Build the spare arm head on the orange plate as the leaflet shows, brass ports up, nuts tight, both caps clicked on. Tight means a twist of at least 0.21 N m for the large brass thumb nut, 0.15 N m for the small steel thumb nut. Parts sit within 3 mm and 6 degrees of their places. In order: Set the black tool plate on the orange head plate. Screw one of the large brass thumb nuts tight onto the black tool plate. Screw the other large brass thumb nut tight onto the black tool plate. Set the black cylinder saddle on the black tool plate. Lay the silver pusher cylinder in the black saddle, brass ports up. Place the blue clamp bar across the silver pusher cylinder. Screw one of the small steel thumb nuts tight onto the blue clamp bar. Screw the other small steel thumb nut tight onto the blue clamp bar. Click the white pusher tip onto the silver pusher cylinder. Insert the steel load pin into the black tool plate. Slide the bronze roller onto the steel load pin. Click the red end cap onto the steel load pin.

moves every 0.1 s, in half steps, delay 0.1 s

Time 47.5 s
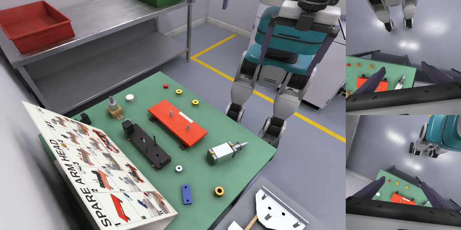C548 R528568449500600500587500451128e520508523 L583592382500600500587500451128e655540367

hold
B504500497
B514500488
B527499475
B540499464
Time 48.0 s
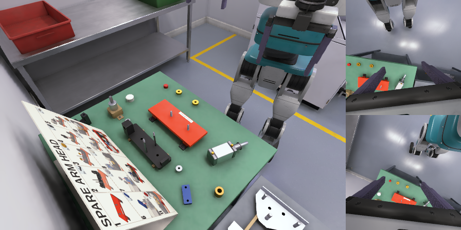C548 R526568449500600500586500449128e519508523 L579592380500600500586500449128e652540365

R496502499 L494502497 B550498455
B557498449
B561497446
B562497445
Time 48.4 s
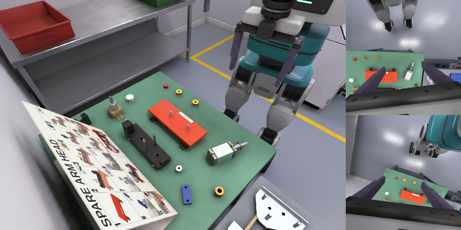C548 R510568445500600500578500437128e515508521 L553592370500600500578500437128e626540347

B559497447
L500500503 B552497453
B543498461
B532499471
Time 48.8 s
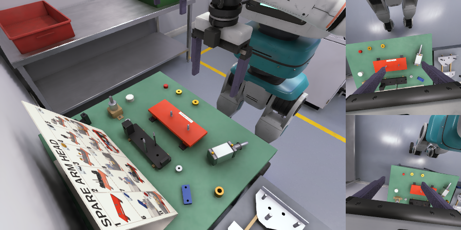C548 R492568444500600500567500426128e508508518 L523592363500600500567500426128e591539328

L503498500 B519500482
R503498500 L504498499
hold
hold
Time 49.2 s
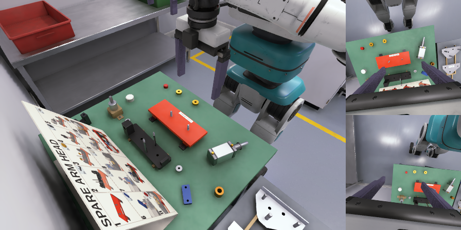C548 R487568444500600500564500423128e506508517 L515592362500600500564500423128e577540323

hold
hold
hold
hold
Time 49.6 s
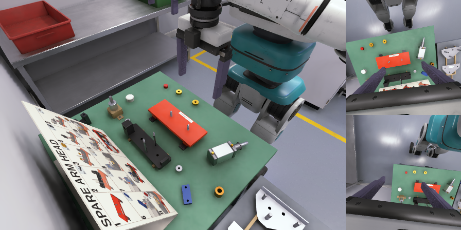C548 R488568444500600500564500423128e506508517 L515592362500600500564500423128e577540323

hold
R499500501
R496500504497504500500
R490502507496506499500
R487502510496508499500e504510516
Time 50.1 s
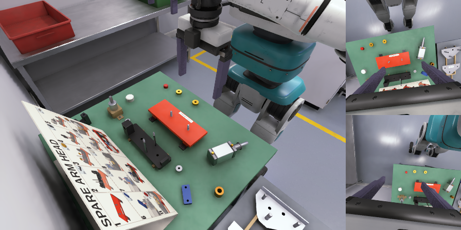C548 R487568445500600499562499422128e506508518 L515592362500600500564500423128e577540323

R484502513493512499500e508512520
R483504517490514498500e510520527
R479508518489516497500e507528530
R479512518489516494500e504532530
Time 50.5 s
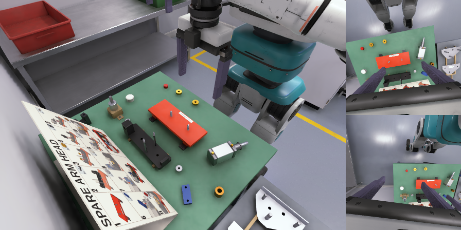C548 R483569448501600493555493417128e507512522 L515592362500600500564500423128e577540323

R477514520487518493500e502538531
R476518518485518493500e501546533
R477524514485518493500e500550531
R480528511485518490500e497552525
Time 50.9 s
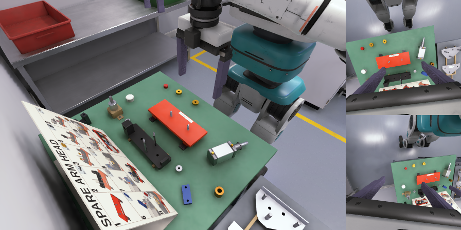C548 R478573452505598481543480412128e508521530 L515592362500600500564500423128e577540323

R480532505486516489500
R482538498485514487500
R487542490486512486500e483566511
R492544480486508486500e476570504
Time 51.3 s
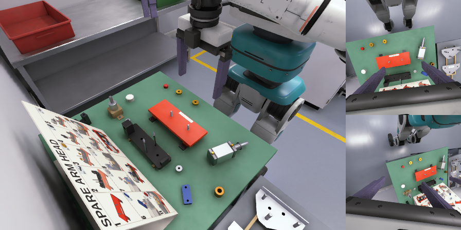C548 R474580452512594468530466411128e507533535 L515592362500600500564500423128e577540323

R495546472486506486500e473568495
R499546462489502486500e469562488
R503546452492500486500e462556478
R506544444494496489500
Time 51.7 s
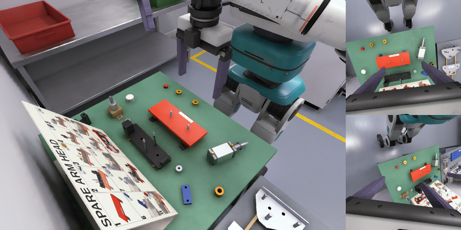C548 R474590445521589459522455414128e501548534 L515592362500600500564500423128e577539323

R512542438496492490500e457546461 Le501500501
R518538435499492493500e454536456
R518532435501490496500e455524449
R519532437506488497500e455514446
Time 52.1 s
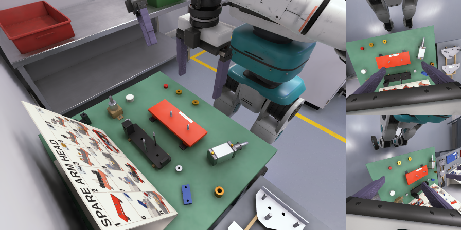C548 R476599432529586458524451416128e492558526 L515592362500600500564500423128e577539323

R519530439506486500500e458502443
R518526444508486506500e461494440
R516524451511486509500e465484442
R513522456513488510500e470474443 Le500498500
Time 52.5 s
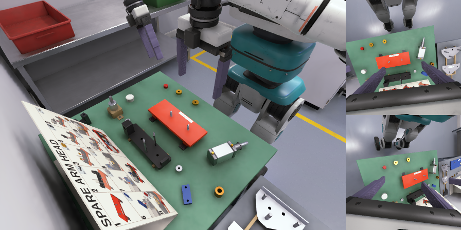C548 R480605419532589467533457416128e482559513 L515592362500600500564500423128e577540323

R507520465513488513500e475468446 Le500502500
R500516472514490514500e481462449
R496514479515492516500e485458453
R490512484514492517500e489460457
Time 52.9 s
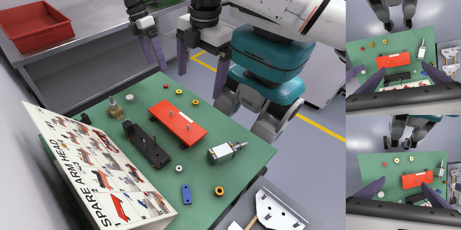C548 R481609411526594480544470415128e476552500 L515592362500600500564500423128e577540323

R485508490513494519500e493460462
R482506496513496519500e498458466
R480504500513496519500e500458469
R479500501511498517500e502464473
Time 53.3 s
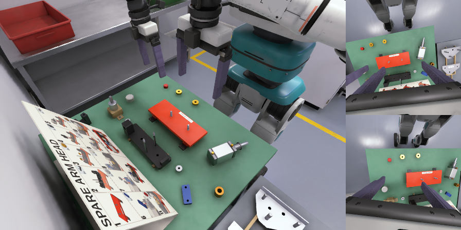C548 R478611410514599491551485415128e475543492 L515592362500600500564500423128e577539323

R479498501510498516500e502472479
R480498503508498511500e503474480
R483498503507500510500e504474487
R487498504504500507500e504480493
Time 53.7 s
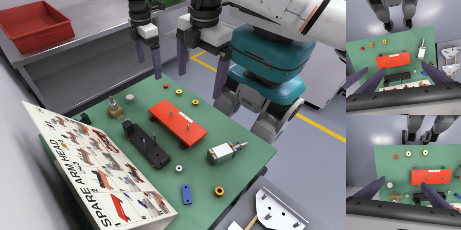C548 R473611410503600498553497415128e475536486 L515592362500600500564500423128e577539323

R493498501503500506500e501490493
hold
hold
hold
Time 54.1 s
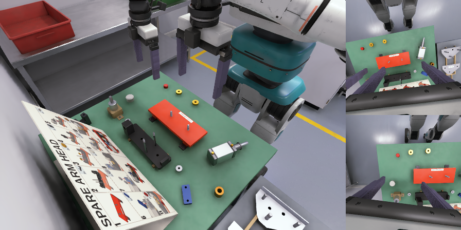C548 R472611410500600500553500415128e476534485 L515592362500600500564500423128e577539323

R500502483500508500460 L513506499500516500460
R498504460500518500460 L526512495500536500460
R498508435500534500460 L535516491500554500460
R500510419500546500500 L541516491500566500500
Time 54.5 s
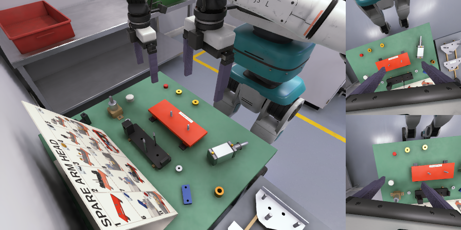C548 R472611405500600500544500410128e475533481 L519594362500600500549500413126e579541321

R498510412500556500460 L544518491500578500460
R498510409499562501475e512494410 L545520492500586500471
R498510409499566501500 L543518492499588499500
R497510411499568501500 L541518493500590497500e531512481
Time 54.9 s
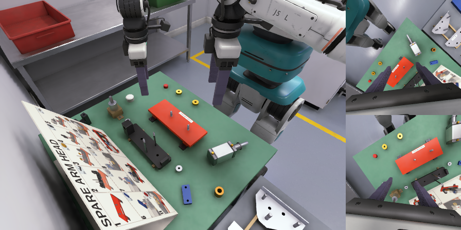C548 R471614385500600501502501400077e476533461 L528598360499600500491500400088e586546315

R497510411497568500500 L540516492500590497500e530514482
R497510411499566501500 L540516492500590500500e528520483
R497510411499562501500 L538516493500590500500e531516483
R498514415499556501500 L538516493500590500500
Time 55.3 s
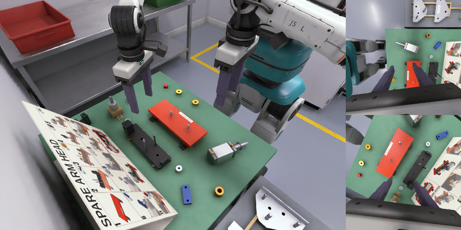C548 R471616366501600501453501412077e482535441 L537601358499600500430500429065e593549311

R498520429497546503500 L538516493499590499500
R496524445497534503500 L537516492499590499500
R496528467499520501500 L538516493500590500500
R497526486499510501500 L538516493501590499500
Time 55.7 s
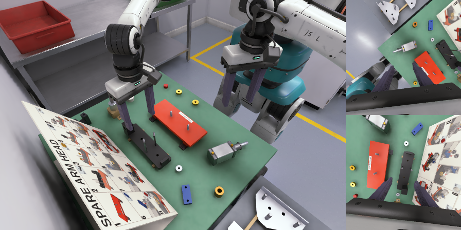C548 R470620352501600500428501431077e491543424 L545605356500600500401500489065e599553308

R497516497499504501500 L540518492500590500500
L541518491500590500500
R500500500 L543518492500586500500e540510492
L543518492499582499500e540508492
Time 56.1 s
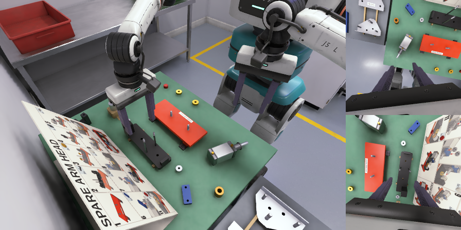C548 R470623351500600500426500433077e492545422 L554609354500600500415500553065e608558306

L543518492499572499500e543510492
L538516493500560500500
L528512495501544499500
L521508496501530499500
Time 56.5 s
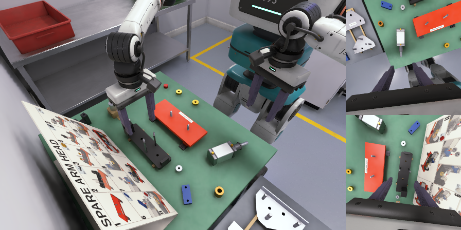C548 R470623351500600500426500433077e492545422 L563612353500600500452500588065e617560304

L511504497500516500500
hold
hold
R499520501
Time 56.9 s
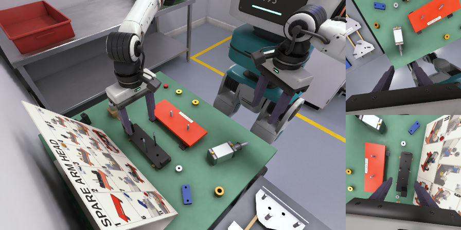C548 R470623351500600500426500433077e492545422 L565613352500600500461500592065e620560304

R500540500
R499556499
R499560499
R500564500
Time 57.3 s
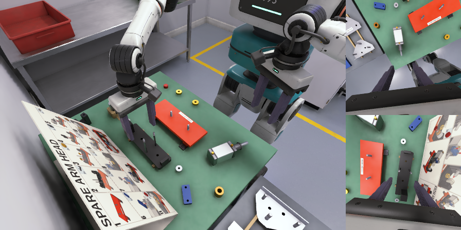C548 R470632351500600500426500433077e492549421 L564613352500600500461500592065e620560304

R500562500
R501556499
R500546500
R499534499
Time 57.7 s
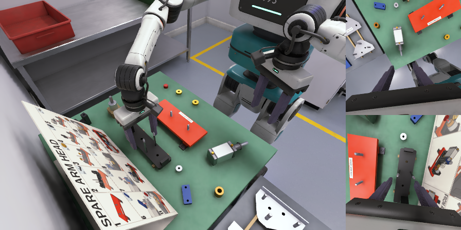C548 R470645351500600500426500433077e493557420 L564613352500600500461500592065e620560304

R497524500
R500512500
hold
hold
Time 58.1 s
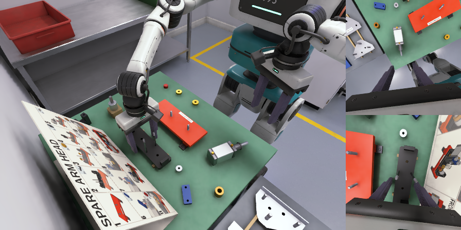C548 R470650351500600500426500433077e494561419 L564613352500600500461500592065e620560304

hold
R500500500500502500460
R500500500500502500460
R500500500500500500460
hold
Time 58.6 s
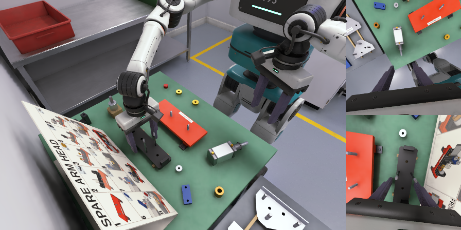C548 R470649351500600500425500434077e494561419 L564613352500600500461500592065e620560304

hold
R500500500500500500460
R500500500500500500490
R500500500500500500490
R500500500500500500490
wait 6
R500480500
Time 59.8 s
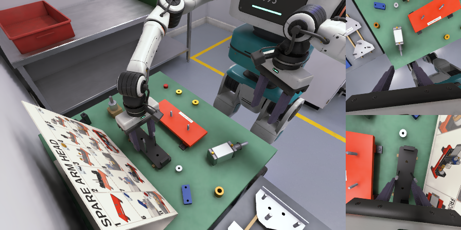C548 R470649351500600500425500433056e494561419 L564613352500600500461500592065e620560304

R504460504
R517440514 L501500501
R536432532e463426545 L501500501
R555438550e461418560
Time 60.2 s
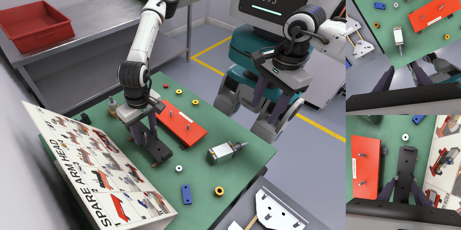C548 R473641353500600500425500433056e491555422 L564613352500600500461500592065e620560304

R569452564e465426565
R574464570e474440559
R573470569e482450551
R563484559e490464538
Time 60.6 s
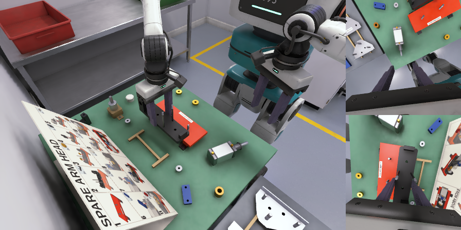C548 R487632367499600499425499433056e484539436 L564613352500600500461500592065e620560304

R550496546e494476525
R532510527
R515518513
R504514504
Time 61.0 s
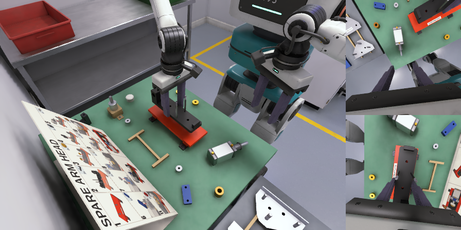C548 R497632375500600500425500433056e482533442 L564613352500600500461500592065e620560304

hold
hold
hold
hold
R501506499
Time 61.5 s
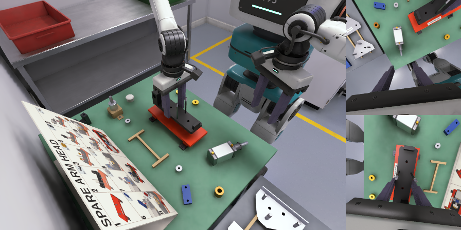C548 R497634375500600500425500433056e482534442 L564613352500600500461500592065e620560304

R501514499
R500516500499500501500
R500510500
hold
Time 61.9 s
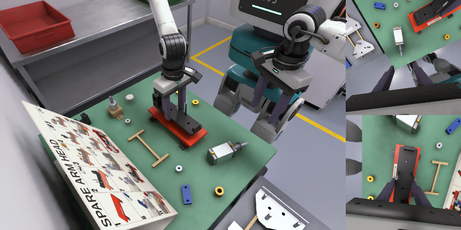C548 R497637375500600500425500433056e482536441 L564613352500600500461500592065e620560304

hold
R500498500
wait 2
R501504501
R501512501
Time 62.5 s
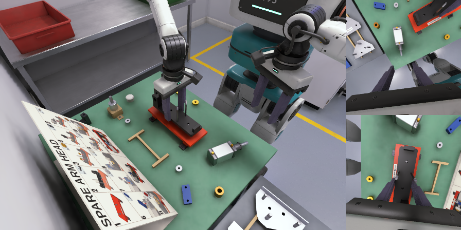C548 R497638375500600500425499433056e482536441 L564613352500600500461500592065e620560304

R501514501
R500512500
hold
hold
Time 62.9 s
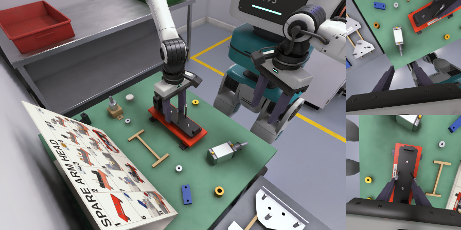C548 R497641375500600500425499433056e481538440 L564613352500600500461500592065e620560304

hold
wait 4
R500500500
R499504499
R499506499
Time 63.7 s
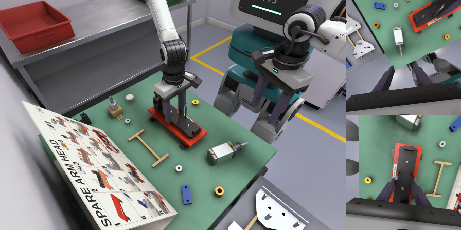C548 R497641375500600500425499433056e481538440 L564613352500600500461500592065e620560304

R500506500
hold
hold
R500502500500500500511
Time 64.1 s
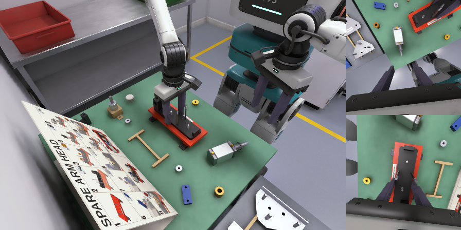C548 R497643375500600500425500433056e481539440 L564613352500600500461500592065e620560304

hold
hold
hold
hold
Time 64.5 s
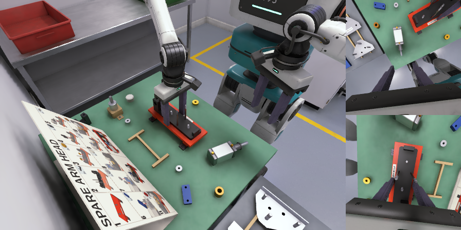C548 R497643375500600500425500433067e481540439 L564613352500600500461500592065e620560304

hold
R500482500
R501462501500496500482
R508446509500484500500
R515444519500468500500
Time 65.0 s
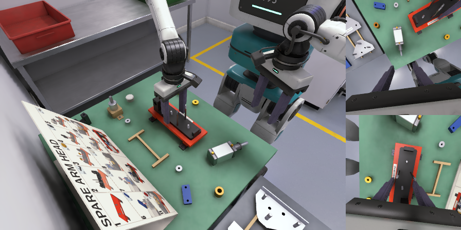C548 R497639375500600500426500433067e481537441 L564613352500600500461500592065e620560304

R531460543500452500500e495468535
R546482561501440499500e494474537
R553504569503434500500
R553520569503432500500
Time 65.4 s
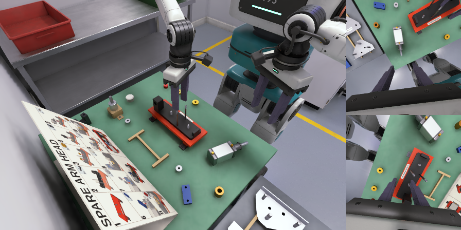C548 R504631384500600499453499412049e480531448 L565613352500600500461500592065e620561304

R553530569501434499500
R549532564501440499500
R540534553501452499500
R532538541501464499500
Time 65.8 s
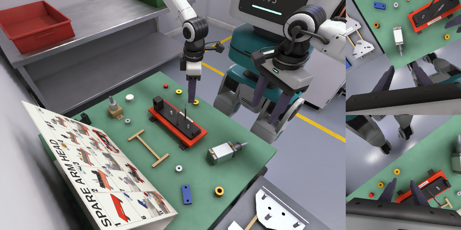C548 R515636398500600499500499400049e478532453 L564613352500600500461500592065e620560304

R518534524501476499500
R508528511500488500500
R503516503500496500500
hold
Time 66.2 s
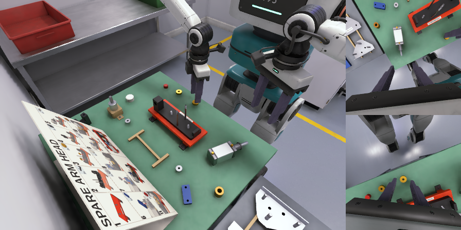C548 R519643404500600500520500402049e477536452 L565613352500600500461500592065e620560304

hold
hold
R499512499e503500492
R500524500
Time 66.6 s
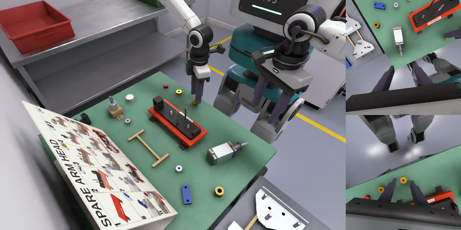C548 R520644404500600500520500402049e477536452 L565613352500600500461500592065e620560304

R500528500
R500526500
R500522500
R500514500
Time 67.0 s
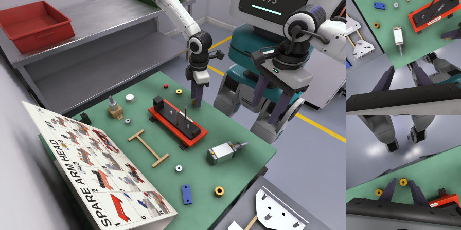C548 R520650404500600500520500402049e477539449 L564613352500600500461500592065e620560304

R500508500
hold
R500500500
R500498500500500500460
R500498500500500500460
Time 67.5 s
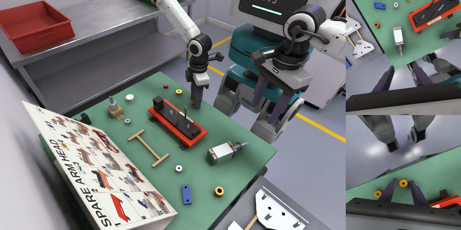C548 R520652404500600500520500402049e477541449 L564613352500600500461500592065e620560304

R500500500500500500460
hold
R500500500500500500460
R500500500500500500473
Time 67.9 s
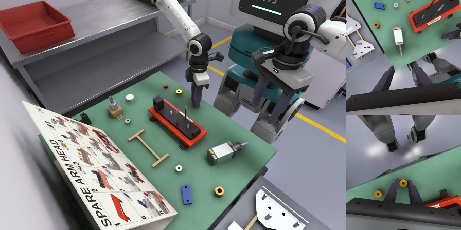C548 R520651404500600500520500402027e477541449 L564613352500600500461500592065e620560304

hold
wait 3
R499480499500496500500
R499458496500492500500
R497440483500478500500
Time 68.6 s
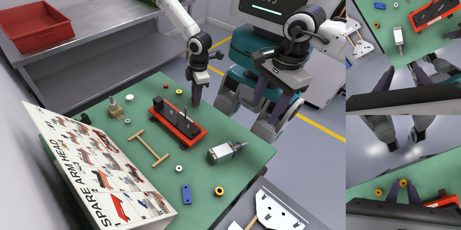C548 R519648404500600500522500402026e477540449 L564613352500600500461500592065e620560304

R493430467500462500500
R486426449501450501500
R484430438501442501500
R484434432500436500500
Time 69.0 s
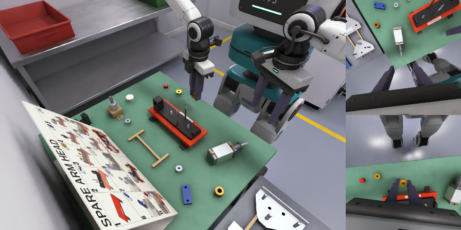C548 R517633395500600500551500414026e479532451 L565613352500600500461500592065e620560304

R482438428500432500500
R483442425500432500500e517492466
R483446422500432500500e520494461
R481452418499434501500
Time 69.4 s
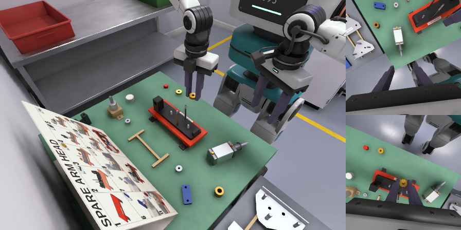C548 R514620380501600500586500449026e482530445 L564613352500600500461500592065e620561304

R481466418499440501500
R484498432499452501500
R488530453499464501500
R493548476499478501500
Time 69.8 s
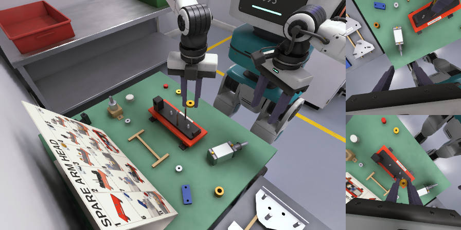C548 R510616364501600501599500487026e486533435 L565613352500600500461500592065e620561304

R497554491499490501500
R500554500
R501550501
R500542500
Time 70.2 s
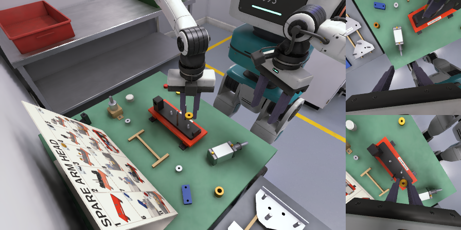C548 R509627362500600500600500494026e487539431 L564613352500600500461500592065e620561304

R499534501
R499518501
R500506500
hold
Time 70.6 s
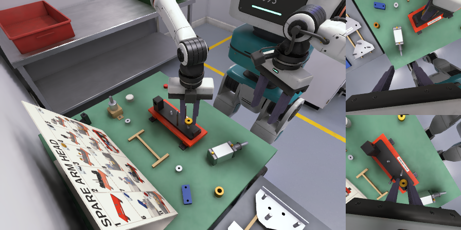C548 R509633362500600500600500494026e486543430 L564613352500600500461500592065e620561304

hold
R501504499e503496497
R501510499e504500493
R500512500
R500514500
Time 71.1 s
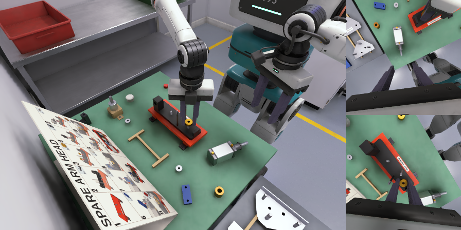C548 R509635362500600500600500494026e487543429 L565613352500600500461500592065e620560304

R500512500
R500508500
R500504500
hold
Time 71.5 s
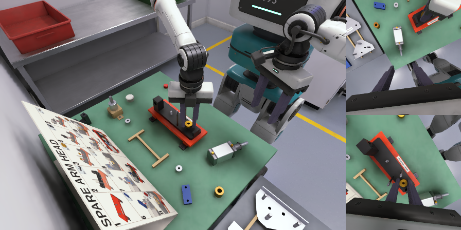C548 R509637362500600500600500494026e487545429 L565613352500600500461500592065e620561304

hold
hold
R500504500
R500508500500508500500
R500506500500548500500
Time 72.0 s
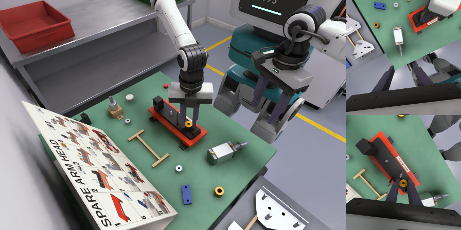C548 R509638362500600500600500493026e487545429 L565613352500600500461500592065e620561304

R501502499500590500500
R501502499500608500500e507488493
R501502499500612500500
R501502499500614500500
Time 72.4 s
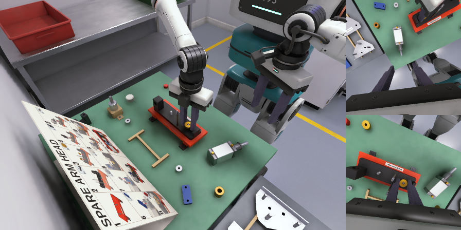C548 R509638362500600500575500434026e487544428 L564613352500600500461500592065e620560304

R501502499500614500500e507484496
R501502499500614500500
R501502499500612500500
R501502499500612500500e509482497
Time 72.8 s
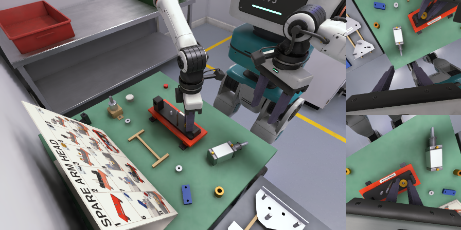C548 R509638362500600500499500400026e489541427 L565613352500600500461500592065e620560304

R501502499500614500500
R501502499500614500500
R501502499499614501500e513480493
R501502499499614501500
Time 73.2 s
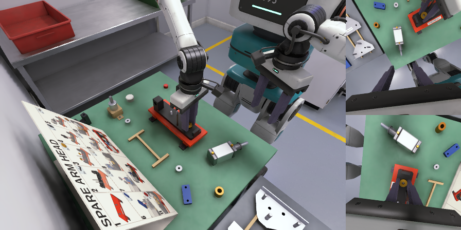C548 R509638362500600501424500435026e491537426 L565613352500600500461500592065e620560304

R501502499500612500500
R500502500500612500500e517476492
R500502500499614501500e511484494
R500502500499614501500
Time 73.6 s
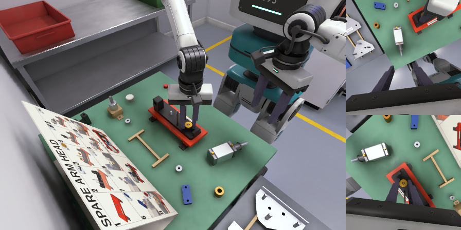C548 R509638361500600500401500514026e494533424 L564613352500600500461500592065e620560304

R500502500500612500500e501500499
R500502500500612500500
R500502500500614500500e499502501
R500502500500614500500e499504499
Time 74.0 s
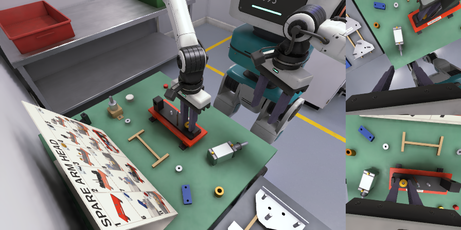C548 R509638362500600500446500584026e495531424 L564613352500600500461500592065e620561304

R500502500500614500500e496502504
R500502500500614500500
R500502500500614500500e499502501
R500502500500612500500
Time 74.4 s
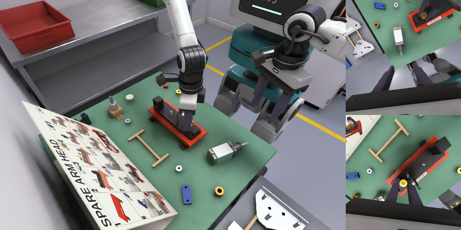C548 R509638362500600500528500596026e495531424 L565613352500600500461500592065e620560304

R501502501500604500500
R500502500500566500500
R500502500500524500500
hold
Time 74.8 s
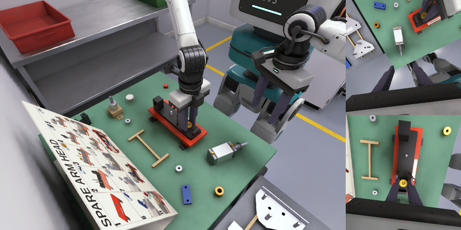C548 R509638362500600500578500563026e497529423 L565613352500600500461500592065e620561304

hold
R500502500500500500510
R500502500500500500507
hold
hold
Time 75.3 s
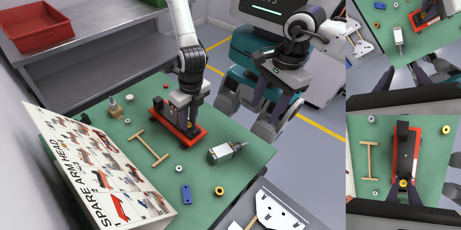C548 R509638362500600500579500562026e497529423 L565613352500600500461500592065e620561304

hold
hold
R500498500500492500500
R500498500500454500500
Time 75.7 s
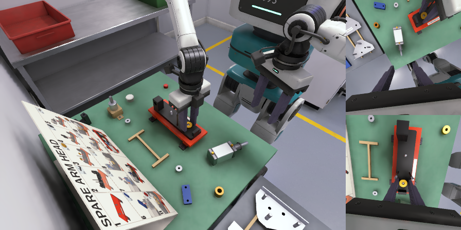C548 R509639362500600500578500563033e497529423 L565613352500600500461500592065e620561304

R500500500500414500500
R500502500500396500500
R499500499500394500500
R500500500500392500500
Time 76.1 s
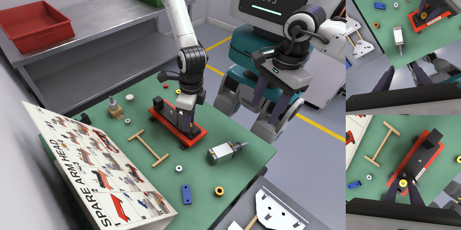C548 R509639362500600500526500597033e494532424 L564613352500600500461500592065e620561304

R500500500500392500500
R500500500500394500500
R500500500500394500500
R500500500500392500500
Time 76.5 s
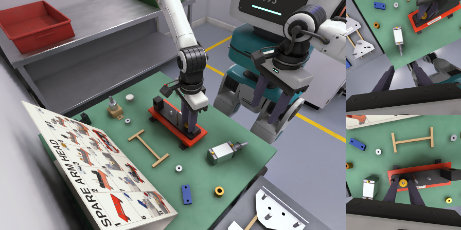C548 R509638362500600500448500586033e491537426 L565613352500600500461500592065e620561304

R500500500500392500500
R500500500500394500500
R500500500500394500500
R501500499500392500500
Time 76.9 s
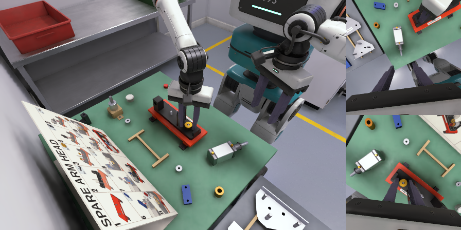C548 R509638362500600500402500522033e489541427 L564613352500600500461500592065e620561304

R500500500500392500500
R500500500501392499500e496508504
R500502500501392499500
R501500499500394500500
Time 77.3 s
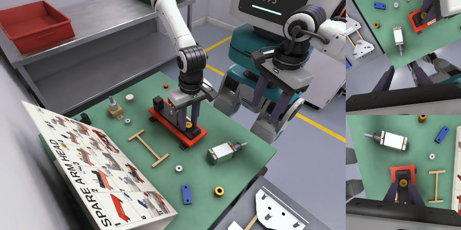C548 R509639362500600500417500444033e487544428 L564613352500600500461500592065e620560304

R500500500500394500500
R500500500500392500500
R499500499500392500500
R500500500500394500500
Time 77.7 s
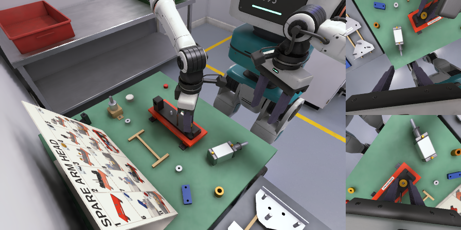C548 R509638362500600500484500401033e486547429 L564613352500600500461500592065e620560304

R500500500500394500500e500500500
R500500500500392500500
R500500500500392500500
R500500500501392501500
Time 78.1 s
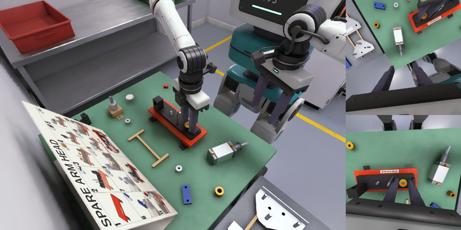C548 R509638361500600500560500420033e486548429 L565613352500600500461500592065e620560304

R500500500501400501483
R501500499500438500500
R500500500500478500500
hold
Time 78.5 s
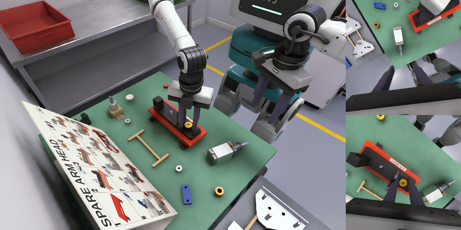C548 R509638361500600500594500466033e486550430 L565613352500600500461500592065e620560304

hold
hold
R500500500500508500500
R500500500500546500500
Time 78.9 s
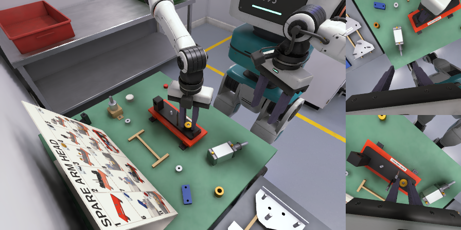C548 R509638362500600500594500466026e486550430 L564613352500600500461500592065e620560304

R500500500500586500500
R500500500500604500500
R501500499499606499500e503488497
R501500499499606499500
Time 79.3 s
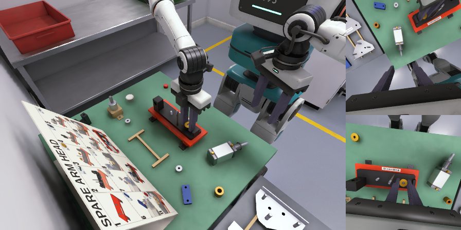C548 R509638362500600500556500417026e486549429 L564613352500600500461500592065e620560304

R501500499500608500500
R501500499500608500500
R501500499499608501500
R501500499499608501500e503486500
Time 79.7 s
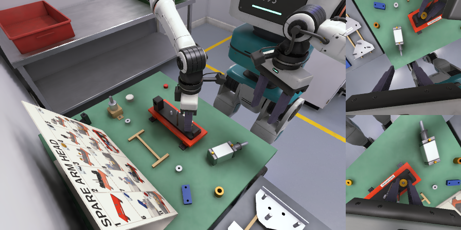C548 R509639362500600501478501402026e486547429 L564613352500600500461500592065e620560304

R501500499497606500500
R501500499497606500500
R501500499499608501500e506484497
R501500499500608500500
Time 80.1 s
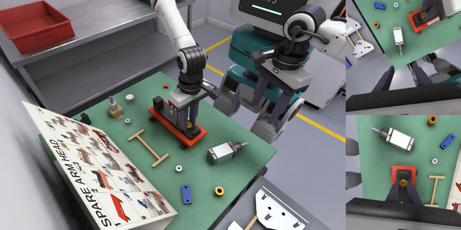C548 R509639362500600500415500448026e487545428 L564613352500600500461500592065e620560304

R501500499499608501500
R501500499499608501500
R501500499499606501500e509482494
R500500497499606501500
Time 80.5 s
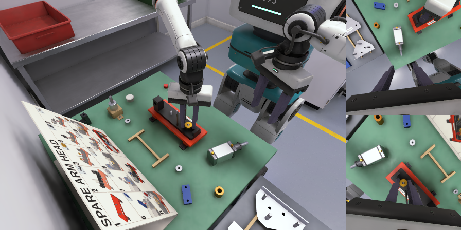C548 R509639362500600500404500526026e488542428 L564613352500600500461500592065e620561304

R500500497500608500500
R500500497500608500500
R499500499499608501500
R499500499499608501500e513476493
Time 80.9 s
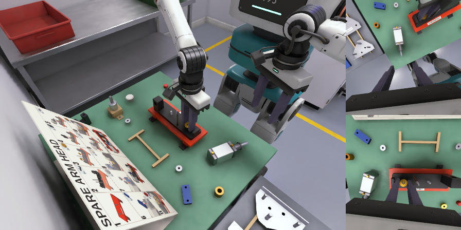C548 R509639362500600500452500588026e490539426 L564613352500600500461500592065e620561304

R499500499500606500500
R500500500500606500500
R500500500499608501500
R500500500500608500500
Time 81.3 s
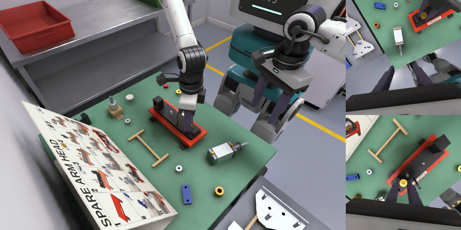C548 R509639362500600500530500595026e493534425 L564613352500600500461500592065e620560304

R500500500500600500500
R500500500500562500500
R500500500500522500500
hold
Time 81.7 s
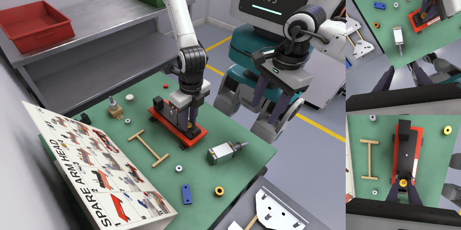C548 R509639362500600500578500563026e495531424 L565613352500600500461500592065e620560304

hold
R500500500500500500510
R500500500500500500507
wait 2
R500500500500492500500
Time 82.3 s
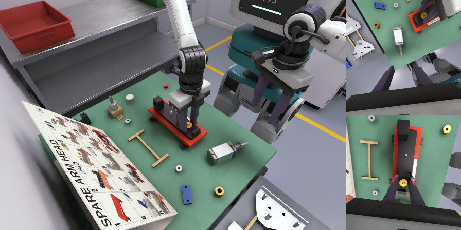C548 R509639362500600500578500563036e495531424 L565613352500600500461500592065e620560304

R500500500500452500500
R500500500500410500500
R500500500500390500500
R499500501500386500500
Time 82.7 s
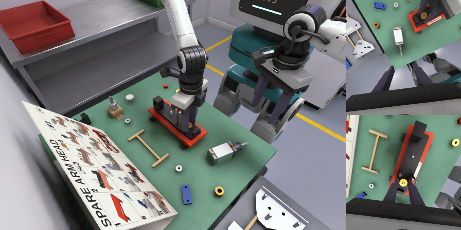C548 R509639361500600500552500585033e494533424 L565613352500600500461500592065e620560304

R500502500500386500500
R499500499499386501500e490514507
R500500500499386501500
R500500500500386500500
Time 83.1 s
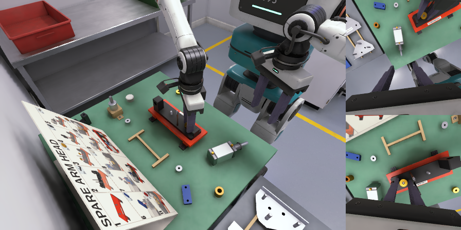C548 R509639362500600500469500595033e491537426 L564613352500600500461500592065e620560304

R500500500500386500500
R499500499500388500500
R500500500500388500500
R501500499500386500500e497510500
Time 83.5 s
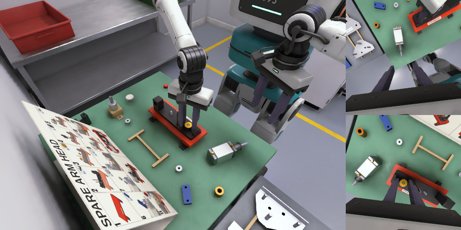C548 R509639362500600500408500539033e489541427 L564613352500600500461500592065e620560304

R500500500500386500500
R500500500500386500500
R500502500500386500500
R500500500500386500500
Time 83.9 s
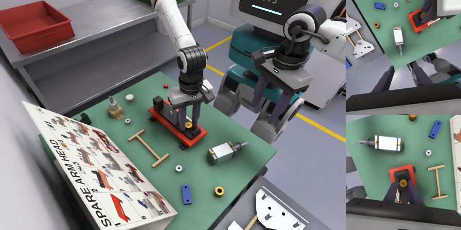C548 R509639361500600500410500456033e487544428 L565613352500600500461500592065e620560304

R500500500500386500500
R500500500500386500500
R500500500501386501500e500504500
R500500500501386501500
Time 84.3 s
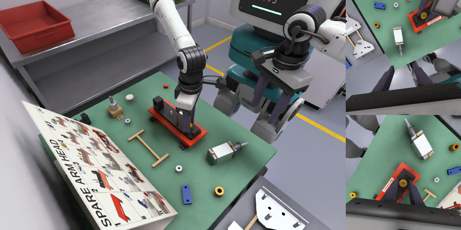C548 R509639362500600500475500403033e486547429 L565613352500600500461500592065e620560304

R500500500500386500500
R500500500500386500500
R500500500500386500500
R500500500500394500483
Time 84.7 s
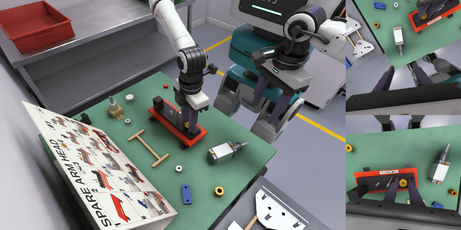C548 R509639362500600500557500418033e486549430 L564613352500600500461500592065e620561304

R500502500500434500500
hold
hold
R501498499500500500500
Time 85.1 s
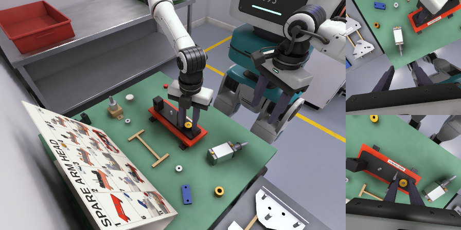C548 R509639362500600500590500456027e485551430 L564613352500600500461500592065e620561304

hold
R500498500500508500500
R500498500500544500500e503488497
R500498500500584500500
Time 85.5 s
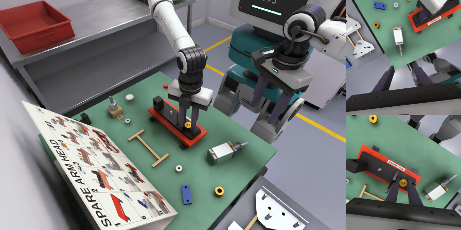C548 R509639362500600500587500450026e485551430 L564613352500600500461500592065e620561304

R501500499500604500500
R501500499500608500500
R501498499500608500500
R501498499500608500500
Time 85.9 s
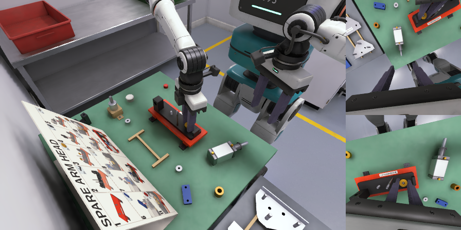C548 R509639362500600500528500404026e486549429 L564613352500600500461500592065e620560304

R501498499500608500500e506486494
R501498499500606500500
R501500499500606500500
R501500499499608499500
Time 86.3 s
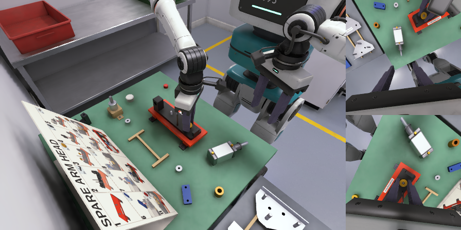C548 R509639362500600500450500413026e487546429 L564613352500600500461500592065e620560304

R501500499499608499500
R501500499500608500500e506484497
R501500499500608500500
R501500499500608500500
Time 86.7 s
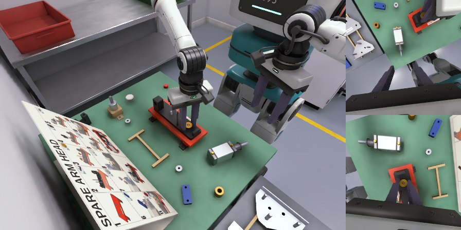C548 R509639362500600500403500477026e488544428 L564613352500600500461500592065e620560304

R501500499500608500500
R501500499499606501500
R501500499499606501500e509482494
R501500499500608500500
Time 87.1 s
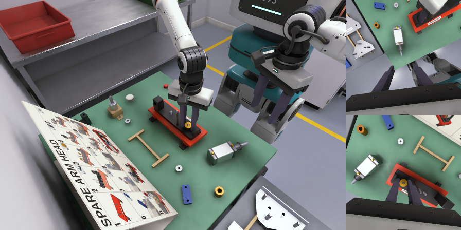C548 R509639362500600500416500554026e489542427 L564613352500600500461500592065e620560304

R501500499500608500500
R500500500500608500500
R500500500500608500500e513478493
R500500500500608500500
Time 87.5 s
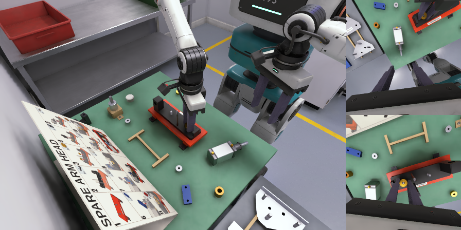C548 R509639362500600500482500598026e490538426 L564613352500600500461500592065e620560304

R500500500499606501500
R500500500499606501500
R500500500500608500500
R500500500500600500500
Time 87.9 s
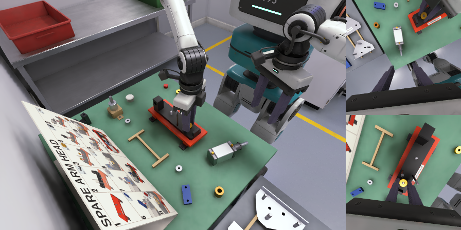C548 R509639362500600500558500581026e493534424 L565613352500600500461500592065e620560304

R500500500500562500500
R500500500500522500500
hold
hold
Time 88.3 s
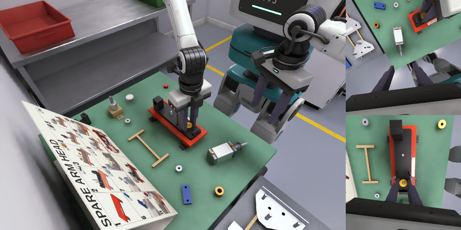C548 R509639362500600500584500554026e496531423 L564613352500600500461500592065e620560304

R500500500500500500510
R500500500500500500507
hold
hold
R500500500500476500500
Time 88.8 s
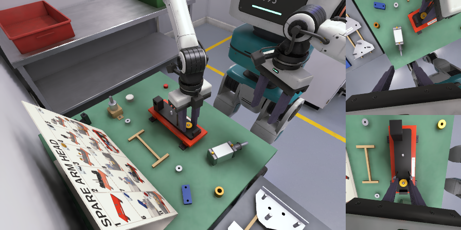C548 R509639362500600500584500554036e496531423 L565613352500600500461500592065e620560304

R500500500500432500500
R500500500500404500500
R500500500500394500500
R500500500500392500500
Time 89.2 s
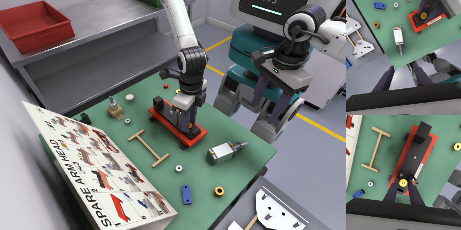C548 R509639362500600500546500589033e493534424 L564613352500600500461500592065e620560304

R500500500500392500500
R499500499500394500500
R500500500500394500500e493512504
R500500500500392500500
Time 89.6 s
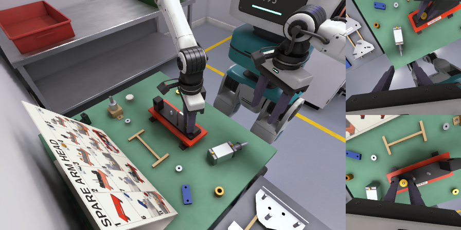C548 R509639361500600500467500595033e490538426 L564613352500600500461500592065e620560304

R500500500500392500500
R500500500500394500500
R500500500500394500500
R500502500500392500500
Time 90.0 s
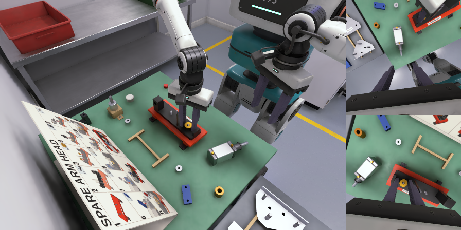C548 R509639362500600500409500542033e489541427 L564613352500600500461500592065e620560304

R500500500500392500500
R500500500500392500500e496508504
R500500500500394500500
R500500500500394500500
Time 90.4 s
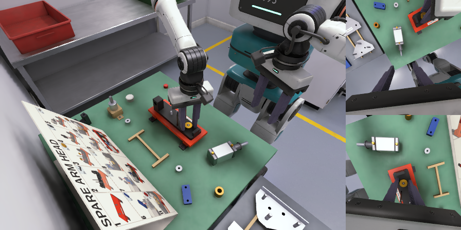C548 R509639362500600500407500463033e488544428 L565613352500600500461500592065e620561304

R500500500500392500500
R500500500500392500500
R500500500500394500500
R500500500501394501500e500502500
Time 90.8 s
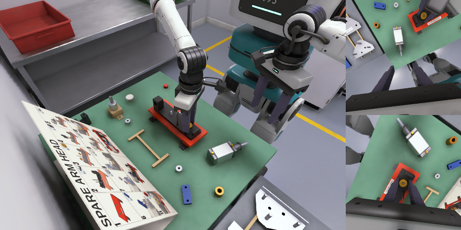C548 R509639362500600500463500407033e486547429 L564613352500600500461500592065e620561304

R500500500501392501500
R501500499500392500500
R500502500501392499500
R499500501501392499500
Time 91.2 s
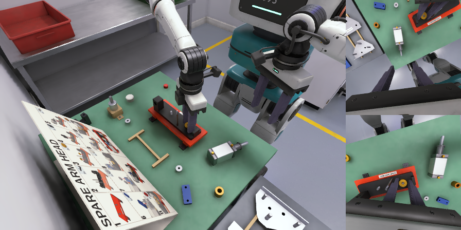C548 R509639361500600500542500409033e486548429 L565613352500600500461500592065e620560304

R500500500500394500500
R500500500499418501483
R500500500501460501500
hold
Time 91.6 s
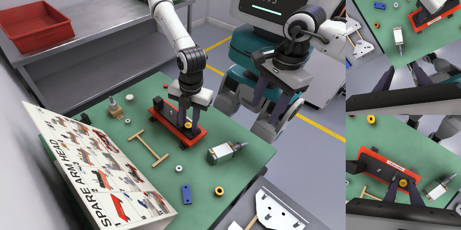C548 R509639362500600500589500455033e485551430 L565613352500600500461500592065e620561304

R501500499500500500500
hold
hold
R500500500500524500500
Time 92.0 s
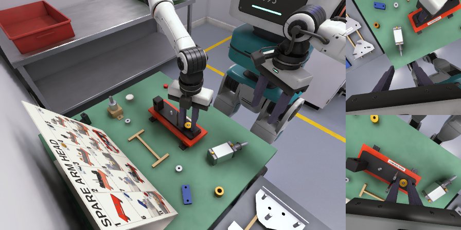C548 R509639362500600500590500456026e486551430 L564613352500600500461500592065e620561304

R500500500499566499500e501488499
R501500499499598499500
R501500499500606500500
R501500499500606500500
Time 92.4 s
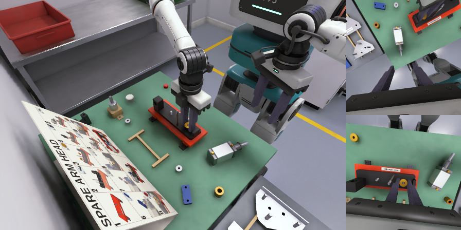C548 R509639362500600500555500416026e486549429 L564613352500600500461500592065e620560304

R501500499500608500500
R501500499499608501500
R501500499499608501500
R501500499499608499500e501488501
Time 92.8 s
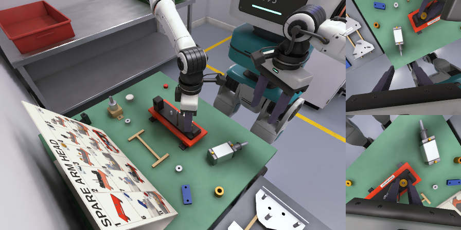C548 R509639362500600501478501403026e486548429 L564613352500600500461500592065e620560304

R501500499499608499500
R501500499499606501500
R501500499499606501500
R501500499499608501500
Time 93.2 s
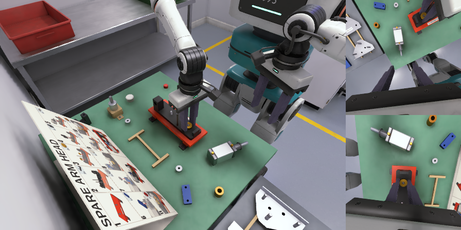C548 R509639362500600501414500449026e487546428 L564613352500600500461500592065e620561304

R501500499499608501500e506484497
R501500499499608501500
R501500499499608501500
R501500499499606501500
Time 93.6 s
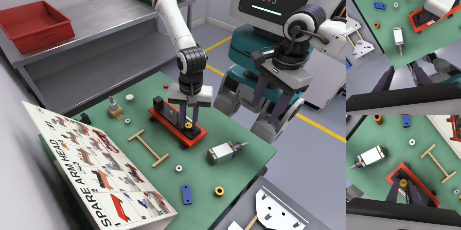C548 R509639362500600500404500527026e488543428 L564613352500600500461500592065e620561304

R501500499500606500500e509482494
R501500499500608500500
R501500499500608500500
R500500500500608500500
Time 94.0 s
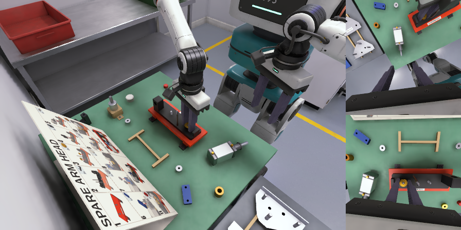C548 R509639362500600500453500588026e490540427 L564613352500600500461500592065e620560304

R500500500500608500500
R500500500500608500500e514478492
R500500500499608501500
R500500500499606501500
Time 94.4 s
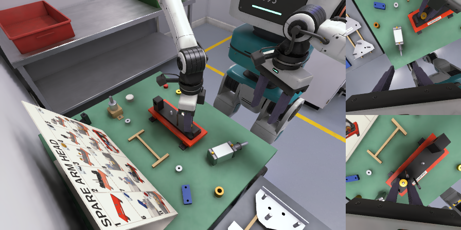C548 R509639362500600500532500595026e492536425 L565613352500600500461500592065e620560304

R500500500500606500500
R500500500500584500500
R500500500500540500500
R500500500500510500500
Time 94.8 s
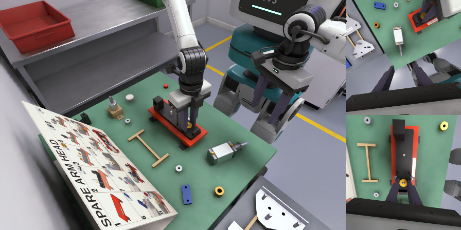C548 R509639362500600500584500554026e495532424 L565613352500600500461500592065e620560304

hold
hold
R500500500500500500510
R500500500500500500507
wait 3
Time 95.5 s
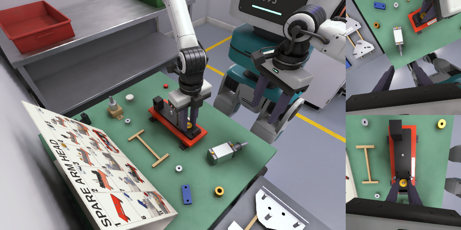C548 R509639362500600500585500553035e495532423 L564613352500600500461500592065e620560304

hold
R500500500500476500500
R500500500500432500500
R500500500500402500500
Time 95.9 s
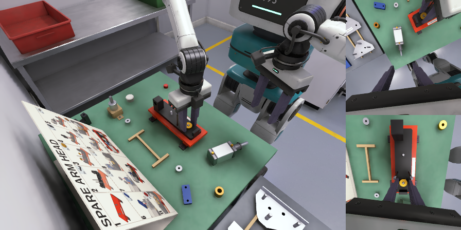C548 R509639362500600500581500559033e495532424 L565613352500600500461500592065e620560304

R500500500500394500500
R500500500500394500500
R500500500500392500500
R500500500500392500500
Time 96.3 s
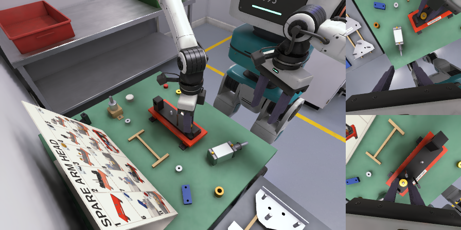C548 R509639362500600500517500598033e492536425 L564613352500600500461500592065e620560304

R500500500500392500500
R500500500500392500500
R499502499500394500500e496512501
R500500500500394500500
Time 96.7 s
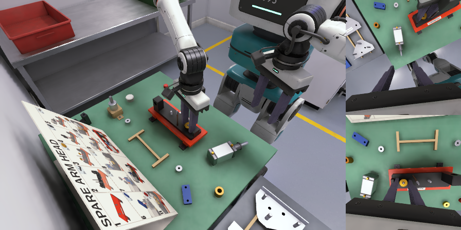C548 R509639362500600500440500580033e489541427 L565613352500600500461500592065e620560304

R500500500500392500500
R500500500500392500500
R500500500500392500500
R500500500500392500500
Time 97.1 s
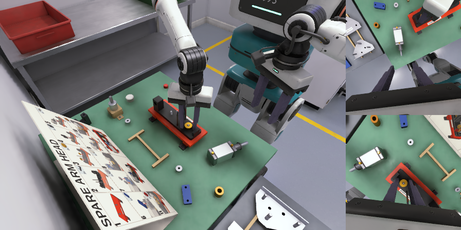C548 R509639362500600500401500512033e488543428 L565613352500600500461500592065e620561304

R500500500500394500500
R500500500500394500500e497506503
R500502500500392500500
R500500500500392500500
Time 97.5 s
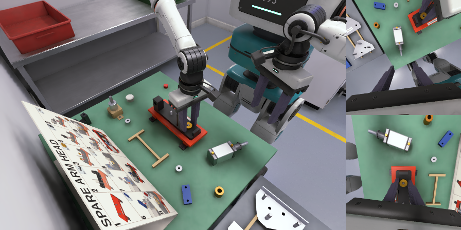C548 R509639362500600500423500437033e487546429 L564613352500600500461500592065e620561304

R500500500500392500500
R500500500500392500500
R500500500501394501500
R500500500501394501500
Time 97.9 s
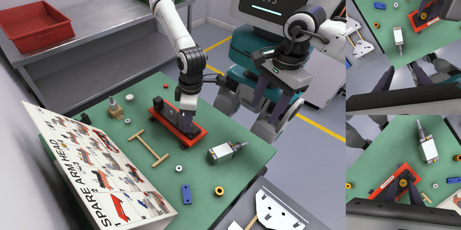C548 R509639362500600500493500400033e486548429 L564613352500600500461500592065e620561304

R500500500500392500500e499502501
R500500500500392500500
R500500500501392501500
R500502500501418501483
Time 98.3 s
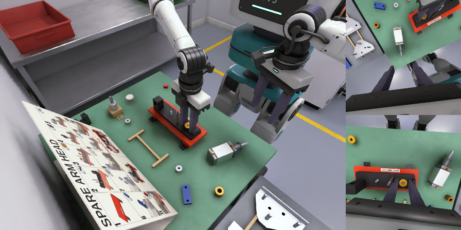C548 R509639362500600499567500426033e486549430 L564613352500600500461500592065e620560304

R501500499500460500500
hold
hold
hold
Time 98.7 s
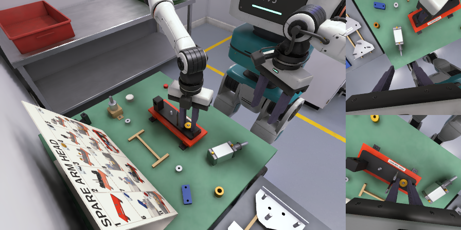C548 R509639362500600500590500457026e485551430 L564613352500600500461500592065e620560304

hold
R500500500500526500500
R500500500500570500500
R501500499500600500500
R501500499499610499500e503490497
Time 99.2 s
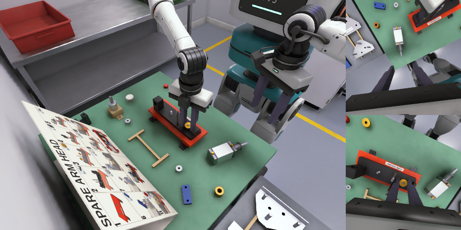C548 R509639362500600500577500436026e486550430 L564613352500600500461500592065e620560304

R501500499499612499500
R501500499499612499500
R501500499499612499500
R501500499499612499500
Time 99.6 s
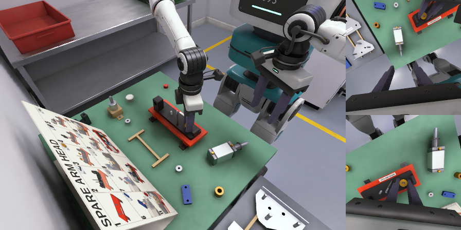C548 R509639362500600500504500400026e486549429 L564613352500600500461500592065e620561304

R501500499499610499500e504486496
R501500499497610500500
R501500499499612501500
R501500499499612501500
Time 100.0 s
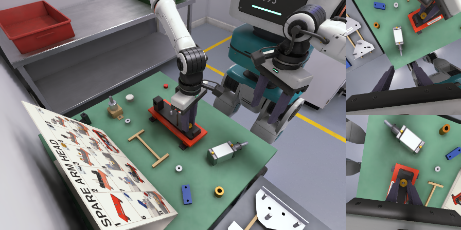C548 R509639362500600500429500430026e487546428 L564613352500600500461500592065e620561304

R501500499499612501500
R501500499499612501500
R501500499499610501500e507482496
R501500499499610501500
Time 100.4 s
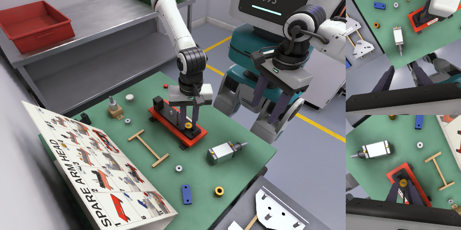C548 R509639362500600501400500507026e488544428 L564613352500600500461500592065e620561304

R501500499499612501500
R500500497499612501500
R500500497500610500500
R500500500500612500500e511480492
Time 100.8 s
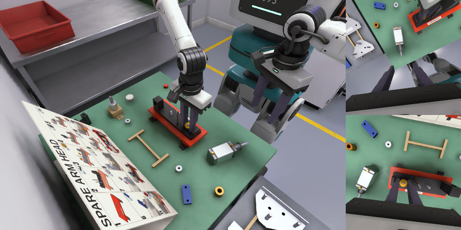C548 R509640362500600500438500578026e489541427 L564613352500600500461500592065e620561304

R500500500500612500500
R500500500500612500500
R500500500500588500500
R499500499500546500500
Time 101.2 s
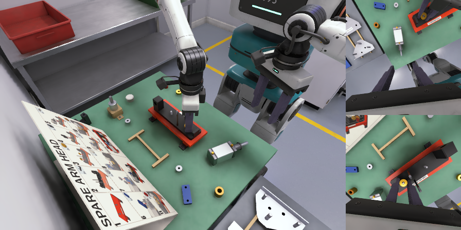C548 R509640362500600500515500599027e491537426 L565613352500600500461500592065e620560304

hold
hold
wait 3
R497500500
hold
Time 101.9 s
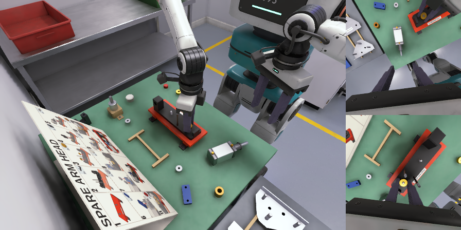C548 R509640362501600500534500594027e492536425 L565613352500600500461500592065e620560304

hold
R497500500500550503500
R497500500500590503500
R501500499500566500500
R501500499499528499500
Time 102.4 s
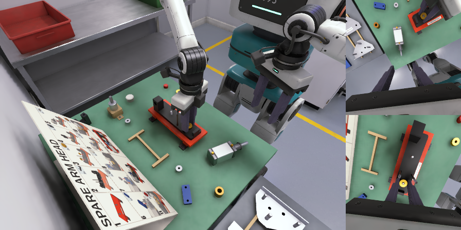C548 R509640362499600500567500574027e493534424 L565613352500600500461500592065e620560304

hold
R499500499500502500500
hold
hold
R499500499500500500510
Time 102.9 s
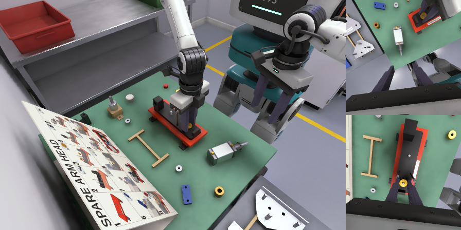C548 R509640362500600500571500571027e494534424 L565613352500600500461500592065e620560304

R500500500500500500506
hold
hold
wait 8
R500482500
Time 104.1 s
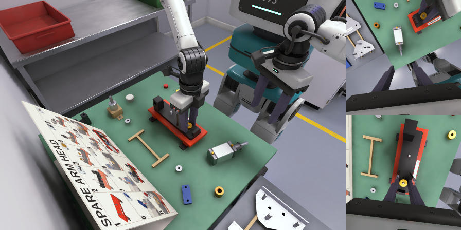C548 R509640362500600500571500571033e494534424 L565613352500600500461500592065e620560304

R500460500
R500438500
R501426504500498500516
R498416513500480500500
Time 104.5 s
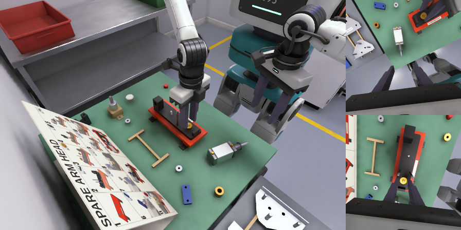C548 R509632362500600500571500571033e494529426 L564613352500600500461500592065e620561304

R497418528501458499500
R494446551501438499500
R491480571501426501500
R489504578501422501500
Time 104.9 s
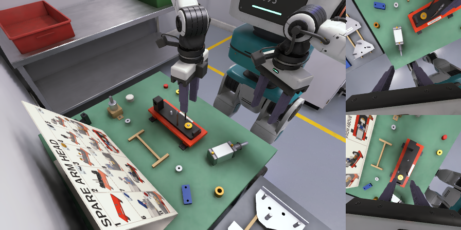C548 R509616368500600500548500588049e491521436 L565613352500600500461500592065e620561304

R491516576501420499500
R492522572501418499500e470512558
R491526568503416500500
R491526565501416501500
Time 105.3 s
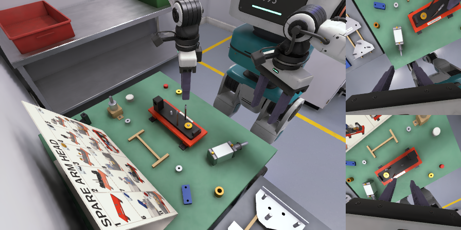C548 R507618384500600499489501599049e483523450 L564613352500600500461500592065e620561304

R492528566500416500500
R492528566501418499500
R492530566503418500500e484520552
R492532566501418501500e487518555
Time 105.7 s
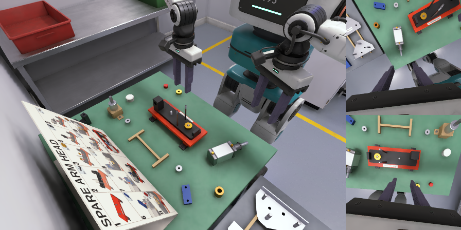C548 R505624399500600499433501574049e478528463 L564613352500600500461500592065e620561304

R489532566500418500500e489524558
R491538565500420500500e491524559
R494546562500426500500e491540556
R494548551503438500500e488554545
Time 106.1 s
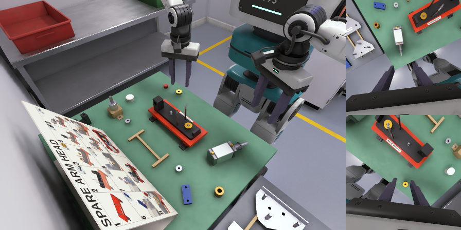C548 R503632413500600499402500521049e475532476 L565613352500600500461500592065e620561304

R494548537503450500500e490556532
R497542520500466500500e494546517
R500532508500482500500e496530507
R499518501
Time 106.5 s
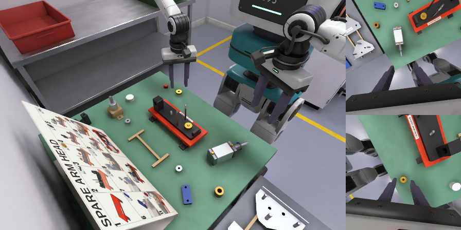C548 R502642422500600500402500483049e473544484 L564613352500600500461500592065e620560304

R500506500500498500500
R500500500
hold
R500502500
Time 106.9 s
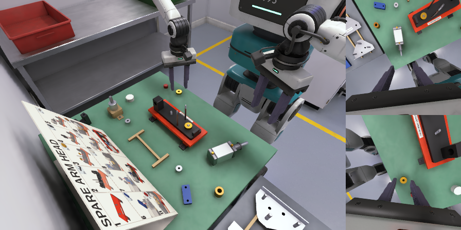C548 R502644422500600500402500479049e473545484 L565613352500600500461500592065e620560304

R500512500
R501522501
R501526501
R500526500
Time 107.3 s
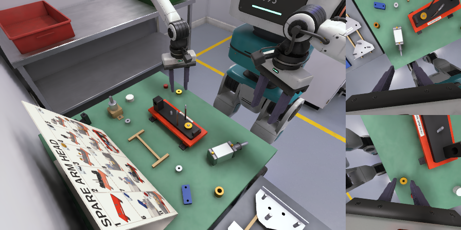C548 R502647422500600500402500479049e473547483 L564613352500600500461500592065e620560304

R500522500
R500514500
R500508500e500512500
Re500510503
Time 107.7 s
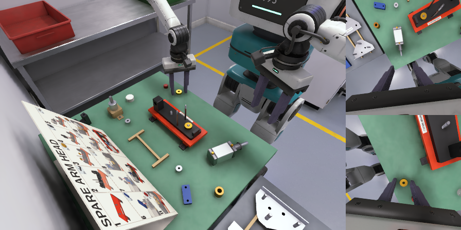C548 R502651422500600500402500479049e472549482 L564613352500600500461500592065e620560304

hold
hold
R500498500500500500460
R500498500500500500460
R500500500500500500460
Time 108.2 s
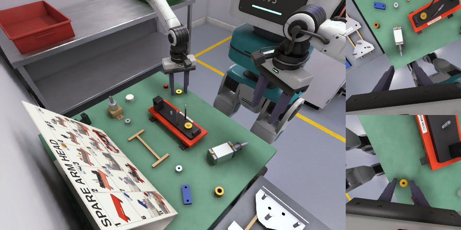C548 R502652422500600500402500479049e472550482 L564613352500600500461500592065e620560304

hold
hold
R500500500500500500470
hold
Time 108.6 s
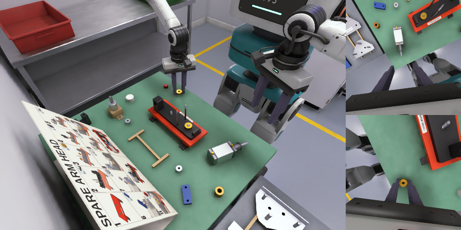C548 R502652422500600500402500480027e472550482 L565613352500600500461500592065e620560304

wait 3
R501480499500494500500
R500460497500486500500
R497444489500468500500
R495436474500450500500
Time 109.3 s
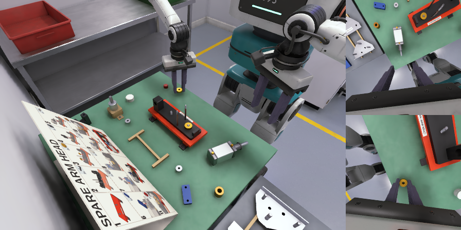C548 R502647422500600500403500475027e473548483 L564613352500600500461500592065e620560304

R492438460501432501500
R491444448501422501500e502464462
R489452440500416500500e505468451
R488462436500414500500
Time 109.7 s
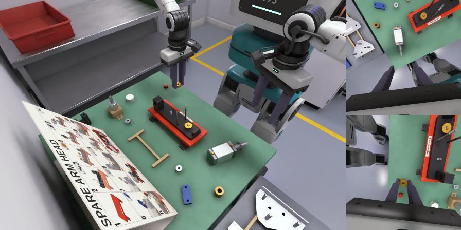C548 R501634414500600500426500433027e473541479 L565613352500600500461500592065e620561304

R488468433500414500500
R488474433500414500500
R487478432500414500500
R487482432499416501500
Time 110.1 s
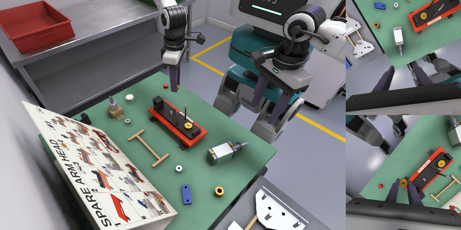C548 R498627400500600500481500402027e474538467 L564613352500600500461500592065e620560304

R487492426499418501500e511502439
R488506428500422500500
R489526443500432500500
R492540463499446501500
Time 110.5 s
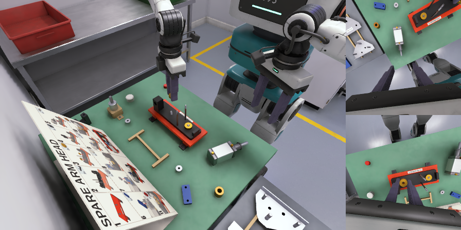C548 R495625384500600501541501409027e476540454 L565613352500600500461500592065e620560304

R495540480497466500500
R499532493497482500500
R499518499499492501500
hold
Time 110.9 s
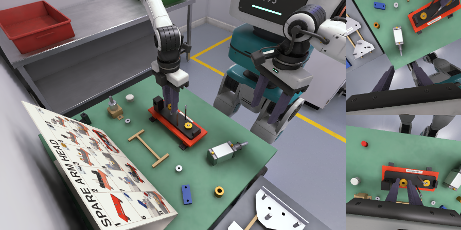C548 R494633379500600500566500424027e476545449 L564613352500600500461500592065e620560304

hold
R500508500
R500516500501500499500
R500518500
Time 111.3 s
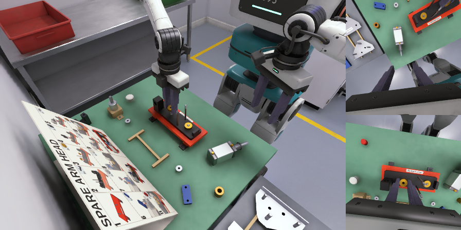C548 R494634379500600500566500425027e476546449 L565613352500600500461500592065e620560304

R500514500
R500508500
hold
hold
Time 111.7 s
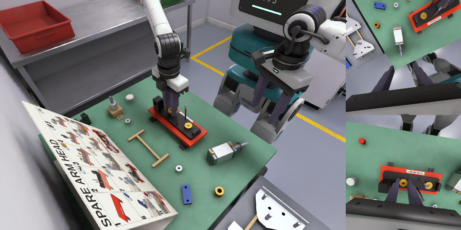C548 R494637379500600501566500425027e476548448 L565613352500600500461500592065e620560304

R500506500
R500508500500506500500
R500506500500544500500
R500504500500586500500e503492494
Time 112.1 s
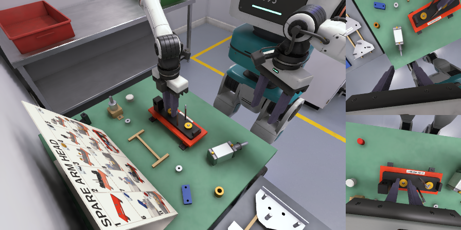C548 R494638379500600500562500421027e476548448 L565613352500600500461500592065e620560304

R500504500500604500500
R500504500500606500500
R500504500500608500500
R500504500501608501500
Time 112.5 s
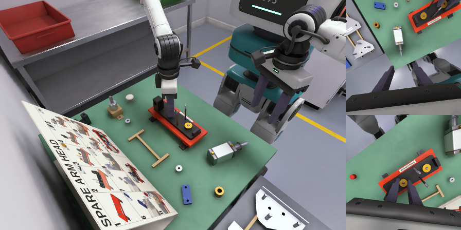C548 R494638379501600500490500400027e477547448 L565613352500600500461500592065e620561304

R500504500501608501500
R500504500500608500500e503486497
R500504500500608500500
R500504500500608500500
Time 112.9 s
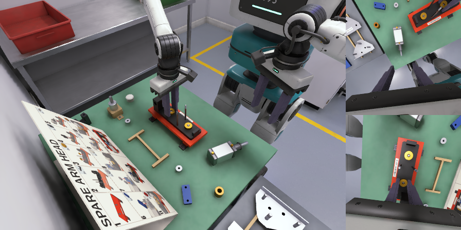C548 R494638379500600500421501438027e477545447 L565613352500600500461500592065e620560304

R500504500500608500500
R500504500500608500500
R500504500500610500500
R500504500501610501500
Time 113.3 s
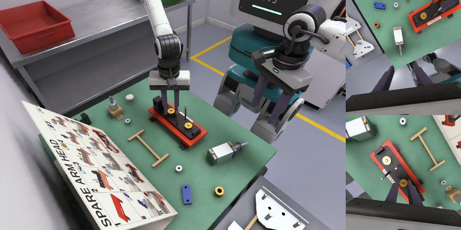C548 R494638379501600500401501514027e477544447 L565613352500600500461500592065e620560304

R500504500501608501500e506486492
R500504500500608500500
R500504500501608501500
R500504500501608501500
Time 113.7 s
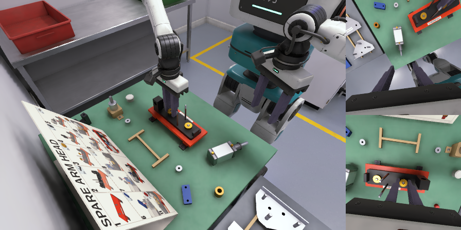C548 R494639379501600500442500582027e478541446 L565613352500600500461500592065e620560304

R500504500500608500500e507484493
R500504500501608501500
R500504500501608501500
R500504500500608500500
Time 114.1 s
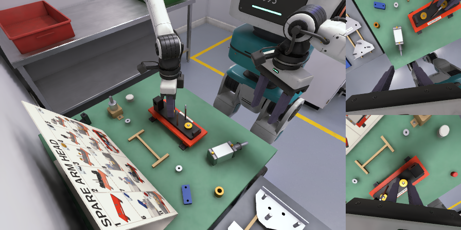C548 R494639379500600500519500598027e479538445 L565613352500600500461500592065e620561304

R500504500500608500500
R500504500500600500500
R500504500500564500500
hold
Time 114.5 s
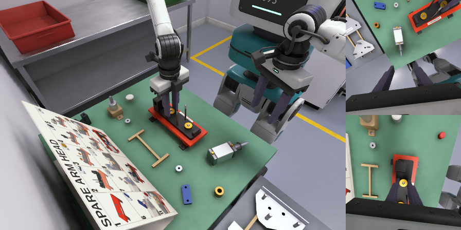C548 R494639379500600500580500559027e481536444 L565613352500600500461500592065e620561304

hold
hold
R500504500500500500510
R500504500500500500506
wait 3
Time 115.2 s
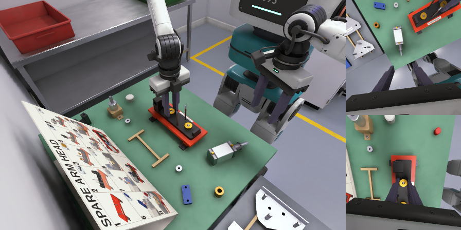C548 R494639379500600500583500556035e481535443 L565613352500600500461500592065e620561304

hold
R500498500500476500500
R500498500500430500500
R500500500500400500500
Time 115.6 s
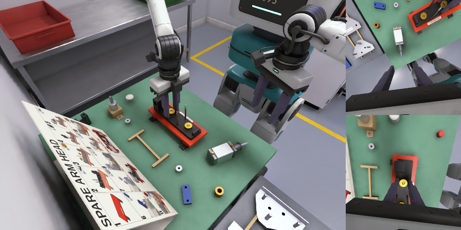C548 R494639379500600500574500567033e481536443 L565613352500600500461500592065e620561304

R500500500500390500500
R500500500500390500500e496508504
R500500500500390500500
R500500500500388500500
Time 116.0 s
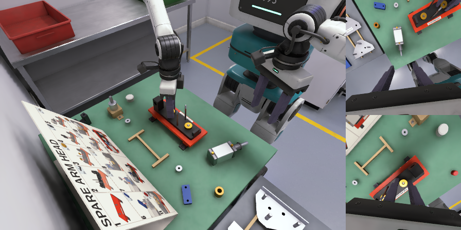C548 R494639379500600500502500600033e479539445 L564613352500600500461500592065e620560304

R500500500500388500500
R500500500500390500500
R500500500500390500500
R500500500500388500500e497508503
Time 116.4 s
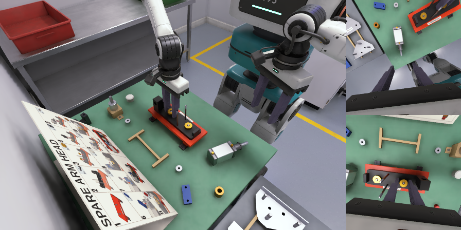C548 R494639379500600500427500568033e478542446 L565613352500600500461500592065e620560304

R500500500500388500500
R500500500500390500500
R500500500500390500500
R500500500501390499500
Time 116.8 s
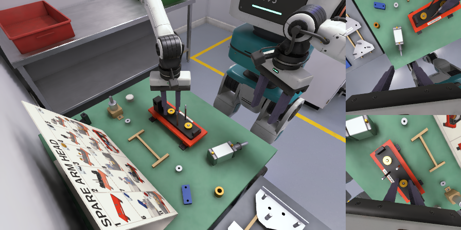C548 R494639379500600500400500491033e477544446 L565613352500600500461500592065e620560304

R500500500501390499500e500502500
R499500499500388500500
R500500500500388500500
R500500500500390500500
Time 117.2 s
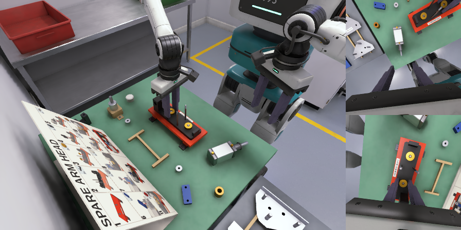C548 R494639379500600500440500420033e477545447 L565613352500600500461500592065e620561304

R500500500500390500500
R500500500500388500500
R500500500500388500500e500500500
R500500500501390499500
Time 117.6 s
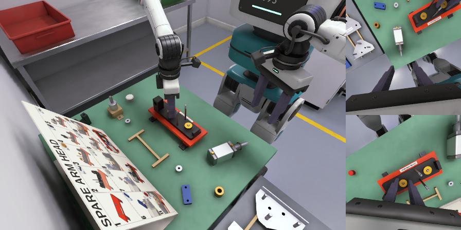C548 R494639379500600500519500402033e476548448 L565613352500600500461500592065e620560304

R500498500500390500500
R500500500500388500500
R500500500501388501500
R500500500501414501484
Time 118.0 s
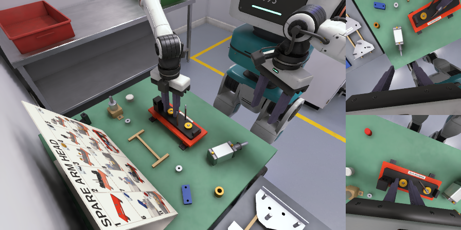C548 R494639379500600500586500449033e476549448 L564613352500600500461500592065e620561304

R500500500500460500500
R500500500500490500500
hold
hold
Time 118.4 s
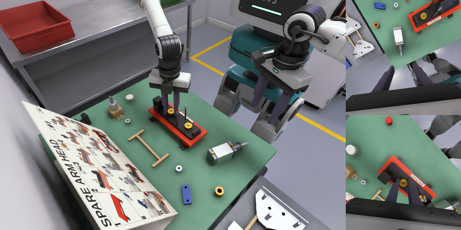C548 R494639379500600500597500475026e476549448 L564613352500600500461500592065e620561304

hold
R500500500500526500500
R500500500500570500500e501492499
R500500500500600500500
R500500500500610500500
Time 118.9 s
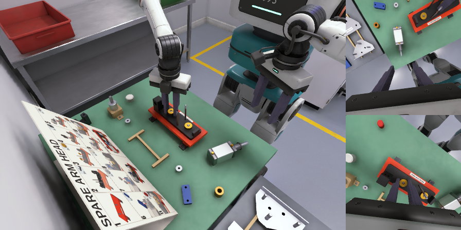C548 R494639379500600500588500452026e476549448 L564613352500600500461500592065e620561304

R500500500500610500500
R501500499500610500500e501490499
R501500499499612501500
R501500499499612501500
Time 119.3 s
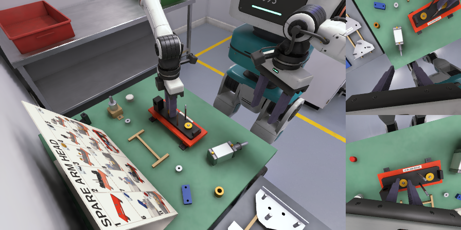C548 R494639379500600500525500403026e477548448 L564613352500600500461500592065e620560304

R501500499499610499500
R501500499499610499500e503488497
R501500499500612500500
R501500499499612501500
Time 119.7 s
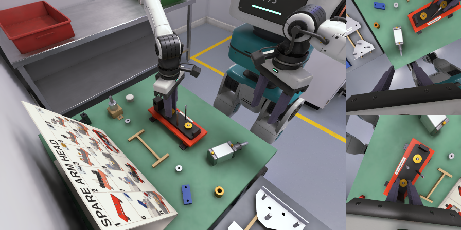C548 R494639379500600500445500417026e477546447 L564613352500600500461500592065e620561304

R501500499499610501500
R501500499497610500500
R501500499497612500500
R501500499500612500500e503490497
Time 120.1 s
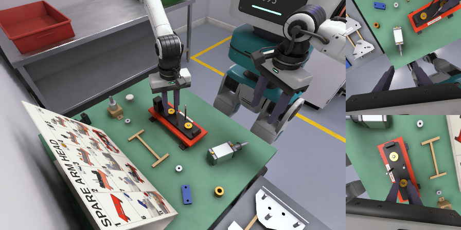C548 R494639379500600500401500485026e477544447 L564613352500600500461500592065e620561304

R501500499500612500500
R500500497499610501500
R500500497500610500500e504486496
R499500499500612500500
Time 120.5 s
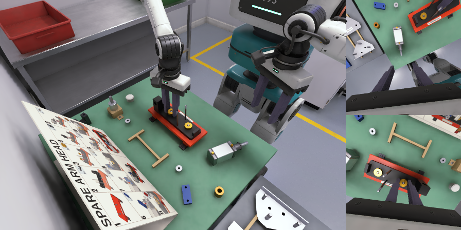C548 R494639379500600500423500564026e478543446 L564613352500600500461500592065e620561304

R499500499499612501500
R500500500499610501500
R500500500500610500500e507484493
R500500500500612500500
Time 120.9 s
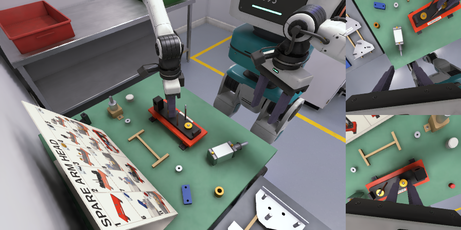C548 R494639379500600500496500600026e479540445 L565613352500600500461500592065e620560304

R500500500500612500500
R500500500500612500500
R500500500500586500500
R500500500500542500500
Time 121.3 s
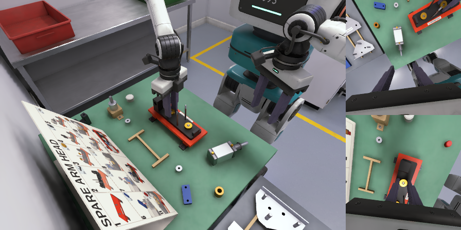C548 R494639379500600500572500570026e480537444 L564613352500600500461500592065e620561304

hold
hold
R500500500500500500510
R500500500500500500507
hold
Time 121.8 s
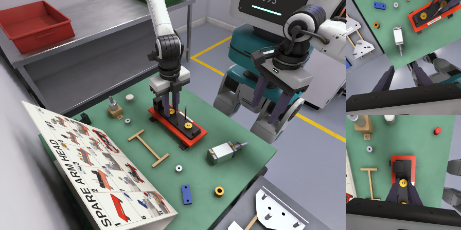C548 R494639379500600500583500555026e480536444 L564613352500600500461500592065e620561304

hold
hold
hold
R500500500500492500500
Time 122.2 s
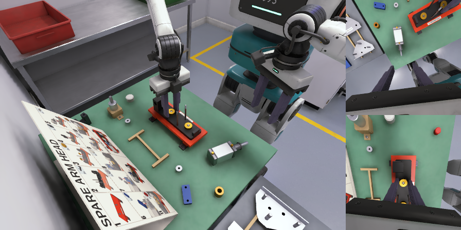C548 R494639379500600500583500555033e480536444 L565613352500600500461500592065e620561304

R500500500500454500500
R500500500500412500500
R500500500500394500500
R500500500500390500500e496508504
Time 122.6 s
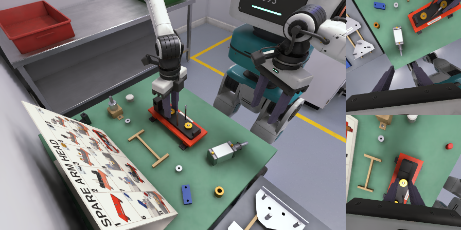C548 R494639379500600500551500586033e480538444 L564613352500600500461500592065e620561304

R500500500500390500500
R500500500500390500500
R500502500500390500500
R500500500500390500500
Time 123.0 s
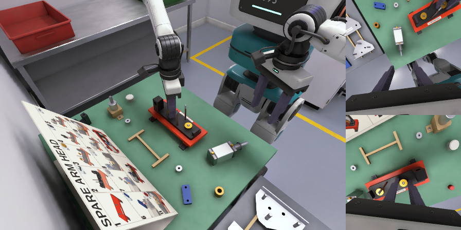C548 R494639379500600500472500596033e479540445 L565613352500600500461500592065e620560304

R499500499500390500500
R500500500500388500500e499504501
R500500500500388500500
R500500500500390500500
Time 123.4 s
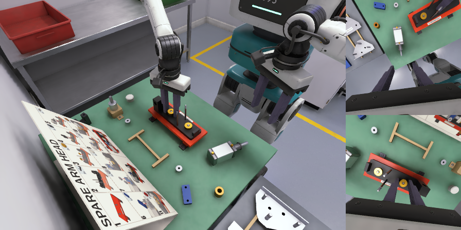C548 R494639379500600500410500543033e478543446 L564613352500600500461500592065e620560304

R500500500500390500500
R500500500500390500500
R500500500500390500500
R500500500500390500500
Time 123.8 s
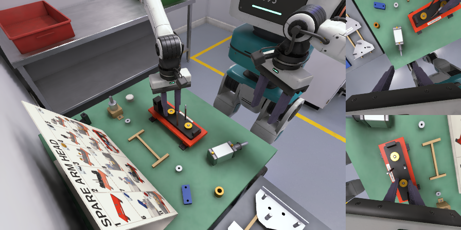C548 R494639379500600500407500462033e477545447 L565613352500600500461500592065e620560304

R500500500500390500500e499506501
R500500500500390500500
R500500500500390500500
R500502500501390501500
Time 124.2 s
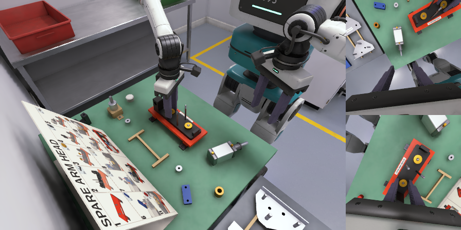C548 R494639379500600499465500406033e477547448 L565613352500600500461500592065e620560304

R500500500501390501500e500502500
R500500500501390499500
R500500500501390499500
R500500500500390500500
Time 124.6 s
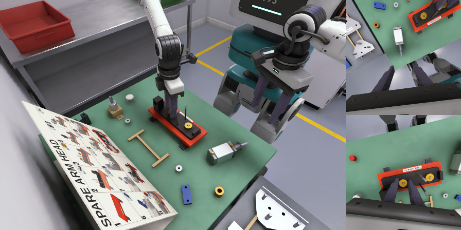C548 R494639379500600500546500411033e476548448 L565613352500600500461500592065e620561304

R500500500500390500500e500500500
R500500500500398500483
R500500500500436500500
R500500500500476500500
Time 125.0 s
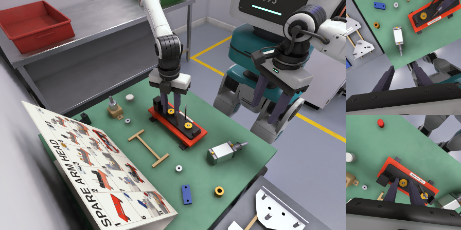C548 R494639379501600500595499467033e476549448 L565613352500600500461500592065e620561304

R500500500
hold
hold
R500500500501508501500
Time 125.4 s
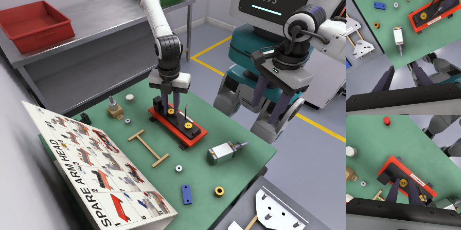C548 R494639379501600500596499472027e476549448 L564613352500600500461500592065e620561304

R500500500500546500500
R500500500500588500500
R500500500500608500500
R500500500500612500500e501490499
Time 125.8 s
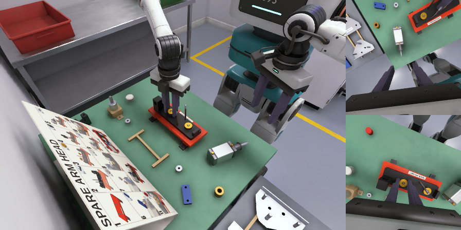C548 R494639379500600500575500433027e476549448 L564613352500600500461500592065e620561304

R500500500500612500500
R501500499500610500500
R501500499500610500500
R501500499500610500500e503488497
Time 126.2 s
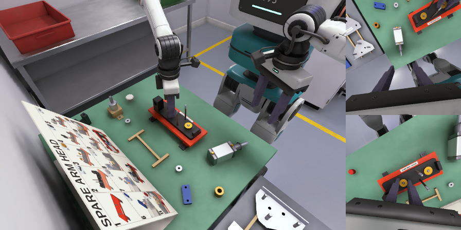C548 R494639379500600500500500400027e476548448 L564613352500600500461500592065e620560304

R501500499500612500500
R501500499500612500500
R501500499500610500500
R501500499500610500500
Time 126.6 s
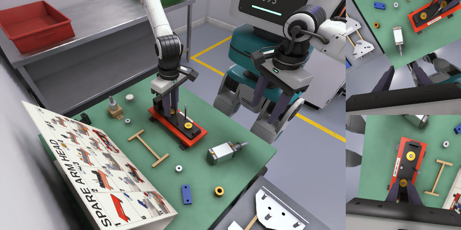C548 R494639379500600500426500433027e477546447 L564613352500600500461500592065e620561304

R501500499500612500500e503488497
R501500499500612500500
R501500499500610500500
R500500497500610500500
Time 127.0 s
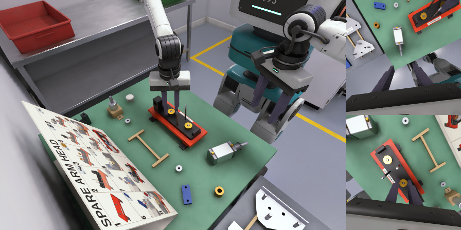C548 R494639379500600500400500510027e477544447 L564613352500600500461500592065e620561304

R500500497500612500500
R500500497499612501500e504486496
R499500499499612501500
R499500499500610500500
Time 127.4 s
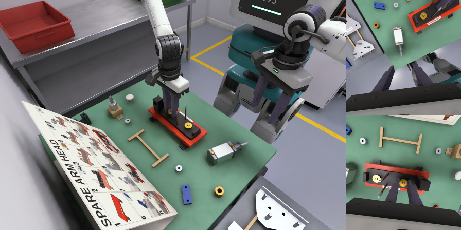C548 R494639379500600500441500581027e478542446 L565613352500600500461500592065e620561304

R499500499500610500500
R499500499500612500500e507480493
R499500499500612500500
R500500500500610500500
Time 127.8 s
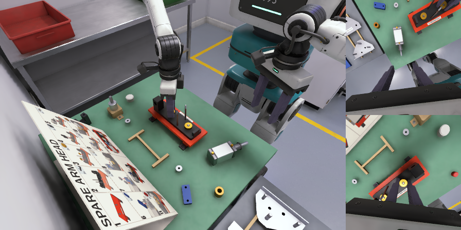C548 R494639379500600500520500598027e479539445 L565613352500600500461500592065e620560304

R500500500500610500500
R500500500500604500500
R500500500500566500500
hold
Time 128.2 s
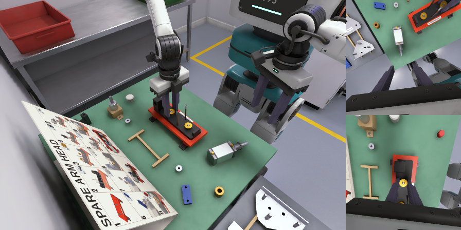C548 R494639379500600500583500556027e480536444 L565613352500600500461500592065e620560304

hold
hold
R500500500500500500510
R500500500500500500507
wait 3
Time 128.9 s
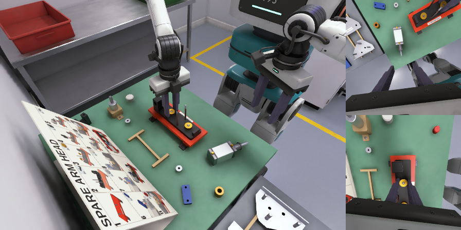C548 R494639379500600500585500553030e480536444 L565613352500600500461500592065e620560304

hold
R500500500500476500500
R500500500501432501500
R500500500501400501500
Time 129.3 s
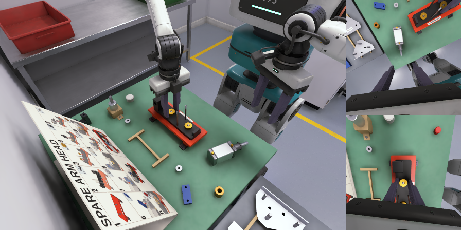C548 R494639379500600500581500559034e480536444 L565613352500600500461500592065e620560304

R500500500500390500500
R499500501500388500500
R500500500500388500500
R500502500500390500500e497508503
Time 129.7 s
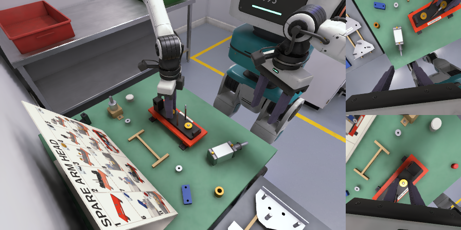C548 R494639379500600500515500599034e479540445 L564613352500600500461500592065e620560304

R499500499500390500500
R500500500500390500500
R500500500500390500500
R500500500500388500500
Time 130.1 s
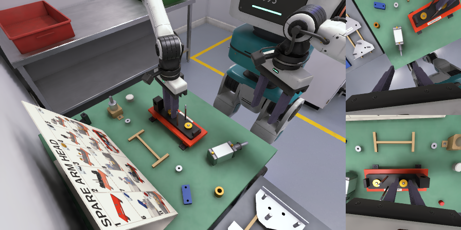C548 R494639379500600500437500578034e478542446 L565613352500600500461500592065e620561304

R500500500500388500500
R501500499500390500500e499506501
R500500500500390500500
R500500500500390500500
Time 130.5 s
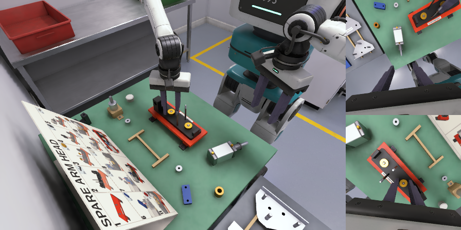C548 R494639379500600500400500505034e477544447 L564613352500600500461500592065e620561304

R500500500500390500500
R500500500500388500500
R500502500503388500500e500502500
R500500500501390501500
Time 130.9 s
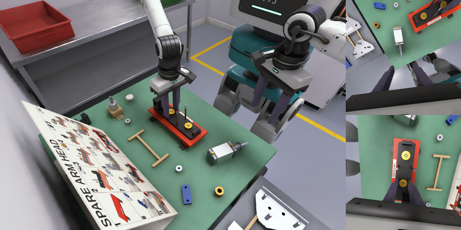C548 R494639379500600499429500429034e477547448 L564613352500600500461500592065e620561304

R500498500500390500500
R501500501500390500500
R500500500500390500500
R500500500500388500500e500504497
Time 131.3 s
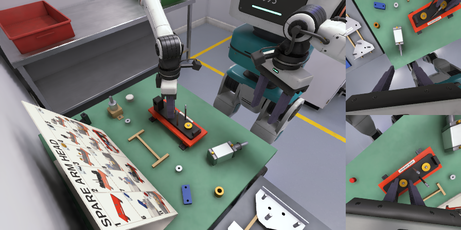C548 R494639379500600500504500400034e476548448 L564613352500600500461500592065e620561304

R500500500501388501500
R500502500501390501500
R500502500500390500500
R499500499500414500483
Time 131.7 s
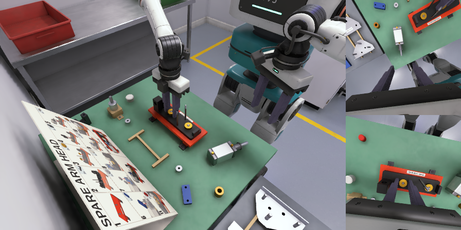C548 R494639379500600500577500436034e476549448 L565613352500600500461500592065e620560304

R500500500500458500500
hold
hold
hold
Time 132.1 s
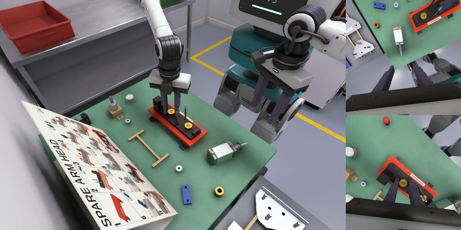C548 R494639379500600500596500471027e476550449 L565613352500600500461500592065e620560304

hold
R500500500500524500500
R500500500500570500500e503490494
R500500500500600500500
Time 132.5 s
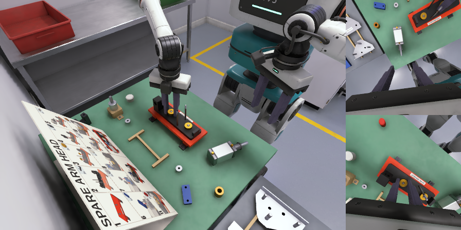C548 R494639379500600500591500458027e476550448 L564613352500600500461500592065e620560304

R500500500500610500500
R500500500500610500500
R501500499500610500500
R501500499499612499500e501492499
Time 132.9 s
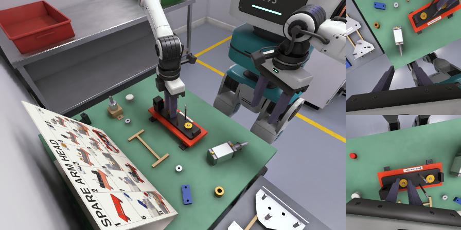C548 R494639379500600500531500405027e476549448 L564613352500600500461500592065e620560304

R501500499499612499500
R501500499500610500500
R501500499500610500500
R501500499499612499500e503486497
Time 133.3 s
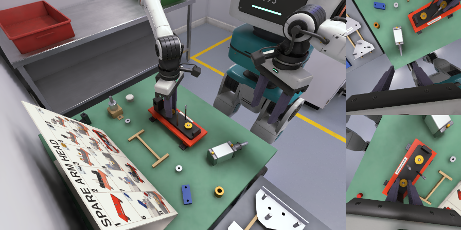C548 R494639379500600501450500413027e477547447 L564613352500600500461500592065e620561304

R501500499497612500500
R501500499499610501500
R501500499500610500500
R501500499500612500500
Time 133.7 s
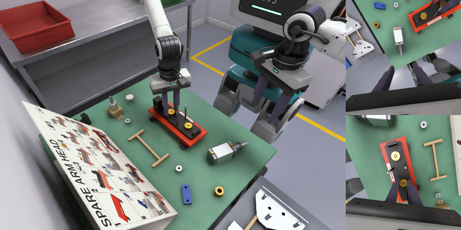C548 R494639379500600500402500479027e477545447 L564613352500600500461500592065e620561304

R501500499499612501500
R500500497499612501500
R500500497500610500500e504486496
R499500499500610500500
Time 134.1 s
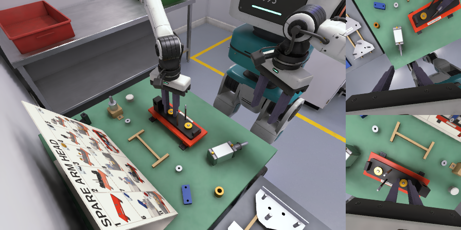C548 R494639379500600500419500559027e477544447 L564613352500600500461500592065e620561304

R499500499500612500500
R499500499500612500500
R499500499500610500500
R499500499500610500500
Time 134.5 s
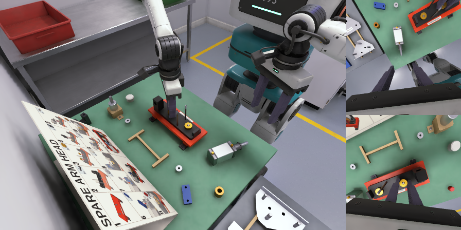C548 R494639379500600500489500599027e478541446 L565613352500600500461500592065e620561304

R500500500500612500500e507482493
R500500500500612500500
R500500500500612500500
R500500500500586500500
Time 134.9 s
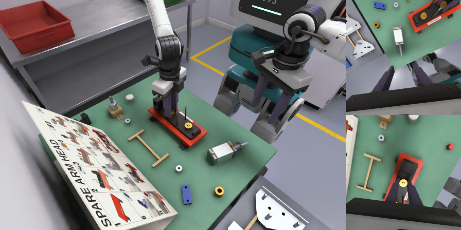C548 R494639379500600500567500574027e480538444 L565613352500600500461500592065e620561304

R500500500500540500500
R500500500500510500500
hold
hold
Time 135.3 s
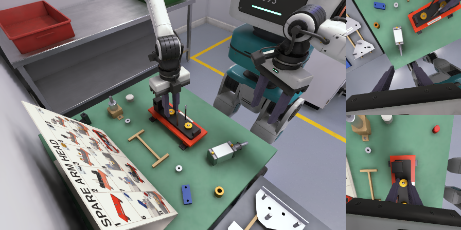C548 R494640379500600500585500552027e480537444 L564613352500600500461500592065e620561304

R500500500500500500510
R500500500500500500507
hold
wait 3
R500500500500474500500
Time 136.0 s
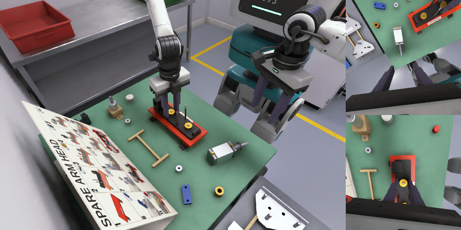C548 R494639379500600500585500552034e480537444 L565613352500600500461500592065e620561304

R500500500500430500500
R500500500500400500500
R500500500500390500500
R500500500500390500500
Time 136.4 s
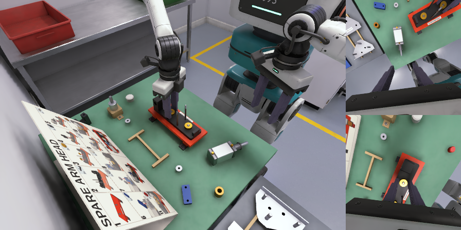C548 R494639379500600500545500589034e479539445 L564613352500600500461500592065e620561304

R500500500499390501500e497506503
R500500500499390501500
R500500500500388500500
R500500500500388500500
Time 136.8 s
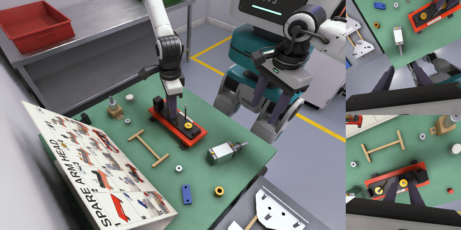C548 R494639379500600500465500593034e478541446 L565613352500600500461500592065e620560304

R500500500500390500500
R500500500500390500500
R499500499500388500500e499504501
R500500500500388500500
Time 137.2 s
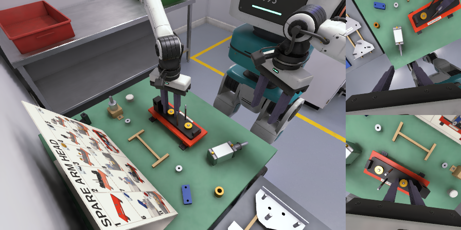C548 R494639379500600500407500536034e477544447 L565613352500600500461500592065e620561304

R500500500500390500500
R500502500500390500500
R500500500500388500500
R500500500500388500500
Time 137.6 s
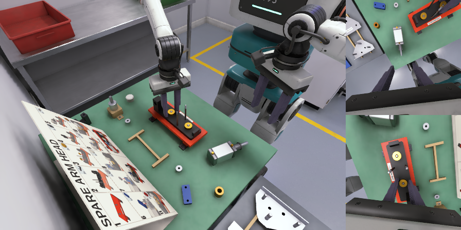C548 R494639379500600500411500455034e477546447 L564613352500600500461500592065e620560304

R500500500500390500500e500502500
R500500500500390500500
R500500500500388500500
R500500500500388500500
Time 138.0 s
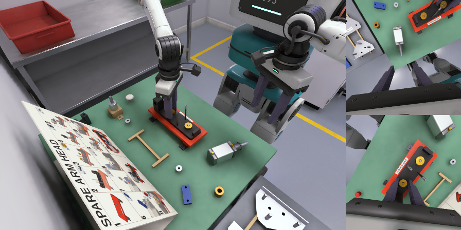C548 R494639379500600500474500404034e477547448 L565613352500600500461500592065e620561304

R500500500500390500500
R500500500501390501500e500500500
R500500500501388501500
R500500500500388500500
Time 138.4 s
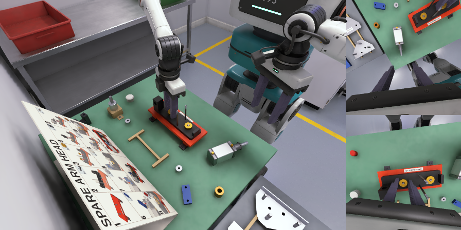C548 R494639379500600500554500416034e476549448 L564613352500600500461500592065e620560304

R500500500500390500500
R500500500500414500483
R500500500500458500500
hold
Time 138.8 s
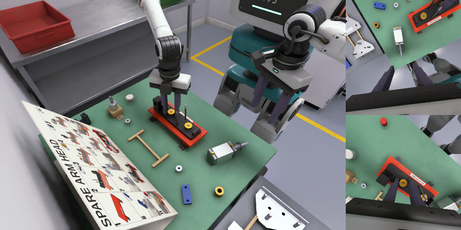C548 R494639379500600500595500470034e476550448 L564613352500600500461500592065e620560304

hold
hold
hold
R500500500500526500500
R500500500500572500500e501490499
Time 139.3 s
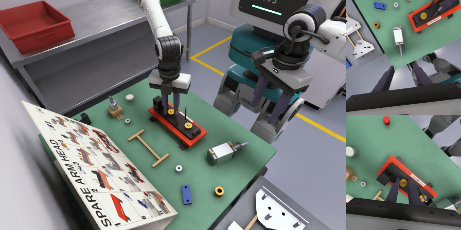C548 R494639379500600500596500471026e476550448 L565613352500600500461500592065e620560304

R500500500500604500500
R500500500500614500500
R500500500500616500500
R501500499500616500500e501492499
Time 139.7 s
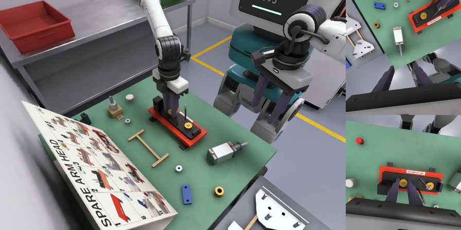C548 R494639379500600500557500418026e476549448 L565613352500600500461500592065e620560304

R501500499500616500500
R501500499500616500500
R501500499500616500500e501492499
R501500499500616500500
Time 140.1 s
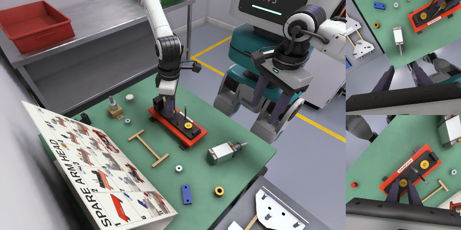C548 R494640379500600500473500404026e477548448 L564613352500600500461500592065e620560304

R501500499500616500500
R501500499500616500500e503488497
R501500499497614500500
R501500499499614501500
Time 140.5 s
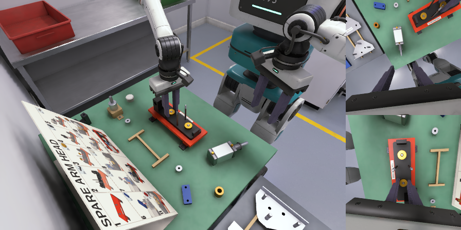C548 R494640379500600501409500459026e477546447 L564613352500600500461500592065e620560304

R501500499500616500500
R500500497500616500500e503490497
R500500497499616501500
R500500497499616501500
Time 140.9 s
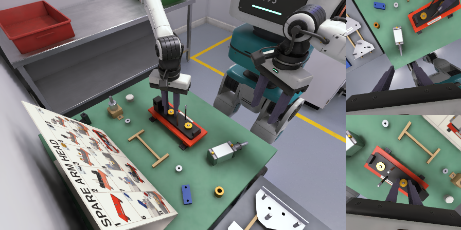C548 R494640379500600501410500543026e477544446 L564613352500600500461500592065e620560304

R499500499499616501500e504486496
R499500499500616500500
R499500499500616500500
R500500500499616501500
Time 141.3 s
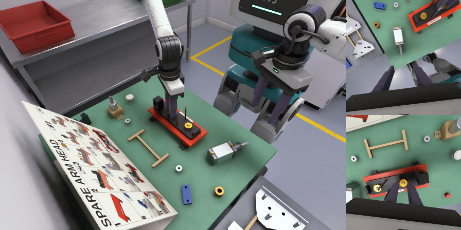C548 R494640379500600500474500597026e478542445 L565613352500600500461500592065e620560304

R500500500499592501500
R500500500500546500500
hold
hold
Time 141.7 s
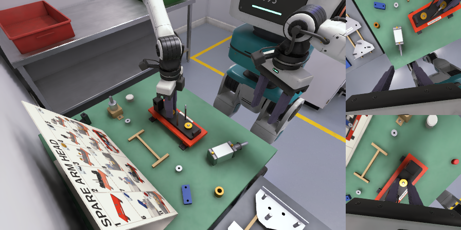C548 R494640379500600500534500594027e479540445 L565613352500600500461500592065e620560304

R500500500500552500500e506486494
R500500500500592500500
R500500500500568500500
R500500500500526500500
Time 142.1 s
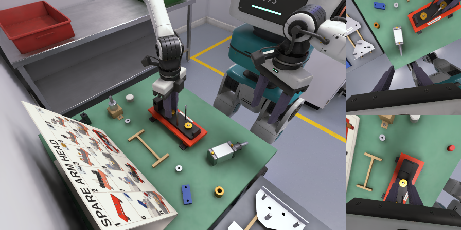C548 R494640379500600500564500577027e480538444 L565613352500600500461500592065e620561304

hold
hold
R500500500500504500510
R500500500500504500507
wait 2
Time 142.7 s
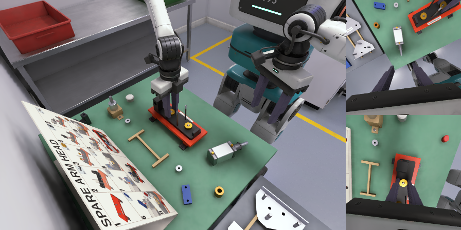C548 R494640379500600500572500570026e480538444 L564613352500600500461500592065e620560304

hold
hold
hold
hold
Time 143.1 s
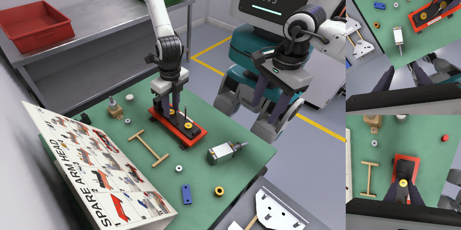C548 R494640379500600500572500569033e480538444 L564613352500600500461500592065e620561304

R500480500
R500458500500498500500
R494436500499492501500
R484426501497484503513
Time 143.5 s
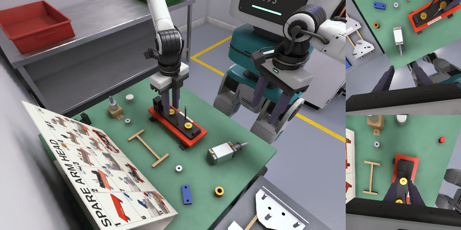C548 R494634379500600500572500570033e480536445 L565613352500600500461500592065e620560304

R458428505494470506500
R426440508491456508500
R407462507489448511500
R398480510490444513500
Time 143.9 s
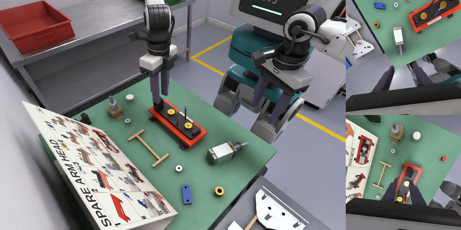C548 R482619380495600493551508586047e479530454 L565613352500600500461500592065e620561304

R398494510491440517500
R397500509491438520500
R398504507491438523500
R399506509493438524500e491520537
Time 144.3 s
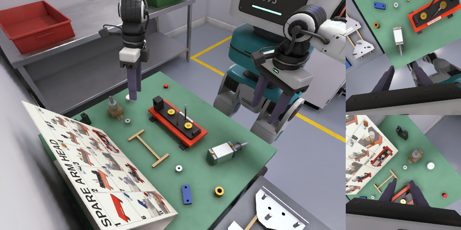C548 R460618382488598483507518598046e475534465 L565613352500600500461500592065e620561304

R399508509495438527500e494518534
R399510509495438530500e493524530
R398512507495440530500
R398516504498442530500
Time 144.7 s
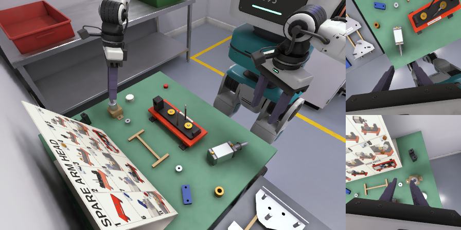C548 R438620384480594471459518589046e473539473 L564613352500600500461500592065e620560304

R401526499498448530500
R407532493500454528500
R424540488501462524500
R445542481500470520500
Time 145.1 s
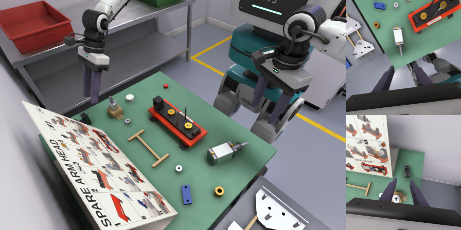C548 R417626384474589463426507567046e472547473 L564613352500600500461500592065e620560304

R468538481498480513500
R483528483499490507500
R494516489499496504500
R499506496
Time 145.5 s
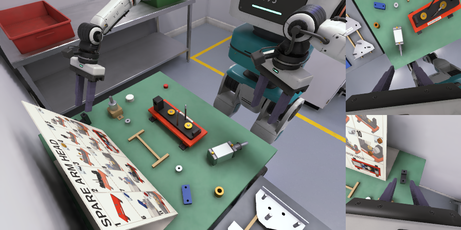C548 R410633381472587459418501557046e472555467 L564613352500600500461500592065e620560304

hold
hold
R496512493
R492528486
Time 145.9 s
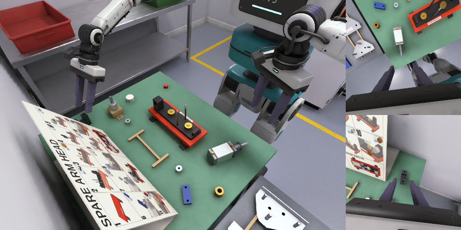C548 R410634380472586459418500557046e472555467 L564613352500600500461500592065e620560304

R489540480500498500500
R486542480
R487538481
R490534484
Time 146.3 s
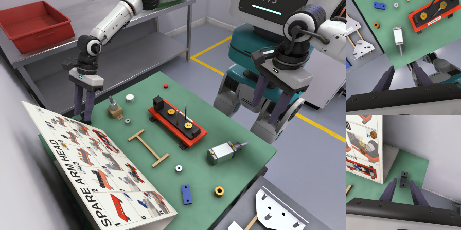C548 R407642376472587458417500556046e473561460 L564613352500600500461500592065e620560304

R492524489
R494516491
R496508496
hold
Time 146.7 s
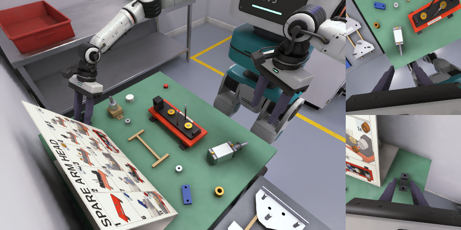C548 R406647374472587458417500556046e475567454 L564613352500600500461500592065e620560304

hold
R501500501500500500460
R500500500500500500460
R500500500500500500460
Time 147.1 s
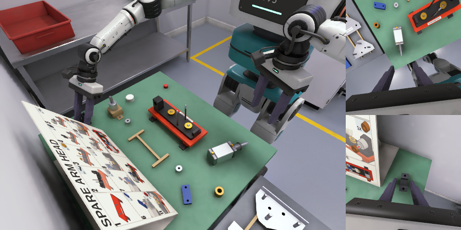C548 R406647374472587458417500556046e475567454 L564613352500600500461500592065e620560304

R500500500500500500460
R500500500500500500477
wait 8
R499498499
hold
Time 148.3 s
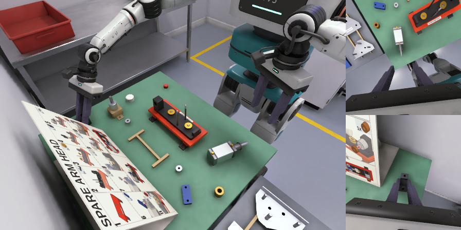C548 R406647374472587458417500556024e475567454 L565613352500600500461500592065e620560304

hold
R500500500
R500496500
R500478500
R506454500500502500500
R524434499
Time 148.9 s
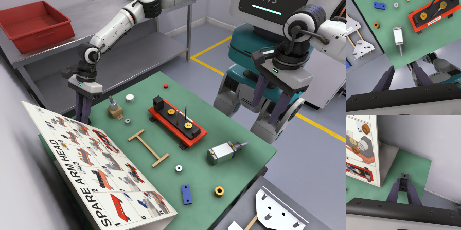C548 R406645374472587458417500556024e475566454 L564613352500600500461500592065e620560304

R548426498500504500500
R572432497501506499500e492426547
R592444494501506499500e498428538
R603456494501506499500
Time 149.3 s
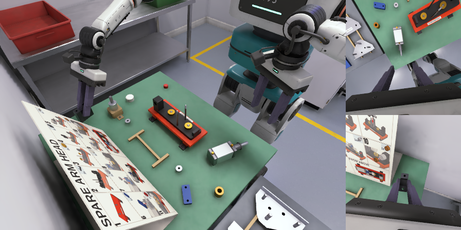C548 R415631373470586460419500559024e472552463 L564613352500600500461500592065e620560304

R606466494501508499500
R608472493501508499500
R610476493500508497500
R610476493500508497500
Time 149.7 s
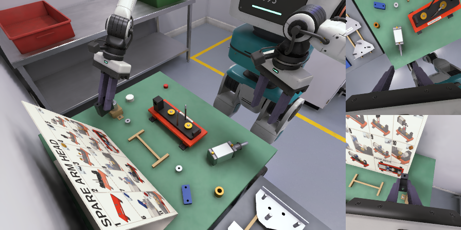C548 R438623372468587462423499563024e473541468 L564613352500600500461500592065e620560304

R609476494501508499500e510466485
R609476491500508500500e513464473
R609476491500508500500e515466466
R608476493501508499500e516470462
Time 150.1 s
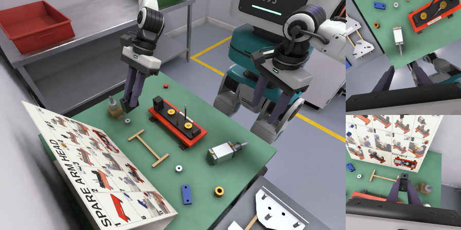C548 R461617370466587463427500568024e475533465 L564613352500600500461500592065e620560304

R608474493501508499500e520472452
R608476493500506500500e523472449
R603478491500506500500e526472447
R592488494e526478449
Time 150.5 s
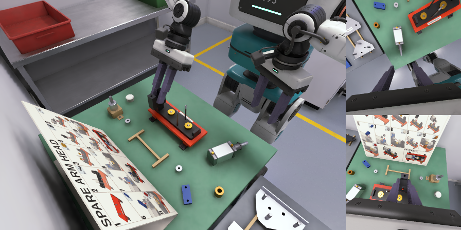C548 R485612368463587466431500572024e480527455 L564613352500600500461500592065e620560304

R576498495500504500500
R547512496
R523522497
R507518499
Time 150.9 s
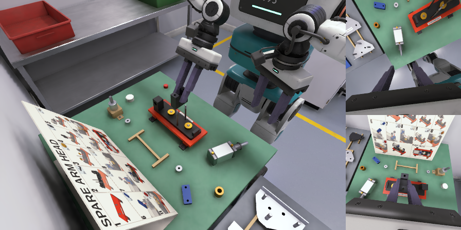C548 R501611367462586467433499574024e485524445 L565613352500600500461500592065e620560304

hold
hold
hold
R501504501499500499500
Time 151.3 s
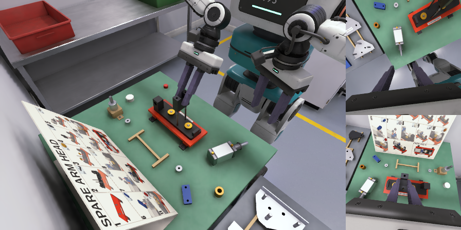C548 R502614367462587467433499574024e485525443 L565613352500600500461500592065e620560304

R501510501
R501514501
R501512501
R500510500
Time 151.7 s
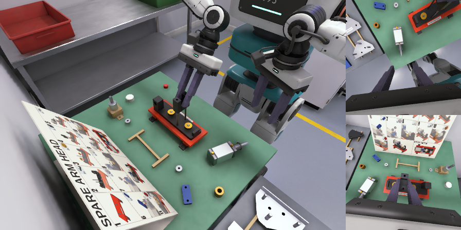C548 R502616367463587466433500574024e484526443 L564613352500600500461500592065e620560304

R500508500
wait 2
R500500500
hold
R500502500
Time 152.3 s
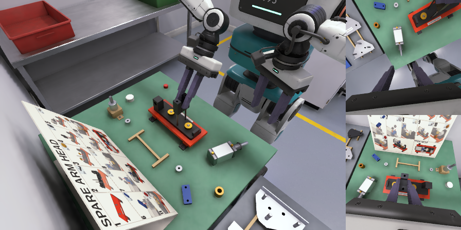C548 R502618367463587466433500574024e484528443 L565613352500600500461500592065e620560304

R500508500
R500514500
R500516500
R500514500
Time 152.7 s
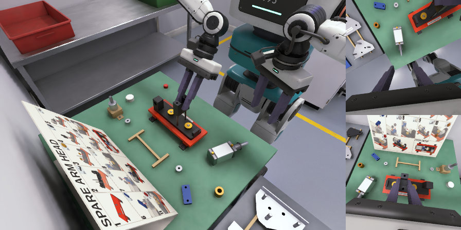C548 R502620367463587466433500574024e484529442 L564613352500600500461500592065e620560304

hold
hold
hold
R501504501
R501498501
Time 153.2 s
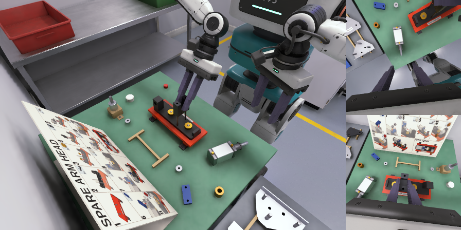C548 R502620367463586466433500574024e484529442 L565613352500600500461500592065e620561304

hold
hold
R500504500
R500510500e501500496
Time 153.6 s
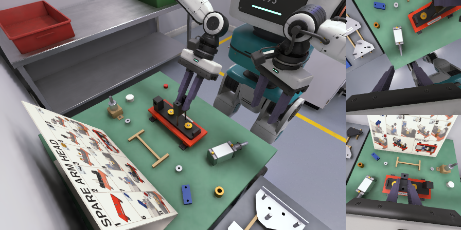C548 R502620367463587466433500574024e484529442 L565613352500600500461500592065e620561304

R500508500e503496497
hold
hold
hold
R500514500
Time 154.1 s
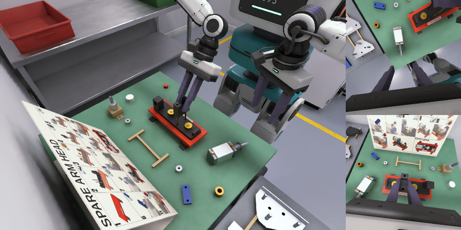C548 R502621367463587466433500574024e484529441 L565613352500600500461500592065e620561304

R500532500
R500542500
R500542500
R500538500
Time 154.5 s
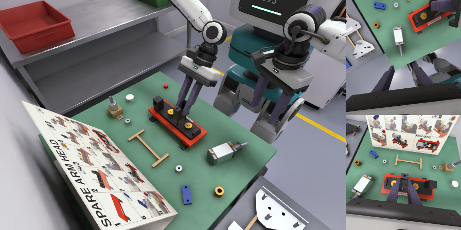C548 R502627367463587466433500574024e484533439 L564613352500600500461500592065e620561304

R500532500
R500524500
R500516500
R501508501
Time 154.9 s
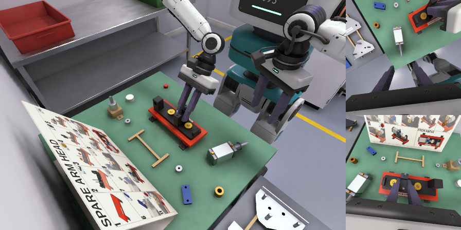C548 R502634367463587466433500574024e483538437 L564613352500600500461500592065e620561304

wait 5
R500506500
hold
hold
hold
R500506503
hold
R501506501
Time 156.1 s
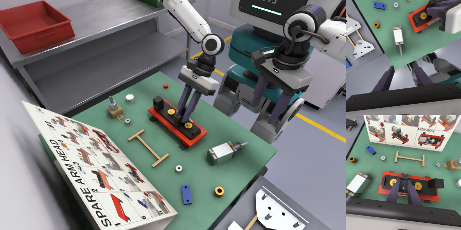C548 R502635367463586466433500574024e483538437 L565613352500600500461500592065e620561304

hold
hold
R500506500
hold
R499506501
Re501496499
R500506503
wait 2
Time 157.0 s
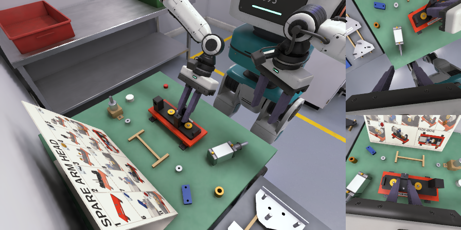C548 R502635367463586466433500574024e483538437 L565613352500600500461500592065e620561304

R500506500
hold
hold
R500504500
R500502500500500500511
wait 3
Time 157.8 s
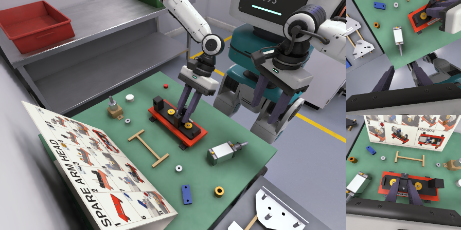C548 R502635367463587466433500574035e483538437 L565613352500600500461500592065e620561304

hold
hold
R501482501
R500462500 L497502500
R499452501 L483510491
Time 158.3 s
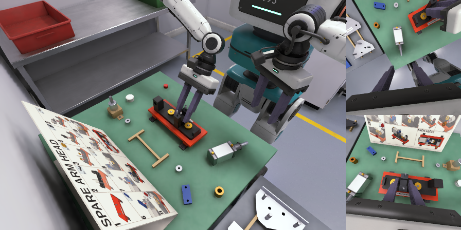C548 R502633367463586466433500574035e483537437 L564613352500600500461500592065e620561304

R499450501503498500508 L466522483
R494446506510486502500e503458525 L445536472
R484444513518472504500e500450540 L425544464
R466454525525454506500e492460555 L418548459
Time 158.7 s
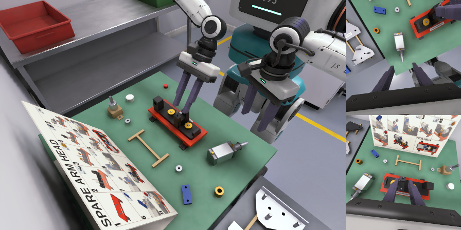C548 R501621368464588468428496569035e484530442 L555619348500600500461500592065e617563304

R446466536532442507500 L420550461
R439480543535434507500 L432550468
R439492543534430506500 L449548477
R439500543532426505500 L472540486
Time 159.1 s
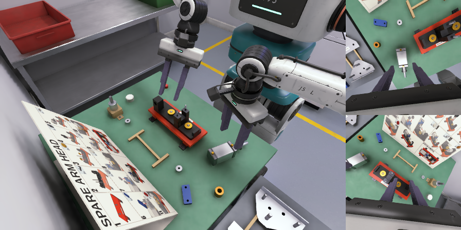C548 R490615376473593475406480529043e481524455 L540630340501600501461500592065e607568307

R440506545533424502500 L487532493
R441510543531424500500 L496518499
R441512543528422500500
R441512543525422497500 L500500500
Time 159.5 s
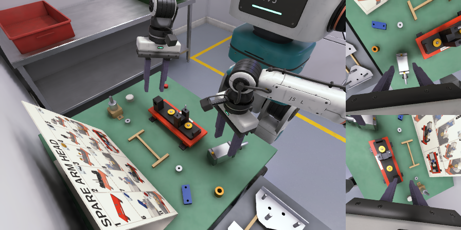C548 R477616386484597485407480469043e477528466 L537635339500600500461500592065e605571308

R440514545524422496500
R439520543520424495500e493522515
R442524540516430493500
R450530535513440493500
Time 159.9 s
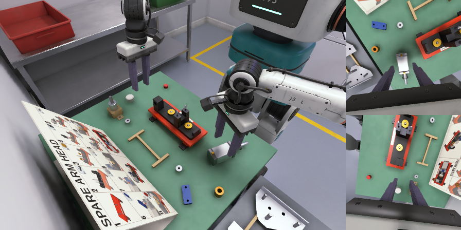C548 R464620395494600494438492422043e475533472 L537635339500600500461500592065e605571308

R463536528511452494500
R479536515507466496500
R490528507504478499500
R497516503
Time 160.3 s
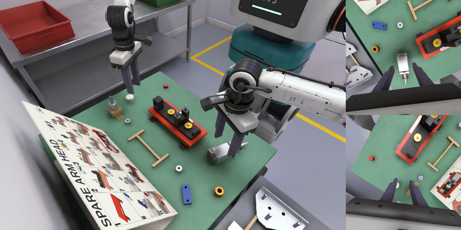C548 R458627401500600500466500406043e473539472 L537635339500600500461500592065e605571308

hold
R500500500500500500500
R500500500
L500502500
L501514499
L501530499500502500500
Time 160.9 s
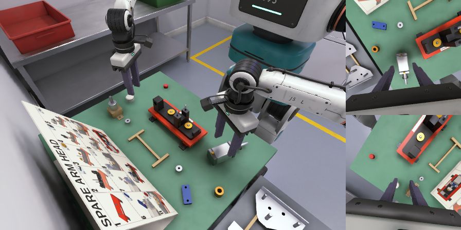C548 R457628401500600500469500405043e473540471 L537635339500600500461500592065e605571308

L500540497
L499544499500500500500
L500542500
L499536501
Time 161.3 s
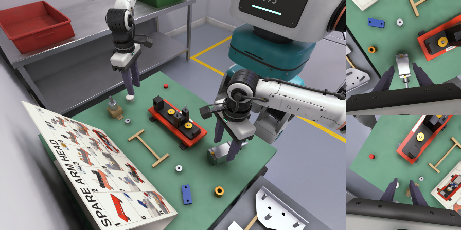C548 R457628401500600500469500405043e473540471 L537643339500600500462500592065e606574308

L500526500
L500516500
L500508500
L500504500
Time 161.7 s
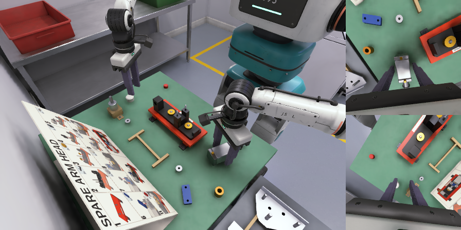C548 R457628401500600500469500405043e473540471 L537649339500600500462500592065e606577309

hold
L500500500500500500460
L500500500500500500460
L500500500500500500460
hold
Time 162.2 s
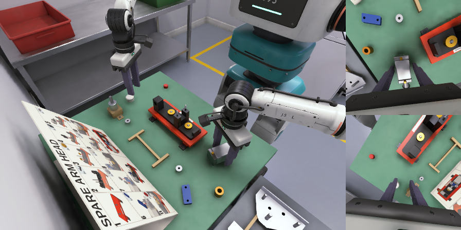C548 R457628401500600500469500405043e473540471 L537650339500600500462500592065e606577309

hold
L500500500500500500460
L500500500500500500490
L500500500500500500490
L500500500500500500490
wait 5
L500482500500496500500
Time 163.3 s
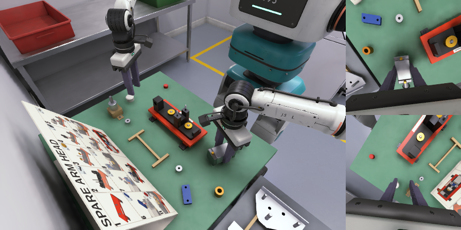C548 R457628401500600500469500405043e473540471 L537650339500600500462500592043e606577309

L499464501500490500500e497478494
L494448503500472500500
L490440507500454500500
L483438514500440500500
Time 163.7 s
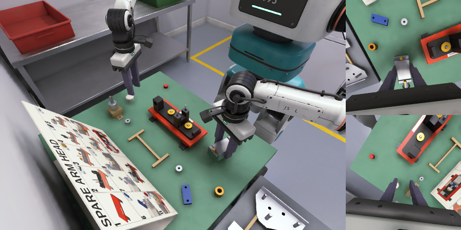C548 R457628401500600500469500405043e473541471 L536642339500600500448500585043e605574309

L476440518500430500500
L471446522500422500500
L469450525500420500500
L466456528500420500500
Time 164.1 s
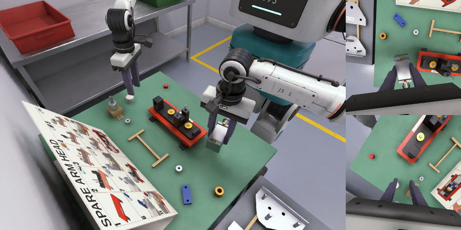C548 R457628401500600500469500405043e473540471 L531630343500600500411500546043e599571310

L463460528500420500500
L460464531500420500500e453484521
L459468532501422501500e454484522
L454472533501426501500
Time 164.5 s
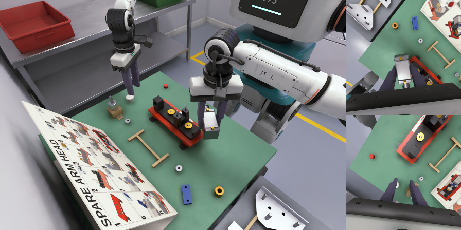C548 R457628401500600500469500405043e473540471 L523622350500600500401500488043e589568314

L456478535500430500500e450478529
L460492531500440500500e463474522
L467510524501454501500e473486518
L483520514501470501500e484506513
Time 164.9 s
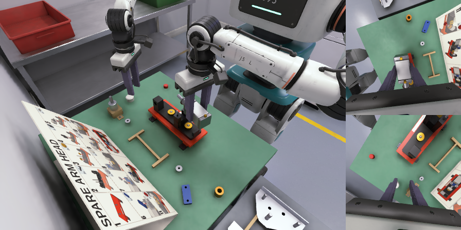C548 R457628401500600500469500405043e473540471 L514619357500600500418500443043e579564320

L494520506500482500500e494510506
L499512501
L500502500
hold
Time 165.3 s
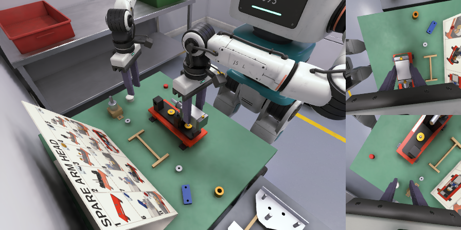C548 R457628401500600500469500405043e473541471 L512623358500600500425500434043e577565321

hold
L501506499499498501500
L501514499
L503518500
L501516501
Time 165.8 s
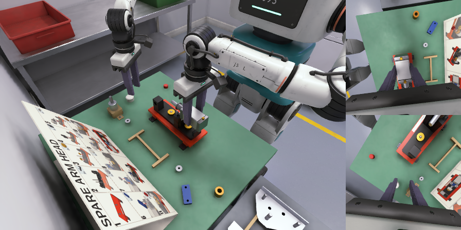C548 R457628401500600500469500405043e473541471 L512625358499600500426499433043e578566321

L500514500
L499510499
L500504500
hold
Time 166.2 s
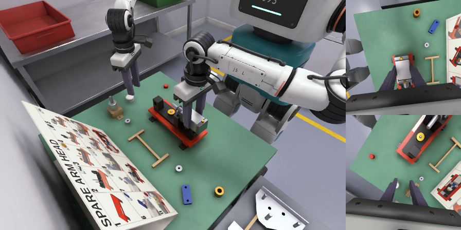C548 R457628401500600500469500405043e473541471 L512628358499600500426499433043e578568321

hold
L500498500
L500500500
L500512500
L500522500
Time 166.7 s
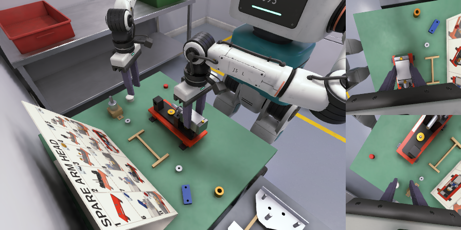C548 R457628401500600500469500405043e473541471 L512629358499600500426499433043e578568321

L500522500
L500516500
L500508500
hold
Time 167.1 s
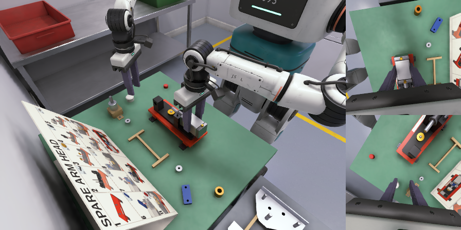C548 R457628401500600500469500405043e473541471 L512633358499600500426499433043e579571322

hold
L500502500500500500512
hold
hold
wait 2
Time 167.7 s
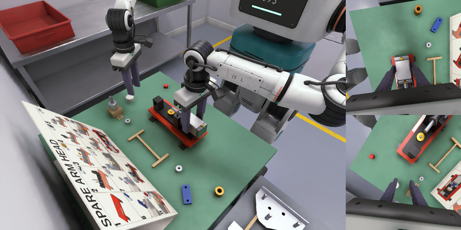C548 R457628401500600500469500405043e473541471 L512634358499600500426499433055e579571322

L501500501
hold
hold
hold
L500482500
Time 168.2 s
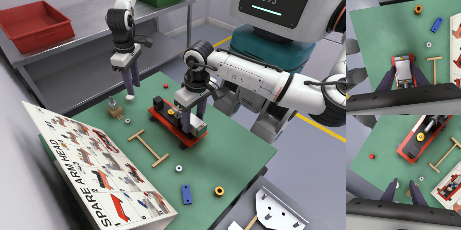C548 R457628401500600500469500405043e473541471 L513634358499600500426499433055e579571322

L500464500
L499454499
L499452499500498500500
L499446493500492500500
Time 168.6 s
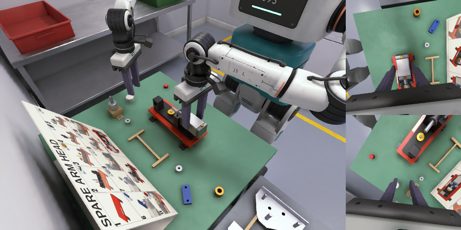C548 R457628401500600500469500405043e473541471 L512627358499600500426499433055e578568321

L497444480500486500523
L495458449501476499500
L490478421501468499500
L488502405500462500500
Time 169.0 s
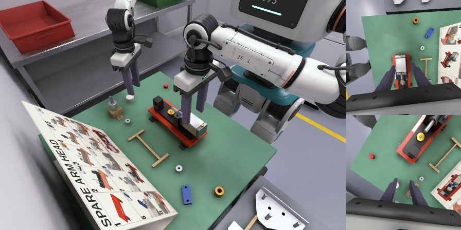C548 R457628401500600500469500405043e473541471 L512616353499600500434499425067e579563320

L487518404500458500500e519500487
L488530405500454500500e511504492
L488538408499454499500e506508497
L488544411499454499500e501512501
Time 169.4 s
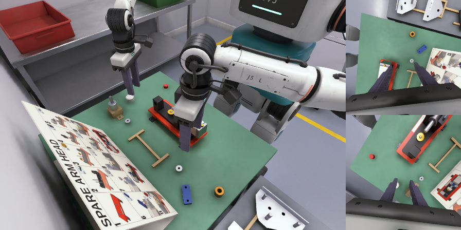C548 R457628401500600500469500405043e473540471 L509619332500600501460501408078e582563317

L490548415499456501500e499512501
L490556424499460501500
L491562433497464500500
L491562453497472500500
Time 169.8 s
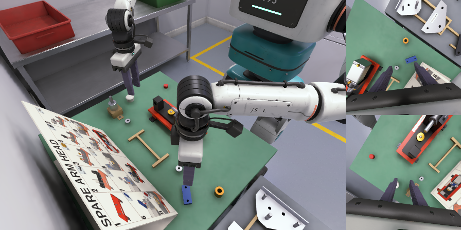C548 R457628401500600500469500405043e473540471 L507630313500600501492501400078e581566318

L493558470499480501500
L496546487499486501500
L500532494
L500516500499498501500
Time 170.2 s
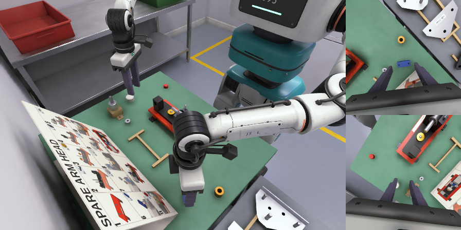C548 R457628401500600500469500405043e473540471 L505642306500600501510501400078e579571322

hold
hold
hold
hold
L499512499
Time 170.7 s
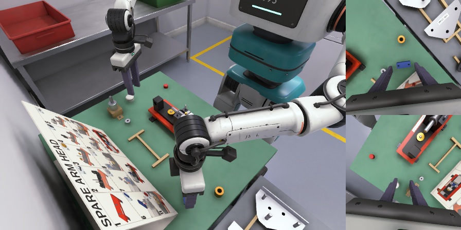C548 R457628401500600500469500405043e473540471 L505644306500600500511500401078e579572322

L499524499
L500528500
L500526500
L501522501
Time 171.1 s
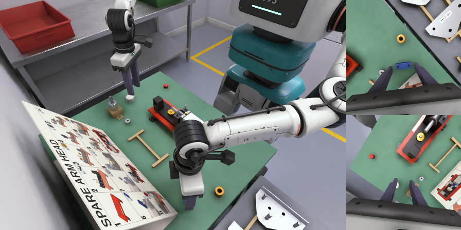C548 R457628401500600500469500405043e473541471 L505648306500600500511500401078e578574322

L500516500
hold
L500502500
hold
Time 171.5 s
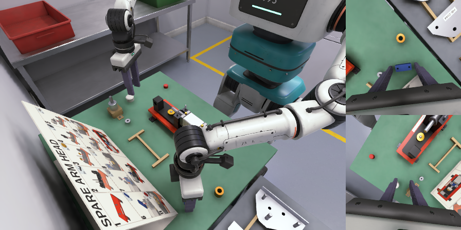C548 R457628401500600500469500405043e473540471 L505651306500600500510500401078e578575323

L500500500500500500460
L500500500500500500460
L500500500500500500460
L500500500500500500460
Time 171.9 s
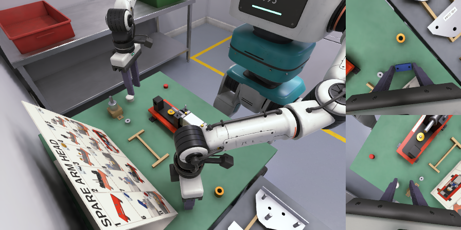C548 R457628401500600500469500405043e473540471 L505651306500600500510500401056e578575323

L500500500500500500490
L500500500500500500490
L500500500500500500490
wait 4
L500480500500502500500
L501458504500506500500
L498438518500512500500
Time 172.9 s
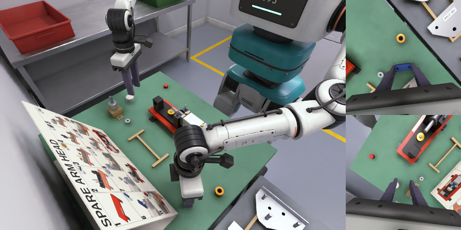C548 R457628401500600500469500405043e473541471 L505650306500600500510500400055e578575323

L498428535500520500500
L498426555500530500500e506464486
L496430573501536499500
L498440586500538497500
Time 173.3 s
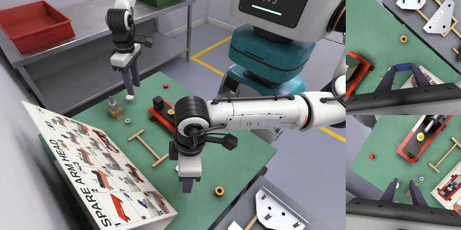C548 R457628401500600500469500405043e473541471 L505635313499600499495499400055e581569319

L496448593501540499500
L495454595501542499500
L496456596501544499500
L497458598501542499500
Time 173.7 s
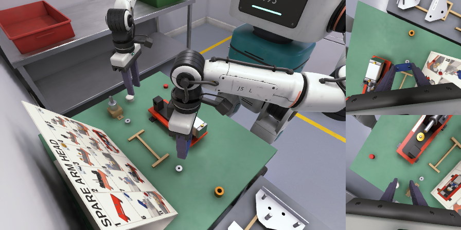C548 R457628401500600500469500405043e473541471 L504623333500600499465499406055e578564321

L496460596501540499500
L496464596501538499500
L496472593500534500500
L495492581500528500500e476490527
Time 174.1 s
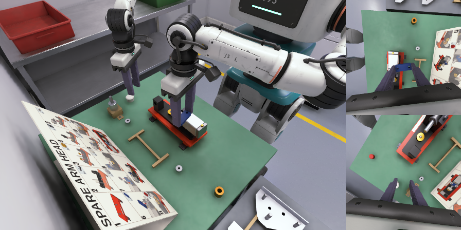C548 R457628401500600500469500405043e473541471 L504615354500600500438500421055e572561326

L496510562501520499500
L498524538503512500500
L498528516501506501500
L500518503
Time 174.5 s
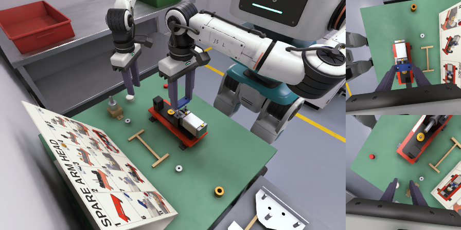C548 R457628401500600500469500405043e473540471 L503616368500600500426500432055e567561331

hold
hold
hold
L500508500
L501516499500502500500
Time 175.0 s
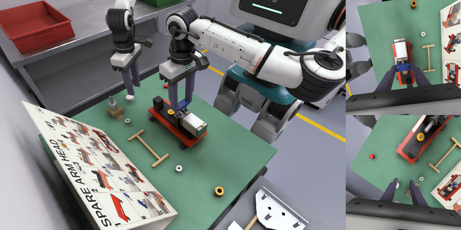C548 R457628401500600500469500405043e473540471 L503618368500600500426500433055e567562331

L501518499
L500514500
L500508500
hold
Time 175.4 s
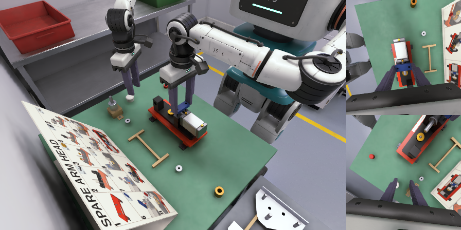C548 R457628401500600500469500405043e473540471 L503621368500600500425500434055e568564331

hold
L500508500500498500500
L500514500
L499516499
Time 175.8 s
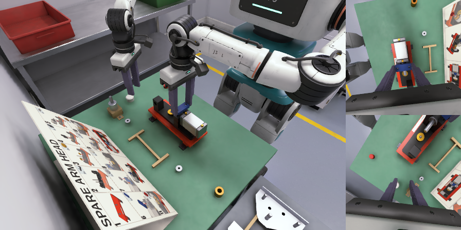C548 R457628401500600500469500405043e473540471 L503623368500600500426500433055e568565331

L499516499
L500514500
L500516500
hold
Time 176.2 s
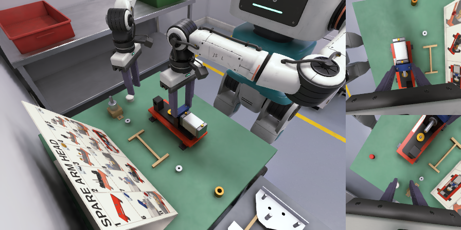C548 R458628401500600500469500405043e473540471 L503625368500600500426500433055e568566331

hold
L501506501
L501498501
hold
hold
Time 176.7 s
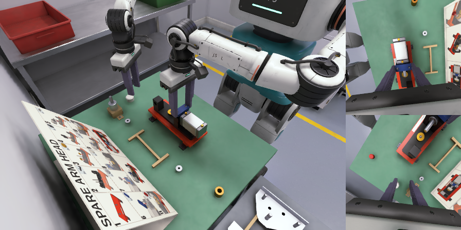C548 R457628401500600500469500405043e473540471 L503624368500600500426500433055e568566331

L500504500
L500508500
L500506500
L500502500
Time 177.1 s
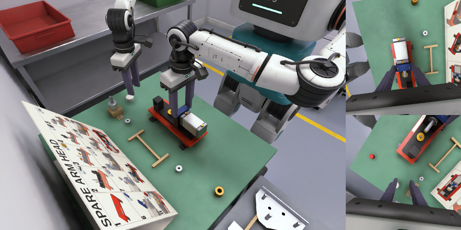C548 R457628401500600500469500405043e473540471 L503625368500600500426500433055e568566331

hold
hold
L500506500
L500510500
hold
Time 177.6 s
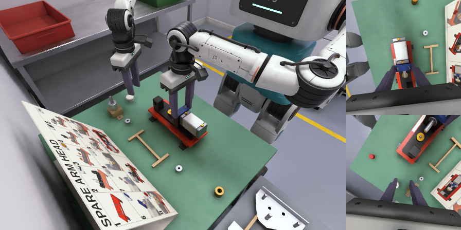C548 R457628401500600500469500405043e473540471 L503626368500600500426500433055e568567331

L500502500
hold
hold
L500502500500500500511
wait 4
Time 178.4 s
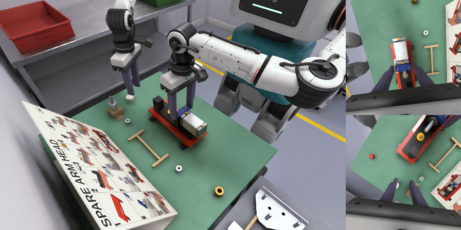C548 R457628401500600500469500405043e473540471 L503627368500600500426500433066e568567331

hold
R495506486 L500480500500498500500
R489512469 L501460493500494500476
R485522450 L503454469500480500500
R481528438 L509462441500466500500
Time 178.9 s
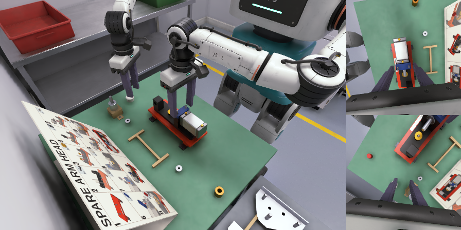C548 R456629398500600500469500405043e473541468 L503623368500600500427500432066e568565331

R478532432 L511482417500452500500
R478534435 L515504404500442500500e540498461
R482536447 L517518400500438500500e541502462
R488536464 L514520400500434500500
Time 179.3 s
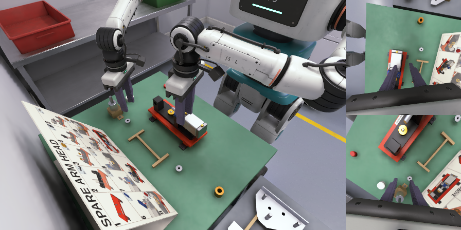C548 R452636384501600501469501405043e475548452 L506619351500600500454500411042e575563323

R493528482 L515520401500434500500
R496522493 L515522401499434499500
R497512497 L515522401499436499500
R500506500 L514520405500442500500
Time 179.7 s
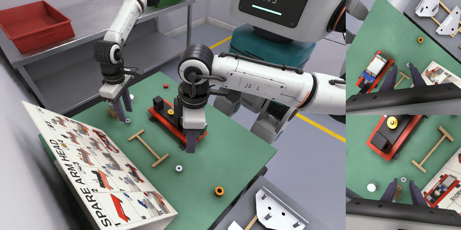C548 R450643379500600500469500405043e477553445 L509623329500600500503500400042e582565318

L512518415500452500500
L511516428499464501500
L508512448499476501500
L506508463500486500500
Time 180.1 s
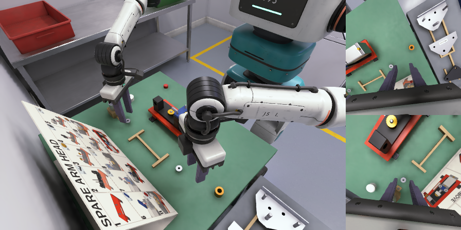C548 R450643379500600500469500405043e477554445 L511627311500600500539500408042e586567315

L503504480499494499500
L500500494497498500500
hold
hold
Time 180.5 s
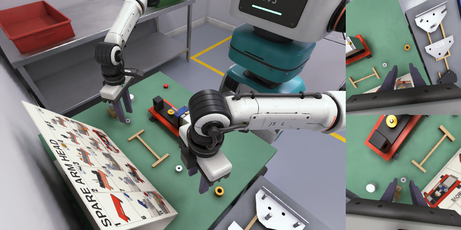C548 R450643379500600500469500405043e477554445 L512628306500600500545500411042e586567315

R500512500
R499524499
R500530500
R500528500
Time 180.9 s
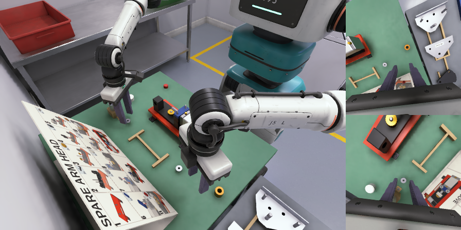C548 R450646379500600500469500405043e477555445 L512628306500600500545500411042e587567315

R500522500
R500514500
R499508501
hold
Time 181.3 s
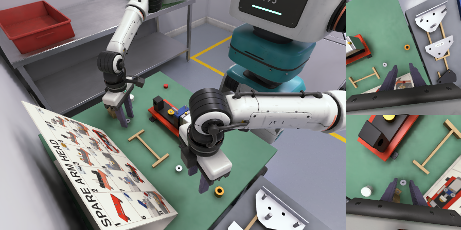C548 R450651379500600500469500405043e478558444 L512628306500600500545500411042e587567315

hold
R500500500500500500460
R500500500500500500460
R500500500500500500460
R501500499500500500460
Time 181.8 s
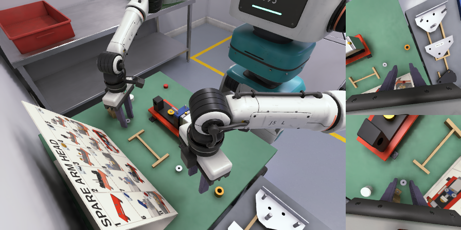C548 R450651379500600500469500405041e478558444 L512628306500600500545500411042e587567315

hold
R500500500
hold
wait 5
R501482499500496500500
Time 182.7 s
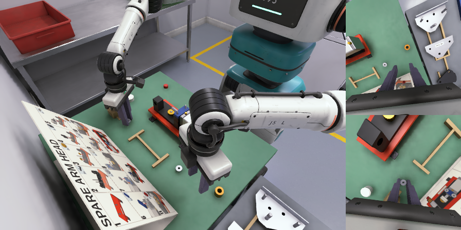C548 R450651379500600500469500405021e478558444 L512628306500600500545500411042e587567315

R506462497500490500500
R523448495500474500500 L500500500
R541446491500456500500e497460508
R558448485500440500500e500460506
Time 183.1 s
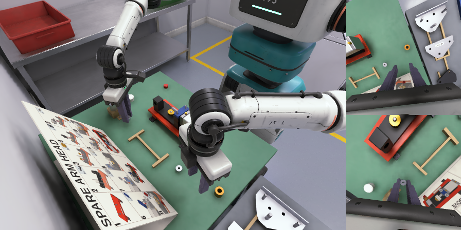C548 R452644378500600500478500402021e477554446 L512628306500600500545500411042e587567315

R568452481501430499500e504464501
R571456481501426499500
R568458481501424499500
R567458482501424499500
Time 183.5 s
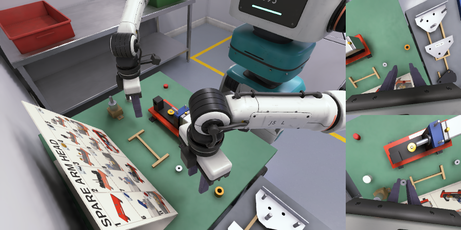C548 R466633374500600500528500404021e477546446 L512628306500600500545500411042e587567315

R565458481501422499500
R568458481501422499500
R568458481501424499500
R568458481500428500500
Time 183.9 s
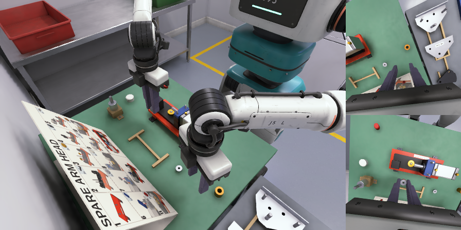C548 R480624370500600500577500436021e479542444 L512628306500600500545500411042e587567315

R567460482500434500500e514478480
R562470484500444497500e516480479
R555482485500458497500e513492479
R535502491500472500500e507504485
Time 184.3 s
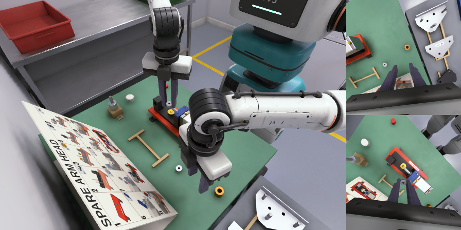C548 R494616366500600500598500480021e482537439 L512628306500600500545500411042e587567315

R516516496500484500500e503508492
R504516499 Le501494499
R501506499
hold
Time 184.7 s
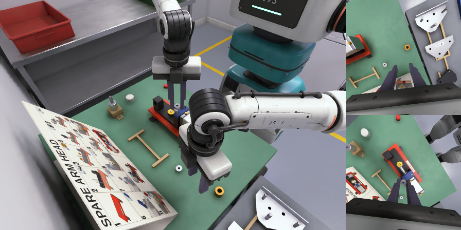C548 R499618365501600500600499495021e483538437 L512628306500600500545500411042e587566315

R500500500
R500502500
R499508499
R499516499
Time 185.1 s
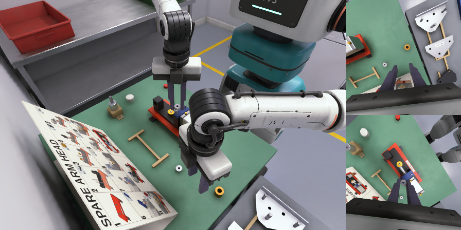C548 R500618365501600500600500494021e483538437 L512628306500600500545500411042e587566315

R500518497499500501500
R501514499
R500508500
hold
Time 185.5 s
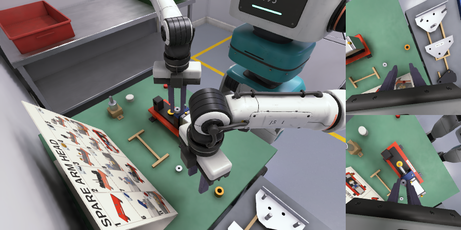C548 R500621364500600500600500494021e483540437 L512628306500600500545500411042e587566315

hold
hold
R500506500
R500510500500508500500
R500508500500548500500
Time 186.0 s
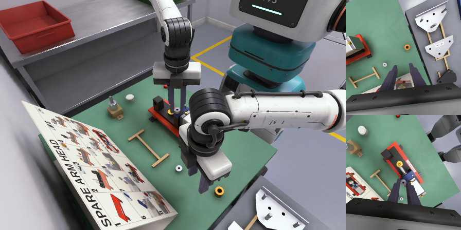C548 R499622364500600500600500494021e483540436 L512628306500600500545500411042e587566315

R499502499500592500500
R499502499500612500500
R500502500500614500500e506484497
R500502500500614500500
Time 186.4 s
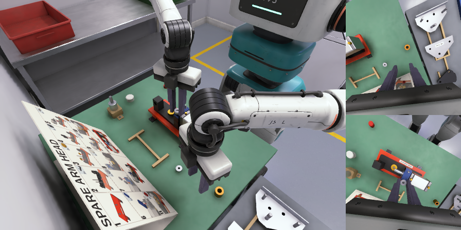C548 R499623365500600500581500441021e483540436 L512628306500600500545500411042e587566315

R500502500500616500500
R500502500500616500500
R501502499500616500500e509480497
R501502499500616500500
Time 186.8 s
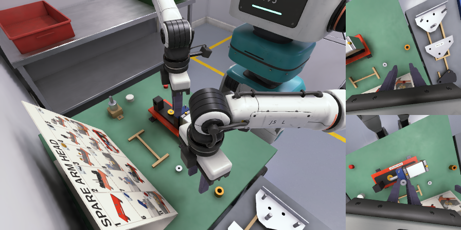C548 R499623365500600500508500400021e484537436 L512628306500600500545500411042e587566315

R501502499499614501500
R501502499499614501500
R500502497499616499500e510478499
R500502497497616500500
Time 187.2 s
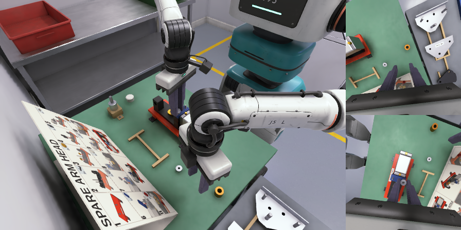C548 R499623365500600501429500430021e486533435 L512628306500600500545500411042e587566315

R500502497499616501500
R500502497500616500500
R500502497499614501500e517476492
R500502497499614501500
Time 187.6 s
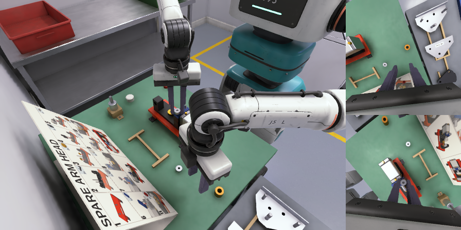C548 R499623365500600500400500509021e489528434 L512628306500600500545500411042e587566315

R500502497500616500500
R500502497500616500500e513486493
R499502499499616501500
R499502499499616501500e501498499
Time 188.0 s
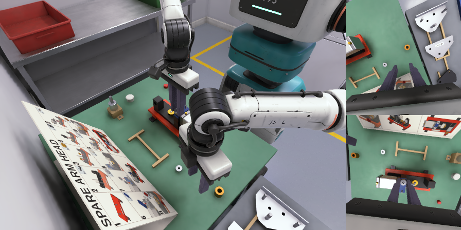C548 R500623365500600500443500582021e492523432 L512628306500600500545500411042e587566315

R499502499500614500500e497504500
R499502499500614500500e499504499
R499502499500616500500e499504499
R499502499500616500500e501500499
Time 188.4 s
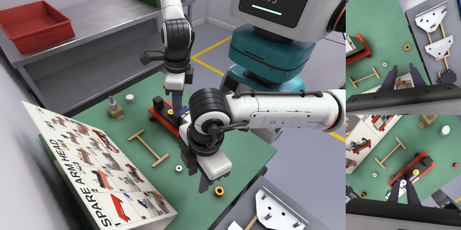C548 R500623365500600500525500597021e493523432 L512628306500600500545500411042e587566315

R499502499500608500500
R499502499500568500500
hold
hold
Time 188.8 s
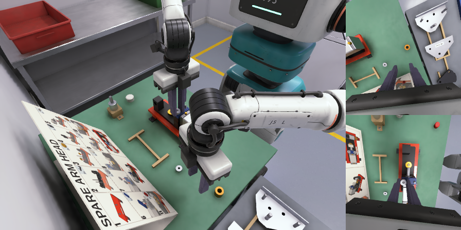C548 R500623365500600500583500556021e494521431 L512628306500600500545500411042e587566315

hold
R499502499500500500510
R499502499500500500507
hold
hold
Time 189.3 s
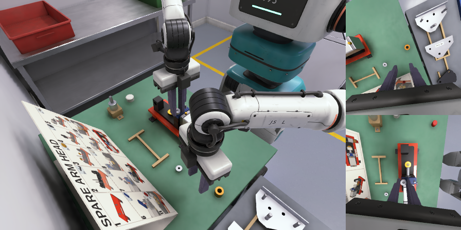C548 R500623365500600500584500554021e494521431 L512628306500600500545500411042e587566315

hold
hold
R501498501500474500500
R501496501500432500500
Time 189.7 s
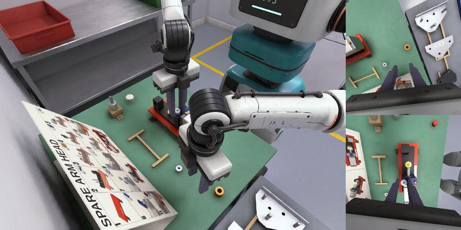C548 R499623364500600500584500554028e494522431 L512628306500600500545500411042e587566315

R500496500500404500500
R500496500500394500500
R500498500500394500500
R500500500500394500500
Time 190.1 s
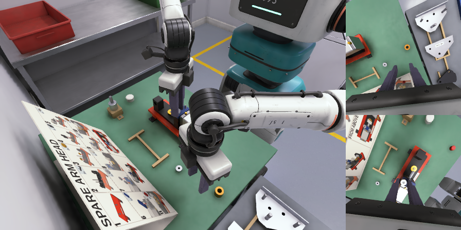C548 R499622364500600500536500593028e491525433 L512628306500600500545500411042e587566315

R499500499500392500500
R500500500500392500500
R500500500500394500500
R500500500500394500500
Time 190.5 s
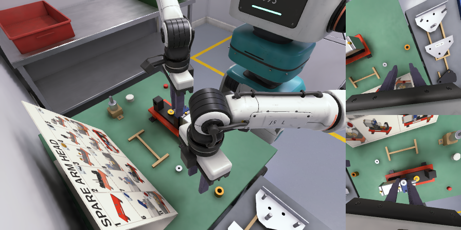C548 R499622364500600500457500590028e487530434 L512628306500600500545500411042e587566315

R500500500500394500500e493512504
R500500500500394500500
R500498500500394500500
R500500500500392500500
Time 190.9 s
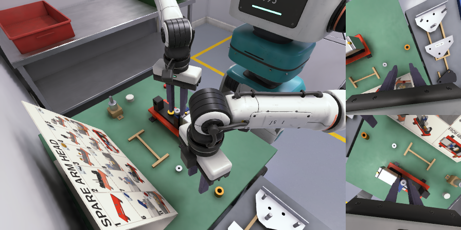C548 R499622365500600500405500532028e486534435 L512628306500600500545500411042e587566315

R500500500500392500500
R500500500500394500500
R500500500500394500500e496510501
R500500500500394500500
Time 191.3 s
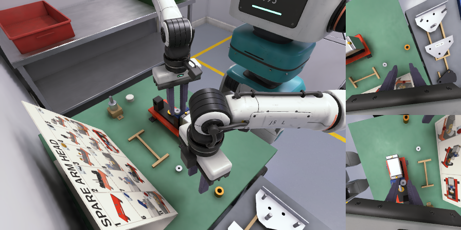C548 R499622365500600500411500454028e484538436 L512628306500600500545500411042e587566315

R501500499500394500500
R500500500500392500500
R500500500501392501500
R500500500501394501500
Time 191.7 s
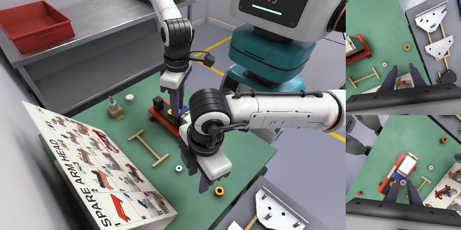C548 R499622364500600499472499404028e483540437 L512628306500600500545500411042e587566315

R500500500501394499500e500506497
R499502501501394499500
R500502500500392500500
R500504500500392500500
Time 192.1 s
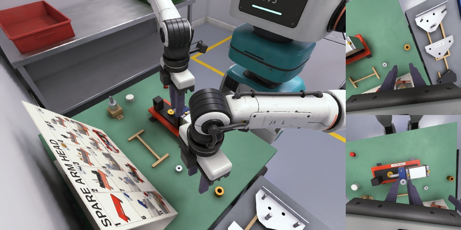C548 R499622365500600500549500413028e482542437 L512628306500600500545500411042e587566315

R500504500500418500483
R500502500500460500500
hold
hold
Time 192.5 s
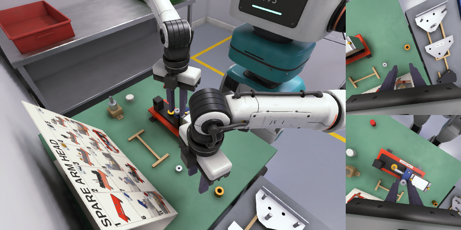C548 R499623365501600500589500455021e482545437 L512628306500600500545500411042e587566315

hold
hold
R500500500500524500500
R500500500500568500500
R500500500500598500500e503486500
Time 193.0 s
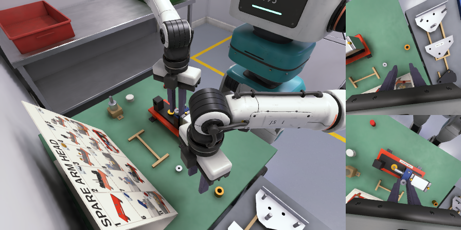C548 R499623365501600500586500449021e482545437 L512628306500600500545500411042e587566315

R500500500500606500500
R501500499500606500500
R501500499500606500500
R501500499500606500500
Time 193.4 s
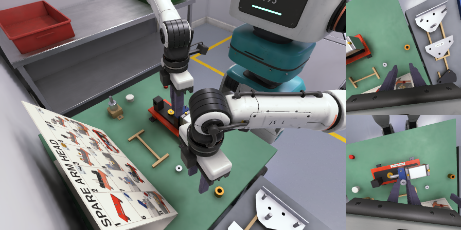C548 R499623365500600500527500404021e482542437 L512628306500600500545500411042e587566315

R501500499500608500500
R501500499500608500500e506482497
R501500499500606500500
R500500497500606500500
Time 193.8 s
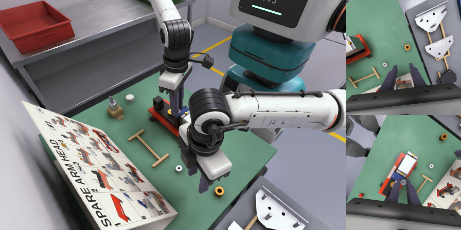C548 R499623365500600500449500414021e483540437 L512628306500600500545500411042e587566315

R500500497500606500500
R500500497500608500500
R500500497497608500500e507482496
R500500497499606501500
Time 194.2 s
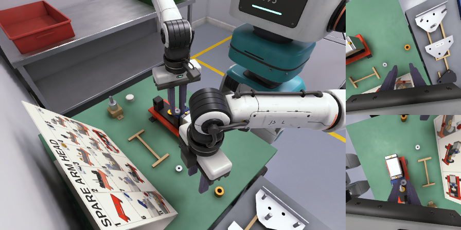C548 R499623365500600501403500477021e484537436 L512628306500600500545500411042e587566315

R500500497500606500500
R499500496499608501500
R499500496499608501500
R499500496499606501500e511478494
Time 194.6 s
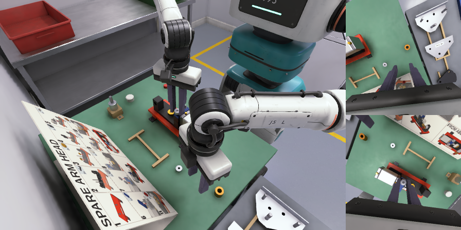C548 R500623365500600501416500554021e486534435 L512628306500600500545500411042e587566315

R497500497499606501500
R497500497499608501500
R497500497499608501500
R497500497499608501500
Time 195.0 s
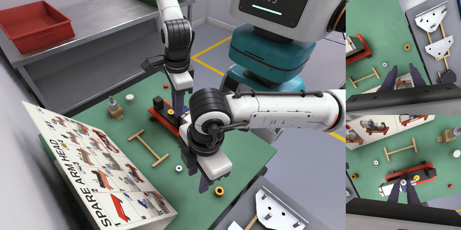C548 R500623365500600500481500598021e488529434 L512628306500600500545500411042e587566315

R499500499499606501500e518474493
R499500499499606501500
R499500499500608500500
R497500500500584500500
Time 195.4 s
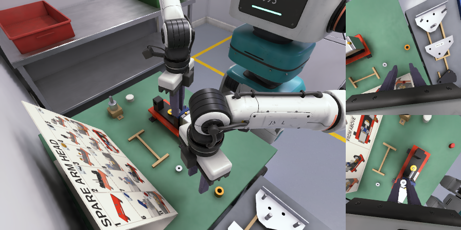C548 R500623365500600500558500582021e491525433 L512628306500600500545500411042e587566315

R497500500499540501500
hold
hold
R497500500501500501510
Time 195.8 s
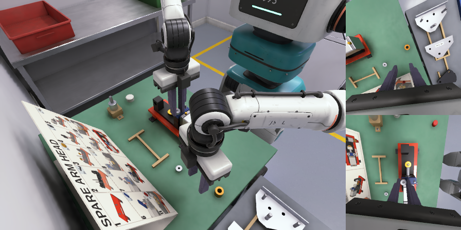C548 R500623365500600500584500554021e493523432 L512628306500600500545500411042e587566315

R497500500501500501507
hold
hold
hold
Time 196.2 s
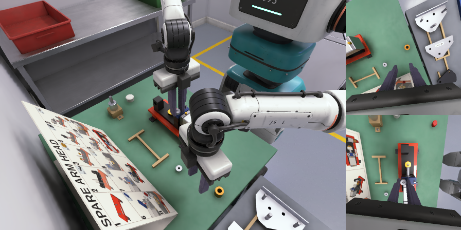C548 R500623365500600500584500554022e493523432 L512628306500600500545500411042e587566315

hold
R503500500500492500500
R503498500500452500500
R500496500500410500500
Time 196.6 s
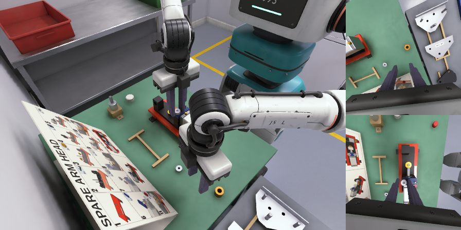C548 R499623365500600500583500556028e493523432 L512628306500600500545500411042e587566315

R499496501500392500500
R500498500500388500500
R500500500500386500500
R500500500500388500500
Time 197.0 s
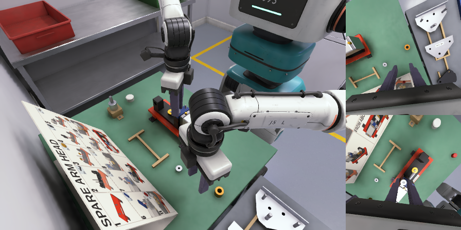C548 R499622365500600500523500597028e489527434 L512628306500600500545500411042e587566315

R500500500500388500500e490516504
R500500500500388500500
R500498500500388500500
R500500500500386500500
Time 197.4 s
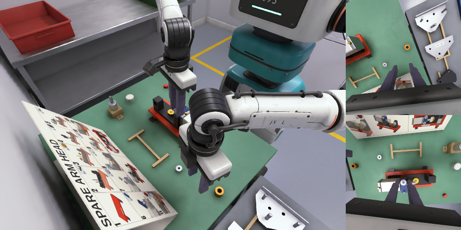C548 R499622365500600500442500581028e487531435 L512628306500600500545500411042e587566315

R500500500500386500500
R500500500500388500500
R500500500500388500500e494512503
R501500499500388500500
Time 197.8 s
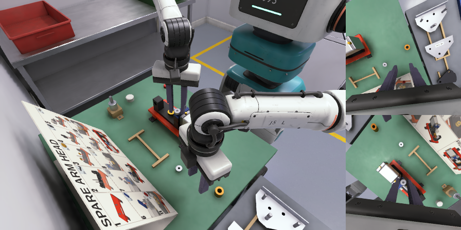C548 R499622365500600500400500510028e484536436 L512628306500600500545500411042e587566315

R501500499500388500500
R500500500501388501500
R500500500500388500500
R500500500500386500500e497510500
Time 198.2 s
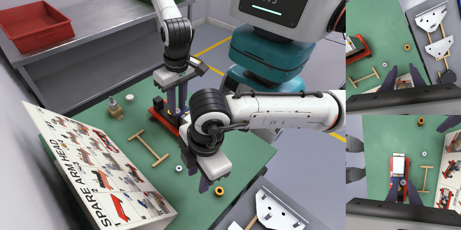C548 R500622364500600500427500432028e483539436 L512628306500600500545500411042e587566315

R500500500500386500500
R500500500501388501500
R499502501501388501500
R500502500500388500500
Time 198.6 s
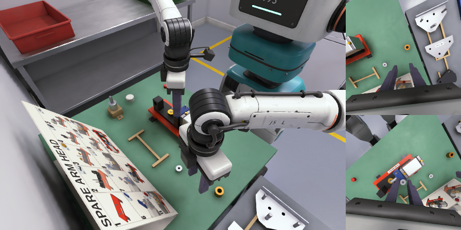C548 R499622365500600500503500400028e483541437 L512628306500600500545500411042e587566315

R500504500500388500500
R500504500500394500483e500504497
R500504500501434501500
R500502500501476501500
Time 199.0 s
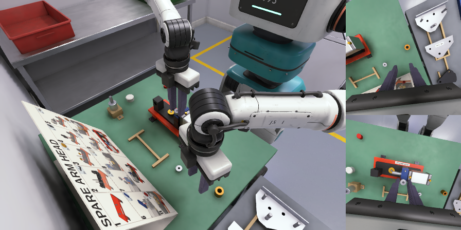C548 R499622365500600500576500435028e482544437 L512628306500600500545500411042e587566315

hold
hold
hold
R500500500499508499500
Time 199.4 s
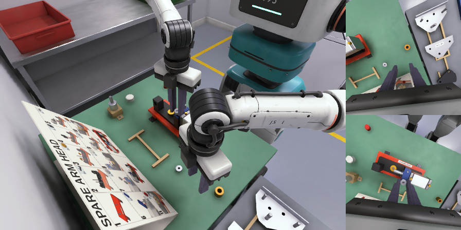C548 R499623365499600500582501443021e482544437 L512628306500600500545500411042e587566315

R500500500499546499500
R500500500500586500500
R501500499500604500500
R501500499499606499500
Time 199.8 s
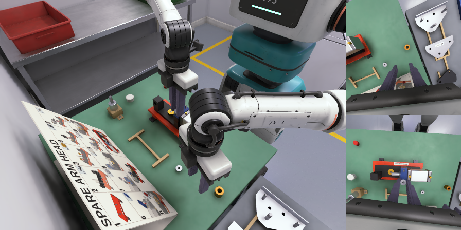C548 R499623365500600500551500414021e482543437 L512628306500600500545500411042e587566315

R501500499499606499500
R501500499499606499500e503486500
R501500499499606499500
R501500499499608499500
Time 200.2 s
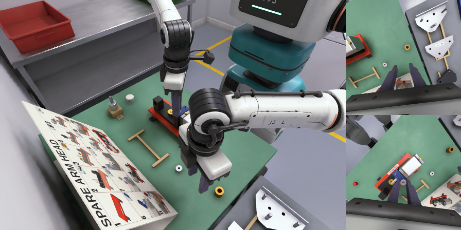C548 R499623365500600501473501404021e483541436 L512628306500600500545500411042e587566315

R501500499499608501500
R500500497499606501500
R500500497497606500500e504484499
R500500497497608500500
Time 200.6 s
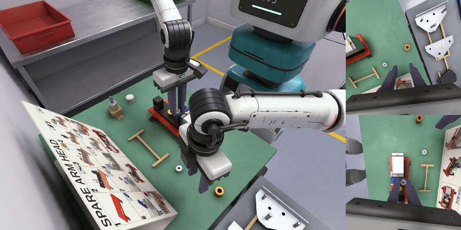C548 R499623365500600501412500452021e483539436 L512628306500600500545500411042e587566315

R500500497499608501500
R500500497499606501500
R500500497499606501500
R499500496499606501500e510478496
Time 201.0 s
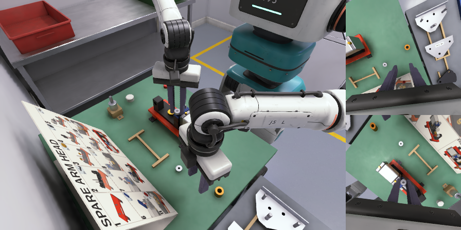C548 R500623365500600500405500531021e484536436 L512628306500600500545500411042e587566315

R499500496499608501500
R499500496499608501500
R497500497499606501500
R497500497499606501500
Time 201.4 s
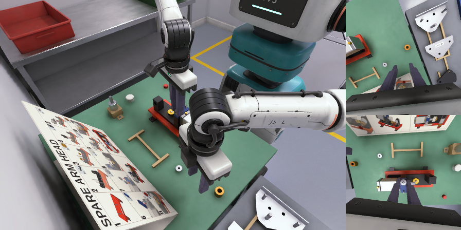C548 R500623365500600500456500590021e486532435 L512628306500600500545500411042e587566315

R497500497500608500500
R499500499500608500500e517474492
R499500499500606503500
R499500499500606503500
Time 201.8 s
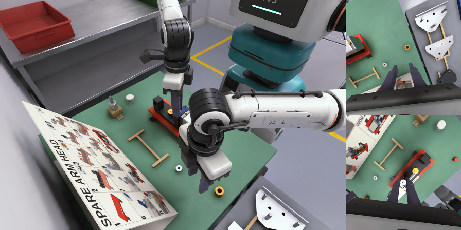C548 R500623365501600500535500594021e489528434 L512628306500600500545500411042e587566315

R499500499500606500500
R499500499500600500500
R497500500500562500500
R497500500500522500500
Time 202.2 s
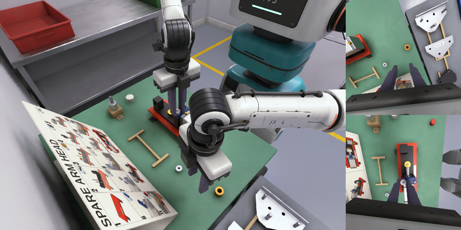C548 R500623365500600500589500546021e493523432 L512628306500600500545500411042e587566315

hold
hold
R500500500500500500510
R500500500500500500506
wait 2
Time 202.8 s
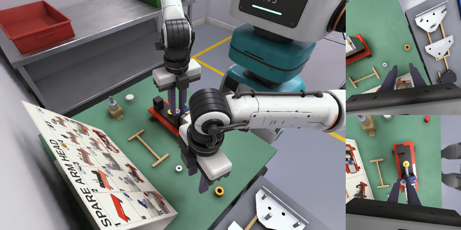C548 R500623365500600500591500542021e493522432 L512628306500600500545500411042e587566315

hold
hold
R500500500500492500500
R500498500500454500500
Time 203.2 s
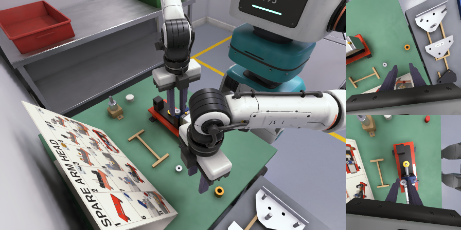C548 R499623365500600500591500542027e493522432 L512628306500600500545500411042e587566315

R500496500500414500500
R499496501500398500500
R500496500500394500500
R500498500500392500500
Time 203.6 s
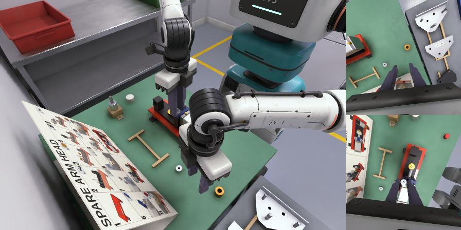C548 R499622365500600500557500582027e490525433 L512628306500600500545500411042e587566315

R499500499500394500500
R500502500500394500500
R500500500500394500500
R500500500500394500500
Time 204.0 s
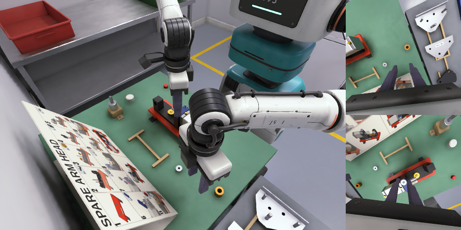C548 R499622364500600500480500598027e487530435 L512628306500600500545500411042e587566315

R500500500500392500500e494512503
R500500500500392500500
R500500500500394500500
R500500500500394500500
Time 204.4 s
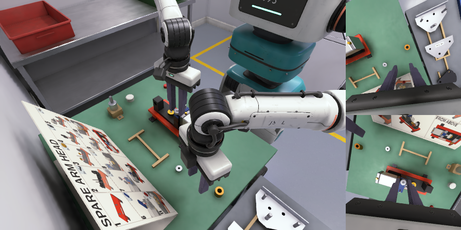C548 R499622365500600500415500553027e485534435 L512628306500600500545500411042e587566315

R500500500500394500500
R500500500500394500500
R500500500500392500500
R500500500500392500500e496508504
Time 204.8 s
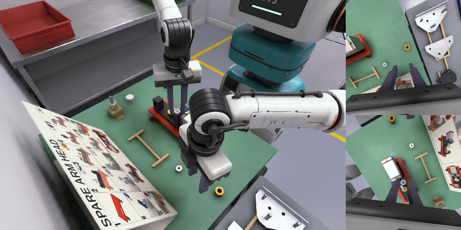C548 R499622365500600500403500477027e484538436 L512628306500600500545500411042e587566315

R500500500500394500500
R500500500500394500500
R500500500500394500500
R500500500500394500500
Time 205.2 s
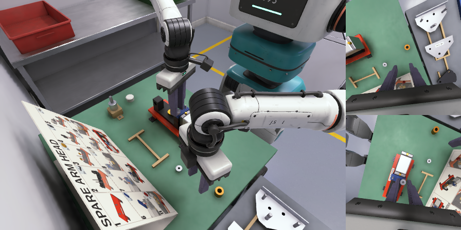C548 R499622365500600500450500414027e483540437 L512628306500600500545500411042e587566315

R500500500501392501500
R500502500501392501500e500506497
R501502499500394500500
R500504500500394500500
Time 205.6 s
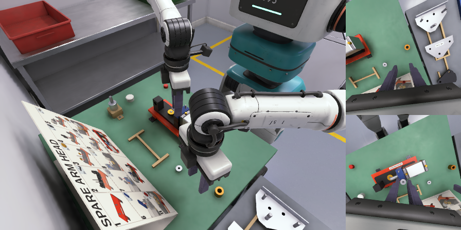C548 R499622365500600500528500404027e482543437 L512628306500600500545500411042e587566315

R500504500501400501484
R500504500501438501500
R500502500500478500500
R500500500
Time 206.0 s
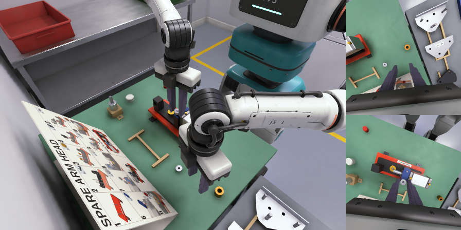C548 R499623365500600500581500442027e482545437 L512628306500600500545500411042e587566315

hold
hold
R500500500500508500500
R500500500500544500500
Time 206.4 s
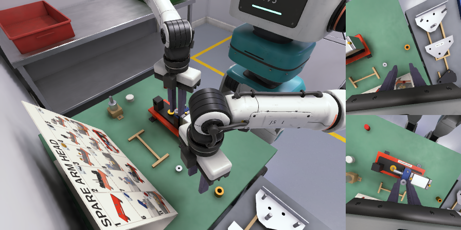C548 R499623365500600500582500442021e482545437 L512628306500600500545500411042e587566315

R500500500500584500500e504488496
R501500499500604500500
R501500499500608500500
R501500499500606500500
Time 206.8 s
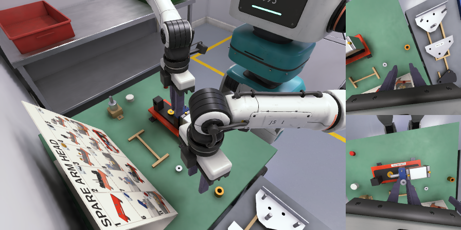C548 R499623365500600500532500405021e482543437 L512628306500600500545500411042e587566315

R501500499500606500500
R501500499499608499500e503486500
R501500499499608499500
R501500499500606500500
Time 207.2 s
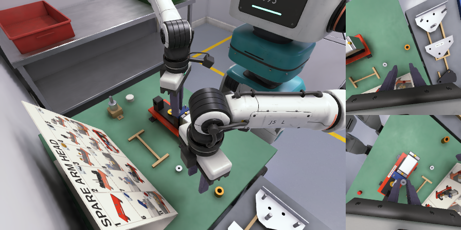C548 R499623365500600500454500411021e483541436 L512628306500600500545500411042e587566315

R501500496500606500500
R501500496499606501500
R501500496497606500500e506482497
R500500497497608500500
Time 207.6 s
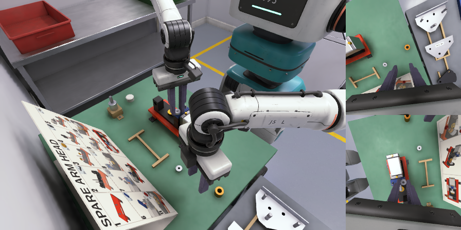C548 R499623365500600501404500471021e484539436 L512628306500600500545500411042e587566315

R500500497499608501500
R499500496499606501500
R499500496499606501500
R499500496499608501500
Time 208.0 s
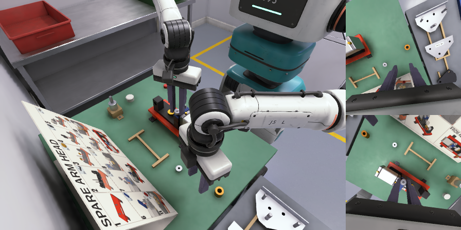C548 R500623365500600500413500549021e485535435 L512628306500600500545500411042e587566315

R499500496499608501500e510478496
R497500497499606501500
R497500497499606501500
R497500497499608501500
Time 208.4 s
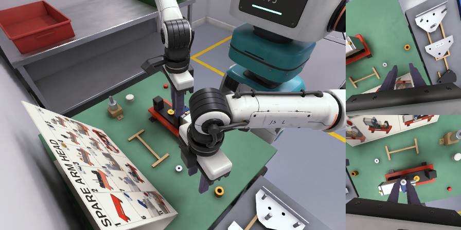C548 R500623365501600500475500597021e486532435 L512628306500600500545500411042e587566315

R497500497499608501500
R499500499500606500500e517474492
R499500499500606500500
R497500500501606501500
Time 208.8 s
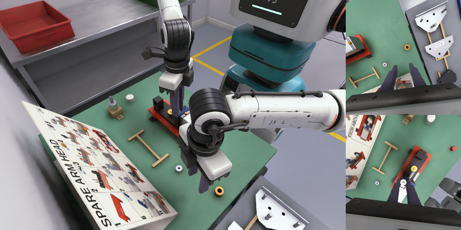C548 R500623365501600500553500585021e489527434 L512628306500600500545500411042e587566315

R497500500501600501500
R497500500501562501500
R497500500500522500500
hold
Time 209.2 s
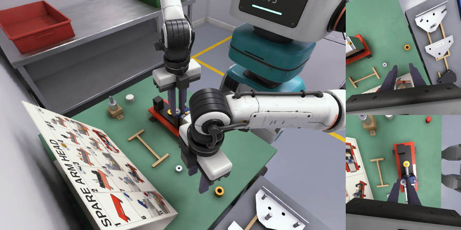C548 R500623365500600500590500543021e492523432 L512628306500600500545500411042e587566315

hold
R499500501500500500510
R499500501500500500506
hold
hold
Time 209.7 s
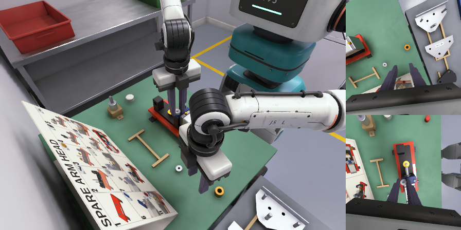C548 R499623365500600500591500542031e492523432 L512628306500600500545500411042e587566315

R500498500500476500500
R501496499500432500500
R501496499500402500500
R500496500500394500500
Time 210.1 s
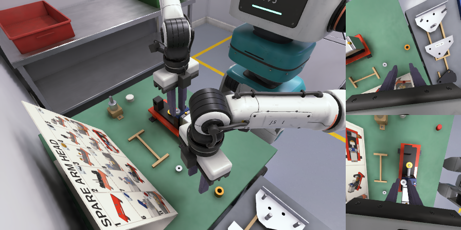C548 R499622365500600500572500569027e491524433 L512628306500600500545500411042e587566315

R500498500500394500500
R500500500500394500500
R500500500500392500500
R500500500499392501500
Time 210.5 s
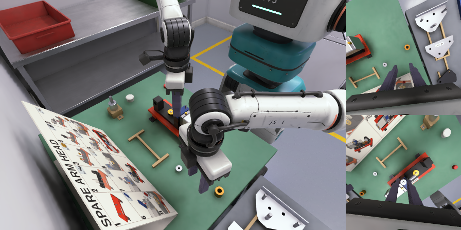C548 R499622365500600500500500600027e488529434 L512628306500600500545500411042e587566315

R500500500499394501500
R500500500500394500500
R500500500500394500500e496510501
R500500500500392500500
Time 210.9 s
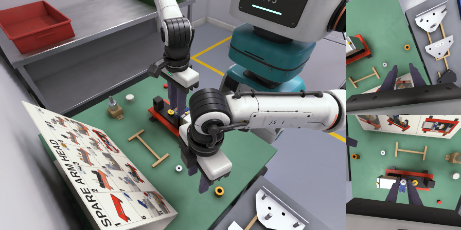C548 R499622365500600500428500569027e485534436 L512628306500600500545500411042e587566315

R501500499500392500500
R500500500500394500500
R500500500500394500500
R500500500500392500500
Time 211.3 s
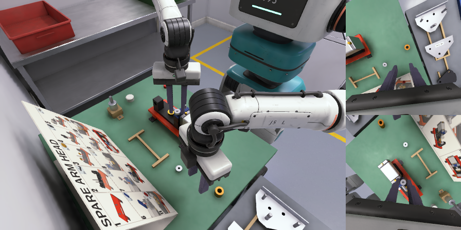C548 R499622365500600500400500496027e484536436 L512628306500600500545500411042e587566315

R500500500501392501500
R500500500501394501500
R500500500500394500500
R500500500500394500500e497506503
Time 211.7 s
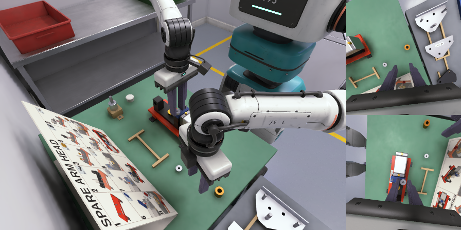C548 R499622364500600500434500425027e483540436 L512628306500600500545500411042e587566315

R500500500500394500500
R501500499500392500500
R500502500501392499500
R500502500501394501500
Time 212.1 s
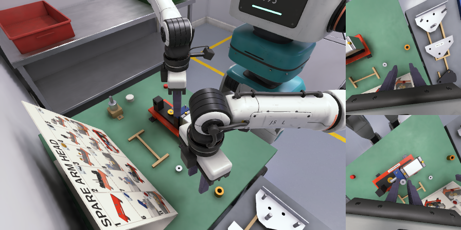C548 R500622365500600500509500400027e482542437 L512628306500600500545500411042e587566315

R500502500501394501500
R500504500500392500500e499506501
R500504500500416500484
R500502500500460500500
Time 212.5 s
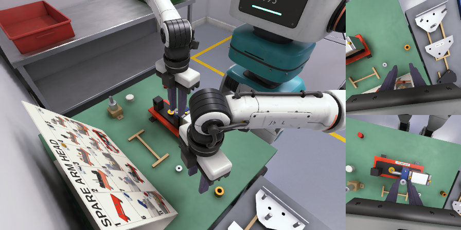C548 R499623365500600500577500436027e482545437 L512628306500600500545500411042e587566315

hold
hold
hold
hold
R500500500500526500500
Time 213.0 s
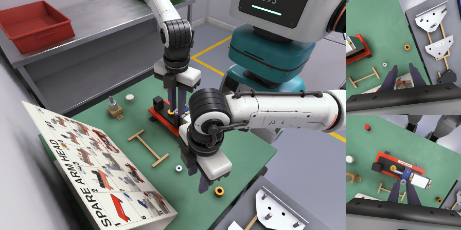C548 R499623365500600500582500443021e482545437 L512628306500600500545500411042e587566315

R500500500500570500500
R501500499500600500500
R501500499500608500500
R501500499500610500500
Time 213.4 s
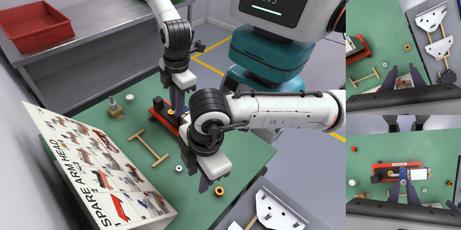C548 R499623365500600500541500409021e482544437 L512628306500600500545500411042e587566315

R501500499500610500500e504484499
R501500499500610500500
R501500499500612500500
R500500497500612500500
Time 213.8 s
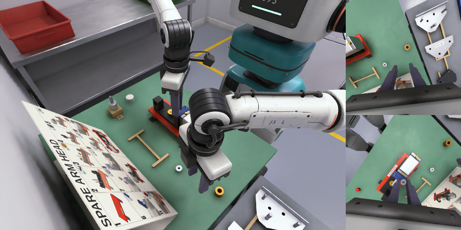C548 R499623365500600500460500408021e483542436 L512628306500600500545500411042e587566315

R500500497499610501500
R500500497497610500500e504482499
R500500497497612500500
R500500497499612501500
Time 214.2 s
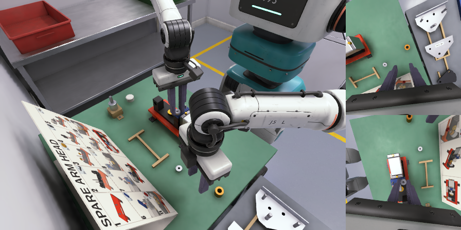C548 R499623365500600500405500468021e483539436 L512628306500600500545500411042e587566315

R500500497499610501500
R500500497499610501500
R500500497499610501500
R500500497499612501500e510478496
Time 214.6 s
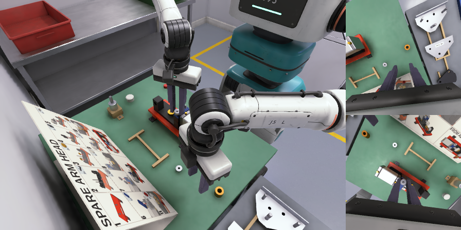C548 R500623365500600500413500549021e484536436 L512628306500600500545500411042e587566315

R499500496499612501500
R499500496500610500500
R497500497500610500500
R499500499499612501500
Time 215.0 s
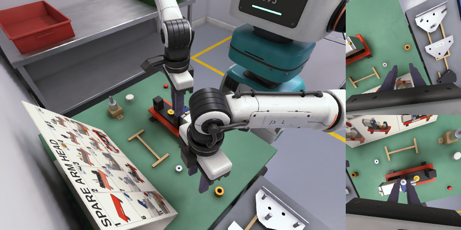C548 R500623365501600500477500597021e486532435 L512628306500600500545500411042e587566315

R499500499499612501500e516472493
R500500497500586500500
R499500499500544500500
hold
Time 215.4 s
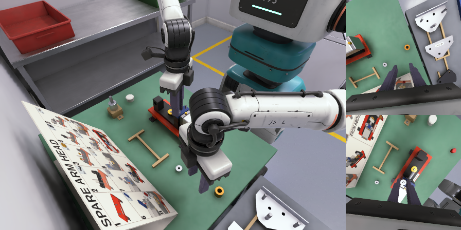C548 R500623365500600500544500590020e489528434 L512628306500600500545500411042e587566315

hold
R499500499500550500500
R499500499500592500500
R499500499500570500500
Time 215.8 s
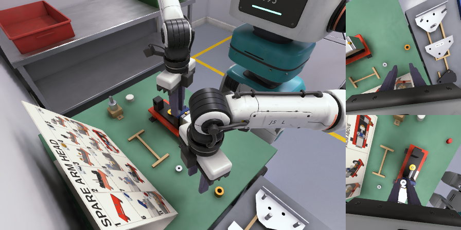C548 R500623365500600500565500576021e489527433 L512628306500600500545500411042e587566315

R499500499
hold
hold
R499500499499500501510
R499500499499500501507
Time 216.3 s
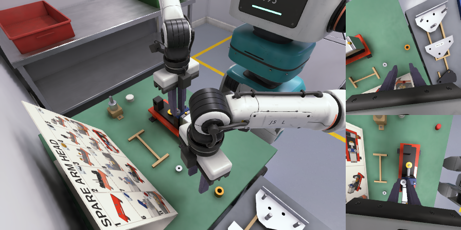C548 R500623365500600500579500561020e491525433 L512628306500600500545500411042e587566315

hold
hold
hold
hold
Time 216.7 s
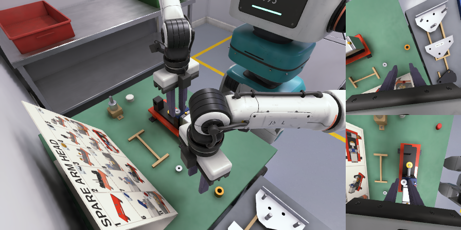C548 R499623364500600500580500561030e491525433 L512628306500600500545500411042e587566315

hold
hold
R499482501499496499500 L493506513500494500500
R496464507496488499529 L483514528500486500500
R480462525492472500500 L471522548500472500500
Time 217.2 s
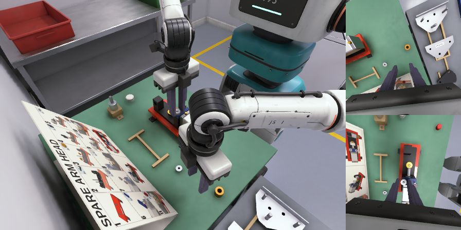C548 R499621364500600499579500562027e490525434 L512629307500600500547500412042e586566315

R463472542486458500500 L465526559500460500500
R451492553480446500500 L461530563500454500500
R450510557479438501500 L464532560500454500500
R451522556477436505500 L471534548500462500500
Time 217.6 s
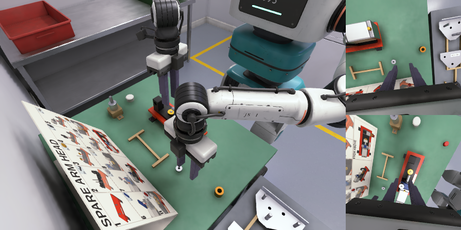C548 R492615372501599489558508581046e483523450 L505634318500600500569500427042e580570321

R451522553474436508500 L480536534501472501500
R456522552474434511500 L488532520501484501500
R457522550474434514500 L496526507500492500500e497506506
R456520549473434518500 L499514501
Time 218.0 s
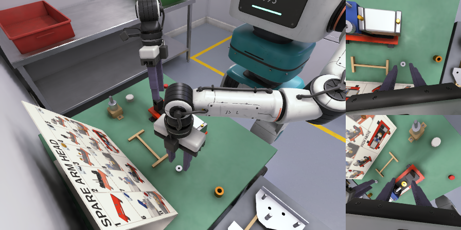C548 R482620385505596472512527595056e475532475 L500641326500600500583500444042e575574326

R456520549470436521500
R457520548470436524500
R456520546470438527500
R457518548470440529500
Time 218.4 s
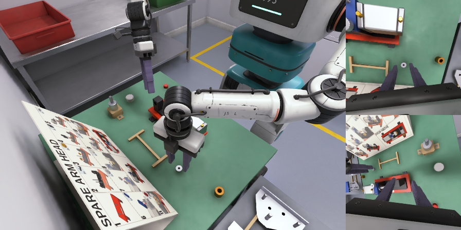C548 R472625395509589455462545581056e476544497 L500643327500600500584500445042e575574326

R457518548470442532500
R457518548468444534500
R457520548467446535500e530542554 Le500500500
R456520549468450536500e528540546 Le500498500
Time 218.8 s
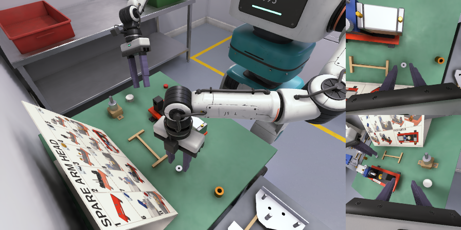C548 R463628406512579440423546545056e482554513 L500643327500600500584500445042e575574326

R456520552470454538500e526532536
R454518553470456541500e521524524
R451520556470458541500e513520513
R454524550474466536500e501512501
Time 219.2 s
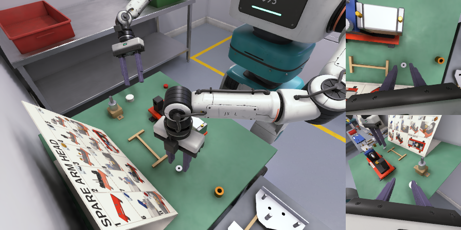C548 R453633417515567428404527505056e488561521 L500643327500600500584500445042e575574326

R460528539477474531500
R474524517484480524500
R490522496491488514500
R499516487
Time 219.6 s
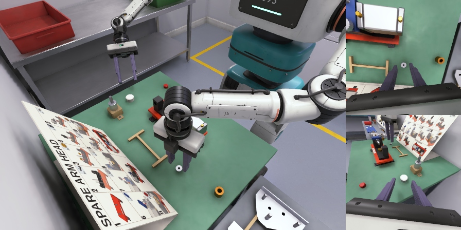C548 R445638426517558420402503482056e487564520 L500643327500600500584500445042e575574326

R500508494500498503500
hold
hold
L500512500
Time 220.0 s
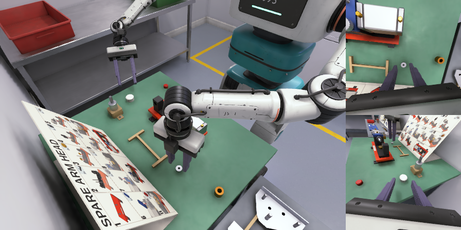C548 R445640424517557420402500479056e486566518 L500643327500600500584500445042e575574326

L501524499
L501528499
L500526500
L500522500
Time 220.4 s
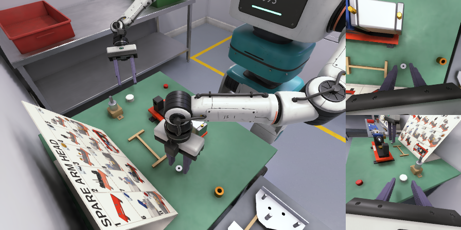C548 R445640424517558420402500479056e486566518 L500647326500600500584500445042e575576326

L500514500
L500506500
hold
hold
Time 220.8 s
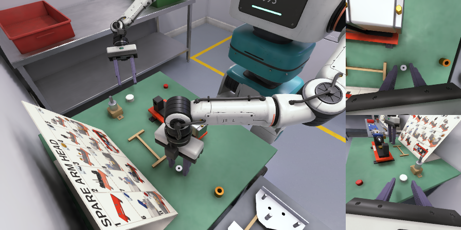C548 R445640424517558420402500479056e486565518 L500651326500600500584500445042e575577327

L500500500500500500460
L500500500500500500460
L500500500500500500460
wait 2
L500500500500500500477
hold
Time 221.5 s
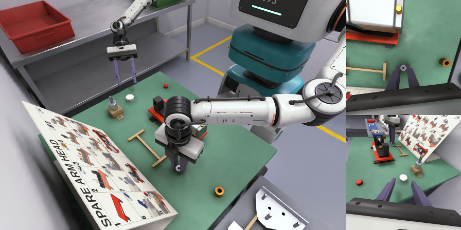C548 R445640424517558420402500479056e486565518 L500651326500600500584500445021e575578327

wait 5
L500480500500498500500
L500460503500494500500
L501440513500482500500
L504428527500472500500
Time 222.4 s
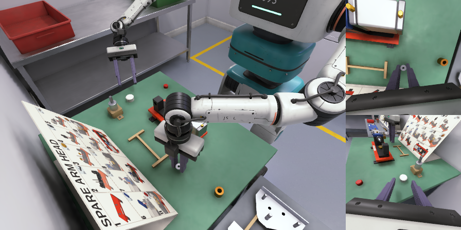C548 R445640424517558420402500479056e486565518 L500646327500600500585500447020e575576326

L507422547500462500500
L509426561501452499500e499474496
L512434572501448499500
L512440578501446499500
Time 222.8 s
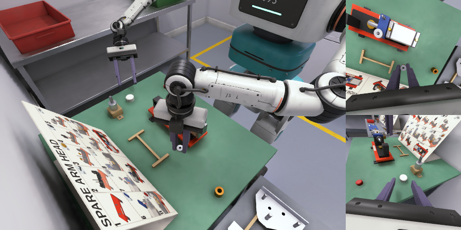C548 R445640424517558420402500479056e486565518 L501630336500600500596500473020e575571324

L512444584501444499500
L512446586501444499500e480464511
L512454586500448500500e483448508
L512464584500454500500e479458515
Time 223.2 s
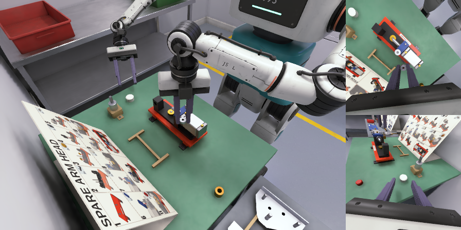C548 R445640424517558420402500479056e486565518 L504618354500600500599500513020e572566326

L512484575501462499500
L509506558501472499500
L505520534501482499500
L503524514501490499500
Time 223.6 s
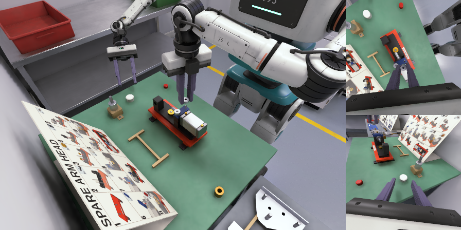C548 R445640424517558420402500479056e486565518 L507614370500600499591500541020e568562330

L500516503
hold
hold
hold
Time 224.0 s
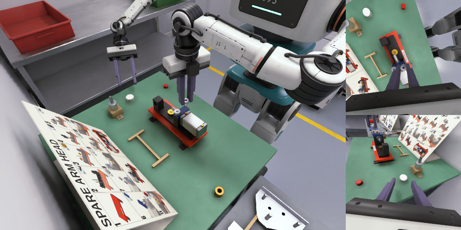C548 R445640424517558420402500479056e486565518 L507617371501600500589499545020e568564331

L500510500500500503500
L500518500
L500518500
L499514501
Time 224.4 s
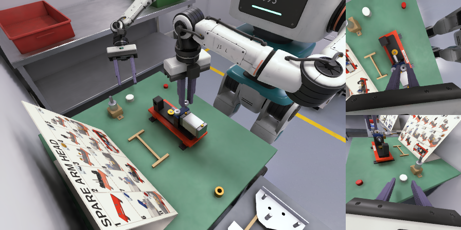C548 R445640424517558420402500479056e486565518 L507620371500600500589500545020e568565330

hold
L500502500
hold
hold
L500506500
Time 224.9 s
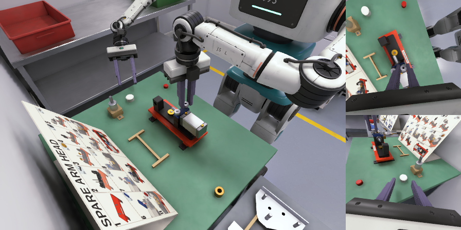C548 R445640424517558420402500479056e486565518 L507621371500600500589500545020e569566330

L500510500500508500500
L500508500500548500500
L500502500500590500500e499488499
L500502500500610500500
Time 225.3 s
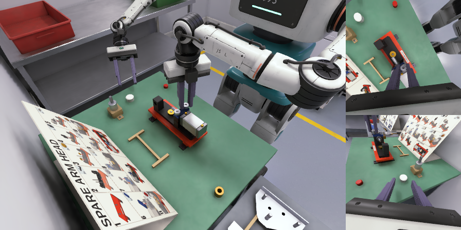C548 R445640424517558420402500479056e486565518 L507622371500600500598500522020e569567330

L500502500500612500500
L500502500500614500500
L500502500500614500500
L500502500500614500500e499486499
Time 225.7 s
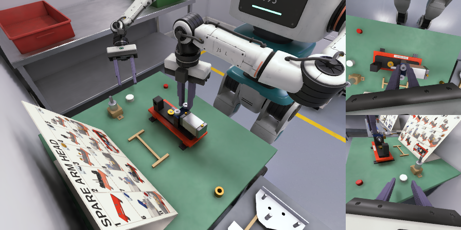C548 R445640424517558420402500479056e486565518 L507622371500600500581500441020e569565330

L500502500500614500500
L500502500500614500500
L499502499499614501500
L499502499499612501500
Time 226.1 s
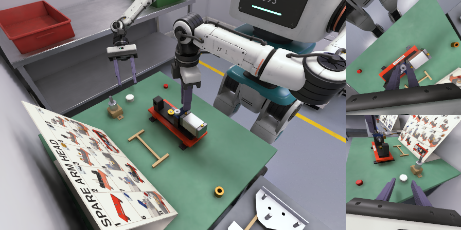C548 R445640424517558420402500479056e486566518 L507622371500600500508500400020e569563329

L499502499500612500500e503494497
L499502499500614500500
L499502499499614501500
L499502499499614501500
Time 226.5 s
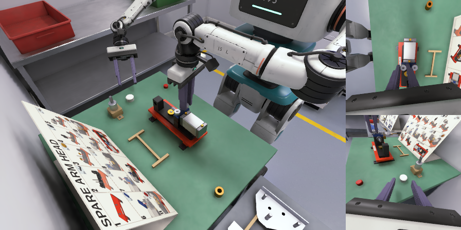C548 R445640424517558420402500479056e486565518 L507623371500600500431500428020e569562329

L499502499499614501500e501492499
L499502499499614501500
L499502499499614501500
L499502499499612501500
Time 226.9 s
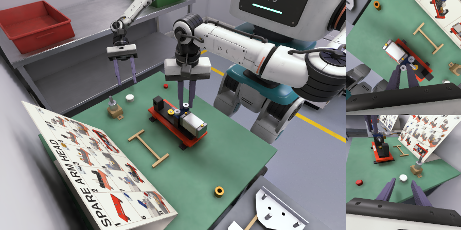C548 R445640424517558420402500479056e486565518 L507623371500600500400500506020e569560329

L499502499499612501500
R500500500 L499502499499614501500e497492500
L499502499500614500500
L499502499500614500500
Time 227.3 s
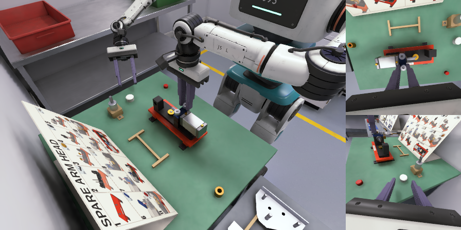C548 R445640424517558420402500479056e486566518 L507623371500600500438500579020e569560329

L499502499500614500500e499492501
L497502500499614501500
L497502500499606501500
L499502499500566500500
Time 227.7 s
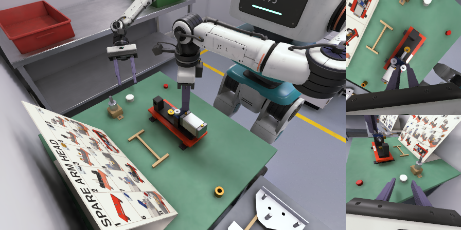C548 R445640424517558420402500479056e486565518 L507623371500600500519500598020e569558329

hold
hold
L499500499500500500500
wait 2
L499502499500500500510
L499502499500500500507
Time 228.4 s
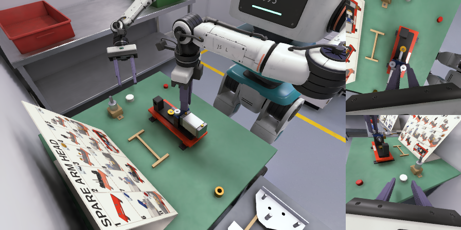C548 R445640424517558420402500479056e486565518 L507623371500600500538500593020e569559329

hold
hold
L500500500500498500500
L499500501
L500500500500492500500
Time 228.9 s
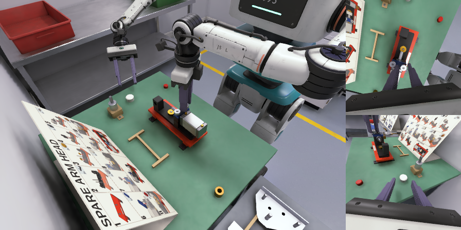C548 R445640424517558420402500479056e486565518 L507623371500600500537500593030e569559329

L500496500500456500500
L500490500500416500500
L500490500500396500500e500496500
L500494500501392501500e503496497
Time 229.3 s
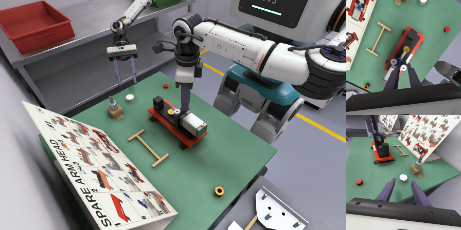C548 R445640424517558420402500479056e486565518 L507622371500600500506500600027e569559329

Re501502501 L500496500500392500500
L500500500500392500500e500502500
L500500503500392500500
L500498500500394500500
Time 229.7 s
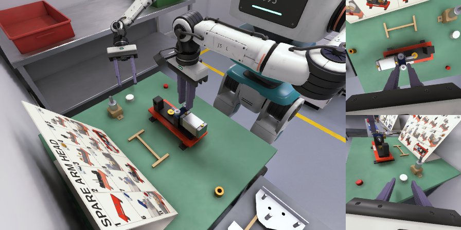C548 R445640424517558420402500479056e486566518 L507621371500600500431500573027e569559329

L500500500500394500500e499500501
L500500500500392500500
L500500500500392500500
L501500501501392499500e500498500
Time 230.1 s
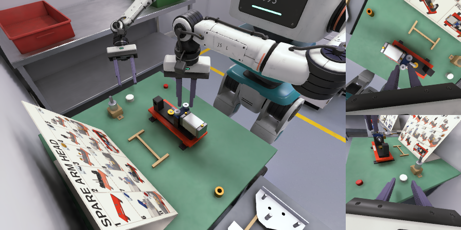C548 R445640424517558420402500479056e486566518 L507621371499600500400499501027e569559329

L500500500501394499500
L500500500500394500500
L500500500500392500500
L501500499500392500500
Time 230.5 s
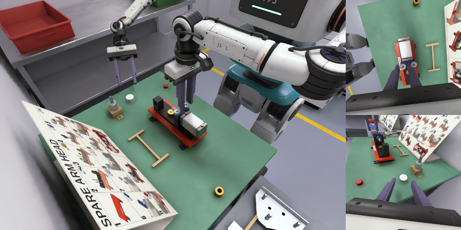C548 R445640424517558420402500479056e486566518 L507621371500600500430500428027e569559329

L500500500500392500500
L500500500500394500500e500498500
L500500500500394500500
L500498500500392500500
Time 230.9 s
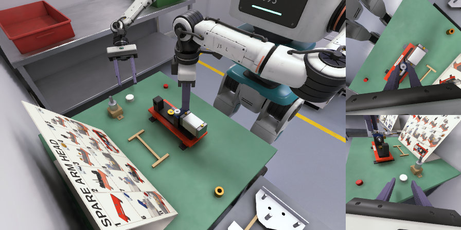C548 R445640424517558420402500479056e486566518 L507621371500600500504500400027e569561329

L500500500501392499500
L500500500501392499500
L500502500500392500500e500502500
L501504501499394501500
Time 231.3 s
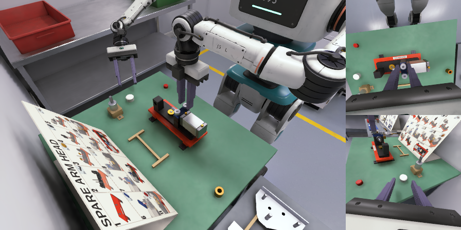C548 R445640424517558420402500479056e486566518 L507621371500600500575500434027e568562330

L500506500500394500500
L500510500500400500500
L500506500500438500500
L501502501500478500483
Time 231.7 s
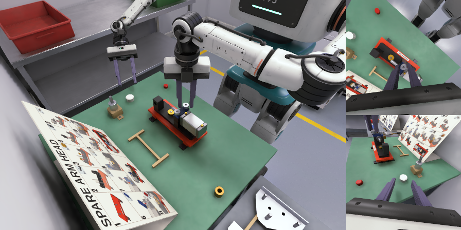C548 R445640424517558420402500479056e486565518 L507622371500600500600500507027e568564330

hold
hold
hold
L500500500500508500500
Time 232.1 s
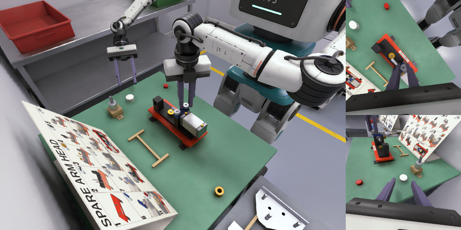C548 R445640424517558420402500479056e486565518 L507622371500600500599500517020e569564330

L500500500500546500500e503494497
L500500500500586500500
L500500500500604500500
L499500499500606500500
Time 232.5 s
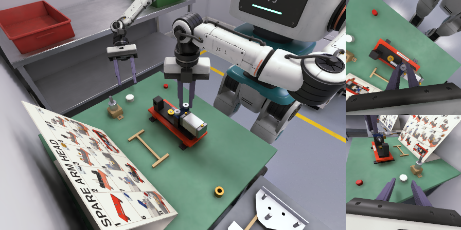C548 R445640424517558420402500479056e486565518 L507622371500600500599500483020e569563330

L499500499500606500500e500488497
L499500499500606500500
L499500499500608500500
L499500499500608500500
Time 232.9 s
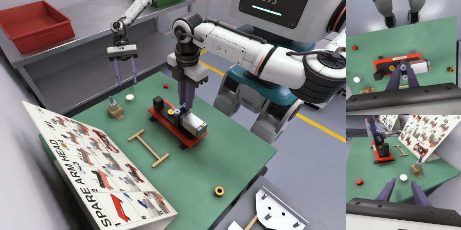C548 R445640424517558420402500479056e486566518 L507622371500600500557500418020e569562329

L499500499500608500500e503492497
L499500499500608500500
L500500500500606500500
L500500500500606500500
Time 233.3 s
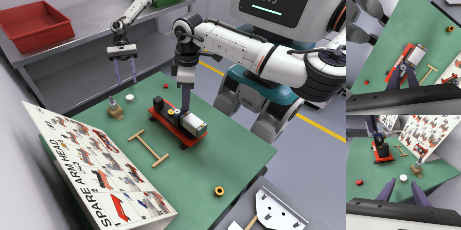C548 R445640424517558420402500479056e486565518 L507622371500600500479500402020e569561329

L500500500500608500500
L500500500500608500500e503494497
L500500500500608500500
L500500500500608500500
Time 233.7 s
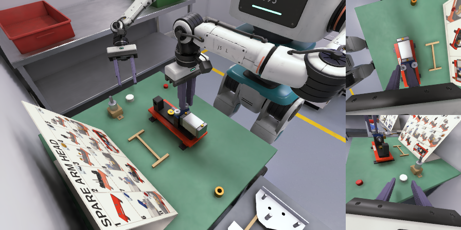C548 R445640424517558420402500479056e486565518 L507622371500600500415500447020e569560329

L500500500500606500500
L500500500500606500500e501494499
L500500500500608500500
L500500500500608500500
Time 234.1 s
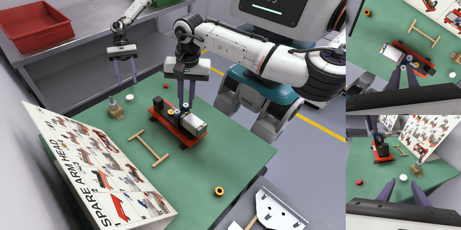C548 R445640424517558420402500479056e486565518 L507622371500600500403500525020e569560329

L500500500500608500500
L500500500500608500500
L500500500500608500500e500494500
Re504506504 L500500500500606500500
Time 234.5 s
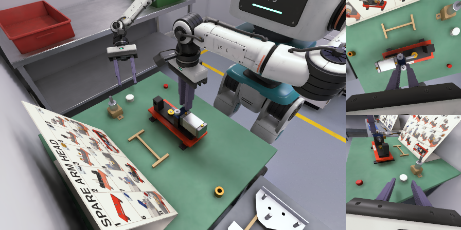C548 R445640424517558420402500479056e486565518 L507622371500600500452500588020e569559329

L500500500500606500500
L500500500500600500500
L500500500500564500500e501494499
hold
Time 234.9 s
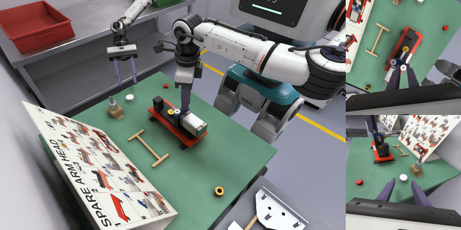C548 R445640424517558420402500479056e486566518 L507622371500600500528500596020e569559329

hold
hold
L500500500500500500510
L500500500500500500507
hold
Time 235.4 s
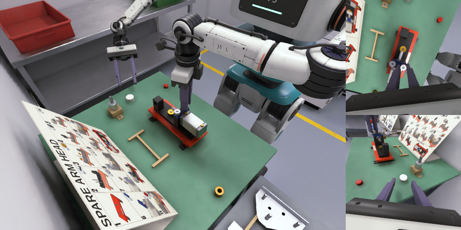C548 R445640424517558420402500479056e486566518 L507622371500600500537500593020e569558329

hold
L500498500500476500500
L500494500500434500500
L500492500500404500500
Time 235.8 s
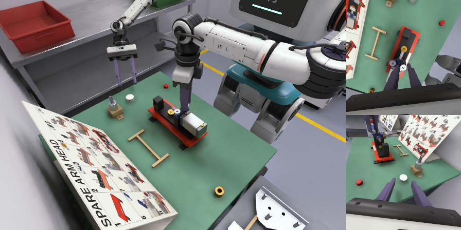C548 R445640424517558420402500479056e486566518 L507622371500600500524500597027e569558329

L500492500500394500500e501496499
L500494500500392500500e497490500
Re501498501 L500498500499392499500
L500500500500392500500e499502501
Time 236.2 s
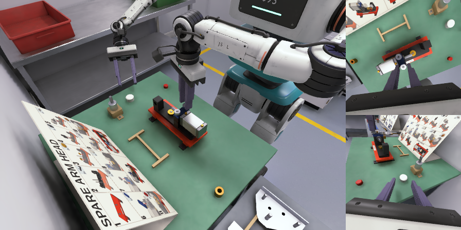C548 R445640424517558420402500479056e486567518 L507621371500600500448500585027e569557329

L500498500500392500500
L501502499501394499500
L497500500500394500500
L500500500500392500500e501502499
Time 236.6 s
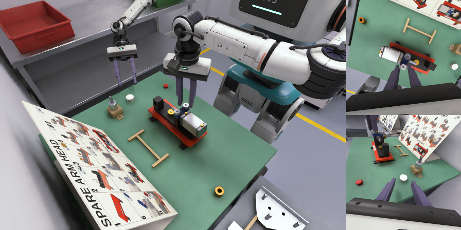C548 R445640424517558420402500479056e486566518 L507621371500600500402500521027e569558329

L501500501500392500500
L500500500500394500500
L500500500500394500500e500500500
L500500500500392497500
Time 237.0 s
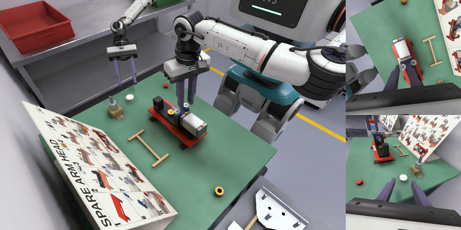C548 R445640424517558420402500479056e486566518 L507621371499600500417499444027e569559329

L500500500501392499500
L500500500500394500500e501498499
L501500499500394500500
L500500500500392500500
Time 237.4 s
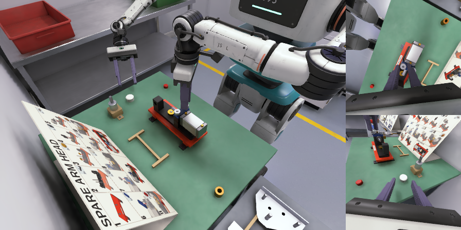C548 R445640424517558420402500479056e486566518 L507620371500600500483500401027e569559329

L500500500500392500500
L500500500500392500500
L500500500500394500500e499500501
L500500500500394500500
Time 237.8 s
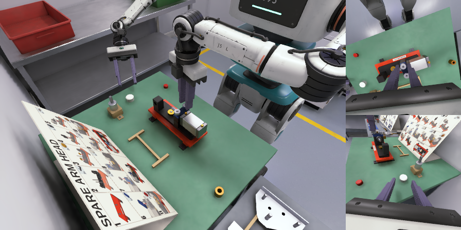C548 R445640424517558420402500479056e486566518 L507621371500600500560500420027e569560329

L500502500500392500500
L501506501500392500500
L500510500500394500500e499504501
L499508501501418501500
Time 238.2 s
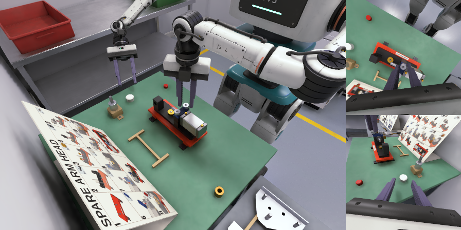C548 R445640424517558420402500479056e486566518 L507621371500600499599500488027e569562329

L500504500501460501500
L500502500500490500483
L500500500
hold
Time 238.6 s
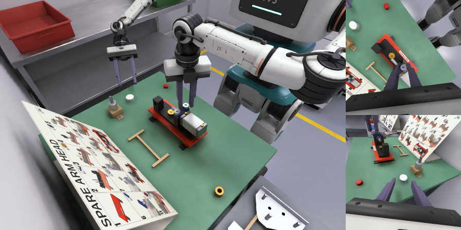C548 R445640424517558420402500479056e486566518 L507622371500600500599500516027e569562329

hold
hold
hold
L500500500500524500500
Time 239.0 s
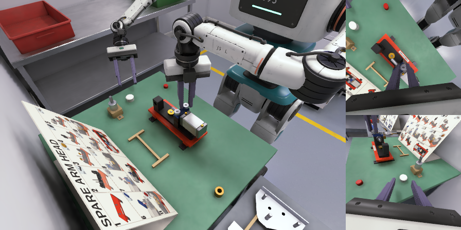C548 R445640424517558420402500479056e486566518 L507622371500600500599500516020e569562329

L500500500500566500500
L500500500500596500500
L499500499500606500500
L499500499500608500500e503494497
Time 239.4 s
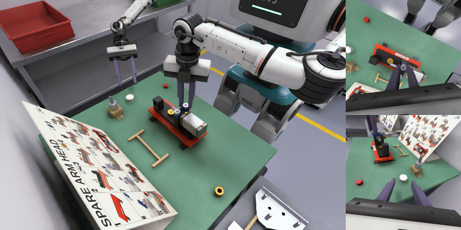C548 R445640424517558420402500479056e486566518 L507622371500600500593500464020e569562329

L499500499500608500500
L499500499500606500500
L499500499500606500500e501494499
L499500499500608500500
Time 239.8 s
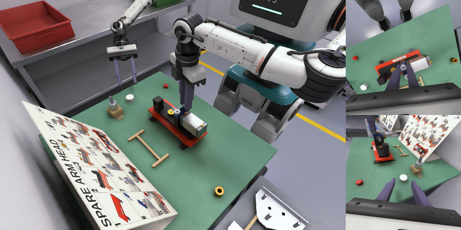C548 R445640424517558420402500479056e486566518 L507622371500600500539500408020e569561329

L499500499500608500500
L499500499500608500500
L500500500500608500500e497490500
Re499502501 L500500500500606500500
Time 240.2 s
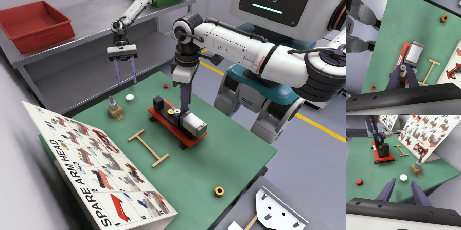C548 R445640424517558420402500479056e486565518 L507622371500600500459500409020e569560329

L500500500500606500500
L500500500500608500500
L500500500500608500500
L500500500500608500500
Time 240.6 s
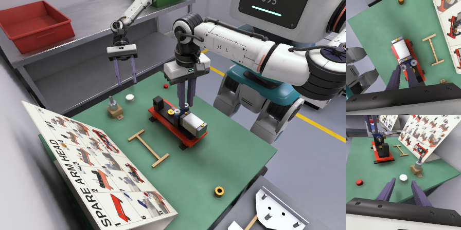C548 R445640424517558420402500479056e486566518 L507622371500600500406500466020e569559329

L500500500500608500500e500494500
L500500500500608500500
L500500500500606500500
L500500500500606500500
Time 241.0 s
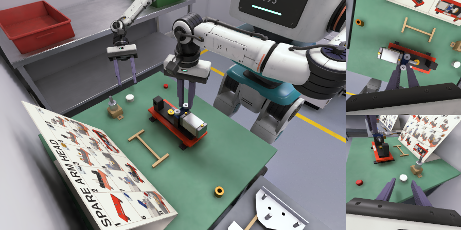C548 R445640424517558420402500479056e486565518 L507622371500600500411500545020e569559329

L500500500500608500500e501494499
L500500500500608500500
L500500500500608500500
L500500500500608500500
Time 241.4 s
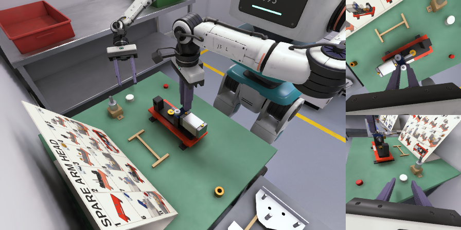C548 R445640424517558420402500479056e486565518 L507622371500600500471500596020e569558329

L500500500500608500500
L500500500500582500500e501494499
L500500500500540500500
hold
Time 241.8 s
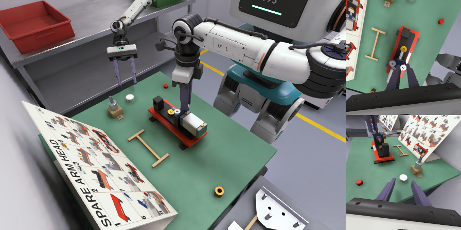C548 R445640424517558420402500479056e486565518 L507622371500600500536500593020e569558329

hold
L500500500500500500510
L500500500500500500507
hold
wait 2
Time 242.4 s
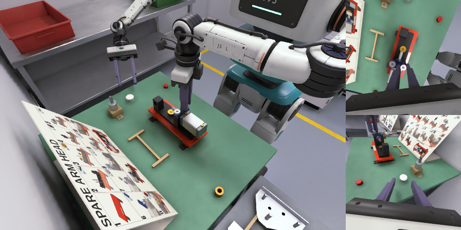C548 R445640424517558420402500479056e486565518 L507622371500600500538500592022e569558329

hold
L500500500500492500500
L500496500500454500500
L500492500500414500500
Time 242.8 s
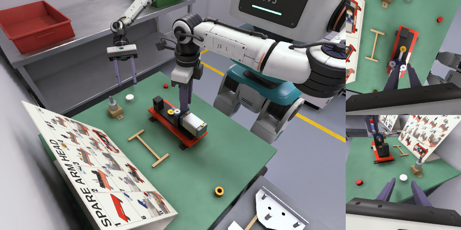C548 R445640424517558420402500479056e486565518 L507622371500600500536500593027e569558329

L500490500500396500500
L500494500500394500500e501496499
L500498500500394500500
L500498500500392500500
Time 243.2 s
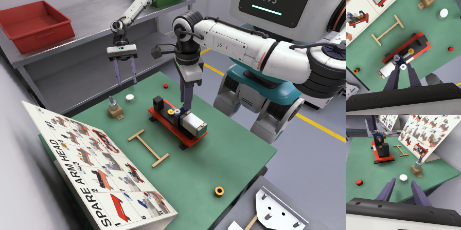C548 R445640424517558420402500479056e486565518 L507621371500600500466500594027e569558329

L500500500500392500500e501498499
L500500500500392500500
L500500500500392500500
L500500500500394500500
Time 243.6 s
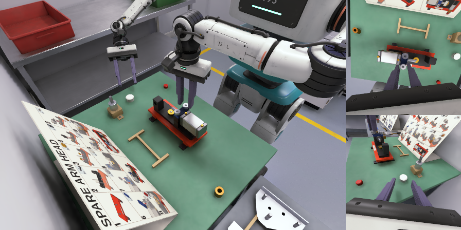C548 R445640424517558420402500479056e486565518 L507621371500600500408499540027e569557329

L500500500500394500500e500498500
L500500500501392499500
L500498500501392499500
L500500500500392500500
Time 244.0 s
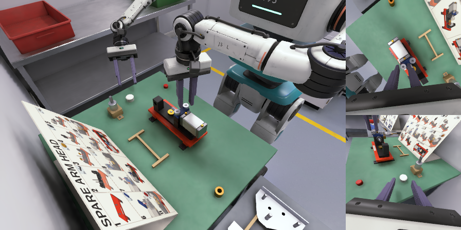C548 R445640424517558420402500479056e486565518 L507621371500600500408500462027e569558329

L500500500499394499500e499494501
L500500500499394499500
L499498499500392500500
L500500500501392501500
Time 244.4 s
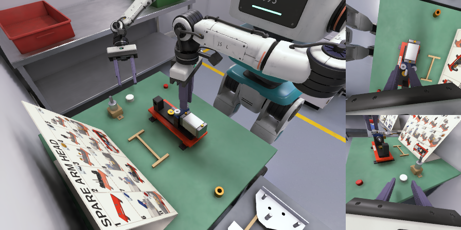C548 R445640424517558420402500479056e486565518 L507620371500600499464500407027e569558329

L500500500500392500500
L500500500500392500500e499500501
L501500501500394500500
L501502499501394499500
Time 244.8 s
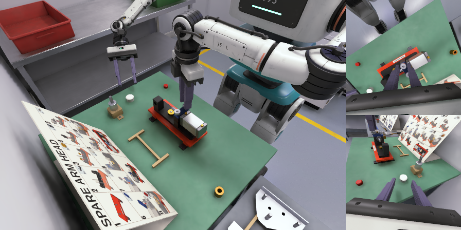C548 R445640424517558420402500479056e486565518 L507620371500600500543500410027e569559329

L500504500501392499500e499502501
L500504500500392500500
L501506501500394500500
L500510500500400500500
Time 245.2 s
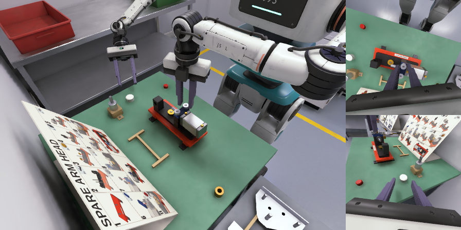C548 R445640424517558420402500479056e486565518 L507621371500600500595500469027e569559329

L499506499500436500500
L499502501500478500483
hold
L500500500
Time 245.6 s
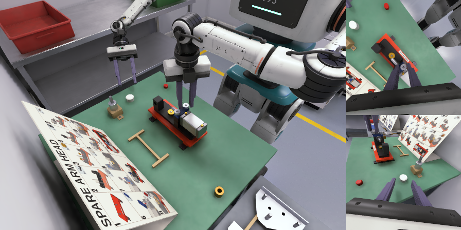C548 R445640424517558420402500479056e486565518 L507622371501600500599499517027e569561329

hold
hold
hold
L500500500499508501500
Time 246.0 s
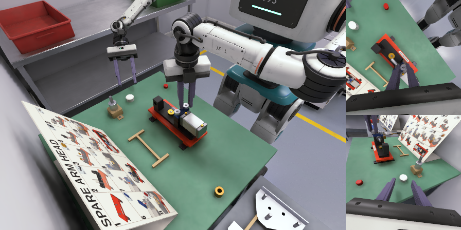C548 R445640424517558420402500479056e486565518 L507622371501600500599499516020e569561329

L500500500499544501500
L500500500501584501500e504492496
Re500500500 L500500500501604501500
L500500500500608500500
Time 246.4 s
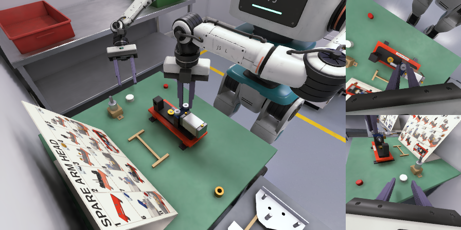C548 R445640424517558420402500479056e486565518 L507622371500600500597500474020e569561329

L499500499500608500500
L499500499500608500500e503492497
L499500499499606501500
L499500499499606501500
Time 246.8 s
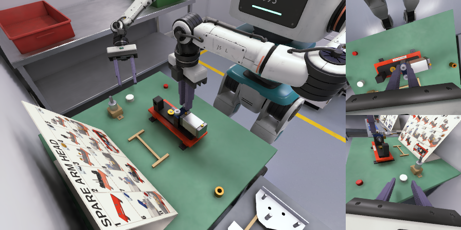C548 R445640424517558420402500479056e486565518 L507622371500600500547500412020e569560329

L500500500500608500500
L500500500500608500500e501494499
L500500500500608500500
L500500500500606500500
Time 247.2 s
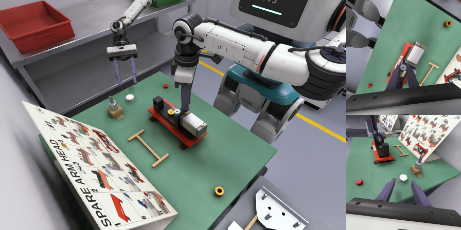C548 R445640424517558420402500479056e486565518 L507622371500600500469500405020e569559329

L500500500500606500500
L500500500500608500500e501496499
L500500500500608500500
L500500500500608500500
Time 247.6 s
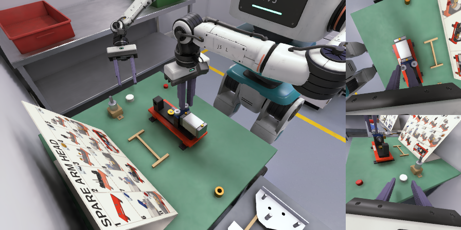C548 R445640424517558420402500479056e486565518 L507622371500600500410500457020e569559329

L500500500500608500500e501496499
L500500500500608500500
L500500500500608500500
L500500500500606500500
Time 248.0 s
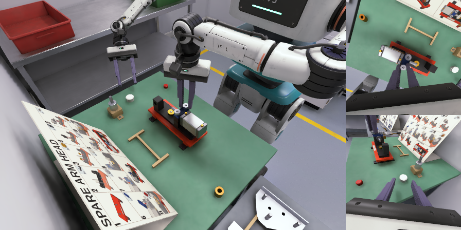C548 R445640424517558420402500479056e486565518 L507622371500600500407500536020e569558329

L500500500500606500500e501496499
L500500500500608500500
L500500500500608500500
L500500500500608500500
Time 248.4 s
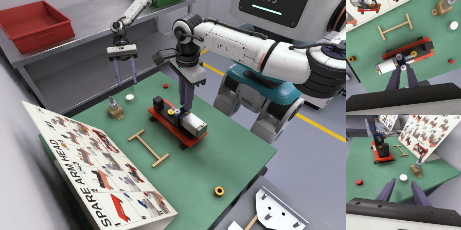C548 R445640424517558420402500479056e486565518 L507623371500600500461500592020e569558329

L500500500500608500500e501496499
L500500500500600500500
L500500500500562500500
L500500500500522500500
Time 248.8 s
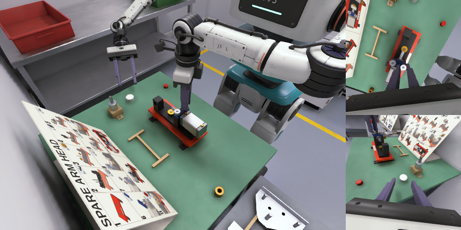C548 R445640424517558420402500479056e486565518 L507623371500600500534500594020e569558329

hold
hold
L500498500500500500510
L500498500500500500507
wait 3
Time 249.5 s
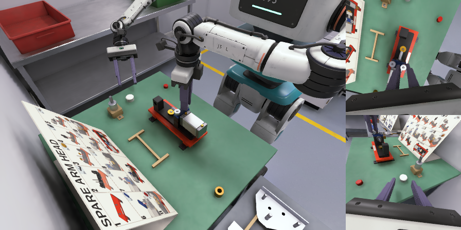C548 R445640424517558420402500479056e486565518 L507623371500600500538500593022e569558329

hold
L500500500500492500500
L500496500500454500500
L500492500500414500500e501494499
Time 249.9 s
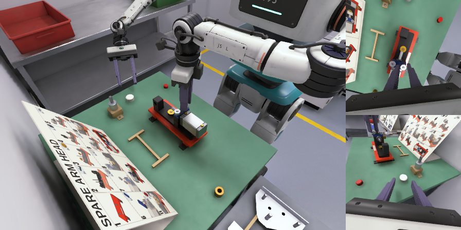C548 R445640424517558420402500479056e486565518 L507622371500600500536500593027e569558329

L500492500500396500500e501492499
L500494500500394500500e500494500
L500498500500394500500
L500500500500392500500
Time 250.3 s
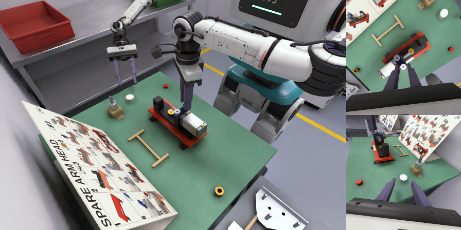C548 R445640424517558420402500479056e486565518 L507621371500600500466500594027e569557329

L500500500501392499500
L500500500500394500500e501498499
L500500500500394500500
L500500500500392500500
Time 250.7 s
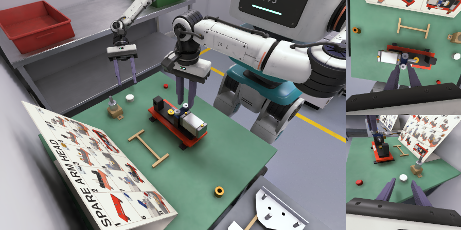C548 R445640424517558420402500479056e486565518 L507621371500600500409500541027e569557329

L500500500500392500500e500500500
L500500500500392500500
L500500500501392499500
L500500500501394499500e500498500
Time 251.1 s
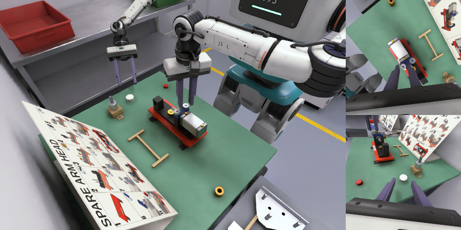C548 R445640424517558420402500479056e486565518 L507620371499600500408499461027e569557329

L500500500500394500500
L500500500499392499500
L501500499500392500500
L500500500500392500500e500500500
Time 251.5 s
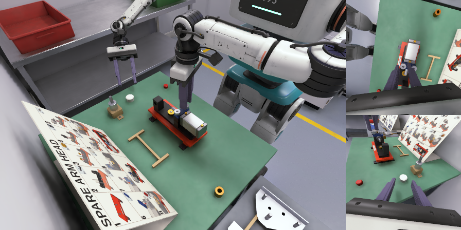C548 R445640424517558420402500479056e486565518 L507621371500600500464500407027e569558329

L500500500500394500500
L499500501500394500500
L500500500500392500500e500500500
L500500500500392500500
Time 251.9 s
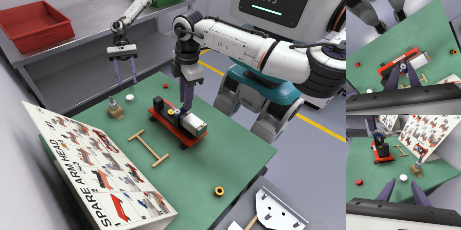C548 R445640424517558420402500479056e486565518 L507621371500600499542500409027e569558329

L500500500500392500500
L500504500501394501500e503504497
L500508500501394501500
L500510500500400500500
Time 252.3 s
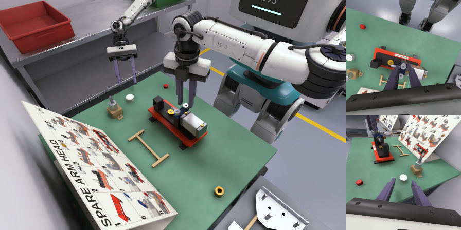C548 R445640424517558420402500479056e486565518 L507621371500600500595500468027e569559329

L500506500500436500500
L500502500500478500483
hold
hold
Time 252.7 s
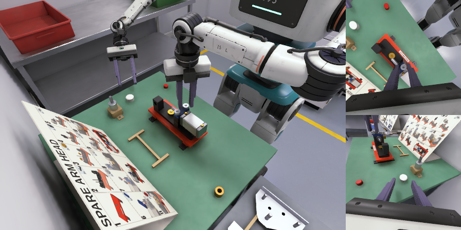C548 R445640424517558420402500479056e486565518 L507622371500600500599500516027e569560329

hold
hold
hold
L500500500500508500500
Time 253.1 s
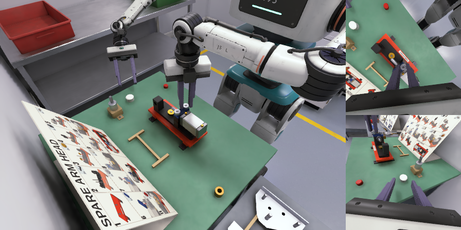C548 R445640424517558420402500479056e486565518 L507622371500600500599500516020e569560329

L500500500500546500500e501494499
L500500500500588500500
L500500500500608500500
L500500500500610500500
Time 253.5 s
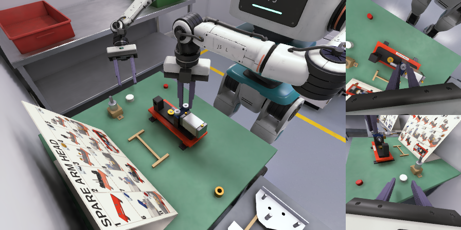C548 R445640424517558420402500479056e486565518 L507622371500600500596500472020e569559329

L500500500500610500500e501494499
Re504506504 L500500500500612500500
L500500500500612500500
L500500500500612500500e501498499
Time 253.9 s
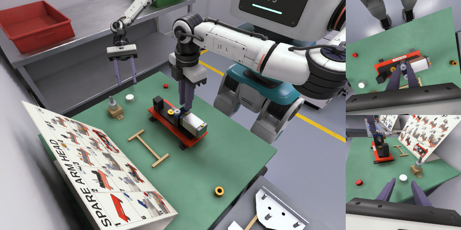C548 R445640424517558420402500479056e486565518 L507622371500600500543500410020e569559329

L500500500500612500500
L500500500500610500500
L500500500500610500500e501496499
L500500500500612500500
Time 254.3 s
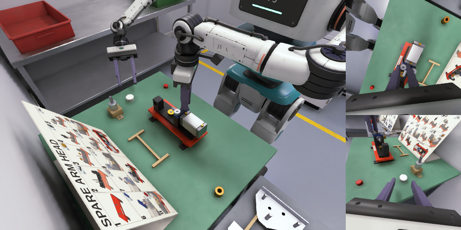C548 R445640424517558420402500479056e486566518 L507622371500600500462500407020e569559329

L500500500500612500500
L500500500500612500500
L500500500500612500500e501496499
L500500500500610500500
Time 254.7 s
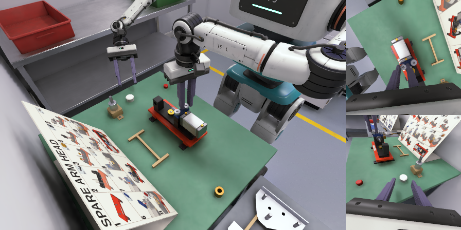C548 R445640424517558420402500479056e486565518 L507622371500600500406500467020e569558329

L499500499500610500500
L499500499500612500500e501496499
L499500499500612500500
L499500499500612500500
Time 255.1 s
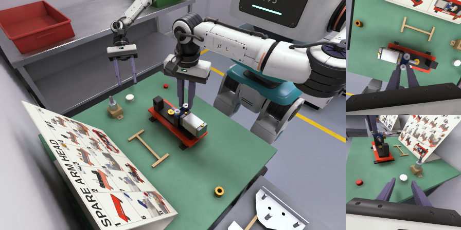C548 R445640424517558420402500479056e486566518 L507622371500600500412500548020e569558329

L499500499500612500500
L500500500500604500500e500494500
L500500500500566500500
L500500500500526500500
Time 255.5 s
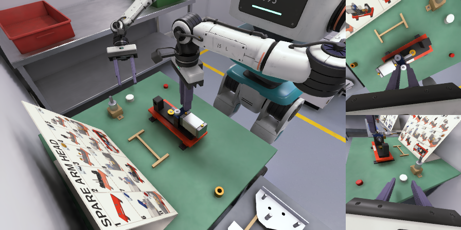C548 R445640424517558420402500479056e486566518 L507622371500600500469500595020e569557329

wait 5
L503500500
hold
hold
L503500500500550500500
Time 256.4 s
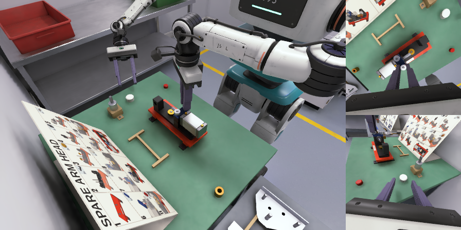C548 R445640424517558420402500479056e486566518 L507622371500600500474500596020e569557329

L503500500500590500500
L500500500500568500500
L500500500500526500500
hold
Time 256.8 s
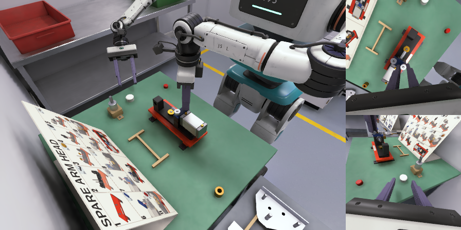C548 R445640424517558420402500479056e486566518 L507622371500600500515500599021e569557329

L500500500
L500500500500502500510
L500500500500500500507
hold
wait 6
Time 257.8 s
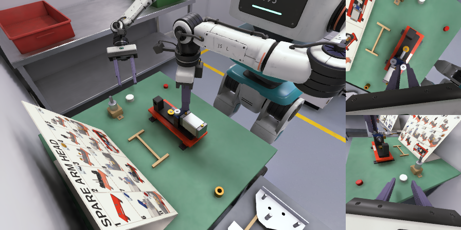C548 R445640424517558420402500479056e486566518 L507622371500600500517500599026e569557329

hold
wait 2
R502510487 L501482499499498501500
R505520473 L506464494496494504520
R509528463 L524460479489482508500e524466476
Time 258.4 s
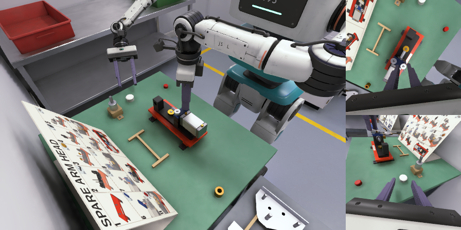C548 R445641422517558420402500479056e486566517 L507620371499600499516501599027e569557329

R509530461 L547470462480470514500
R509526463 L561490451476462521500
R506522469 L569508444474456525500
R505516476 L569518444474452531500
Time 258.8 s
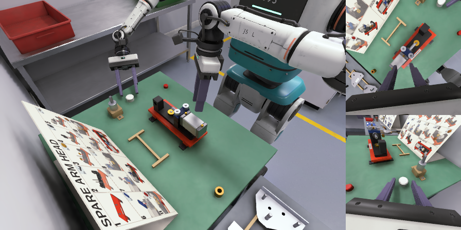C548 R447647414517557420402500479056e483570512 L518615362488598483491516598047e577551321

R503510483 L567520446476452535500
R501506493 L564522446475454538500
R501502499500502500460 L562522443478454541500
R500500500500500500460 L559524440480456545500
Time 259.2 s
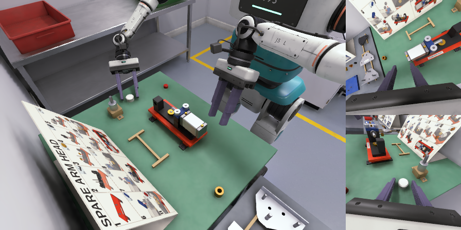C548 R447650411517558420402500479056e482572510 L532620350472586458453525584047e587552314

R500500500500500500460e500500500 L555528436481458546500e526516486
Re499496499 L543534430484462546500e526518486
L528538425487468547500
R499500501500500500461 L505546428490476538500
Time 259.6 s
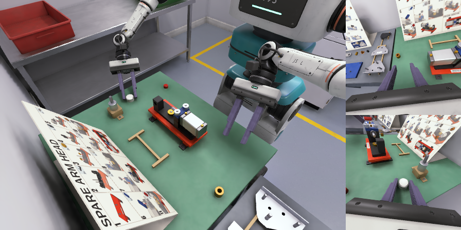C548 R447649411517557420402500480035e482572510 L543626335459568439423512563047e594557310

R500500500 L484548429493484527500e535544491
L472542440496492516500
L472536452
L475526466
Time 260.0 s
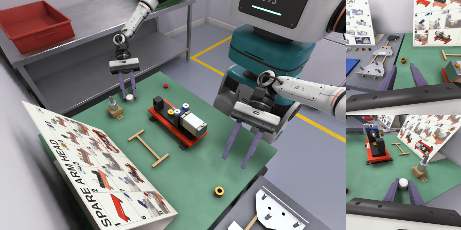C548 R447649411517558420402500480033e482572510 L539636321455557431416500554047e602566308

L483520477
L492510489
hold
hold
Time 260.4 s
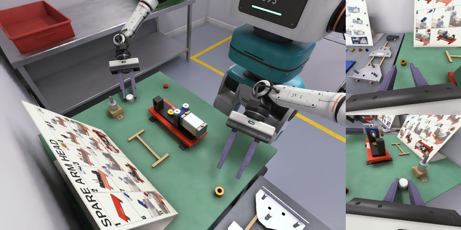C548 R447649411517558420402500480033e482572510 L536640317455557431416500555047e603566308

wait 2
R500480500501502496500
R504460499504508487500
R514446492512518472500
R527444482520528455500
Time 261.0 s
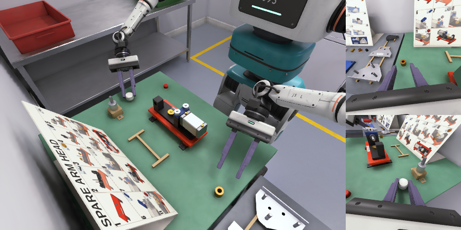C548 R448645411517558420402504483033e483569511 L536640317455557431416500555047e603566308

R536446474526536444500
R543452469529544438500
R547458468532548435500e489466486
R548462467533550434500e486464480
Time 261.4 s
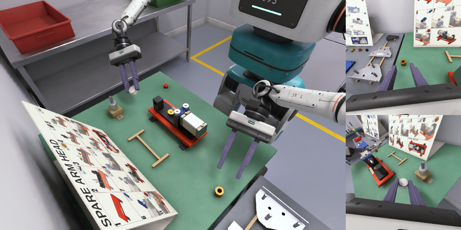C548 R455634406521564426410543512033e482562512 L536640317455557431416500555047e603566308

R548466467535552435500
R547470468538554438500
R547470468537554441500
R547472468539556442500
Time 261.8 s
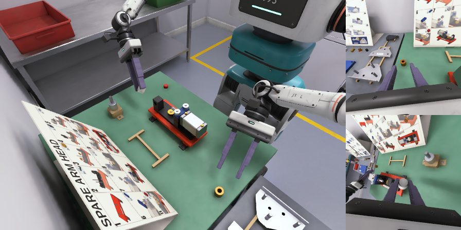C548 R465626399526571435451568555033e479555507 L536640317455557431416500555047e603566308

R547472468540558444500
R548472467540560447500e488454453
R550472465540560450500
R553476462542560451500
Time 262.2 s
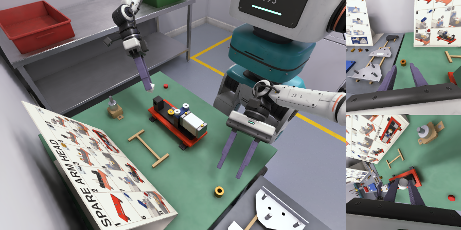C548 R476620392531577444509556582033e476547498 L536640317455557431416500555047e603566308

R557486461542558454500
R557498461540556458500
R546518469534548466500e495488441
R529538481526538475500e493510456
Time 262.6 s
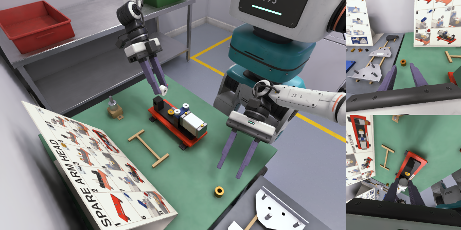C548 R488617383536581454559518579033e474537484 L536640317455557431416500555047e603566308

R511552492516522485500
R503552497506510494500
R501546499
R500534500
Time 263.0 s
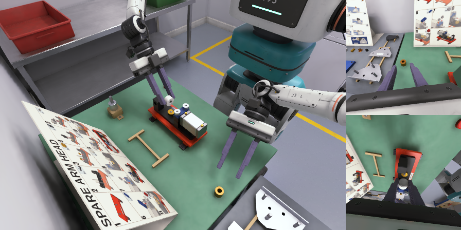C548 R492627380538582458574500568033e473540477 L536640317455557431416500555047e603566308

R499518501
hold
R500500500500500500500
R500500500
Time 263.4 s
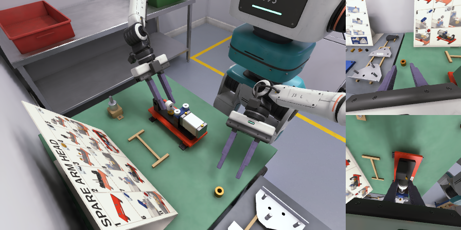C548 R492632381538582458574500567033e473543476 L536640317455557431416500555047e603566308

hold
R506500494
R510500487
R511500486
R509498489
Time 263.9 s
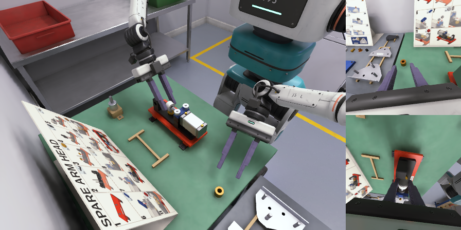C548 R493632379538582458574500567033e473543475 L536640317455557431416500555047e603566308

R506498494
hold
R503498497499500499500
hold
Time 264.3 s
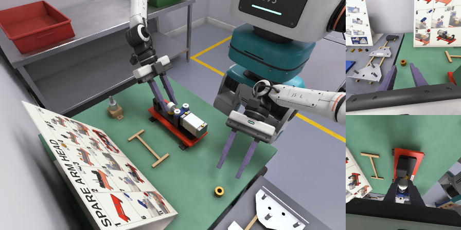C548 R493632378538583458574500567033e473542473 L536640317455557431416500555047e603566308

R504498496
R506498494
R509498492
R511498489
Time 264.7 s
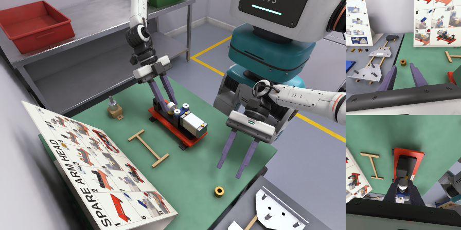C548 R494632378538583458574500567033e473542473 L536640317455557431416500555047e603566308

R511498486
R513498485
R514498483
R517498480
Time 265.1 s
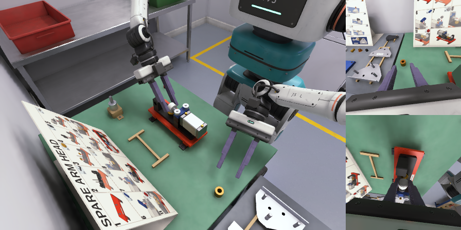C548 R494632377538583459574500567033e473542472 L536640317455557431416500555047e603566308

R514498483
hold
R513498485
R509498489
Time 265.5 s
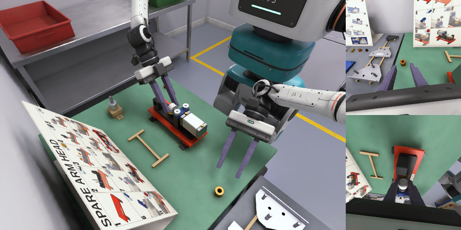C548 R495632377538583459574500567033e473541471 L536640317455557431416500555047e603566308

R506498494
R501498499
R499498501
R497498503
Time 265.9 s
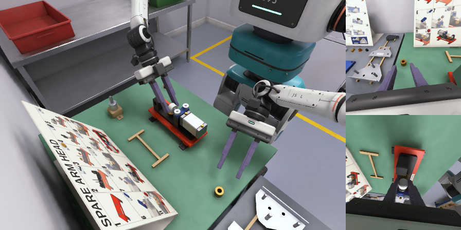C548 R495632377538582458574500567033e473542472 L536640317455557431416500555047e603566308

R496498504
R496498504
R496498504
hold
hold
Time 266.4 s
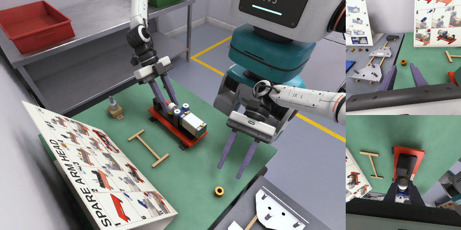C548 R495632377539582458574500567033e473543473 L536640317455557431416500555047e603566308

R499498501
R500498497500500500512
hold
R501498499
hold
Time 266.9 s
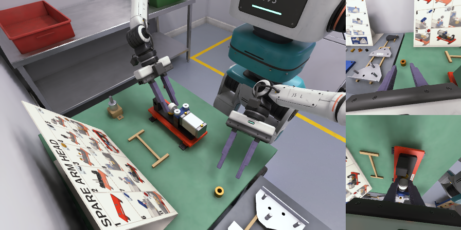C548 R494632377539582458574500567037e473543473 L536640317455557431416500555047e603566308

hold
R500502500
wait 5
R501500501
hold
hold
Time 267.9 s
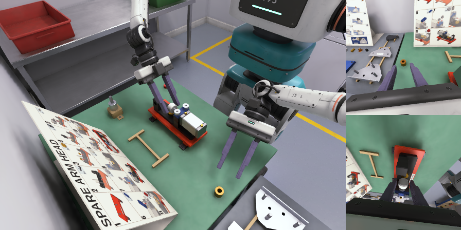C548 R495632377539582458574500567045e473543473 L536640317455557431416500555047e603566308

hold
R491484508
R483468517
R477458522494492506500
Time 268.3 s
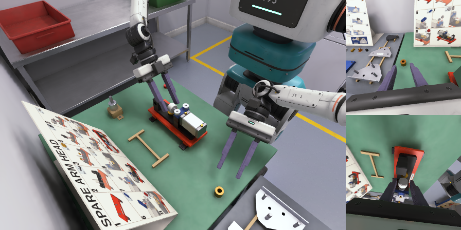C548 R494629378539582458574500567045e473542474 L536640317455557432416500555047e603566308

R474458525487480510508
R459460529477464520500
R444468532469450528500
R437480533460442533500
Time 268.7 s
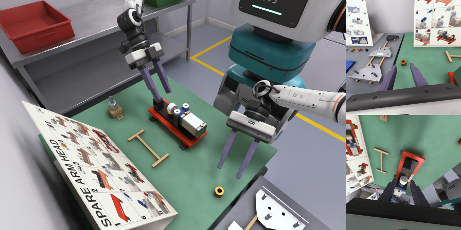C548 R486620384538581455558517579053e473541483 L536640317455557432416500555047e603566308

R435492530457438536500
R435500527456436540500
R437504525456436543500
R439508523456438546500
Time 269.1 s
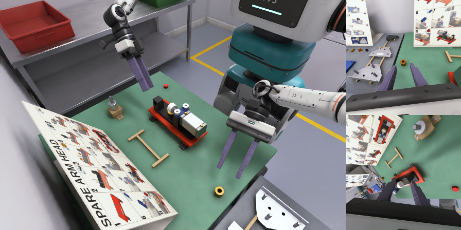C548 R472619391538576447508554584053e474549493 L536640317455557432416500555047e603566308

R439510523454438548500
R440512522456438549500e501524507
R440514519454440550500
R440514519456442552500
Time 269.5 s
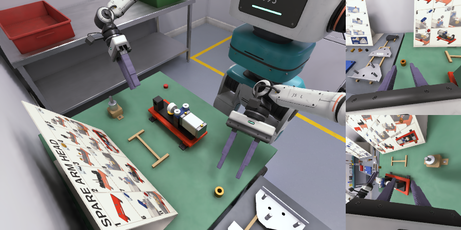C548 R459621396538571440452570552053e475556496 L536640317455557432416500555047e603566308

R440516522456444552500
R438516522455446555500
R438516522455446555500
R435516522457448556500
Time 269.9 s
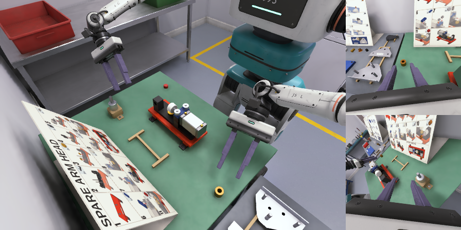C548 R445624401538564433415552502053e475563495 L536640317455557432416500555047e603566308

R432518522458454555500
R439522518465462548500
R449524511473470538500
R469524497481478527500
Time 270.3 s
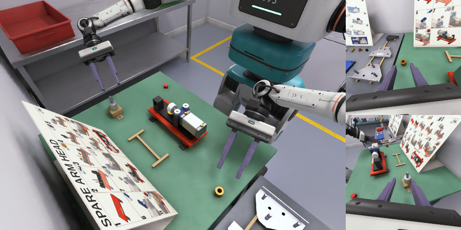C548 R432628406537558428408513463053e474571485 L536640317455557431416500555047e603566308

R489522486490488518500
R499514487496494510500
hold
hold
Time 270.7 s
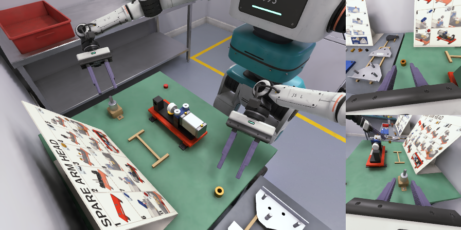C548 R429632404537557427411500455053e474574475 L536640317455557431416500555047e603566308

hold
hold
hold
R506510489
R512520475
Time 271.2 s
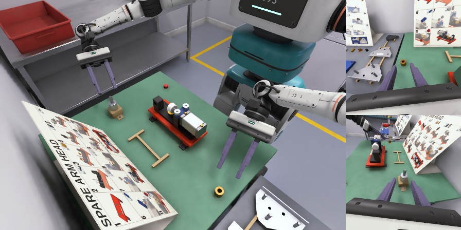C548 R429632403537557427411500455053e474574474 L536640317455557431416500555047e603566308

R517528463
R519532462
R519530465
R515522469
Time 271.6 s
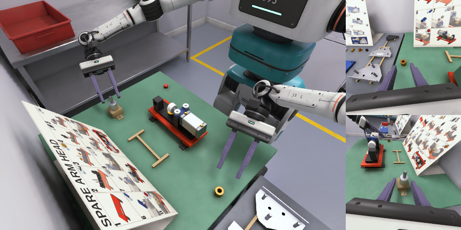C548 R433639396537557427411500455053e475577472 L536640317455557431416500555047e603566308

R512516478
R507512485
hold
R500502497
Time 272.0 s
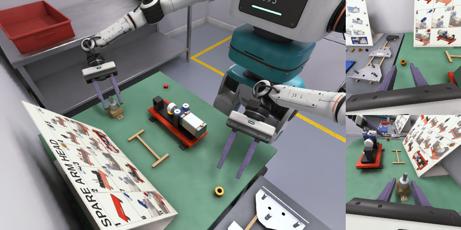C548 R435642391537557427411500455053e475579470 L536640317455557431416500555047e603566308

R500500500500500500460
R500500500500500500460
R499500501500500500460
hold
hold
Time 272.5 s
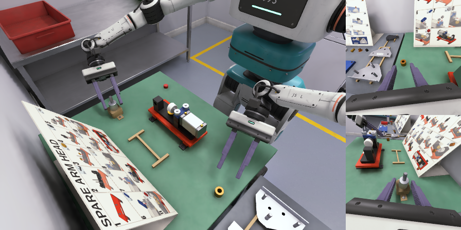C548 R435642392537557427411500455053e475579470 L536640317455557431416500555047e603566308

hold
hold
hold
R500500500500500500466
hold
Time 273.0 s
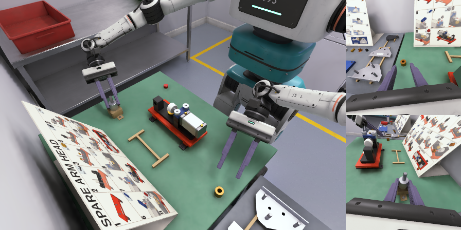C548 R435642392537557427411500455031e475579470 L536640317455557431416500555047e603566308

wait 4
R500482500
R500462500
R500448500500500503500
R504448501499498507500e491464542
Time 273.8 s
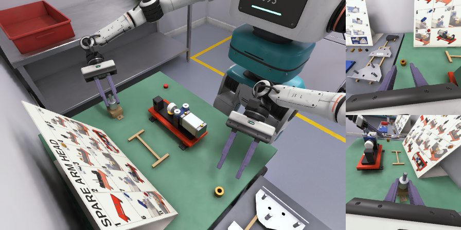C548 R435638391537558427411500455031e475577473 L536640317455557432416500555047e603566308

R517452503498492518500
R532462505500488531500
R547472505499482545500
R558480505501476552500
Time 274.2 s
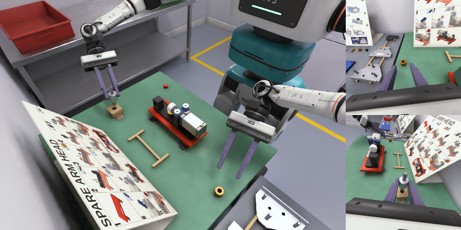C548 R439629392532563429414488451031e474569486 L536640317455557431416500555047e603566308

R564484505504470558500
R564488505505468559500
R561488505508466559500
R558488505512464558500
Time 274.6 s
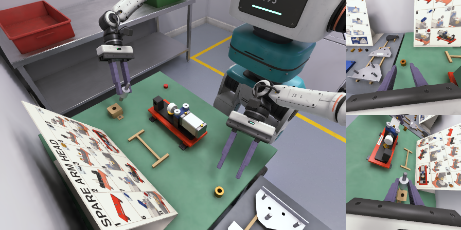C548 R451626393514575436438456435031e477562501 L536640317455557431416500555047e603566308

R556490506516462557500
R555490508518460558500
R552490508521460558500
R551488506523460555500
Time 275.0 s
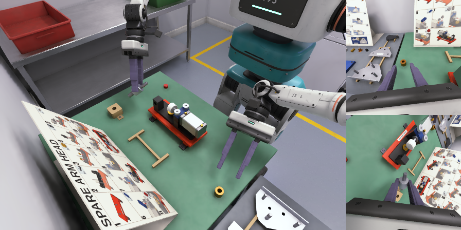C548 R463624394495584447482447417031e478557504 L536640317455557431416500555047e603566308

R551488506526460553500e486476455
R554486506529460553500
R555486508532460550500
R558486508533462548500
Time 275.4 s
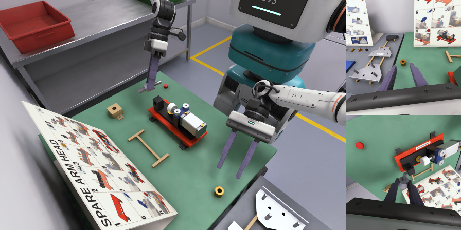C548 R475621396473587459527466410031e475552495 L536640317455557431416500555047e603566308

R558492508536464546500
R561500508536466543500
R554516506534470534500
R538530505528476526500
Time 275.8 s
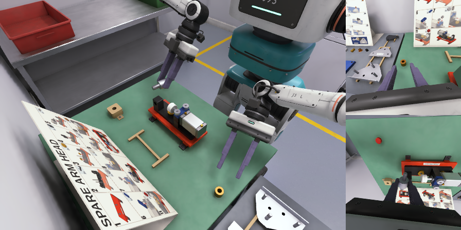C548 R487620397452583472557505418031e472547472 L536640317455557431416500555047e603566308

R523540503518486516500
R510546502508494509500
R501542501503498503500
R500534500
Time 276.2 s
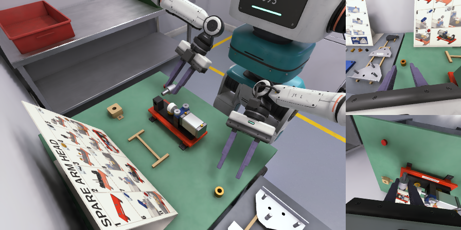C548 R493628398444580477564525428031e474551456 L536640317455557431416500555047e603566308

R500520500
hold
R501500501
hold
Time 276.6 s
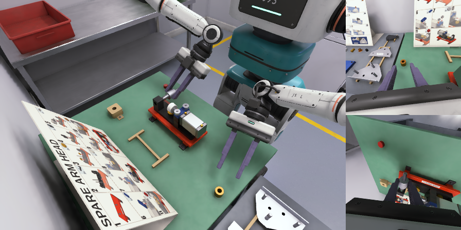C548 R493633398444580477565525428031e474554455 L536640317455557432416500555047e603566308

hold
R496498496501500501500
R489498491500500503500
R487498487
R487498490
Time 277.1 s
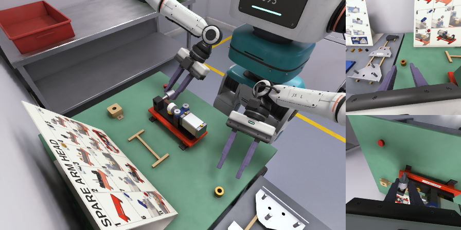C548 R491633397443579478564526428031e474553455 L536640317455557431416500555047e603566308

hold
R499498499
hold
hold
R490498490
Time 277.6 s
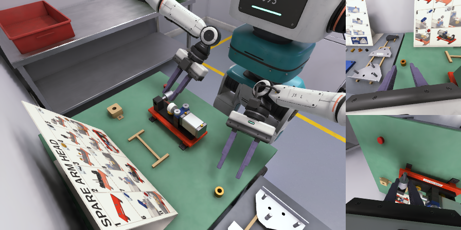C548 R490633396443579477564526428031e474553455 L536640317455557431416500555047e603566308

R480498483
R480498483
R486498486
R493498493
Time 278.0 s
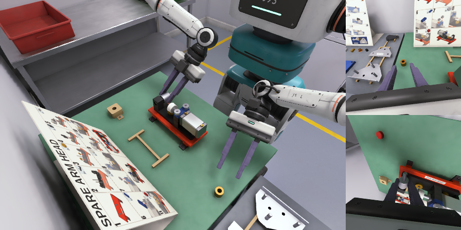C548 R487633393443579478564526428031e474553455 L536640317455557431416500555047e603566308

R497498497
hold
hold
R499500499500500500511
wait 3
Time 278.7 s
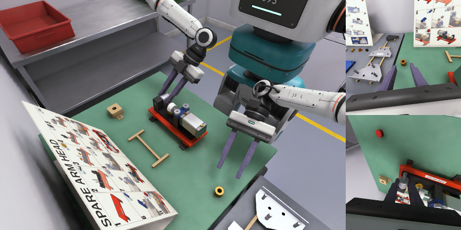C548 R486633392444579478565526428031e474552456 L536640317455557431416500555047e603566308

hold
hold
hold
hold
R511484506 L494510489
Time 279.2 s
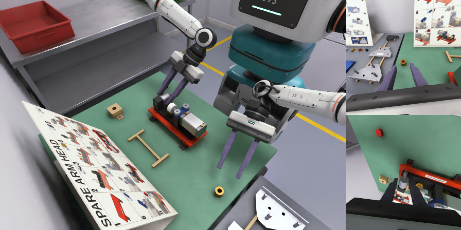C548 R486633392443579478564526428042e474552455 L536640317455557431416500555047e603566308

R522468512 L488520476
R531460515499504493500 L481526466
R531462520497508480500 L478528463
R518474538498512466500 L479526467
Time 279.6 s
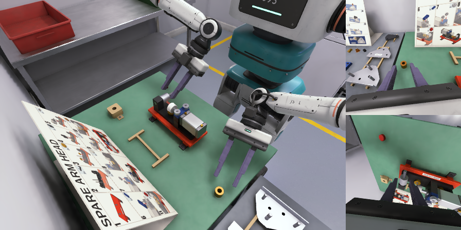C548 R491626394446581478564523427042e474550456 L533644311455557431416500555047e604567308

R504488555496516453500 L482522476
R488504559496520445500 L486516483
R480516553499524442500 L490510487
R477522548504524441500 L496506493
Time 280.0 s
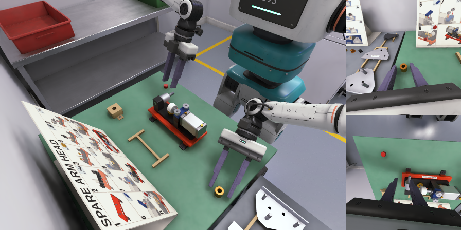C548 R491625406475595481558498418042e472549480 L529649306455557431416500555047e604568308

R477524542505524442500e517514578 L499502496500500500460
R478524541506524444500 L500500500500500500460
R478522541509524444500 L500500500500500500460
R478520541513524442500
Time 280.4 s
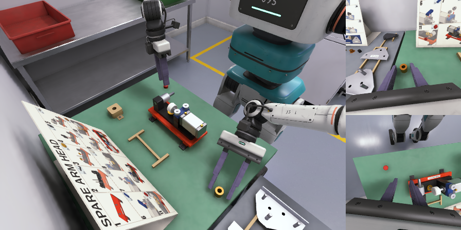C548 R486630415515598485537481409042e476553498 L529649306455557432416500555047e604569308

R477520539516522445500
R475520538518520446500 L500500500500500500468
R475520538519520448500
R473520541522518451500
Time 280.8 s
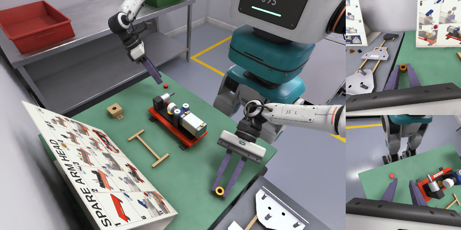C548 R481634424552585490512481403042e475558498 L529649306455557431416500555025e604569308

R471520542523516452500
R475522538522512459500
R487526532517510469500
R501524521512506480500
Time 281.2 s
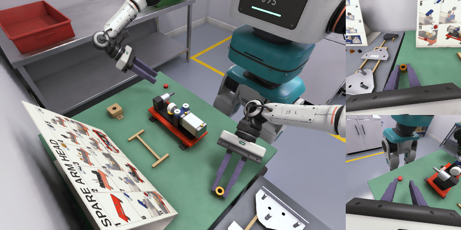C548 R476638432577563494497495400042e473566486 L529649306455557431416500555025e604569308

R513520510509504489500
R511510503
R504504501
hold
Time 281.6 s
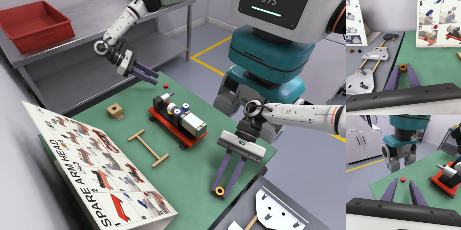C548 R478642434582557495494500400042e473571482 L529649306455557431416500555025e604569308

hold
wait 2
L500478500e499480499
L500454500
L500428500
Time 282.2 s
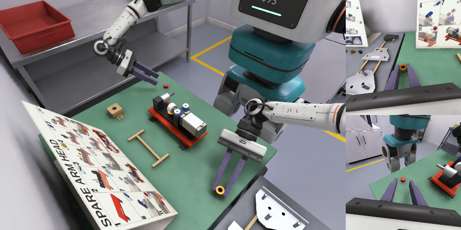C548 R477642434582558495494500400042e473571482 L529646306455557431416500555025e604567308

L500414503504496504500
L494408520518486519500
L487414541531476534500
L481432561539470543500
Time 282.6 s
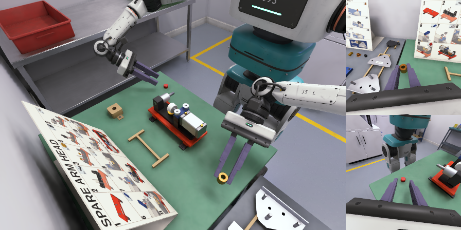C548 R477642434582558495494500400042e473571482 L528628309454559434414487548025e609558305

L476450573543466544500e480510505
L474466582548464546500e466520511
L472476583549462547500e460530514
L474482582550460546500e459536515
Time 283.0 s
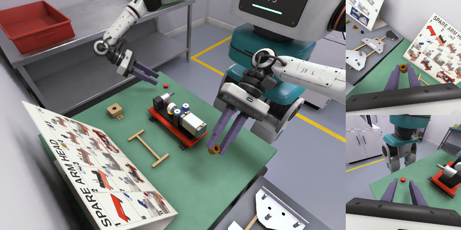C548 R477642434582558495494500400042e474570482 L523617325449564443417446514025e606560306

L474484582552458544500
L474488582555458542500
L475490580556458543500
L475490580556456540500
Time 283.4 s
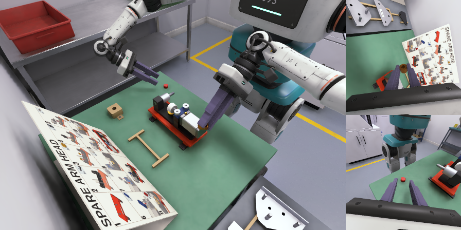C548 R477642434582558495494500400042e473571482 L518614343444568453442427464025e596569311

L475490580559456537500
L475490580560456536500
L476490579559454535500
L475490580559454532500
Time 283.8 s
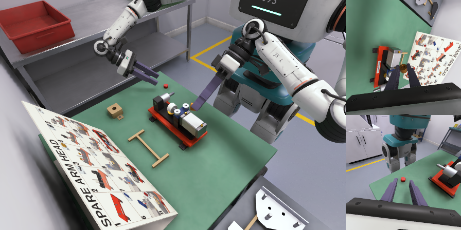C548 R477642434582558495494500400042e473571482 L513612361439571464481443420025e588582319

L474490582560454530500e465556562
L475492583562456529500e470554566
L475494586562456526500e472556572
L473498587562456523500
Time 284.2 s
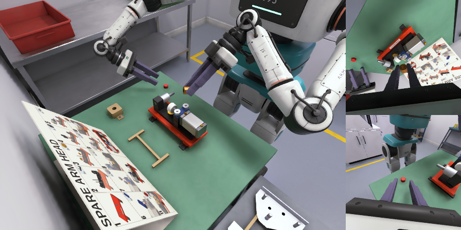C548 R477642434582558495494500400042e473571482 L507610379434571475521485403025e580595332

L472504589559458521500
L475520589558460519500
L478536583555464516500
L484554558547470513500
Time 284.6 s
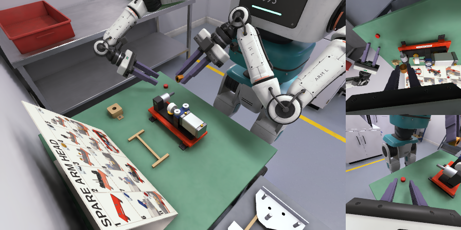C548 R477642434582558495494500400042e473571482 L502613398431570485549531419025e576607351

L490568532534478509500e548544520
L497568514518490504500e544530499
L500558503
L501548499
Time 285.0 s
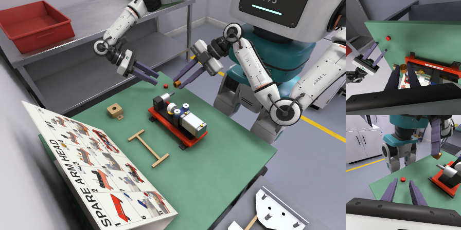C548 R477642434582558495494500400042e473571482 L500627405429569491557550435025e585617358

L501536499
L501520499
L500508500
hold
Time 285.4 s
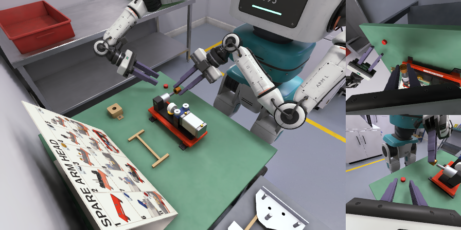C548 R477642434582558495494500400042e473571482 L500633404429569491557550434025e589619357

hold
L494498494
L489498489
L487500487
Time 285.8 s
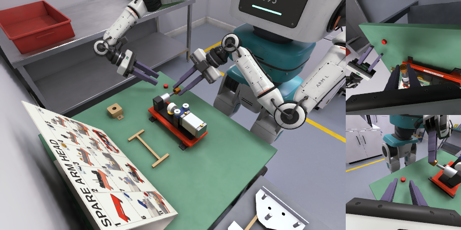C548 R477642434582558495494500400042e473571482 L499633404429569491557550434025e589619357

L490500490
L494500494
hold
hold
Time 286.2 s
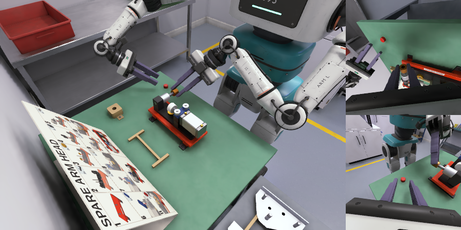C548 R477642434582558495494500400042e473571482 L497633402429569491557550434025e589619356

hold
L492498491
L483498486
L480500483e493490487
L483498486
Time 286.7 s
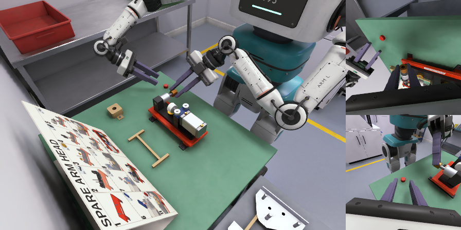C548 R477642434582558495494500400042e473571482 L495633400429570491557550434025e588618355

L487498487
L492500491
L494500494
hold
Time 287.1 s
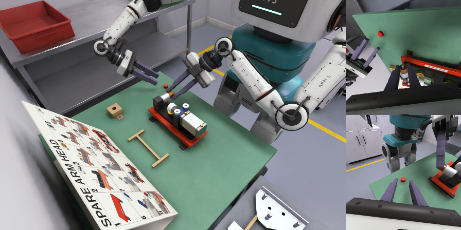C548 R477642434582558495494500400042e473571482 L493633398429570491557550434025e587617354

hold
L499500499500498500511
hold
hold
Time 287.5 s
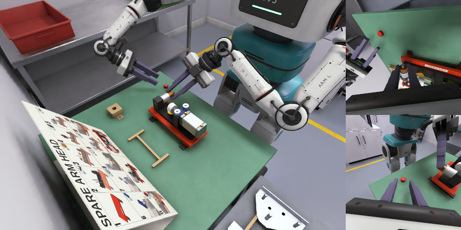C548 R477642434582558495494500400042e473571482 L492633398429570491557550435025e587617354

hold
hold
hold
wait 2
R516512499 L513488502
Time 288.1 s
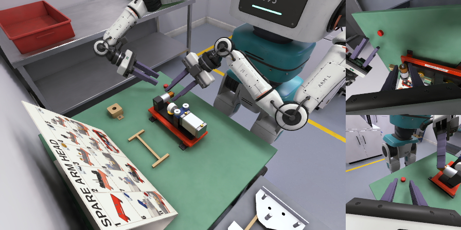C548 R477642434582558495494500400042e473571482 L492633397429570490557550435036e587617354

R533524499 L525474503
R540528500 L535468502500500497500
R538526499 L541468493500500492500
R531522498 L548468472502500482500
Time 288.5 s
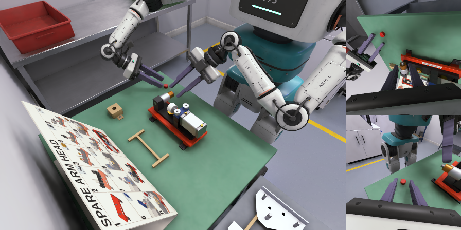C548 R484647434582558495494500400042e474572485 L498628398430571491558549435036e587617353

R521516499 L553472448505500470500e488480476
R510508499 L556476429506500460500e481470466
R503502500500500500460 L559480420505500453500e474446442
R500500500500500500460 L560480419505500451500e474408405
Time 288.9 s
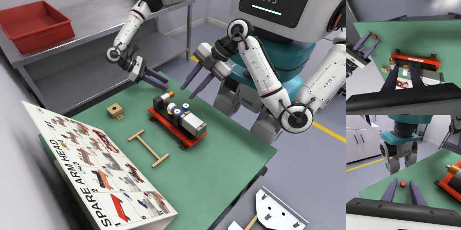C548 R488650434582558495494500400042e475573487 L510622386448585494568537436036e585613349

R500500500500500500460 L560478416506500449500e486382388
L560474416508500451500e501384401
R500500500500500500462 L558474421506498455500e512398421
L549476433505498465500e518422444
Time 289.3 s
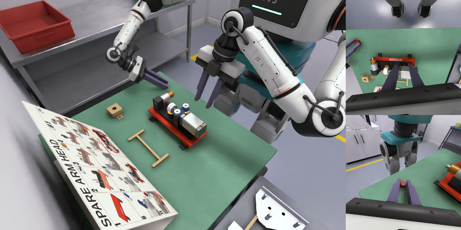C548 R488649434582558495494500400021e475573487 L523617368481598497576513436036e583592328

L539480445505498473500e517440461
L529486461503500483500e517458472
L520490472502500490500e512472483
L510494485500500494500
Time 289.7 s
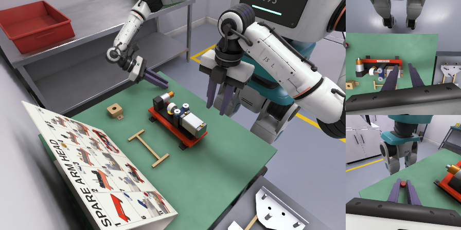C548 R488649434582558495494500400021e475573487 L530613357498600500578501437036e587578318

hold
hold
hold
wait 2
R500484500499500501500
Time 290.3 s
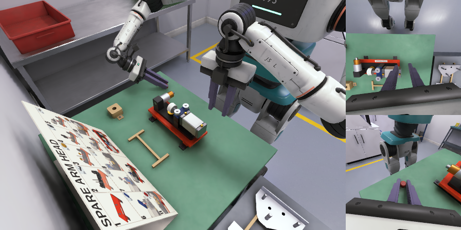C548 R488649434581558495494500400021e475573487 L531613356500600500578500437036e587577317

R500470497496498507500
R503466492491494520500
R506472486488490528500e504458541
R510478479485488537500e504454538
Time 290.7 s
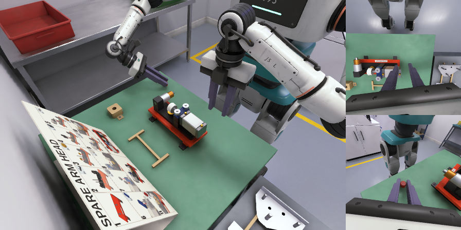C548 R488645433577563495497496400021e475569491 L531613356500600500578500437036e587577317

R512482475484484544500e507458538
R512482472482480551500e508466534
R513484470484478552500
R512484469485476554500
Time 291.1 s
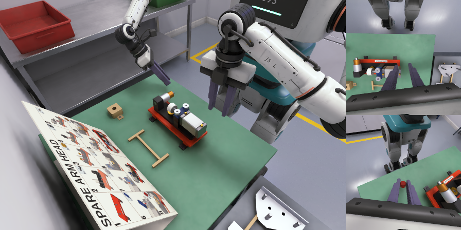C548 R491640428553585494512486402021e476560499 L531613356500600500578500437036e587577317

R510486470487476555500
R510484470489474555500
R509482472495472555500
R507482470498472558500
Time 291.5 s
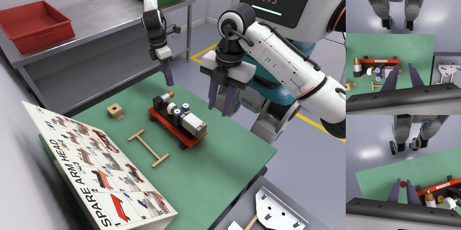C548 R493637421516598492536487407021e476555499 L531613356500600500578500437036e587577317

R509480469501472558500
R509476469504472558500
R510474468506474558500
R512472466508474557500
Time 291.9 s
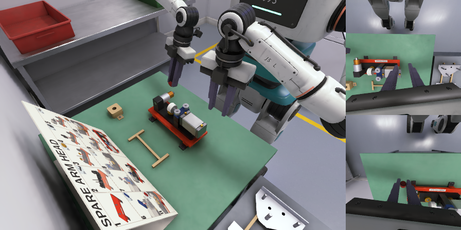C548 R495632415474596492556508418021e472551481 L531613356500600500578500437036e587577317

R515472466511476554500e527478333
R517480469511482548500e547470337
R517492472511486540500e564468354
R512512480510490527500e558480393
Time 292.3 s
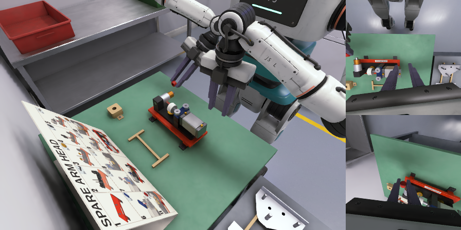C548 R498627407439579491560538429021e477546446 L531613356500600499578500437036e587576317

R504526490505494517500e546490427
R501534496e530496457
R501532499e517504478
R501518501501500499500
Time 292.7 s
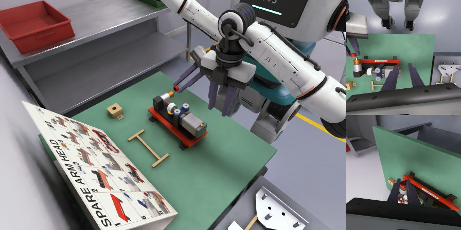C548 R499631404428569491557550434021e487544428 L531613356500600500578500437036e587577317

hold
hold
hold
R494500494
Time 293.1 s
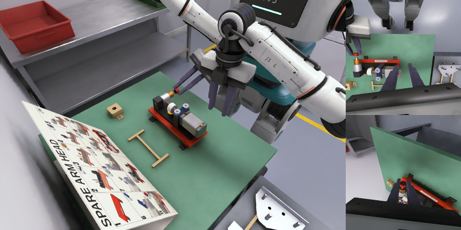C548 R500634405429570491557550435021e488544427 L531613356500600500578500437036e587577317

R489500489499500501500
R487500490
R490500493
R496500496
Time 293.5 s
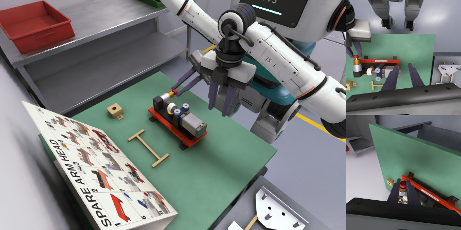C548 R497634403428569491557550434021e488544428 L531613356500600500578500437036e587577317

hold
hold
R497500497
R496500496
R492500494
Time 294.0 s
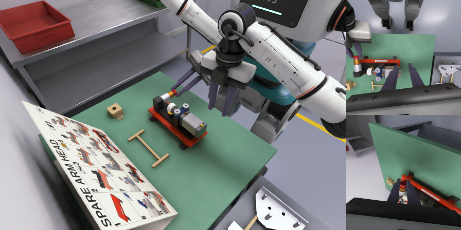C548 R497634402428569491557550434021e488543428 L531613356500600500578500437036e587577317

R492500494
R489498491
R486498489
R485500487
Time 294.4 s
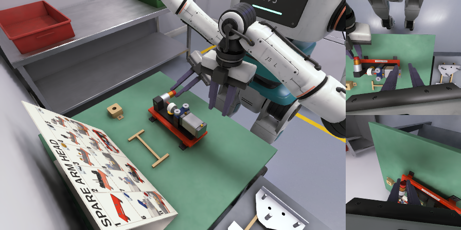C548 R496634402429570491557550435021e487543429 L531613356500600500578500437036e587577317

R483500486
hold
R483500486497498503500
R487500490
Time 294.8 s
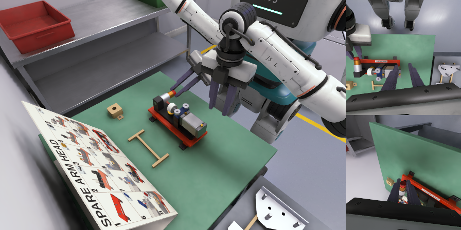C548 R496634402429570492557550435021e487543429 L532613356500600499578500437036e587577317

R494500494
R497502497
R500500500
R503500503
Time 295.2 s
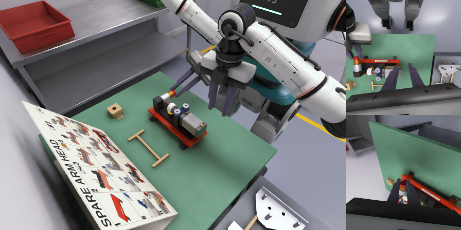C548 R496634402429569491557550435021e487543429 L531613356500600500578500437036e587577317

R504500504
R506500506
hold
hold
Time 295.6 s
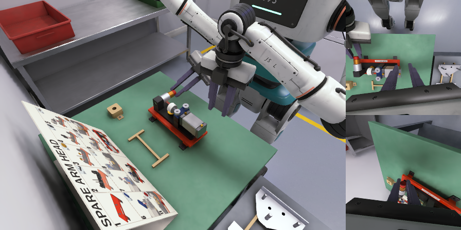C548 R497634402428569490557550435021e487543428 L531613356500600500578500437036e587577317

hold
R503500503
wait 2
R500500500
R497500497
R494500494
R492500491
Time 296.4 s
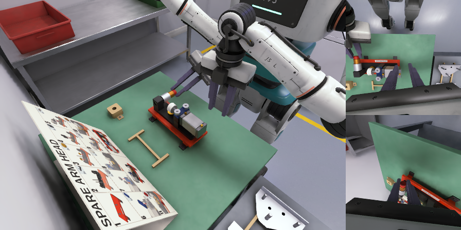C548 R497634402428569490557550435021e488543428 L531613356500600500578500437036e587577317

R490500490
R489500491
hold
hold
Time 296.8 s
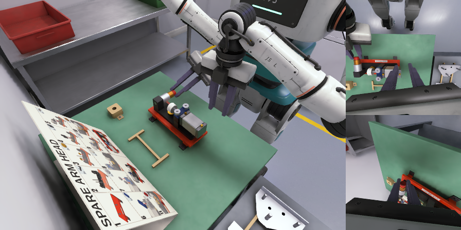C548 R496634402429569491557550435021e487543429 L531613356500600500578500437036e587577317

R494500494
R497500497
hold
hold
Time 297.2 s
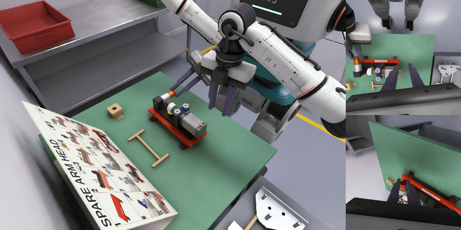C548 R496634402429569491557550435021e487543429 L531613356500600500578500437036e587577317

R497500497
hold
hold
R499500499
R500500500500500500511
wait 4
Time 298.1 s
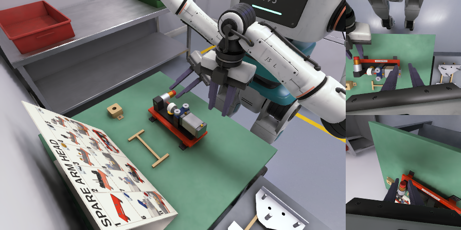C548 R496634402428569491557550435032e487543429 L531613356500600500578500437036e587577317

hold
R513486502
R527474505
R534466503500500494500
R532462505502500484540
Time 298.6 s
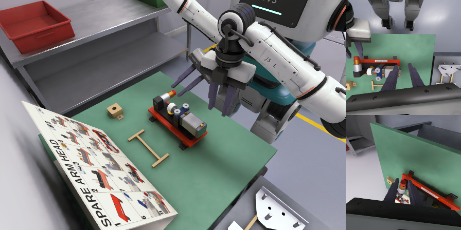C548 R499631402429569491557550435032e488542428 L531613356500600500578500437036e587577317

R521460504505500473540
R508458503506500463540
R501456501506500455540
R497454500508500451540
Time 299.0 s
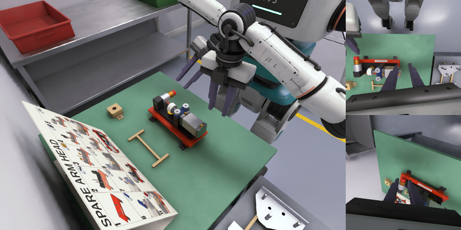C548 R504622403443582493566540436036e483534439 L531613356500600500578500437036e587577317

R496452499508500448522
R496450499508500448500
R496454499506500455500
R496458499506500463500
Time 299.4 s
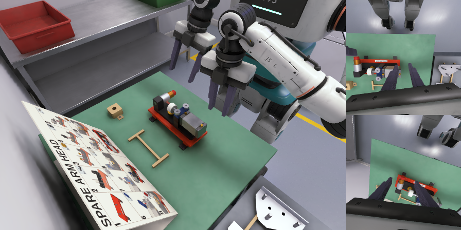C548 R503611403478598497576515437079e476532465 L531613356500600500578500437036e587577317

R496466499505500476500
R496476499502500484500
R497488500501500493500
hold
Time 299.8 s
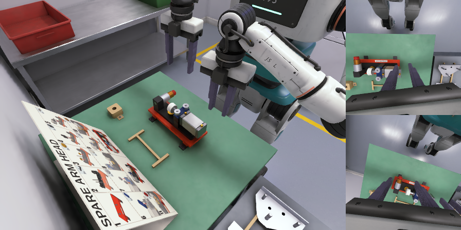C548 R503604402499600500578500438079e475534472 L531613356500600500578500437036e587577317

hold
R500500500500500500500
hold
hold
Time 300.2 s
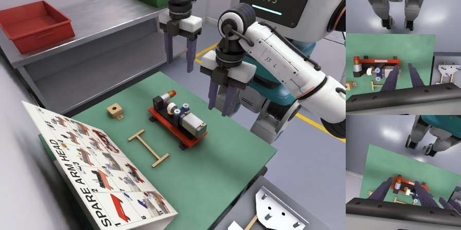C548 R502603402500600500578500438079e475534472 L531613356500600500578500437036e587577317

hold
hold
hold
hold
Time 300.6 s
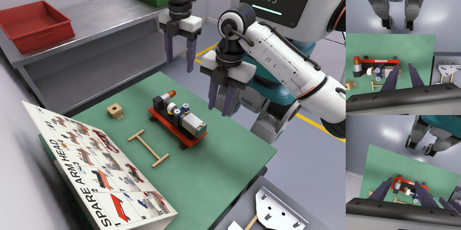C548 R502603402500600500578500438079e475534472 L531613356500600500578500437036e587577317

hold
hold
hold
hold
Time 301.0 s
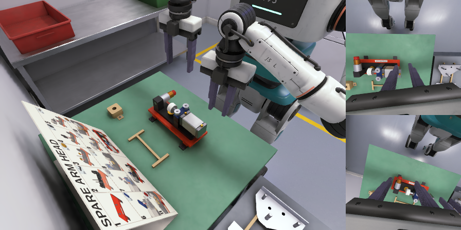C548 R502603402500600500578500438079e475534472 L531613356500600500578500437036e587577317

done
